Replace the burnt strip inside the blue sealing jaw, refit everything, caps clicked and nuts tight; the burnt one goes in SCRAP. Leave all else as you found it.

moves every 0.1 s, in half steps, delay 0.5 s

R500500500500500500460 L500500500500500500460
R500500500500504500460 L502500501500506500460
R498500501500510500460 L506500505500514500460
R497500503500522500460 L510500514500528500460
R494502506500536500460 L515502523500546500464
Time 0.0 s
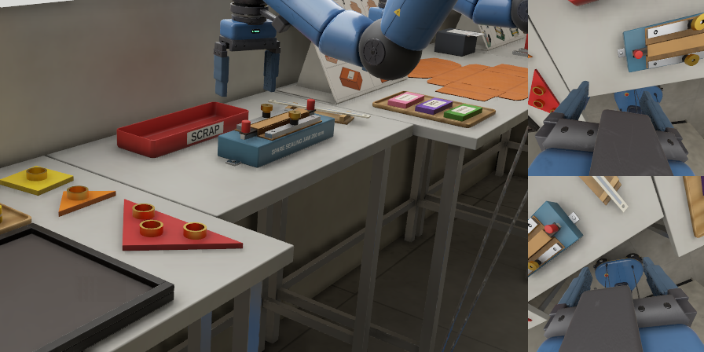C521 R572590663500600500585500553094e632546611 L497590595500600500585500553094e553556544

R490502509500550500500 L519504530500562500500
R488502510500562500500 L525504534500574500500
R486504510500570500500 L526502538500580500500
R486504510500572500500 L526502538500582500500
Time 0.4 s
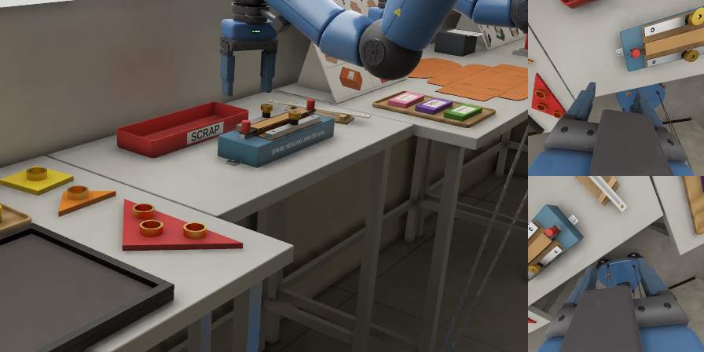C521 R572590663500600500589500545061e632545612 L498590596500600500590500543057e554556545

R487504512501572502500 L526504538500584500500
R487504512501572502500 L526504538500584500500
R487504512500572500500 L528504537500582500500
R486502510500572500500 L528504537502582499500
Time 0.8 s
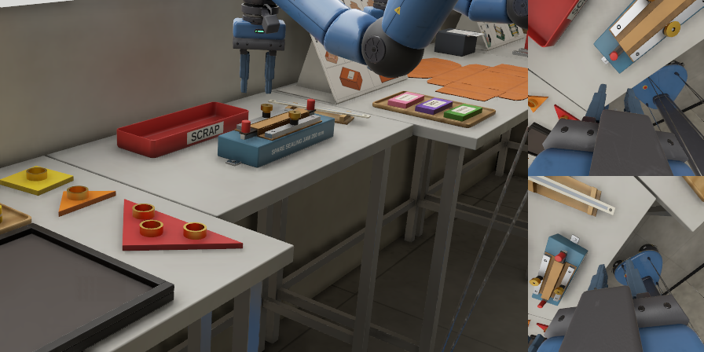C521 R569591665500600500600500501036e629543614 L503591604500600500599500490035e555555548

R486504510500574500500 L526504538502582499500
R485504511500574500500 L526502538500582500500
R487504512500572500500 L526504538500582500500
R487504512500572500500 L526504538500584500500
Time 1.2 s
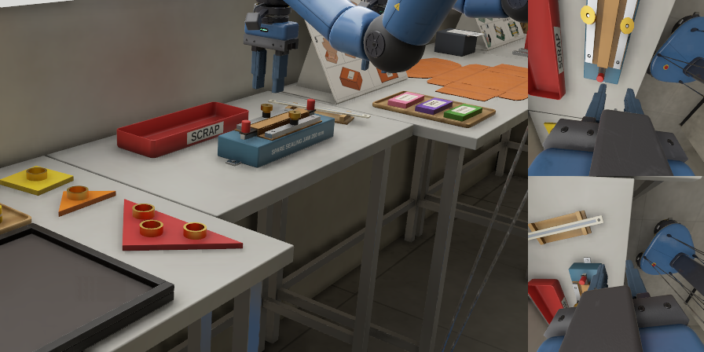C521 R566592668500600500586500448036e627540616 L509592612500600499573500432035e556554552

R488504510500572500500 L526504538500582500500
R490502507502572499500 L526504538500582500500
R492508507502560499500 L524506532502572499500
R490514507501542502500 L518510524502556499500
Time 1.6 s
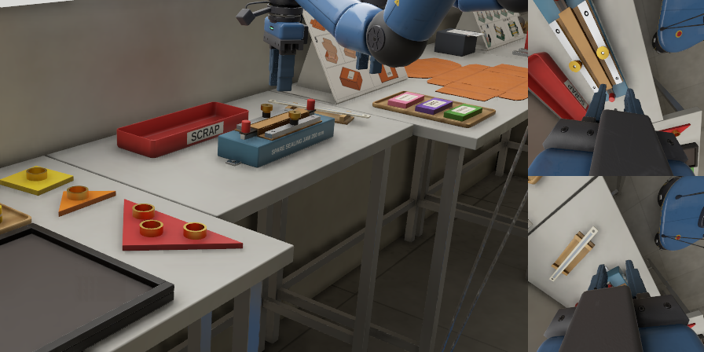C521 R563593670500600500545500410036e624536619 L515593621500600500518500402035e558552556

R494518506501524502500 L510518514500536500500
R499520502 L506522506
R500512500 L502516501
R500504500
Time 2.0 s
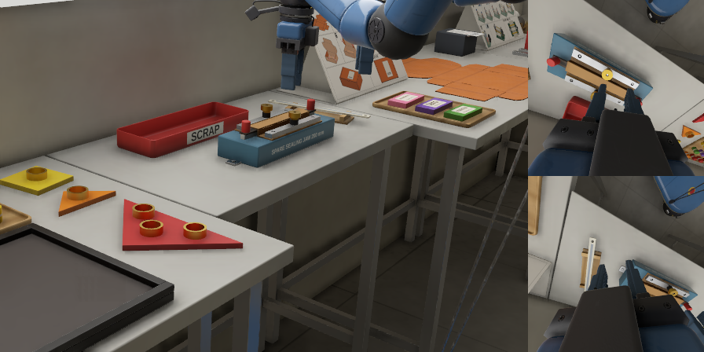C521 R561594673500600500494500400036e621532621 L521594629500600500459500409035e559550561

L499500498
hold
hold
hold
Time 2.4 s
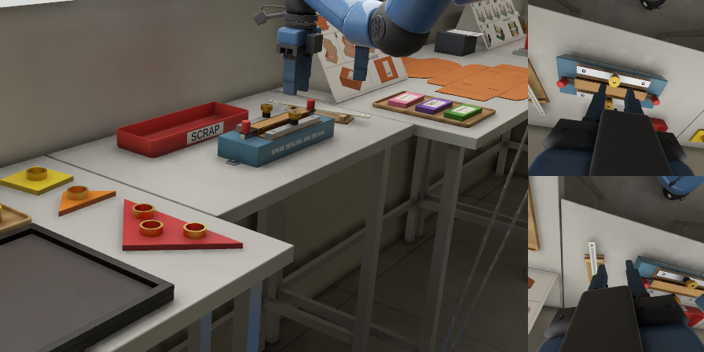C521 R560598673500600500483500401036e620530622 L522598631500600500445500417035e560550562

R502498499 L502500499 B501500501
R506498498 L506500498 B502500502
R510500497500502500500 L508500500500502500500 B503500502
R511500497 L508500500 B504500503
R513500496 L510498499500502500500 B505500504
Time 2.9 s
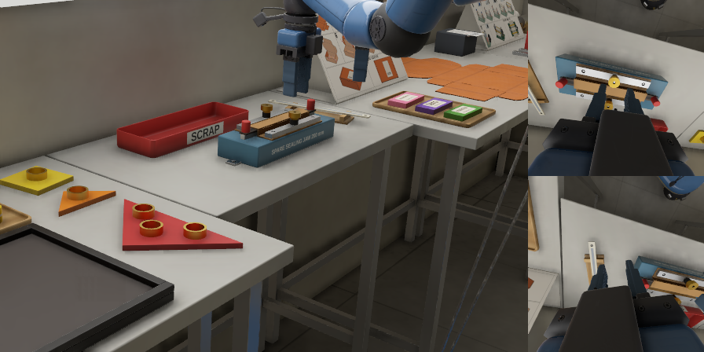C521 R560598673500600500484500401036e620530622 L522598631500600500445500416035e560550561

R513500496500502500500 L512498498 B506500505
R517500495 L514500498500502500500 B506500505
R521500494499502498500 L518500497 B507500506
R523500493500504500500 L520498496500504500500 B508500507
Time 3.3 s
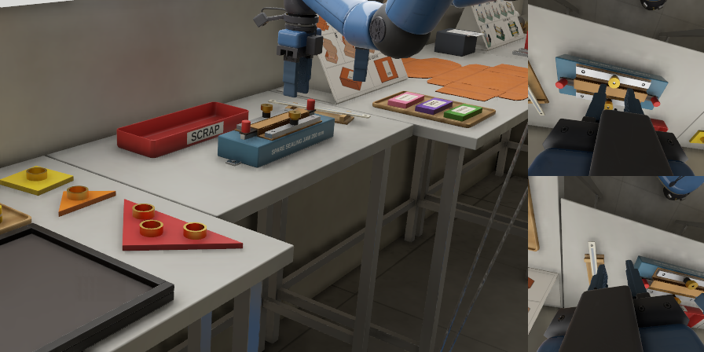C521 R560598673500600500483500401036e621533621 L522598631500600500445500417035e559551561

R525500492500504500500 L520500496 B509500508
R527500492 L522500495500504500500 B510500508
R527500492500502500500 L522500497 B511500508
R529500491500504500500 L524500497500504500500 B512500509
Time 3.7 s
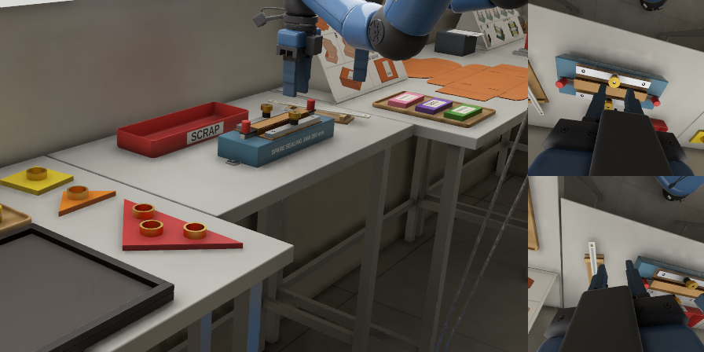C521 R560598673500600500484500401036e621537622 L522598631500600500445500416035e559552561

R533500490499504498500 L525500494499504498500 B512499510
R534500490500504500500 L527500494499504498500 B512499511
R536500489500506500500 L530498495500504500500 B513500511
R538500486 L534498494500504500500 B514500511
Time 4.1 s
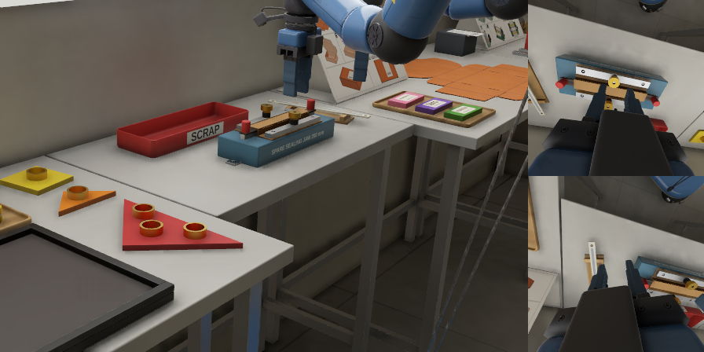C521 R560598673500600500484500401036e621542622 L522598631500600500445500417035e559553561

R538500486500504500500 L532500494500504500500 B514500512
R538500488500506500500 L532502494500506500500 B515500512
R540500488499506498500 L534500494500506500500 B516500512
R542500487499506498500 L534500494500506500500 B516500513
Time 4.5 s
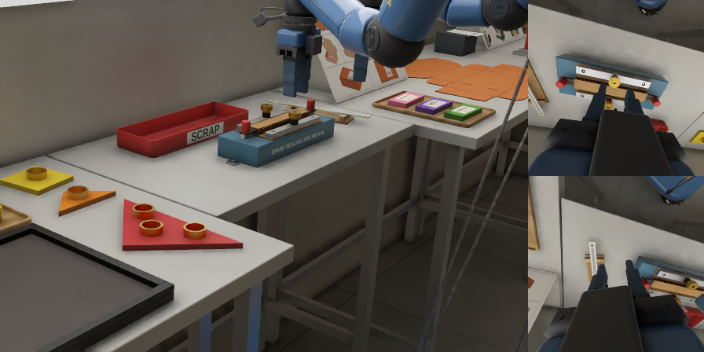C521 R560598674500600500483500401036e622548623 L522598631500600500445500416035e558555562

R542500487 L534500494 B515500514
R543500485500504500500 L536498493500504500500 B516500513
R545500484500506500500 L538498493500506500500 B517500513
R546500486500506500500 L538500493500506500500 B517500514
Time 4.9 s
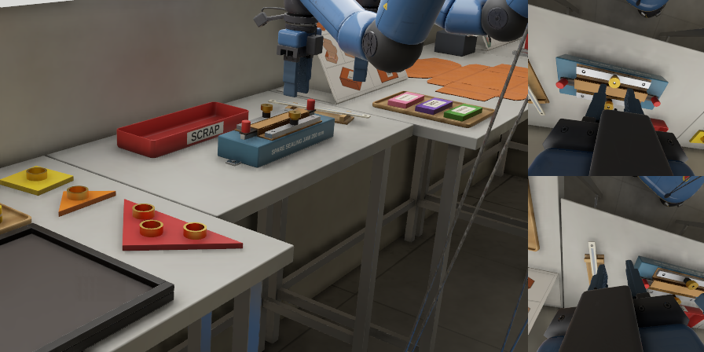C521 R560598674500600501483501401036e622553624 L522598632500600500445500417035e557557562

R544500487498506501500 L536500493499506498500 B516500514
R544500487500506500500 L536500493499506498500 B517500514
R544500487499506498500 L538500493500506500500 B517500514
R544500487499506498500 L536500493500506500500 B517500514
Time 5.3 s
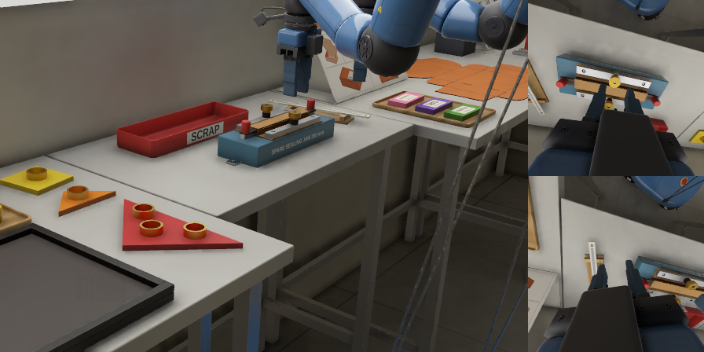C521 R560598673500600501483501401036e621557625 L522598631499600500445500416035e555559561

R544500487500504500500 L536500493500506500500 B516500514
R543500485500504500500 L536500493500504500500 B516500513
R543500485500506500500 L538500493500504500500 B516500513
R544500487500506500500 L536498493500506500500 B517499513
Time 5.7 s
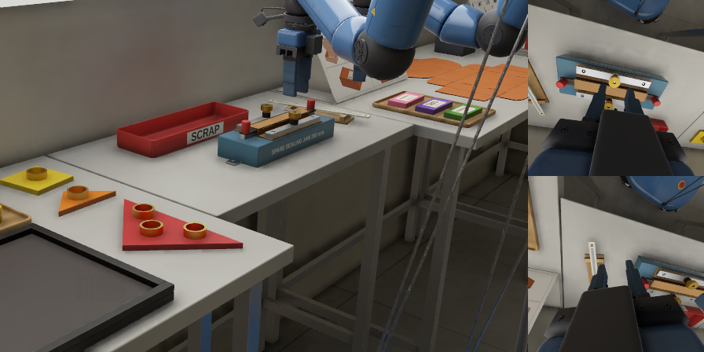C521 R560598674500600500483500401036e621561627 L522598631500600500445500417035e554560561

R542500487500506500500 L534498494499506498500 B516499513
R540500488499506498500 L534500494499504498500 B516500513
R540500488499504498500 L534500494500504500500 B515500513
R540498486500504500500 L532500494500506500500 B515500512
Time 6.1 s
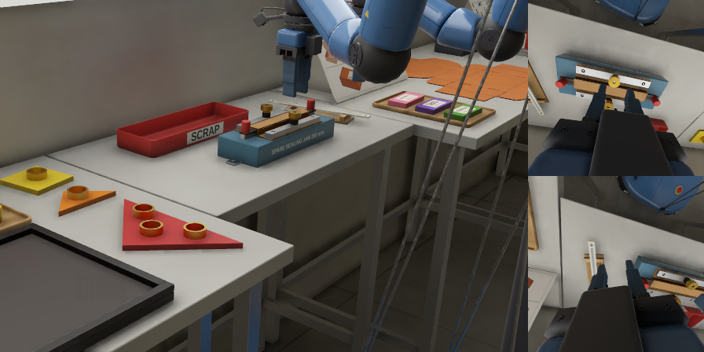C521 R560598673500600500483500401036e621563627 L522598631500600500445500416035e552562560

R538498486500504500500 L532500494500506500500 B514500512
R536500489500504500500 L532500494500504500500 B513500511
R534500490500504500500 L527500494500504500500 B513500511
R534500490500504500500 L527500494500504500500 B513500510
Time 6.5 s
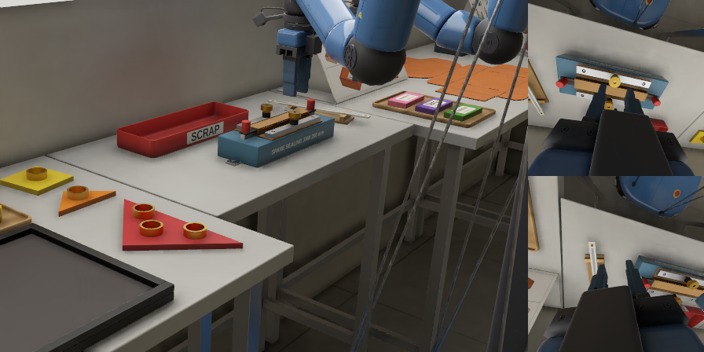C521 R559598674500600500484500401036e620564628 L522598632500600500445500416035e550563560

R533500490500504500500 L526500496500504500500 B512500510
R529500491499504498500 L524500497 B511500509
R527500492499504498500 L522498495499504498500 B510500508
R527500492500504500500 L522498495 B509500508
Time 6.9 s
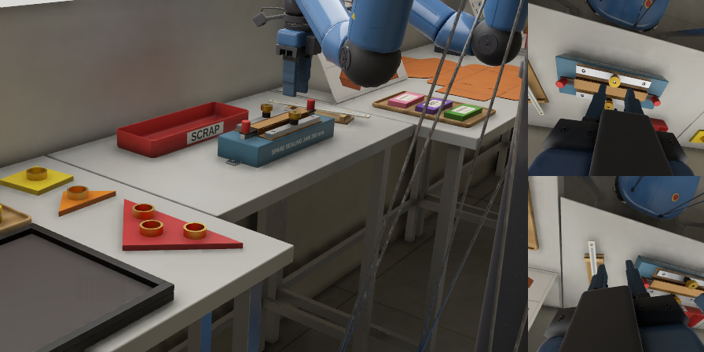C521 R559598674500600500484500401036e620565628 L522598632500600500445500417035e548563560

R525498492 L520500496500502500500 B509500507
R521498494500502500500 L518500497500502500500 B508500507
R517500495 L516500497500502500500 B507500506
R517500495500502500500 L514500498500502500500 B506500505
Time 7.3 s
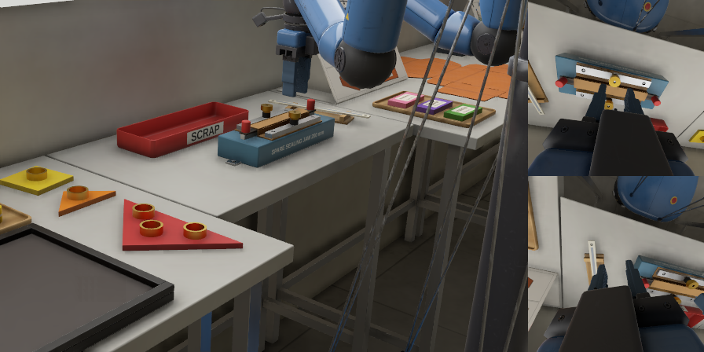C521 R559598674500600500484500401036e620565628 L521598632500600500445500417035e546564560

R515500493 L511498497502502499500 B506499504
R511500497500502500500 L510498497 B505499504
R510500497 L508500500500502500500 B503500503
R508500498 L506500500 B502501502
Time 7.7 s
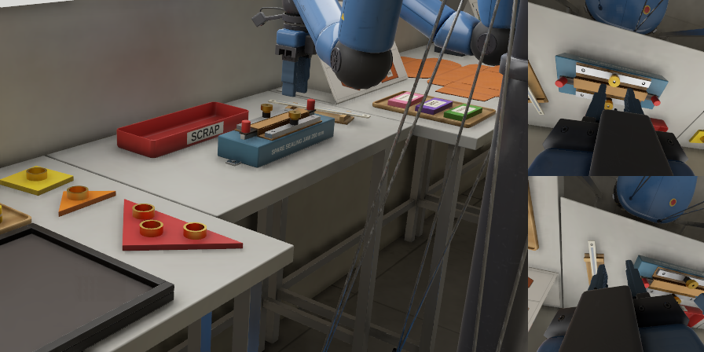C521 R559598674500600500484500401036e619565627 L522598632500600500445500416035e544564559

R505498496
L503500497 B501500501
hold
R501500502
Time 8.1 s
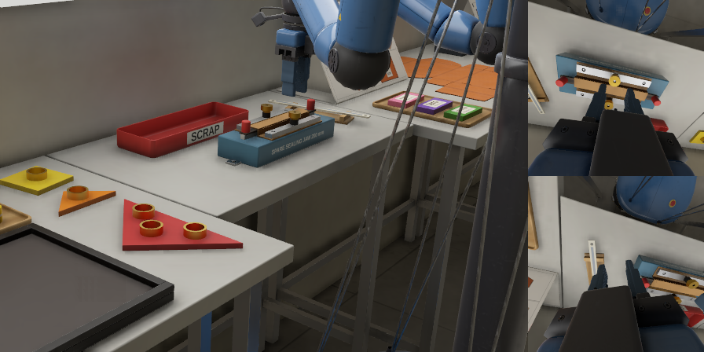C521 R559598674500600500484500401036e619564627 L521598632500600500445500416035e544564559

hold
R500500500
hold
hold
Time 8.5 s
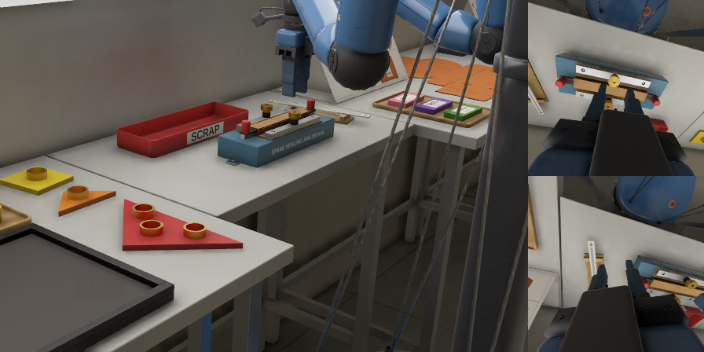C521 R559598673500600500484500401036e619564627 L522598631500600500445500416035e543564559

hold
hold
hold
R500502500e501492498 L500502500e501492498
Re505482496 Le503482495
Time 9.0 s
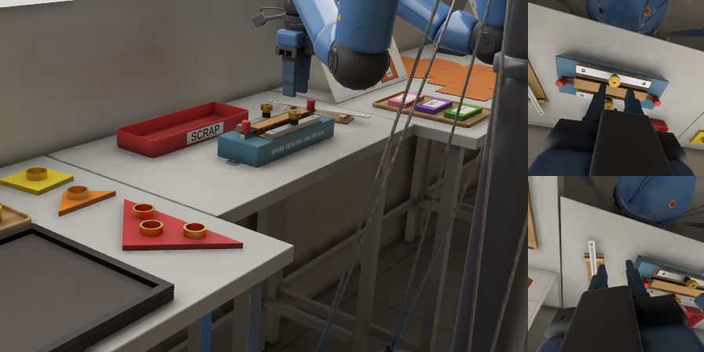C521 R559598674500600500484500401036e619564627 L522598632500600500445500416035e543564559

Re506472494 Le502474493
Re506468494 Le501470491
Re506466494 Le501468491
Re506466494 Le502468493
R500498500e505470496 L500498500e502472493
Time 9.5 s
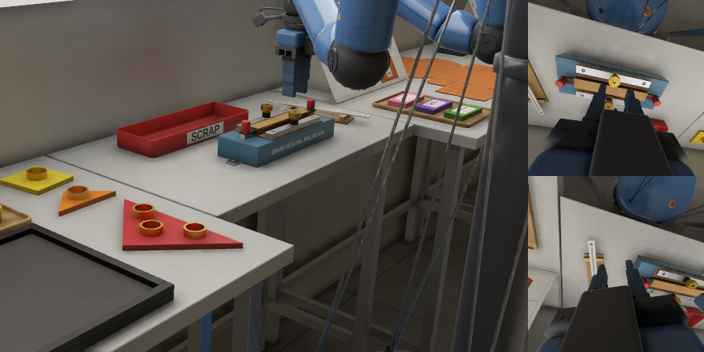C521 R559598674500600500484500401036e620562627 L522599632500600500445500416035e543562558

Re503478497 Le501480496
hold
hold
hold
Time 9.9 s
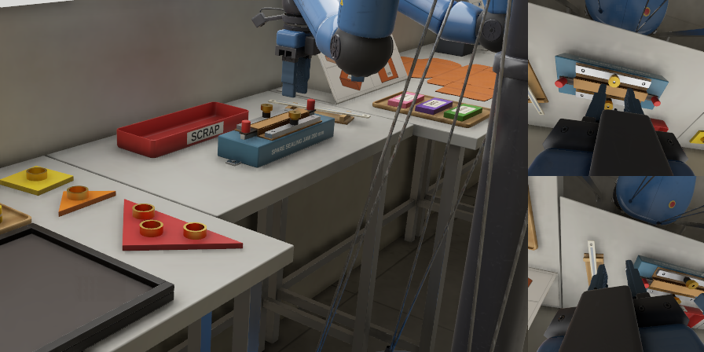C521 R559598674500600500484500401036e621555626 L522599631500600500445500416035e544555556

hold
hold
R494496506 L500498500500504500500
R484494515 L500498500500508500500
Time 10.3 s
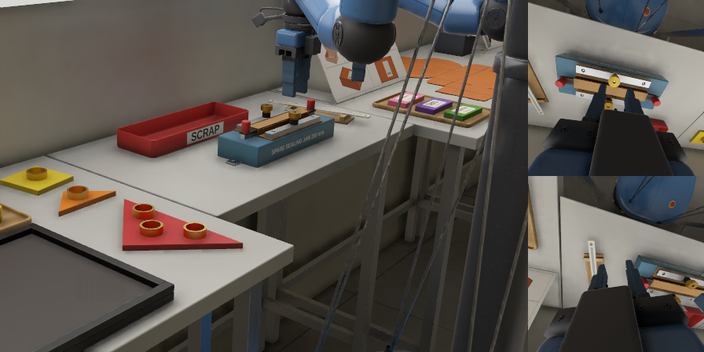C521 R559598674500600500484500401036e621552625 L522599631500600500445500416035e544553556

R468490526500498500500 L500496500500514500500
R457486538500496500500 L500496500500520500500
R452488542500496500500 L501496502500526500500
R455496539500496500500 L502496499500532500500
R474508525 L502496499500534500500
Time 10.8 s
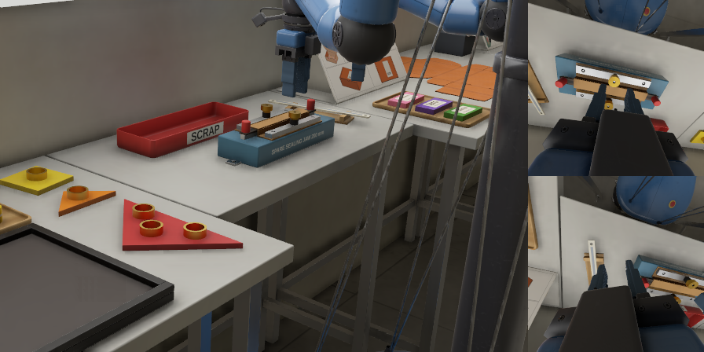C521 R558598675500600500484500401036e619553627 L522598631500600500443500418035e544553556

R492516509 L502498499500532500500
R500512500 L502500499500528500500
L501506498500522500500
L500512500500512500500
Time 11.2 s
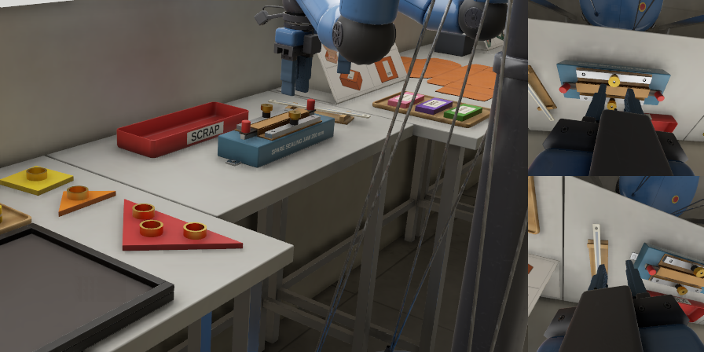C521 R548596683500600500487500401036e609553635 L522598632500600500430500428035e544553556

L500518500
L500512500
hold
hold
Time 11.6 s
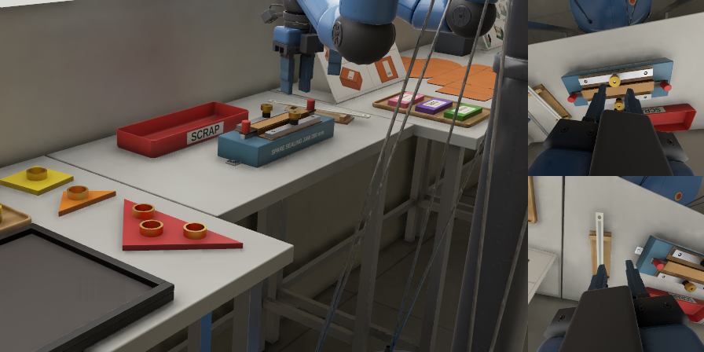C521 R546598685500600500487500401036e608553636 L522598632500600500415500447035e544553556

hold
hold
L501510502
L501524504
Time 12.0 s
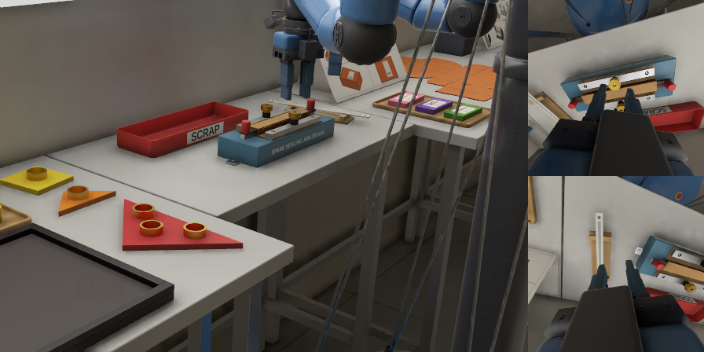C521 R546598685500600500487500401036e608553636 L522601631500600500414500450035e544553556

L501534504
L501540504
L502536501
L502526499
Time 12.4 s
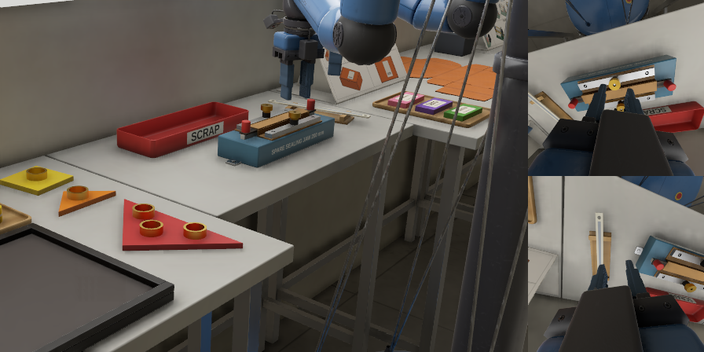C521 R546598685500600500487500401036e608553636 L522601631500600500414500449035e544553556

L499514498
hold
hold
L500498500500502500478
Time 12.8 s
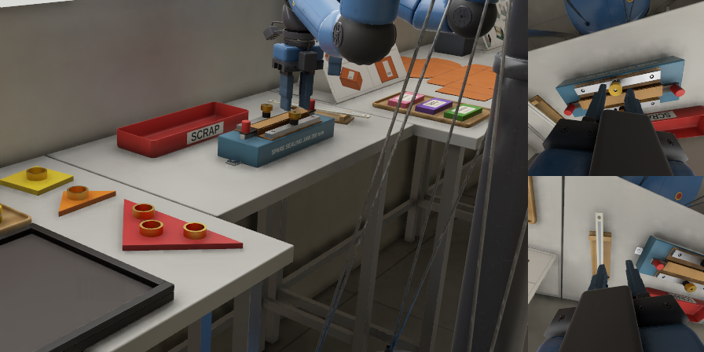C521 R546598685500600500487500401036e608553636 L522609632500600500414500449035e544553556

hold
hold
hold
hold
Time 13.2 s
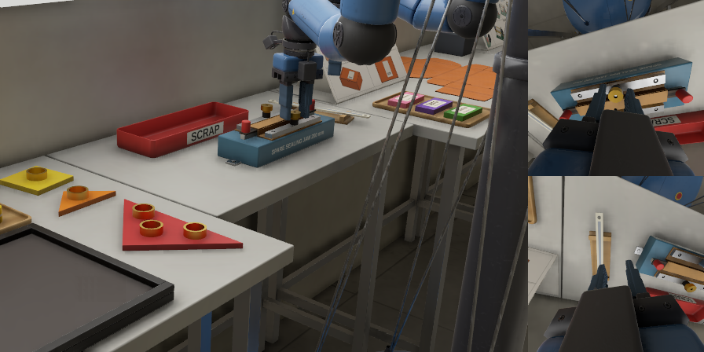C521 R546598685500600500487500401036e608553636 L522611632500600500414500449035e544553555

hold
L500500500500496500500
L500500500500478500500
L500500500500454500500
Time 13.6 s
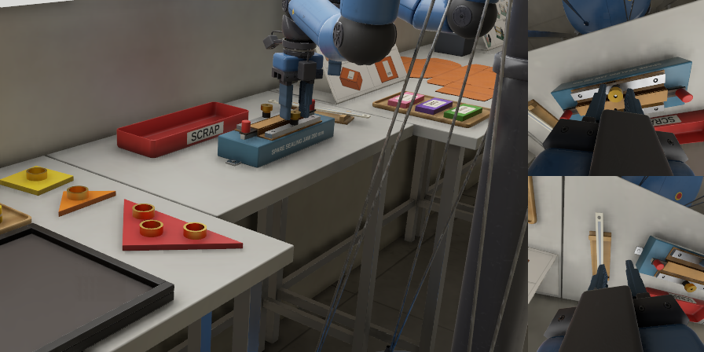C521 R546598685500600500487500401036e608553636 L522611632500600500413500450026e544553555

L500500500500424500500
L500500500500402500500
L500500500500394500500
L500500500500392500500
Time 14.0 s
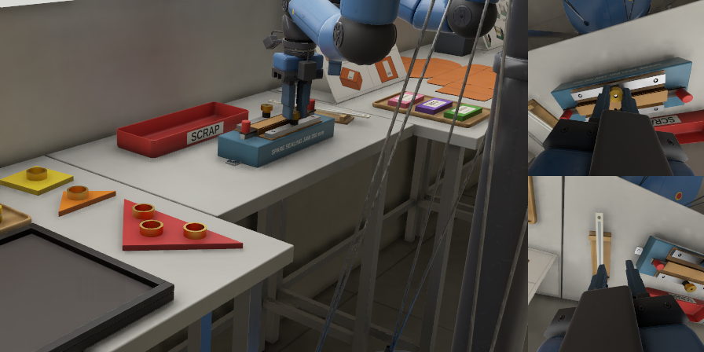C521 R546598685500600500487500401036e608553636 L522611632500600500415500447023e544553555

L500500500500392500500
L500500500500390500500
L500500500500390500500
L501500502500392500500
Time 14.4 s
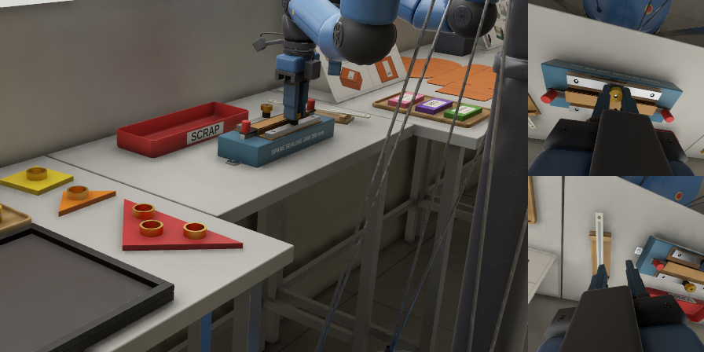C521 R546598685500600500487500401036e608553636 L522611632500600500461500408023e544553555

L501500502500392500500
L501500502500392500500
L501500502500392500500
L501500502500392500500
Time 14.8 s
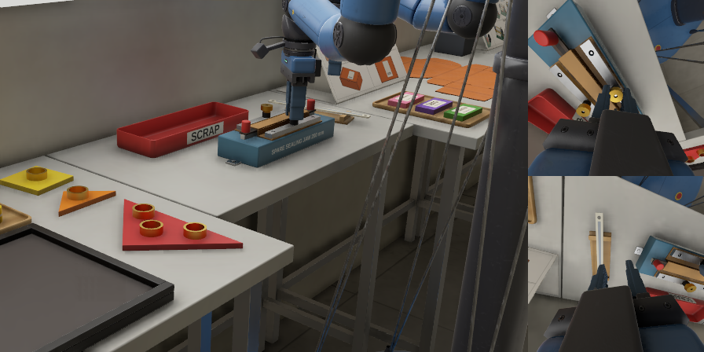C521 R546598685500600500487500401036e608553636 L522611632500600500542500409023e544553555

L501500502500392500500
L501500502500392500500
L501500502500392500500
L501500502500392500500
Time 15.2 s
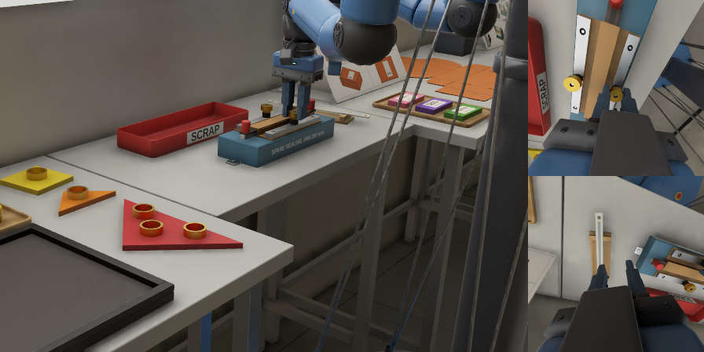C521 R546598685500600500487500401036e608553636 L522611632500600500595500470023e544553555

L501500502500392500500
L501500502502392499500
L500500500502392499500
L500500500500392500500
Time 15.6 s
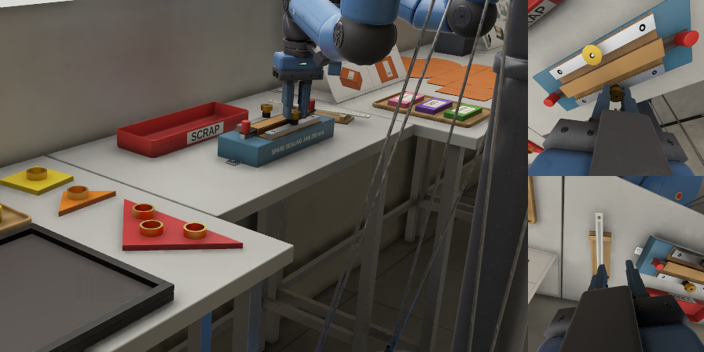C521 R546598685500600500487500401036e608553636 L522611632500600500586500550023e544553555

L500500500500392500500
L500500500502392499500
L500500500502392499500
L500500500500392500500
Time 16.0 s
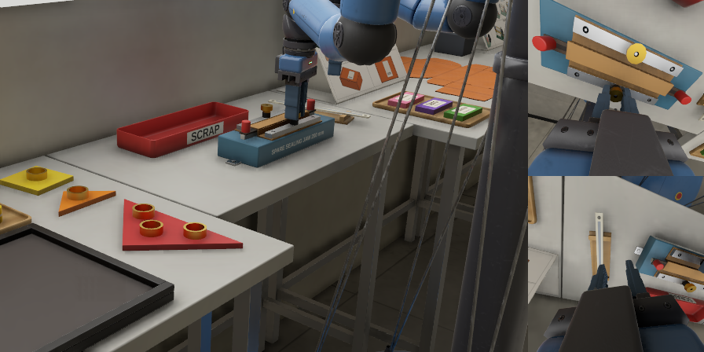C521 R546598685500600500487500401036e608553636 L522611632500600500522500598023e544553555

L500500500500392500500
L500500500500396500510
L500500500500414500500
L500500500500444500500
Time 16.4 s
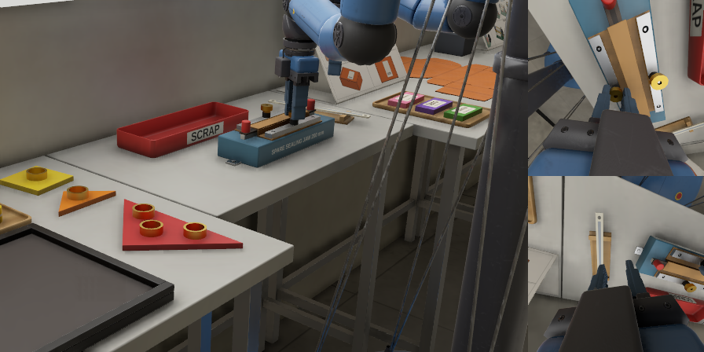C521 R546598685500600500487500401036e608553636 L522611632500600500442500582023e544553555

L500500500500490500500
L500500500500536500500
L500498500500574500500
L500498500500598500500
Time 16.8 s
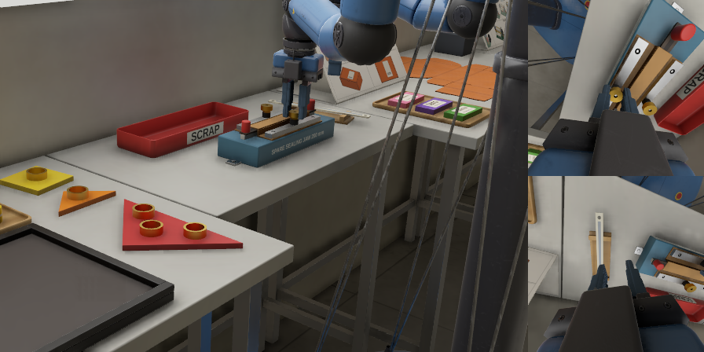C521 R546598685500600500487500401036e608553636 L522611632500600500401500516023e544553555

L500500500500606500500
L500500500500608500500
L500500500500608500500
L500500500500608500500
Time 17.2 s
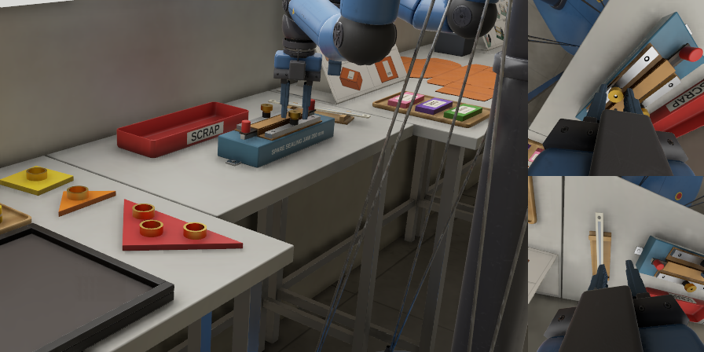C521 R546598685500600500487500401036e608553636 L522611632500600500402500521033e544553555

L500500500500608500500
L500498500500608500500
L500498500500608500500
L500500500500608500500
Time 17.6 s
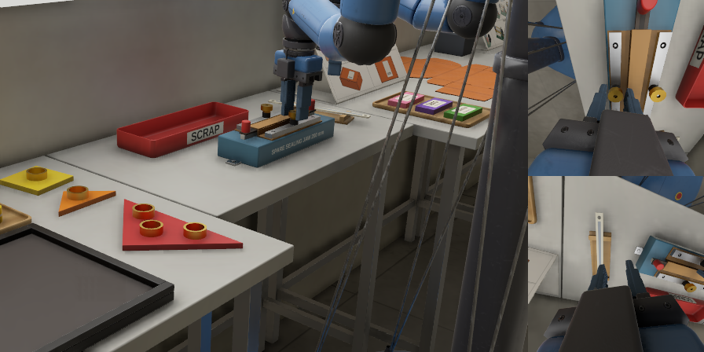C521 R546598685500600500487500401036e608553636 L522611632500600500448500585033e544553555

L500500500500608500500
L500500500500608500500
L500500500500608500500
L502500499500608500500
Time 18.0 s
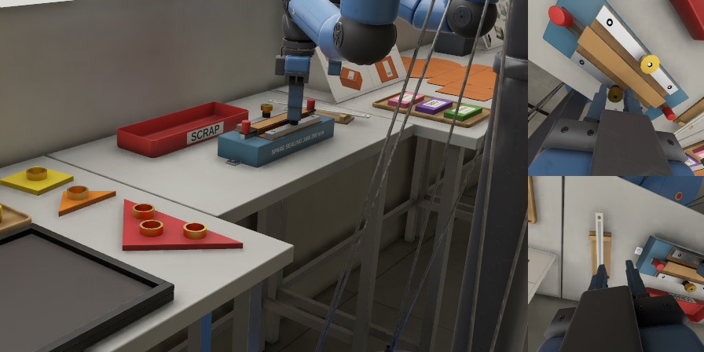C521 R546598685500600500487500401036e608553636 L522611632500600500528500596033e544553555

L502500499500608500500
L499498498500608500500
L500498500500608500500
L500500500501608502500
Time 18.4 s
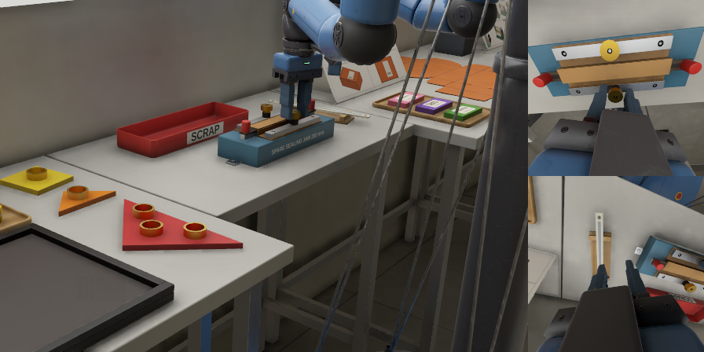C521 R546598685500600500487500401036e608553636 L522611632500600500590500544033e544553555

L500500500501608502500
L500500500500608500500
L500500500500608500500
L500500500500608500500
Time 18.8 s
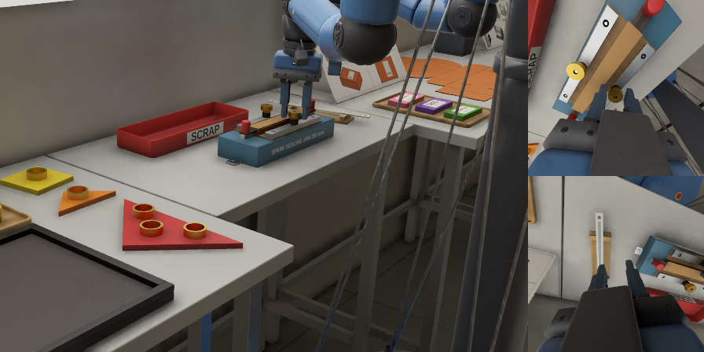C521 R546598685500600500487500401036e608553636 L522611632500600500593500463033e544553555

L500498500500608500500
L500498500500608500500
L500500500500608500500
L500500500500604500483
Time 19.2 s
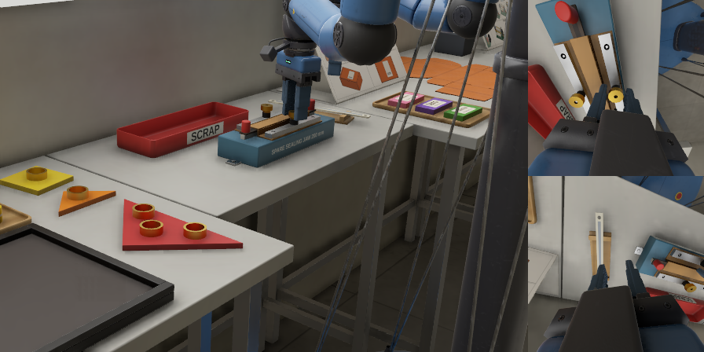C521 R546598685500600500487500401036e608553636 L522611632500600500536500407033e544553555

L500500500501584502500
L500500500500558500500
L499500498500530500500
L500500500500510500500
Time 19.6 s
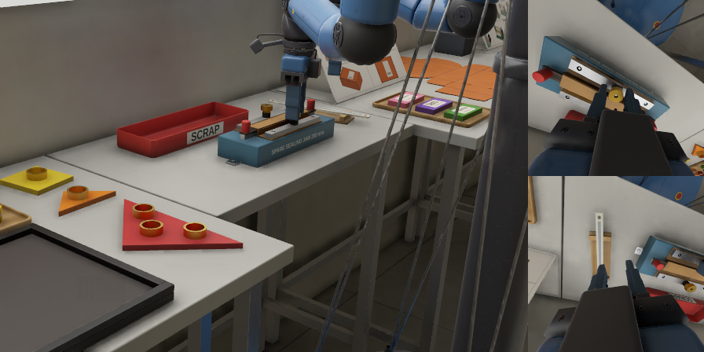C521 R546598685500600500487500401036e608553636 L522611632500600500455500411033e544553556

hold
hold
L500500500500500500490
hold
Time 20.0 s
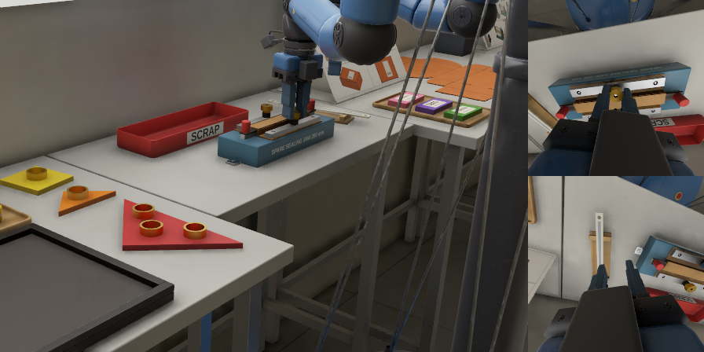C521 R546598685500600500487500401036e608553636 L522611632500600500414500448023e544553555

hold
L500498500500478500500
L500498500500450500500
L502498499500424500500
L502498499502404499500
L502498499502394499500
L502498499500392500500
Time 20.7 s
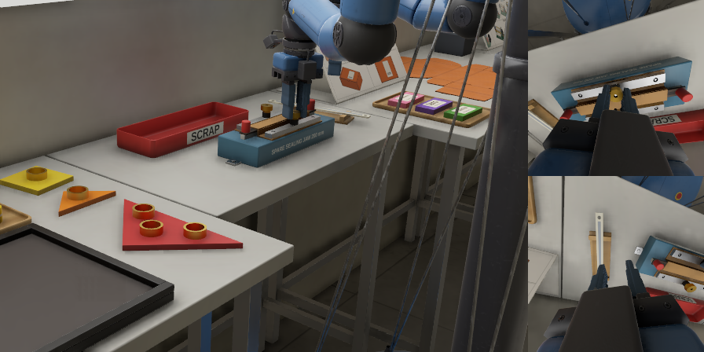C521 R546598685500600500487500401036e608553636 L522611632500600500415500448023e544553556

L502498499500392500500
L502498501500392500500
L502498501500392500500
L501498502500392500500
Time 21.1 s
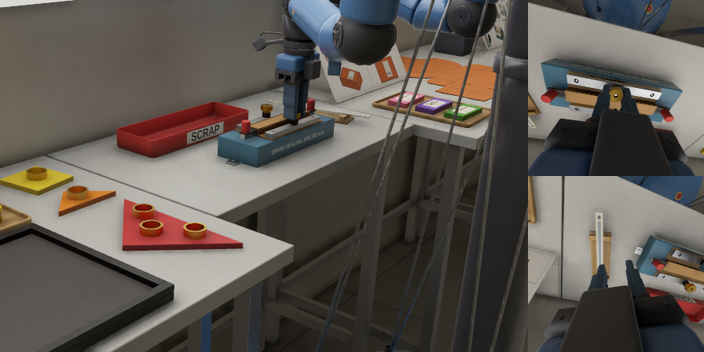C521 R546598685500600500487500401036e608553636 L522611632500600500461500408023e544553555

L501498502502392499500
L501498502502392499500
L501498502500392500500
L501498502500392500500
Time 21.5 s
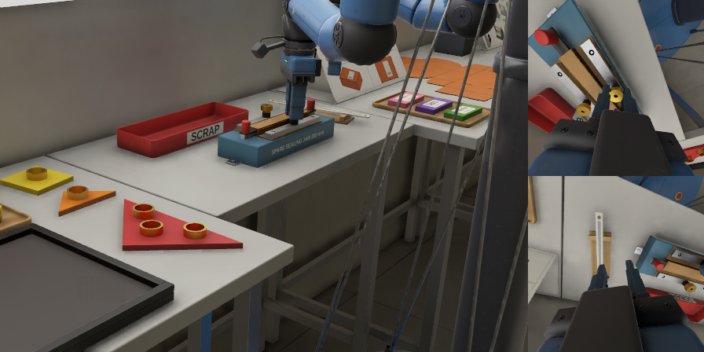C521 R546598685500600500487500401036e608553636 L522611632500600500542500409023e544553555

L501498502502392499500
L501498502502392499500
L501498502500392500500
L499500502500392500500
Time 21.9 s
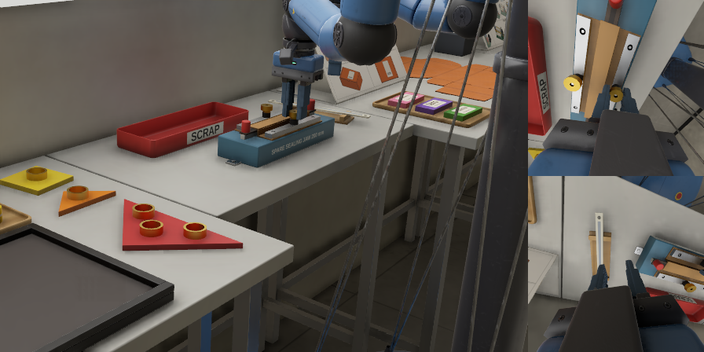C521 R546598685500600500487500401036e608553636 L522611632500600500595500470023e544553555

L499500502500390500500
L499498502500392500500
L499498502500392500500
L498498501500392500500
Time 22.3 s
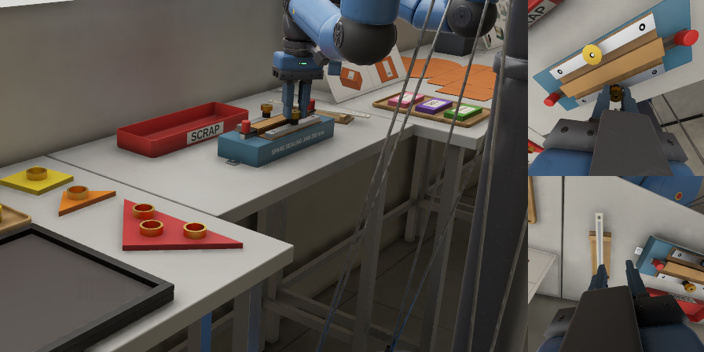C521 R546598685500600500487500401036e608553636 L522611632500600500587500550023e544553555

L498498501500392500500
L498500501500392500500
L498500501500392500500
L498498501500392500500
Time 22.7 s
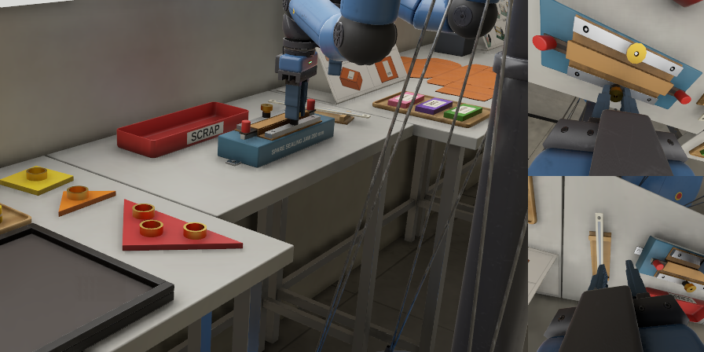C521 R546598685500600500487500401036e608553636 L523611632500600500522500598023e544553555

L498500501500390500500
L500500500500394500510
L500500500500416500500
L500500500500446500500
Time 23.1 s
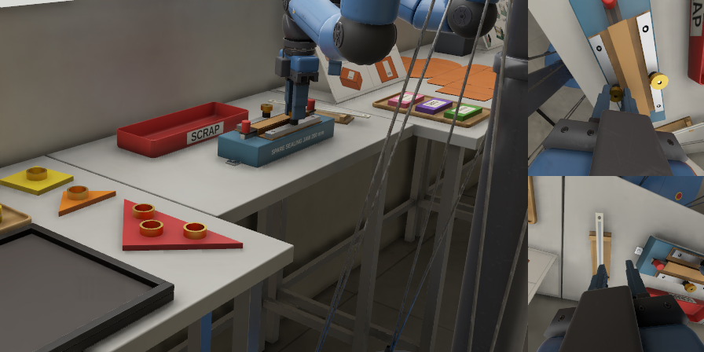C521 R546598685500600500487500401036e608553636 L522611632500600500443500582023e544553556

L500500500500490500500
L500500500500536500500
L499498498500574500500
L499498498500598500500
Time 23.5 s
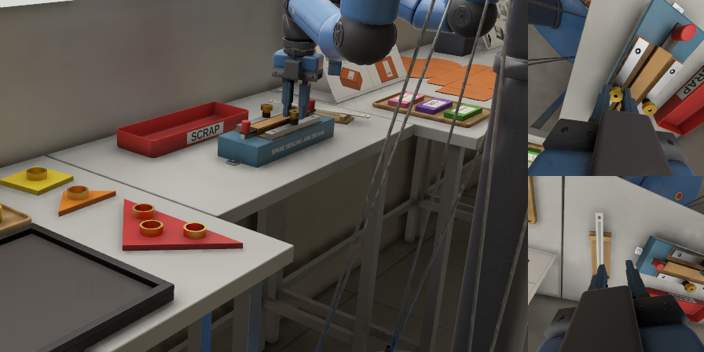C521 R546598685500600500487500401036e608553636 L522611632500600500401500516023e544553555

L500500500500606500500
L500500500500608500500
L500500500500608500500
L502500499500608500500
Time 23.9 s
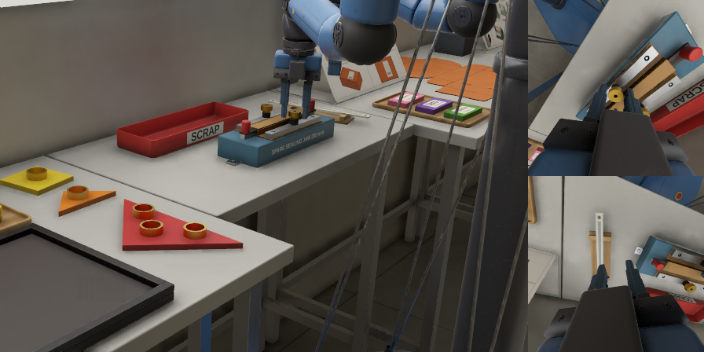C521 R546598685500600500487500401036e608553636 L522611632500600500402500521033e544553555

L502500499500608500500
L500500500500608500500
L500498500500608500500
L500498500500608500500
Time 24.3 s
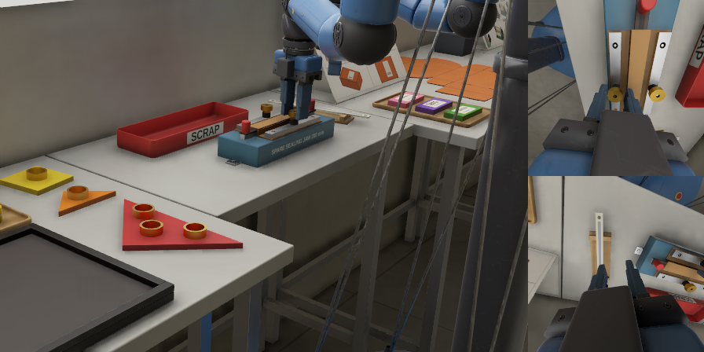C521 R546598685500600500487500401036e608553636 L522611632500600500448500585033e544553555

L500500500500608500500
L500500500500608500500
L500500500500608500500
L500500500500608500500
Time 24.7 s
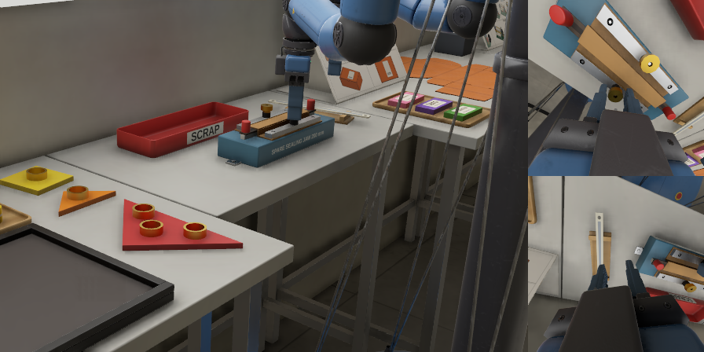C521 R546598685500600500487500401036e608553636 L522611632500600500528500596033e544553556

L500500500500608500500
L500498500500608500500
L500498500500608500500
L500500500500608500500
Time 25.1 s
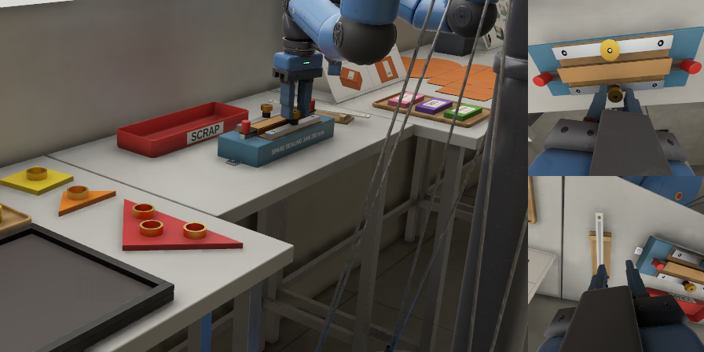C521 R546598685500600500487500401036e608553636 L522611632500600500590500544033e544553556

L500500500500608500500
L500500500500608500500
L499500498500608500500
L499500498502608499500
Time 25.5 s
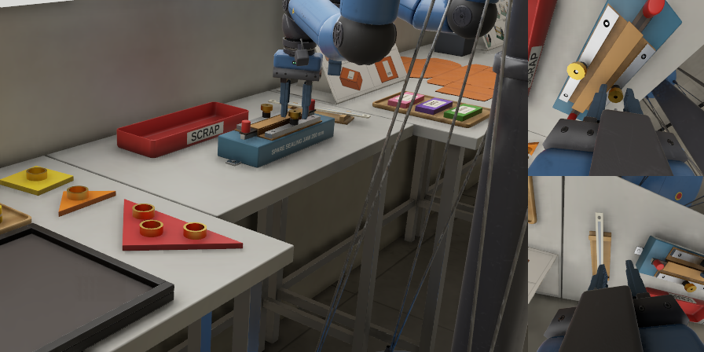C521 R546598685500600500487500401036e608553636 L522611632500600500593500464033e544553556

L500500500502608499500
L500498500501608502500
L502498499501608502500
L502500499500604500483
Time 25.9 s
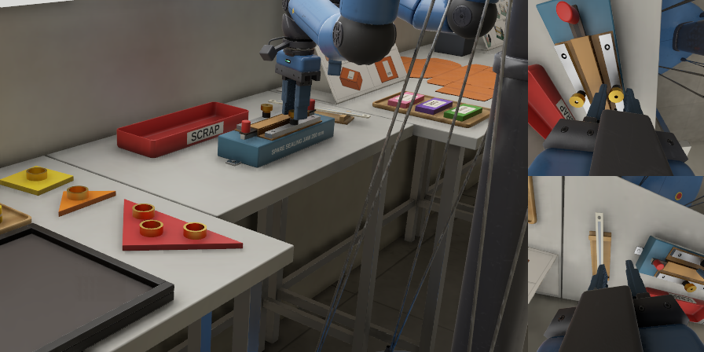C521 R546598685500600500487500401036e608553636 L522611632500600500536500407033e544553556

L500500500500584500500
L498500501500560500500
L500500500500532500500
hold
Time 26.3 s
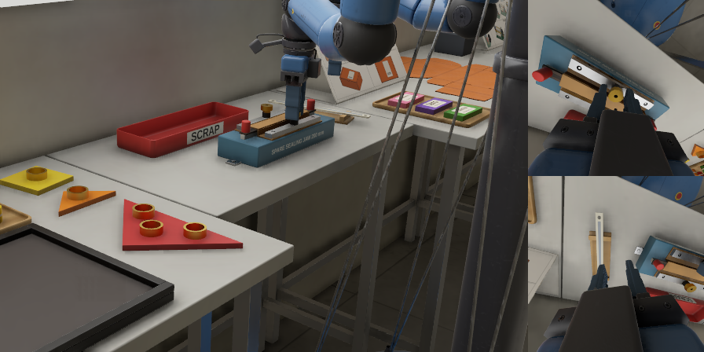C521 R546598685500600500487500401036e608553636 L522611632500600500455500411033e544553555

hold
hold
L500500500500500500490
hold
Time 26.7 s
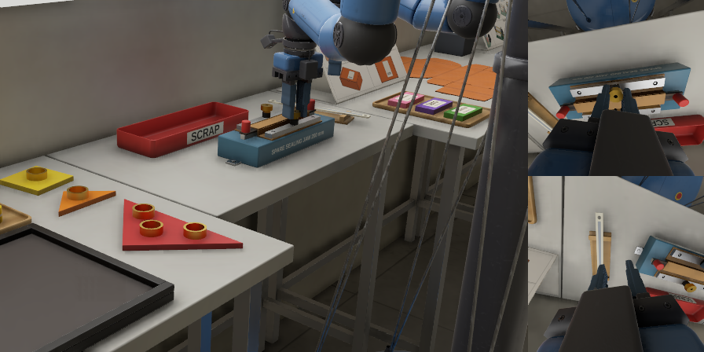C521 R546598685500600500487500401036e608553636 L522611632500600500414500449023e544553555

hold
L500500500500478500500
L500500500500452500500
L500500500500424500500
L500500500500402500500
L500500500500394500500
L500500500500392500500
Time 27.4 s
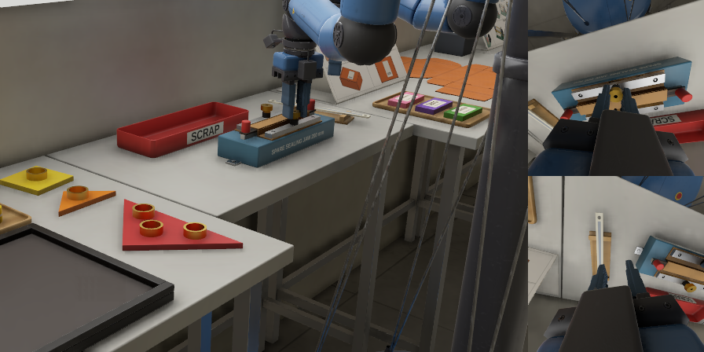C521 R546598685500600500487500401036e608553636 L522611632500600500415500448023e544553555

L500500500500392500500
L500500500500392500500
L500500500500392500500
L500500500500392500500
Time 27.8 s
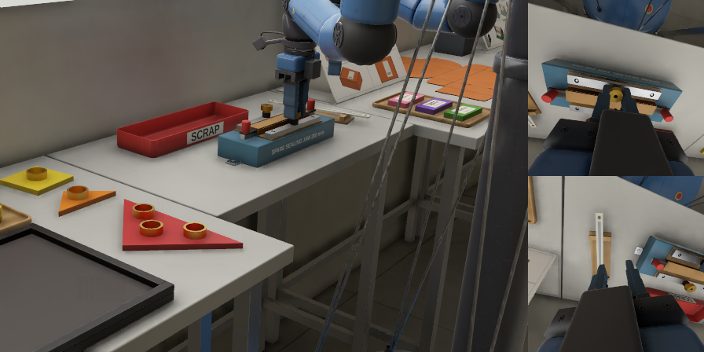C521 R546598685500600500487500401036e608553636 L522611632500600500462500408023e544553555

L501500502500392500500
L501500502500392500500
L501500502500392500500
L500500500502392499500
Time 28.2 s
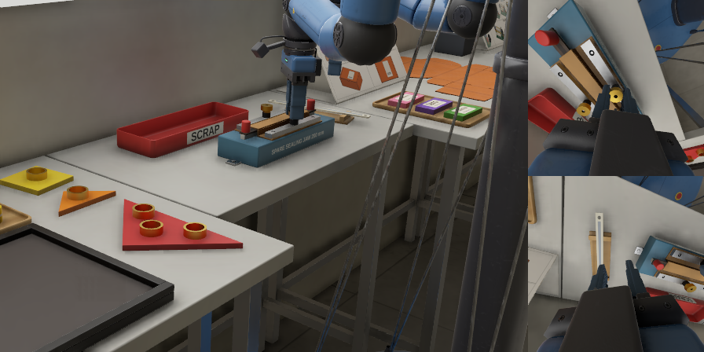C521 R546598685500600500487500401036e608553636 L522611632500600500542500409023e544553555

L500500500502392499500
L500500500500392500500
L500500500500392500500
L501500502500392500500
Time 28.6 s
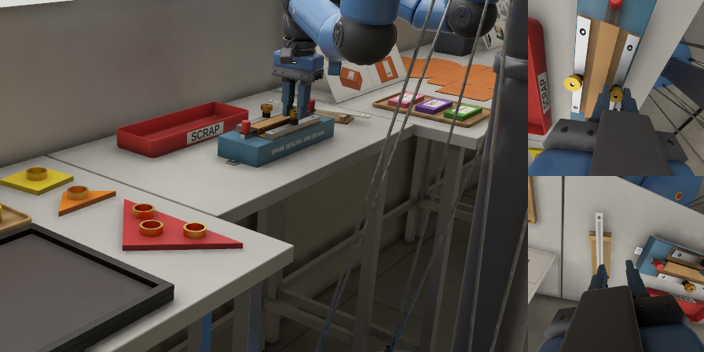C521 R546598685500600500487500401036e608553636 L522611632500600500595500470023e544553555

L501500502500390500500
L500500500500392500500
L500500500502392499500
L500500500502392499500
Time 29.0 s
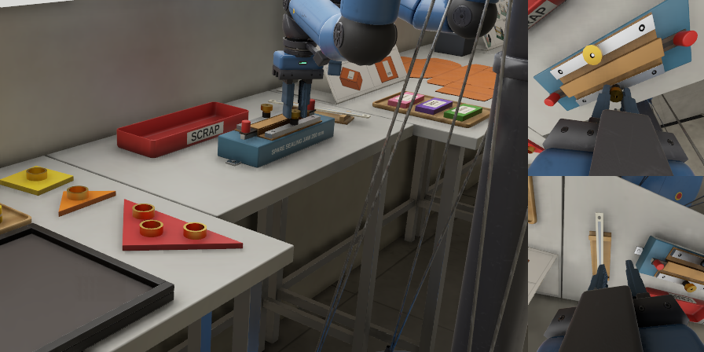C521 R546598685500600500487500401036e608553636 L522611632500600500587500550023e544553555

L500500500500392500500
L500500500502392499500
L500500500502392499500
L500500500500392500500
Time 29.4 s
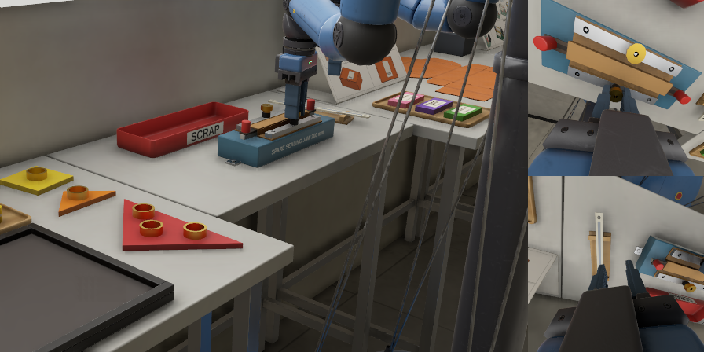C521 R546598685500600500487500401036e608553636 L522611632500600500522500598023e544553555

L500500500500392500500
L500500500500396500510
L500500500500414500500
L500500500500444500500
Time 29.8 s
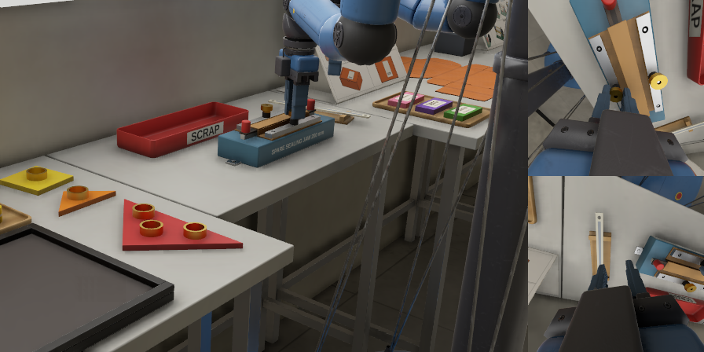C521 R546598685500600500487500401036e608553636 L522611632500600500443500582023e544553555

L500500500500490500500
L500498500500536500500
L500498500500574500500
L500500500500598500500
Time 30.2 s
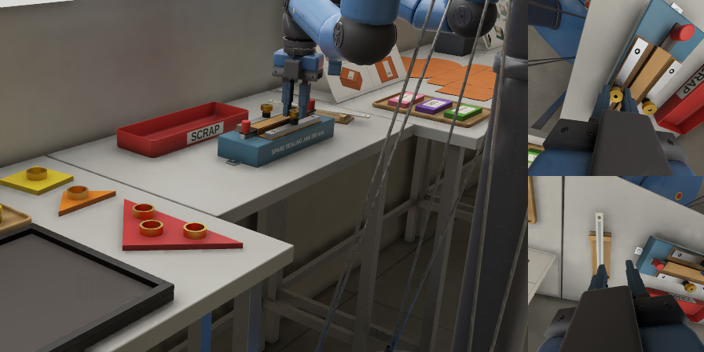C521 R546598685500600500487500401036e608553636 L522611632500600500401500516023e544553555

L500500500500606500500
L500500500500608500500
L500500500500608500500
L500500500500608500500
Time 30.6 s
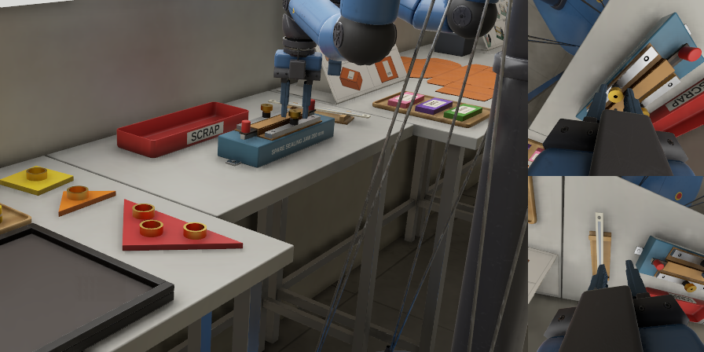C521 R546598685500600500487500401036e608553636 L522610632500600500402500521033e544553555

L500498500500608500500
L500498500500608500500
L500500500500608500500
L500500500500608500500
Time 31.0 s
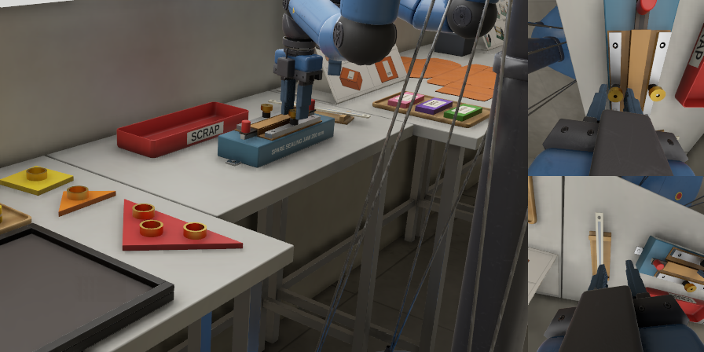C521 R546598685500600500487500401036e608553636 L522611632500600500448500585033e544553555

L500500500500608500500
L500500500500608500500
L502500499500608500500
L502498499500608500500
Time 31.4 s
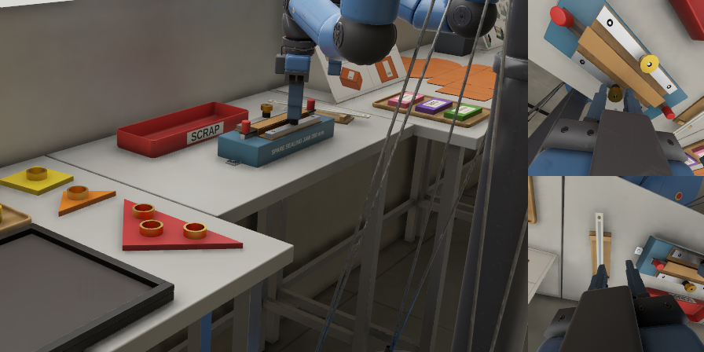C521 R546598685500600500487500401036e608553636 L522610632500600500528500596033e544553555

L500498500500608500500
L500500500501608502500
L500500500501608502500
L500500500500608500500
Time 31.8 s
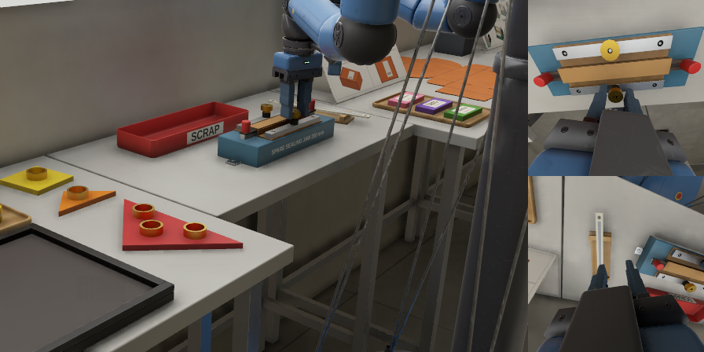C521 R546598685500600500487500401036e608553636 L522611632500600500590500544033e544553555

L500500500500608500500
L500500500500608500500
L500500500500608500500
L500498500500608500500
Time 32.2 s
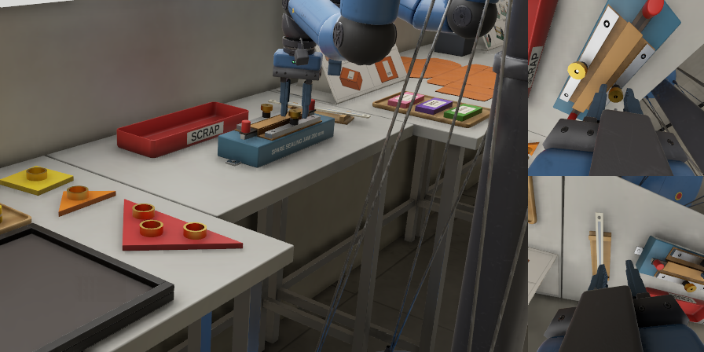C521 R546598685500600500487500401036e608553636 L522611632500600500593500464033e544553555

L499498498501608502500
L500500500501608502500
L500500500500608500500
L500500500500604500483
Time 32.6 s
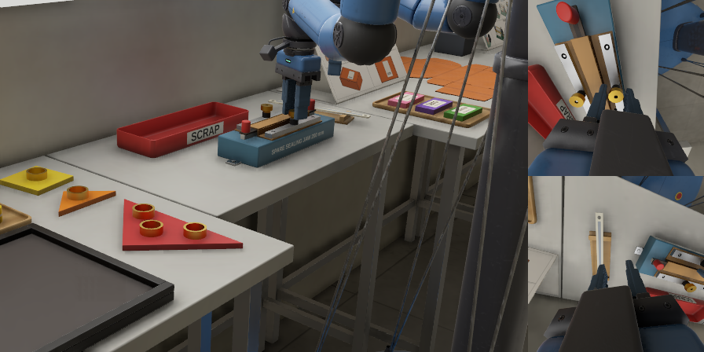C521 R546598685500600500487500401036e608553636 L522611632500600500536500407033e544553555

L500500500500584500500
L500500500500560500500
L500498500500530500500
L500498500500508500500
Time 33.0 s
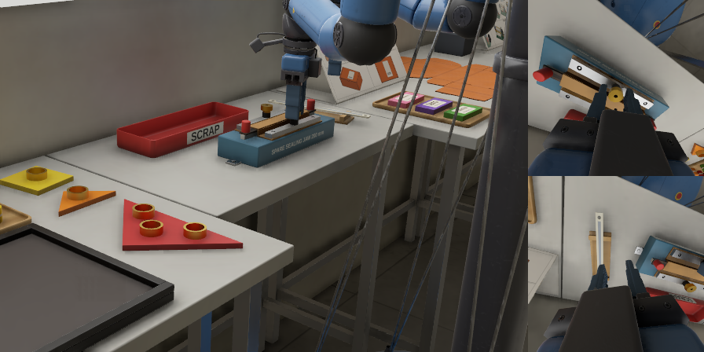C521 R546598685500600500487500401036e608553636 L522611632500600500455500411033e544553555

hold
L502498499500500500500
hold
L502498499500500500490
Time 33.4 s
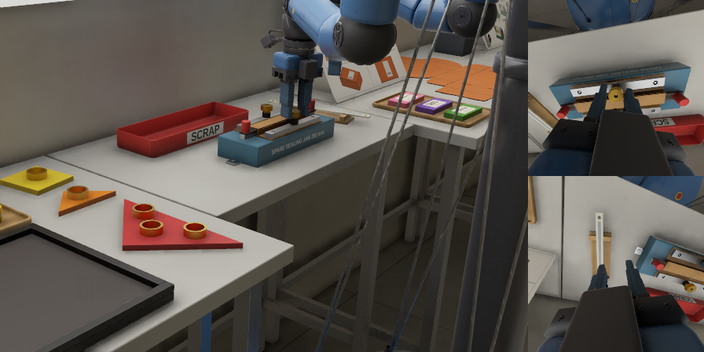C521 R546598685500600500487500401036e608553636 L522611632500600500414500449024e544553555

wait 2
L500498500500478500500
L500498500500452500500
L502498499500424500500
L502498499500402500500
L502498499500394500500
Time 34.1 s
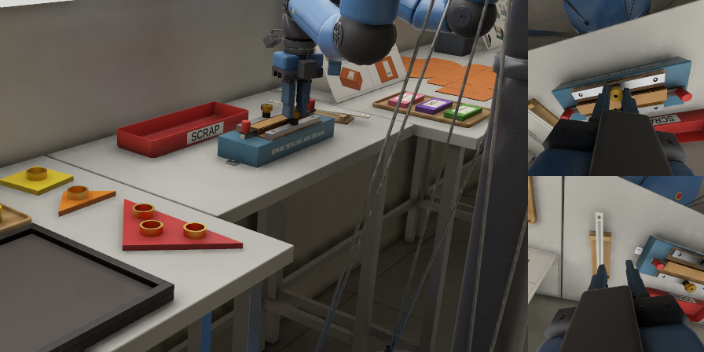C521 R546598685500600500487500401036e608553636 L522611632500600500414500450023e544553555

L502498499500392500500
L502498499500392500500
L502498501500392500500
L502498501500392500500
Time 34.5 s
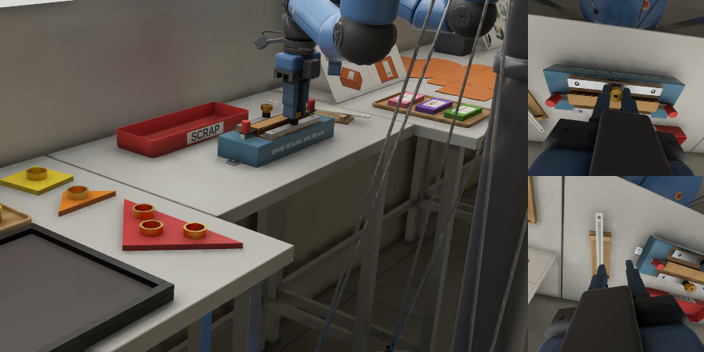C521 R546598685500600500487500401036e608553636 L522611632500600500452500412023e544553555

L502498501502392499500
L501498502502392499500
L501498502500392500500
L501498502500392500500
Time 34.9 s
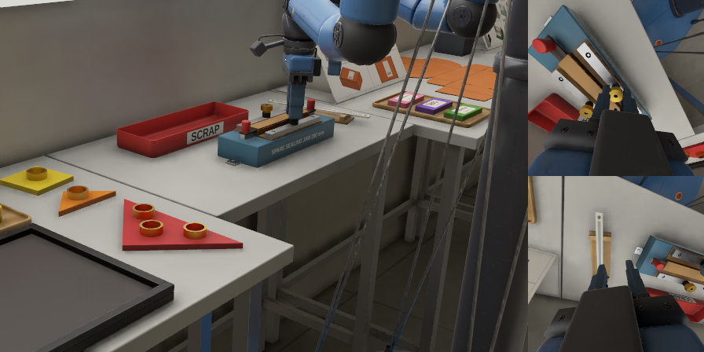C521 R546598685500600500487500401036e608553636 L522610632500600500532500405023e544553555

L501498502502392499500
L501498502502392499500
L501498502500392500500
L501498502500392500500
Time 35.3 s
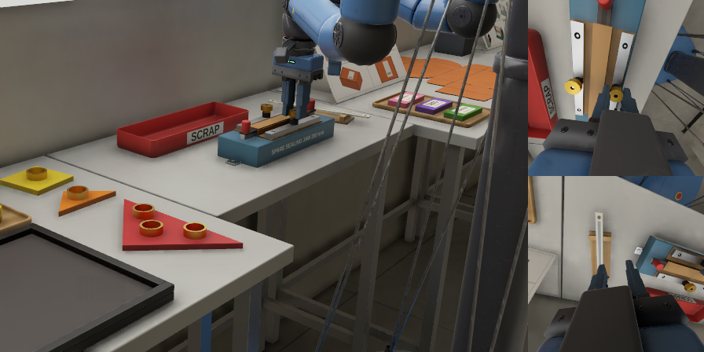C521 R546598685500600500487500401036e608553636 L522610632500600500592500460023e544553555

L499498502502392499500
L499498502500390500500
L499498502500390500500
L499498502502392499500
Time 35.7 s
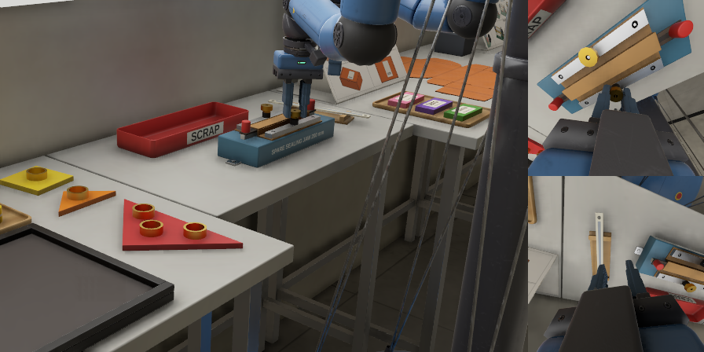C521 R546598685500600500487500401036e608553636 L522610632500600500591500541023e544553555

L498498501500392500500
L498498501500392500500
L498498501500392500500
L498498501500392500500
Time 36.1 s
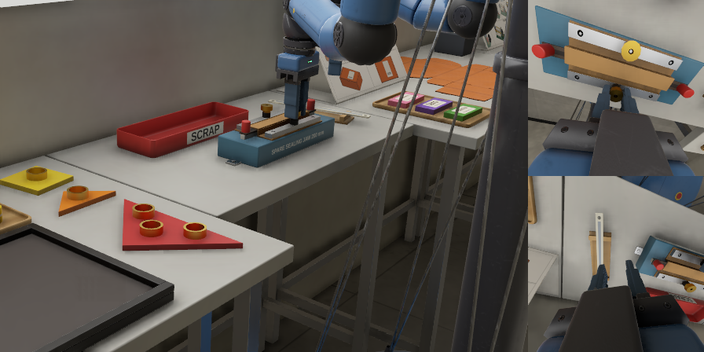C521 R546598685500600500487500401036e608553636 L523610632500600500531500595023e544553555

L498498501500392500500
L498498501500392500500
L500498500500396500510
L500498500500416500500
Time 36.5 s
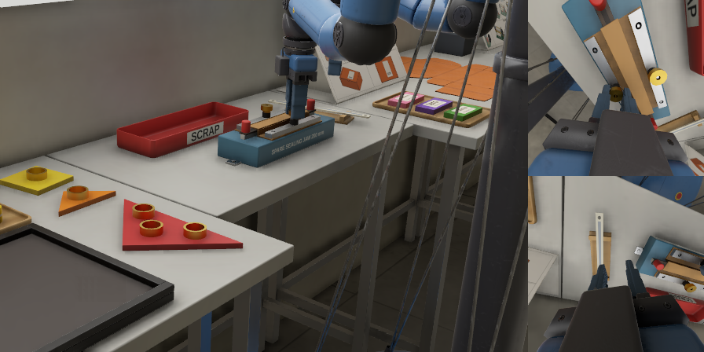C521 R546598685500600500487500401036e608553636 L523610632500600500451500587023e544553555

L500498500500444500500
L499498498500490500500
L499500498500534500500
L502502499500568500500
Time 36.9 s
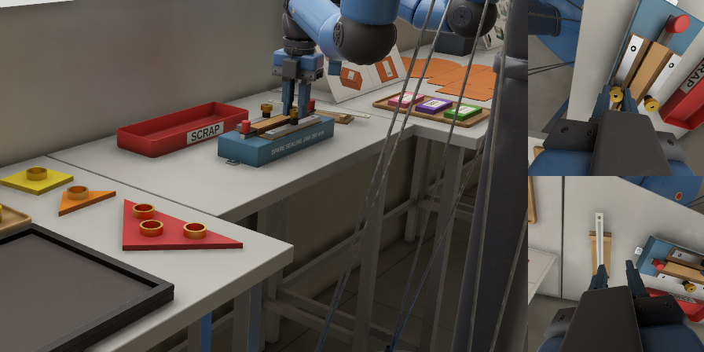C521 R546598685500600500487500401036e608553636 L522610632500600500403500524023e544553555

L500500500500588500500
L500498500500596500500
L500500500500598500500
L500500500500598500500
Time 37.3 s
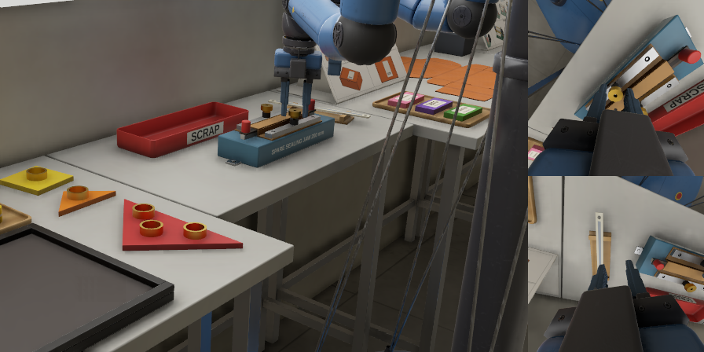C521 R546598685500600500487500401036e608553636 L522610632500600500401500513033e544553555

L500500500500596500500
L500498500500596500500
L500500500500596500500
L500500500500598500500
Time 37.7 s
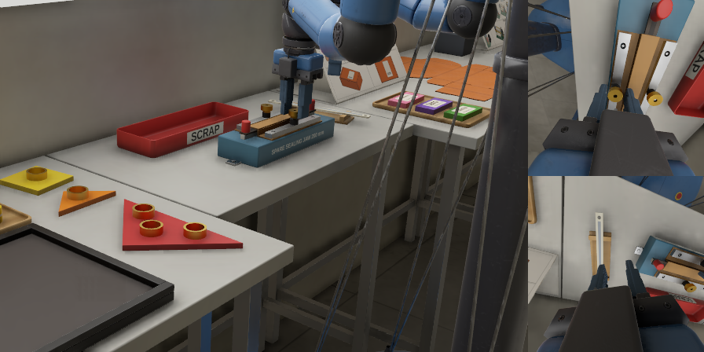C521 R546598685500600500487500401036e608553636 L522610632500600500433500575033e544553555

L499500498500598500500
L500498500500596500500
L502500499500596500500
L502500499501596502500
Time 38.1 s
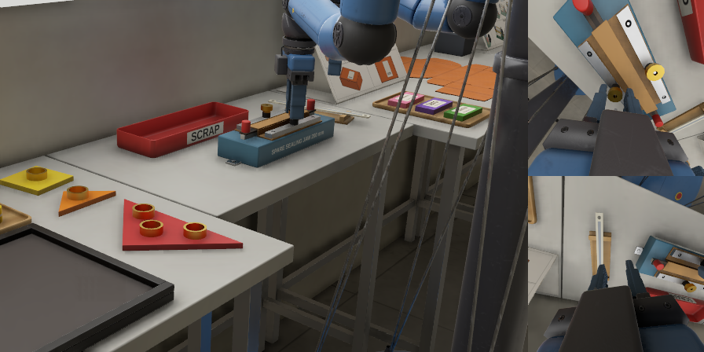C521 R546598685500600500487500401036e608553636 L522610632500600500501500600033e544553556

L499500498500596500500
L500498500500596500500
L500500500500596500500
L500500500500598500500
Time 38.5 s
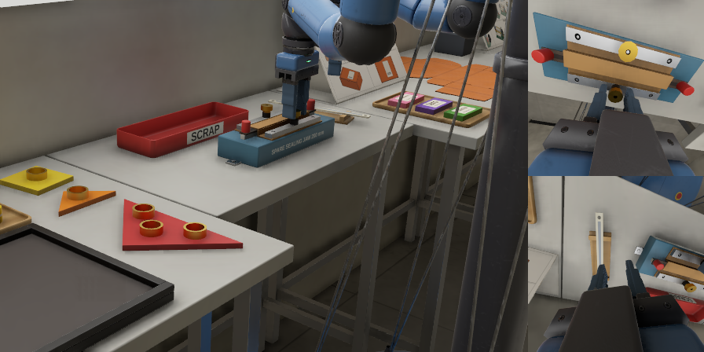C521 R546598685500600500487500401036e608553636 L522610632500600500569500573033e544553556

L500500500500594500483
L500498500500578500500
L500498500500554500500
L500500500500508500500
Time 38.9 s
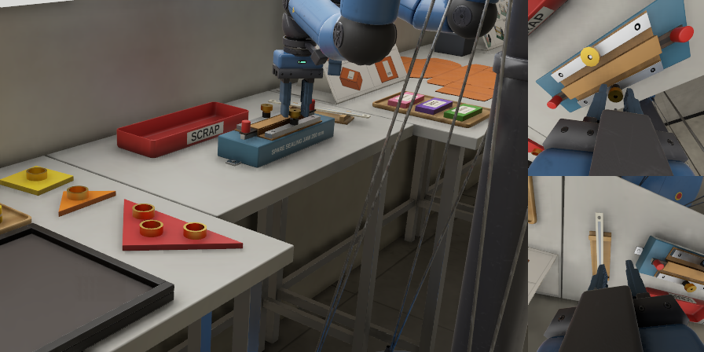C521 R546598685500600500487500401036e608553636 L522610632500600500600500507033e544553555

L500500500500464500500
L500500500500432500500
L500500500500412500500
L500500500500404500500
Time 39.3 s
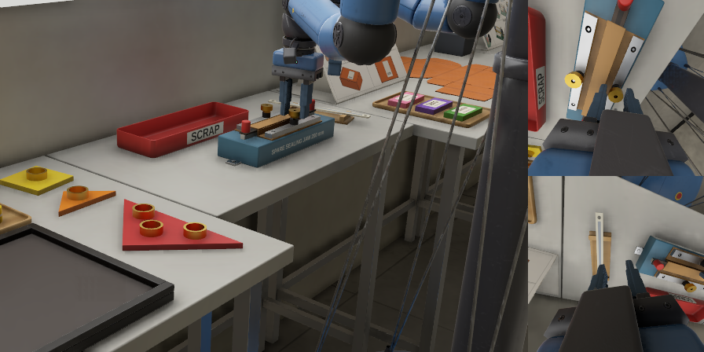C521 R546598685500600500487500401036e608553636 L522610632500600500587500451032e544553555

L500500500500402500500
L500500500500402500500
L500500500500404500500
L500500500500404500500
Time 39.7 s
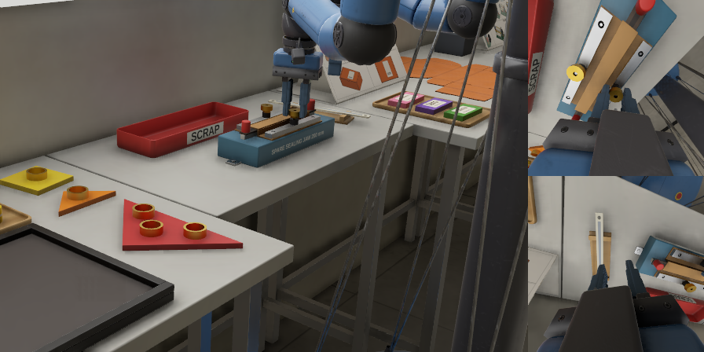C521 R546598685500600500487500401036e608553636 L522610632500600500600500494024e544553555

L500500500500404500500
L500500500500404500500
L500500500500402500500
L500500500500402500500
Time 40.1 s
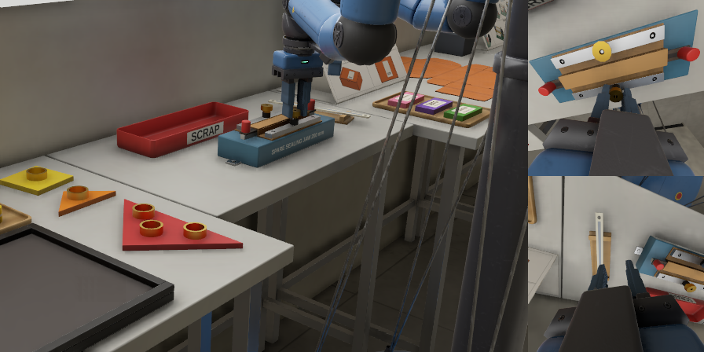C521 R546598685500600500487500401036e608553636 L522610632500600500577500564024e544553555

L500500500500404500500
L500500500500404500500
L501500502500402500500
L501500502500402500500
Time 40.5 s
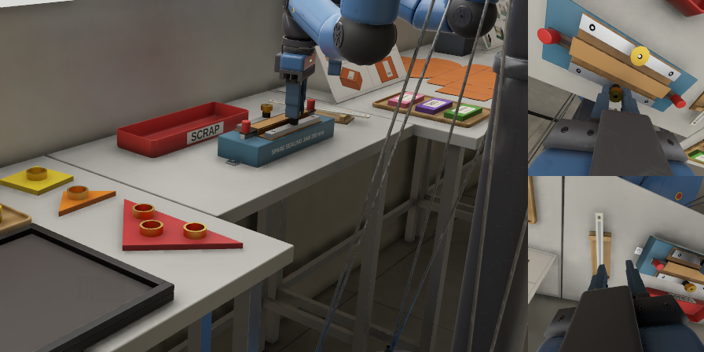C521 R546598685500600500487500401036e608553636 L522610632500600500514500599024e544553555

L501500502500402500500
L501500502502404499500
L501500502502406499500
L500500500500422500500
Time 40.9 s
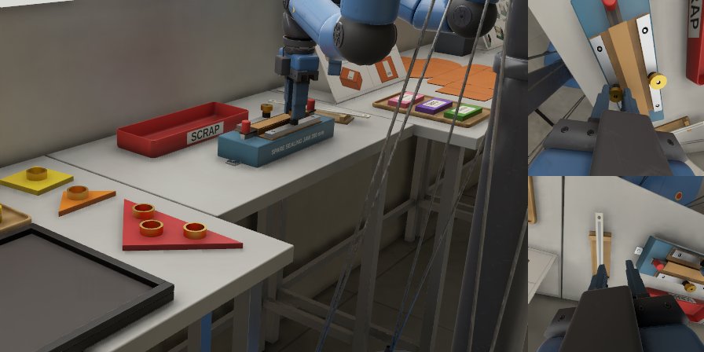C521 R546598685500600500487500401036e608553636 L522610632500600500443500582024e544553555

L500500500500444500500
L500496500500470500500
L500492500500490500500
hold
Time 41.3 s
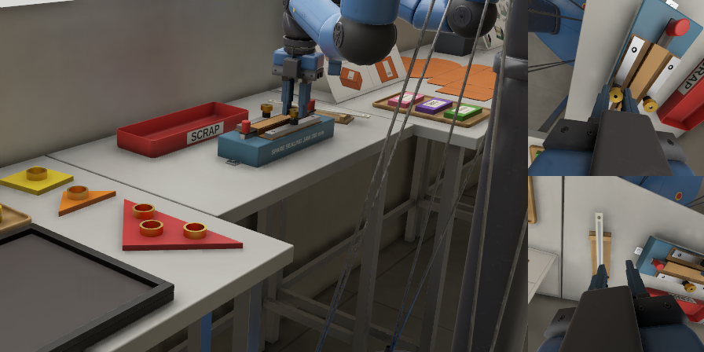C521 R546598685500600500487500401036e608553636 L522610632500600500403500523024e544553555

hold
hold
R497498497 L500488500
R493498492500498500500 L498474499
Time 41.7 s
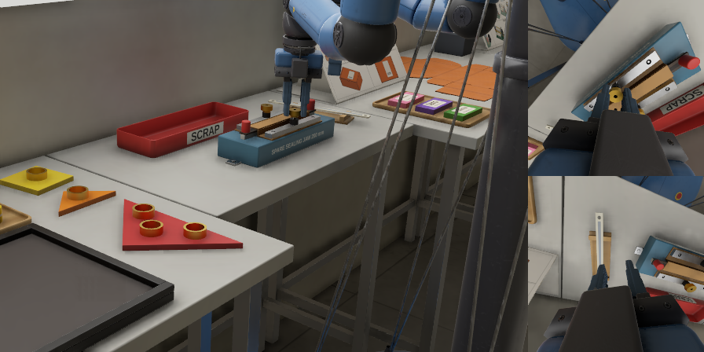C521 R546598685500600500487500401036e608553636 L522609632500600500400500496024e544553555

R485500484500496500500 L486462488
R478500477500496500500 L470460469500502500500
R472498469500494500500 L449480449500504500500
R465498460500492500500 L430502434500506500500
R459498454500492500500 L422512428500506500500
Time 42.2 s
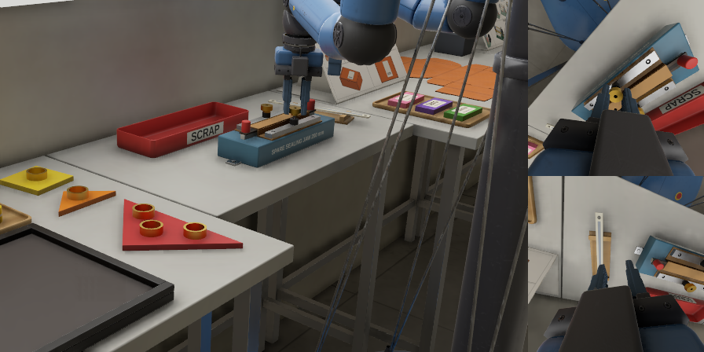C521 R546598684500600500487500401036e608553636 L522607632500600500400500496024e544553555

R456498451500490500500 L421514426498506501500
R453498449500490500500 L423514427498506501500
R453498449498490501500 L423512427501506502500
R456498451498490501500 L422512428501506502500
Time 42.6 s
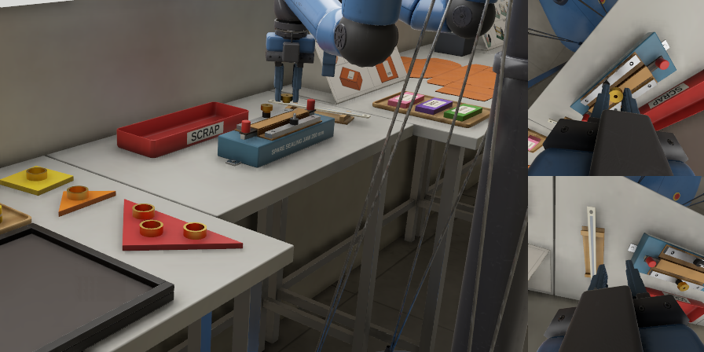C521 R540598679500600500492500400036e607553636 L514602624500600500400500498024e545553550

R454496451500490500500 L422512428499508502500
R453498449500490500500 L422514428498508501500
R453498449499490502500 L422516430498506501500
R453498449499490502500 L428522434499506502500
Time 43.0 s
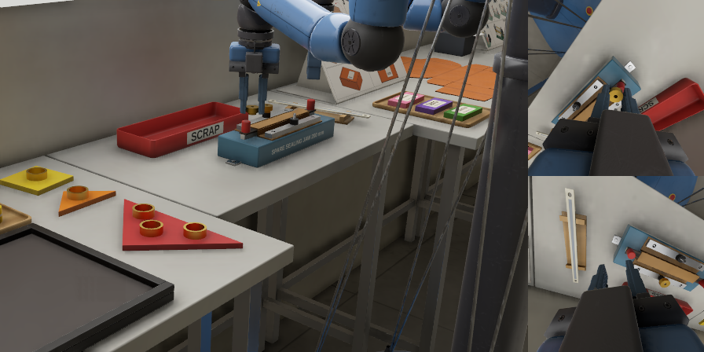C521 R530598667500600500499500400036e602553637 L496605608501600501400501502024e547553546

R456498451500490500500 L436528442499508502500
R459498456500492500500 L451540454
R466500462498492501500 L465552467
R475510474498494501500 L477558480
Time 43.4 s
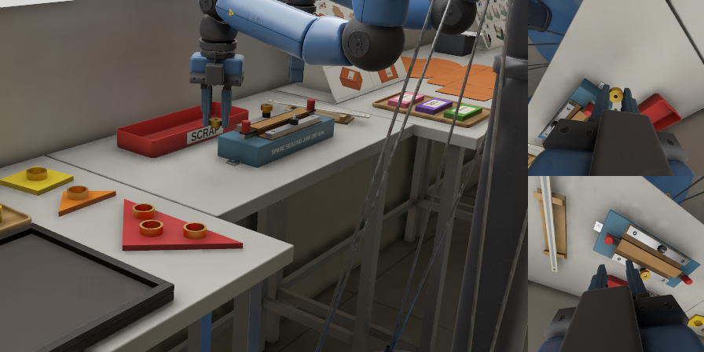C521 R520597656500600500507500400036e596552638 L479607592501600501400501508024e545553548

R487520485 L486560488
R496518493 L494546495
R499512498 L500530500
L500514500
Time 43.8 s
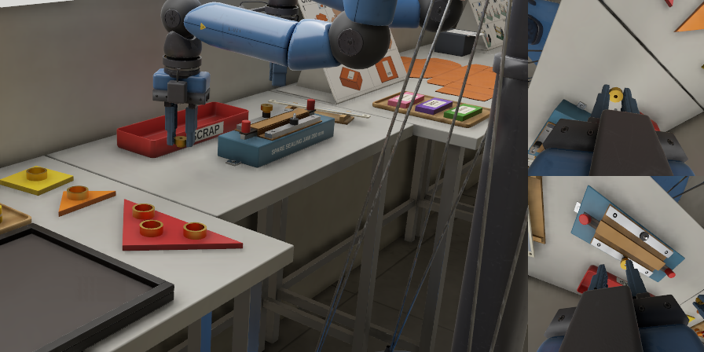C521 R510597646500600500514500401036e588551637 L466615580500600500401500512024e540553550

hold
hold
hold
L500500500500500500510
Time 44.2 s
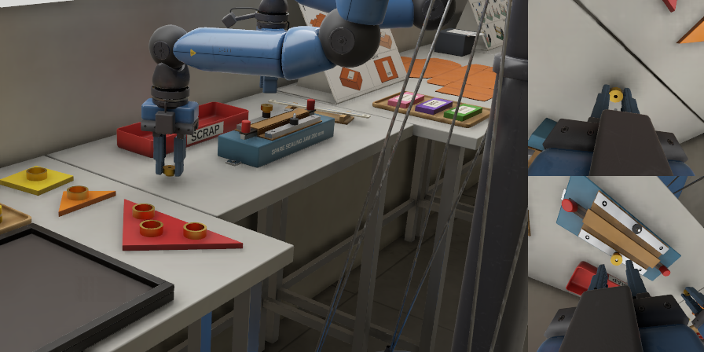C521 R508601643500600500516500401036e587550636 L464627577500600500401500512024e537553550

hold
hold
hold
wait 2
R502506499 L500494500
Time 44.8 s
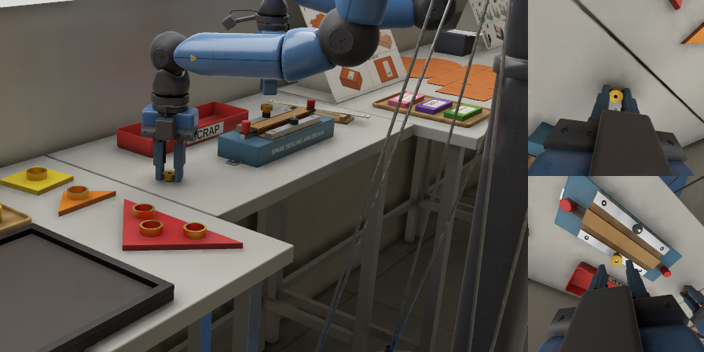C521 R508601643500600500516500401036e587550636 L464628577500600500401500512024e537553550

R503516497 L500482500
R505526496 L507464502500502500488
R503536497 L514444504500506500500
R503538497 L516448505500526500500
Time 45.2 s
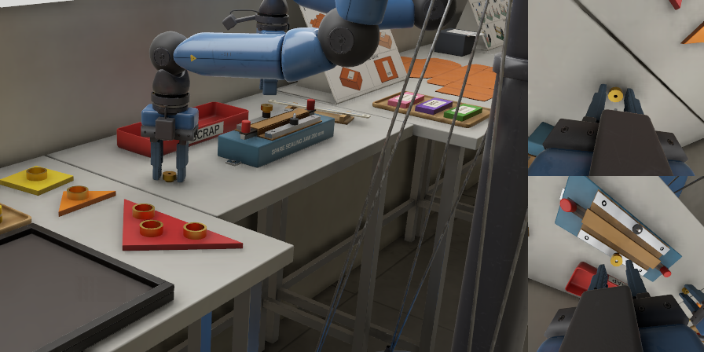C521 R508601643500600500516500401036e587550636 L464628577500600500401500512034e537553550

R502530499 L512470507500558500500
R500518500500500500478 L512486505499580498500
R498508501 L514488506499588498500
R498502501500488500500 L517486507500588500500
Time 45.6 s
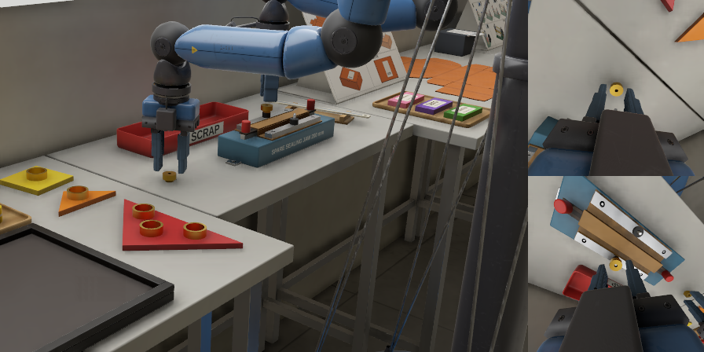C521 R508607642500600500516500401036e588551636 L465620578500600500401500514034e540553550

R500498500500466500500 L521484506500588500500
R501498498500440500500 L523482508500588500500
R501498496500412500500 L523482508500586500500
R501498496500396500500 L523482506500588500500
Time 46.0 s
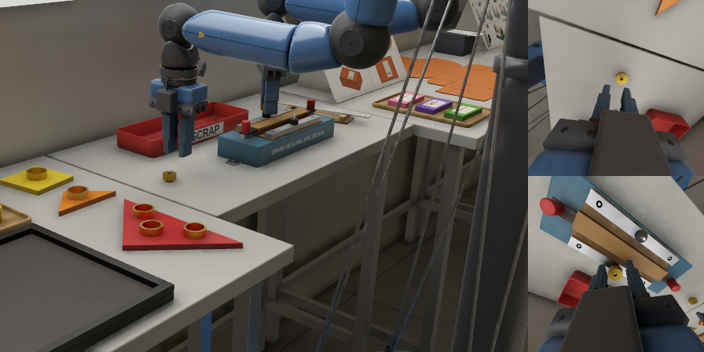C521 R509612642500600500516500401036e588551636 L468615579500600500423500563022e542553549

R502498493500390500500 L521482506500588500500
R504498493498390501500 L521482508500588500500
R504498493498390499500 L523482508500588500500
R505498490499390498500 L525482505500588500500
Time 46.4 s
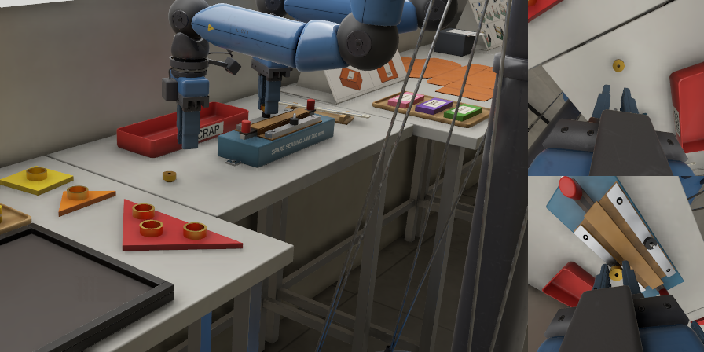C521 R508612643500600501556500417023e588551636 L473612581500600500479500598022e546553548

R507498489499390498500 L525482505500586500500
R507498489499390498500 L523482506500586500500
R510498491499390498500 L523482506500588500500
R510498491499390496500 L525482505500588500500
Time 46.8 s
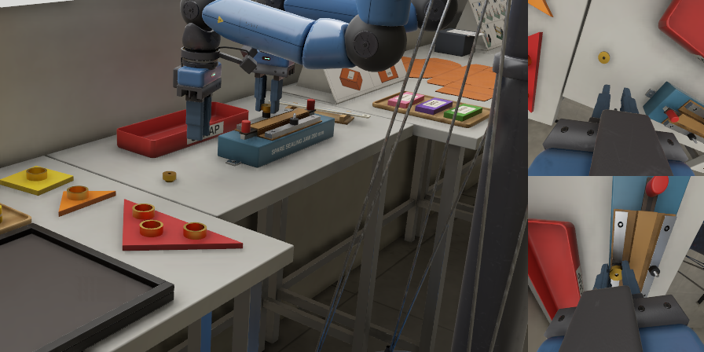C521 R508612643499600501599501485023e588551636 L477608583500600500545500589022e549553546

R512498492499390496500 L525482505500588500500
R512498492499390496500 L525480507500588500500
R513498494501390496500 L525482507500588500500
R513498494501390496500 L523486506500582500500
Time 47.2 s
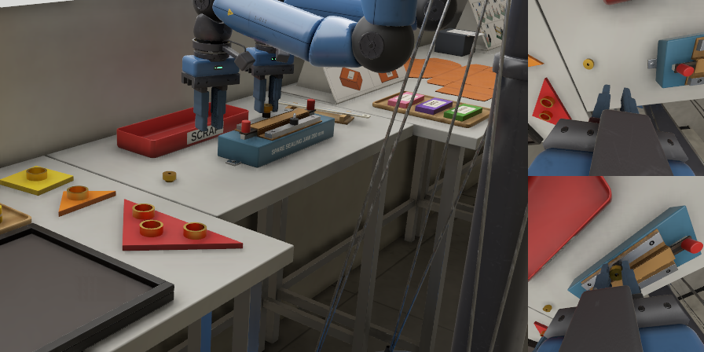C521 R507612643498600501578501563023e588551636 L482604585500600500591500542022e551553544

R513498496501390496500 L518492505500570500500
R513498496501390498500 L514502504500550500500
R514498498501390498500 L511514501
R513498500503390497500 L506516500500504500500
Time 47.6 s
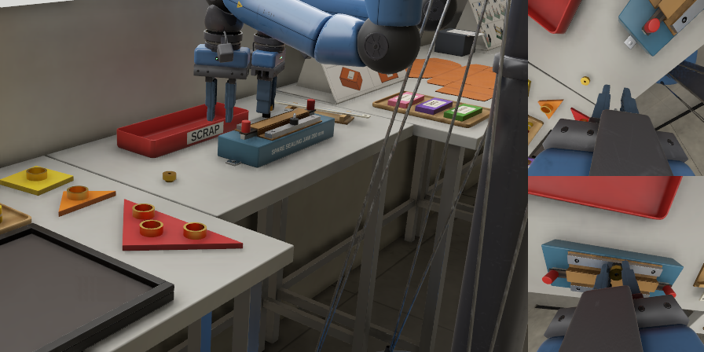C521 R507612643498600500506500600023e588551636 L487600587500600500597500475022e553553542

R513498500503392497500 L504508501
R511498501501392498500
R511498501501390498500
R509498501502390499500 L502498499
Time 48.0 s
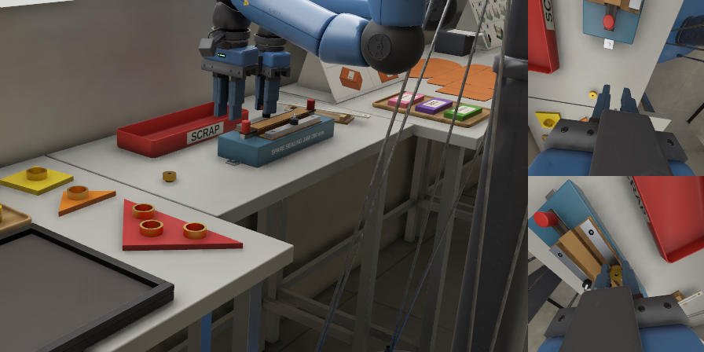C521 R507612642499600499430499571023e588551636 L490601588500600500581500441022e555553541

R507498502502392499500
R507498502502392499500
R505498503502390499500
R505498503502404499510
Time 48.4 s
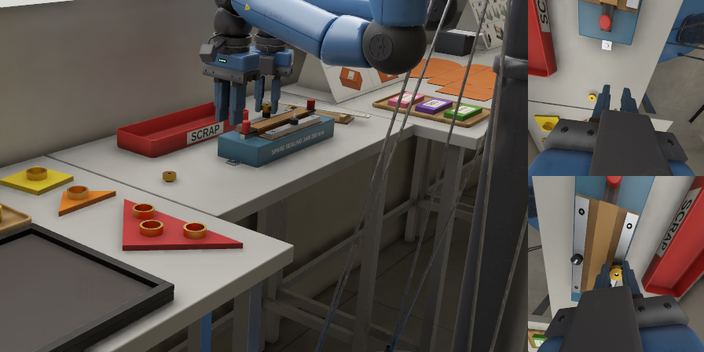C521 R508611642499600499400499496023e588551636 L490602588500600500581500441022e555553541

R504498501502426499500
R502498499502466499500
R502498499500514500500
R502498499500556500500
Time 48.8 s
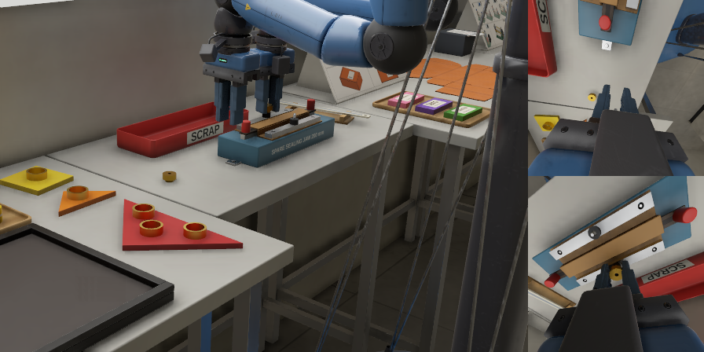C521 R508611642500600500435499424023e588551636 L490602588500600500581500441022e555553541

R502498499502586499500
R500500500502602499500
R500500500500608500500
R500500500500608500500
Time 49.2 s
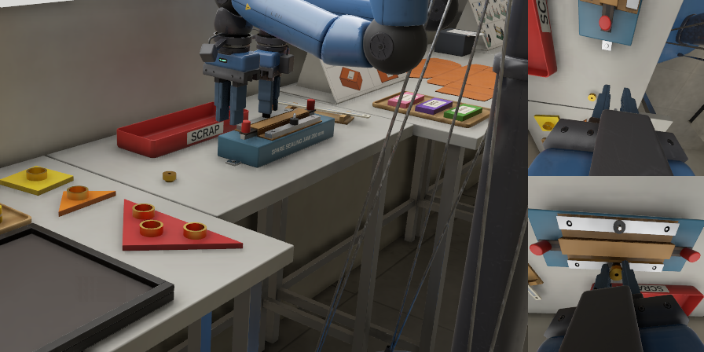C521 R508611642500600500457499410033e588551636 L490602588500600500581500441022e555553541

R500500500500608500500
R500498500500608500500
R500498500500608500500
R500500500500608500500
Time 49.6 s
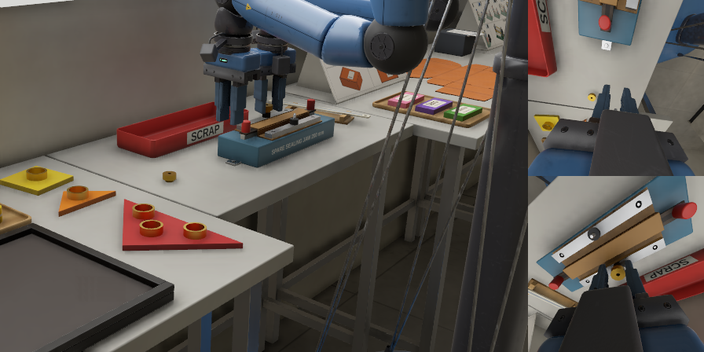C521 R509611642500600500407500462033e588551636 L490602588500600500581500441022e555553541

R500500500500608500500
R500500500500608500500
R502498499500608500500
R500498500500608500500
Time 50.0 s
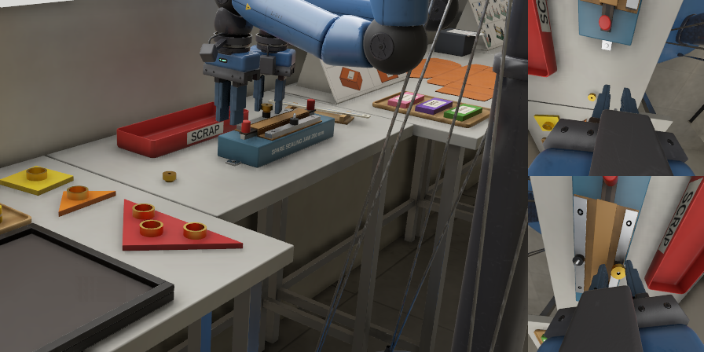C521 R508611642500600500409500543033e588551636 L490602588500600500581500441022e555553541

R500500500500608500500
R500500500500608500500
R500500500500608500500
R500500500501608502500
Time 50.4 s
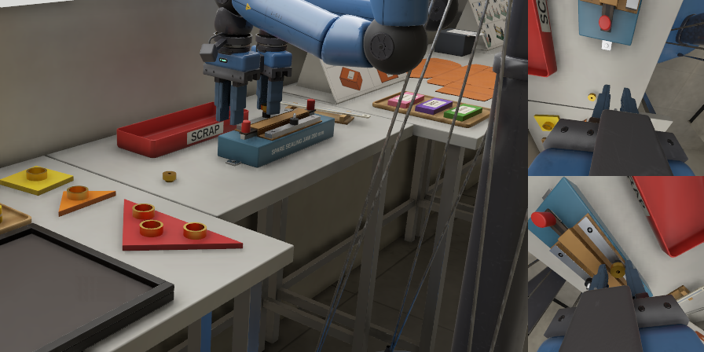C521 R509611642500600500470500595033e588551636 L490602588500600500581500441022e555553541

R500500500501608502500
R502498499500608500500
R500498500500608500500
R500500500500608500500
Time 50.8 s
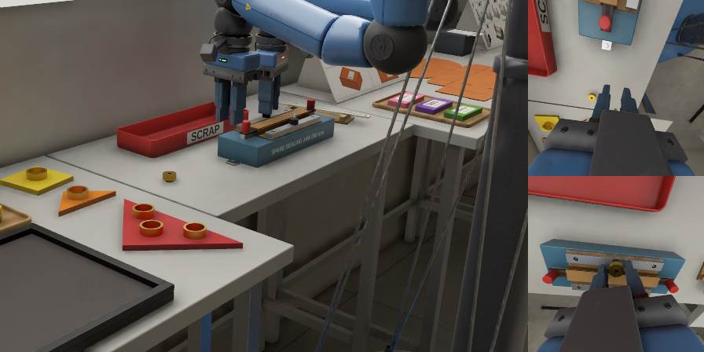C521 R509611642500600500551500586033e588551636 L490602588500600500581500441022e555553541

R500500500500608500500
R500500500500608500500
R502500499500608500500
R502500501501608502500
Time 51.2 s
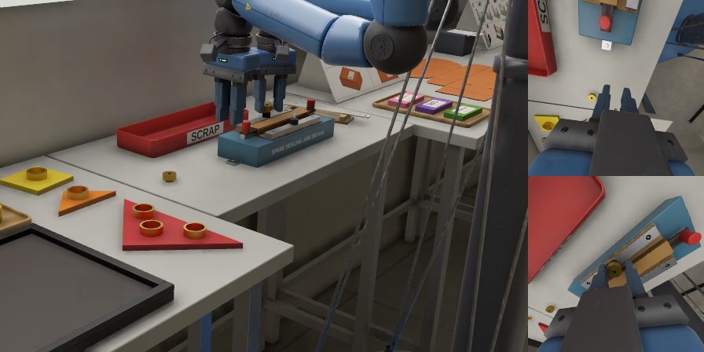C521 R509611642500600501598500521033e588551636 L490602588500600500581500441022e555553541

R502498501501608502500
R500498500500596500483
R500500500500572500500
R500500500500546500500
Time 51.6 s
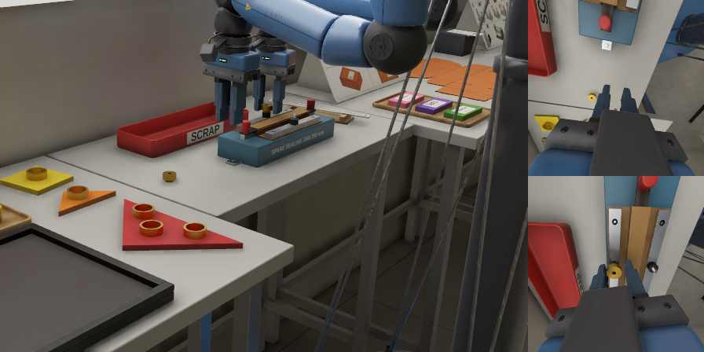C521 R508611642500600500581500442033e588551636 L490602588500600500581500441022e555553541

hold
hold
hold
hold
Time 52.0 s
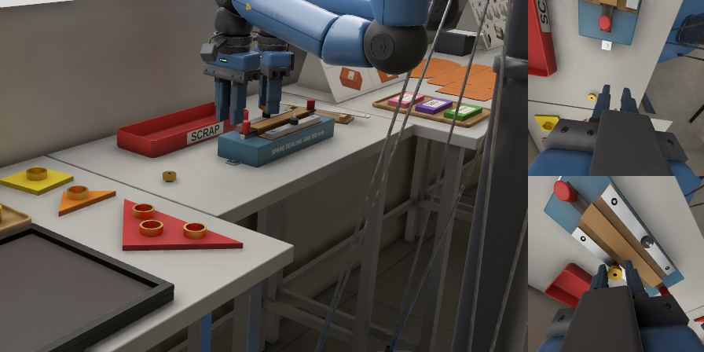C521 R509611642500600500524500403033e588551636 L490602588500600500581500441022e555553541

hold
hold
R501500496500478500500
R501500496500452500500
R501500496500422500500
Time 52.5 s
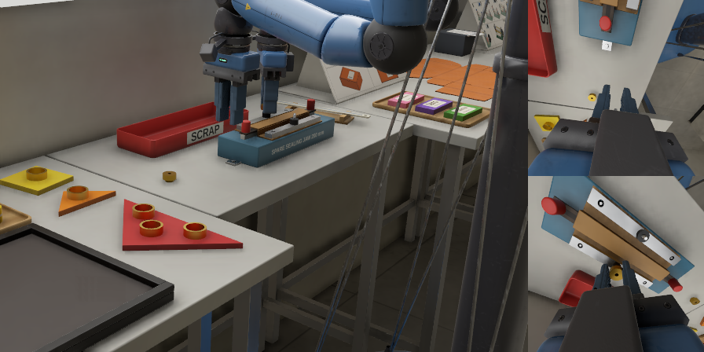C521 R509611643500600501516501401025e588551636 L490602588500600500581500441022e555553541

R500500494500400500500
R502500493499392498500
R502498493499388498500
R503500491498388499500
R506500494499390498490
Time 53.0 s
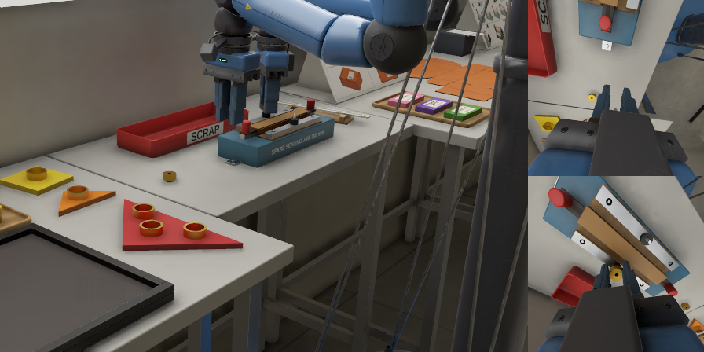C521 R508611643500600501539501408025e588551636 L490602588500600500581500441022e555553541

R506500492499388498500
R506500492499388498500
R508500493499388498500
R508500493499388498500
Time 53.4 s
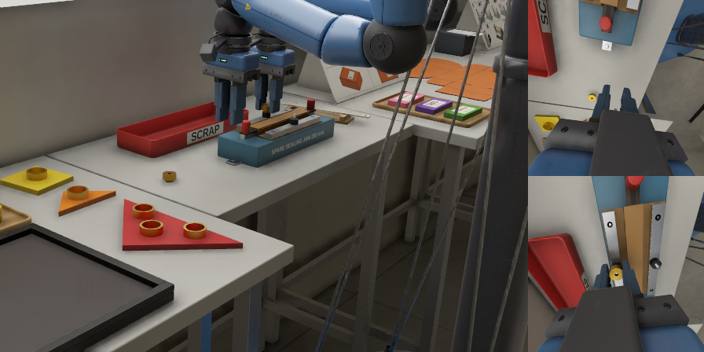C521 R508611643500600501594501465024e588551636 L490602588500600500581500441022e555553541

R510500493499390496500
R510500493499390496500
R511500495501388496500
R511500495501388498500
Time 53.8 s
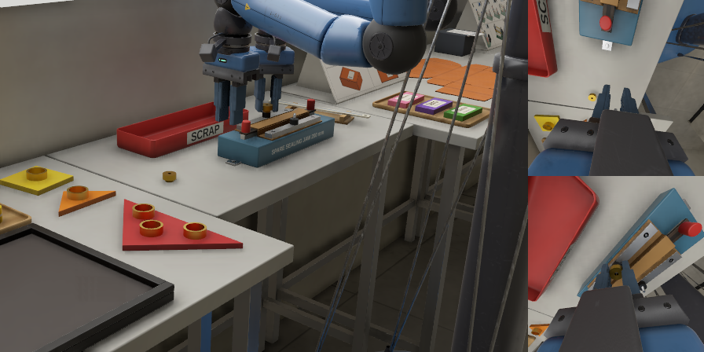C521 R507611643499600501589501545023e588551636 L490602588500600500581500441022e555553541

R511500495501390498500
R511500497501390496500
R511500497501390496500
R512500498501390498500
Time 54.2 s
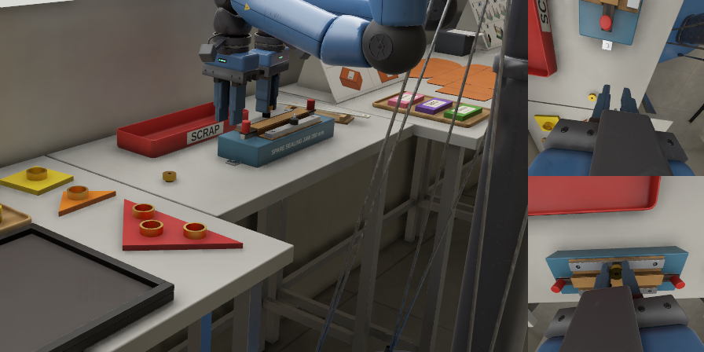C521 R507611643499600500527500596023e588551636 L490602588500600500581500441022e555553541

R510500499501388498500
R510500499501388498500
R510500499501390498500
R508500500502390499500
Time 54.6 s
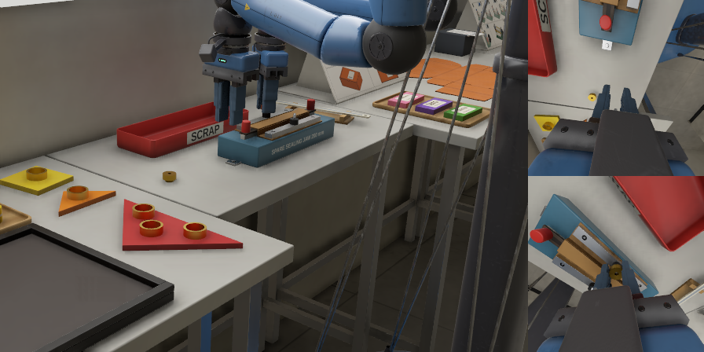C521 R507611642499600500447499585023e588551636 L490602588500600500581500441022e555553541

R508500500502390499500
R508500500502388499500
R506500500502388499500
R506500500501394498510
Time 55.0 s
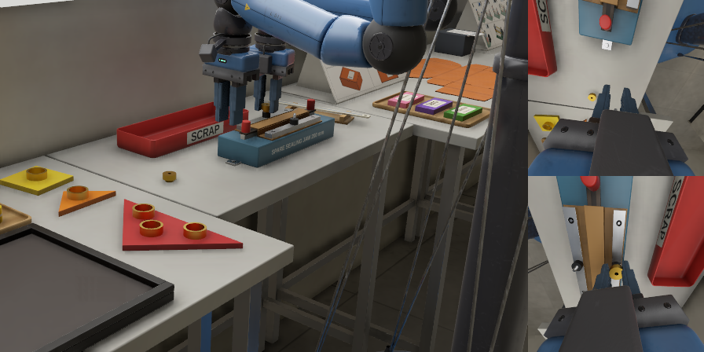C521 R508611642499600500402499518023e588551636 L490602588500600500581500441022e555553541

R506500498501414498500
R506500498500442500500
R506500498500488500500
R504500499501532498500
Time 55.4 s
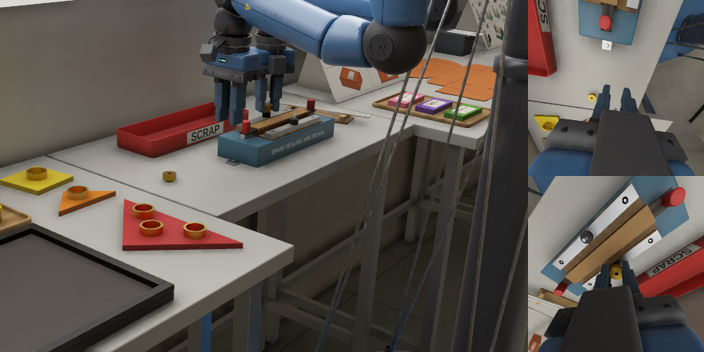C521 R508611642499600500421499439023e588551636 L490602588500600500581500441022e555553541

R500498500500570500500
R500498500500596500500
R500500500500606500500
R498500501500608500500
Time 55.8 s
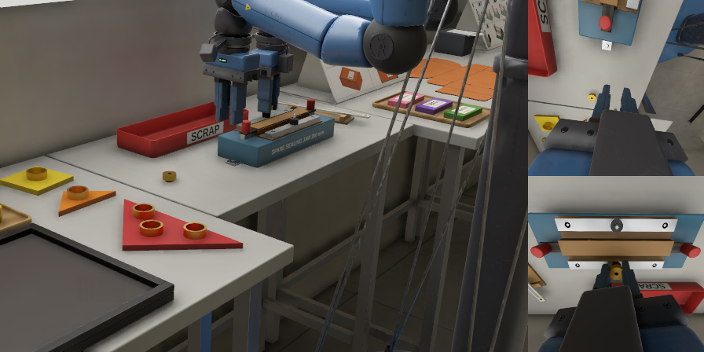C521 R508611642499600500462500407032e589551636 L490602588500600500581500441022e555553541

R500500500500608500500
R500500500500608500500
R502500499500608500500
R500498500500608500500
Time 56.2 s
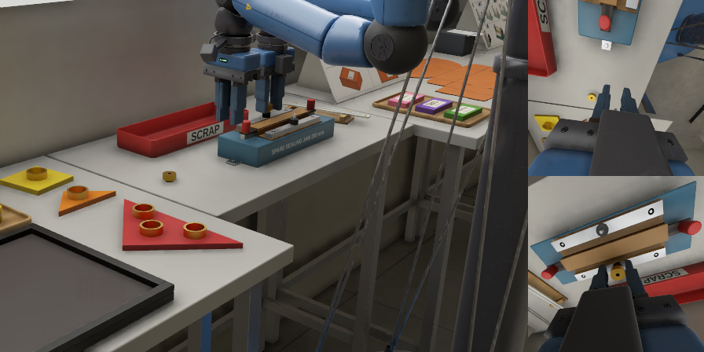C521 R509611642500600500417500444033e588551636 L490602588500600500581500441022e555553541

R500498500500608500500
R500500500500608500500
R502500499500608500500
R500500500500608500500
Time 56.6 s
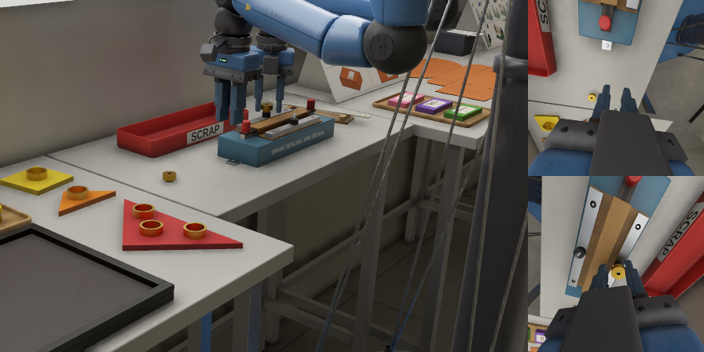C521 R508611642500600500403500523033e588551636 L490602588500600500581500441022e555553541

R500500500500608500500
R500498500500610500500
R500498500500608500500
R500500500500608500500
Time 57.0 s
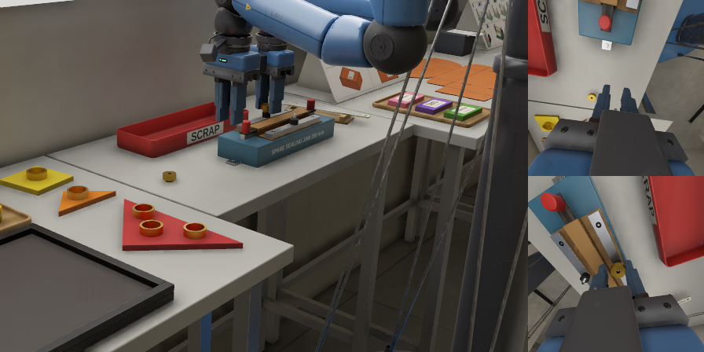C521 R509611642500600500451500587033e588551636 L490602588500600500581500441022e555553541

R500500500500608500500
R500500500501608502500
R500500500501608502500
R502500499500608500500
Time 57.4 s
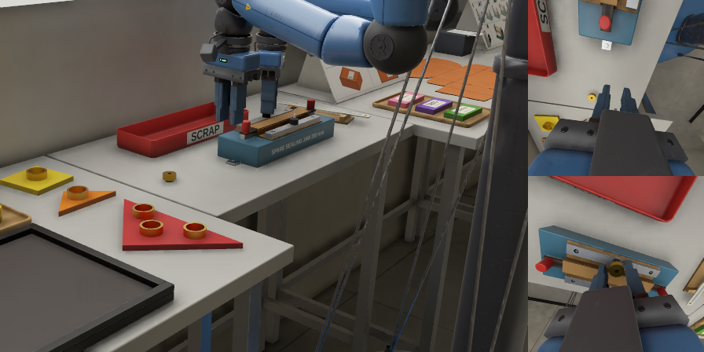C521 R509611642500600500532500595033e588551636 L490602588500600500581500441022e555553541

R500498500500608500500
R500498500500608500500
R500500500500608500500
R502500499500608500500
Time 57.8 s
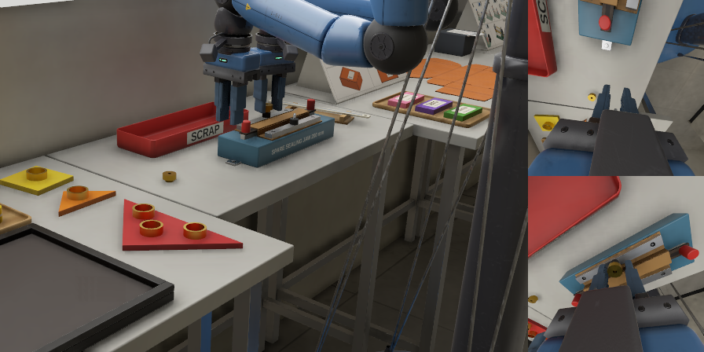C521 R509611642500600500591500540033e588551636 L490602588500600500581500441022e555553541

R502500499501608502500
R500500500501604502483
R500500500500584500500
R500498500500560500500
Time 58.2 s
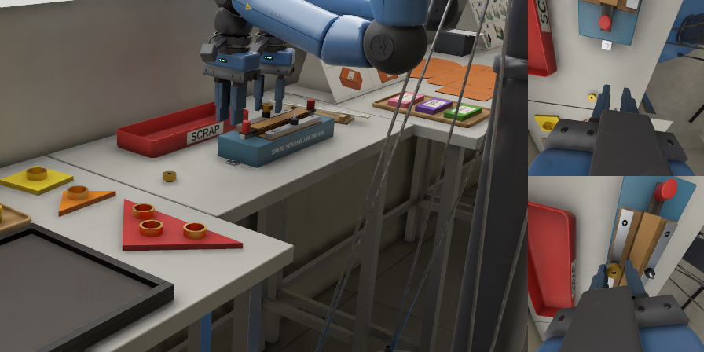C521 R508611642500600500592500460033e588551636 L490602588500600500581500441022e555553541

R500498500500532500500
R500500500
hold
hold
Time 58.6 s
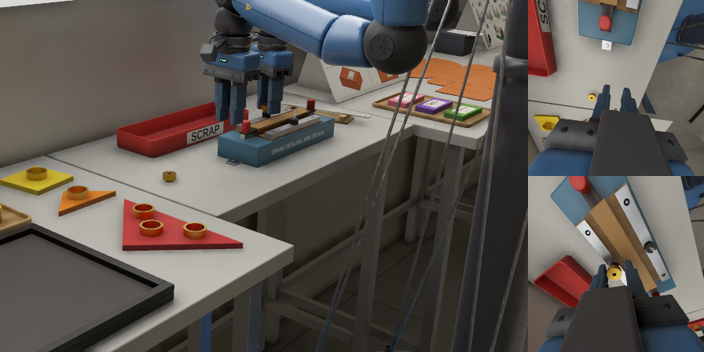C521 R509611642500600500536501407033e588551636 L490602588500600500581500441022e555553541

hold
hold
R501500496498476501500
R501500496500450500500
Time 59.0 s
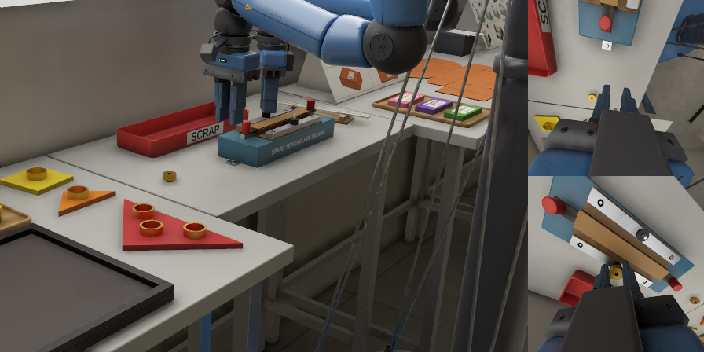C521 R508611643500600501515501401024e588551636 L490602588500600500581500441022e555553541

R503500495500424500500
R503500495499402498500
R505500494499390498490
R505500494499388498500
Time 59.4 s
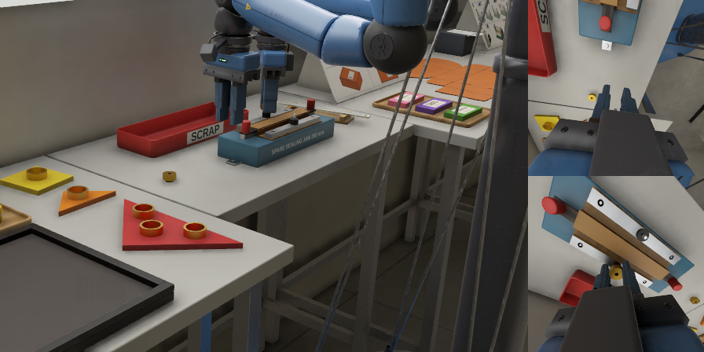C521 R508611643500600500522501402024e588551636 L490602588500600500581500441022e555553541

R504500493499388498500
R506500492499388498500
R506500492499388498500
R508500491499390498500
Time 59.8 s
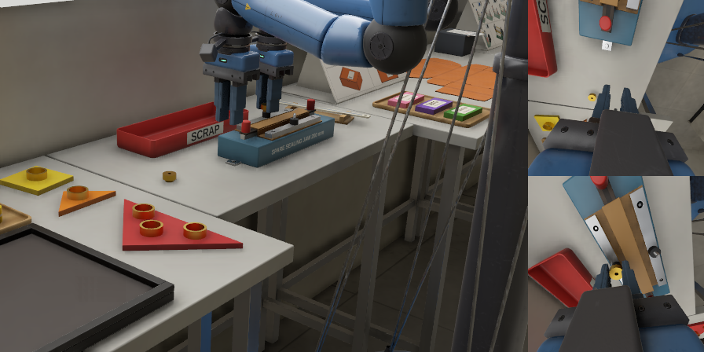C521 R508611643499600501578501438023e588551636 L490602588500600500581500441022e555553541

R508500491499390498500
R508500493499388496500
R510500493499388496500
R510500493501388496500
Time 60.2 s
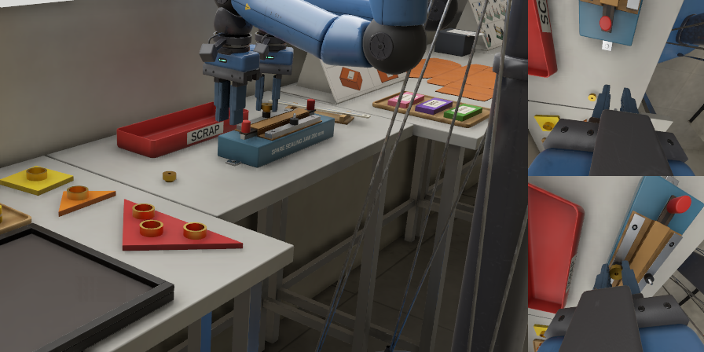C521 R508611643499600501599501516023e588551636 L490602588500600500581500441022e555553541

R511500495501388498500
R511500495499390498500
R511500497501390496500
R511500497501390498500
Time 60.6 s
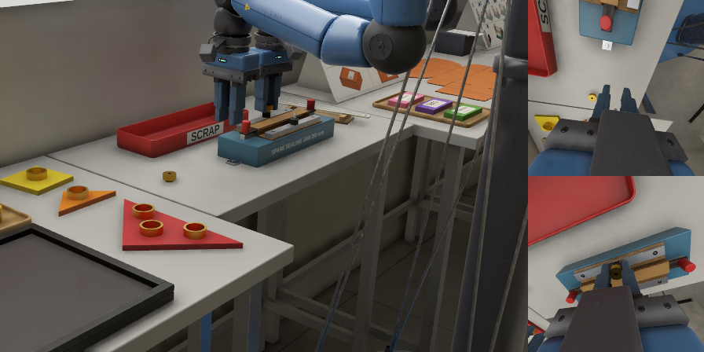C521 R507611643499600500555501584023e588551636 L490602588500600500581500441022e555553541

R511500497501390498500
R512500498501388498500
R510500499501388498500
R510500499501390498500
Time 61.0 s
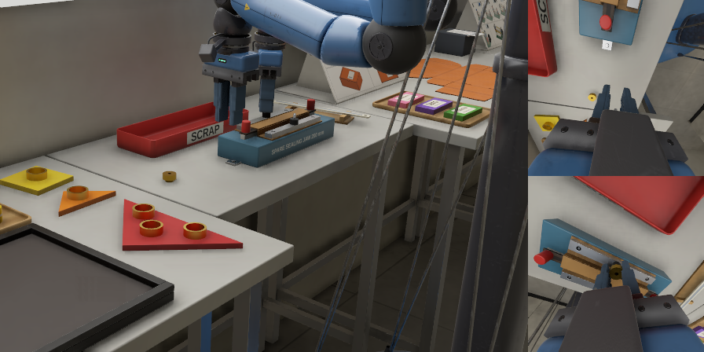C521 R507611642499600500475500597023e588551636 L490602588500600500581500441022e555553541

R510500499501390498500
R508500500502388499500
R508500500502388499500
R506500500502390499500
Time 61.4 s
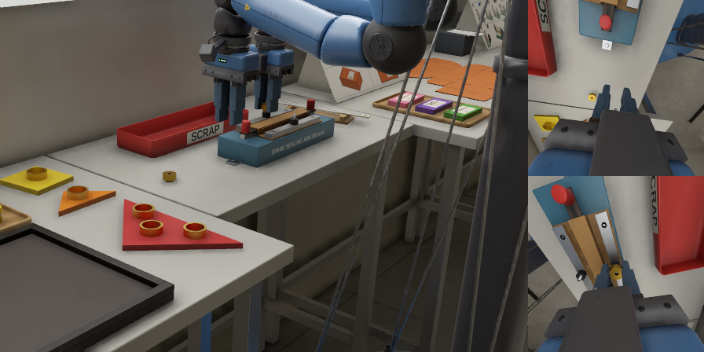C521 R507611642499600499412499547023e588551636 L490602588500600500581500441022e555553541

R506500500502390499500
R506500500502392499510
R506500500502412499500
R504500499500442500500
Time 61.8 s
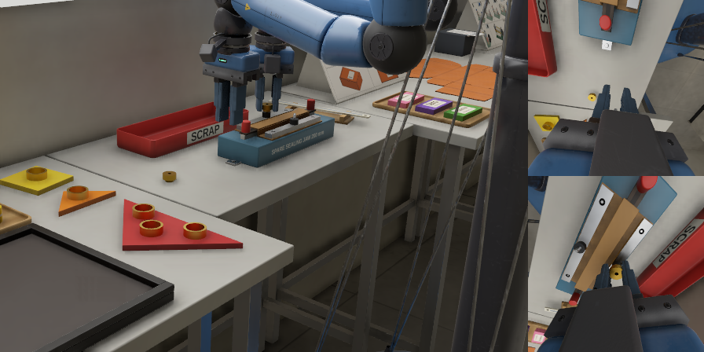C521 R508611642499600499406499466023e588551636 L490602588500600500581500441022e555553541

R504500499500488500500
R504500499502534499500
R502500499502572499500
R500500500500596500500
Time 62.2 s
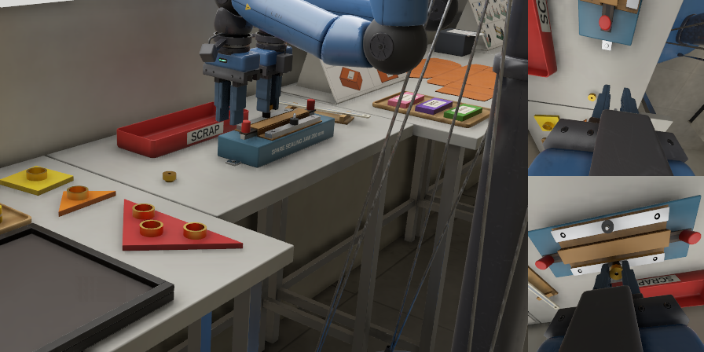C521 R508611642499600500454500411023e588551636 L490602588500600500581500441022e555553541

R498500501498606501500
R500500500500608500500
R500498500500608500500
R500498500500608500500
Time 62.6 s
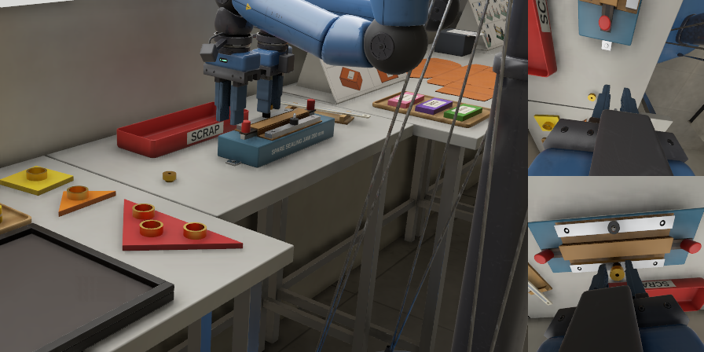C521 R509611642500600501438500422033e589551636 L490602588500600500581500441022e555553541

R500500500500608500500
R500500500500608500500
R500500500500608500500
R500500500500608500500
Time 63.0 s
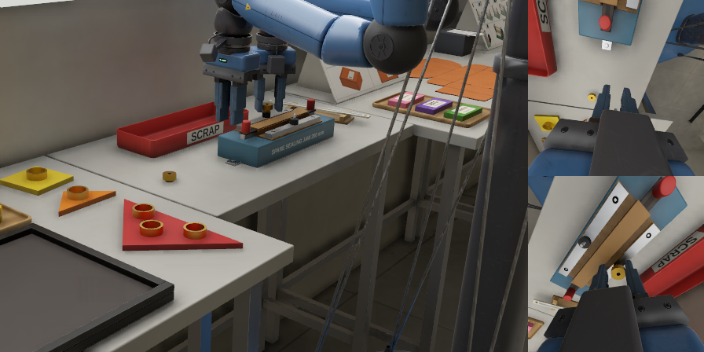C521 R509611642500600500400500492033e588551636 L490602588500600500581500441022e555553541

R502500499500608500500
R502498499500608500500
R500498500500608500500
R500500500500608500500
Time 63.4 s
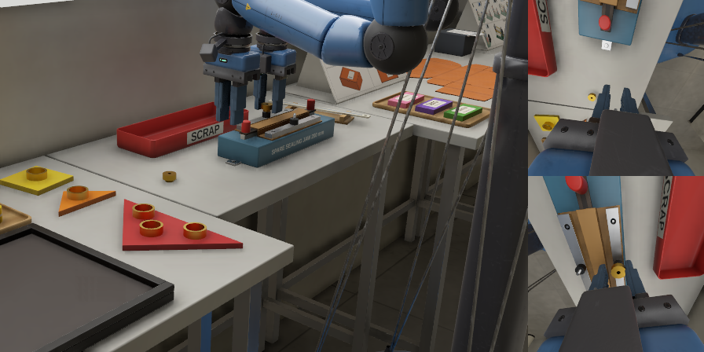C521 R508611642500600500427500569033e588551636 L490602588500600500581500441022e555553541

R500500500500608500500
R500500500500608500500
R500500500501608502500
R500500500501608502500
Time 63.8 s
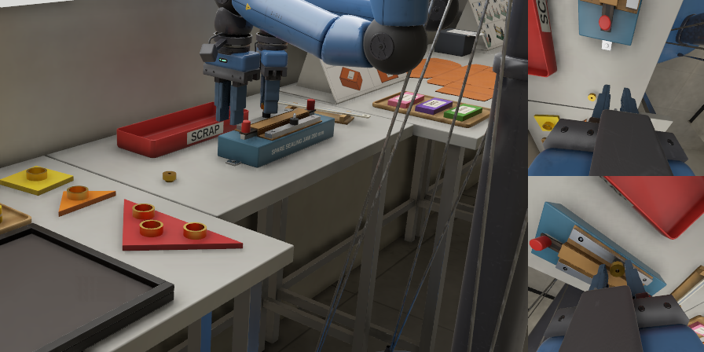C521 R509611642500600500501500600033e588551636 L490602588500600500581500441022e555553541

R500498500500608500500
R500498500500608500500
R500500500500608500500
R500500500500608500500
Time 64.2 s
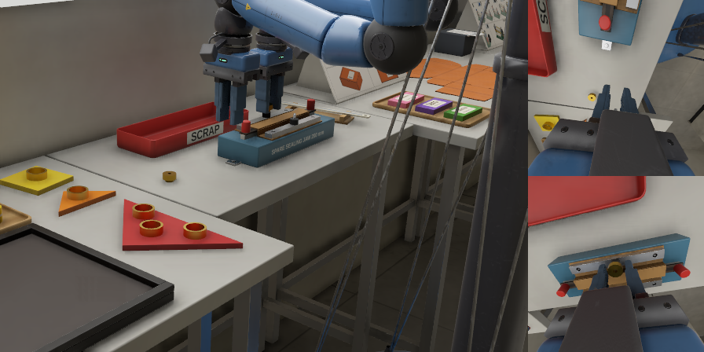C521 R509611642500600500575500566033e588551636 L490602588500600500581500441022e555553541

R500500500500608500500
R502500499501608502500
R502500499501608502500
R500500500500604500483
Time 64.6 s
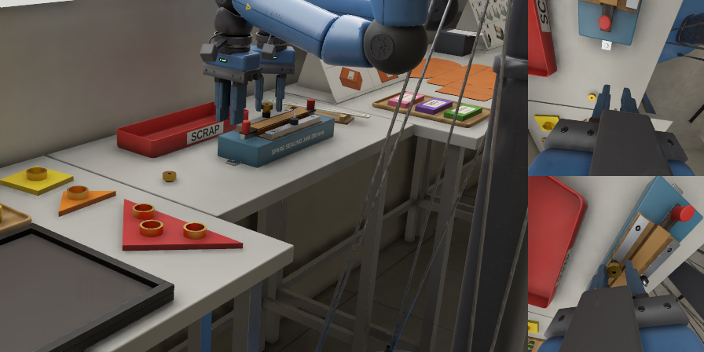C521 R508611642500600500599500490033e588551636 L490602588500600500581500441022e555553541

R500498500500584500500
R500498500500560500500
R502500499500532500500
hold
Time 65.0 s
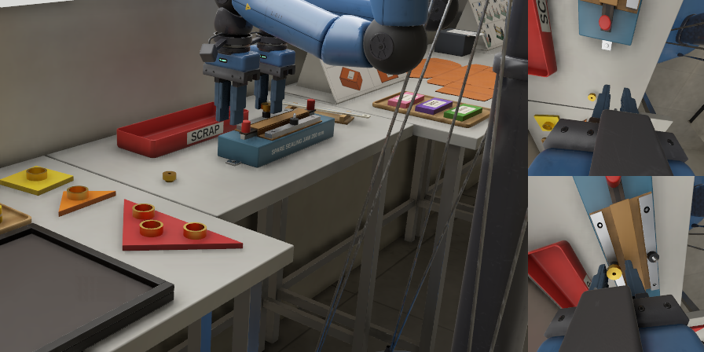C521 R509611642500600500560500420033e588551636 L490602588500600500581500441022e555553541

hold
hold
hold
R503500495500476500500
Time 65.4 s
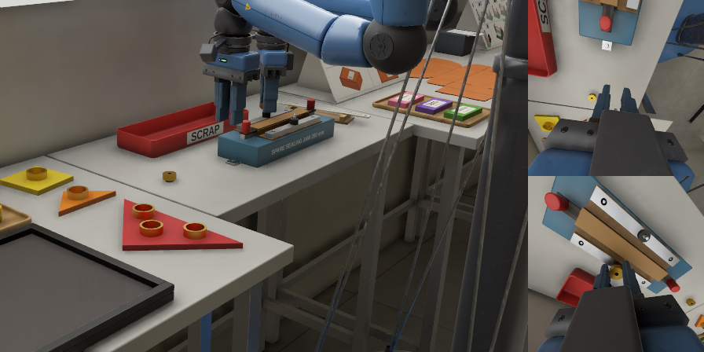C521 R508611643500600501516501401025e588551636 L490602588500600500581500441022e555553541

R503500495500450500500
R503500495500424500500
R503500495500402500500
R503500495499390498500
R505500494499388498500
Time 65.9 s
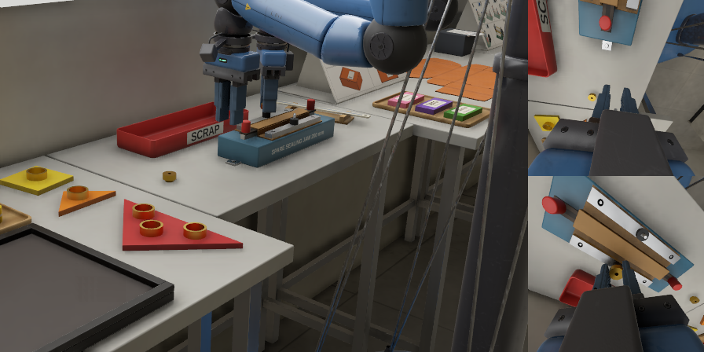C521 R508611643500600501518501402025e588551636 L490602588500600500581500441022e555553541

R504500493499388498500
R506500492499388498500
R506500494499390498500
R507500496499390498490
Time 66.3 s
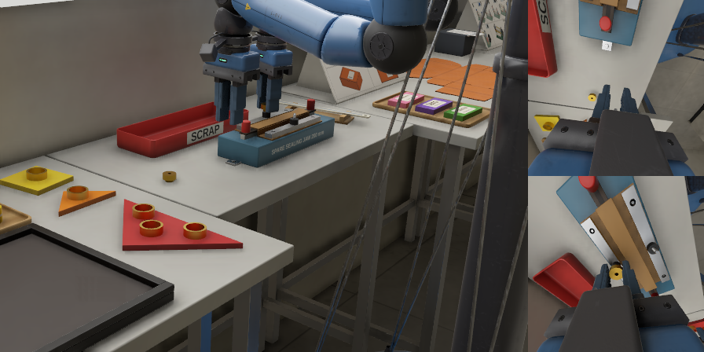C521 R508611643499600501571501430025e588551636 L490602588500600500581500441022e555553541

R507500496499388498500
R507500496499388498500
R509500495499390498500
R509500495499390498500
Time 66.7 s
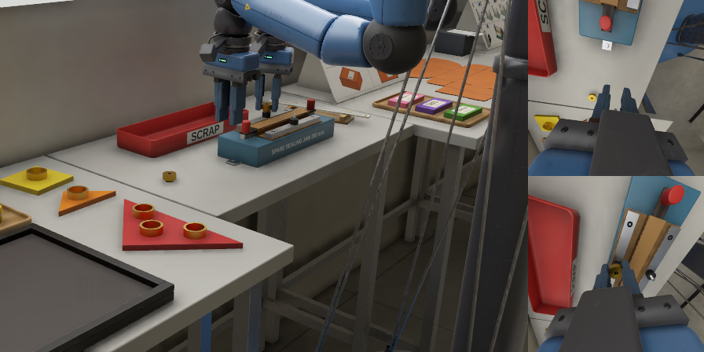C521 R508611643499600501600501506023e588551636 L490602588500600500581500441022e555553541

R509500495501388498500
R509500495501388498500
R509500495501388498500
R510500497501390498500
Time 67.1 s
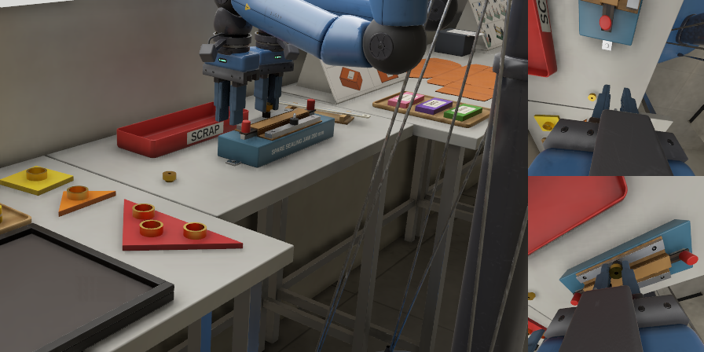C521 R508611643499600500563501577023e588551636 L490602588500600500581500441022e555553541

R510500497501390498500
R510500497501388498500
R508500498501388498500
R508500498501390498500
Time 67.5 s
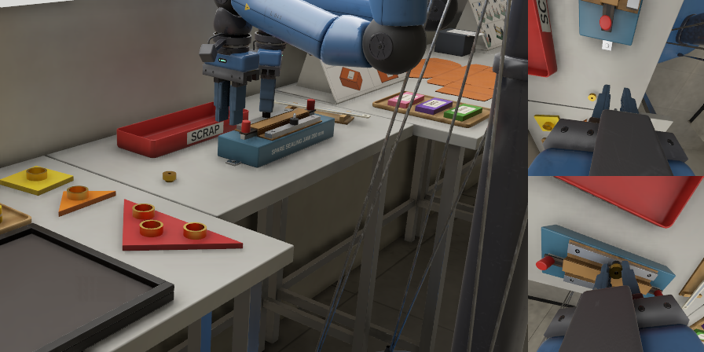C521 R507611642499600500485500599023e588551636 L490602588500600500581500441022e555553541

R508500498501390498500
R508500498501388498500
R508500498501388498500
R508500498499390498500
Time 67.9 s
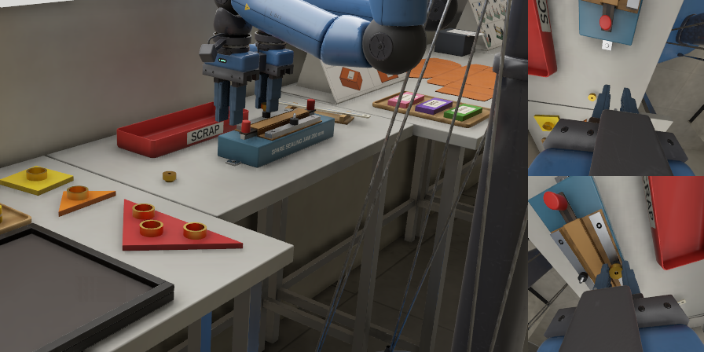C521 R508611642499600500417499556023e588551636 L490602588500600500581500441022e555553541

R508500498499390498500
R508500498500394500510
R508500498499412498500
R508500498501440498500
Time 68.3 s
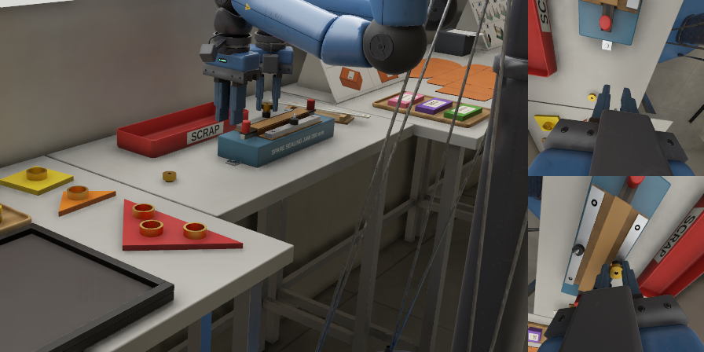C521 R508611642499600500403499476023e588551636 L490602588500600500581500441022e555553541

R508500498499488498500
R508500498499532498500
R502498499500566500500
R500500500500588500500
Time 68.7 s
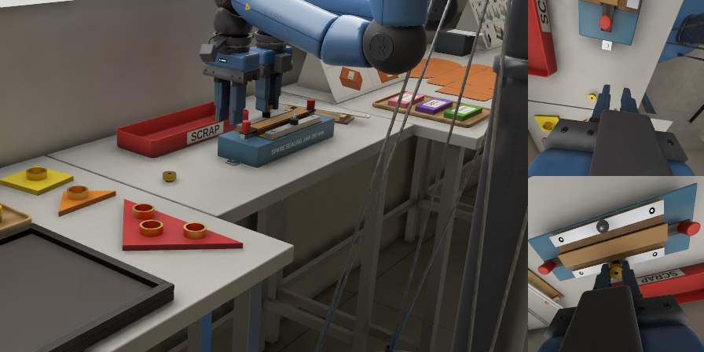C521 R508610642499600500448499414023e588551636 L490602588500600500581500441022e555553541

R498500501500596500500
R498500501500596500500
R500500500500596500500
R500500500500596500500
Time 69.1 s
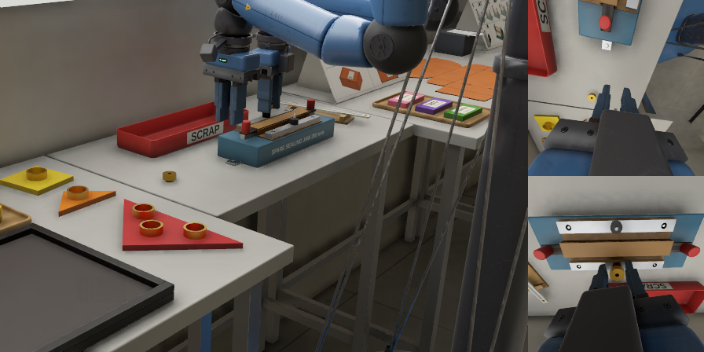C521 R509611642500600500446500416033e589551636 L490602588500600500581500441022e555553541

R500498500500596500500
R500498500500598500500
R500500500500598500500
R502500499500596500500
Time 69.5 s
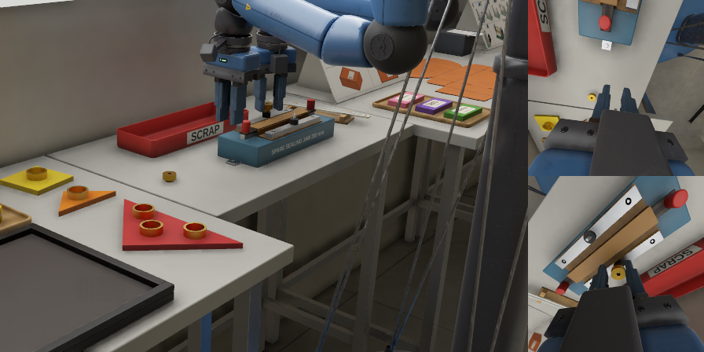C521 R509611642500600500404500473033e589551636 L490602588500600500581500441022e555553541

R502500499500596500500
R500500500500596500500
R500500500500596500500
R500498500500596500500
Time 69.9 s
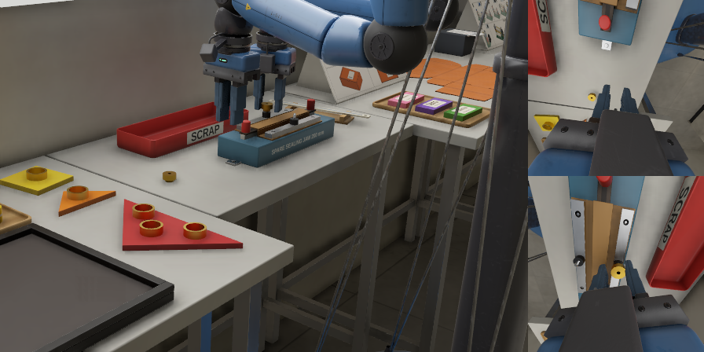C521 R508611642500600500411500546033e588551636 L490602588500600500581500441022e555553541

R500498500500598500500
R500500500500598500500
R500500500500596500500
R500498500500592500483
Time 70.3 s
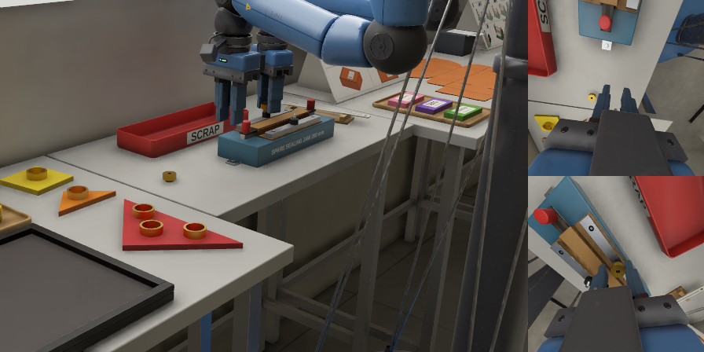C521 R509611642500600500465500594033e588551636 L490602588500600500581500441022e555553541

R500498500500578500500
R500500500500554500500
R500500500500508500500
R502500501500466500500
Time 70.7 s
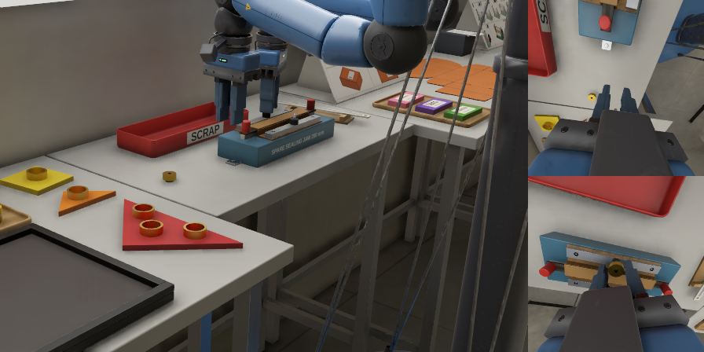C521 R509611642500600500538500592033e588551636 L490602588500600500581500441022e555553541

R502500501500432500500
R502500501500412500500
R502500499500404500500
R502500499500402500500
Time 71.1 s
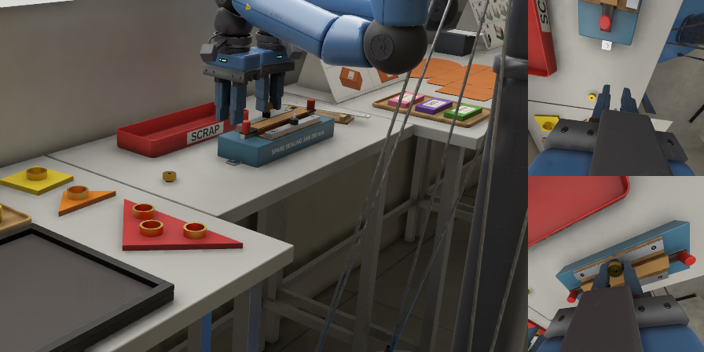C521 R508610642500600500577500564025e588551636 L490602588500600500581500441022e555553541

R501500498500404500500
R501500498500404500500
R501500496500402500500
R501500496500402500500
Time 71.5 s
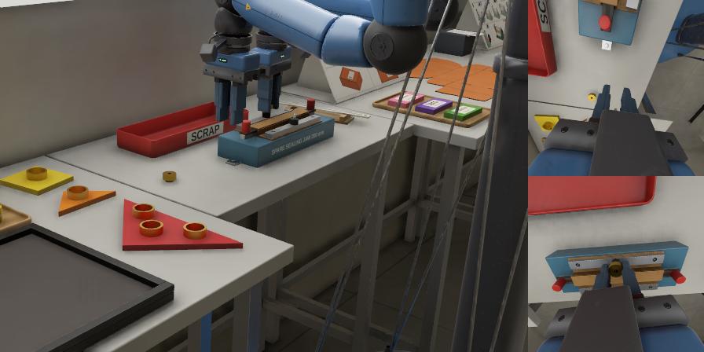C521 R508610642500600500533500595025e588551636 L490602588500600500581500441022e555553541

R502500493499402498500
R502500493499402498500
R504500493500402500500
R506500492500404500500
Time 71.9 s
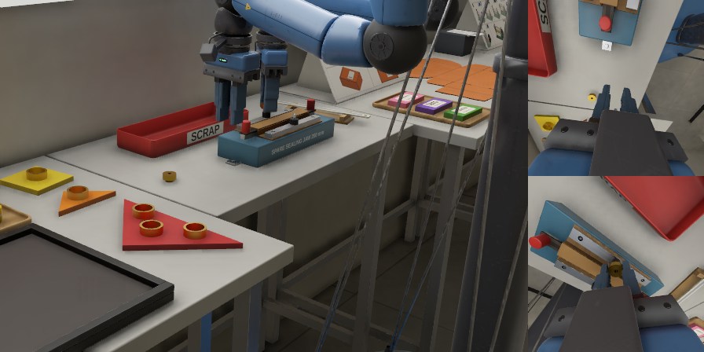C521 R508610643499600500460500592025e588551636 L490602588500600500581500441022e555553541

R506500492499404498490
R506500492499402498500
R508500491499402498500
R508500491499402498500
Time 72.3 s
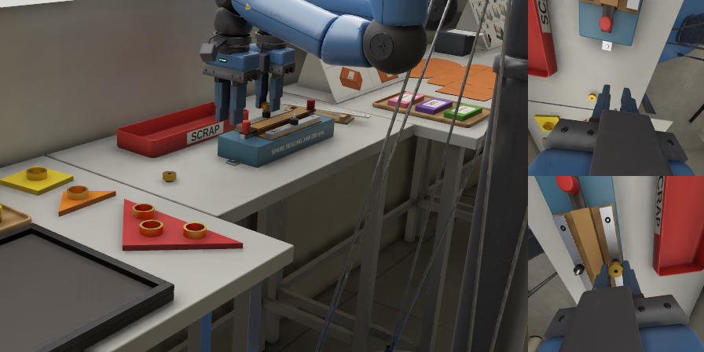C521 R508610643500600501408499540024e588551636 L490602588500600500581500441022e555553541

R510500493499402498500
R510500493499406498500
R510500493499422496500
R511500495499442496500
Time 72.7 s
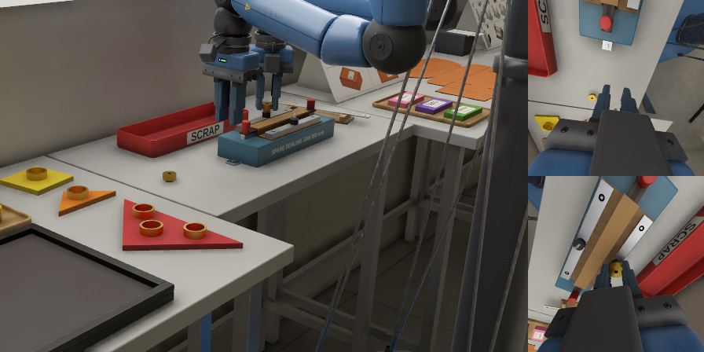C521 R507610643499600501405499468023e588551636 L490602588500600500581500441022e555553541

R511496495499468498500
R513492494
hold
hold
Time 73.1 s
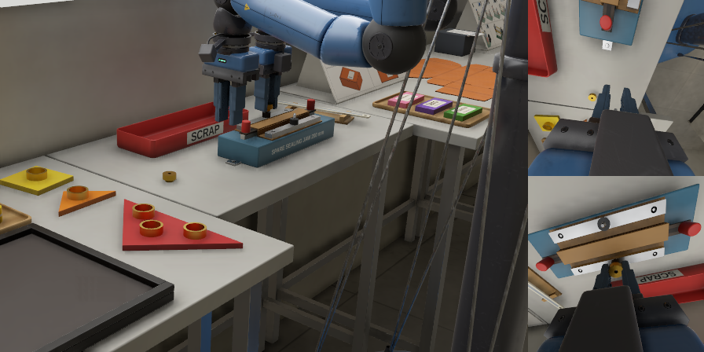C521 R507610643498600501450500413023e588551636 L490602588500600500581500441022e555553541

hold
R511496495499502496510
R511500495499504496500
R511500495499522496500
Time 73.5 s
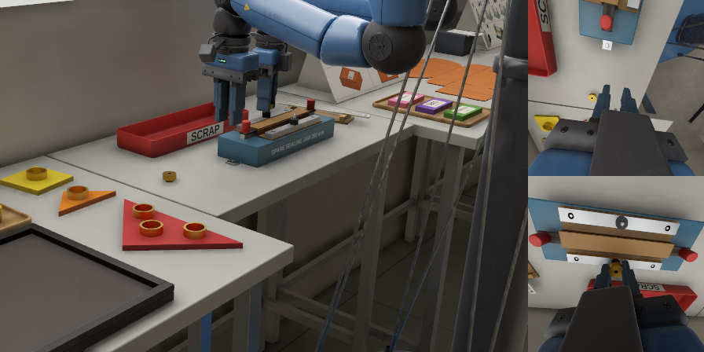C521 R507610643498600500469500405023e589551636 L489602588500600500581500441022e555553541

R513500494499546496500
R513500494499570496500
R504498499500586500500
R498500501500590500500
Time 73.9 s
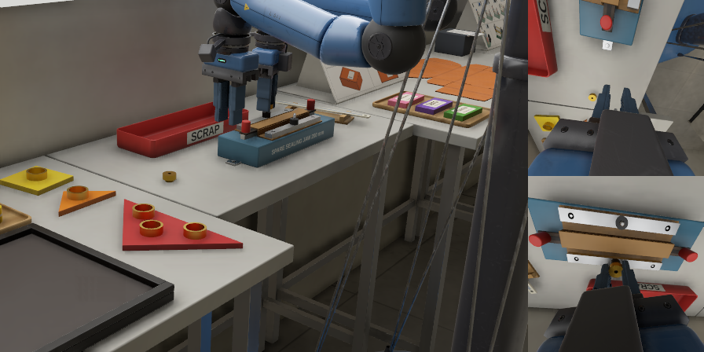C521 R507610643499600500468500405023e588551636 L490602588500600500581500441022e555553541

R498500501500590500500
R498500501500590500500
R500500500500592500500
R500498500500592500500
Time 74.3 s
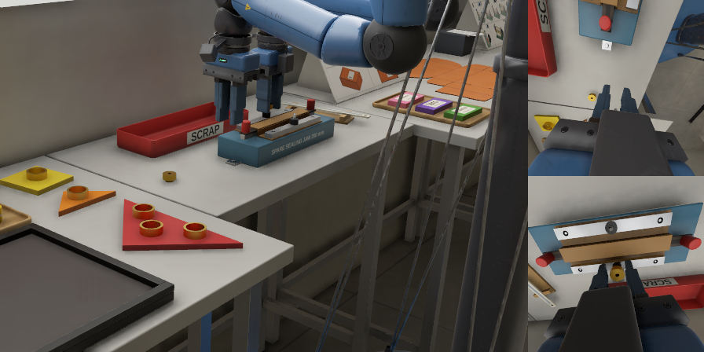C521 R509610642500600500433500426033e589551636 L490602588500600500581500441022e555553541

R500498500500590500500
R500500500500590500500
R500500500500590500500
R500500500500592500500
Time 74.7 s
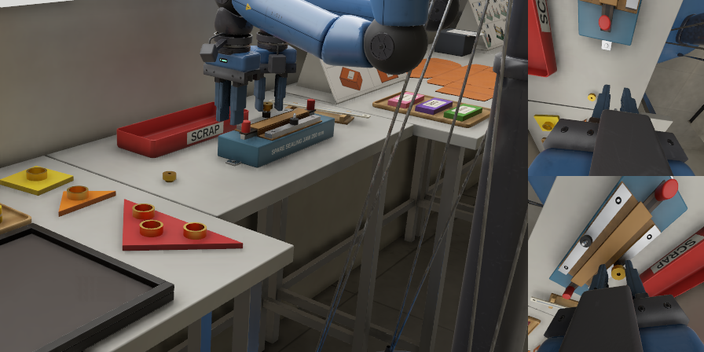C521 R509611642500600500401500486033e588551636 L490602588500600500581500441022e555553541

R500500500500588500500
R502500499500574500500
R502498499500556500500
R500498500500530500500
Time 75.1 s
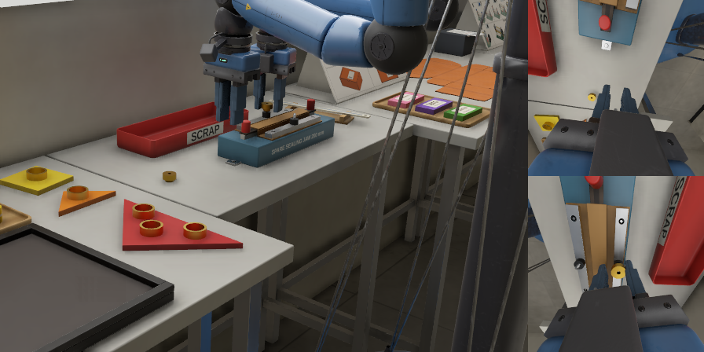C521 R509611642500600500415500553033e588551636 L490602588500600500581500441022e555553541

R500500500500510500500
R500500500
R500500500500500500483
hold
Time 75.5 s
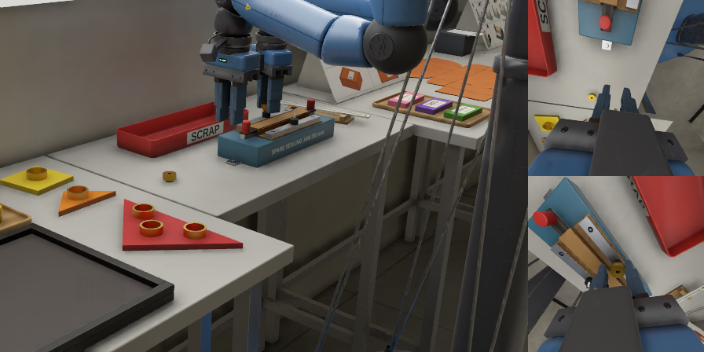C521 R509611642500600500461500592033e588551636 L490602588500600500581500441022e555553541

hold
hold
hold
hold
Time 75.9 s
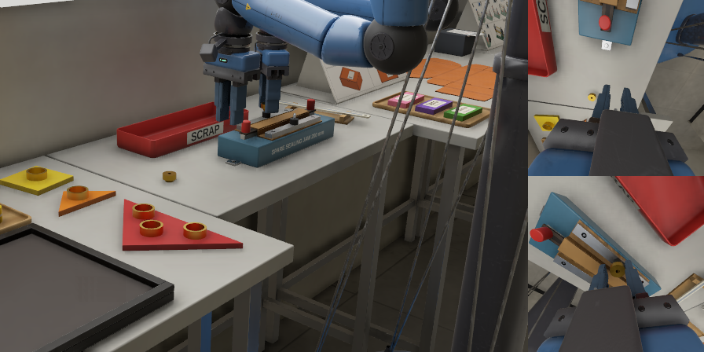C521 R509611642500600500469500595033e588551636 L490602588500600500581500441022e555553541

R503498495498496501500
R503498495498476501500
R503498495500454500490
R503498495500432500500
R503498495499416498500
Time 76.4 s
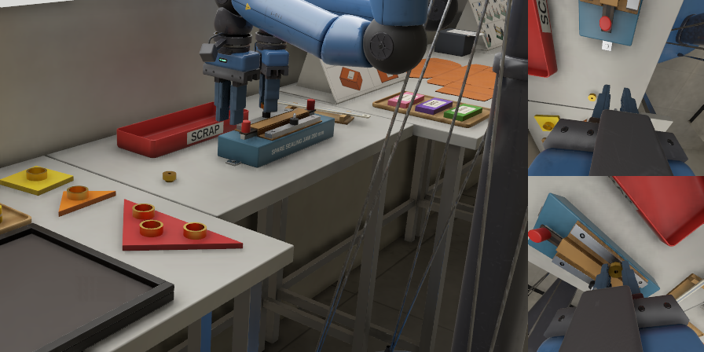C521 R508611643500600501469499595023e588551636 L490602588500600500581500441022e555553541

R502498493499408498500
R502500493500406500500
R504500493498408499500
R506500492498408499500
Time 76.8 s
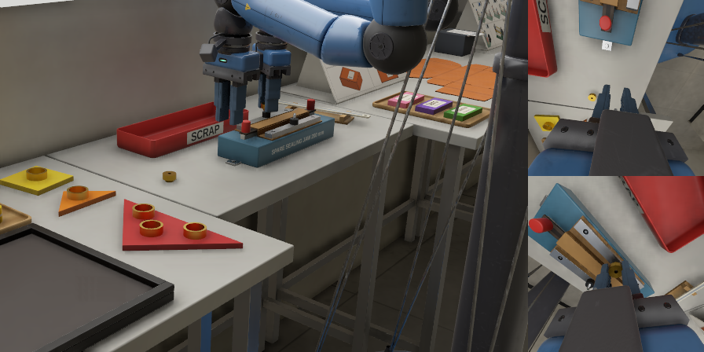C521 R508611643500600501447499585023e588551636 L490602588500600500581500441022e555553541

R506500492498406499500
R506500492499406498500
R508500491499408498500
R508500491499408498500
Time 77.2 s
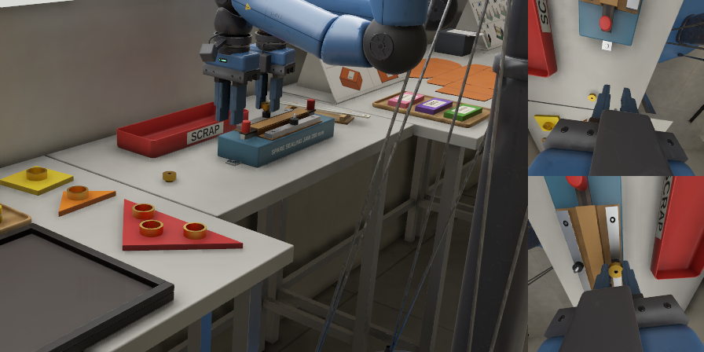C521 R508610643499600501405499533023e588551636 L490602588500600500581500441022e555553541

R510500493499406496500
R510500493499410496500
R510500493499424496500
R510498493499442496500
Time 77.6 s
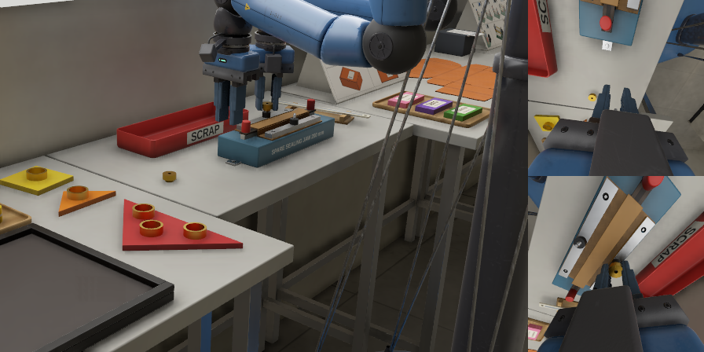C521 R507610643499600501407499464023e588551636 L490602588500600500581500441022e555553541

R511496495497468497500
R513492494
R513494494499498498500
hold
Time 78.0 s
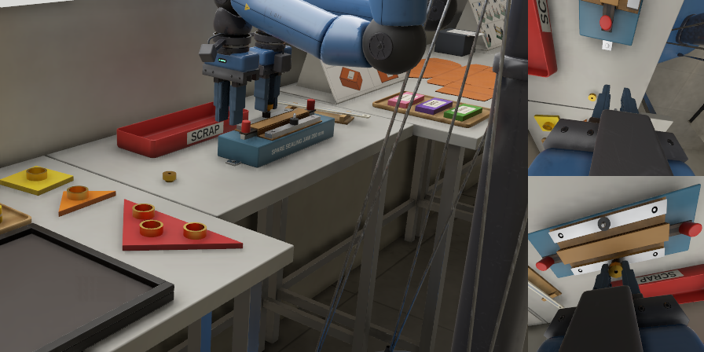C521 R507610643499600501450500414023e588551636 L490602588500600500581500441022e555553541

hold
R511488495 L507498504
R513476496 L512498513
R520464504 L522498523
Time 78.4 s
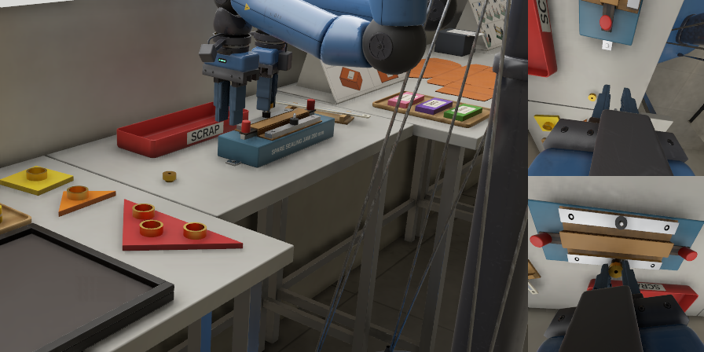C521 R507610643499600500467500405023e588551636 L490602588500600500581500441022e555553541

R518456519500508500500 L529498535
R527474534500538500500 L536498550
R535496546499566498500 L542498562
R545508557499578498500 L546498568
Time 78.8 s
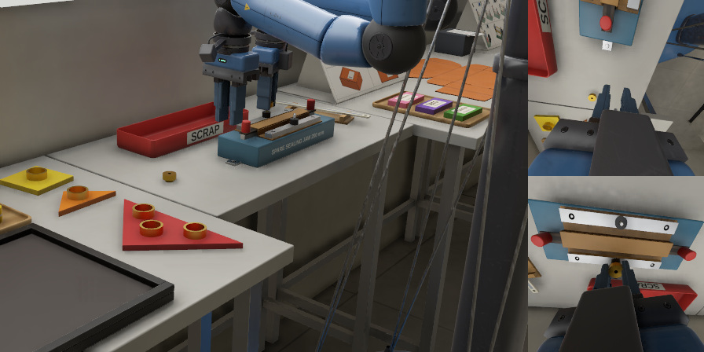C521 R508608642499600501468500405023e589551636 L490602589500600500581500441022e554553541

R551510564500580500500 L550498566
R556510567500580500500 L551498566
R555508565502580499500 L550498568
R552512560502580499500 L550498568
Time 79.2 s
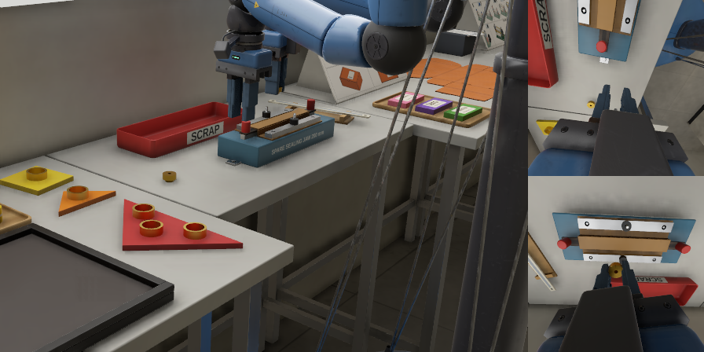C521 R514602648500600500450500414023e593552637 L498602598499600500581500441022e552553541

R544516556502580499500 L548498567
R535518546500578500500 L544500562
R529522535500572500500 L540504555
R528528531502550499500 L531516541
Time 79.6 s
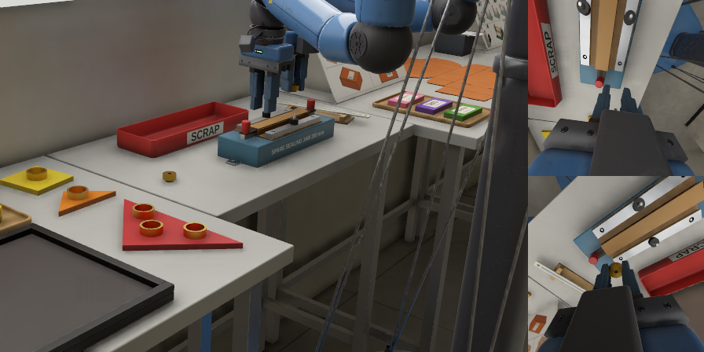C521 R525604662500600499409500459023e601553637 L508602613499600499581500441022e548553545

R526536530502526499500 L520530525
R520546525500510500500 L510540512
R517556520 L501544504
R510558514 L498540501
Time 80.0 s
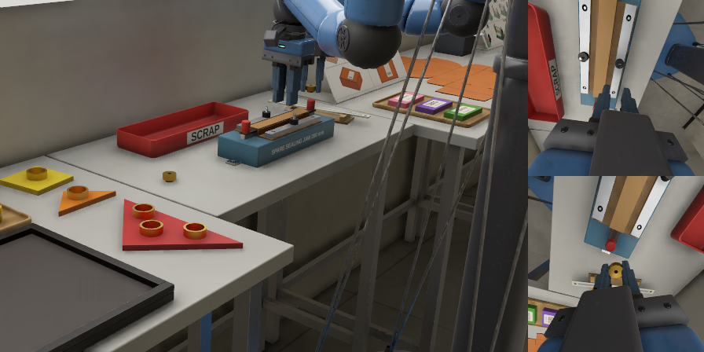C521 R534608673499600500402500519023e605553637 L519602627499600499581500441022e545553553

R506556506 L499532498
R503542503 L499522498
R501524502 L500514500
R500510500 L500508500
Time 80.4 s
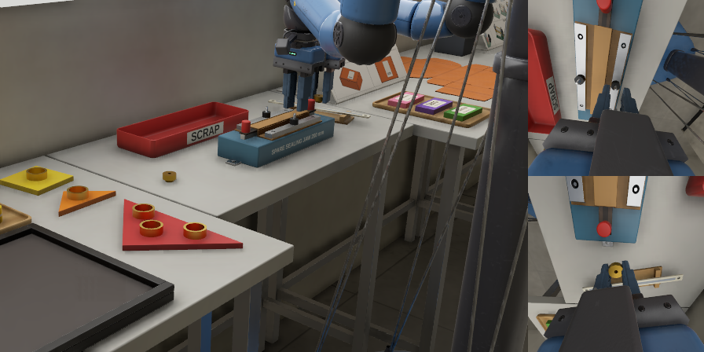C521 R539617679500600500407500536023e606553637 L523609632500600500581500441022e544553556

hold
hold
hold
hold
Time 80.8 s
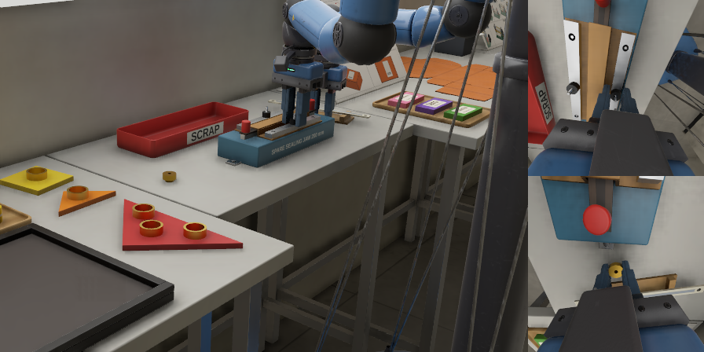C521 R540628681500600500407500536023e605553637 L522616632500600500581500441022e544553556

R500502500
R500504500
R500508500
R500510500 L500500500
R500500500
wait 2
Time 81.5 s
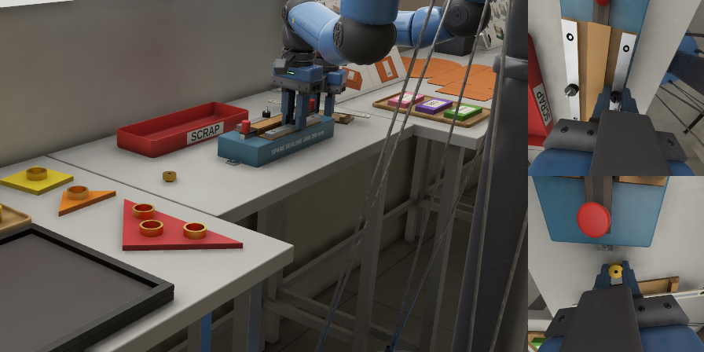C521 R540629681500600500407500536023e605553637 L522616632500600500581500441022e544553556

hold
hold
hold
R500500500500500500512 L500500500500500500489
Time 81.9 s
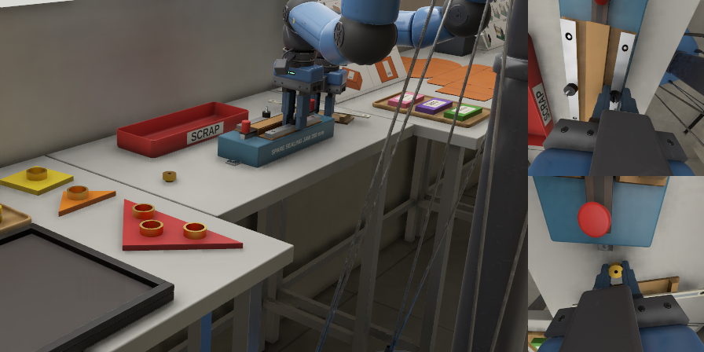C521 R540629681500600500407500536023e605553637 L522616632500600500581500441022e544553555

hold
hold
hold
hold
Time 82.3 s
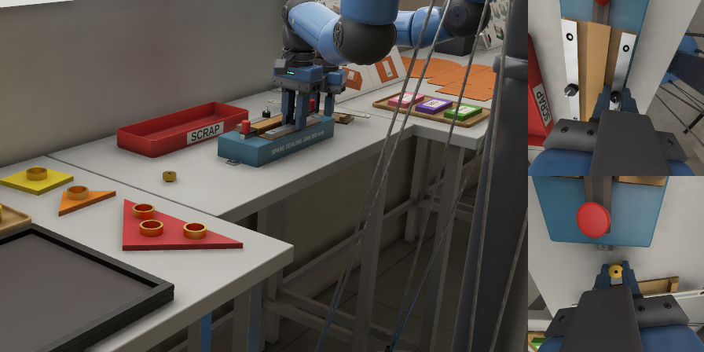C521 R540629681500600500407500536023e605553637 L522616632500600500581500441022e544553556

hold
R500496500 L500496500500500500493
R500488500 L500486500
R499478498 L500472500
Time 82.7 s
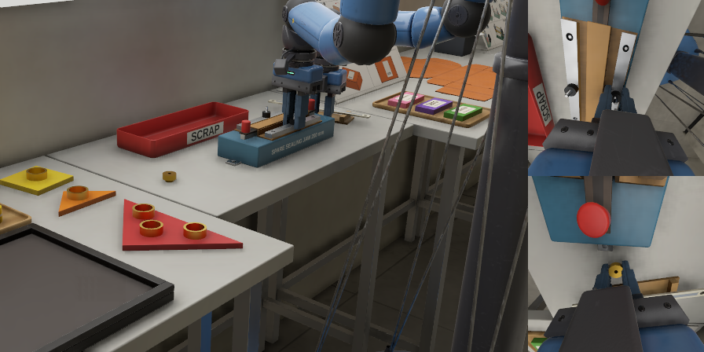C521 R540629681500600500407500536035e605553637 L522616632500600500581500441017e544553556

R499460498 L500456500
R496444495 L498446499
R489432485 L488442495
R479430471499502498488 L471452486
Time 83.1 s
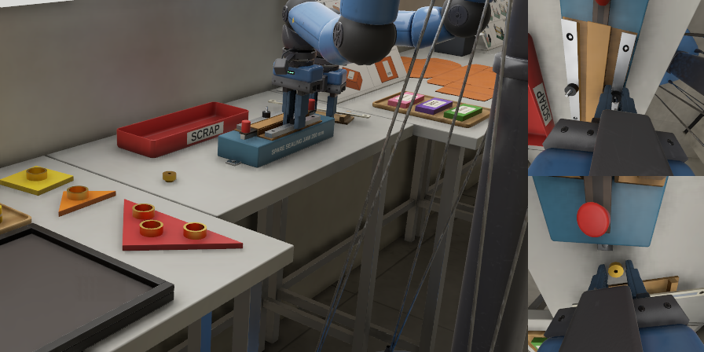C521 R540628681500600500407500536035e606553637 L522615632500600500581500441017e544553555

R466440456499510498500 L441480472
R451454444500516500500 L414504459
R444470433500518500500 L404510454
R440482428498518501500 L402510454
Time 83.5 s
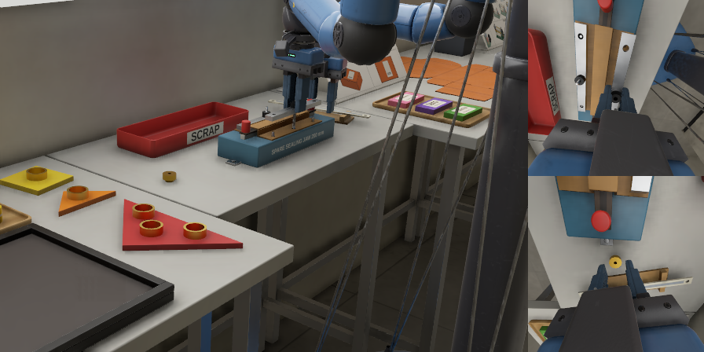C521 R539616679499600500407499536035e607553636 L521604632500600500581500441017e544553555

R440488428498518501500 L403510456
R440488428498518501500 L405510456
R441488430498516501500 L405512456
R446492433500514500500 L410514458
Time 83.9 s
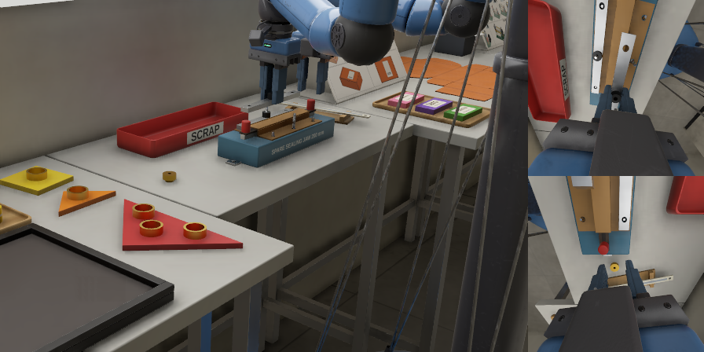C521 R529605667500600501411500546024e603553637 L505602624500600500581500441017e543553554

R456504444500512500500 L424524465
R467520462498510501500 L444538473
R483536480 L471554486
R496546493 L491564499
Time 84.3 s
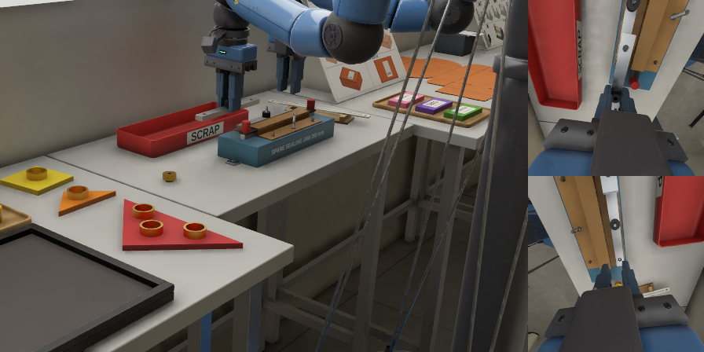C521 R516603651500600500418500557023e594552637 L483605614500600500581500441017e538552556

R500544500 L501566502
R501538502 L502560501
R502530499 L502544499
R502534499 L498528501
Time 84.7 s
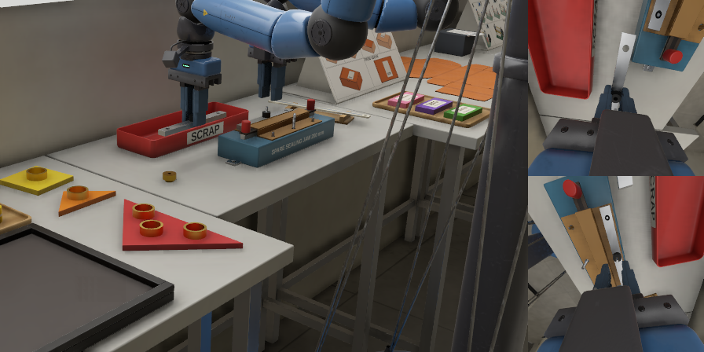C521 R508607642501600500422500563023e588551636 L471614608500600500581500441017e533552558

R502536499 L494514502
hold
hold
L495502504
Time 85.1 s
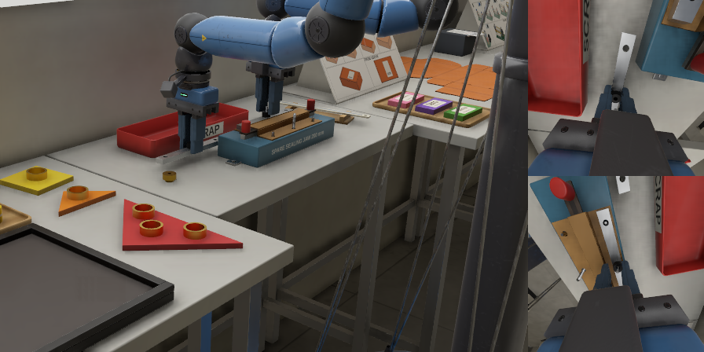C521 R508612642499600501422499563023e588550636 L471626608500600500581500441017e532551559

hold
R502532499
R502526499
R502516499
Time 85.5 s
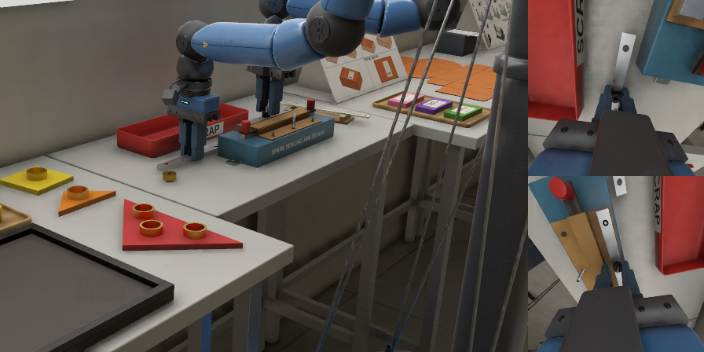C521 R508612642498600501422498563023e588551636 L471628608499600500581501441017e532551559

R502502499497500497500
R500492500498498499500
R496494501499492498500
R497502503499488498500
R499514502
R500520500
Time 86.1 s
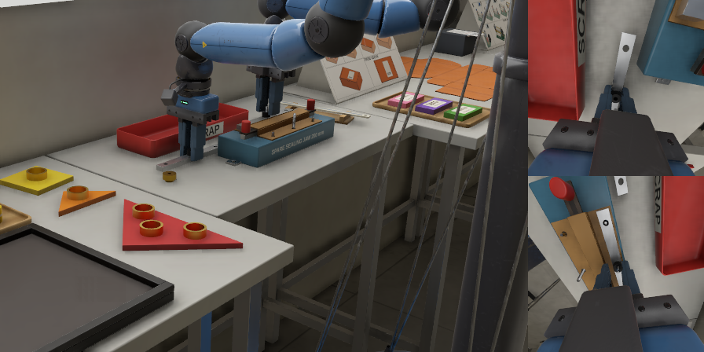C521 R508612642499600501422499563023e588551636 L471628608500600500581500441017e532551559

R500520500
R500516500
hold
hold
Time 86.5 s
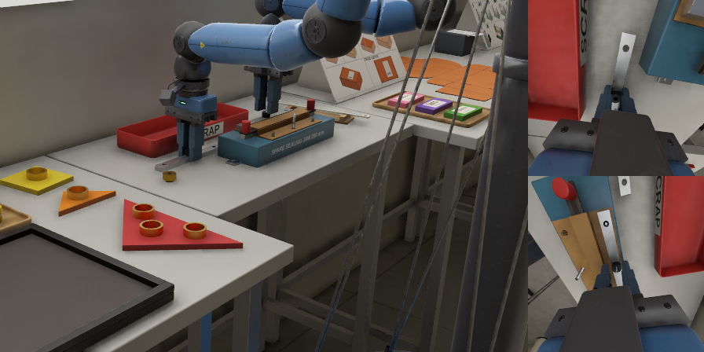C521 R507612643500600500419500558023e587550636 L471628608500600500581500441017e532551559

hold
hold
R500500500500500500489 L500500500500500500511
hold
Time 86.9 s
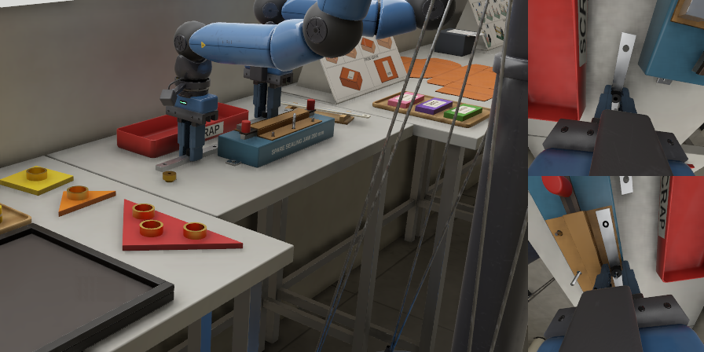C521 R508616643500600500419500558023e587550636 L471628608500600500581500441017e532551559

hold
hold
hold
R500492500501500502493 L502494499
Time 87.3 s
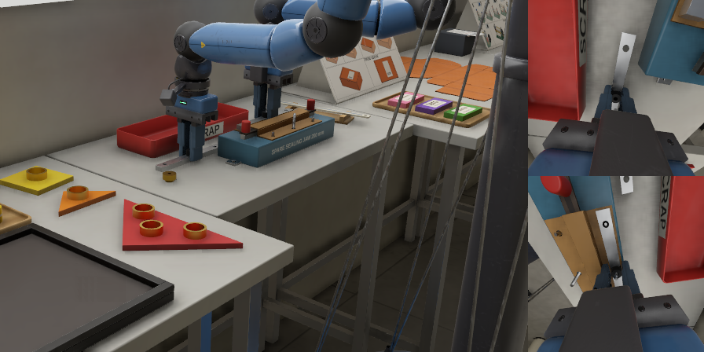C521 R508616643500600500419500558023e587550636 L471628608500600500581500441017e532551559

R500480500 L502484499
R502466499500500500500 L502470499
R502452499 L500456500
R507444502 L507444504
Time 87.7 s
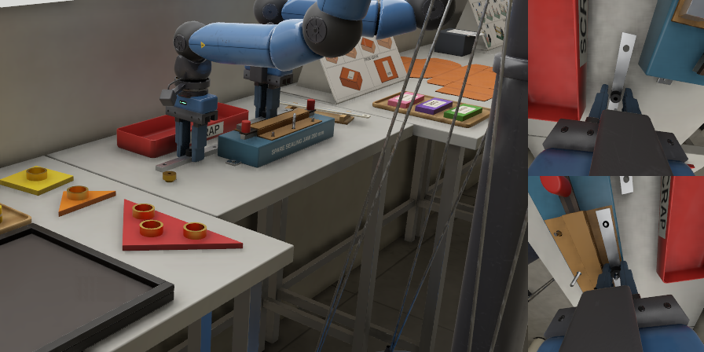C521 R508616643500600500419500558018e587550636 L471628608500600500581500441028e531551559

R519444509 L520434511500500500508
R548464521 L538438522
R577492533 L554450534
R593508538 L569466542
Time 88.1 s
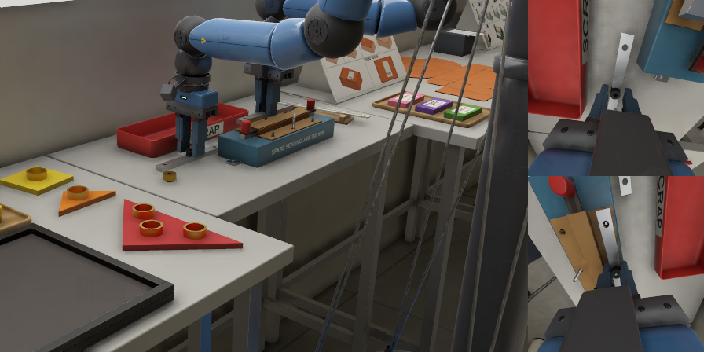C521 R508611643500600500419500558018e588551636 L471623608500600500581500441028e533552558

R598510541 L577478546
R598512541 L577484548
R596512540 L577486548
R595512538 L577486548
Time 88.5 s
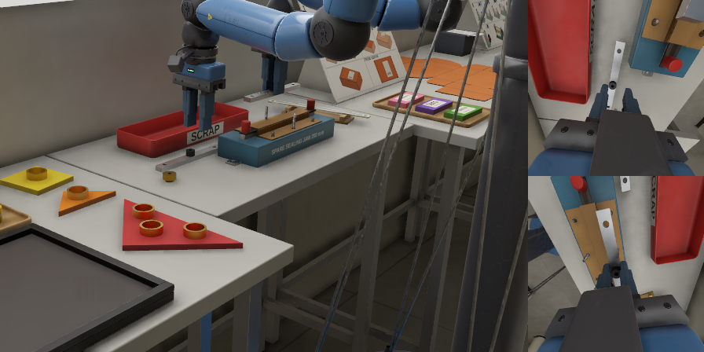C521 R515601646500600500419500558018e597552636 L477610611499600500581501441030e536552557

R593512538 L575486546
R582522536 L566496538
R568534530 L551508530
R546548520 L531526520
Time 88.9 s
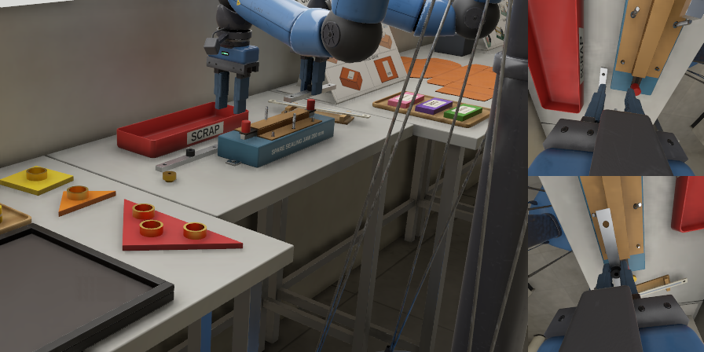C521 R537604655499600500419500558018e616553633 L493605622499600500581501441036e540553557

R526560511 L513544509
R512566505 L502548501
R502566501 L500540500
R500552500 L500530500
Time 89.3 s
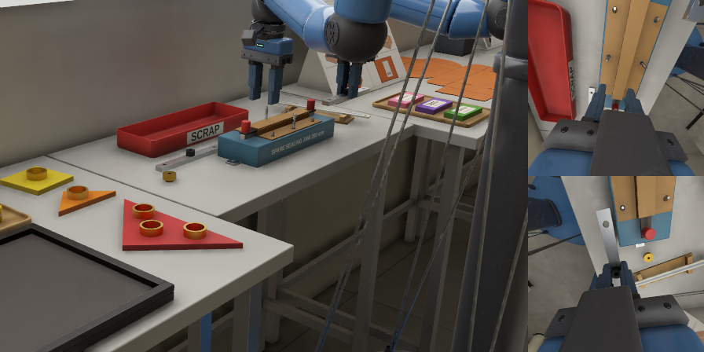C521 R556608663499600500419500558018e627551624 L509603631499600500581501441036e542552559

R500534500 L500522500
R500516500 L500512500
R500504500
hold
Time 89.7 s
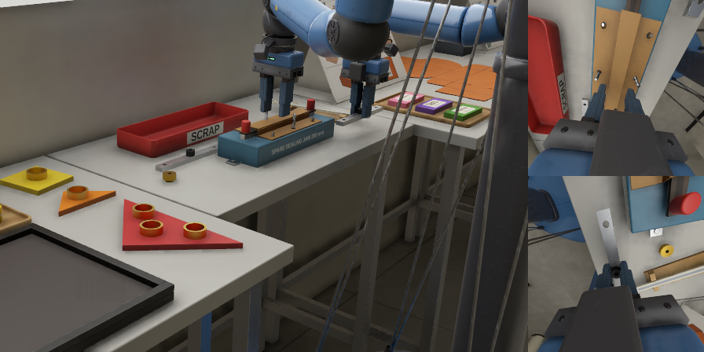C521 R561622665500600500419500558018e628551623 L512612633500600500581500441036e542552559

hold
R500500500500500500511 L500500500500500500483
hold
hold
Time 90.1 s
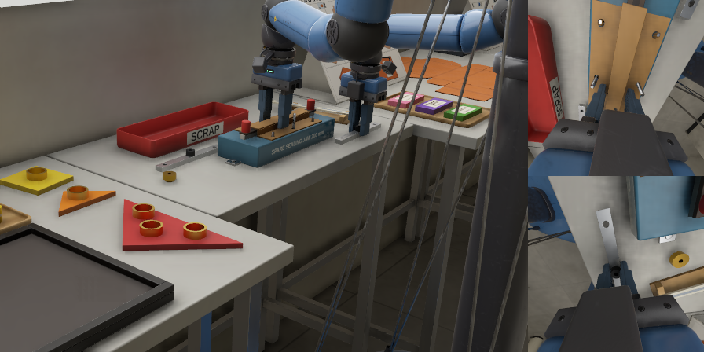C521 R561628666500600500419500558018e627551623 L512616633500600500581500441036e542552559

hold
hold
R500500500
R500498500 L500496500
R500488500 L500486500500500500491
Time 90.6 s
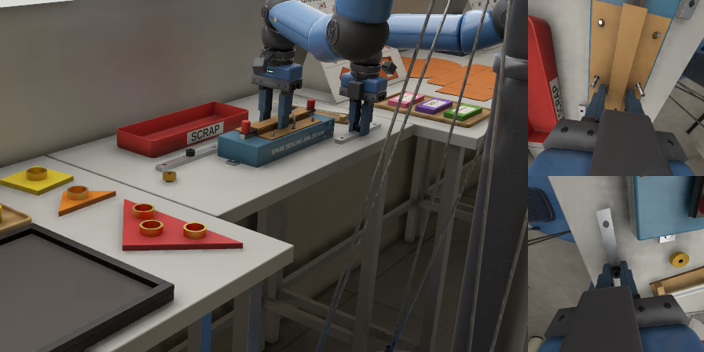C521 R561628666500600500419500558020e627551623 L512616633500600500581500441036e542552559

R500476500 L500472500
R499460498 L500456500
R489448497 L499444498
R465444496 L498438494
R441444493 L492446480
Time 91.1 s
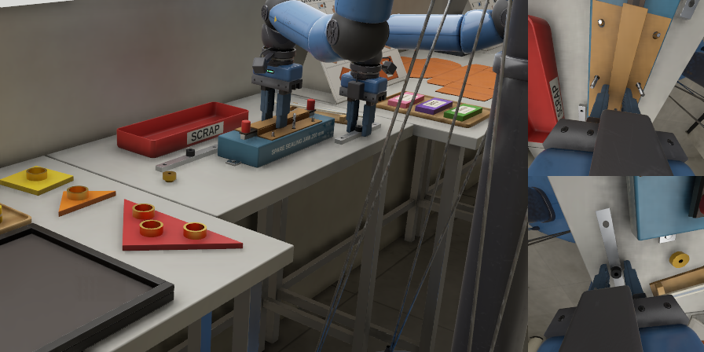C521 R561628666500600500419500558029e627551623 L512616633500600500581500441026e542552559

R426448491 L479474446
R417452490 L467500414
R419456487 L463508400
R429468488 L463508400
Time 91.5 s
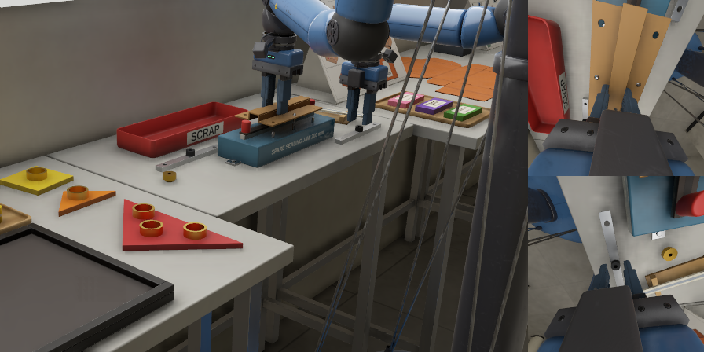C521 R559618665500600500419499558029e627551624 L512605633499600500581501441026e542552559

R450496492 L464510402
R470524497 L464510402
R485536500 L464508402
R496536501 L464508402
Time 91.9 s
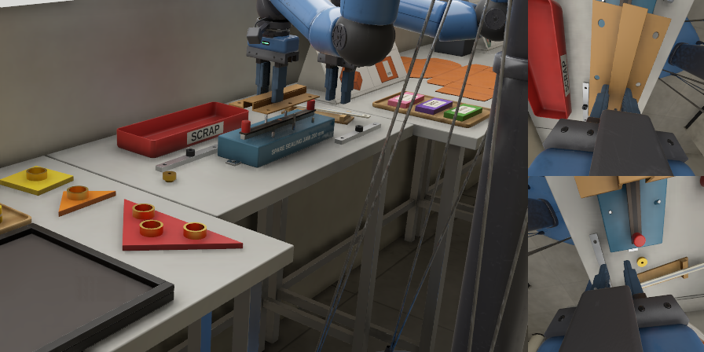C521 R543607663500600501419500558029e615553632 L507601619500600500581500441026e546553548

R500528500 L463510400
R502518499 L465514406
R500508500 L470524423
R500502500 L477538444
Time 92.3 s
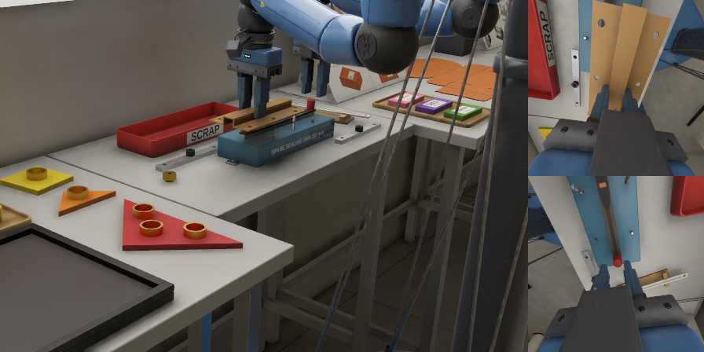C521 R533608662500600500419500558029e608553635 L498603597500600500581500441026e555553539

R500500500 L487554471
L495566491
L500568500
L500560500500500500500
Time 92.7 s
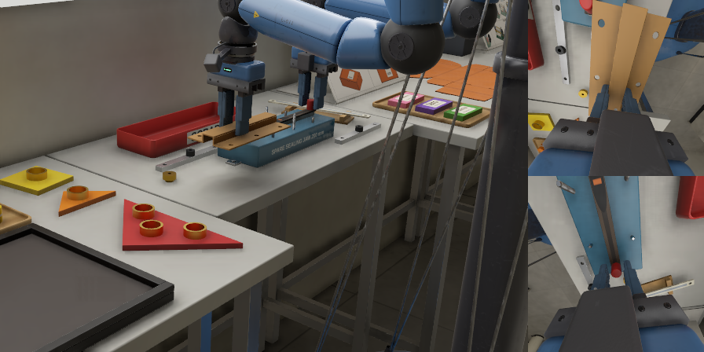C521 R533613662500600500419500558029e608553635 L491606576500600501581500442026e562552540

L500544500
L500526500
L500510500
hold
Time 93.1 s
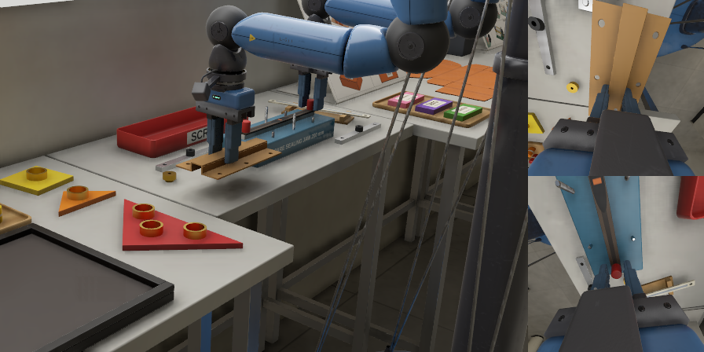C521 R532614662500600500419500558029e608553635 L489619570500600500581500441026e562552541

hold
R500500500500500500471 L502500499500500500511
hold
hold
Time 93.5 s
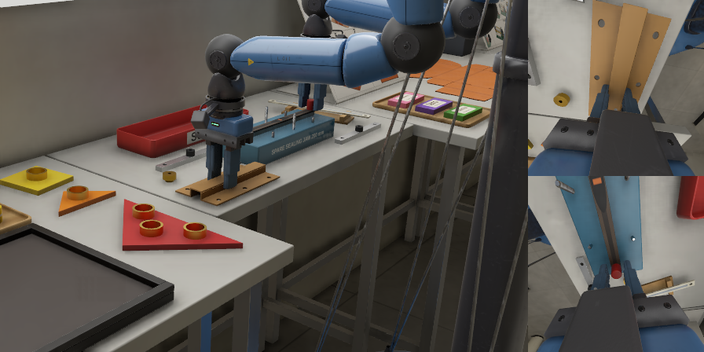C521 R532614662500600500419500558029e608553635 L488627570500600500581500441026e561552541

hold
hold
hold
R500498500 L500496500
R500492500 L500488500
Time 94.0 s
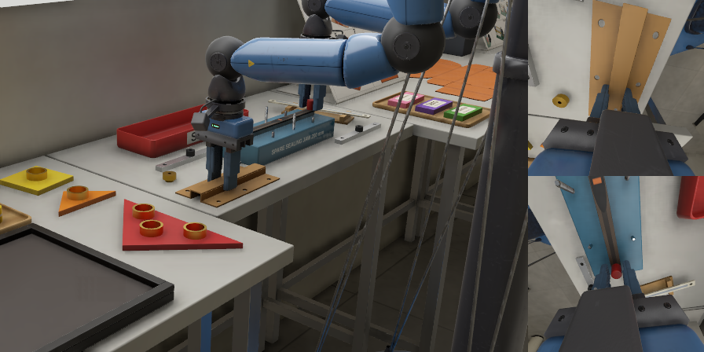C521 R532614662500600500419500558017e608553635 L489628570500600500581500441035e561552541

R500486500 L501476502
R500478500 L502458506
R500468500 L506446519500500500492
R502466499 L513448548
R495464504 L516456573
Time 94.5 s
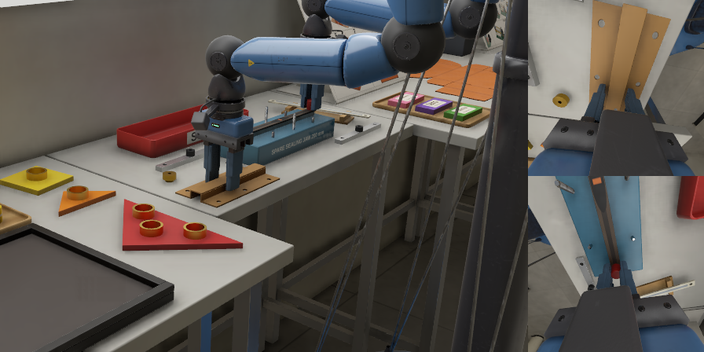C521 R532614662500600500419500558017e608553635 L489626570500600500581500442037e561552541

R474468518 L516464585
R452482535 L515466592
R435506547 L518466593
R428526551 L517466591
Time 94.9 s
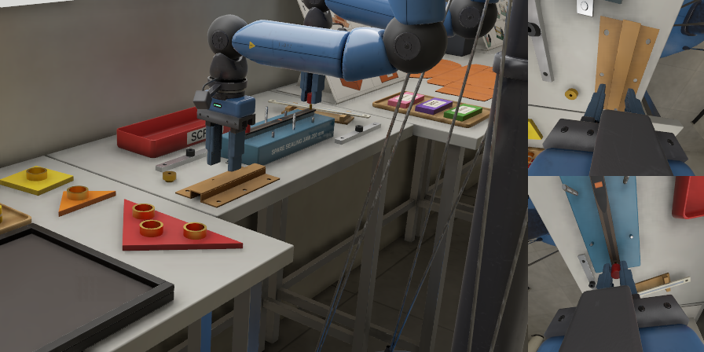C521 R533608662500600500419499558017e608553635 L490616576500600500581500442037e561552540

R433540548 L517468585
R443548540 L516478574
R461554531 L512504555
R475558520 L508528533
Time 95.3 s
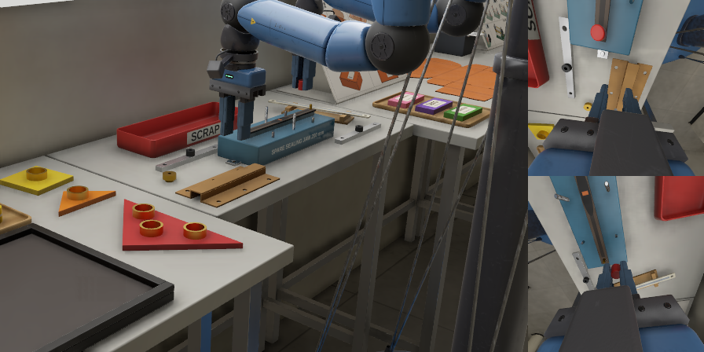C521 R523605668500600500419500558017e597552639 L494608595499600499581500441029e553553541

R485560511 L504538513
R491556505 L501536504
R498542501 L500528500
R500524500 L499520498
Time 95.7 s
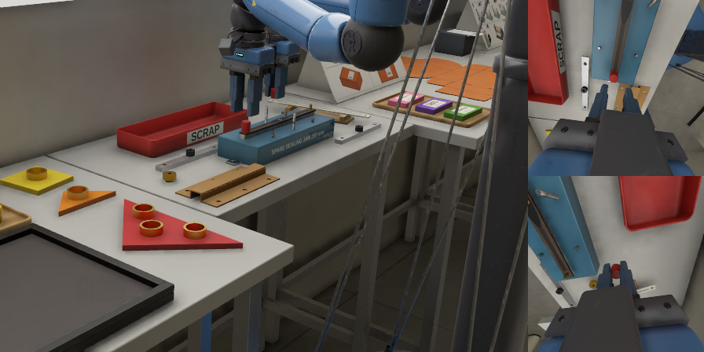C521 R510615678500600500419500558017e583549646 L497605611500600499581500442029e546553548

R502510499
R502502499
hold
R499500498
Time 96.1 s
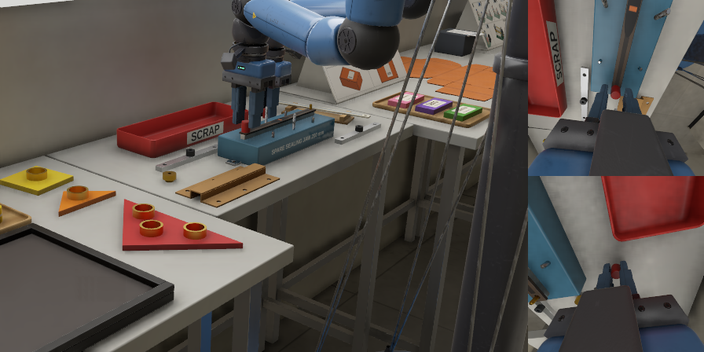C521 R508627679500600500419500558017e579547648 L498612613500600500581500442029e545553549

R499500498500500500512 L500500500500500500471
hold
hold
hold
hold
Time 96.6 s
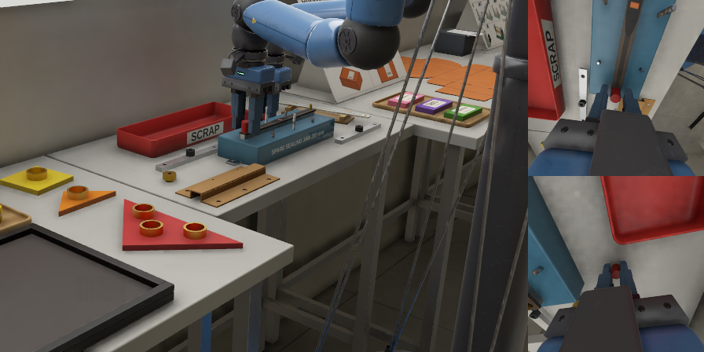C521 R508628679500600500419500558017e578547648 L498613613500600500581500442029e545553549

hold
R500496500 L500496500
R500486500 L500492500
R502474499 L500484500
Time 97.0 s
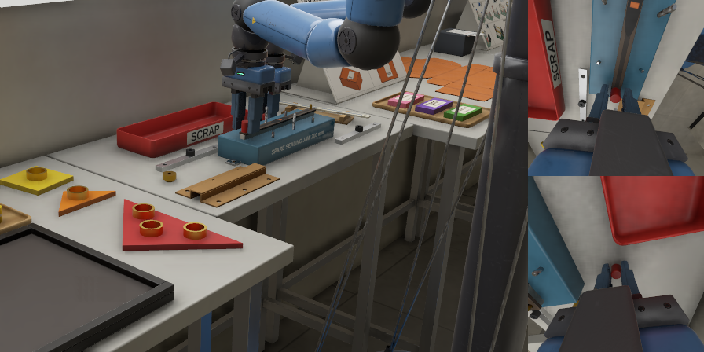C521 R508629679500600500419500558029e578547648 L497614613500600500581500442017e545553549

R504458501 L500476500
R513448502500506500500 L500466500
R532456509500526500500 L502464499
R554472519500548500500 L496466493
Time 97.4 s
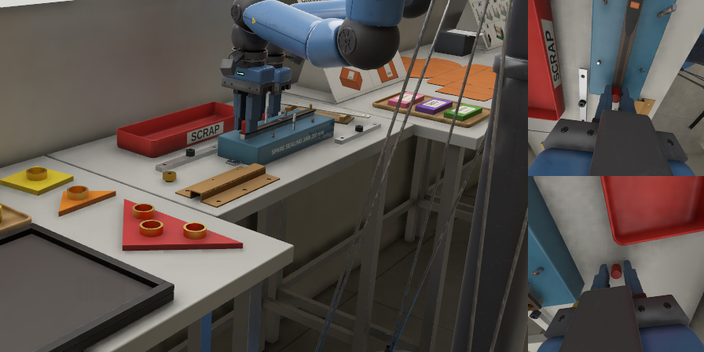C521 R508628679500600500419500558029e579547648 L497614613500600500581500442017e545553549

R575486527500568500500 L476482476
R589494531499580498500 L456508457
R596494533498584499500 L445536444
R596492533500582500500 L440552439
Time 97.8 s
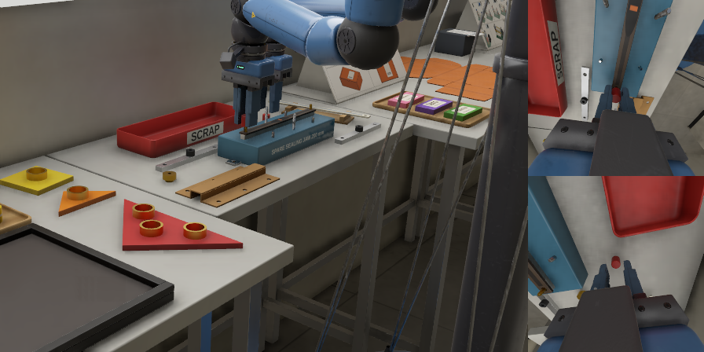C521 R510618680499600500422499562029e584549647 L497609613500600500581500442017e545553549

R595494532502582499500 L440558439
R588496529499578498500 L446558445
R570502525499562498500 L461558460
R550510518502544499500 L473556475
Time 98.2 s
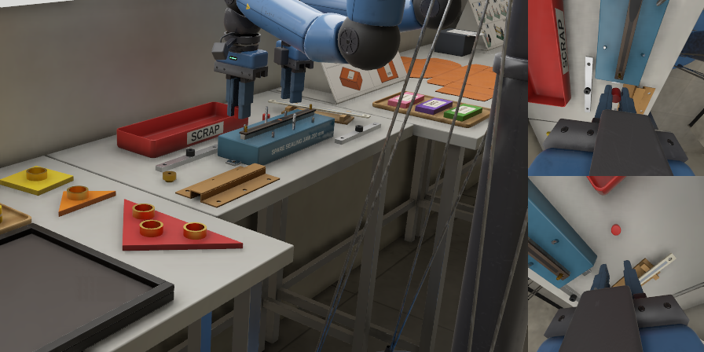C521 R527615686500600500465500593029e597552643 L491607606500600500581500442017e545553548

R526518509502522499500 L488542487
R507520502 L497526497
R500512500 L500512500
hold
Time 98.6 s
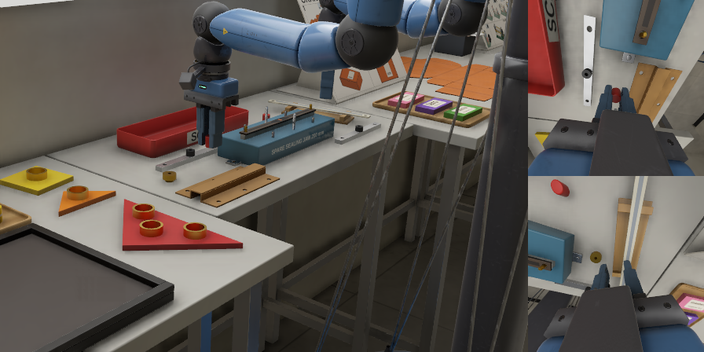C521 R547614693499600500524501597029e606553638 L478620594500600500581500442017e543553549

hold
L500500500500500500512
hold
hold
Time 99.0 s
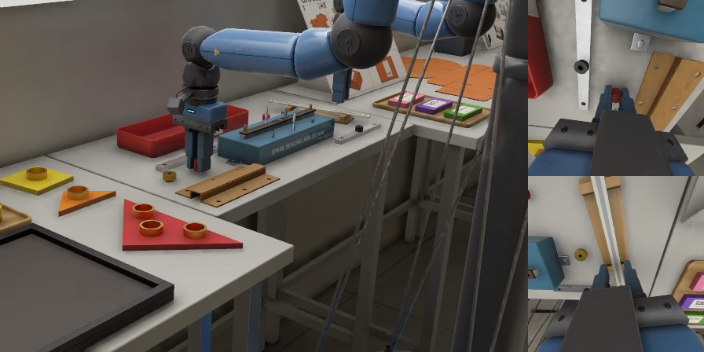C521 R552618694500600500538500593029e608553637 L476628592500600500581500442017e542553550

hold
hold
hold
R500502500 L500496500
R496506501 L500486500
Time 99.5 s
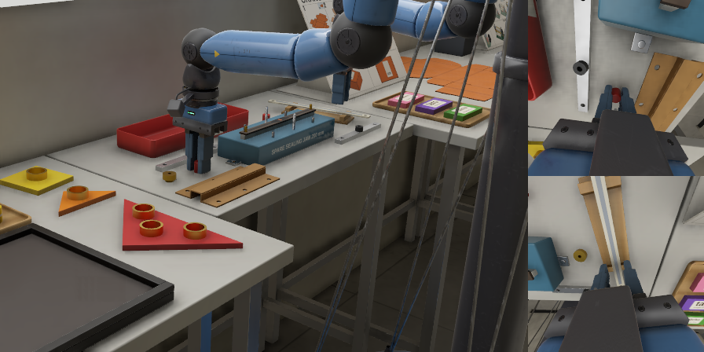C521 R552618694500600500538500593029e608553637 L476628592500600500581500441024e542553550

R492514502 L500474500
R492524502 L500458500
R492528502 L506442505
R495524504 L516430518
R498516501 L531432532
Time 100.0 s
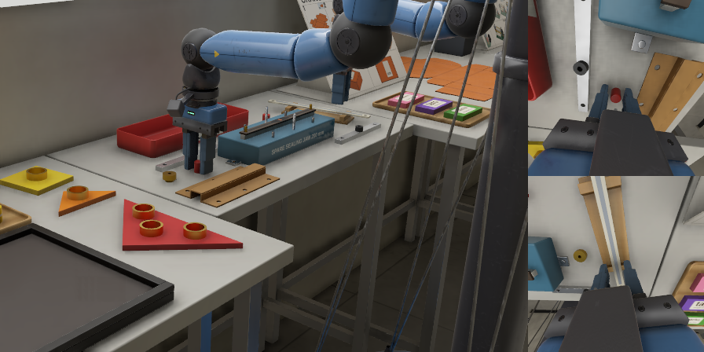C521 R552618695500600500538500593029e607553637 L476628592500600500581500442029e542553550

R502506499 L547448551
L560464565
L565476574
L567482576
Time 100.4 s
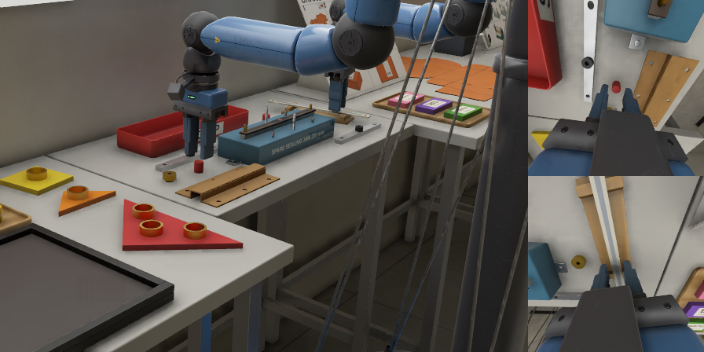C521 R550624695500600500538500593029e606553639 L477617593500600500581500442029e544553549

L567484576
L565486574
L561488569
L551500558
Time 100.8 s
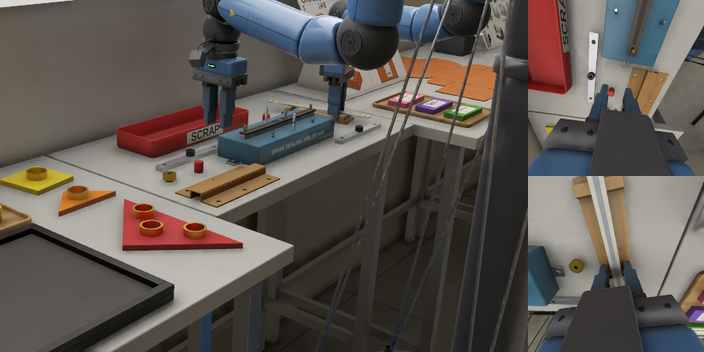C521 R550625695500600500538500593029e606553639 L488606605499600499581500441029e545553549

L533524538
L517544520
L506548506
L500542500
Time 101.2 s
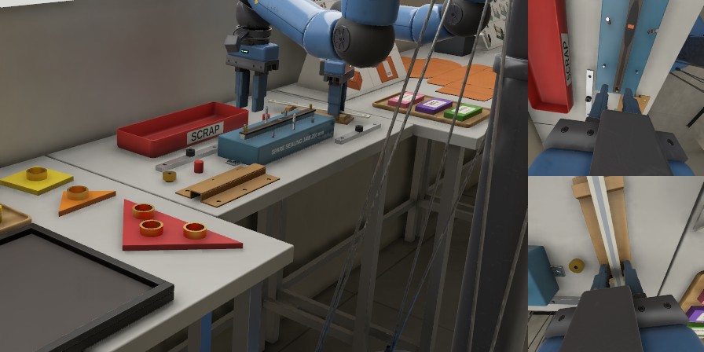C521 R550625695500600500538500593029e606553639 L502603621499600499581500441029e543553554

L499532498
L500520500
R500500500 L500508500
L500502500
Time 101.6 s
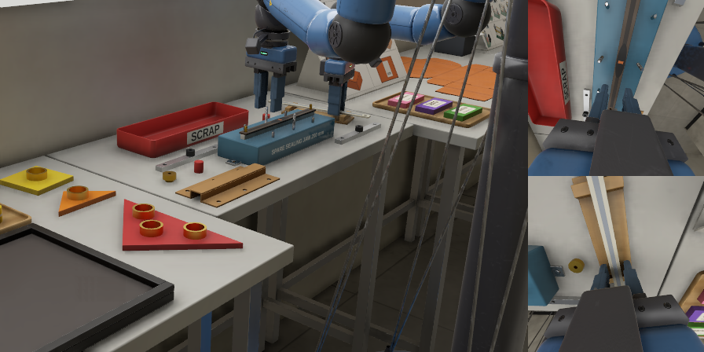C521 R550625695500600500538500593029e606553639 L509609628500600499581500442029e542553556

hold
hold
R500500500498500501483 L500498500500500500483
hold
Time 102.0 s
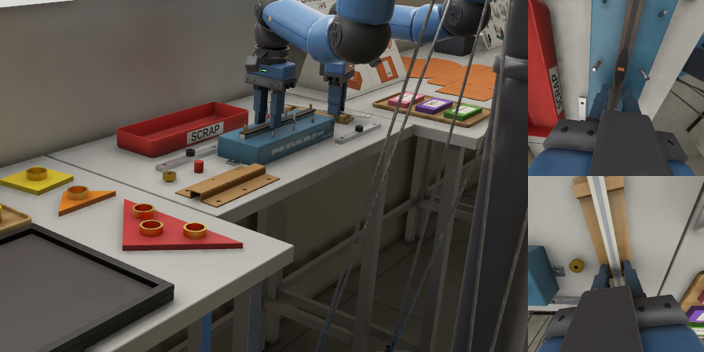C521 R550625695500600500538500593029e606553639 L508615628500600500581500442029e542553556

hold
hold
hold
hold
R500498500502500499494 L500498500500500500494
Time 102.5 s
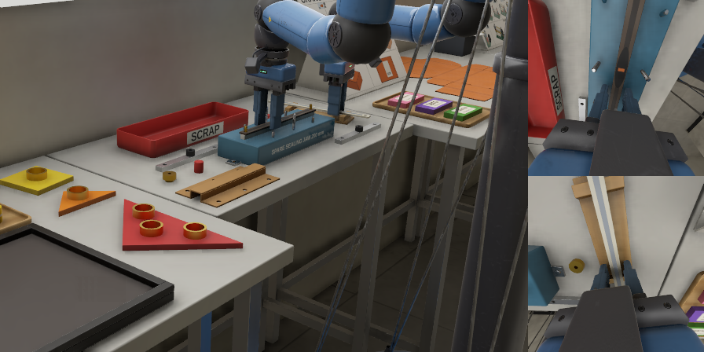C521 R550625695500600500538500593029e605553639 L508615628500600500581500442029e542553556

L500492500
R499500498500500500500 L500482500
L502468499
L500458500
L496452499
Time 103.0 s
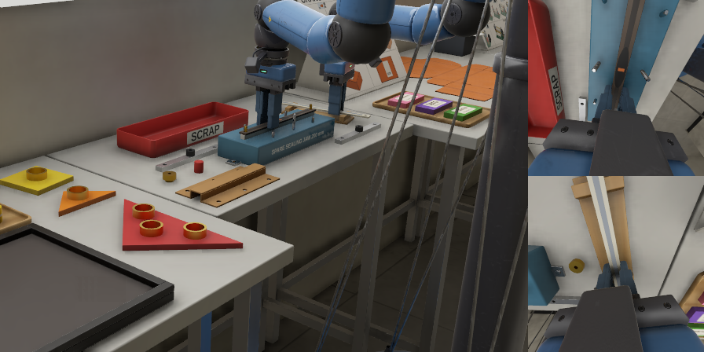C521 R550625695500600500538500593017e606553639 L508615628500600500581500442017e542553556

L484456501
L457476503
L433496506
L421510507
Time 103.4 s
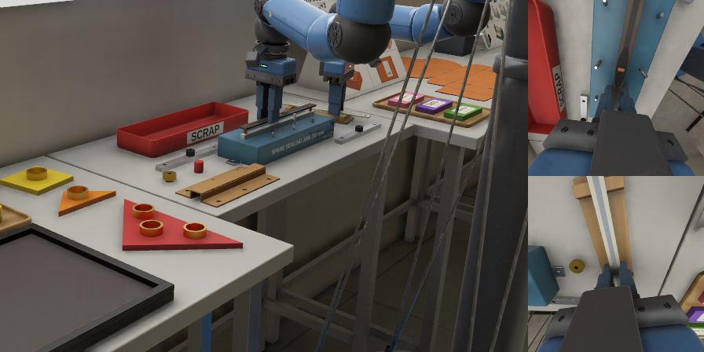C521 R550625695500600500538500593017e606553639 L509610628500600500581500442017e542553556

R500496500 L417516509
R500486500 L419518508
R499472498 L419516508
R496454493 L418516506
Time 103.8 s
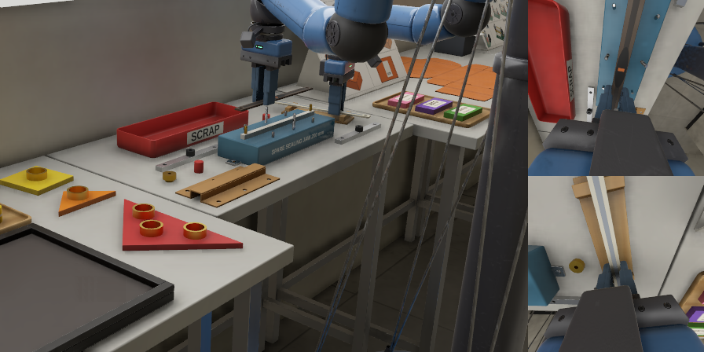C521 R550625695500600500538500593017e606553639 L502603629500600500581500442017e539552560

R490440482500496500500 L420516506
R482442468500482500500 L423516507
R473454454500464500500 L428516505
R462468438498444499500 L445520504
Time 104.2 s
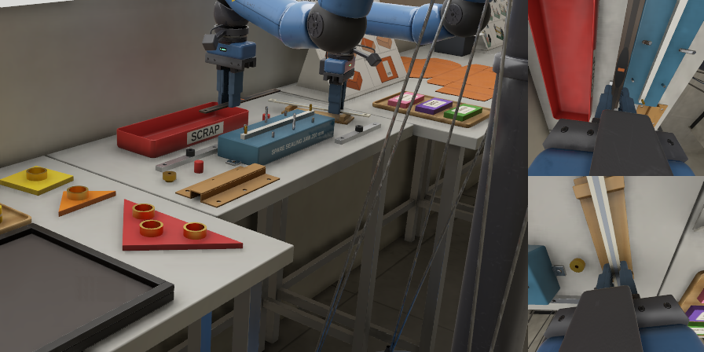C521 R550623695500600500538500593017e606553638 L483607631501600499581499441017e530549568

R456478425498432501500 L464524505502498501500
R453482420500430500500 L484520501
R451484415500432500500 L498514499
R448482413498432501500
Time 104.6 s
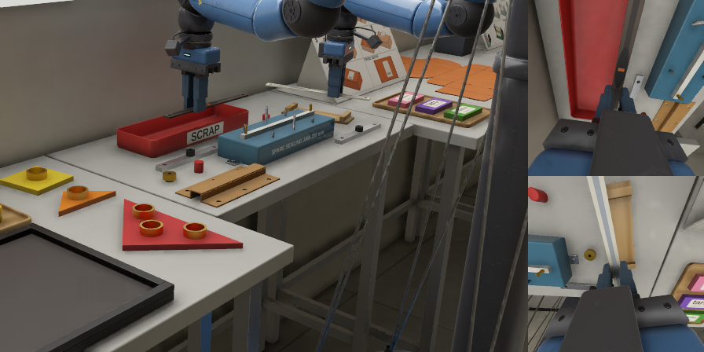C521 R547611690500600501528499596017e607553636 L466611632500600499581499441017e519544575

R449484415498434501500
R450484417498434501500
R453488422498438501500
R465498440498450501500
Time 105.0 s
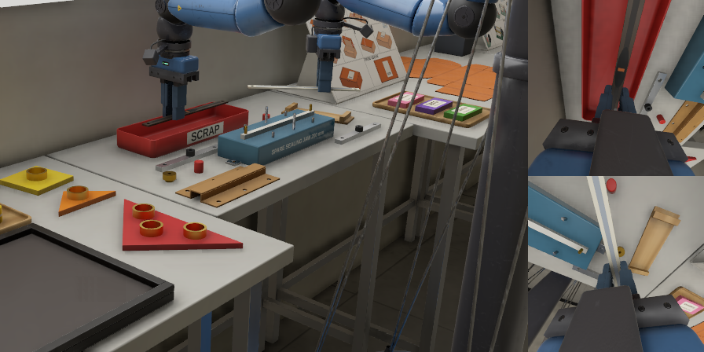C521 R537606673501600501478500598017e607553636 L459616633500600500582500442017e515542578

R478510461498466501500
R487526479499484502500
R493534490
R499530498500500500500
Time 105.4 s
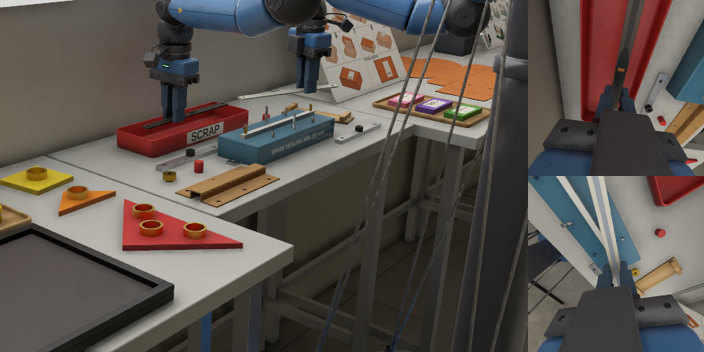C521 R526603654501600501433500574017e603553636 L459616633500600500582500442017e515542578

R500520500
hold
L500500500
hold
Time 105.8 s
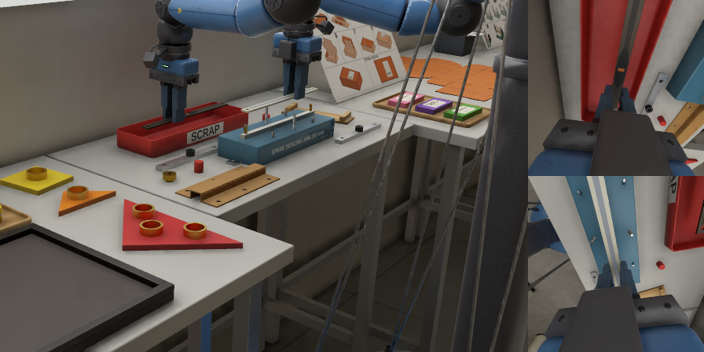C521 R522607647500600500419500558017e601553636 L459616633500600500582500442017e515542578

R502500499
hold
hold
R500500500 L500502500
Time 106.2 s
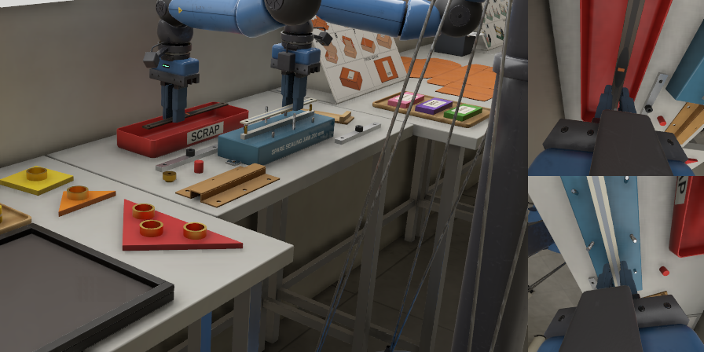C521 R521610646500600500419500558017e601553636 L459616633500600500582500442017e515542578

R500504500 L500506500
R500506500 L500508500
R500508500 L500508500
R500508500 L500508500
R500508500 L502510499
R500508500 L502510499
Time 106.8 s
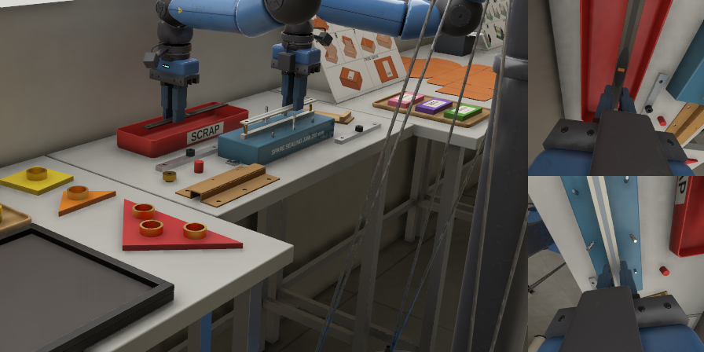C521 R522611646500600500419500558017e601553636 L459617633500600500582500442017e515542578

R500508500 L500510500
R500508500 L500510500
R500508500 L500508500
R502508499 L500508500
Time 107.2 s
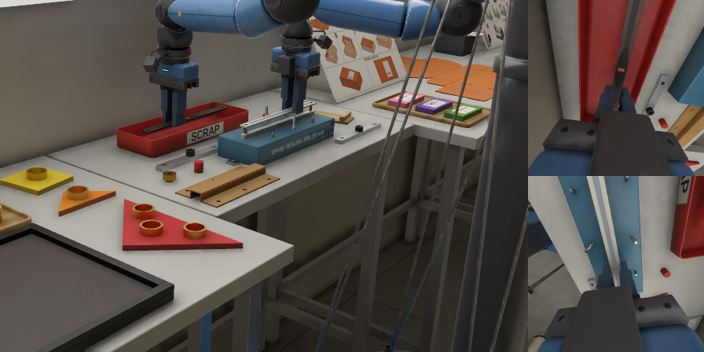C521 R522612646500600500419500558017e601553636 L459619633500600500582500442017e515542578

R502506499 L500510500
R500504500 L500510500
L500510500
L500508500
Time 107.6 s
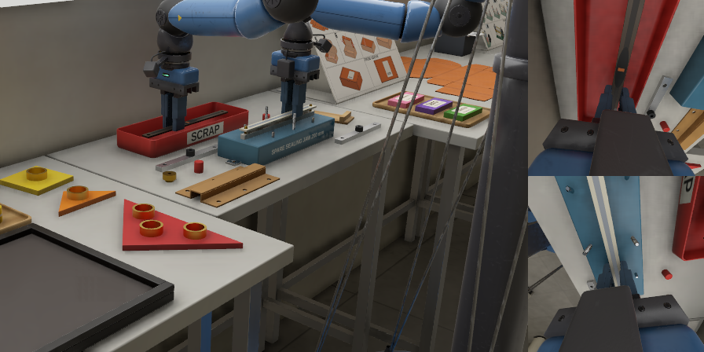C521 R521615647500600500419500558017e601553636 L459622633500600500582500442017e514541579

L500510500
L500510500
L500510500
L502508499
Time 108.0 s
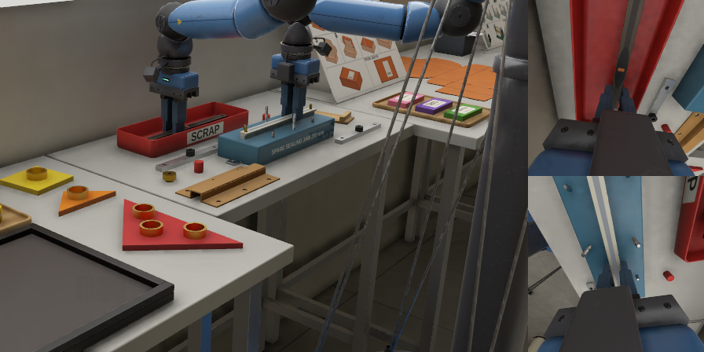C521 R522616647500600500419500558017e601553636 L459624633500600500582500442017e514541579

L502508499
hold
hold
hold
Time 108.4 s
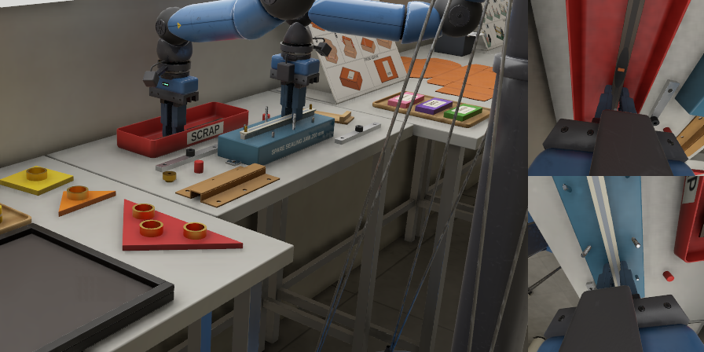C521 R522616647500600500419500558017e601553636 L459626633500600500582500442017e513540580

hold
R500500500500500500512 L500500500500500500512
hold
hold
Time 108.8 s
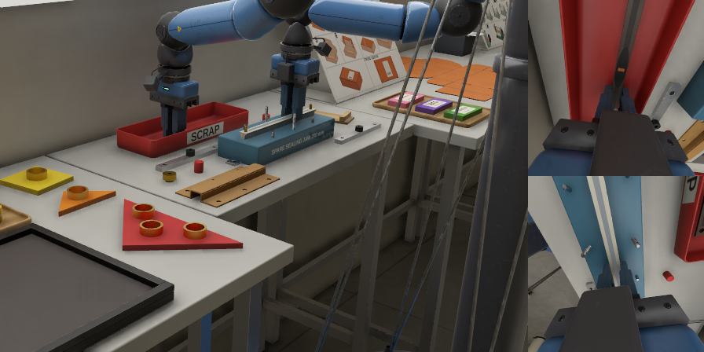C521 R522616647500600500419500558017e601553636 L459628633500600500582500442017e513540580

hold
hold
hold
R501496498 L500496500
R501488498 L500486500
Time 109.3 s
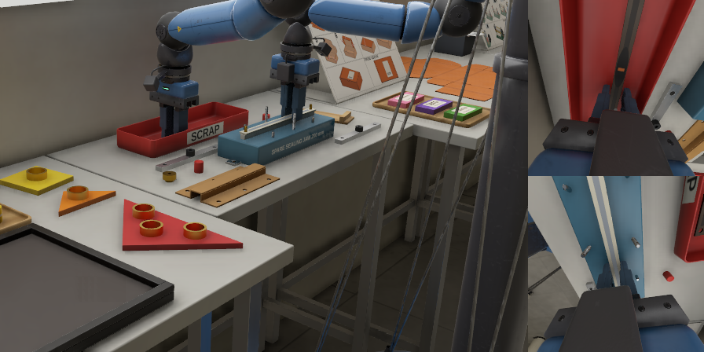C521 R521616647500600500419500558017e601553636 L459628633500600500582500442029e512540581

R500478500 L500474500
R500464500 L502460499
R499452504 L503450495
R496450514 L506446486
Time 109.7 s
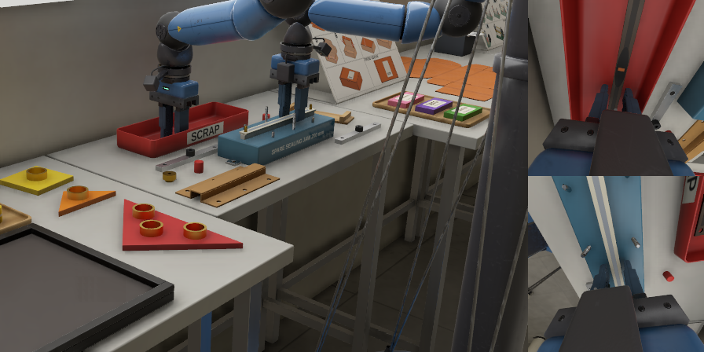C521 R522616646500600500419500558029e601553636 L459628633500600500582500442029e513540580

R488460531 L513452469
R477486555 L524472441
R467510577 L534494414
R466520586 L540504404
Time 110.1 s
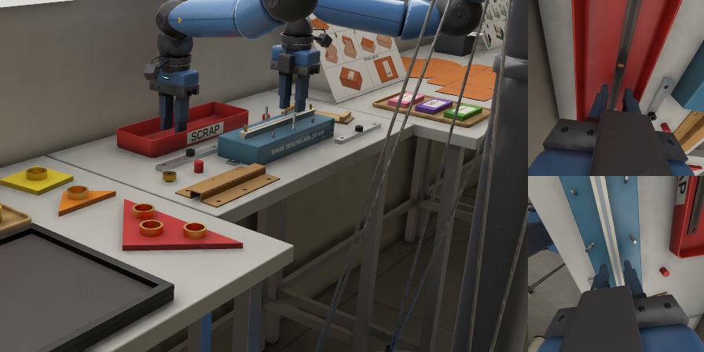C521 R521608647500600500419500558029e601553636 L459619632500600501582501442029e515542578

R467522583 L540504404
R470522578 L538504405
R473526569 L537506409
R479538548 L533510423498502499500
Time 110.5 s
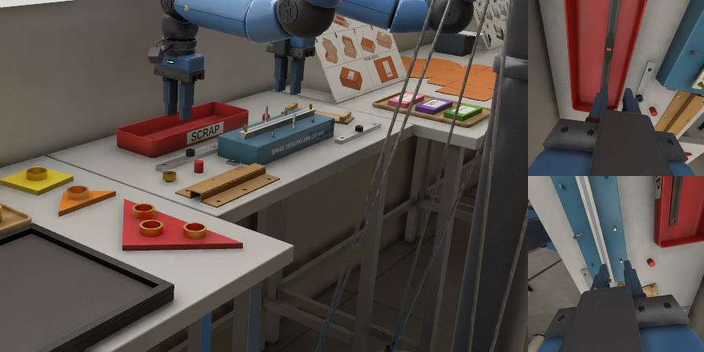C521 R517605658500600500419500558029e594552639 L464612620500600501582501442029e524548567

R487544527 L524516442
R495534512 L512520471
R501522502 L503520491
L501512498
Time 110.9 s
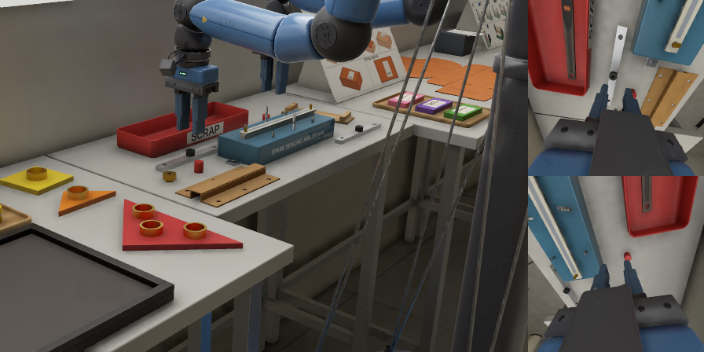C521 R510610676500600499419501558029e583549645 L473613599500600501582501442029e538553553

R500502500
hold
hold
R499510498 L500510500
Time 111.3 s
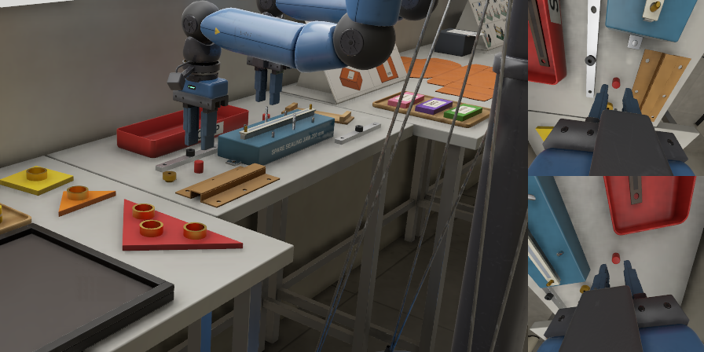C521 R508617679500600500419500558029e580547647 L476617592500600500581500441029e543553549

R499522498 L500522500
R499534498 L500534500
R500538500 L501540502
R500534500 L501534502
R500526500 L500524500
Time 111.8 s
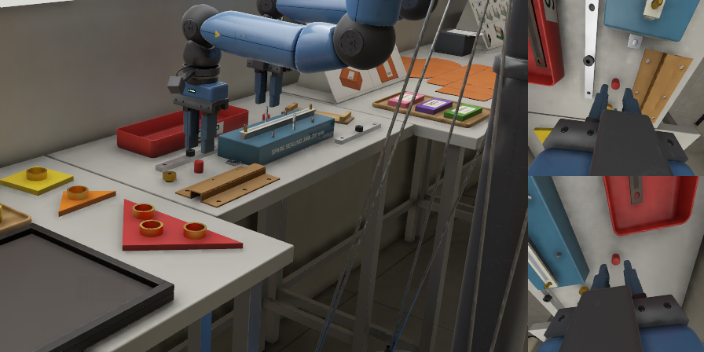C521 R508618679500600500419500558029e580547647 L476618591500600500581500441029e543553549

L500514500
R502502499
hold
hold
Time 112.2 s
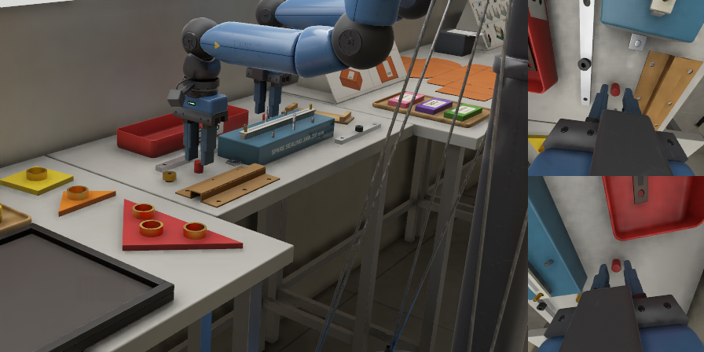C521 R508626679500600500419500558029e579547648 L476626592500600500581499441029e542553550

R500500500500500500471 L500498500500500500471
hold
hold
hold
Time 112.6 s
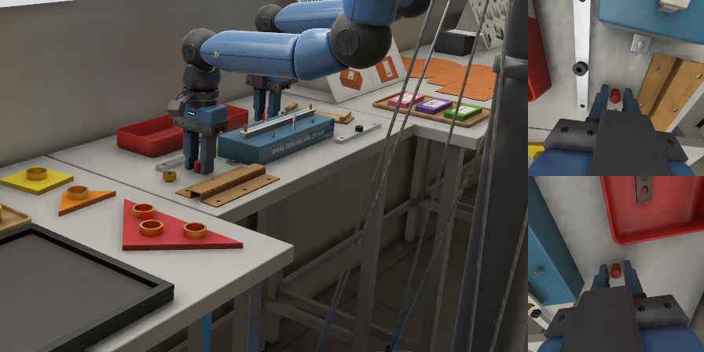C521 R508628679500600500419500558029e578547648 L476628592500600500581500441029e542553550

hold
hold
R500498500
R500490500 L500492500
R500478500 L500480500
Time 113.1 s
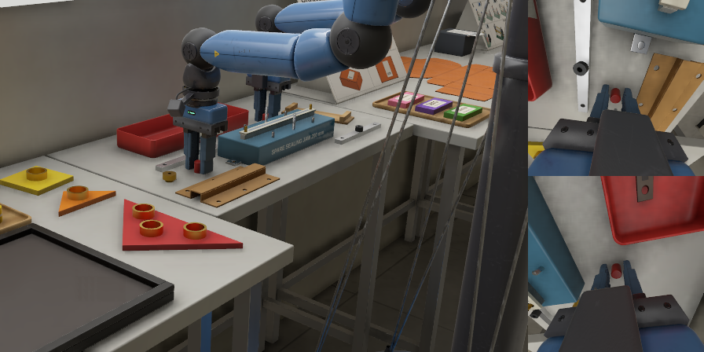C521 R508628679500600500419500558018e578547648 L476628592500600500581500441017e542553550

R505458496 L508464506
R510440493 L518452518
R522430483 L535446531
R538428474 L548446546
R555438462 L554448553
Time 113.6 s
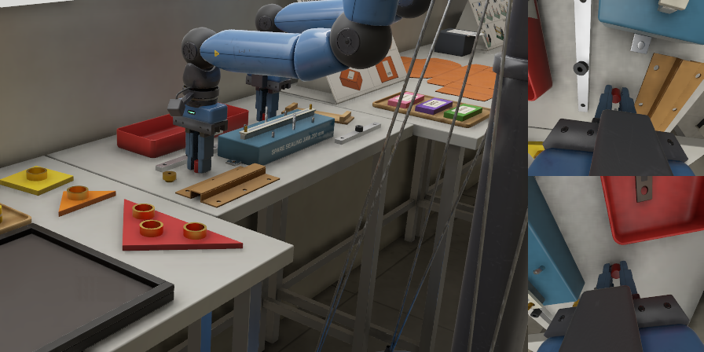C521 R508627679500600500419500558017e579547648 L476627592500600500581500441017e543553550

R567452452 L554448555
R572464449 L552450553
R570476449 L548458548502498499500
R553502461 L536488537
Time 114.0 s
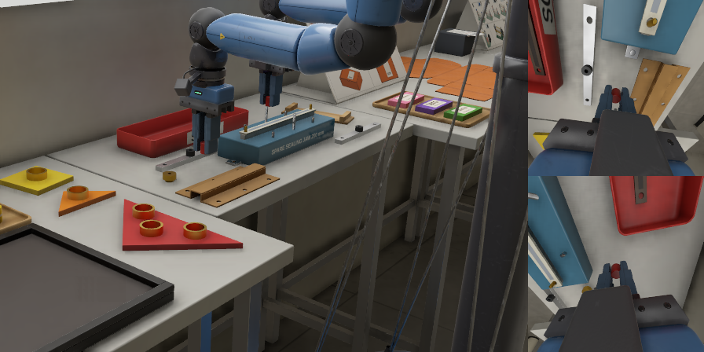C521 R511613677500600500419500558017e587550644 L482616597500600500581500442017e545553548

R534528475 L524518524
R515534489 L510528512
R505526496 L501524504
R500512500
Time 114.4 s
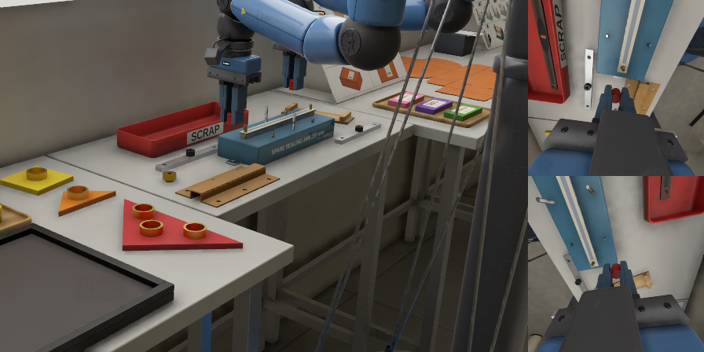C521 R526603666500600500419499558017e603553637 L493605609500600500581500442017e545553549

hold
R500500500
L500500500
hold
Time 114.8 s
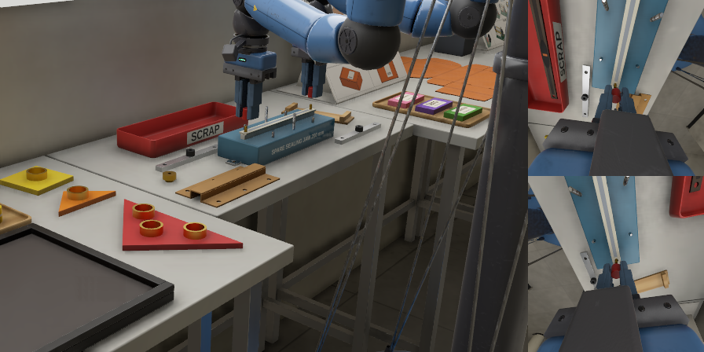C521 R533608662500600500419500558017e608553635 L498608613500600500582500442017e545553549

R498502501 L500504500500502500500
R498506501 L500506500
R500508500 L500508500
R502508499 L500510500
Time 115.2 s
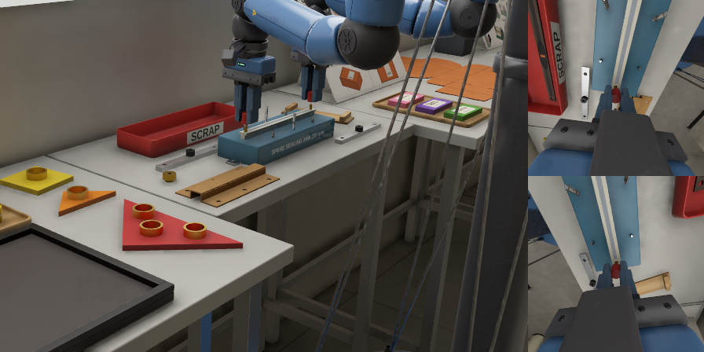C521 R533609662500600500419500558017e608553635 L498609613500600500582500442017e545553549

R502510499 L500510500
R500510500 L500508500
R500508500 L500508500
R500506500 L500508500
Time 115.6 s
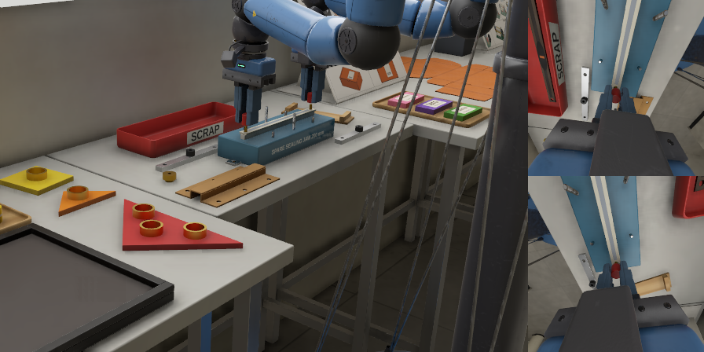C521 R532610662500600500419500558017e608553635 L498610613500600500581500441017e545553549

R500504500
hold
hold
R500504500 L500504500
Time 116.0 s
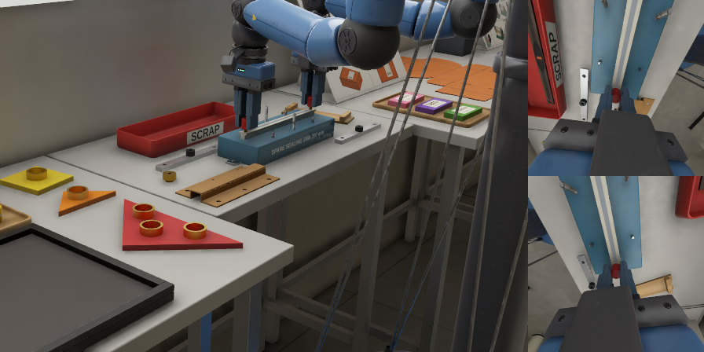C521 R533612662500600500419500558017e608553635 L498612613500600500581500441017e545553549

R500508500 L500508500
R500512500 L500514500
R500518500 L500520500
R500522500 L500524500
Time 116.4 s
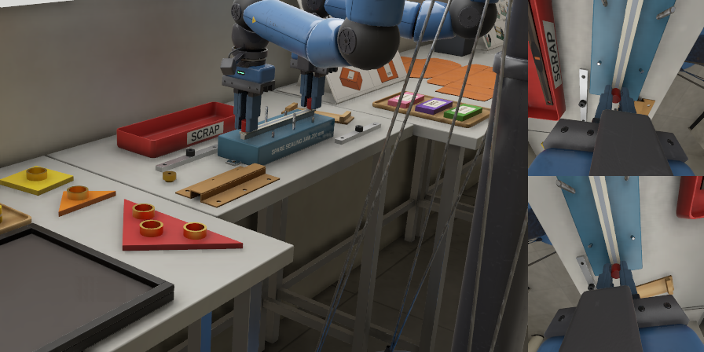C521 R533613662500600500419500558017e608553635 L498613613500600500581500441017e545553549

R500526500 L500528500
L501528502
L501526502
R500518500 L500520500
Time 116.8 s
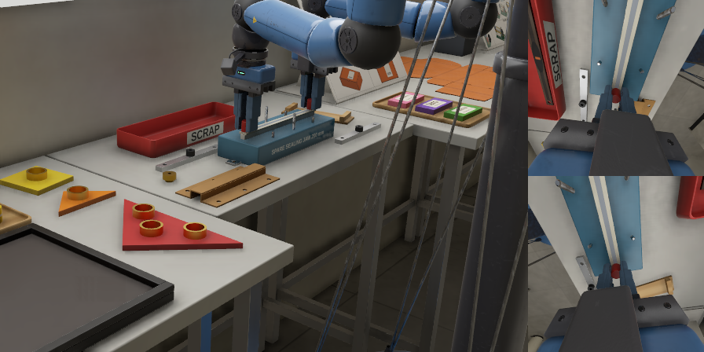C521 R533613662499600501419499558017e607553635 L498613613499600501581501442017e545553549

R500512500 L500512500
R500504500 L500506500
R500498500 L500500500
L501498502
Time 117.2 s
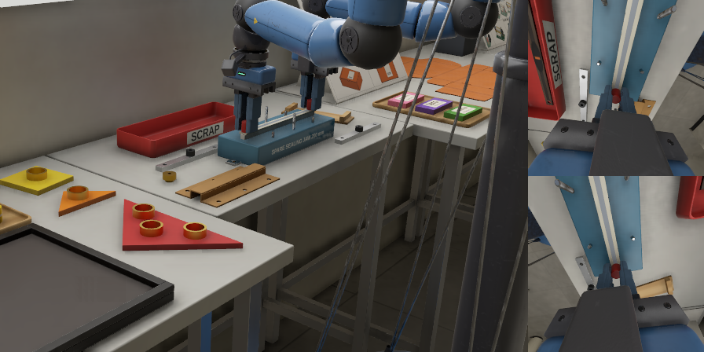C521 R533614662499600501419499558017e607553635 L498614613499600501581501442017e545553549

R500496500
hold
hold
R500500500
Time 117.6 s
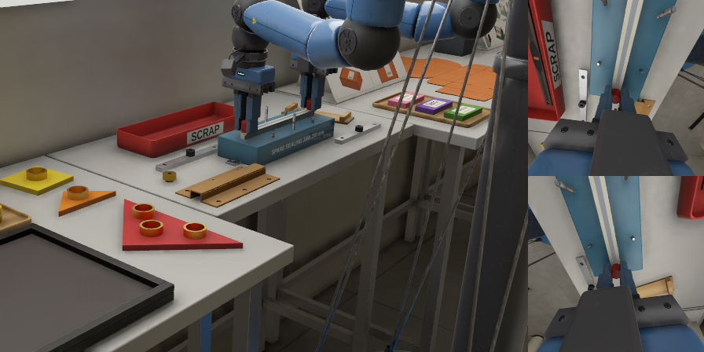C521 R532614662500600500419500558017e608554635 L498614613500600500581500442017e545554549

hold
hold
hold
R500500500500500500512 L500498500500500500512
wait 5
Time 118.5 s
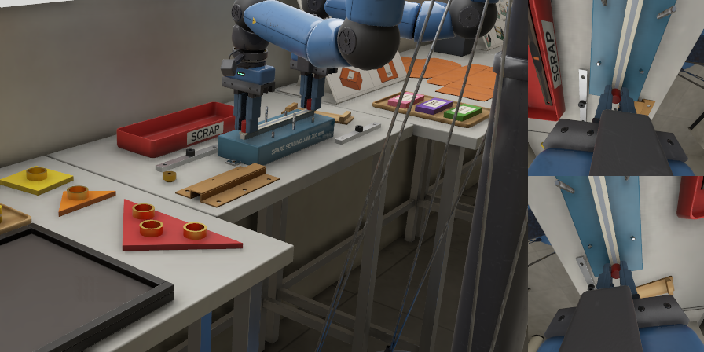C521 R532614662500600500419500558017e608553635 L498614613500600500581500442017e545553549

R502496499 L500496500
R502490499 L502488499
R500482500 L502476499
R500470500 L502462499
R504462501 L497458489500500500508
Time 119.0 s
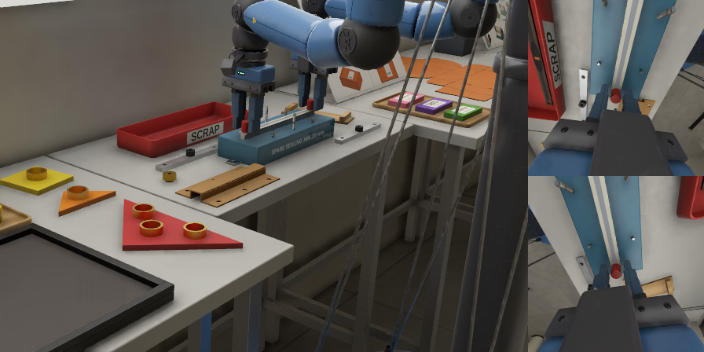C521 R532614662500600500419500558029e608553635 L498613613500600500581500442029e545553549

R515460502 L491470463
R532472503 L487488437
R552500505 L484508419
R567522507 L481522412
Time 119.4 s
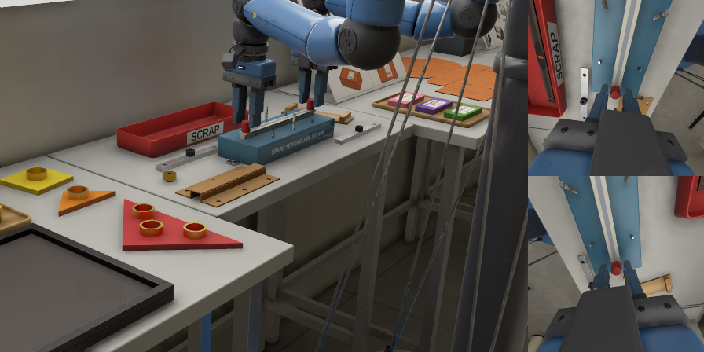C521 R533609662500600500419500558029e608553635 L498608613500600500581500442029e545553549

R574530509 L481528410
R572530509 L481528410
R567530509 L480528412
R559530507500498500500 L481530418
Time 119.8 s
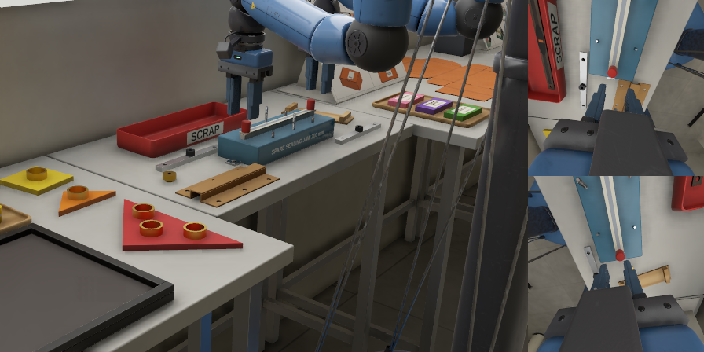C521 R539605663500600500419500558029e613553633 L495605601500600500581500442037e550553543

R542532506 L486532433
R524530503 L488530454
R509522501 L493526477
R502514501 L498520494
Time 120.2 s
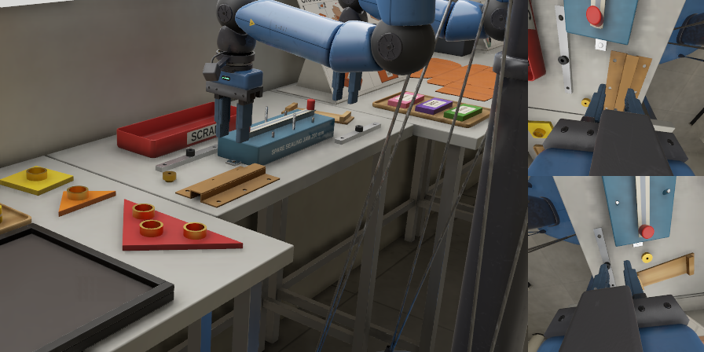C521 R555611665500600500419500558029e625552626 L491611581500600501581500442037e559552540

L500510500
hold
hold
R499510498 L502508499
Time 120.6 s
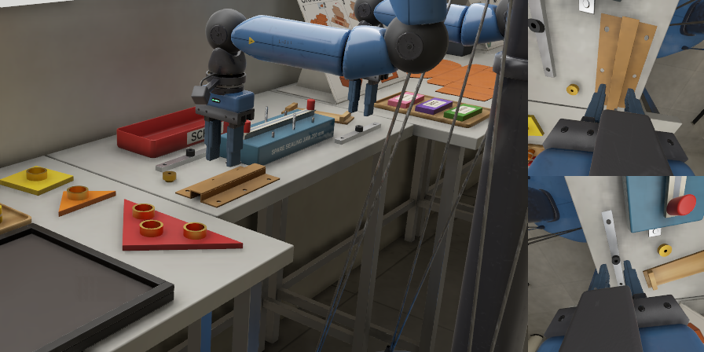C521 R561617665500600500418500558029e628551622 L488618570500600501581500442037e562552541

R499522498500502500500 L502518499
R500532500 L500528500
R498538501 L500534500
R500534500 L500528500
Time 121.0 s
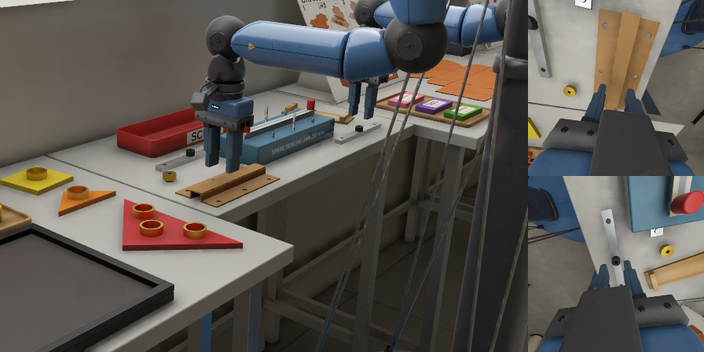C521 R562618666500600500418500558029e628551622 L488619570500600500581500442037e562552541

R500524500 L500520500
R500512500 L500510500
hold
hold
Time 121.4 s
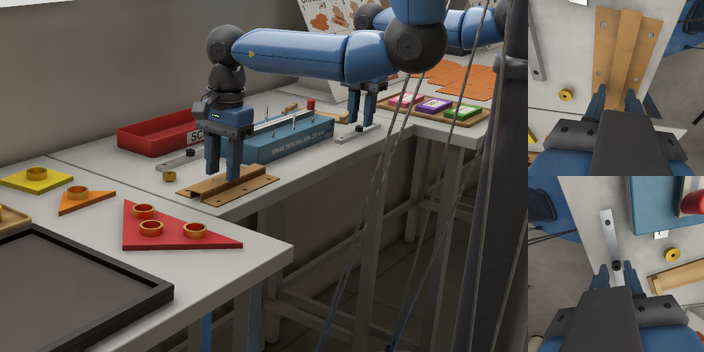C521 R561625665500600500419500558029e627551623 L489625570500600500581500442037e562552541

L500500500500500500483
hold
hold
hold
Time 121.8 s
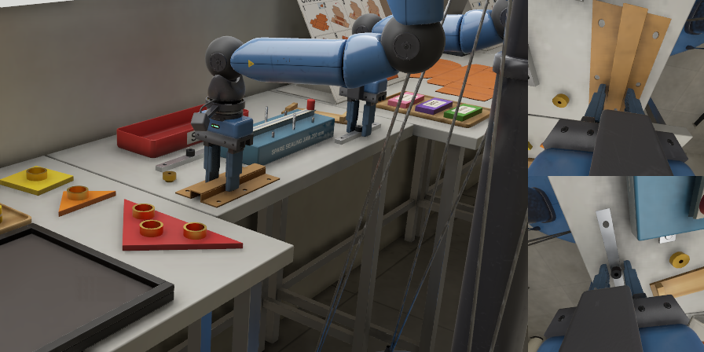C521 R561628665500600500419500558029e627551623 L489627570500600500581500442037e561552541

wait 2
L500498500
L500488500500500500491
L500474500
L500452500
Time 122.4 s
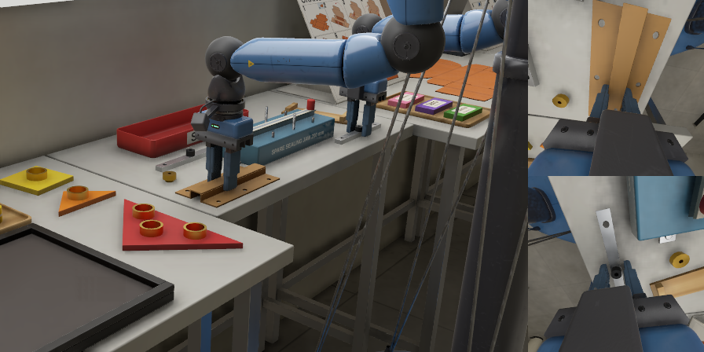C521 R561628665500600500419500558029e627551623 L489628570500600500581500442026e561552541

L503432503
L507420517
L513422536
L523442562
L531464582
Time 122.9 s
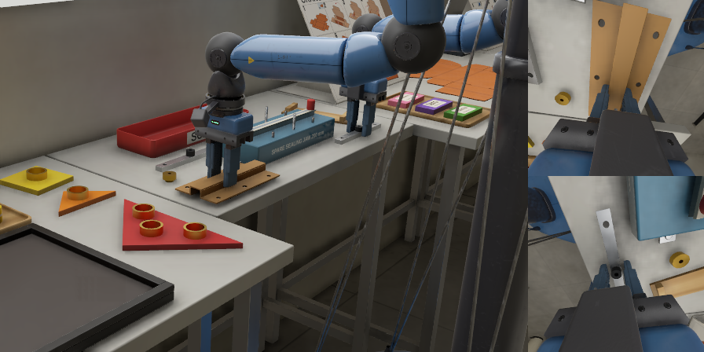C521 R561628665500600500419500558029e627551623 L488624570500600500581500442026e562552541

L535480594
L536488598
L537490600
L537490600
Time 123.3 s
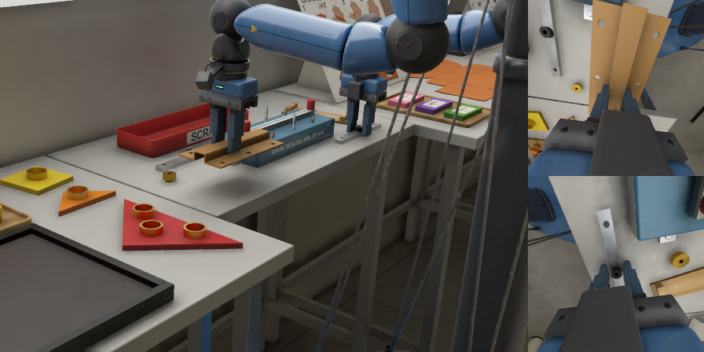C521 R561628665500600500419500558029e627551623 L491607576499600500581500442026e561552539

L536490598
L536490598
L537490600
L535492594
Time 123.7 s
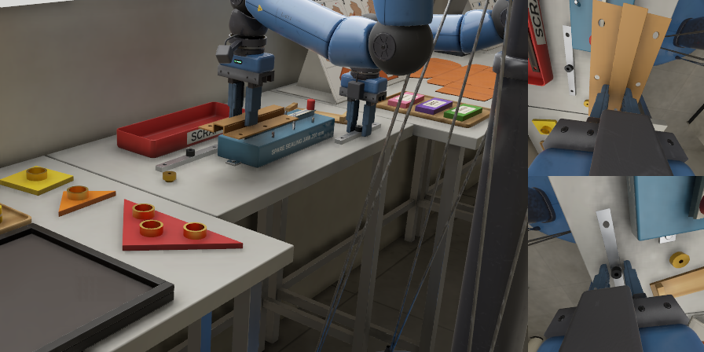C521 R561628665500600500419500558029e627551623 L498603597499600499581500442026e553553540

L527506573
L518522551
L510528526
L504524507
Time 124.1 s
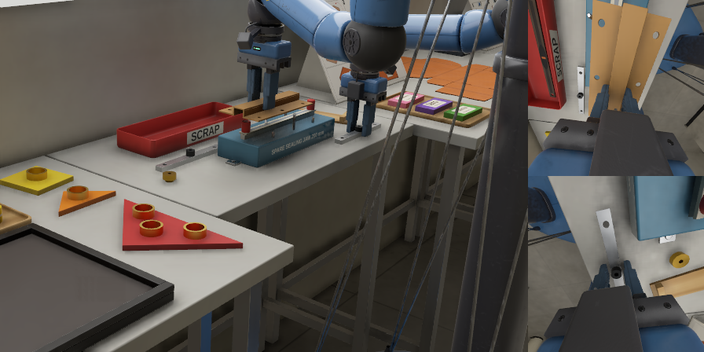C521 R561628665500600500419500558029e627551623 L507601618499600500581500442026e545553551

L500512500
hold
hold
hold
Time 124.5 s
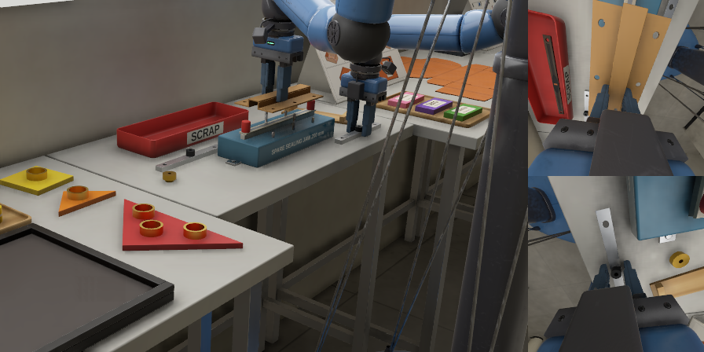C521 R561628666500600500419500558029e627551623 L512603633500600500581500442026e542552559

L500502500
L500504500
L500506500
L500508500
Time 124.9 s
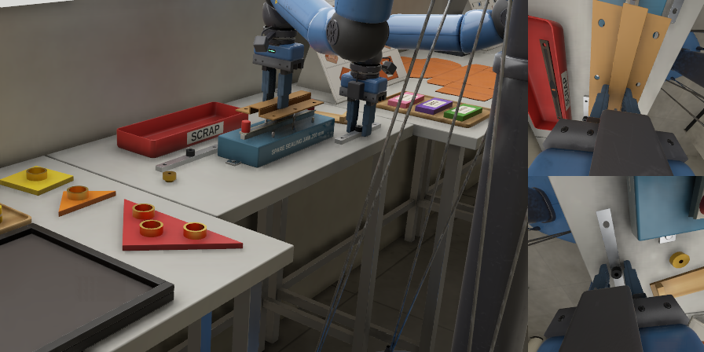C521 R561628665500600500419500558029e627551623 L512606633500600500581500442026e542552559

L500508500
L500508500
L500508500
L500508500
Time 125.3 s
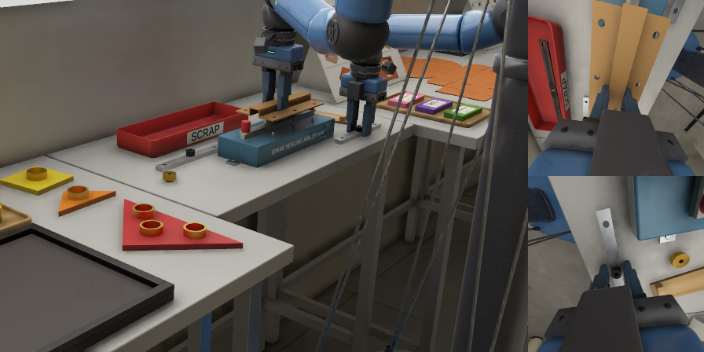C521 R561628665500600500419500558029e627551623 L512607633500600500581500442026e542552559

L500508500
L500508500
L500508500
L500508500
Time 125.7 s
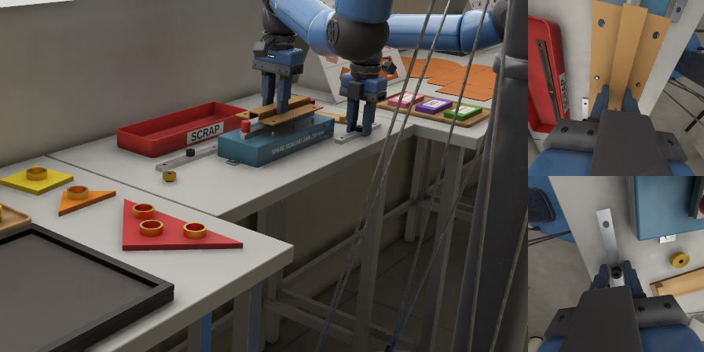C521 R561628665500600500419500558029e627551623 L512609633500600500581500442026e542552559

L500508500
L500510500
L502510499
L502508499
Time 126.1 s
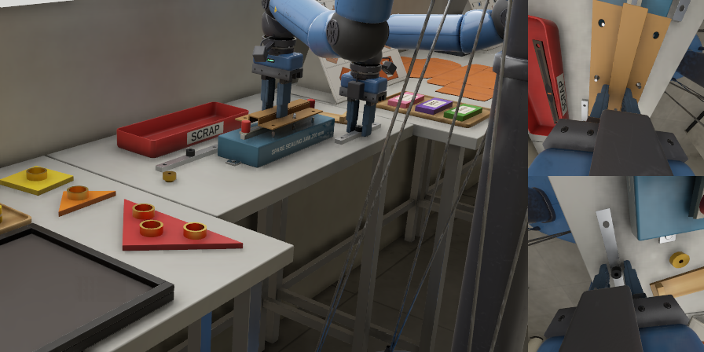C521 R561628665500600500419500558029e627551623 L512611633500600500581500442026e542552559

L500508500
L500508500
L500508500
L500506500
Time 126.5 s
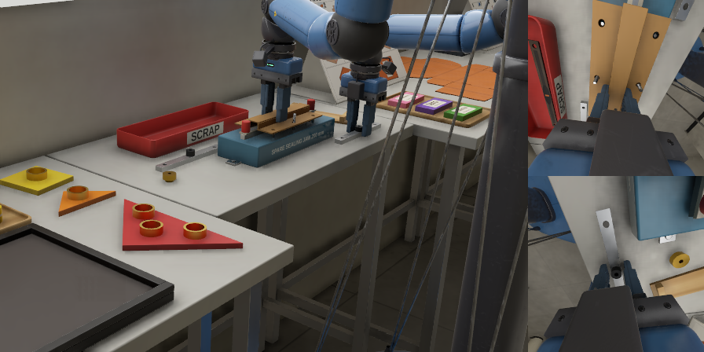C521 R561628665500600500419500558029e627551623 L512614633500600500581500442026e542552559

L500504500
hold
hold
R500500500500500500483 L500500500500500500511
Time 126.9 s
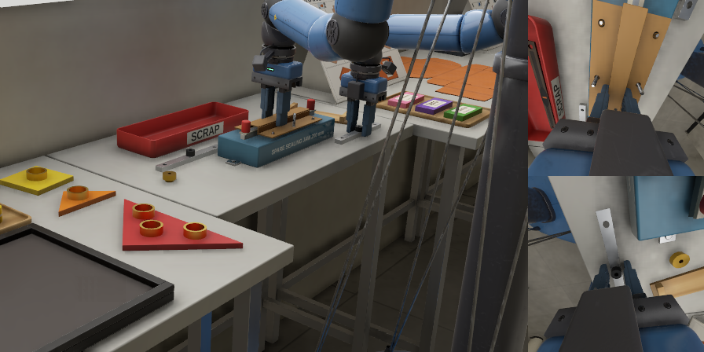C521 R561628665500600500419500558029e627551623 L512616633500600500581500442026e542552559

hold
hold
hold
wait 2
R500498500
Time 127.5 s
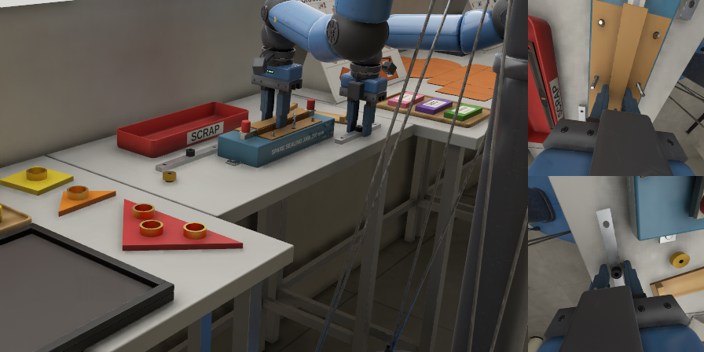C521 R561628665500600500419500558029e627551623 L512616633500600500581500442026e542552559

R500488500500500500493 L502490499
R500474500 L502478499
R495452497 L499464498
R488434493 L497454497500500500492
R471426488 L489448493
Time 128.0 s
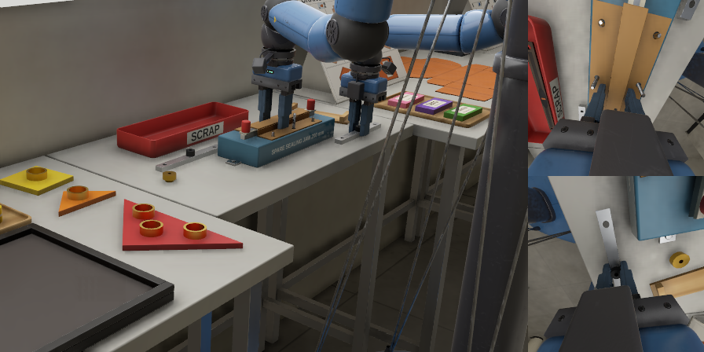C521 R561628665500600500419500558018e627551623 L512616633500600500581500442037e542552559

R454426480 L477452486
R433440472 L451478471
R416458465 L428504455
R409472461 L420516449
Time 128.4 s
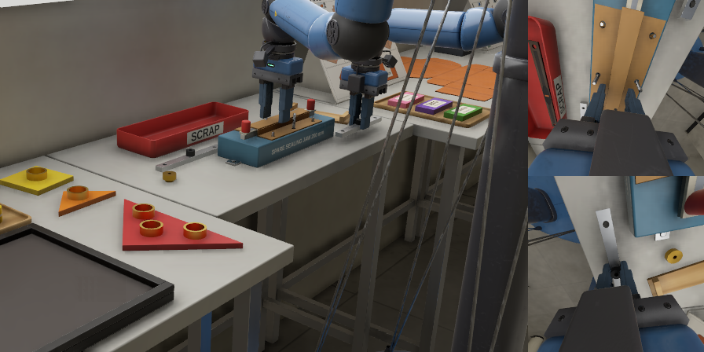C521 R560620665500600500419500558018e628551623 L512610633500600500581500441037e542552559

R406482460 L417518448
R406488460 L417518448
R406488460 L420516449
R406486460 L425518452
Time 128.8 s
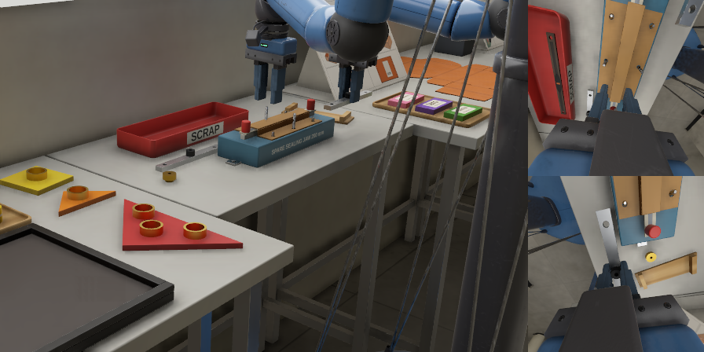C521 R549606660500600500419500558018e620553630 L504603628500600500581500441029e541553557

R411488462 L431522458
R426504470 L448532468
R447520478 L469542480
R473526487 L485536492
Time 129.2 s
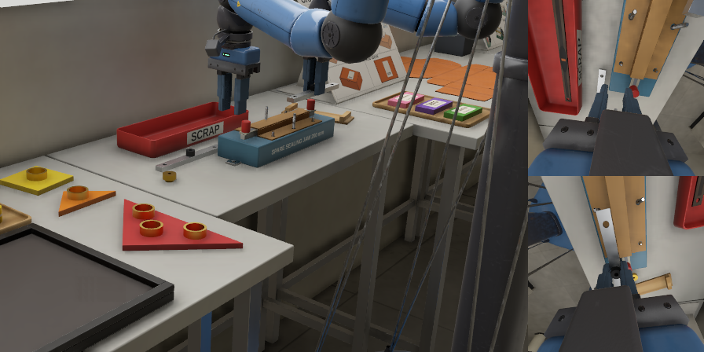C521 R528602651500600500419500558018e603553636 L486607617500600500581500442029e538552557

R493524496 L498522499
R502512501 L502510499
R502502501
hold
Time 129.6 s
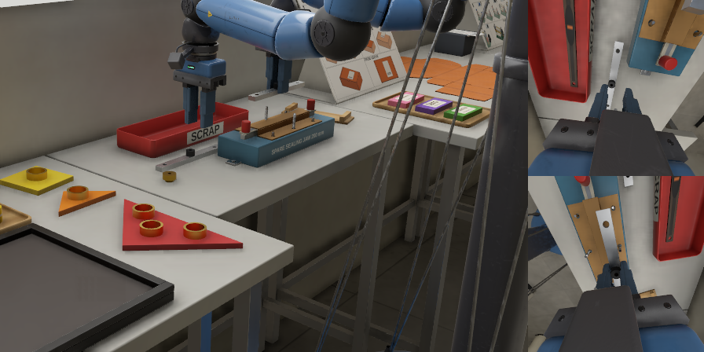C521 R510602643500600500419500558018e588551636 L472614608500600500581500442029e534552557

hold
hold
hold
R502500499 L502502501
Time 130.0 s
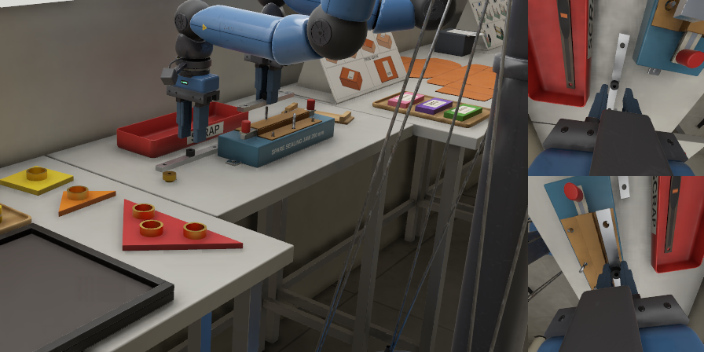C521 R508606642500600500419500558018e587551636 L471618608500600500581500441029e533552558

R502504501 L501504502
R502508501 L498506501
R500508500 L498508501
R500510500 L498510501
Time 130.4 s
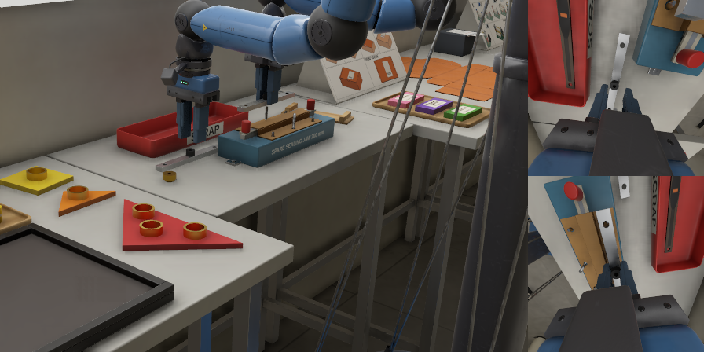C521 R507606642500600500419500558018e587551636 L471618607500600500581500442029e533552558

R500510500 L498510501
R500508500 L500510500
R500508500 L500510500
R500508500 L501510502
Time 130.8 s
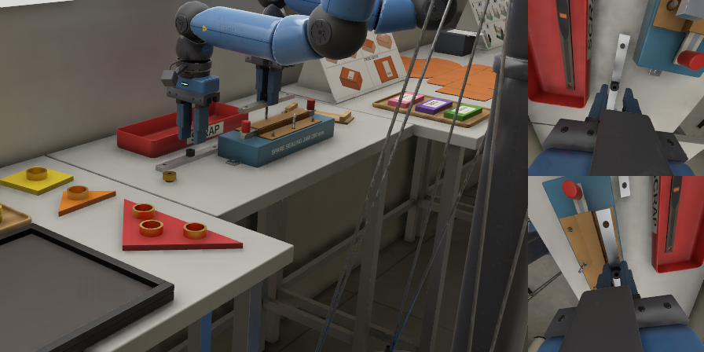C521 R508608643500600500419500558018e588551636 L471619608500600500581500442029e533552558

R500510500 L500510500
R500510500 L500510500
R500508500 L500510500
R500508500 L500510500
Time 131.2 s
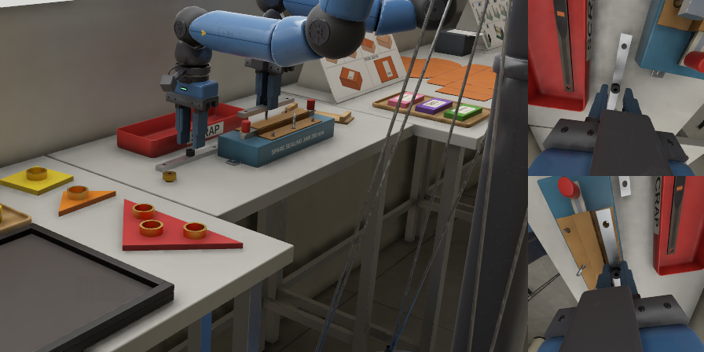C521 R508610643500600500419500558018e587551636 L471622608500600500581500442029e533552558

R500510500 L500510500
R502510499 L500510500
R502508499 L500510500
R500508500 L500508500
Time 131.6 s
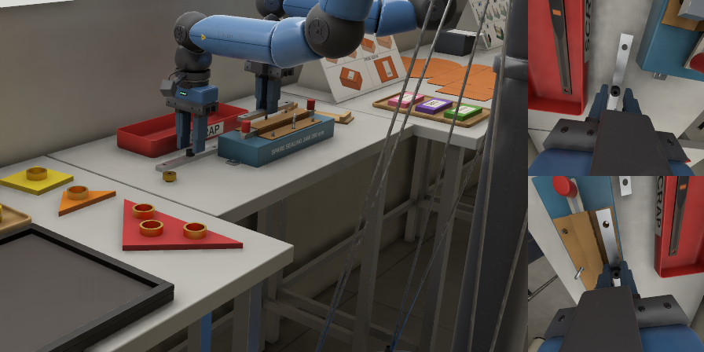C521 R508612643500600500419500558018e587551636 L471624608500600500581500442029e532551559

R500508500 L500508500
R500506500
L500502500
hold
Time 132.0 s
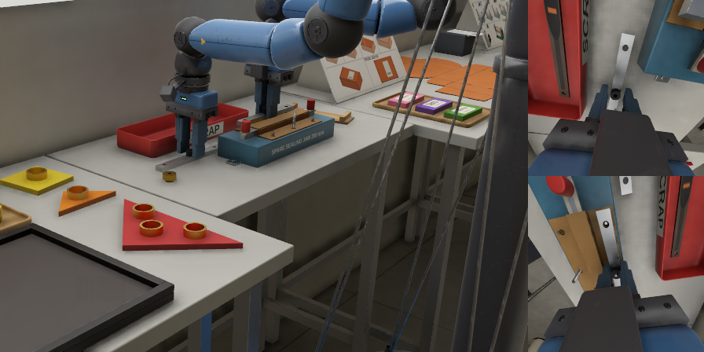C521 R508615643500600500419500558018e587551636 L471627608500600500581500442029e532551559

hold
hold
R500500500500500500510 L500500500499500498483
R500500500500500500505
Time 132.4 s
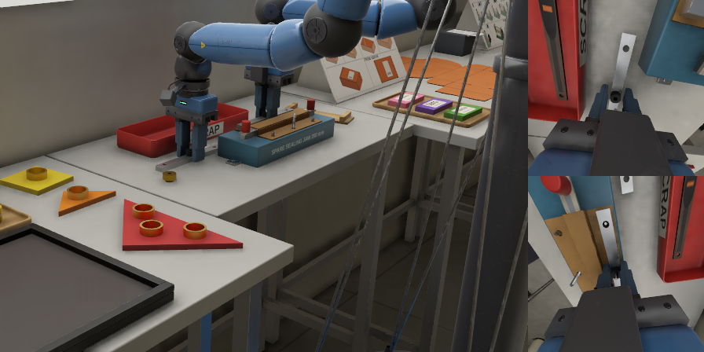C521 R508616643500600500419500558018e587550636 L471628608500600500581500442029e531551559

L500498500500500500500
hold
L502500499
hold
R502494499 L502494499
R502486499 L502486499500500500493
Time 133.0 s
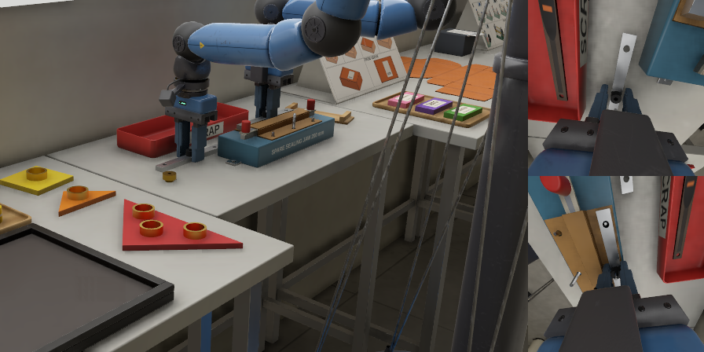C521 R508616643500600500419500558022e587550636 L471628608501600500581500442029e531551559

R499474498 L500468500
R499460498 L498448501
R503450503 L502430501
R509448508 L507418502
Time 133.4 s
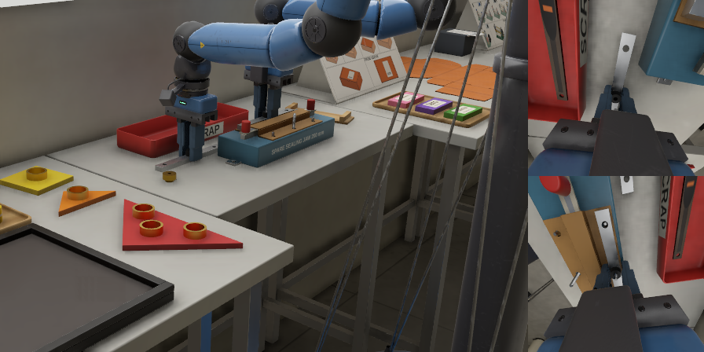C521 R508616643500600500419500558023e587551636 L471628608500600500581500442018e531551559

R522460525500502500512 L524428511
R542482550 L554450525
R555502565500504500500 L578470537
R561510569 L588482540
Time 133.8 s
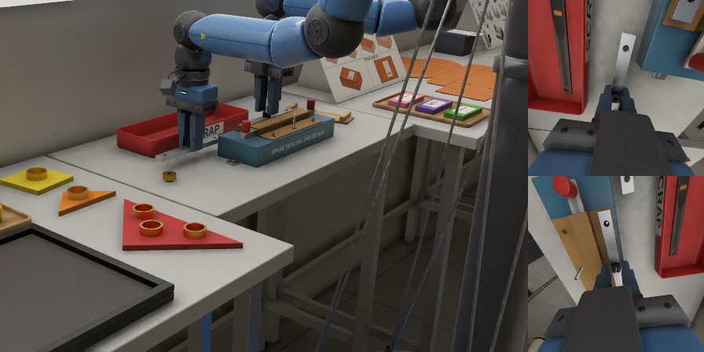C521 R508609643500600500419500558023e588551636 L471619608500600500581500442017e533552558

R561510571502502499500 L588488542
R561512569502502499500 L590490542
R558514568502504499500 L588488540
R558512568 L588490540
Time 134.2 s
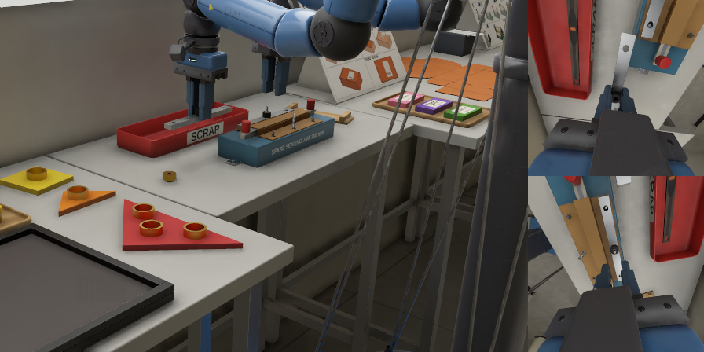C521 R514603650500600500420500559023e594552637 L479606612500600500581500442017e538552556

R552518561500502500500 L586490541
R542530548500502500500 L586488541
R529540535 L572498537
R519548521501502498500 L547518525
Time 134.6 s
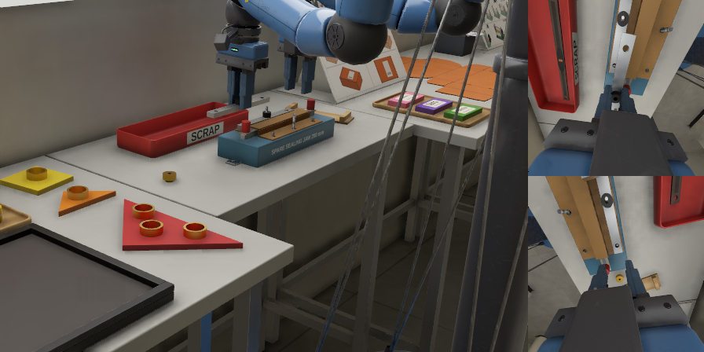C521 R528605666499600500421500561035e603553637 L499603621500600500581500441017e542553554

R509544510 L524530511
R501530502 L509528503
R500516500 L502518499
R500506500
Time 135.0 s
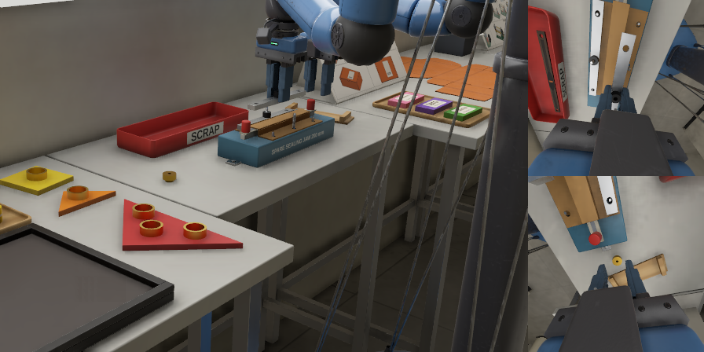C521 R538611678499600500422500563035e607553636 L518600630500600500581500441017e544553556

hold
hold
hold
R499502498 L500502500
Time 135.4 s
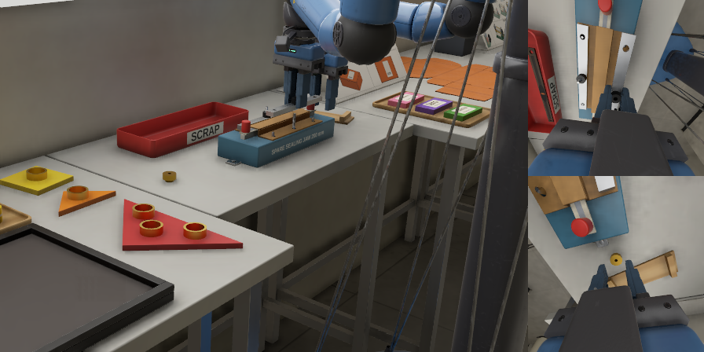C521 R540619681500600500422500563035e606553637 L523606632500600500581500442017e544553556

R499506498 L500506500
R500508500 L500508500
R500508500 L501508502
R500510500 L501508502
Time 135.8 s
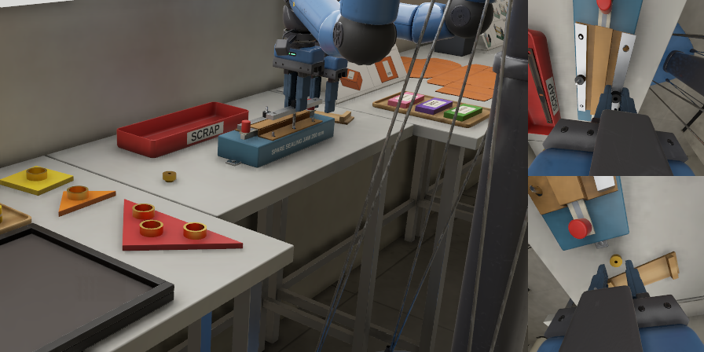C521 R540620681500600500422500563035e606553637 L523607632500600500581500442017e544553555

R500510500 L500510500
R500510500 L499510498
R499510498 L499510498
R499510498 L500508500
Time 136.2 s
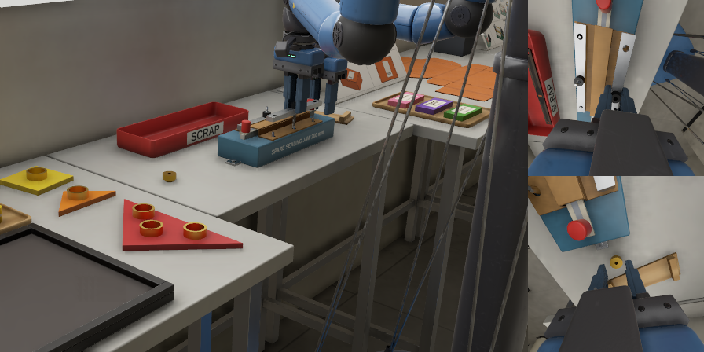C521 R540621680500600500422500563035e606553637 L523608632500600500581500442017e544553556

R500510500 L500508500
R500508500 L500510500
R500508500 L500510500
R500510500 L500508500
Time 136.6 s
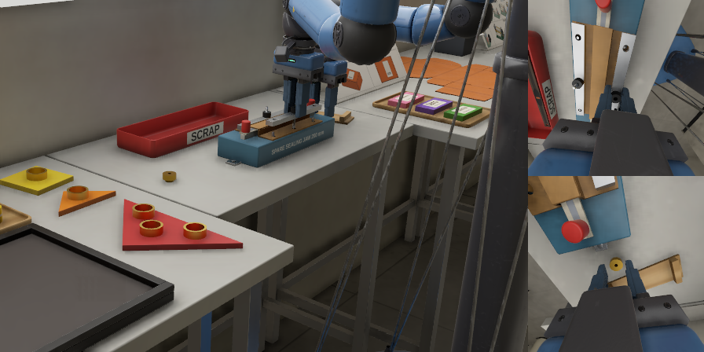C521 R540624680500600500422500563035e606553637 L522610632500600500581500442017e544553555

R500510500 L500508500
R500508500 L500510500
R500508500 L502510499
L502508499
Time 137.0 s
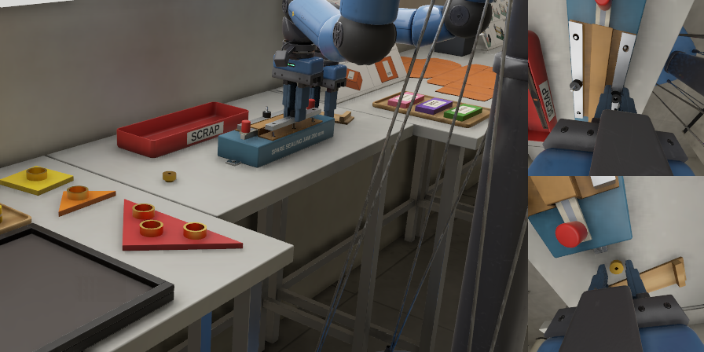C521 R540626680500600500422500563035e606553637 L522613632500600500581500442017e544553556

L500506500
hold
hold
R500500500500500500481 L500502500500500500510
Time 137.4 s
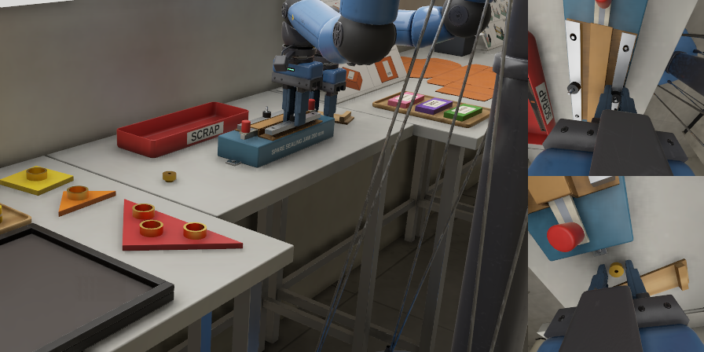C521 R540628680500600500422500563035e605553637 L522615632500600500581500442017e544553556

L500502500500500500505
hold
hold
hold
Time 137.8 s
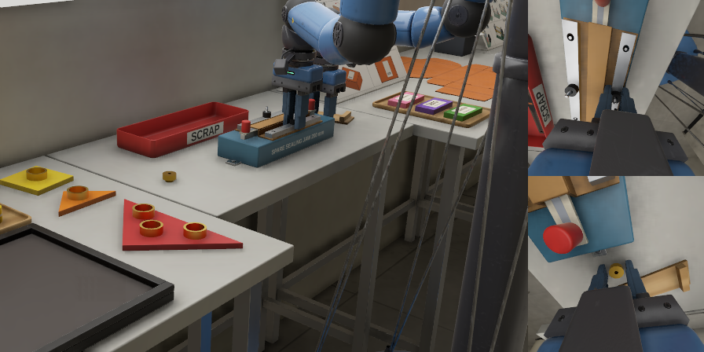C521 R540628680500600500422500563035e605553637 L523616632500600500581500442017e544553556

L500500500
R500498500 L500498500
R500488500 L500488500
R499476498 L500474500
R498456494 L500460500
R493436492 L497448497500500500512
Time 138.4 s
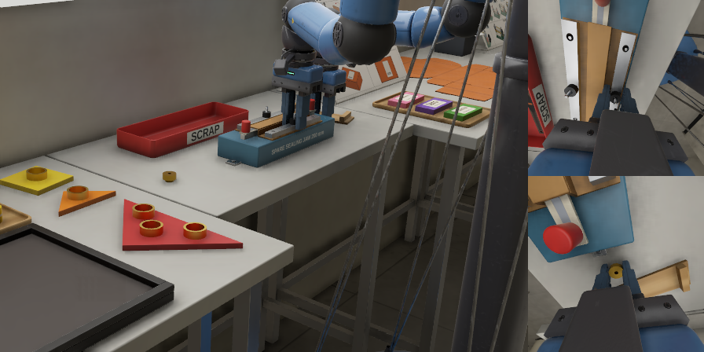C521 R540628680500600500422500563025e605553637 L523616632500600500581500442022e544553556

R482426481 L485448484
R474428468500494500500 L467458468
R471446467500470500500 L445480450
R474468468498442501500 L430502434
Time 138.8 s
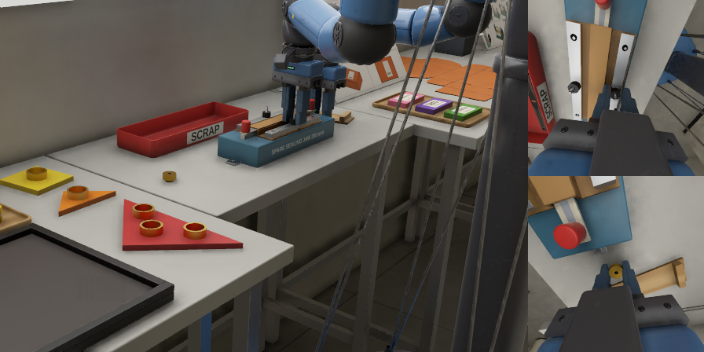C521 R540623680500600500422500563025e606553637 L522611633500600500581500442022e544553556

R474478468498426501500 L423514427
R471482465500420500500 L422514428499500502500
R464486459500418500500 L422514428
R458488452500418500500 L423514427
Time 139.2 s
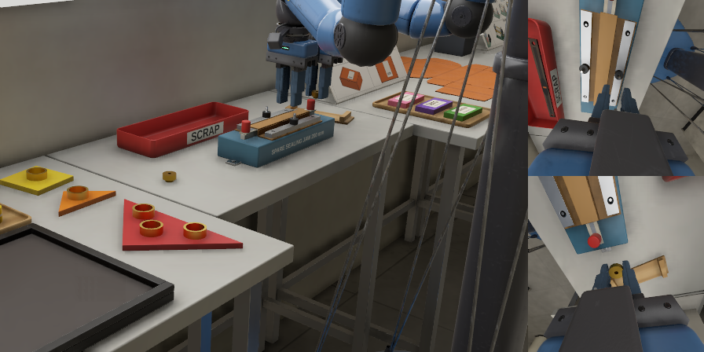C521 R535608674500600501416499555025e606553637 L515602626500600500581500442034e545553552

R455488447500418500500 L423514427
R451490444500418500500 L421514426
R451490444500418500500 L419514426
R454488445498418501500 L422514428
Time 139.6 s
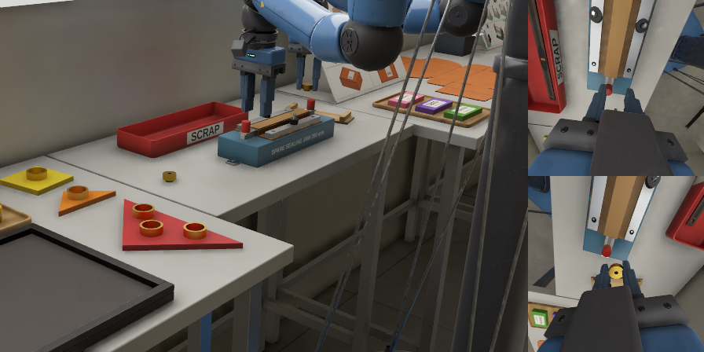C521 R528604666500600500400500498025e602553637 L498605610500600500581500442034e547553547

R458490450498418501500 L425514431
R462496457500424500500 L428516436
R471510467500446500500 L445528450
R480522475498472501500 L462542465
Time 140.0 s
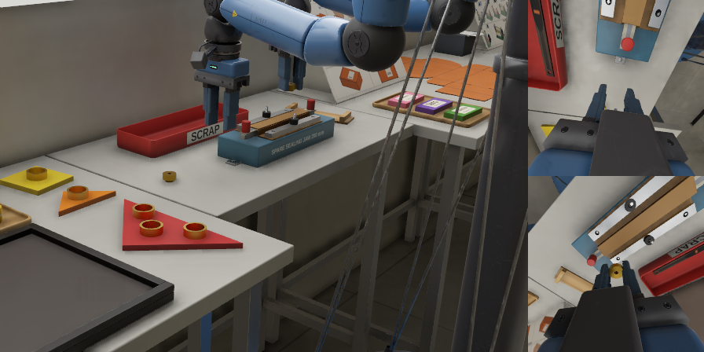C521 R518602654500600501421501439025e595552637 L481608593500600500581500442034e546553547

R490526486498488501500 L482540482
R497522497 L494528495
R500512500 L500514500
hold
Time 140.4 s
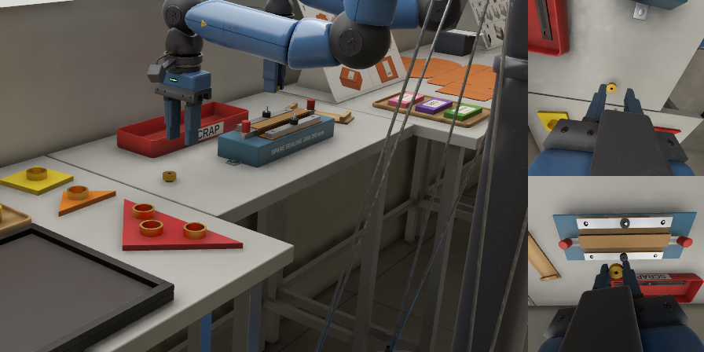C521 R509602644500600501464501407025e588551636 L466613580500600500581500442034e540553550

hold
hold
hold
R500502500 L500502500
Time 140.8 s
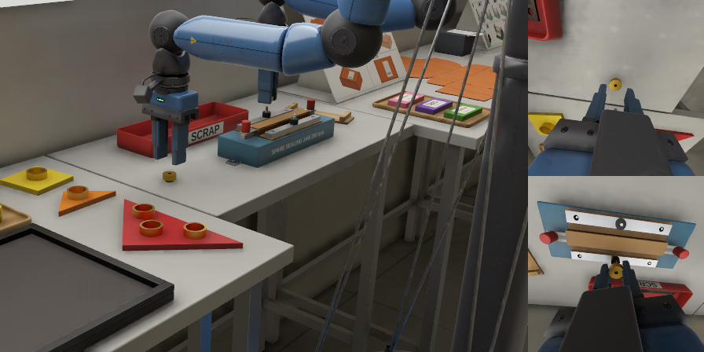C521 R508606642500600500469500405025e587551636 L464619577500600500581500442034e539553550

R502506501 L500506500
R502508501 L500508500
R500510500 L500510500
R500510500 L500510500
R500508500 L500510500
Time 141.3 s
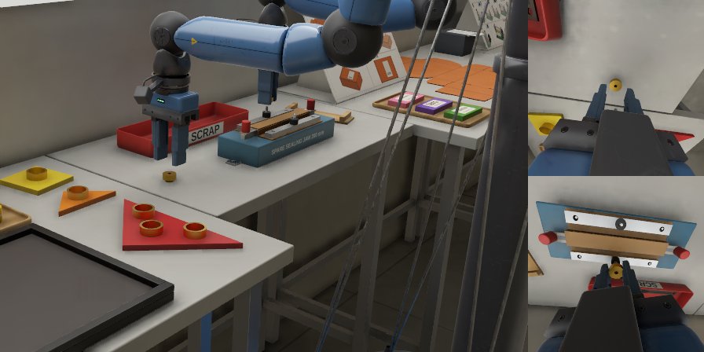C521 R508606642500600500469500405025e587551636 L464620577500600500581500442034e539553550

R500508500 L500510500
R500506500 L500510500
L501510502
L501510502
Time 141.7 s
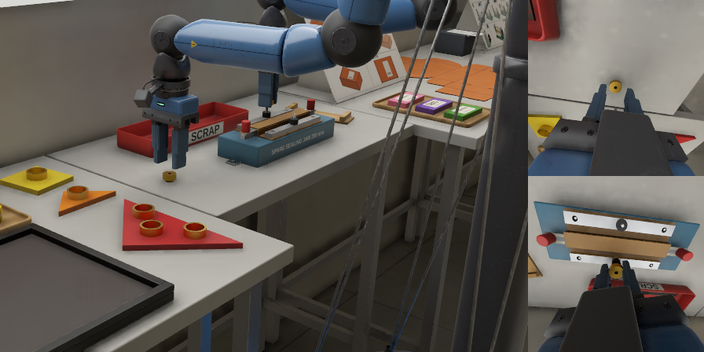C521 R508609643500600500469500405025e587551636 L464622577500600500581500442034e538553550

L500510500
L500510500
L500510500
L502508499
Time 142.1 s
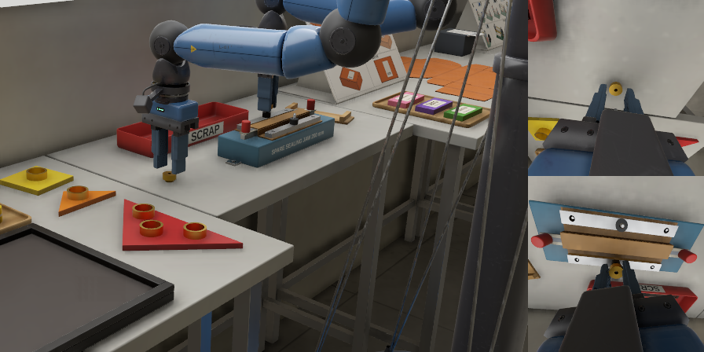C521 R508610643500600500469500405025e587551636 L464624577500600500581500442034e538553550

L502508499
L500508500
hold
hold
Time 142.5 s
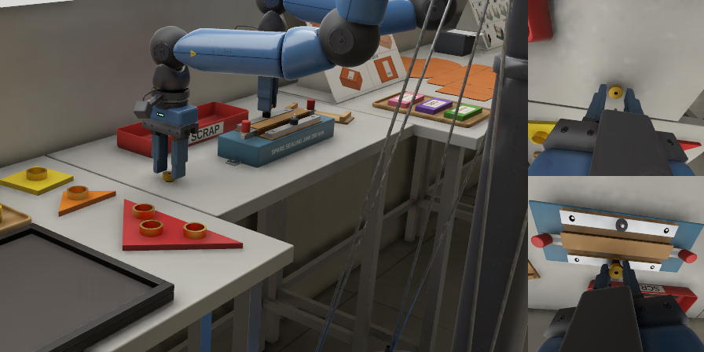C521 R508610643500600500469500405025e587551636 L464626578500600500581500442034e537553550

hold
R500500500500524500500
R500502500500550500500
R500502500500576500500
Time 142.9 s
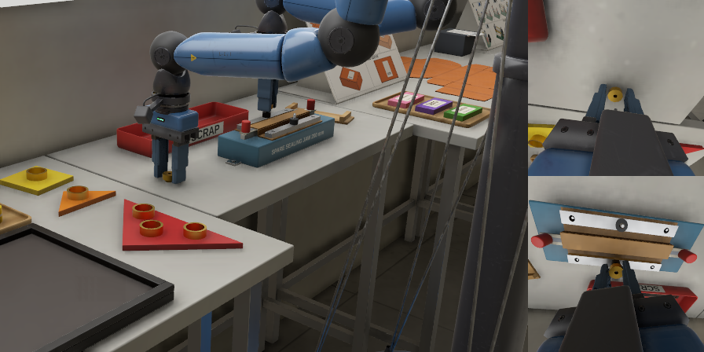C521 R508610643500600500469500405025e587551636 L464628577500600500581500442034e537553550

R500502500500596500500
R500502500500606500500
R500502500500608500500
R500502500500608500500
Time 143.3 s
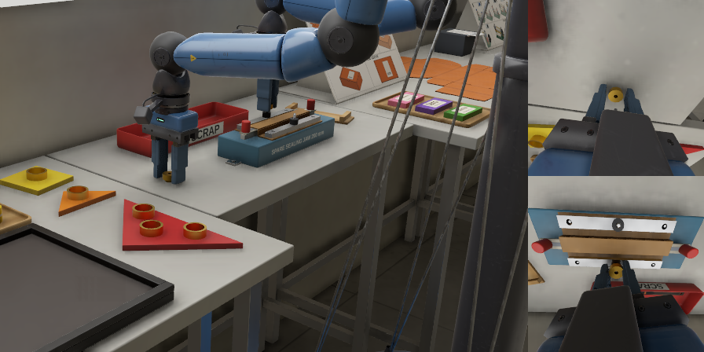C521 R508610642500600500451500413025e587551636 L464628578500600500581500442034e537553550

R500500500500608500500
R502502499500610500500
R502502499500608500500
R502502499500608500500
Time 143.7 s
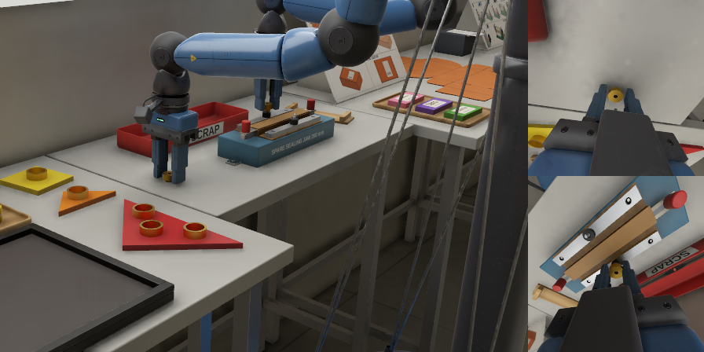C521 R508610642500600500404500472025e587551636 L464628578500600500581500442034e537553550

R502502499500608500500
R502502499500608500500
R502502499500608500500
R502502499500608500500
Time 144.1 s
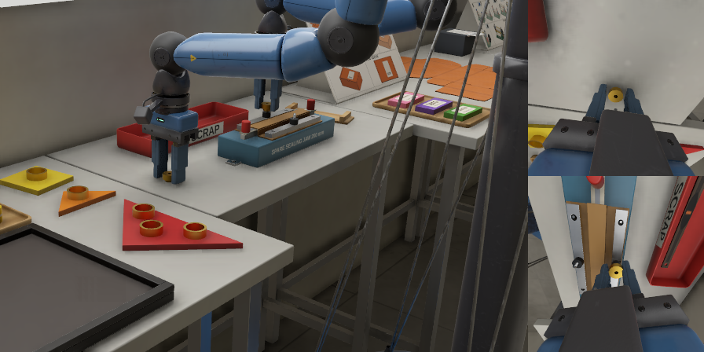C521 R508610642500600500414500552025e588551636 L464628578500600500581500442034e537553550

R502502499500608500500
R502502499500608500500
R502502499500608500500
R502502499500610500500
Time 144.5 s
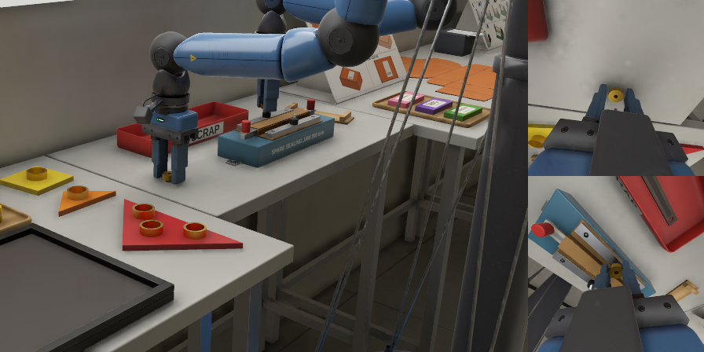C521 R508610643500600500480500598025e587551636 L464628578500600500581500442034e537553550

R502502499500610500500
R502502499500608500500
R502502499500608500500
R502502499500608500500
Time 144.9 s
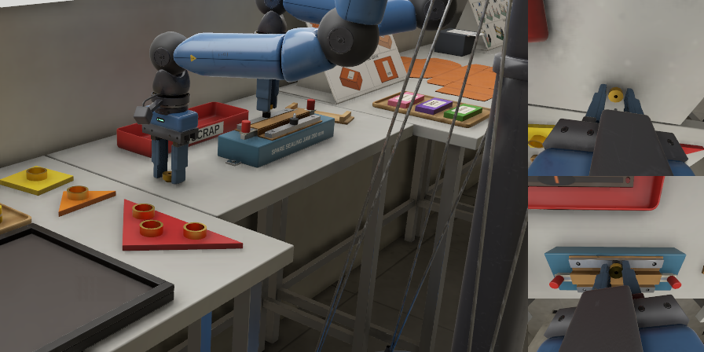C521 R508610643500600500559500581025e587551636 L464628578500600500581500442034e537553550

R502500499500608500500
R502500499500608500500
R502502499500608500500
R502502499500608500500
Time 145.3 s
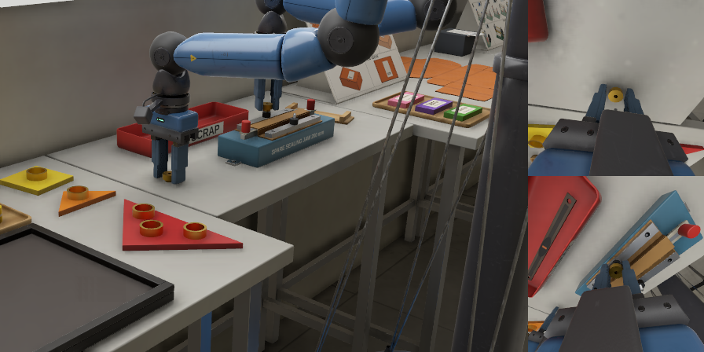C521 R508610643500600500600500510025e587551636 L464628578500600500581500442034e537553550

R500502500500604500510
R500502500500584500508
R500502500500556500500
R500502500500510500500
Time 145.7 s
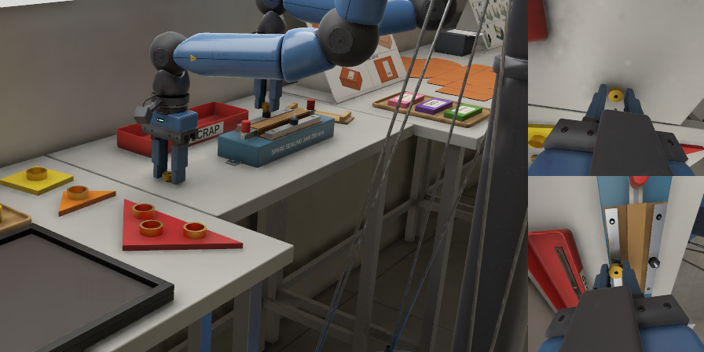C521 R508610643500600500575500433025e587551636 L464628578500600500581500442034e537553550

R500502500500464500500
R500500500500426500500
R500498500500402500500
R500498500500394500500
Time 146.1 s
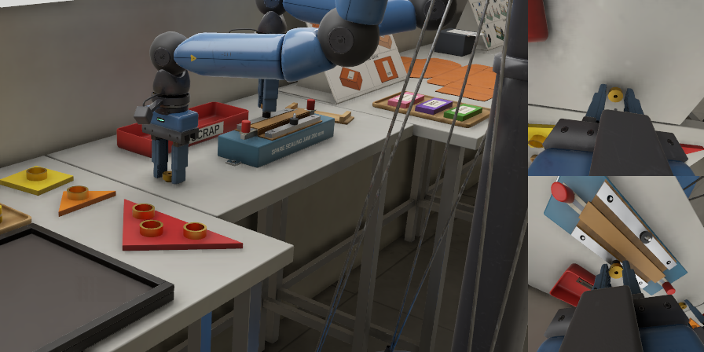C521 R508610643500600500521500402025e587551636 L464628578500600500581500442034e537553550

R500498500500392500500
R500498500500392500500
R500500500500392500500
R500500500500392500500
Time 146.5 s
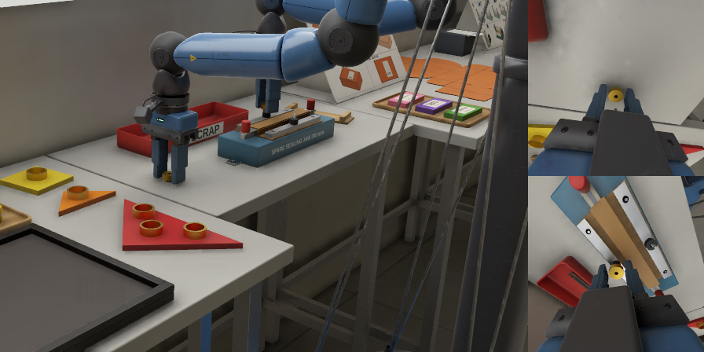C521 R508611643500600500565500424033e587551636 L464628578500600500581500442034e537553550

R500500500500392500500
R500500500500392500500
R502500499500392500500
R502498499500392500500
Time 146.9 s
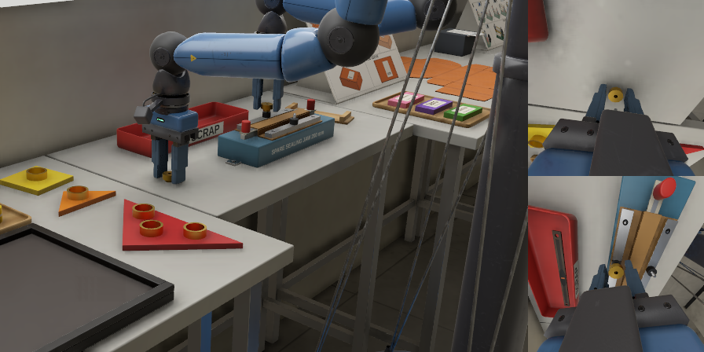C521 R508611643500600500600500496033e587551636 L464628578500600500581500442034e537553550

R500498500500392500500
R500500500500392500500
R500500500500392500500
R500500500502392499500
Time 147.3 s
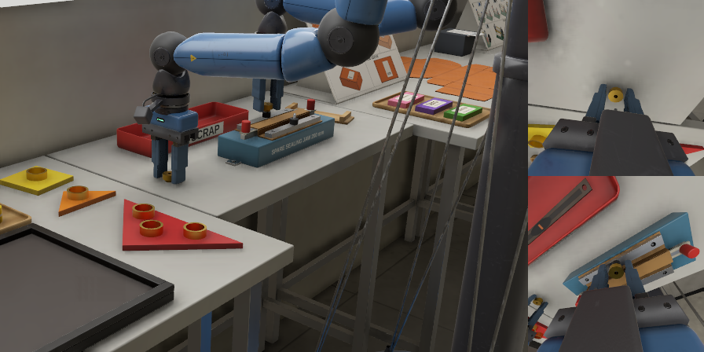C521 R508611643500600500570500571033e588551636 L464628578500600500581500442034e537553550

R500498500502392499500
R500498500499392498500
R500500500499392498500
R500500500500392500500
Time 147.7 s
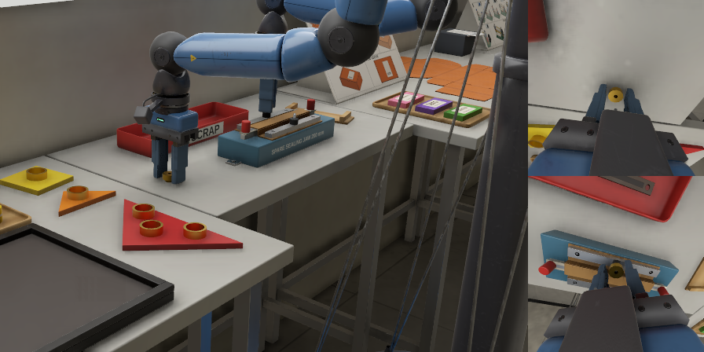C521 R508611643499600500495500600033e588551636 L464628578500600500581500442034e537553550

R500500500500392500500
R500500500500392500500
R500498500500392500500
R500498500500392500500
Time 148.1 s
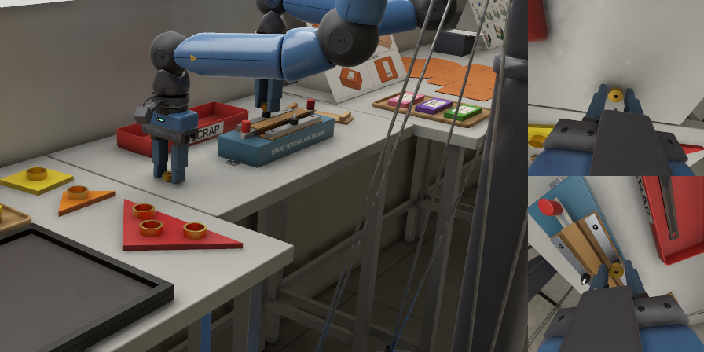C521 R508610643500600500423500564033e587551636 L464628578500600500581500442034e537553550

R502500499500392500500
R502500499500392500500
R500500500500394500483
R500500500500416500500
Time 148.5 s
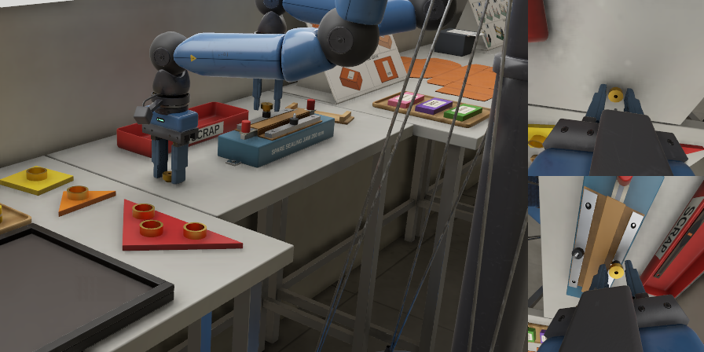C521 R508610643500600500401500486033e587551636 L464628578500600500581500442034e537553550

R500500500500442500500
R500498500500468500500
hold
hold
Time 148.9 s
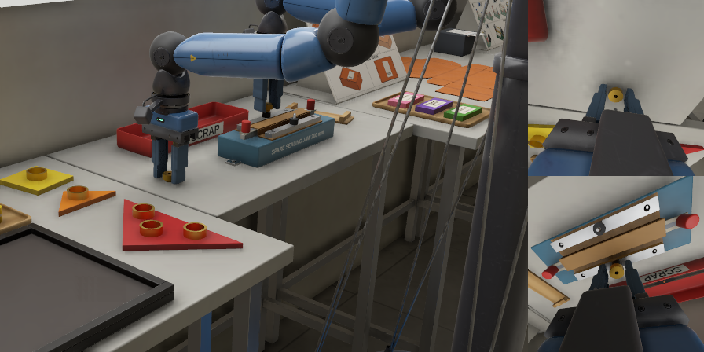C521 R508610643500600500443500418033e587551636 L464628578500600500581500442034e537553550

hold
R500498500500500500490
hold
hold
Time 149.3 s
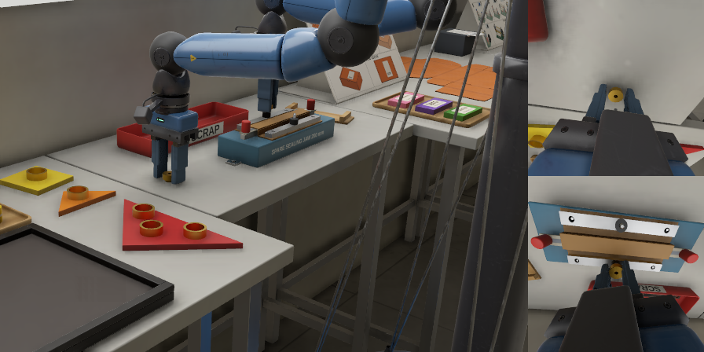C521 R508610642500600500468500405023e587551636 L464628578500600500581500442034e537553550

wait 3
R500496500
hold
hold
R500496500500522500500
R500496500500548500500
R500496500501576502500
R500496500501598502500
R500496500500606500500
R500496500500606500500
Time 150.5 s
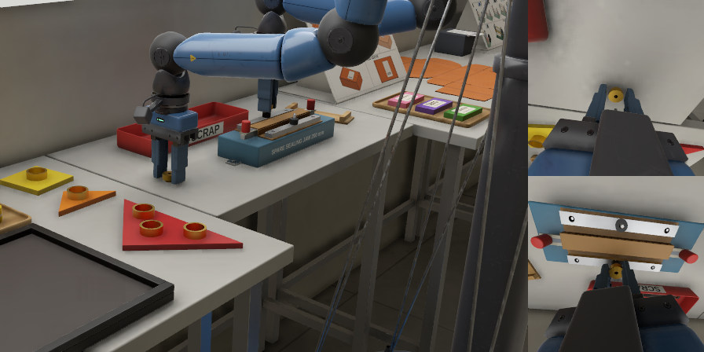C521 R508610642500600500466500406023e587551636 L464628578500600500581500442034e537553550

R501496502500608500500
R501496502500608500500
R501496502500608500500
R502496501500608500500
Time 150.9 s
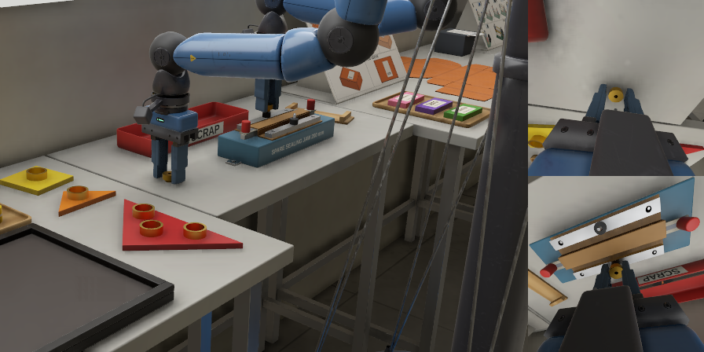C521 R508610642500600500417500444023e588551636 L464628578500600500581500442034e537553550

R502496501500608500500
R502498501500608500500
R502496499500608500500
R502496499500608500500
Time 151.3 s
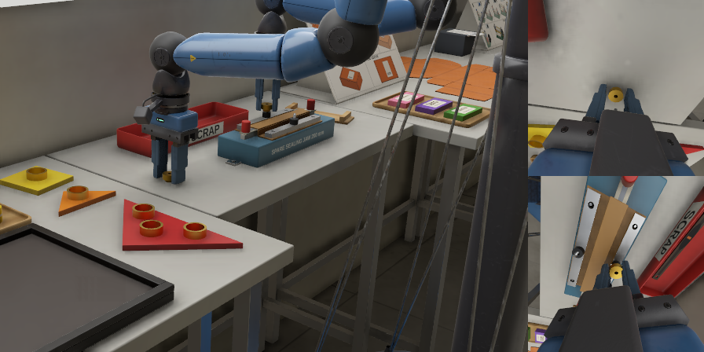C521 R508611642500600500403500523023e587551636 L464628577500600500581500442034e537553550

R502496499500608500500
R502496501500608500500
R502496499500608500500
R502498499500608500500
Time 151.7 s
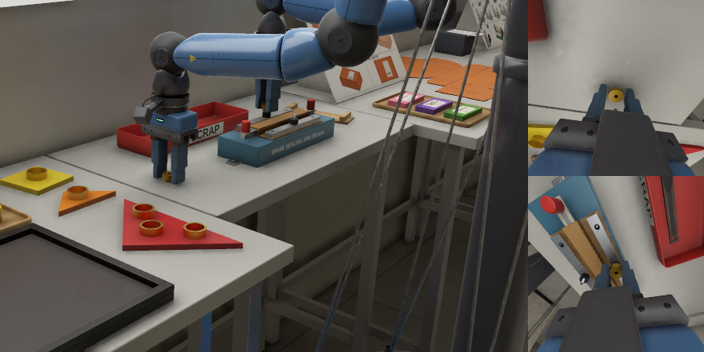C521 R508611642500600500451500587023e587551636 L464628578500600500581500442034e537553550

R502496499500608500500
R502496499500608500500
R502496499500608500500
R502496499500610500500
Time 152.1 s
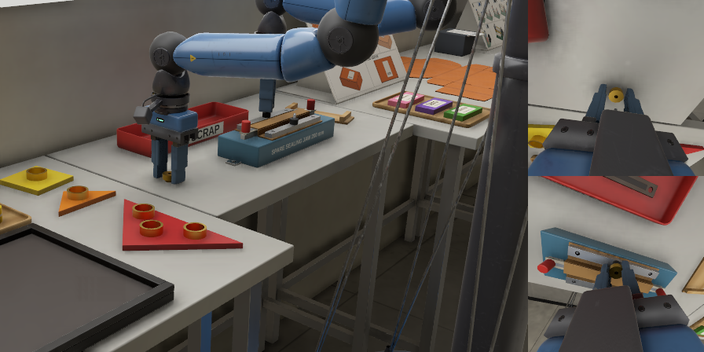C521 R508611643500600500532500595023e588551636 L464628578500600500581500442034e537553550

R502496499500608500500
R502496499500608500500
R502496499500608500500
R502496499500608500500
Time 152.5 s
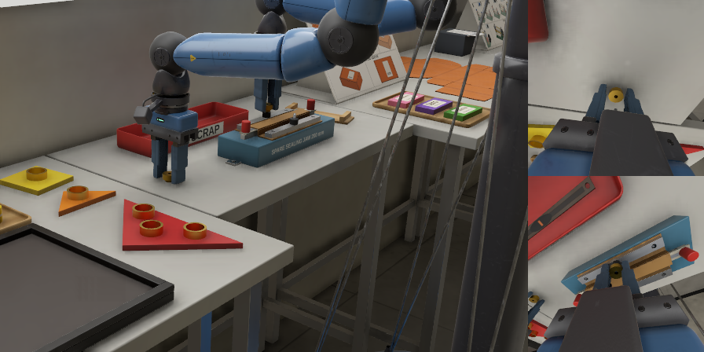C521 R508611643500600500591500541023e588551636 L464628578500600500581500442034e537553550

R502496499500608500500
R500496500500604500510
R500496500500584500500
R500496500500556500500
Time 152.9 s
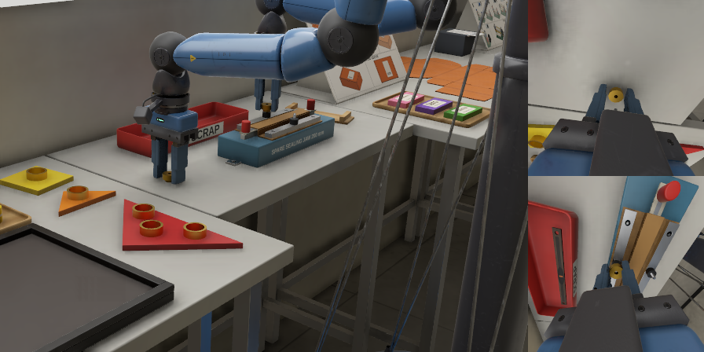C521 R508611643500600500592500460023e588551636 L464628578500600500581500442034e537553550

R500496500500510500500
R502500499500464500500
R502502499500426500500
R500500500500402500500
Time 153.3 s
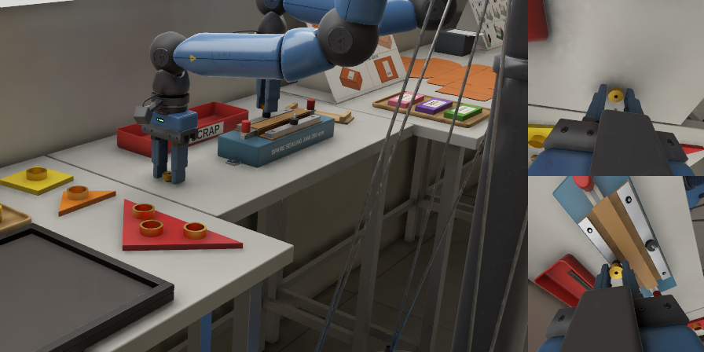C521 R508611643500600500536500407023e588551636 L464628578500600500581500442034e537553550

R500500500500394500500
R500500500500392500500
R502500499500392500500
R502500499500392500500
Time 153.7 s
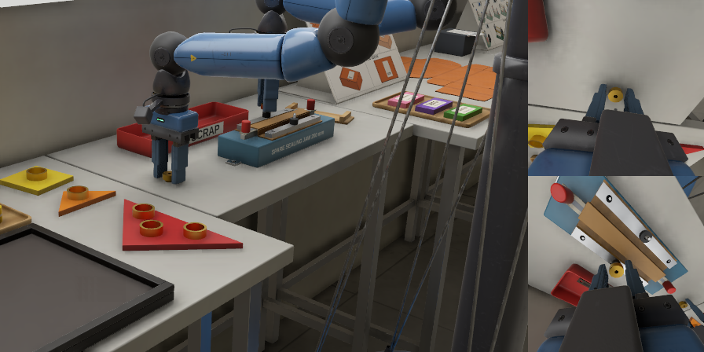C521 R508610643500600500541500409033e588551636 L464628578500600500581500442034e537553550

R500500500500392500500
R500498500500392500500
R500498500500392500500
R500500500500392500500
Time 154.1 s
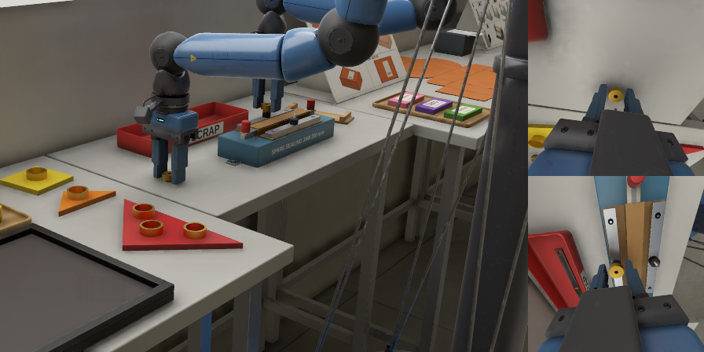C521 R508610643500600500594500467033e588551636 L464628578500600500581500442034e537553550

R500500500500392500500
R500498500500392500500
R500498500502392499500
R500500500502392499500
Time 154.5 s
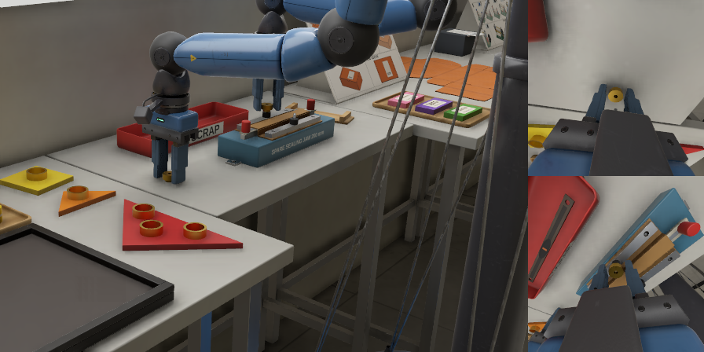C521 R508610643500600500588500547033e588551636 L464628578500600500581500442034e537553550

R500500500500392500500
R500500500500392500500
R502500499500392500500
R502500499500392500500
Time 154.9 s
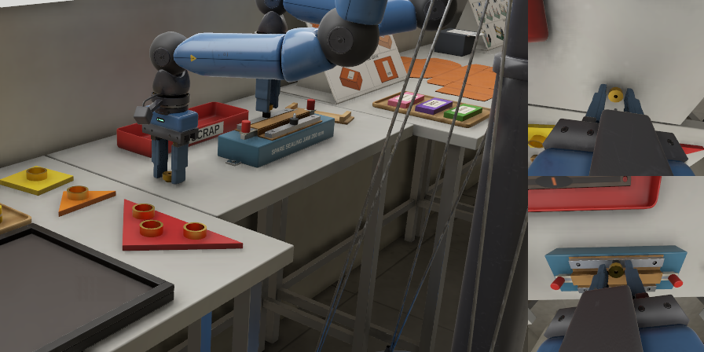C521 R508610643500600500525500597033e588551636 L464628578500600500581500442034e537553550

R500498500500392500500
R500498500500392500500
R500500500500392500500
R500500500500392500500
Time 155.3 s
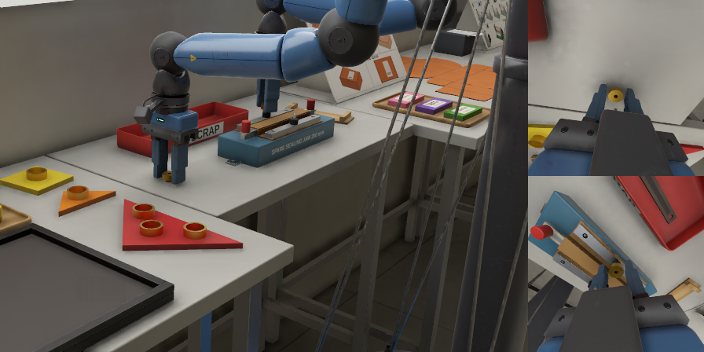C521 R508610643500600500445500584033e588551636 L464628578500600500581500442034e537553550

R500500500500392500500
R500500500502392499500
R500500500502392499500
R500498500500396500483
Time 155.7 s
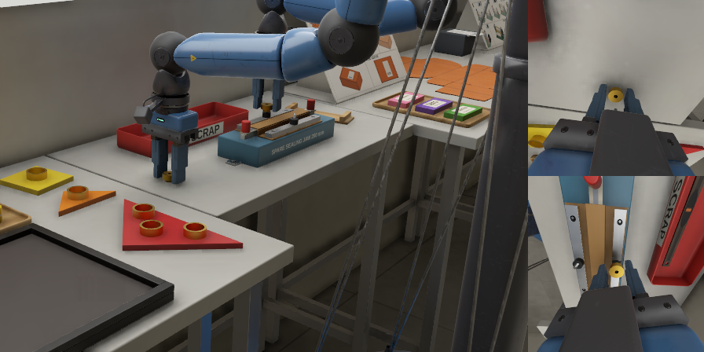C521 R508610643500600500401500516033e588551636 L464628578500600500581500442034e537553550

R500498500500416500500
R500500500500442500500
R502500499500470500500
R502500499500490500500
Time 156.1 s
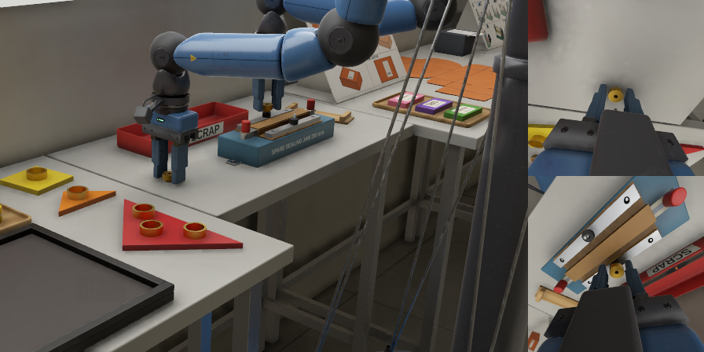C521 R508610643500600501422500438033e587551636 L464628578500600500581500442034e537553550

hold
hold
R500500500500500500490
hold
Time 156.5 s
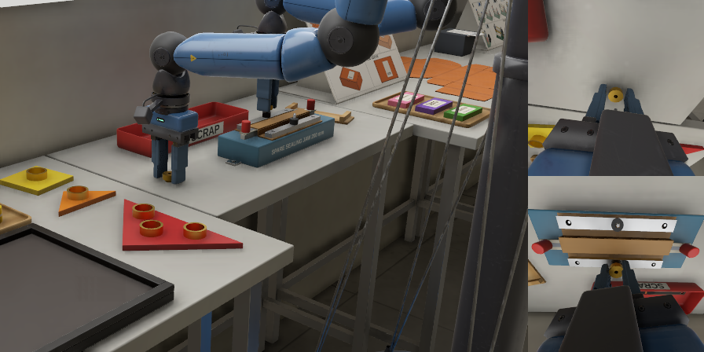C521 R508610643500600501467500406023e588551636 L464628578500600500581500442034e537553550

hold
hold
hold
R500502500
hold
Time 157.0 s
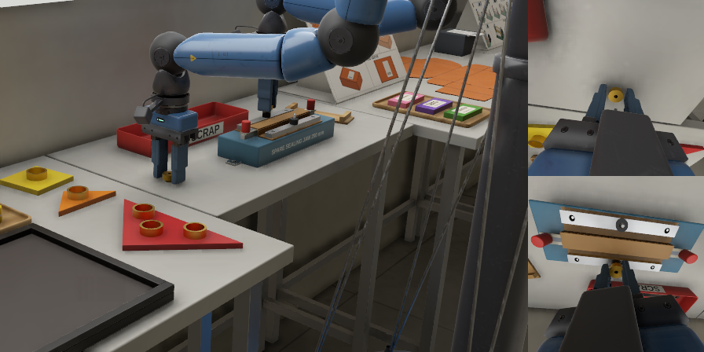C521 R508610643500600501469500405023e588551636 L464628578500600500581500442034e537553550

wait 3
R500502500500524500500 L500500500
R500502500500550500500
R500502500500576500500
R500502500500598500500
R500502500500606500500
R500502500500608500500
R500502500500610500500
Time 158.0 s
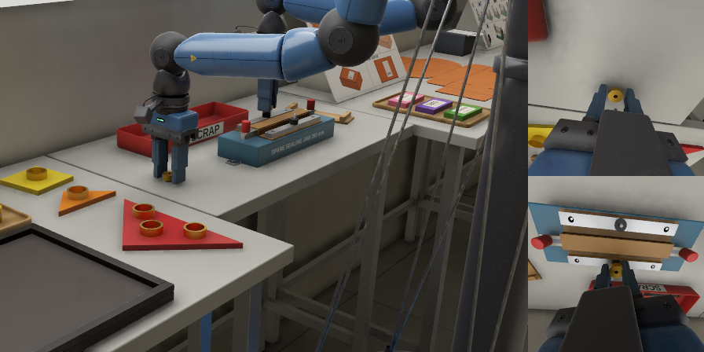C521 R508610643500600501457500410023e587551636 L464628578500600500581500442034e537553550

R500502500501610502500
R500502500501610502500
R500502500500610500500
R500502500500610500500
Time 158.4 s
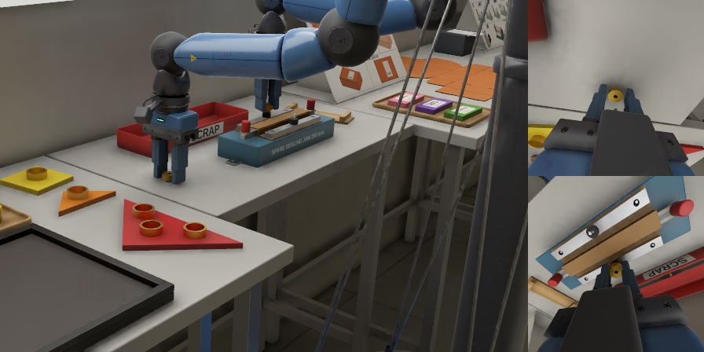C521 R508610643500600501408500461023e587550636 L464628578500600500581500442034e537553550

R500502500501608502500
R502502499501610502500
R502502499500610500500
R502502499500608500500
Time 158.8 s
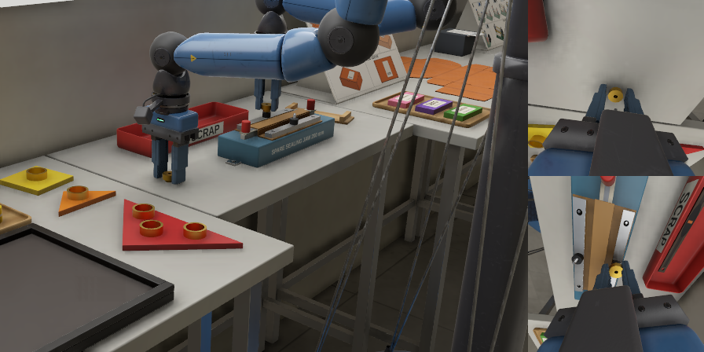C521 R508610643500600500409500542023e587550636 L464628578500600500581500442034e537553550

R502502499500608500500
R502502499500610500500
R502502499500610500500
R502502499500608500500
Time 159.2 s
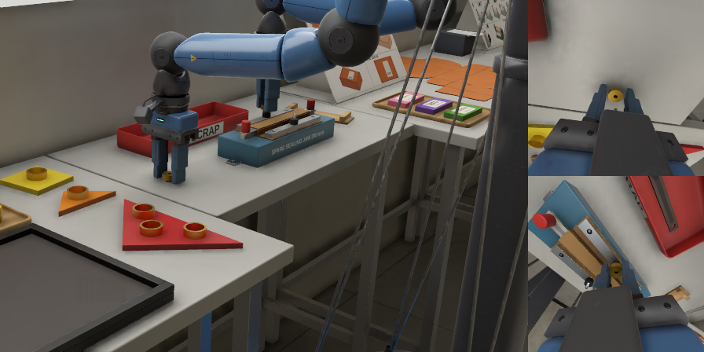C521 R508610643500600500470500595023e587551636 L464628578500600500581500442034e537553550

R502502499500608500500
R502502499500610500500
R502502499500610500500
R502502499500608500500
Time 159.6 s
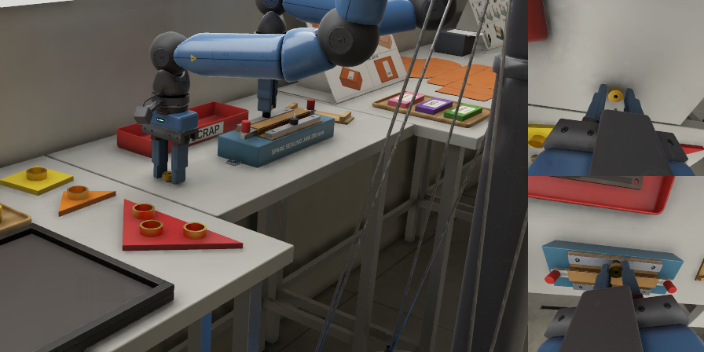C521 R508610643500600500550500586023e587551636 L464628578500600500581500442034e537553550

R502502499500608500500
R502502499500608500500
R502502499500610500500
R500502500500610500500
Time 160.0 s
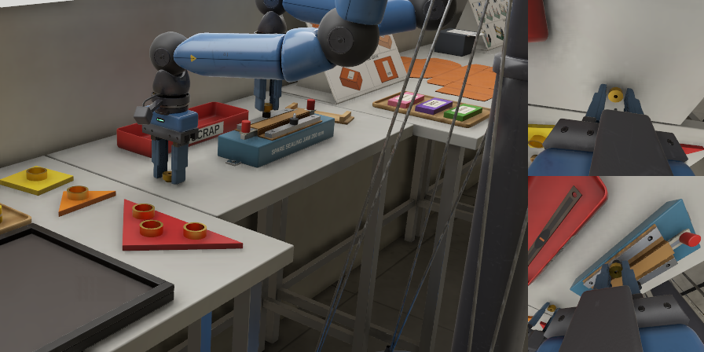C521 R508610643500600500598500521023e587551636 L464628578500600500581500442034e537553550

R500502500500604500510
R500502500500584500500
R500502500500558500500
R500502500500510500500
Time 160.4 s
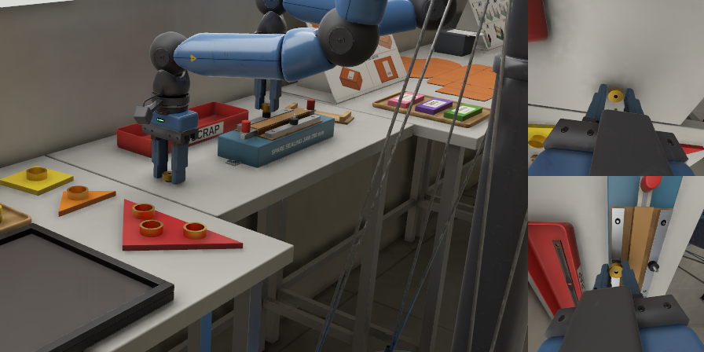C521 R508610643500600500582500442023e587551636 L464628578500600500581500442034e537553550

R500500500500464500500
R500498500500428500500
R500500500500404500500
R500500500500394500500
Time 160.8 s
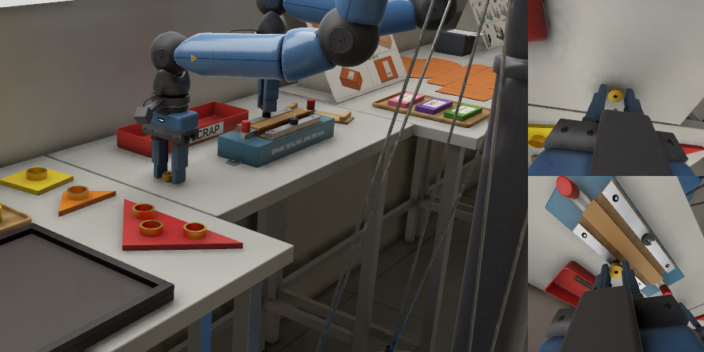C521 R508611643500600500525500403024e587551636 L464628577500600500581500442034e537553550

R500500500500390500500
R500498500500390500500
R500498500500392500500
R502500499500392500500
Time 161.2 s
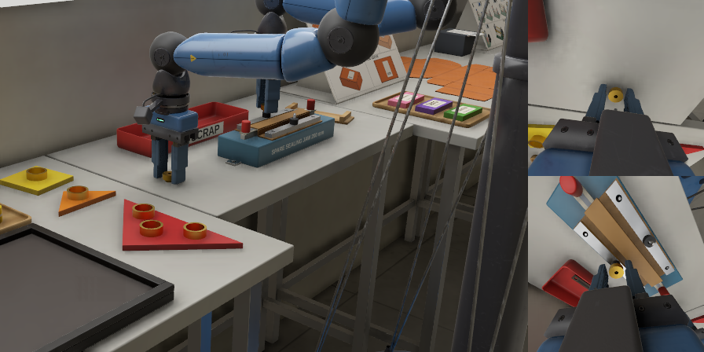C521 R508611643500600500557500418033e587551636 L464628578500600500581500442034e537553550

R502500499500392500500
R500500500500392500500
R500500500500392500500
R500500500500392500500
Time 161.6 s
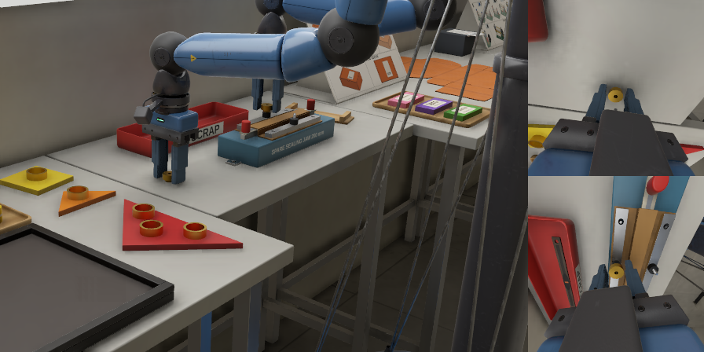C521 R508611643500600500599500487033e587551636 L464628578500600500581500442034e537553550

R500500500500392500500
R500500500500392500500
R500498500500392500500
R500498500500392500500
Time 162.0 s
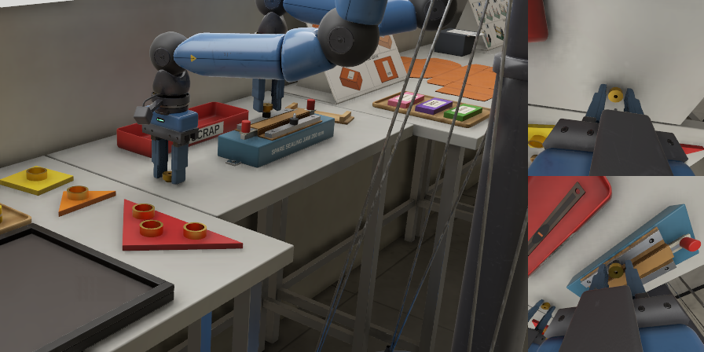C521 R508611643500600500577500564033e588551636 L464628578500600500581500442034e537553550

R500500500500392500500
R500500500500392500500
R500500500502394499500
R500500500502392499500
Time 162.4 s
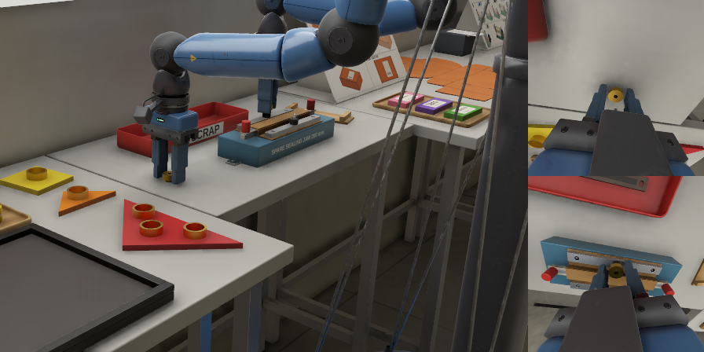C521 R508611643500600500504500600033e588551636 L464628578500600500581500442034e537553550

R500500500500392500500
R500498500500392500500
R502498499500392500500
R502500499500392500500
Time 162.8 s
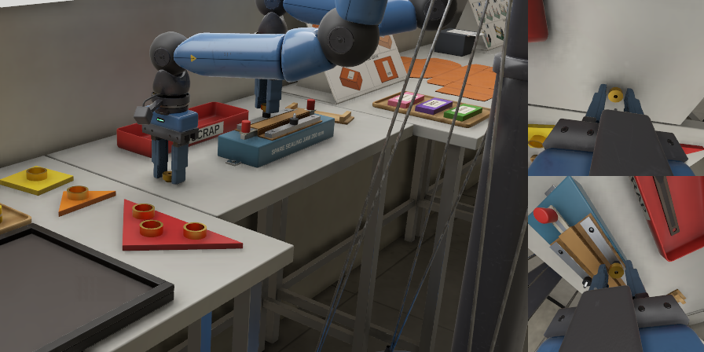C521 R508611643500600500429500571033e587551636 L464628578500600500581500442034e537553550

R500500500500392500500
R500500500500392500500
R500500500500396500483
R500500500500416500500
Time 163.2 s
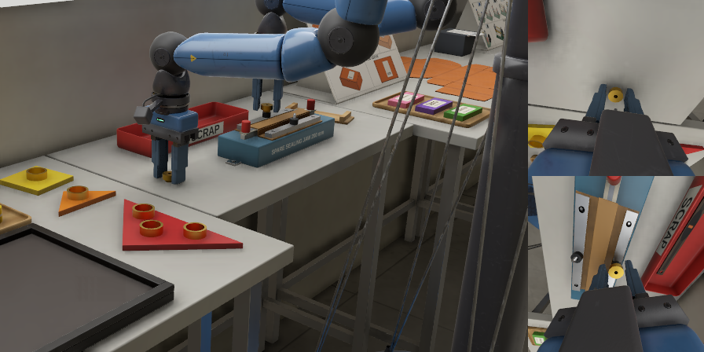C521 R508611643500600500400500496033e588551636 L464628578500600500581500442034e537553550

R500498500500440500500
R500498500500468500500
hold
hold
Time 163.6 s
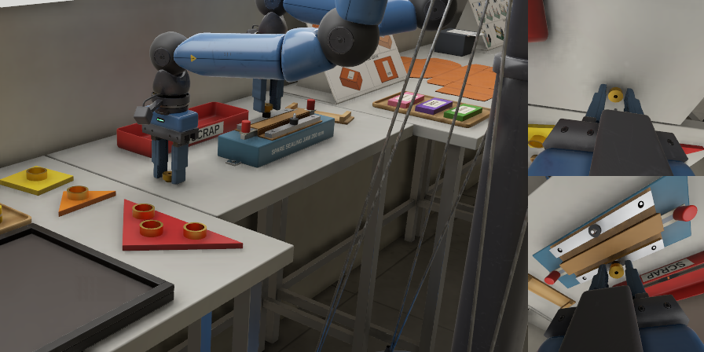C521 R508611643500600500435500424033e588551636 L464628578500600500581500442034e537553550

hold
hold
R500500500500522500500
R500500500500548500500
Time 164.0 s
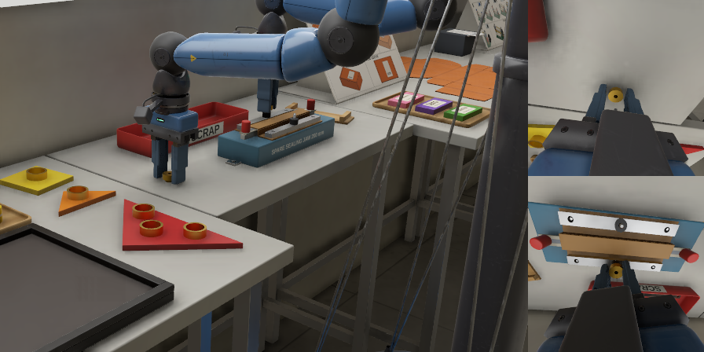C521 R508611643500600500469500405024e587551636 L464628578500600500581500442034e537553550

R500500500500576500490
R500500500500598500500
R500500500500606500500
R500500500500606500500
R500500500500608500500
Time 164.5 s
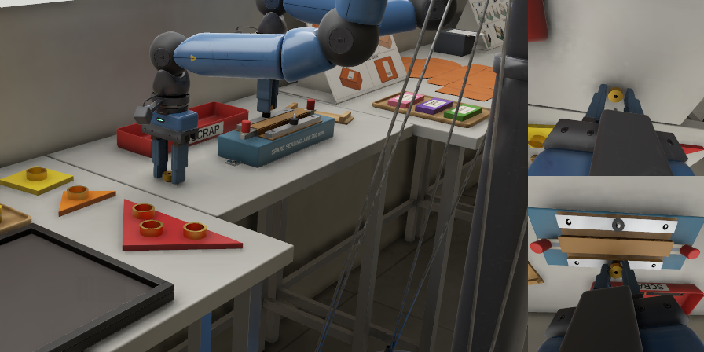C521 R508611643500600500452500412023e587551636 L464628578500600500581500442034e537553550

R500500500500608500500
R500500500500608500500
R502500499500608500500
R502500499500608500500
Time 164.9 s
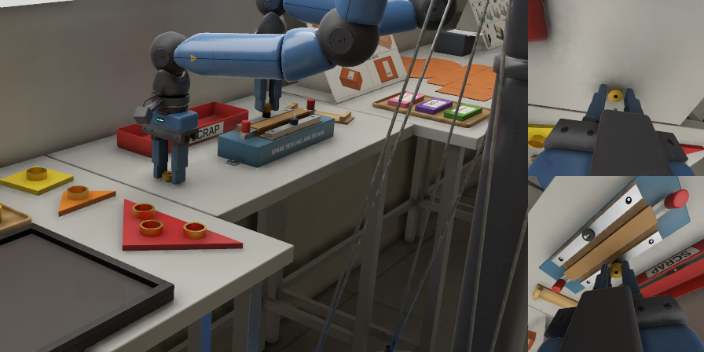C521 R508611643500600500404500471023e587551636 L464628578500600500581500442034e537553550

R502500499500608500500
R500500500500608500500
R500500500500608500500
R500500500500610500500
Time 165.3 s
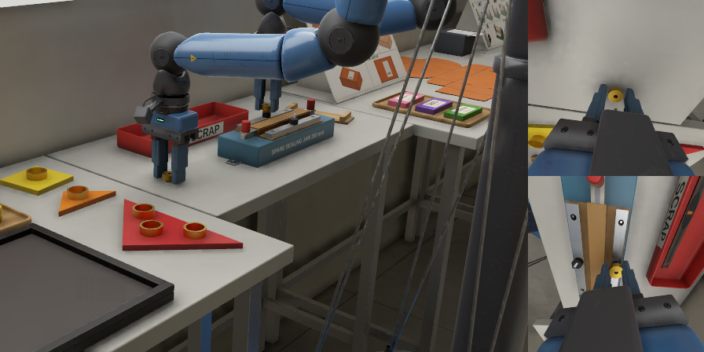C521 R508611643500600500414500552023e587551636 L464628578500600500581500442034e537553550

R502500499500610500500
R502500499500608500500
R502500499500608500500
R502500499500608500500
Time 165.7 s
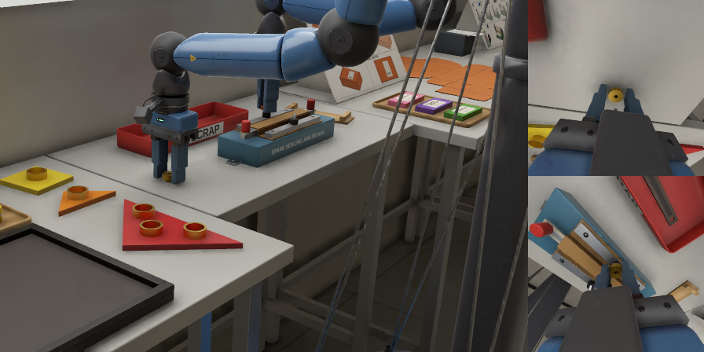C521 R508611643500600500480500598023e587551636 L464628578500600500581500442034e537553550

R502500499500608500500
R502500499500608500500
R500500500500608500500
R500500500500608500500
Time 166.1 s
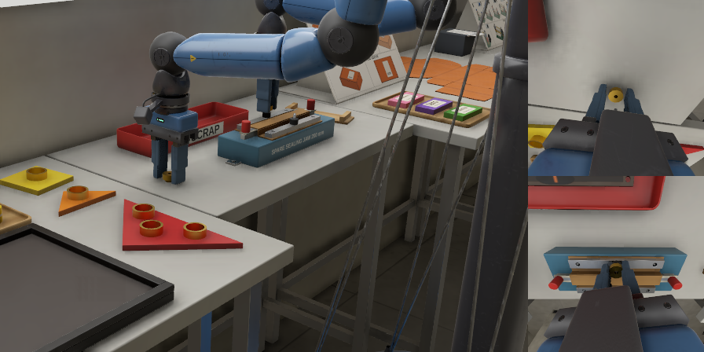C521 R508611643500600500559500580023e587551636 L464628578500600500581500442034e537553550

R502500499500608500500
R502500499500608500500
R502500499500608500500
R502500499500608500500
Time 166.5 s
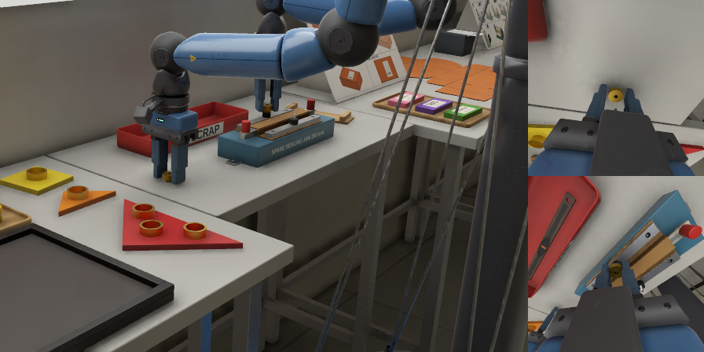C521 R508611643500600500599500510023e587551636 L464628578500600500581500442034e537553550

R500500500500604500510
R500500500500584500500
R500500500500556500500
R500500500500510500500
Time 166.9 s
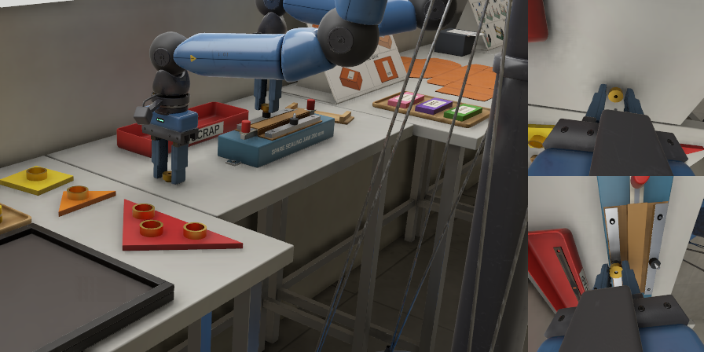C521 R508611643500600500575500434023e588551636 L464628578500600500581500442034e537553550

R500500500500466500500
R500500500500430500500
R500498500500406500500
R500498500500398500500
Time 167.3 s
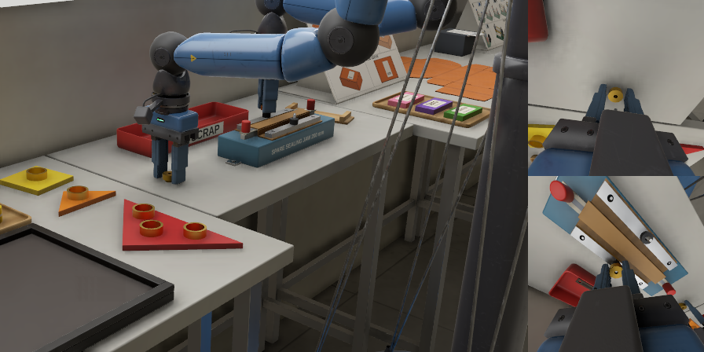C521 R508611643500600500522500402033e587551636 L464628578500600500581500442034e537553550

R500500500500398500500
R500500500500398500500
R500498500500400500500
R500498500500398500500
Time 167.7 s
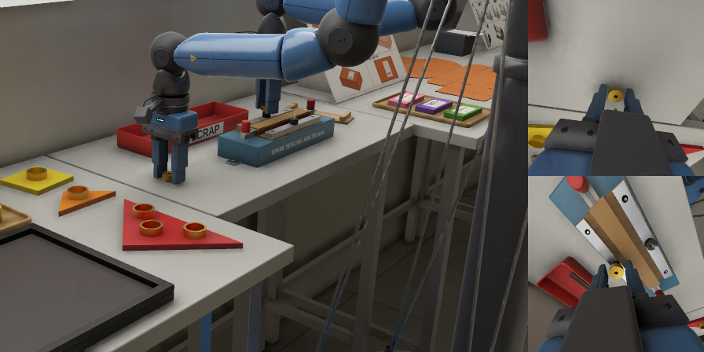C521 R508611643500600500564500423033e587551636 L464628578500600500581500442034e537553550

R502500499500398500500
R502500499500398500500
R500500500500398500500
R500500500500398500500
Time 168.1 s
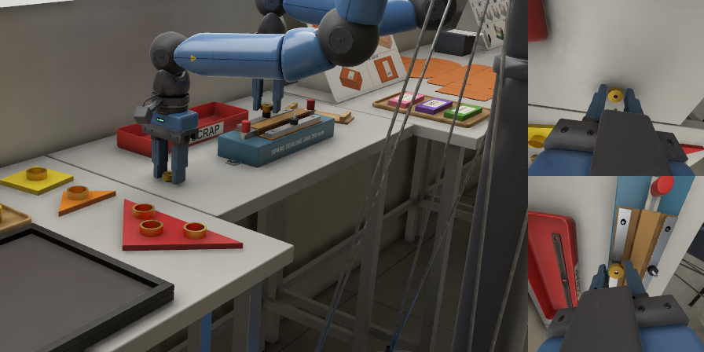C521 R508611643500600500599500490033e587551636 L464628578500600500581500442034e537553550

R500500500500398500500
R500500500500398500500
R500500500500398500500
R500498500500400500500
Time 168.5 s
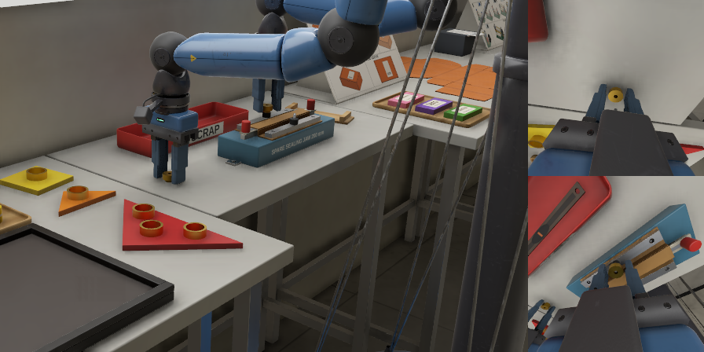C521 R508611642500600500577500563033e588551636 L464628578500600500581500442034e537553550

R500498500502398499500
R500500500502398499500
R500500500500398500500
R500500500500398500500
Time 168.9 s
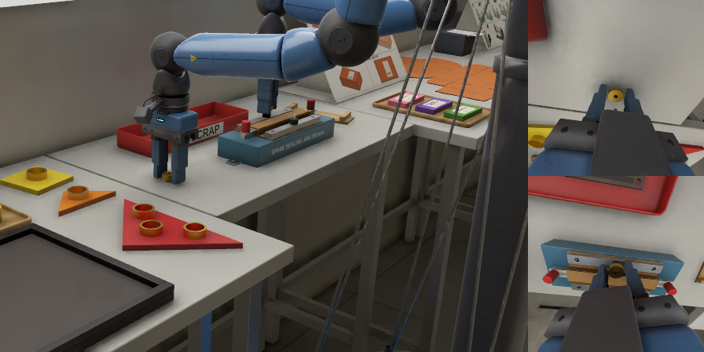C521 R508611642500600500510500599033e588551636 L464628578500600500581500442034e537553550

R500500500500398500500
R502500499500398500500
R500498500500398500500
R500498500500398500500
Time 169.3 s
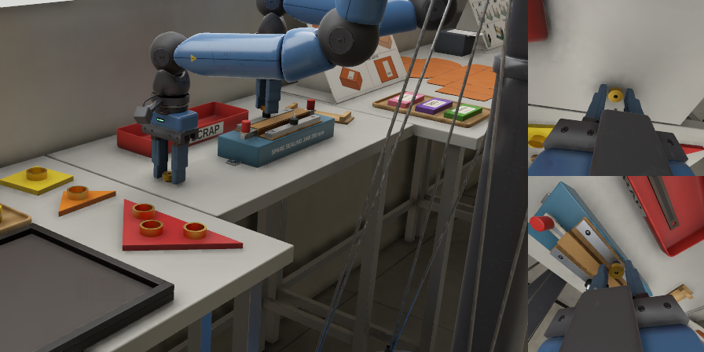C521 R508611643500600500437500578033e588551636 L464628578500600500581500442034e537553550

R500500500500402500480
R500500500500420500500
R500500500500442500500
R500498500500470500500
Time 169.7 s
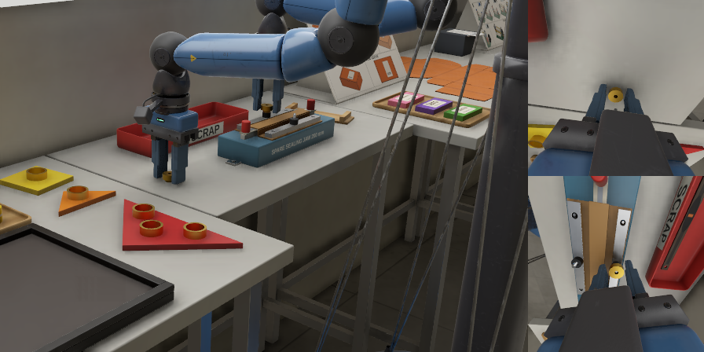C521 R508611643500600500401500511033e588551636 L464628578500600500581500442034e537553550

hold
R502500499500498500500
hold
hold
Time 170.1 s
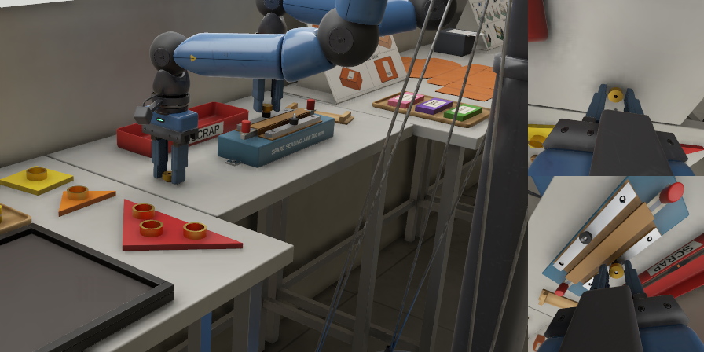C521 R508611643500600500413500451025e587551636 L464628578500600500581500442034e537553550

hold
R500500500500524500500
R500500500500548500500
R500500500500572500500
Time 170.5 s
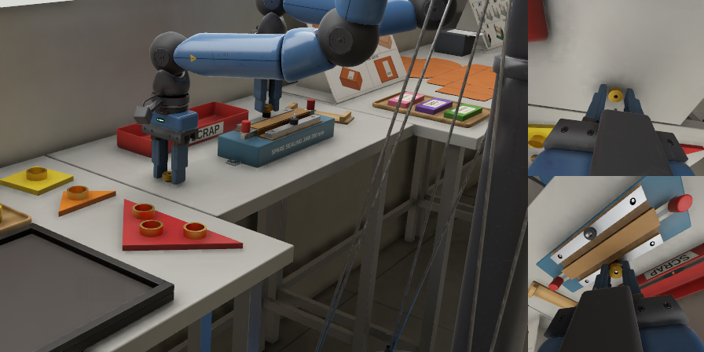C521 R508611643500600500415500448024e588551636 L464628578500600500581500442034e537553550

R500500500500592500500
R500500500500600500500
R500500500500600500500
R502500499500600500500
R502500501500602500500
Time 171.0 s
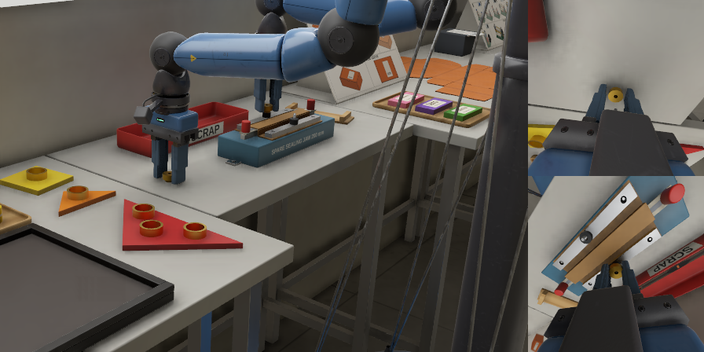C521 R508611642500600500404500470023e587551636 L464628577500600500581500442034e537553550

R502500499500602500500
R502500499500602500500
R502500499500600500500
R502500499500600500500
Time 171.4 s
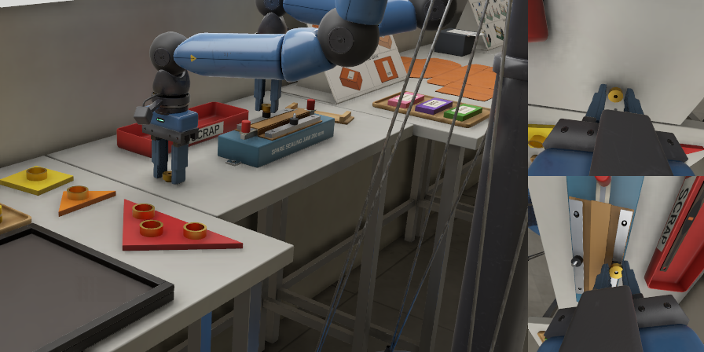C521 R508611642500600500410500544023e587551636 L464628578500600500581500442034e537553550

R502500499500602500500
R502500499500602500500
R502500499500602500500
R502500499500600500500
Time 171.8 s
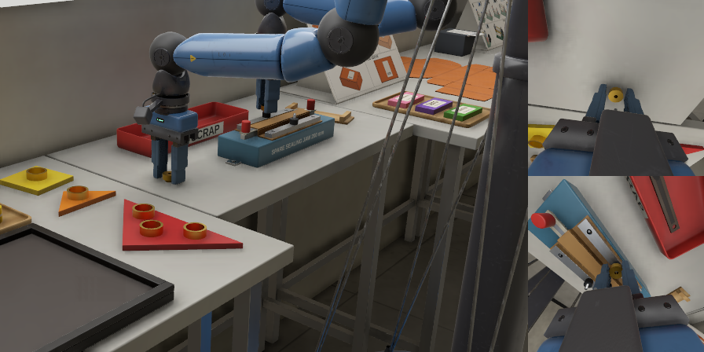C521 R508611643500600500468500595023e588551636 L464628578500600500581500442034e537553550

R502498499500600500500
R502498499500598500500
R502498499500574500500
R502498499500550500500
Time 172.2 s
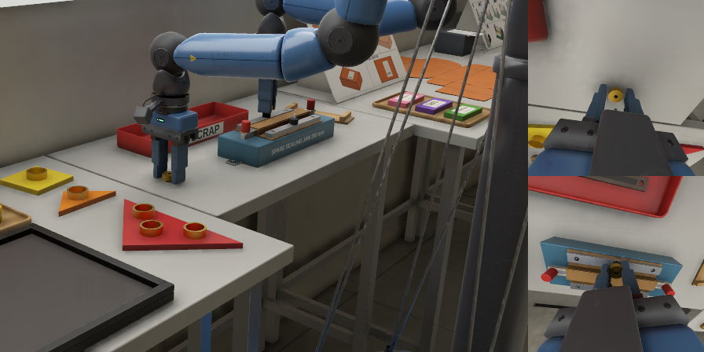C521 R508611643500600500543500590023e587551636 L464628578500600500581500442034e537553550

R502498499500490500500
hold
hold
hold
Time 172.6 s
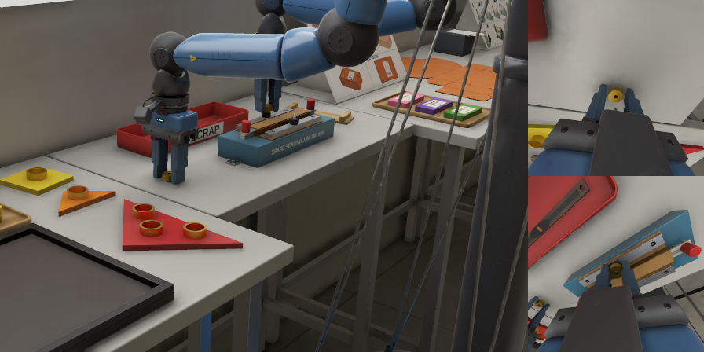C521 R508611643500600500592500539023e587551636 L464628578500600500581500442034e537553550

hold
R500500500500516500500
R500500500500536500500
R500498500500548500500
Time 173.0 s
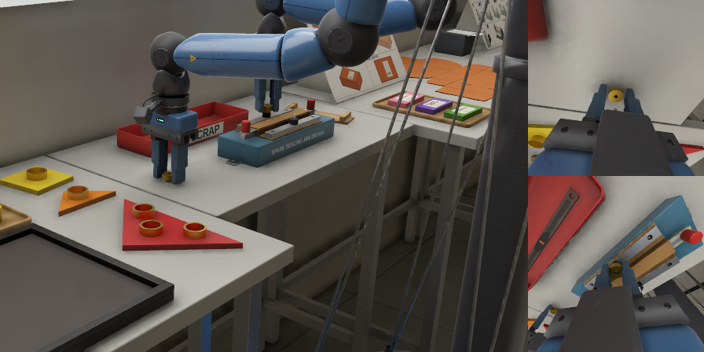C521 R508611642500600500593500538023e588551636 L464628578500600500581500442034e537553550

R500498500500548500500
R501498502500532500500
hold
hold
R500500500500504500511 L500498500500500500481
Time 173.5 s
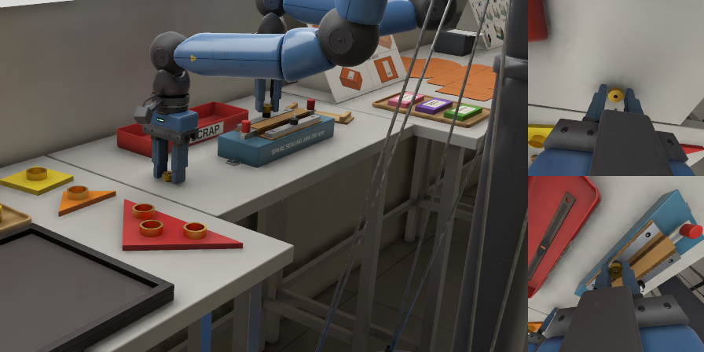C521 R508611642500600500597500523023e587551636 L464628577500600500581500442034e537553550

hold
L500500500
hold
hold
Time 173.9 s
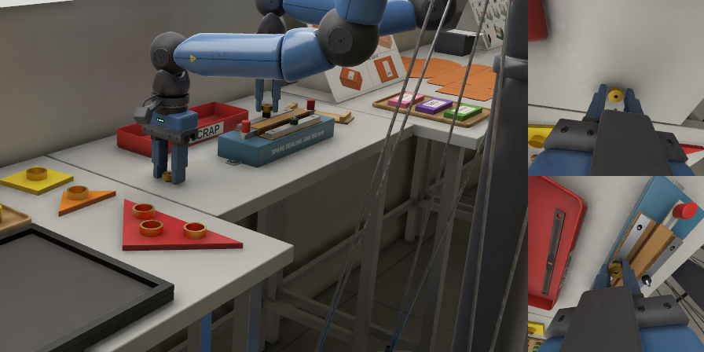C521 R508611642500600500600500506024e587551636 L464628577500600500581500442034e537553550

R502498499
L502498499
R500490500 L502488499
R501478502 L502476501
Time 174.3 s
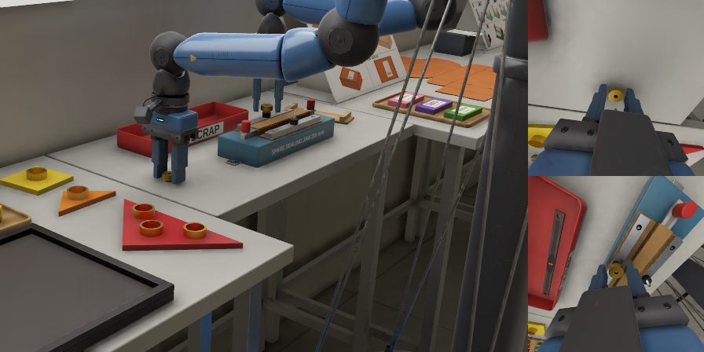C521 R508611643500600500600500505035e587551636 L464628578500600500581500442025e537553551

R506462505 L506456506
R511452509500498500540 L515440514500496500500
R529458527500492500540 L525442522500482500500
R550468547500484500540 L532456528500462500500
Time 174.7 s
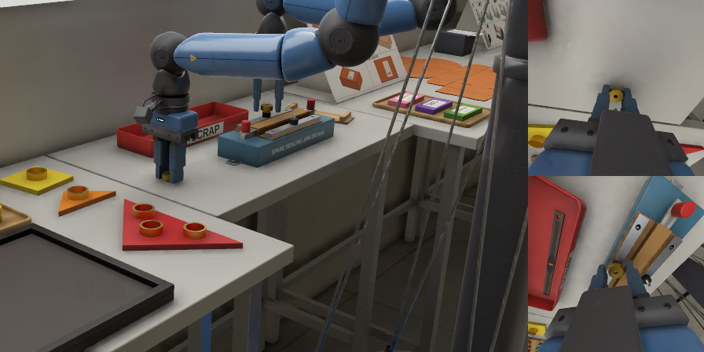C521 R508610642500600500600500504035e587551636 L464627577500600500581500442024e538553550

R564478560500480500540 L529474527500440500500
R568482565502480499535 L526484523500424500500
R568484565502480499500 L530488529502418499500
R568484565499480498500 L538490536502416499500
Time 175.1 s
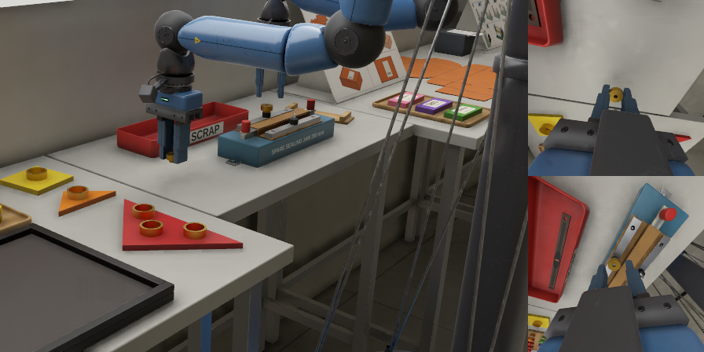C521 R511601646500600500600500507045e590551637 L467616580499600500585501447024e541553549

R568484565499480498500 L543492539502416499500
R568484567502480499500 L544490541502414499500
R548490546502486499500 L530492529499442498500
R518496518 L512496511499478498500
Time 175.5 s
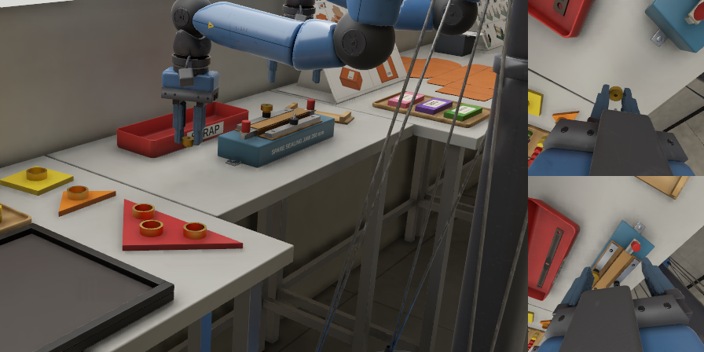C521 R525597660499600500597501522094e601553637 L473612587499600500600501498025e544553548

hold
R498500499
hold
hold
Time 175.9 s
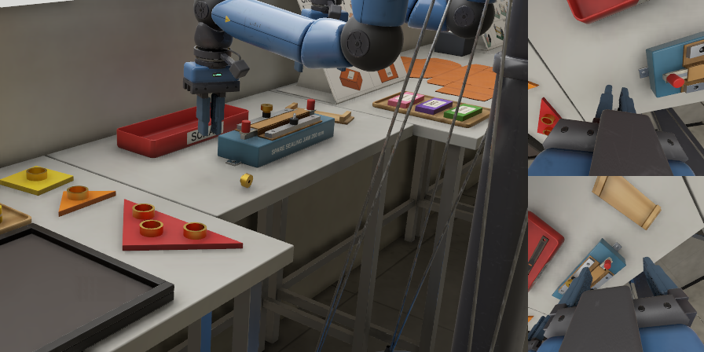C521 R539594672499600500594501535094e608553636 L482610595499600499586501552015e546553547

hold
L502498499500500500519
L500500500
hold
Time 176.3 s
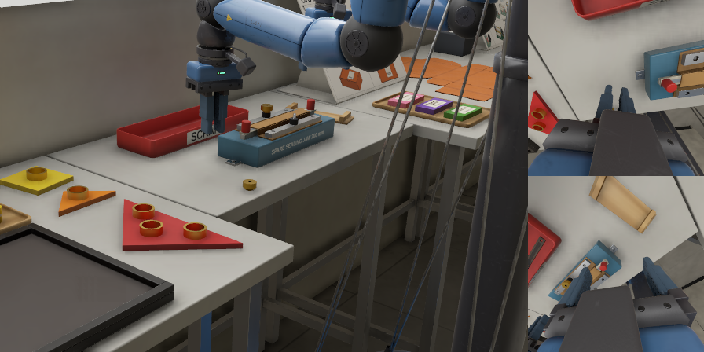C521 R539594673500600500593500536094e608553636 L482610595500600499585500553015e546553547

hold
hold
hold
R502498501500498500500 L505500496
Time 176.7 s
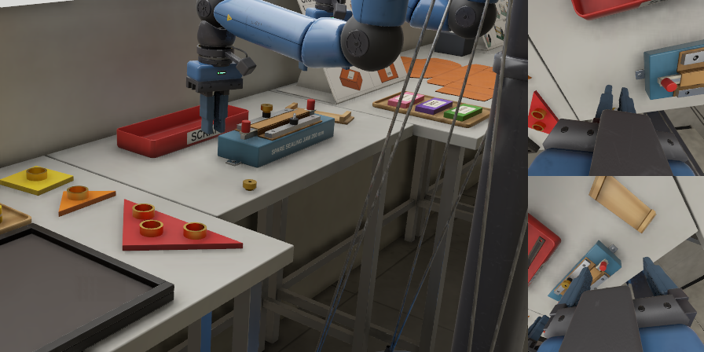C521 R539594673500600500593500536094e608553636 L482610595500600499585500553020e546553547

R503498503500494500500 L511502488
R506498505500490500500 L522506475
R508498506500484500500 L535508458
R511498509500476500500 L549512441
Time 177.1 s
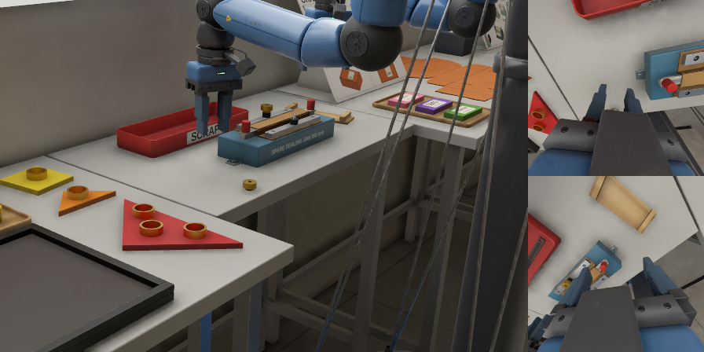C521 R539594673500600500593500536094e608553636 L482610595500600500585500553034e546553547

R514496512500470500500 L558516430
R517494514500468500500 L558520430
R517496514500466500500 L551524441
R515496514500466500500 L534526460
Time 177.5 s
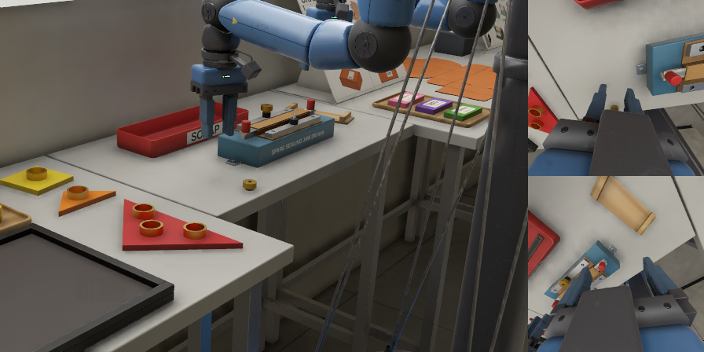C521 R540593674500600500590500543094e608553635 L487611589500600499585500553034e552553543

R515496514500466500500 L514524483
R515498516500466500500 L503518497
R515498516502468499500 L500508500
R515496514502468499500 L500502500
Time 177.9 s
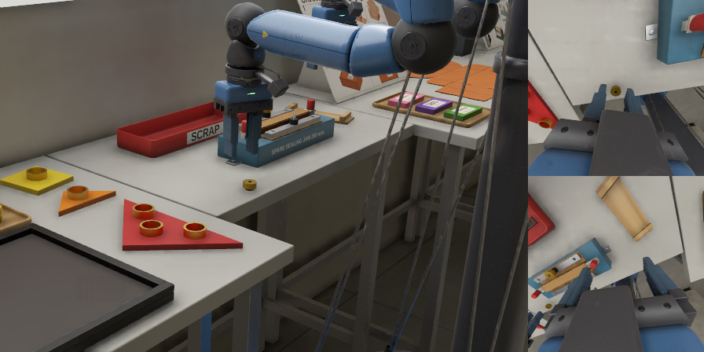C521 R544592677500600500577500564094e609553635 L499615575500600500585500553034e568550535

R512496511500466500500
R512500511500470500500
R511506509500478500500
R509514508500486500500
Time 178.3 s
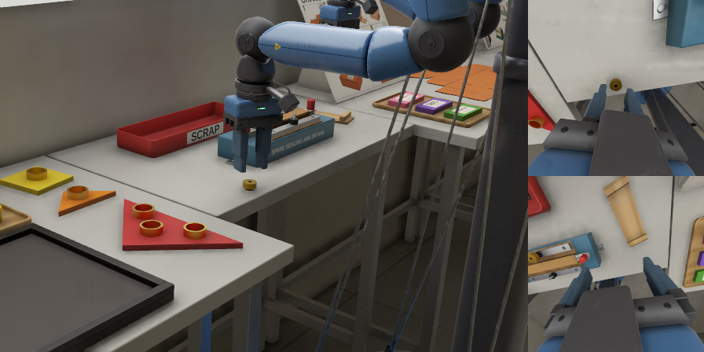C521 R547592680499600500558500581094e610553635 L501619572500600500585500553034e570549534

R504518505
R501516502
hold
hold
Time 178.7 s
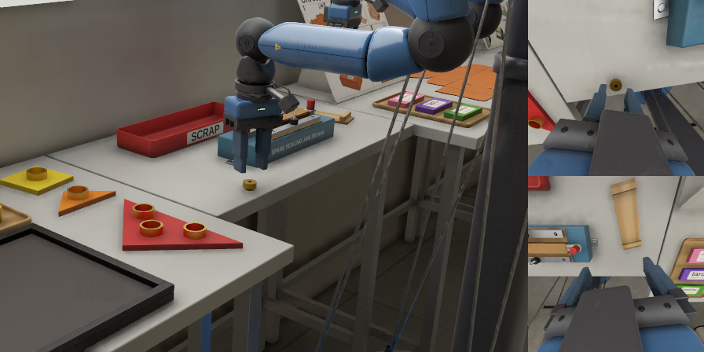C521 R550592683499600500539500592094e610553634 L501619572500600500585500553034e570549534

hold
hold
L500508500
L500518500
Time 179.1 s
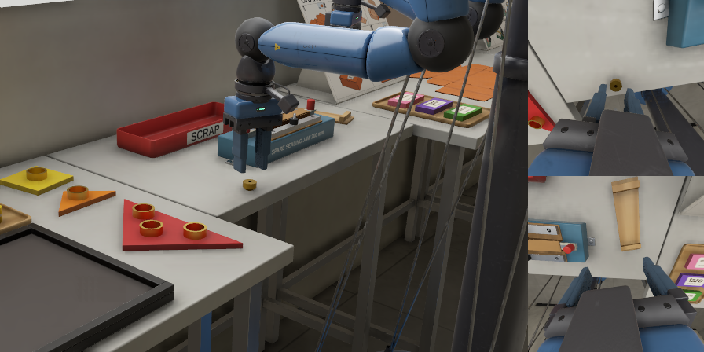C521 R550595683499600500536500593094e611553634 L501619572500600499585500553034e570549534

L500528500
L500534500
L500530500
L500522500
hold
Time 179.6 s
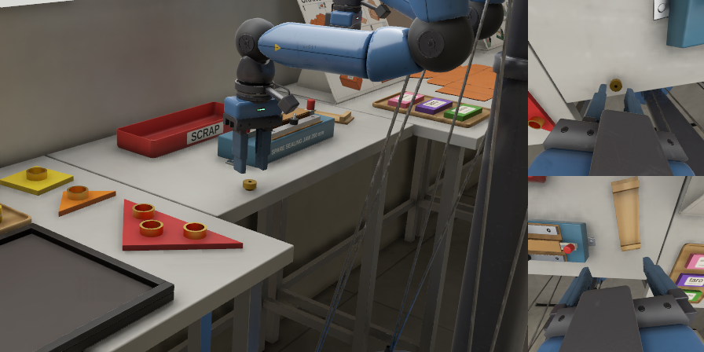C521 R550595683499600500536500593094e611553634 L501621572500600499585500553034e570550534

L500502500
hold
hold
L502500499500500500481
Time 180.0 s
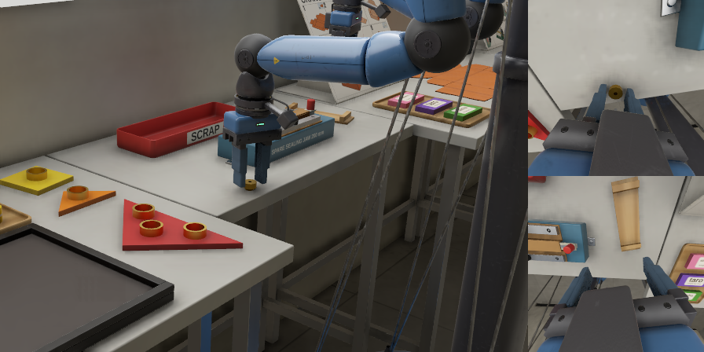C521 R550595683499600500536500593094e611553634 L501627572500600499585500553034e569550535

hold
hold
hold
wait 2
L500498500
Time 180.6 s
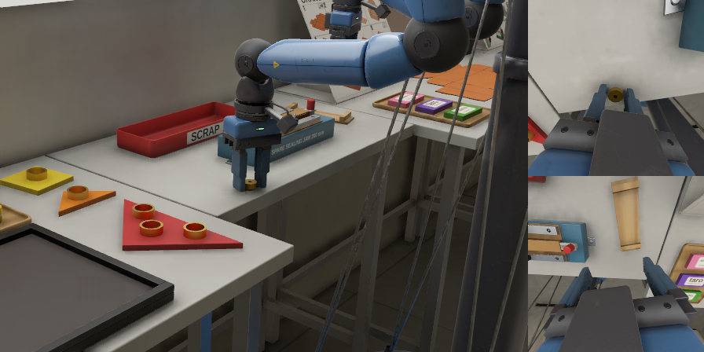C521 R550595683499600500536500593094e611553634 L501628572500600499585500553034e569550535

L500488500
L501476502500500500490
L502456506
L504438513
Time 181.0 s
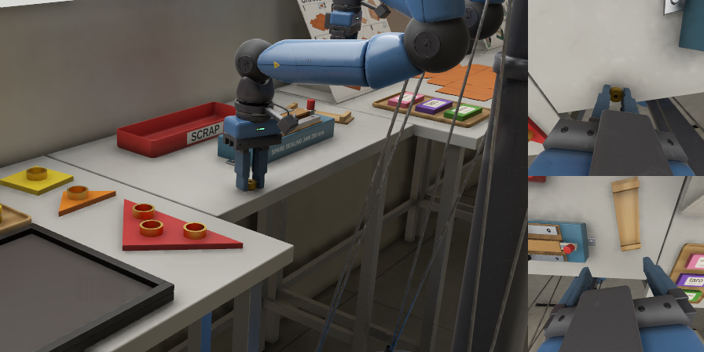C521 R550595683499600500536500593094e611553634 L501628572500600500585500553023e569550535

L511434528
L515440542500492500500
L514458540500462500500
L510476533502432499500
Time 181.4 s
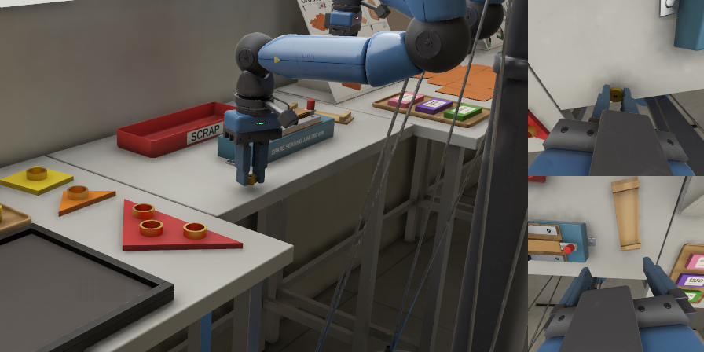C521 R550595683499600500536500593094e611553634 L501623573500600500585500553023e569550534

L510484534502420499500
L515486542500418500500
L520488552500418500500
L523488562502416499500
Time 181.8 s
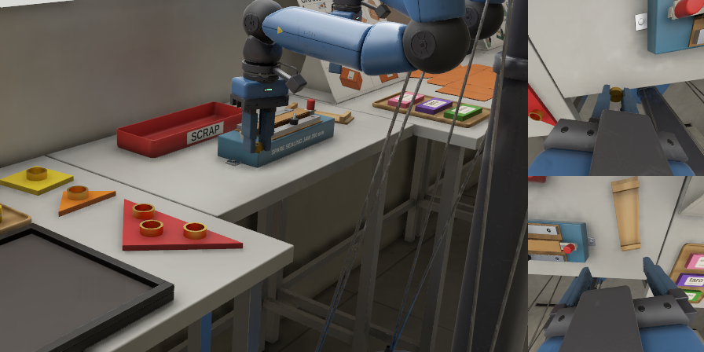C521 R550595683499600500536500593094e611553634 L504610580500600499577501564023e567550531

L522488564502416499500
L522488566502416499500
L524488566500416500500
L524488564500418500500
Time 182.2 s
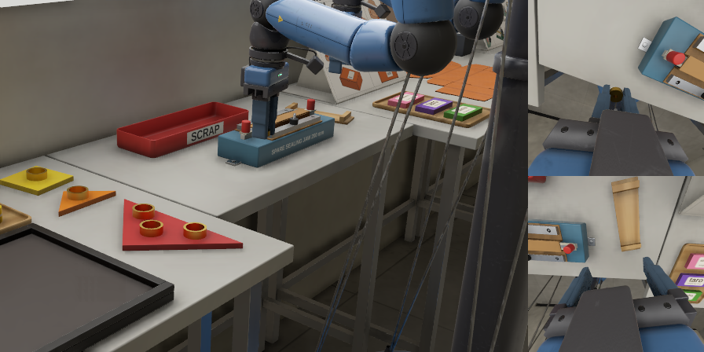C521 R550595683499600500536500593094e611553634 L507607590499600499526501597023e561551531

L524488564502418499500
L522488564502416499500
L522488564502416499500
L524488564500416500500
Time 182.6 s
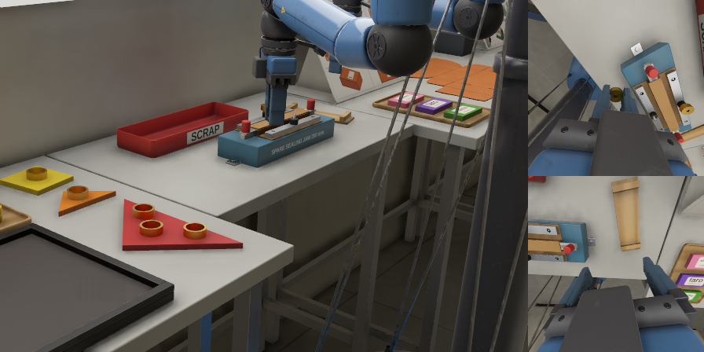C521 R550595683499600500536500593094e611553634 L512605605499600499462501593023e553553536

L521490556500418500500
L517496549502424499500
L514510538502446499500
L511520528500472500500
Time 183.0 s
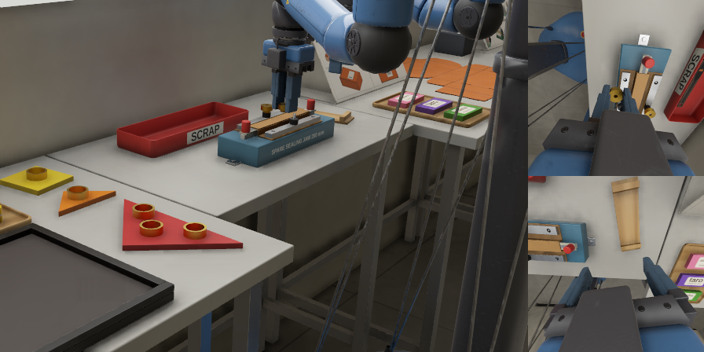C521 R550595683499600500536500593094e611553634 L517602619500600500415500552023e547553546

L507524517500488500500
L502522506
L500514500
hold
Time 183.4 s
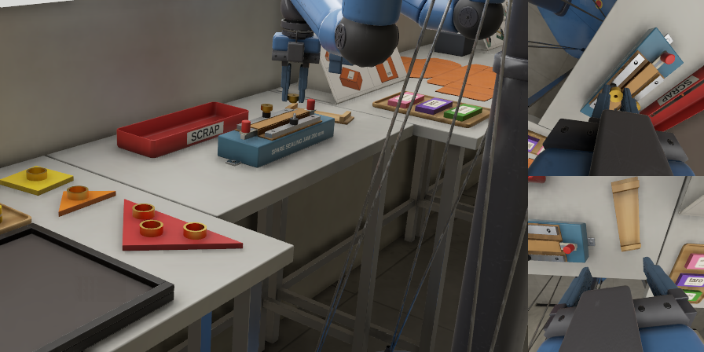C521 R550595683499600500536500593094e611553634 L521602630500600500400500501023e545553554

hold
hold
hold
L500504500500502500500
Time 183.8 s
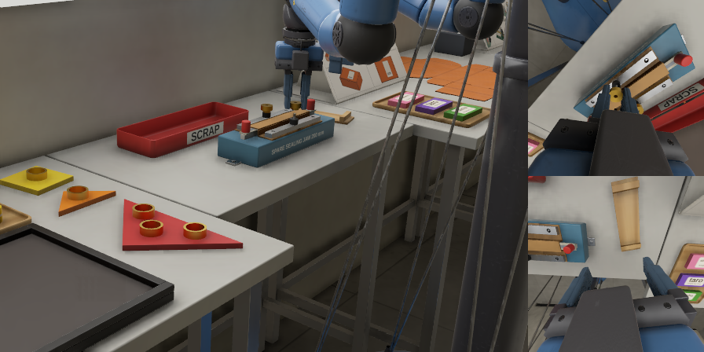C521 R550595683499600500536500593094e611553634 L522607632500600499400500496023e544553556

L500506500
L500508500
L500508500
L500508500
L500508500
L500508500
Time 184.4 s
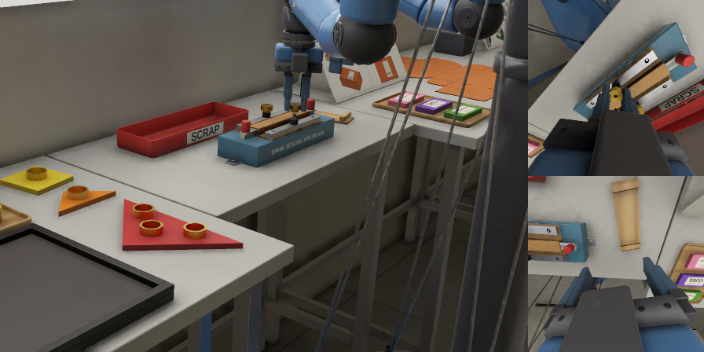C521 R550595683499600500536500593094e611553634 L522607632500600500400500497023e544553556

L500506500
hold
L500500500502500499500
hold
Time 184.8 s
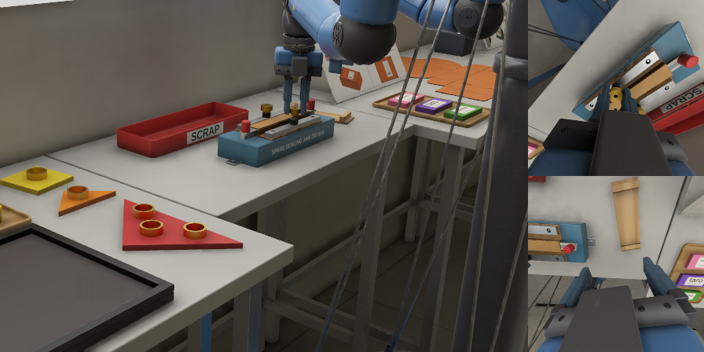C521 R550595683499600500536500593094e611553634 L522609632500600500400500497023e544553556

R500500500
L500500500500512500500
L500500500500532500500
L500500500500560500500
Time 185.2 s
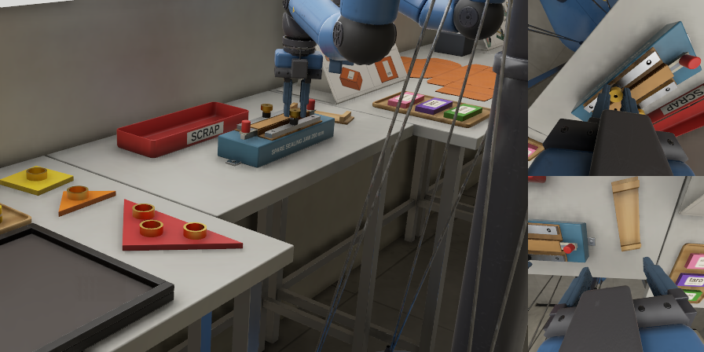C521 R550595683499600500536500593094e611553634 L522610632500600500400500497023e544553556

L500500500500588500500
L500500500500602500500
L500500500500606500500
L500500500500608500500
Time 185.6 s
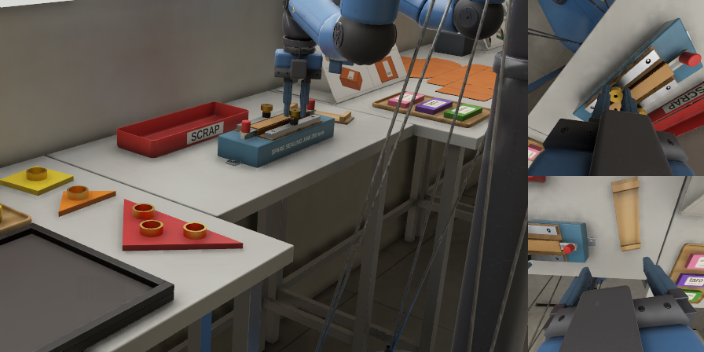C521 R550595683499600500536500593094e611553634 L522610632500600500400500508023e544553555

L500500500500608500500
L500500500500608500500
L500500500500608500500
L500500500500608500500
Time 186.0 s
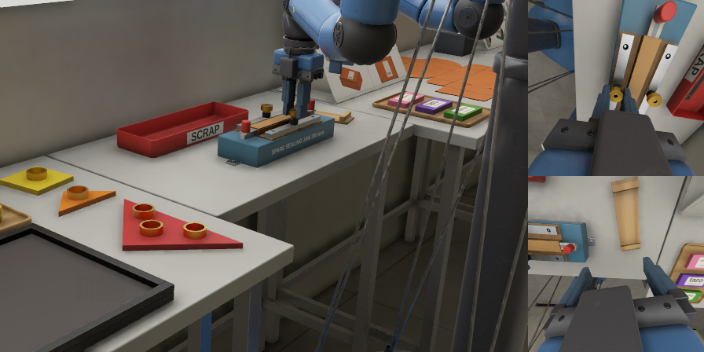C521 R550595683499600500536500593094e611553634 L522610632500600500432500573023e544553555

L500500500500608500500
L500500500500608500500
L500500500500608500500
L501500502500610500500
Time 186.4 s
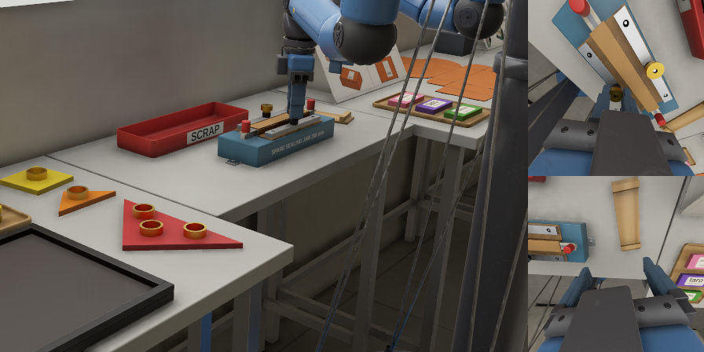C521 R550595683499600500536500593094e611553634 L522610632500600500508500600023e544553555

L501500502500610500500
L501500502500608500500
L501500502500608500500
L501500502500608500500
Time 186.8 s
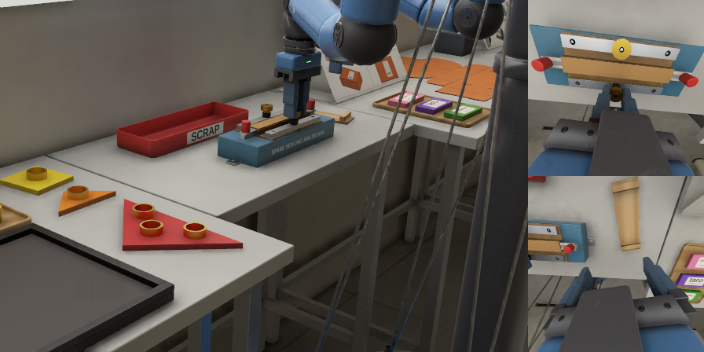C521 R550595683499600500536500593094e611553634 L522610632500600500579500562023e544553555

L501500502500608500500
L501500502500608500500
L501500502500608500500
L501500502500608500500
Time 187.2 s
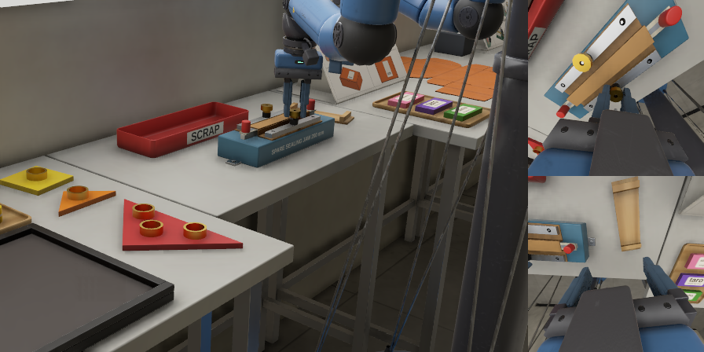C521 R550595683499600500536500593094e611553634 L522610632500600500599500483023e544553555

L502500499500608500500
L502500499500608500500
L502500499500608500500
L502500499500608500500
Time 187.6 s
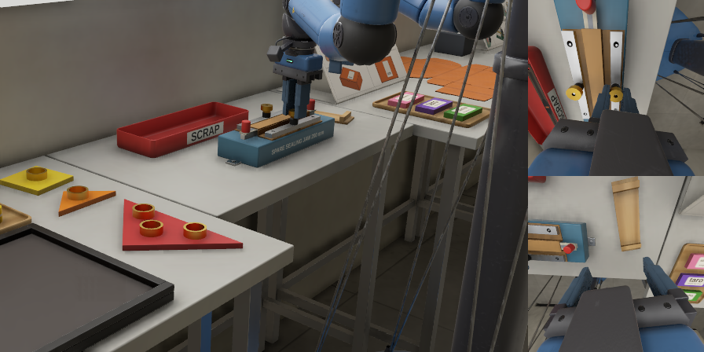C521 R550595683499600500536500593094e611553634 L522610632500600500554500416023e544553555

L502500499500608500500
L502500499500596500510
L502500499500572500500
hold
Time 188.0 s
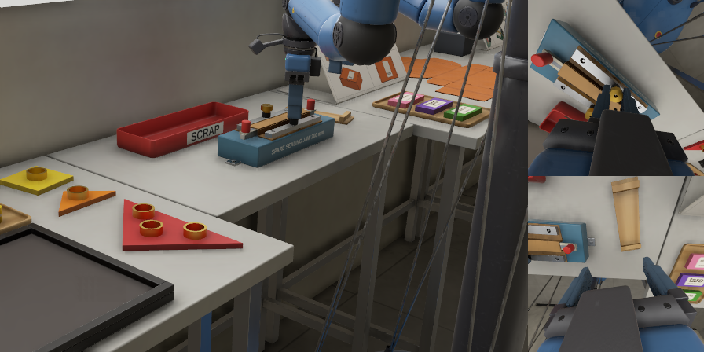C521 R550595683499600500536500593094e611553634 L522610632500600500474500403023e544553555

L502500499500486500500
L500500500500444500500
L500500500500412500500
L498500501500396500500
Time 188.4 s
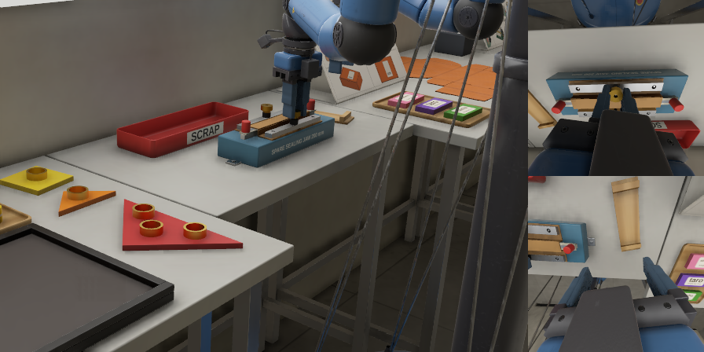C521 R550595683499600500536500593094e611553634 L522610632500600500418500443023e544553555

L500500500500394500500
L500498500500392500500
L500498500500392500500
L500500500500392500500
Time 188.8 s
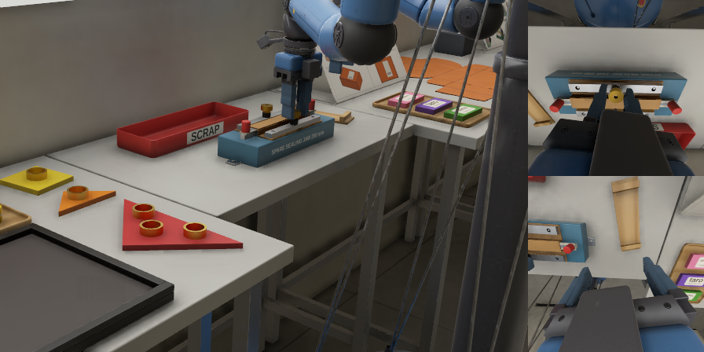C521 R550595683499600500536500593094e611553634 L523611632500600500443500418033e544553555

L500500500500392500500
L500500500500392500500
L500500500500392500500
L500500500500392500500
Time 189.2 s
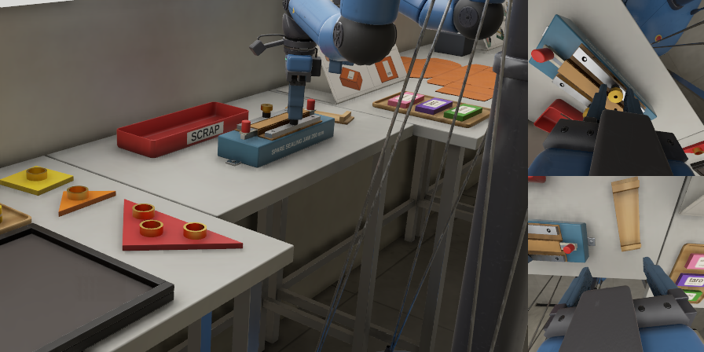C521 R550595683499600500536500593094e611553634 L522610632500600500522500402033e544553555

L500498500500392500500
L500498500500392500500
L500500500500392500500
L500500500500392500500
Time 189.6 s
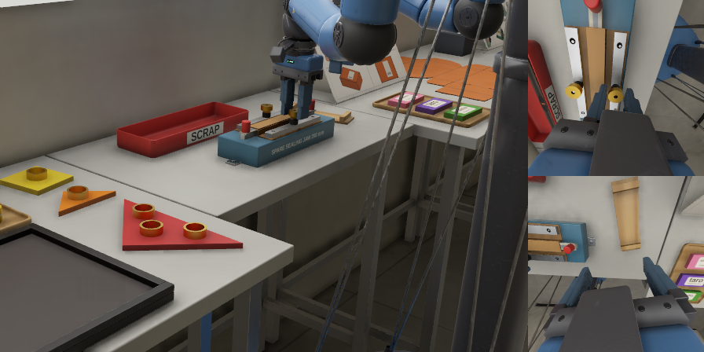C521 R550595683499600500536500593094e611553634 L522611632500600500587500451033e544553555

L500500500500392500500
L500498500500392500500
L502498499500392500500
L502500499502392499500
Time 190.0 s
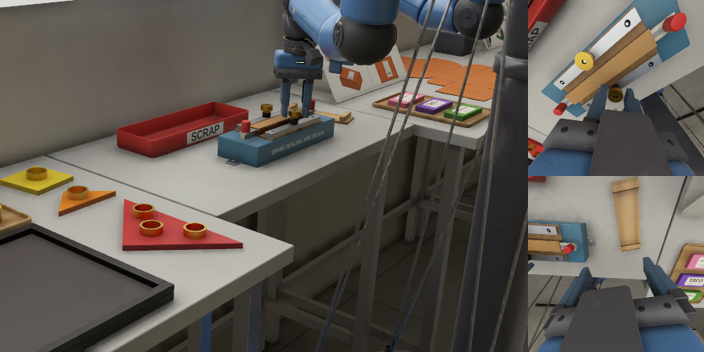C521 R550595683499600500536500593094e611553634 L522610632500600500595500531033e544553555

L499500498502392499500
L499500498500392500500
L500500500500392500500
L500500500500392500500
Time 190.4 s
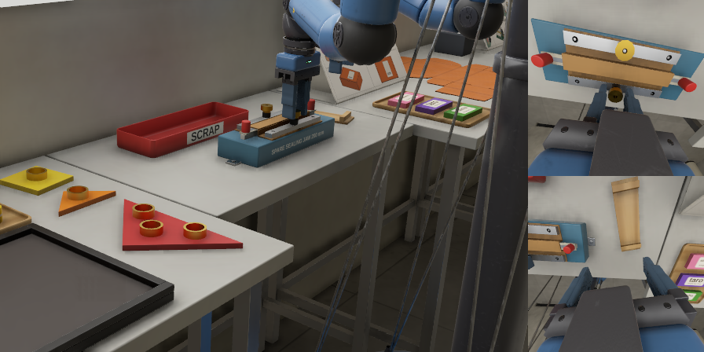C521 R550595683499600500536500593094e611553634 L522610632500600500541500591033e544553556

L500498500500392500500
L500498500500392500500
L500500500500392500500
L500500500500404500483
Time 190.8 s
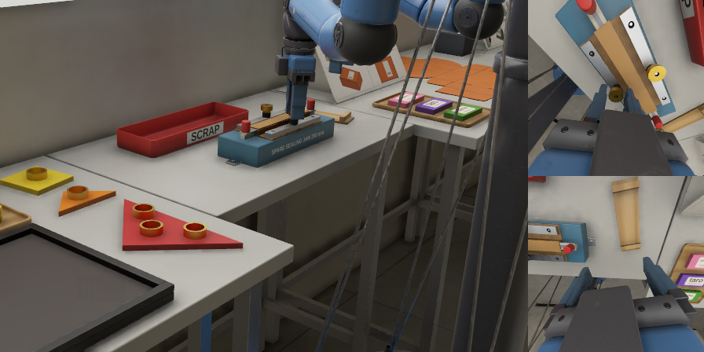C521 R550595683499600500536500593094e611553634 L522610632500600500461500592033e544553555

L500500500500428500500
L500500500500456500500
L500500500500480500500
hold
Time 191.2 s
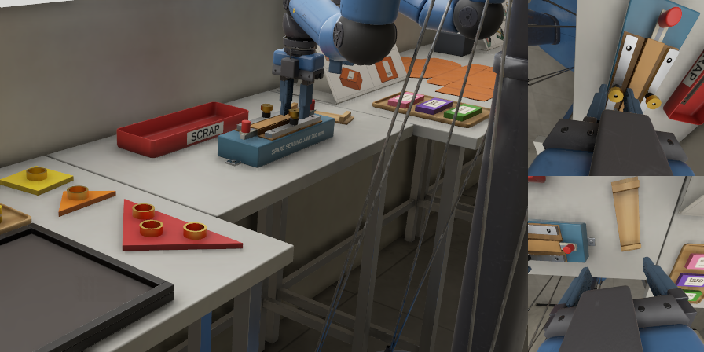C521 R550595683499600500536500593094e611553634 L522610632500600500406500533033e544553555

hold
L500500500500500500490
hold
hold
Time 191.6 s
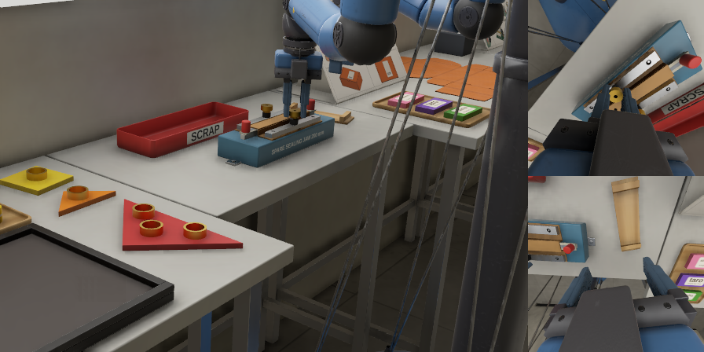C521 R550595683499600500536500593094e611553634 L522610632500600500400500496023e544553555

L500500500500524500500
L500500500500550500500
L500500500500576500500
L500500500500596500500
L500500500500606500500
L500500500500608500500
L500500500500608500500
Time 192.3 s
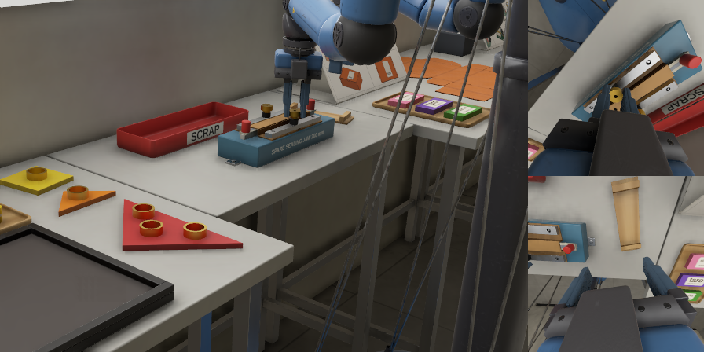C521 R550595683499600500536500593094e611553634 L522610632500600500400500509023e544553555

L500500500500608500500
L500500500500608500500
L500500500500608500500
L500500500500608500500
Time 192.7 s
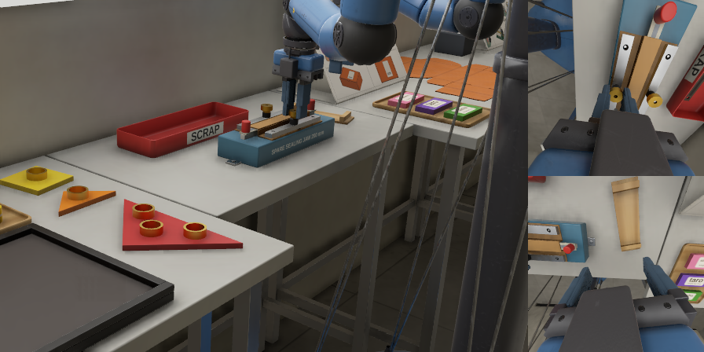C521 R550595683499600500536500593094e611553634 L522610632500600500432500573023e544553555

L500500500500608500500
L500500500500608500500
L500500500500608500500
L500500500500610500500
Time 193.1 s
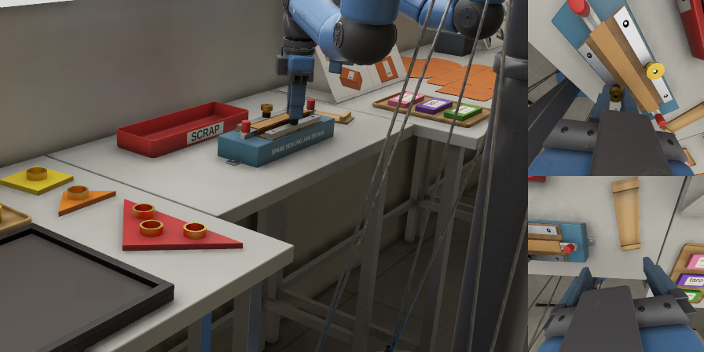C521 R550595683499600500536500593094e611553634 L522610632500600500508500600023e544553555

L500500500500608500500
L500500500500608500500
L500500500500608500500
L500500500500608500500
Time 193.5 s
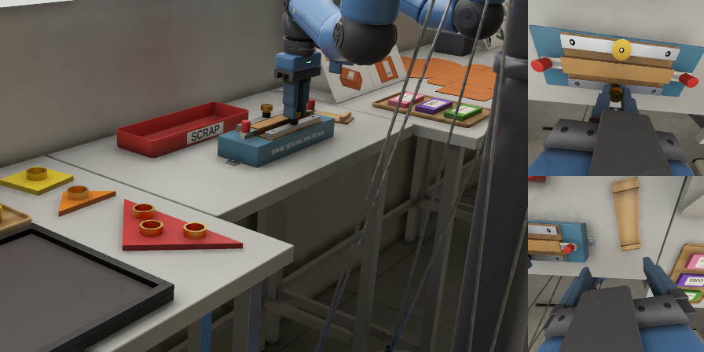C521 R550595683499600500536500593094e611553634 L522611632500600500579500562023e544553555

L500500500500608500500
L500500500500608500500
L500500500500608500500
L500500500501610502500
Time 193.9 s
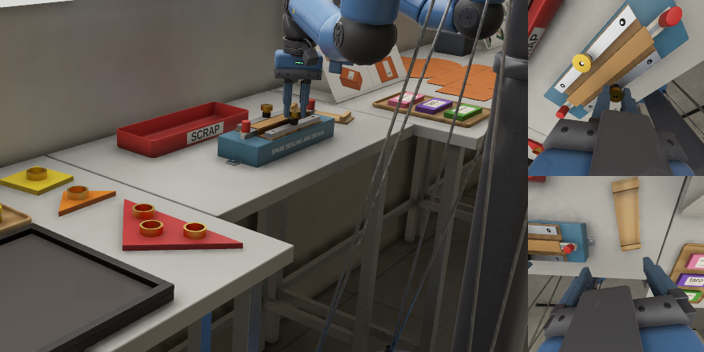C521 R550595683499600500536500593094e611553634 L522611632500600500599500483023e544553555

L500500500501610502500
L500500500500608500500
L500500500500608500500
L500500500500608500500
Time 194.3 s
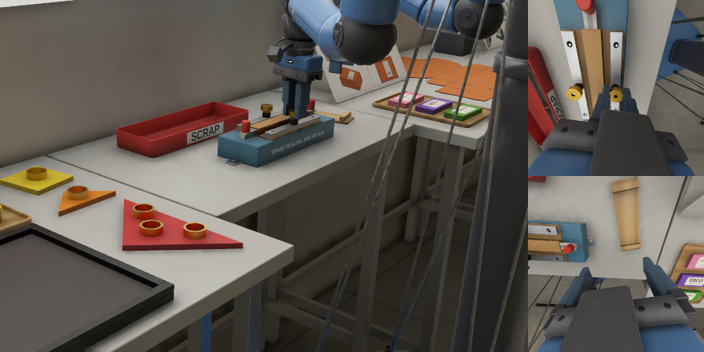C521 R550595683499600500536500593094e611553634 L522611632500600500554500416023e544553555

L500500500500604500510
L500500500500584500500
L500500500500556500500
L500500500500510500500
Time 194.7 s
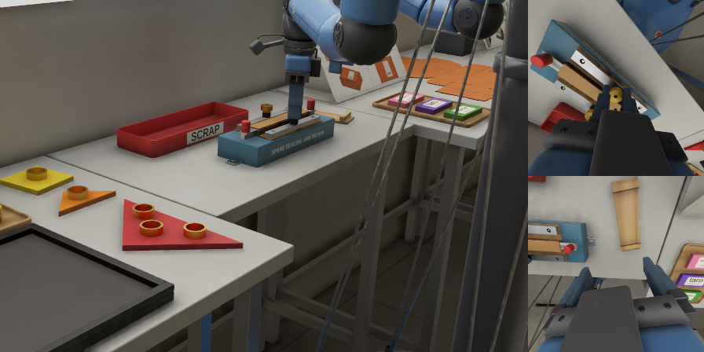C521 R550595683499600500536500593094e611553634 L522611632500600500474500403023e544553555

L500498500500464500500
L500498500500426500500
L500500500500402500500
L500500500500394500500
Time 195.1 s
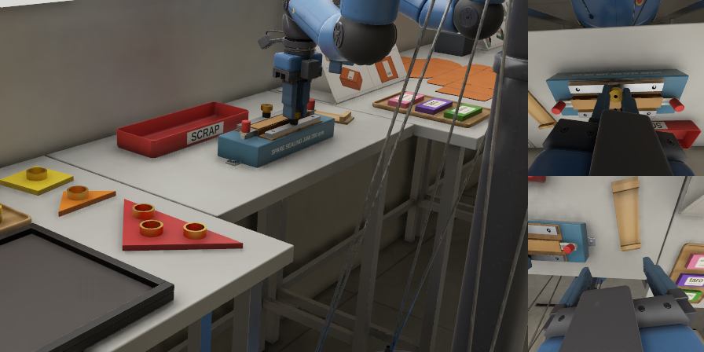C521 R550595683499600500536500593094e611553634 L522611632500600500418500443033e544553555

L502500499500392500500
L502500499500392500500
L500500500500392500500
L500498500500392500500
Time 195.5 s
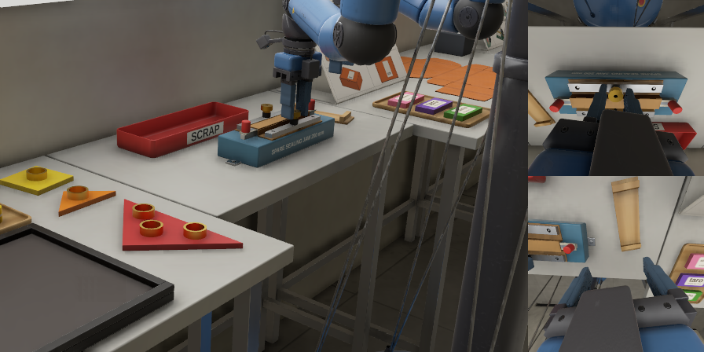C521 R550595683499600500536500593094e611553634 L522611632500600500443500418033e544553555

L500498500500392500500
L500500500500392500500
L500500500500392500500
L500500500500392500500
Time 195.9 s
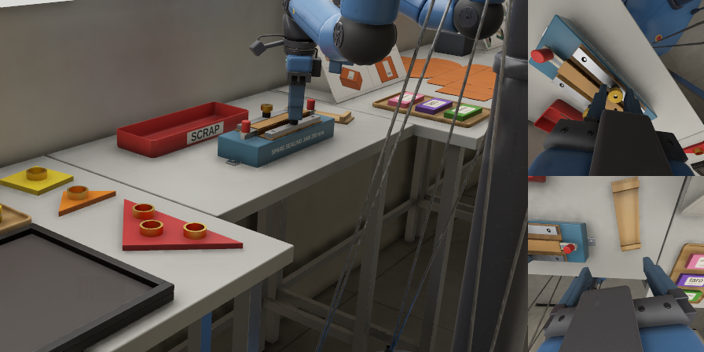C521 R550595683499600500536500593094e611553634 L522611632500600500522500402033e544553555

L500500500500392500500
L500500500500392500500
L500498500500392500500
L500498500500392500500
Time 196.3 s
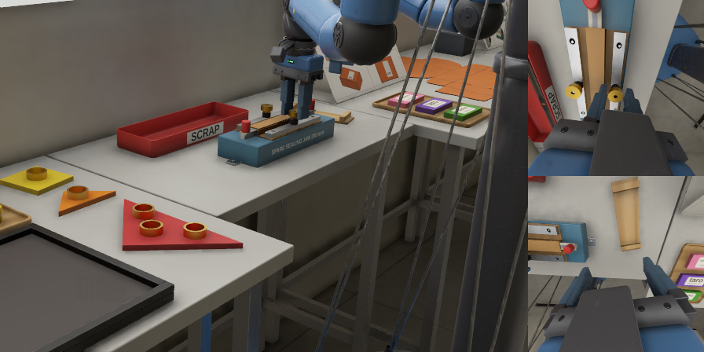C521 R550595683499600500536500593094e611553634 L522611632500600500587500450033e544553555

L500500500502392499500
L499500498502392499500
L499500498500392500500
L500500500500392500500
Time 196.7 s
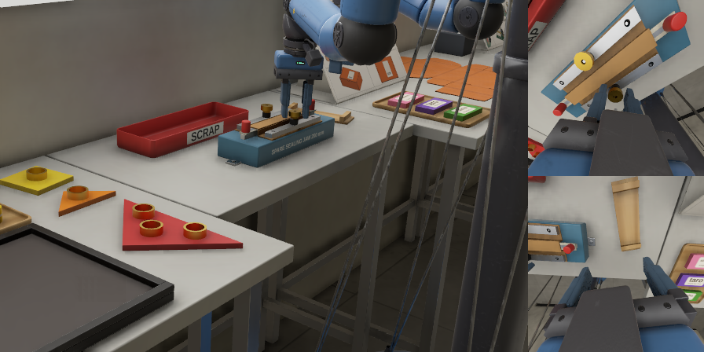C521 R550595683499600500536500593094e611553634 L522611632500600500595500530033e544553555

L501500502500392500500
L500500500500392500500
L500498500500392500500
L502498499502392499500
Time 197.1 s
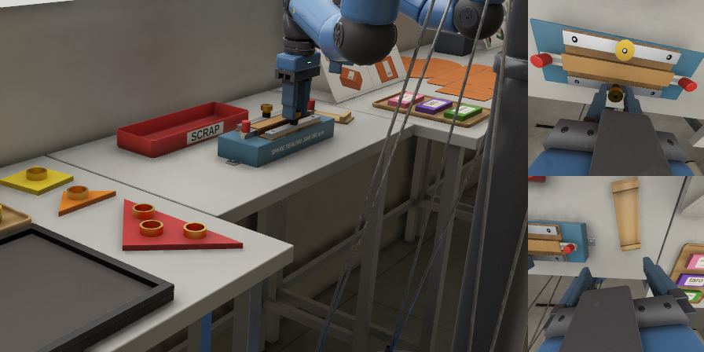C521 R550595683499600500536500593094e611553634 L522611632500600500542500591033e544553555

L500500500502392499500
L499500498500392500500
L500500500500396500483
L500500500500416500500
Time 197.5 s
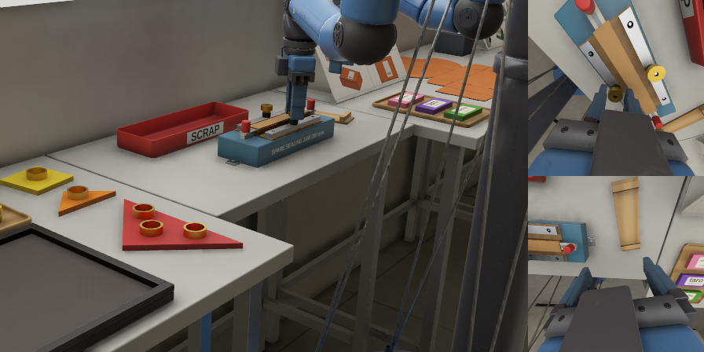C521 R550595683499600500536500593094e611553634 L522611632500600500461500592033e544553555

L500500500500442500500
L500498500500470500500
L500498500500490500500
hold
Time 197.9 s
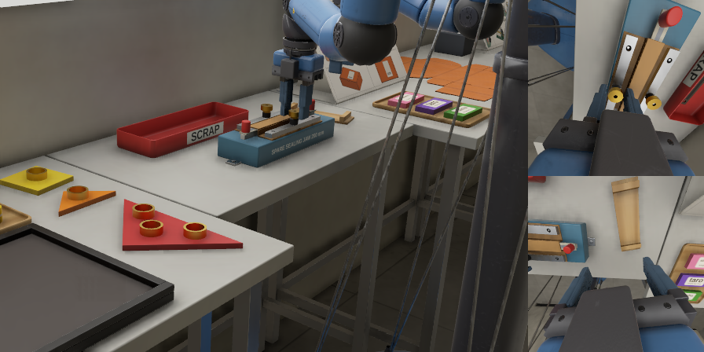C521 R550595683499600500536500593094e611553634 L522611632500600500406500534033e544553555

hold
hold
L500498500500500500490
hold
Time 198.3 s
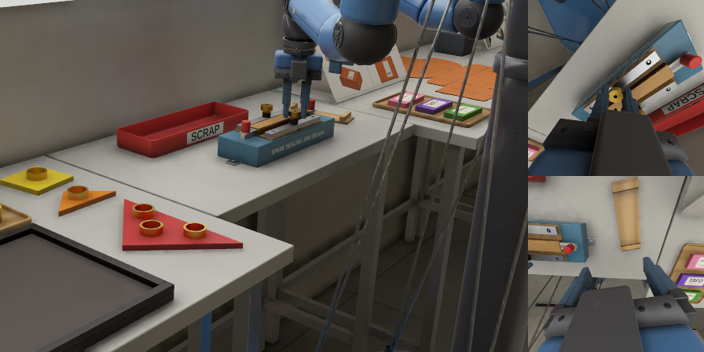C521 R550595683499600500536500593094e611553634 L522611632500600500400500497023e544553555

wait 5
L500498500500522500500
L500498500500548500500
L500498500500576500500
L500498500500598500500
L500498500500606500500
L500498500500608500500
L500498500500608500500
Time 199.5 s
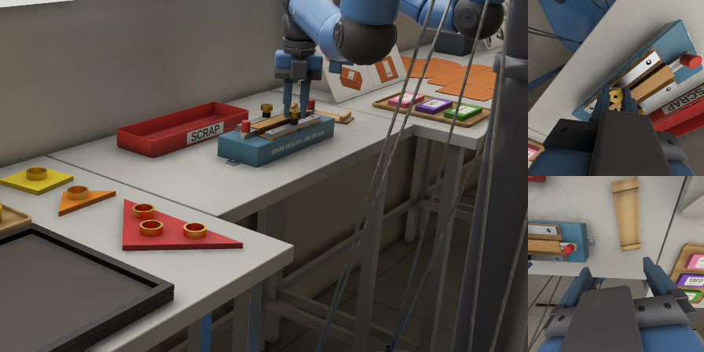C521 R550595683499600500536500593094e611553634 L522611632500600500400500509023e544553555

L500498500500608500500
L500498500500608500500
L500498500500608500500
L500498500500608500500
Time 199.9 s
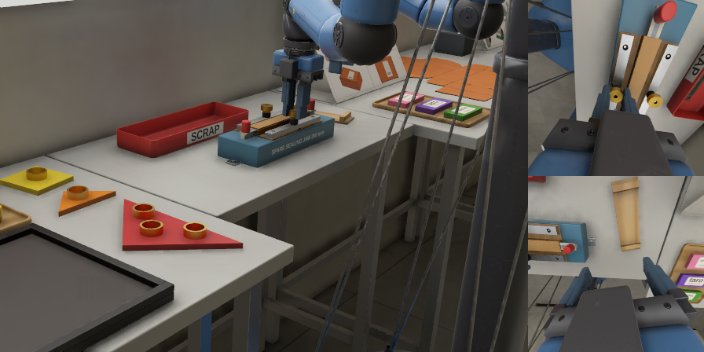C521 R550595683499600500536500593094e611553634 L522611632500600500432500573023e544553555

L500498500500608500500
L500498500500608500500
L500498500500608500500
L500498500500608500500
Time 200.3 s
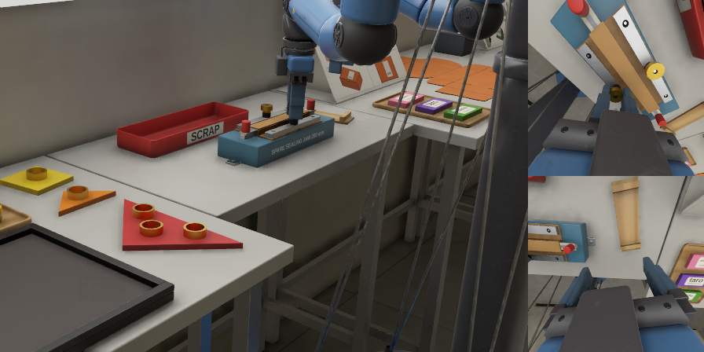C521 R550595683499600500536500593094e611553634 L522611632500600500508500600023e544553555

L500498500500608500500
L500498500501608502500
L500498500501608502500
L500498500500608500500
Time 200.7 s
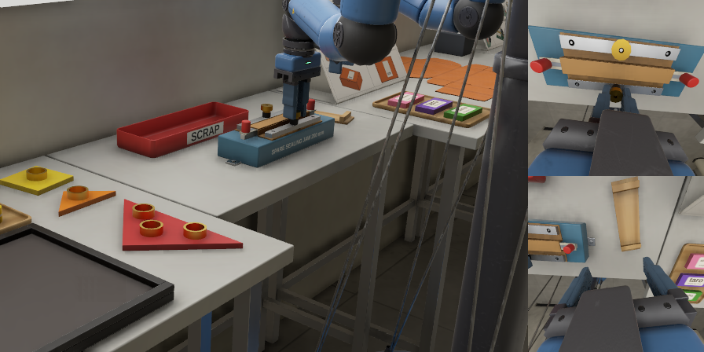C521 R550595683499600500536500593094e611553634 L522611632500600500579500561023e544553555

L500498500500608500500
L500498500500608500500
L500498500500608500500
L500498500501608502500
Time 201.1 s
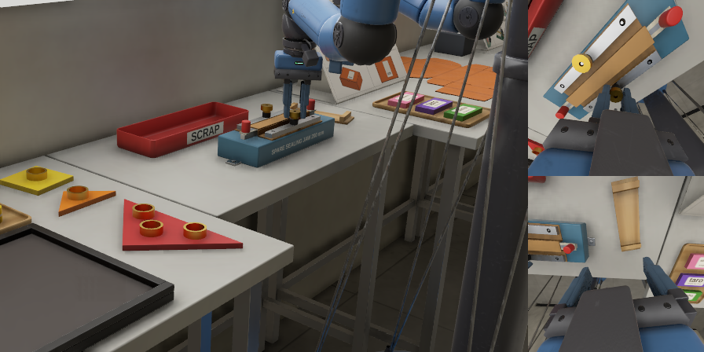C521 R550595683499600500536500593094e611553634 L522611632500600500599500483023e544553555

L500498500501608502500
L500498500500608500500
L500498500500608500500
L500498500500608500500
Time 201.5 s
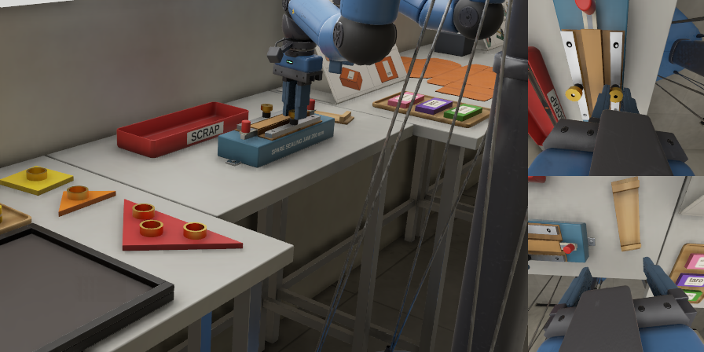C521 R550595683499600500536500593094e611553634 L522611632500600500554500416023e544553555

L500498500500606500510
L500498500500586500500
L500498500500556500500
L500498500500508500500
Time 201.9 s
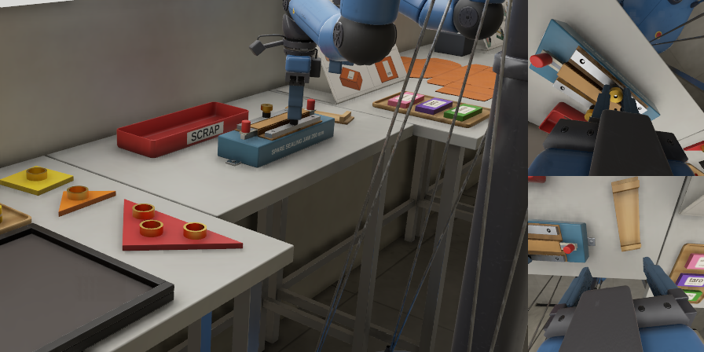C521 R550595683499600500536500593094e611553634 L522611632500600500475500403023e544553555

L500498500500464500500
L500498500500426500500
L499500498500402500500
L501500498500394500500
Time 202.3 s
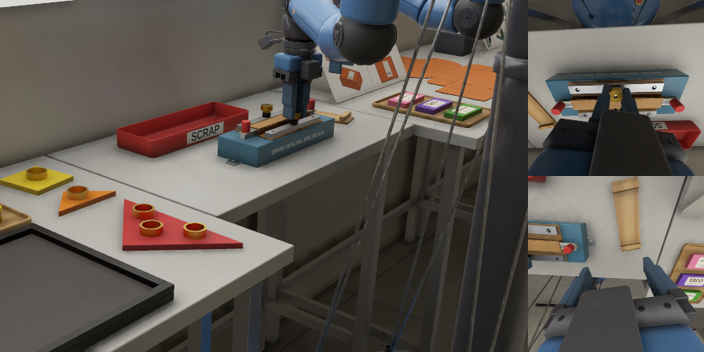C521 R550595683499600500536500593094e611553634 L522611632500600500418500443031e544553555

L502500499500392500500
L500500500500392500500
L500500500500392500500
L500500500500392500500
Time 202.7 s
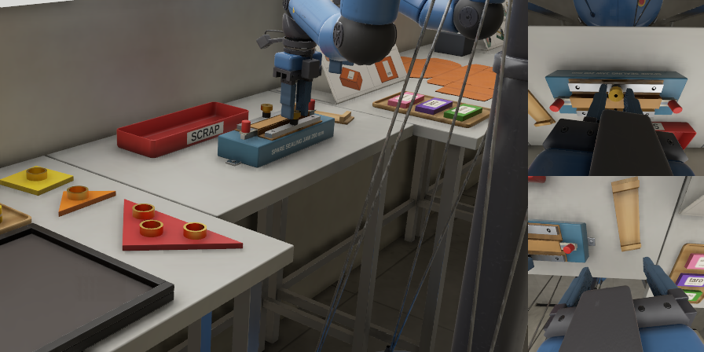C521 R550595683499600500536500593094e611553634 L522610632500600500443500418033e544553555

L500500500500392500500
L500500500500392500500
L500498500500392500500
L500498500500392500500
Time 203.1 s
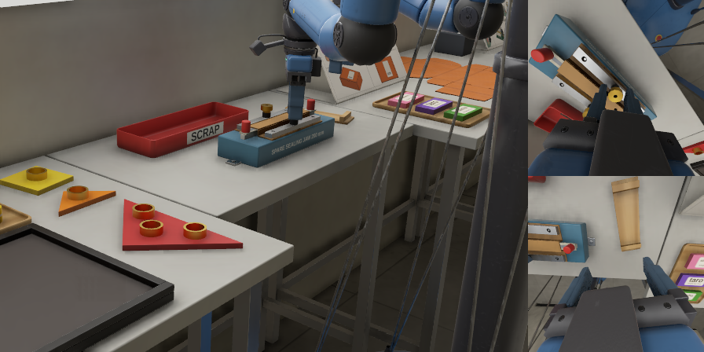C521 R550595683499600500536500593094e611553634 L522611632500600500522500402033e544553555

L500500500500392500500
L500500500500392500500
L500500500500392500500
L500500500502392499500
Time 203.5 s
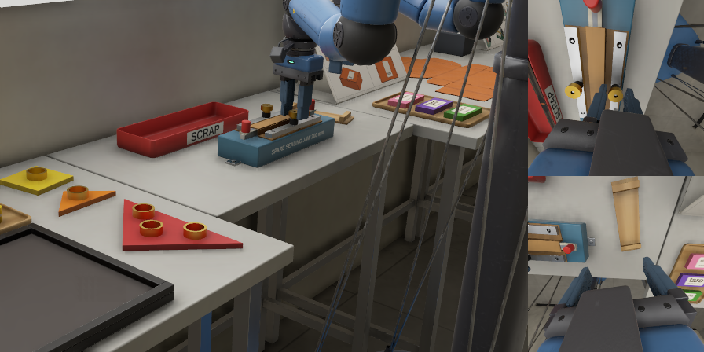C521 R550595683499600500536500593094e611553634 L522611632500600500587500451033e544553555

L500500500502392499500
L500498500500392500500
L500498500500392500500
L502500499500392500500
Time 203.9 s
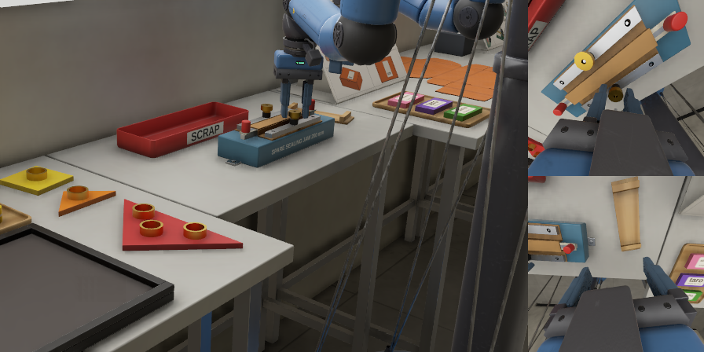C521 R550595683499600500536500593094e611553634 L522611632500600500595500531033e544553555

L502500499500392500500
L500500500500392500500
L500500500500392500500
L500500500502392499500
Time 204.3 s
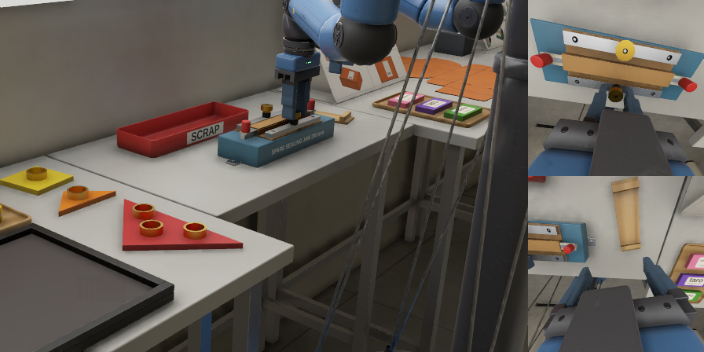C521 R550595683499600500536500593094e611553634 L522610632500600500541500591033e544553555

L500498500502392499500
L499498498500392500500
L500500500500396500483
L500500500500416500500
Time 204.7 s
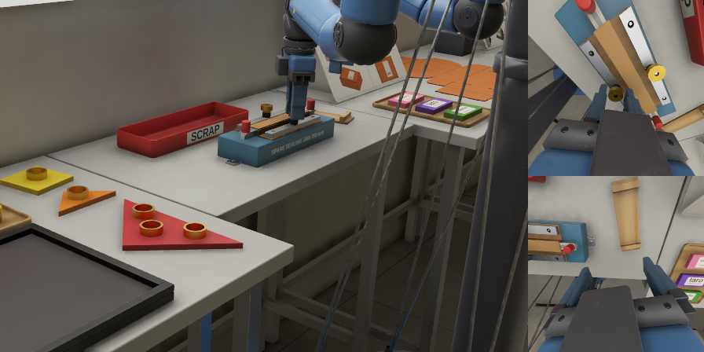C521 R550595683499600500536500593094e611553634 L522611632500600500461500592033e544553555

L500500500500440500500
L500500500500468500500
hold
hold
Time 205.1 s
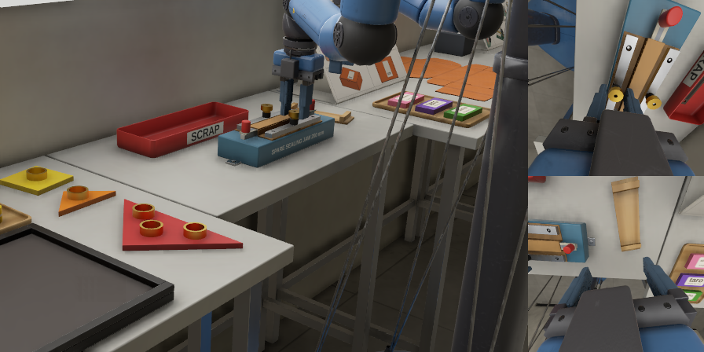C521 R550595683499600500536500593094e611553634 L522611632500600500406500533033e544553555

hold
hold
L500498500500500500490
L500498500500504500500
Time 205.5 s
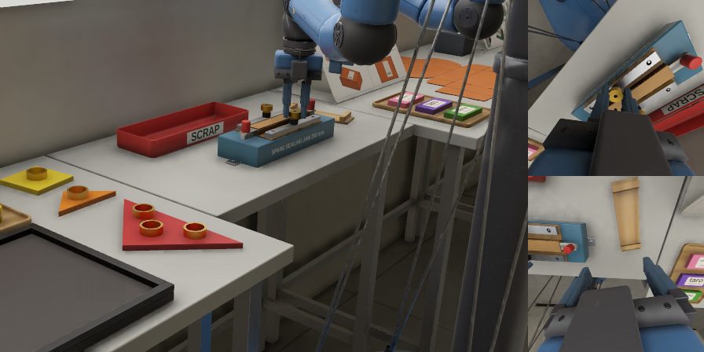C521 R550595683499600500536500593094e611553634 L522611632500600500400500496023e544553555

L500498500500522500500
L500498500500546500500
L500498500500574500500
L500498500500596500500
L500498500500606500500
L500498500500608500500
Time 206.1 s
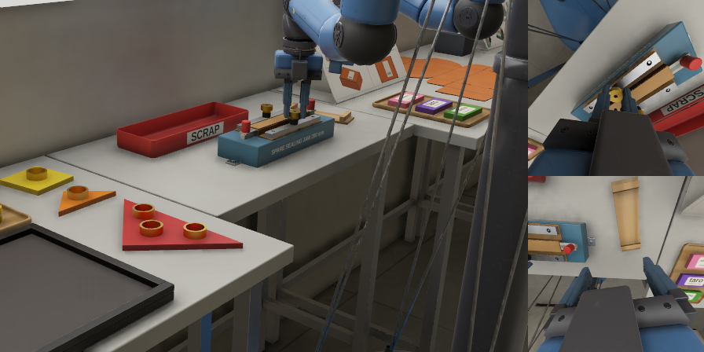C521 R550595683499600500536500593094e611553634 L522611632500600500400500500023e544553555

L500498500500610500500
L500498500500608500500
L500498500500608500500
L500498500500608500500
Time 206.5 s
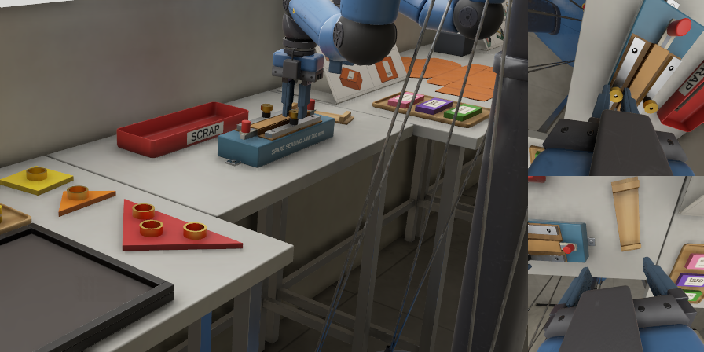C521 R550595683499600500536500593094e611553634 L522611632500600500418500557023e544553555

L500498500500608500500
L500498500500608500500
L500498500500610500500
L500498500500608500500
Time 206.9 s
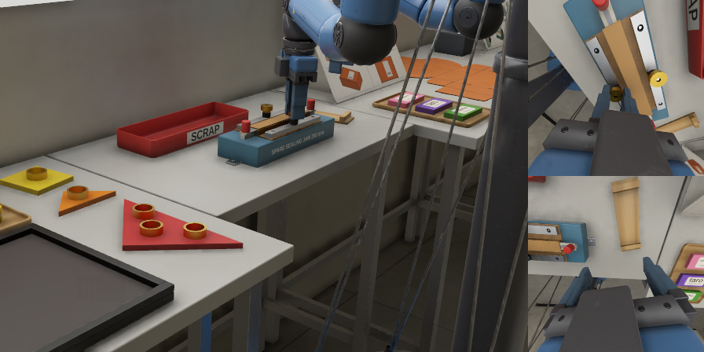C521 R550595683499600500536500593094e611553634 L522611632500600500487500599023e544553555

L500498500500608500500
L500498500500608500500
L500498500500608500500
L500498500500608500500
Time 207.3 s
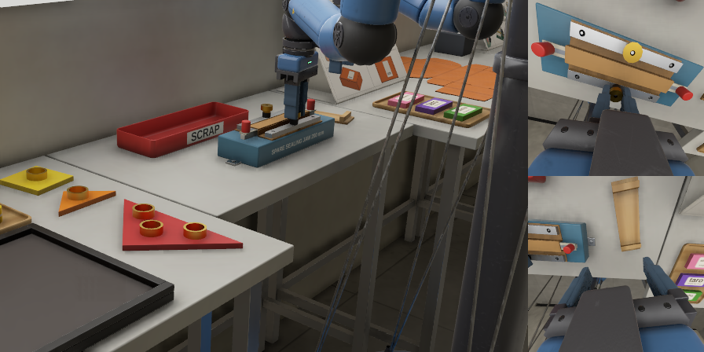C521 R550595683499600500536500593094e611553634 L522611632500600500565500576023e544553555

L500498500500608500500
L500498500500608500500
L500498500500610500500
L500498500500610500500
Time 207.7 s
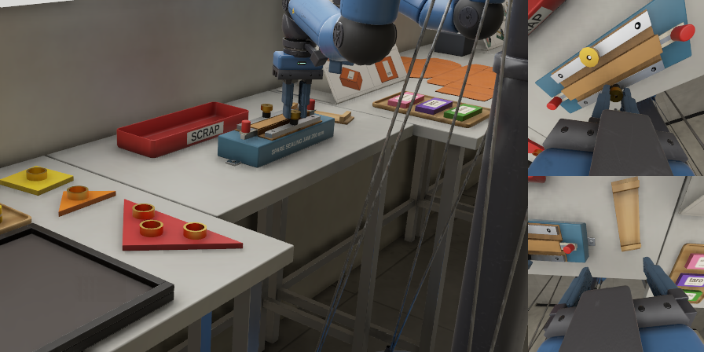C521 R550595683499600500536500593094e611553634 L522611632500600500600500504023e544553555

L500498500500608500500
L500498500500608500500
L500498500500608500500
L500498500500608500500
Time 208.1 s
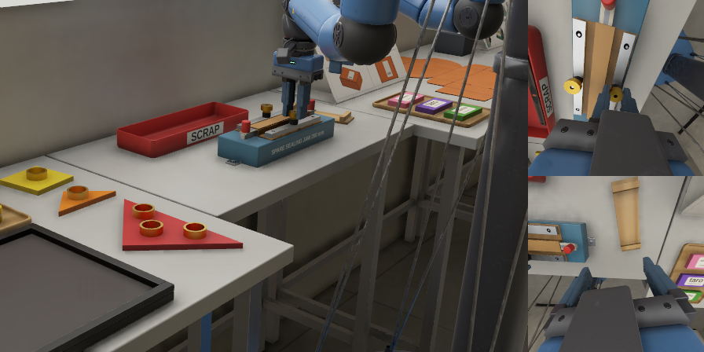C521 R550595683499600500536500593094e611553634 L522611632500600500570500429023e544553555

L500498500500608500500
L500498500500604500510
L500498500500584500500
L500498500502556499500
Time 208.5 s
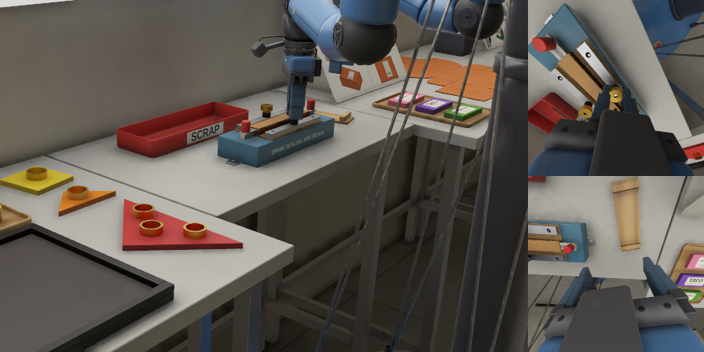C521 R550595683499600500536500593094e611553634 L522611632500600500494500400023e544553555

L500498500502510499500
L499500498500464500500
L500500500500430500500
L502500499500408500500
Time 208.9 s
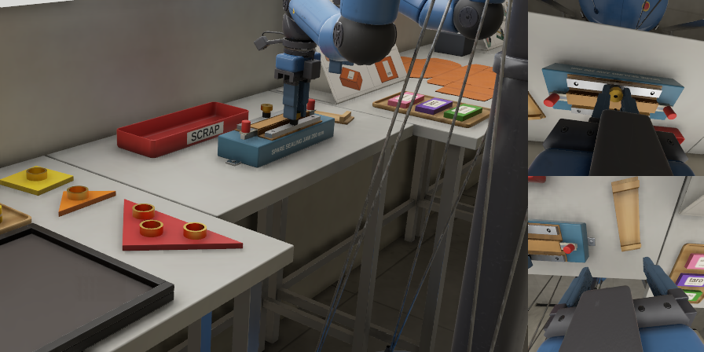C521 R550595683499600500536500593094e611553634 L522611632500600500425500434023e544553555

L502500499500400500500
L500500500499398498500
L500500500499398498500
L500500500500398500500
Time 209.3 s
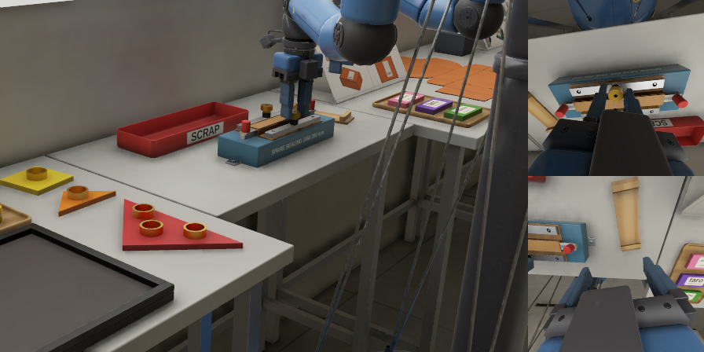C521 R550595683499600500536500593094e611553634 L522611632500600500428500430033e544553555

L500500500500398500500
L500498500500398500500
L500498500500398500500
L500500500500398500500
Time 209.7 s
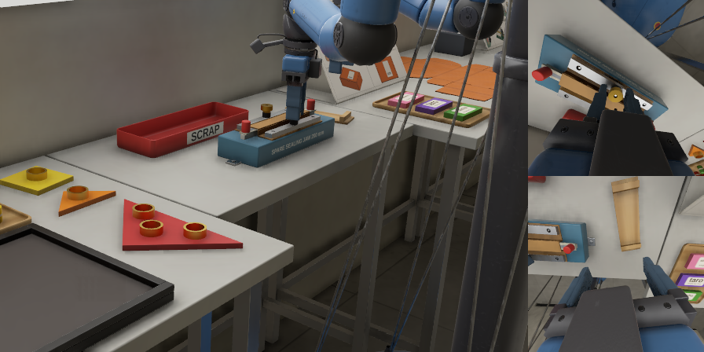C521 R550595683499600500536500593094e611553634 L522611632500600500496500400033e544553555

L500500500500398500500
L500500500500398500500
L500500500500398500500
L500500500500398500500
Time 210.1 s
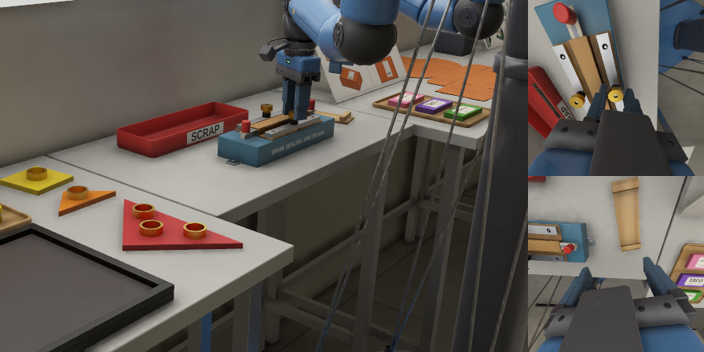C521 R550595683499600500536500593094e611553634 L522611632500600500568500427033e544553555

L500498500500398500500
L500498500500398500500
L500500500500398500500
L501500498502398499500
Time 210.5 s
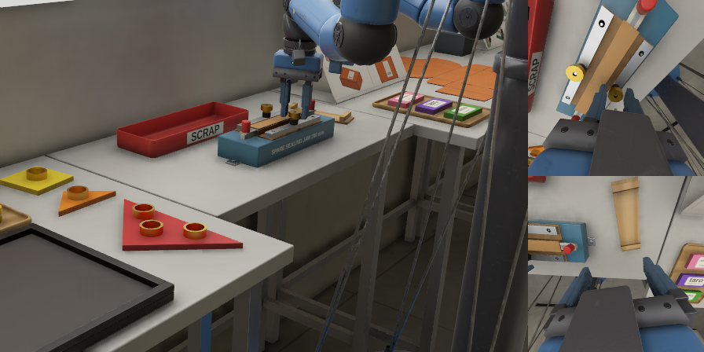C521 R550595683499600500536500593094e611553634 L522611632500600500600500496033e544553555

L499500498502398499500
L500500500500398500500
L501500502500398500500
L500498500500398500500
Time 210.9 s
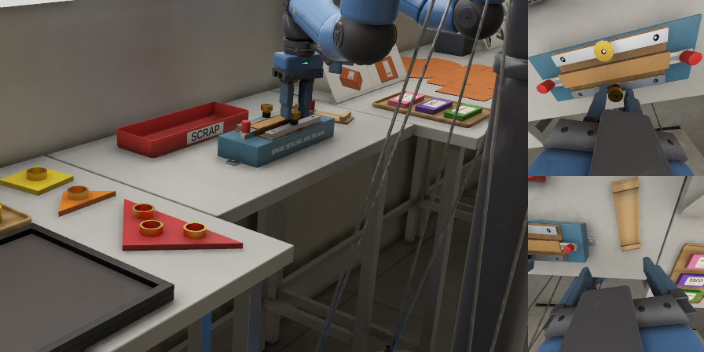C521 R550595683499600500536500593094e611553634 L522611632500600500573500568033e544553556

L500498500500398500500
L500500500502402499480
L500500500502420499500
L499500498500442500500
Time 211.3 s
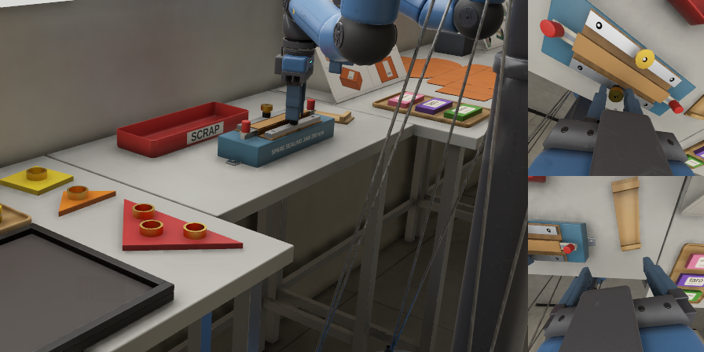C521 R550595683499600500536500593094e611553634 L522611632500600500504500600033e544553555

L500500500500470500500
L500500500500490500500
hold
hold
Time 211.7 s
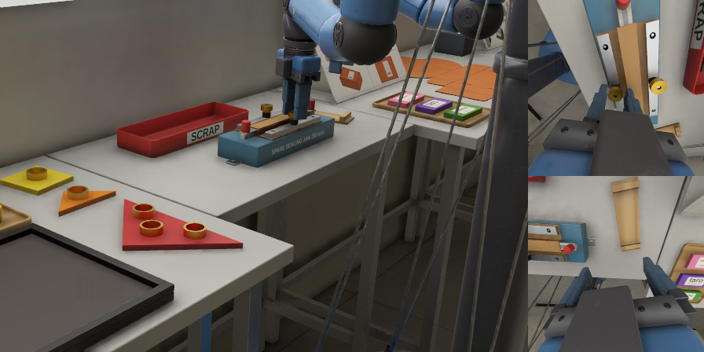C521 R550595683499600500536500593094e611553634 L522611632500600500435500576033e544553555

hold
hold
hold
hold
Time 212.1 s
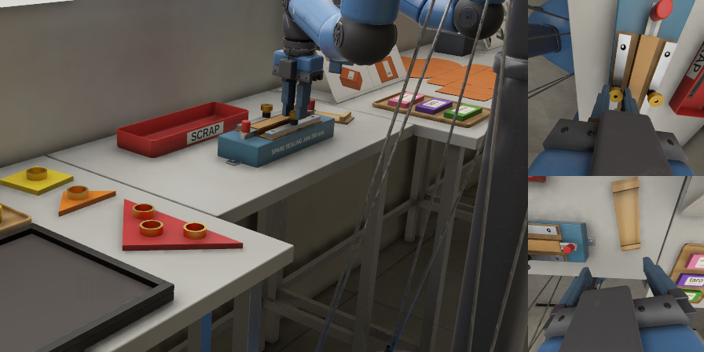C521 R550595683499600500536500593094e611553634 L522611632500600500421500561024e544553555

hold
L500502500
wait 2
L500502500500522500500
L500502500500548500500
L500502500500574500500
L500502500500592500500
L500502500500600500500
L502502499500602500500
L502502499500602500500
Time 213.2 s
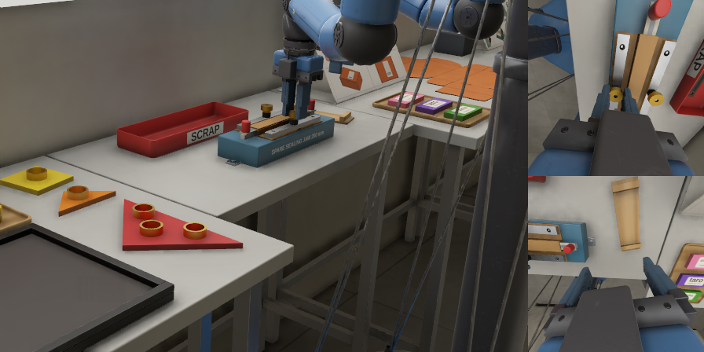C521 R550595683499600500536500593094e611553634 L522611632500600500429500570024e544553555

L502502499500604500500
L502502499500604500500
L502502499500602500500
L500502500500602500500
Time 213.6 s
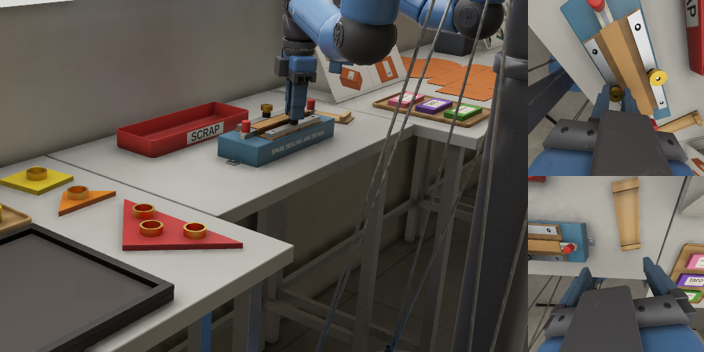C521 R550595683499600500536500593094e611553634 L522611632500600500490500599024e544553555

L500502500500604500500
L500502500500602500500
L500502500500602500500
L500502500500602500500
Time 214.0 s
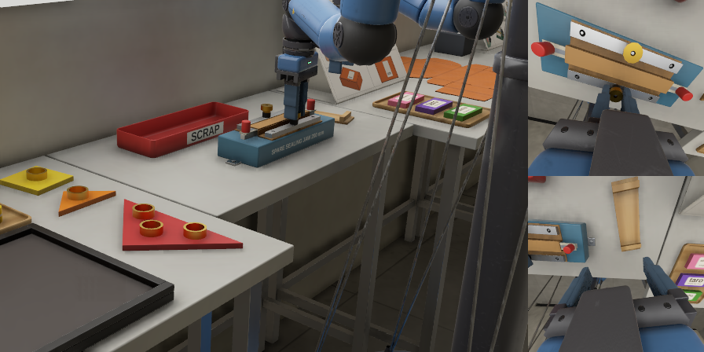C521 R550595683499600500536500593094e611553634 L522611632500600500563500578024e544553555

L500502500500602500500
L500502500501602502500
L499500498501602502500
L499500498500604500500
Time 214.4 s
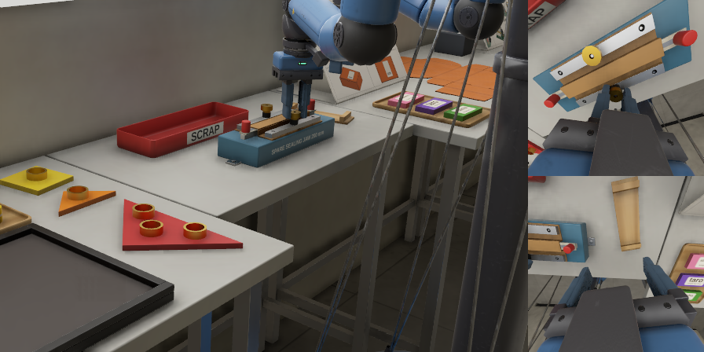C521 R550595683499600500536500593094e611553634 L522611632500600500599500511024e544553555

L500500500500600500500
L500500500501582502500
L500500500500488500500
hold
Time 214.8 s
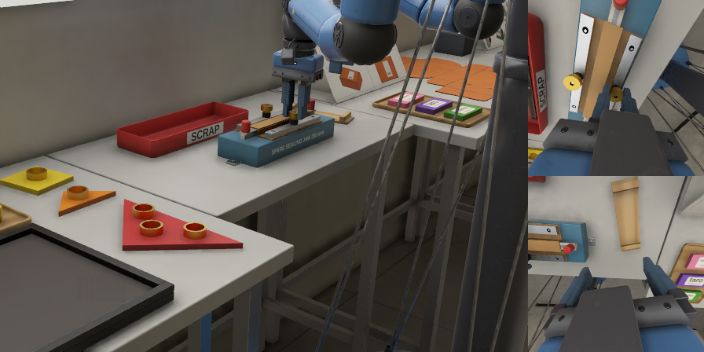C521 R550595683499600500536500593094e611553634 L522611632500600500579500438023e544553555

hold
hold
hold
L500500500500516500500
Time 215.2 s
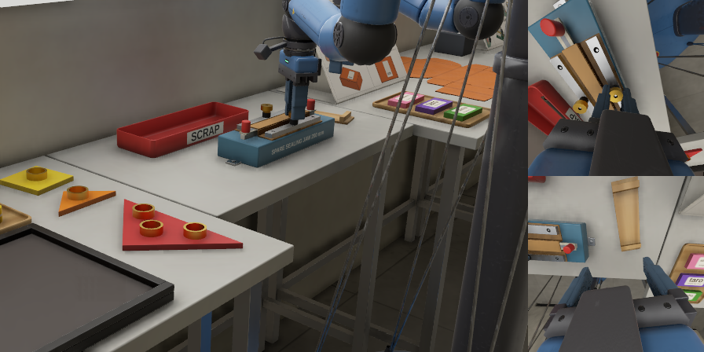C521 R550595683499600500536500593094e611553634 L522611632500600500532500405023e544553555

L500500500500536500500
L500500500500548500500
L500500500500548500500
L500500500500532500500
hold
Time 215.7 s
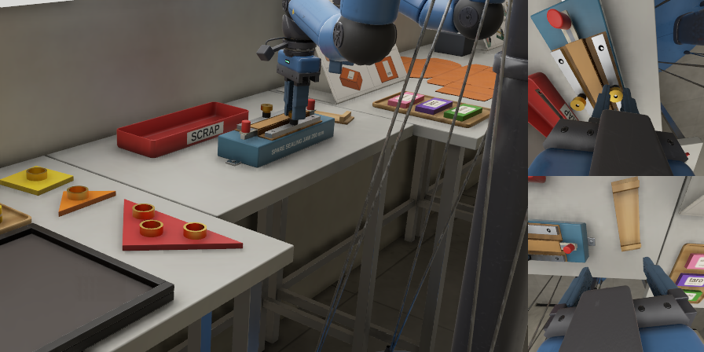C521 R550595683499600500536500593094e611553634 L522611632500600500544500410023e544553555

hold
L500500500500506500511
hold
hold
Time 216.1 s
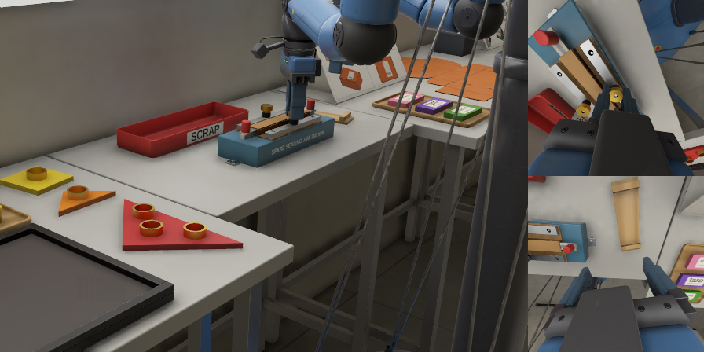C521 R550595683499600500536500593094e611553634 L522611632500600500517500401024e544553555

hold
hold
hold
L500498500
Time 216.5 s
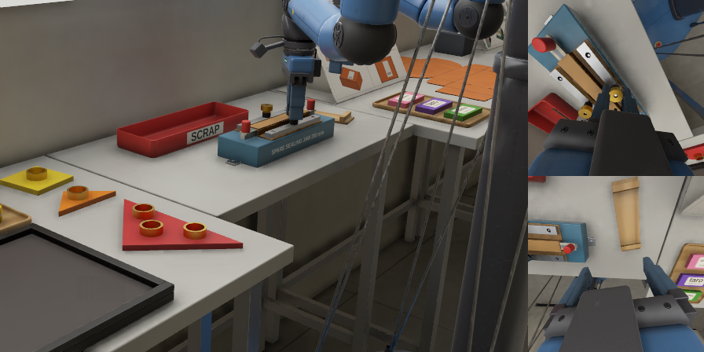C521 R550595683499600500536500593094e611553634 L522611632500600500514500401024e544553555

L502490499
L499478498
L496460493
L490450488500498500540
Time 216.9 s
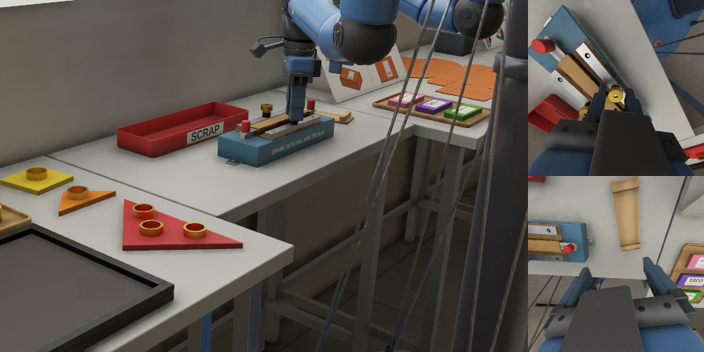C521 R550595683499600500536500593094e611553634 L522611632500600500512500401035e544553555

L480460477500486500540
L468474464500476500540
L456482451500470500540
L449486442500466500540
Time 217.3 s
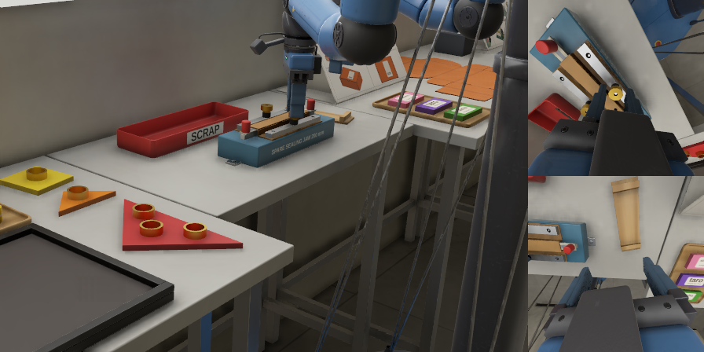C521 R550595683499600500536500593094e611553634 L522608632500600500512500401035e544553555

L446486439498466501540
L446486439498466501531
L446486439500466500500
L445486437500466500500
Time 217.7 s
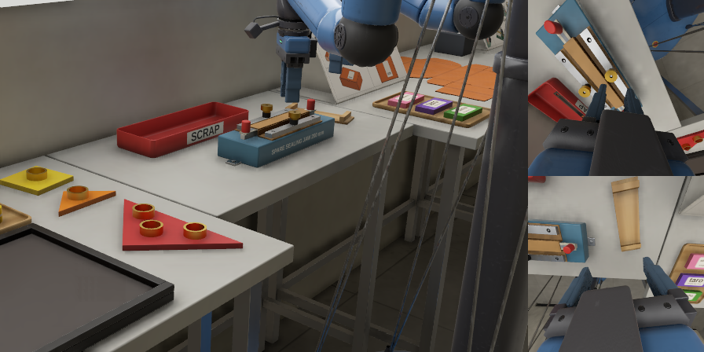C521 R550595683499600500536500593094e611553634 L517599626500600501525500403042e545553551

L445486437498468501500
L446486439498466501500
L446488439498466501500
L446488441498468501500
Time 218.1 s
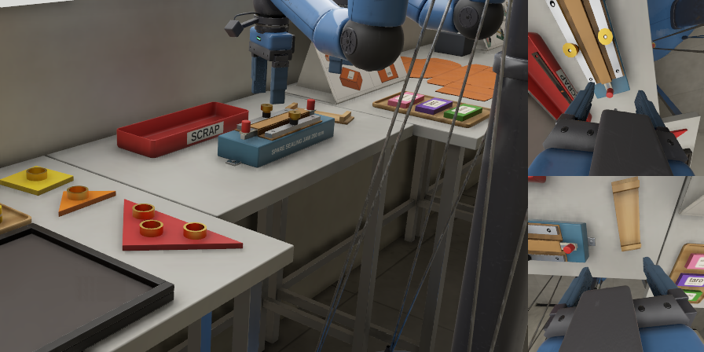C521 R550595683499600500536500593094e611553634 L505596612501600501549500413075e548553546

L456496453498474501500
L469506468499482502500
L484514482499490502500
L496518493
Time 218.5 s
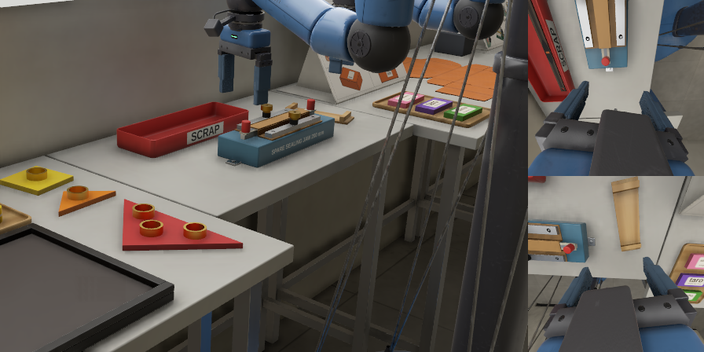C521 R550595683499600500536500593094e611553634 L493593598501600501570500429094e549553545

L500512500
hold
hold
hold
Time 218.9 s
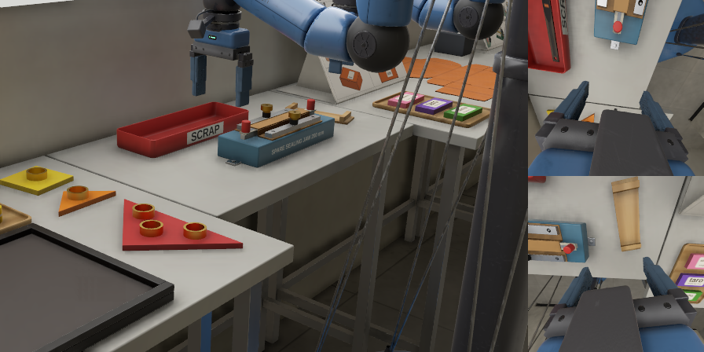C521 R550595683499600500536500593094e611553634 L484593589501600501582500442094e549553546

hold
hold
hold
hold
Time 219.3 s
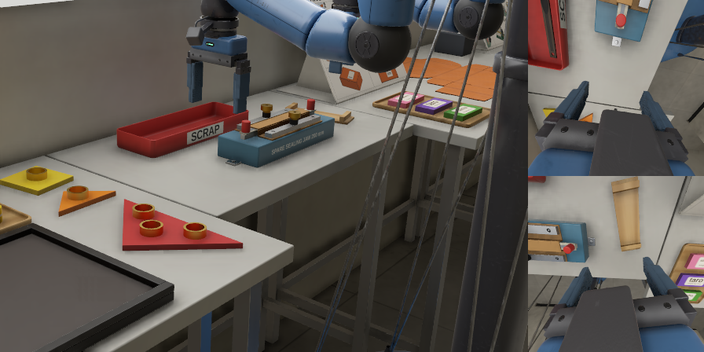C521 R550595683499600500536500593094e611553634 L484595589500600500582500443094e549553545

hold
hold
hold
hold
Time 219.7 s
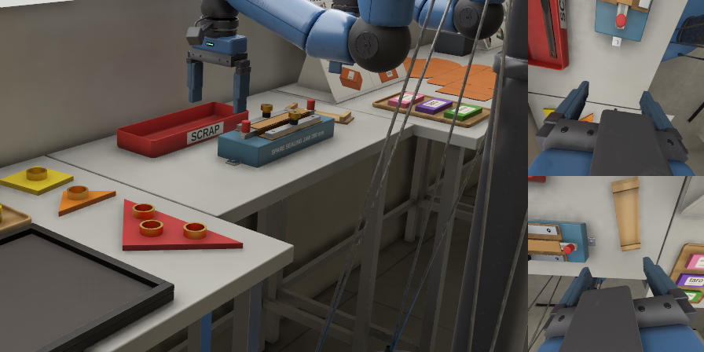C521 R550595683499600500536500593094e611553634 L484595589500600500582500443094e549553545

hold
hold
hold
hold
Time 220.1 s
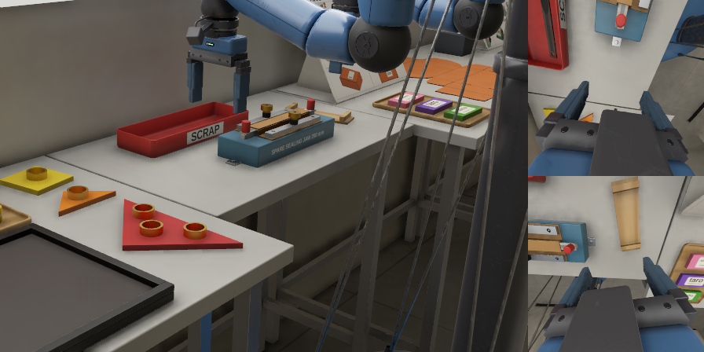C521 R550595683499600500536500593094e611553634 L484595589500600500582500443094e549553545

done
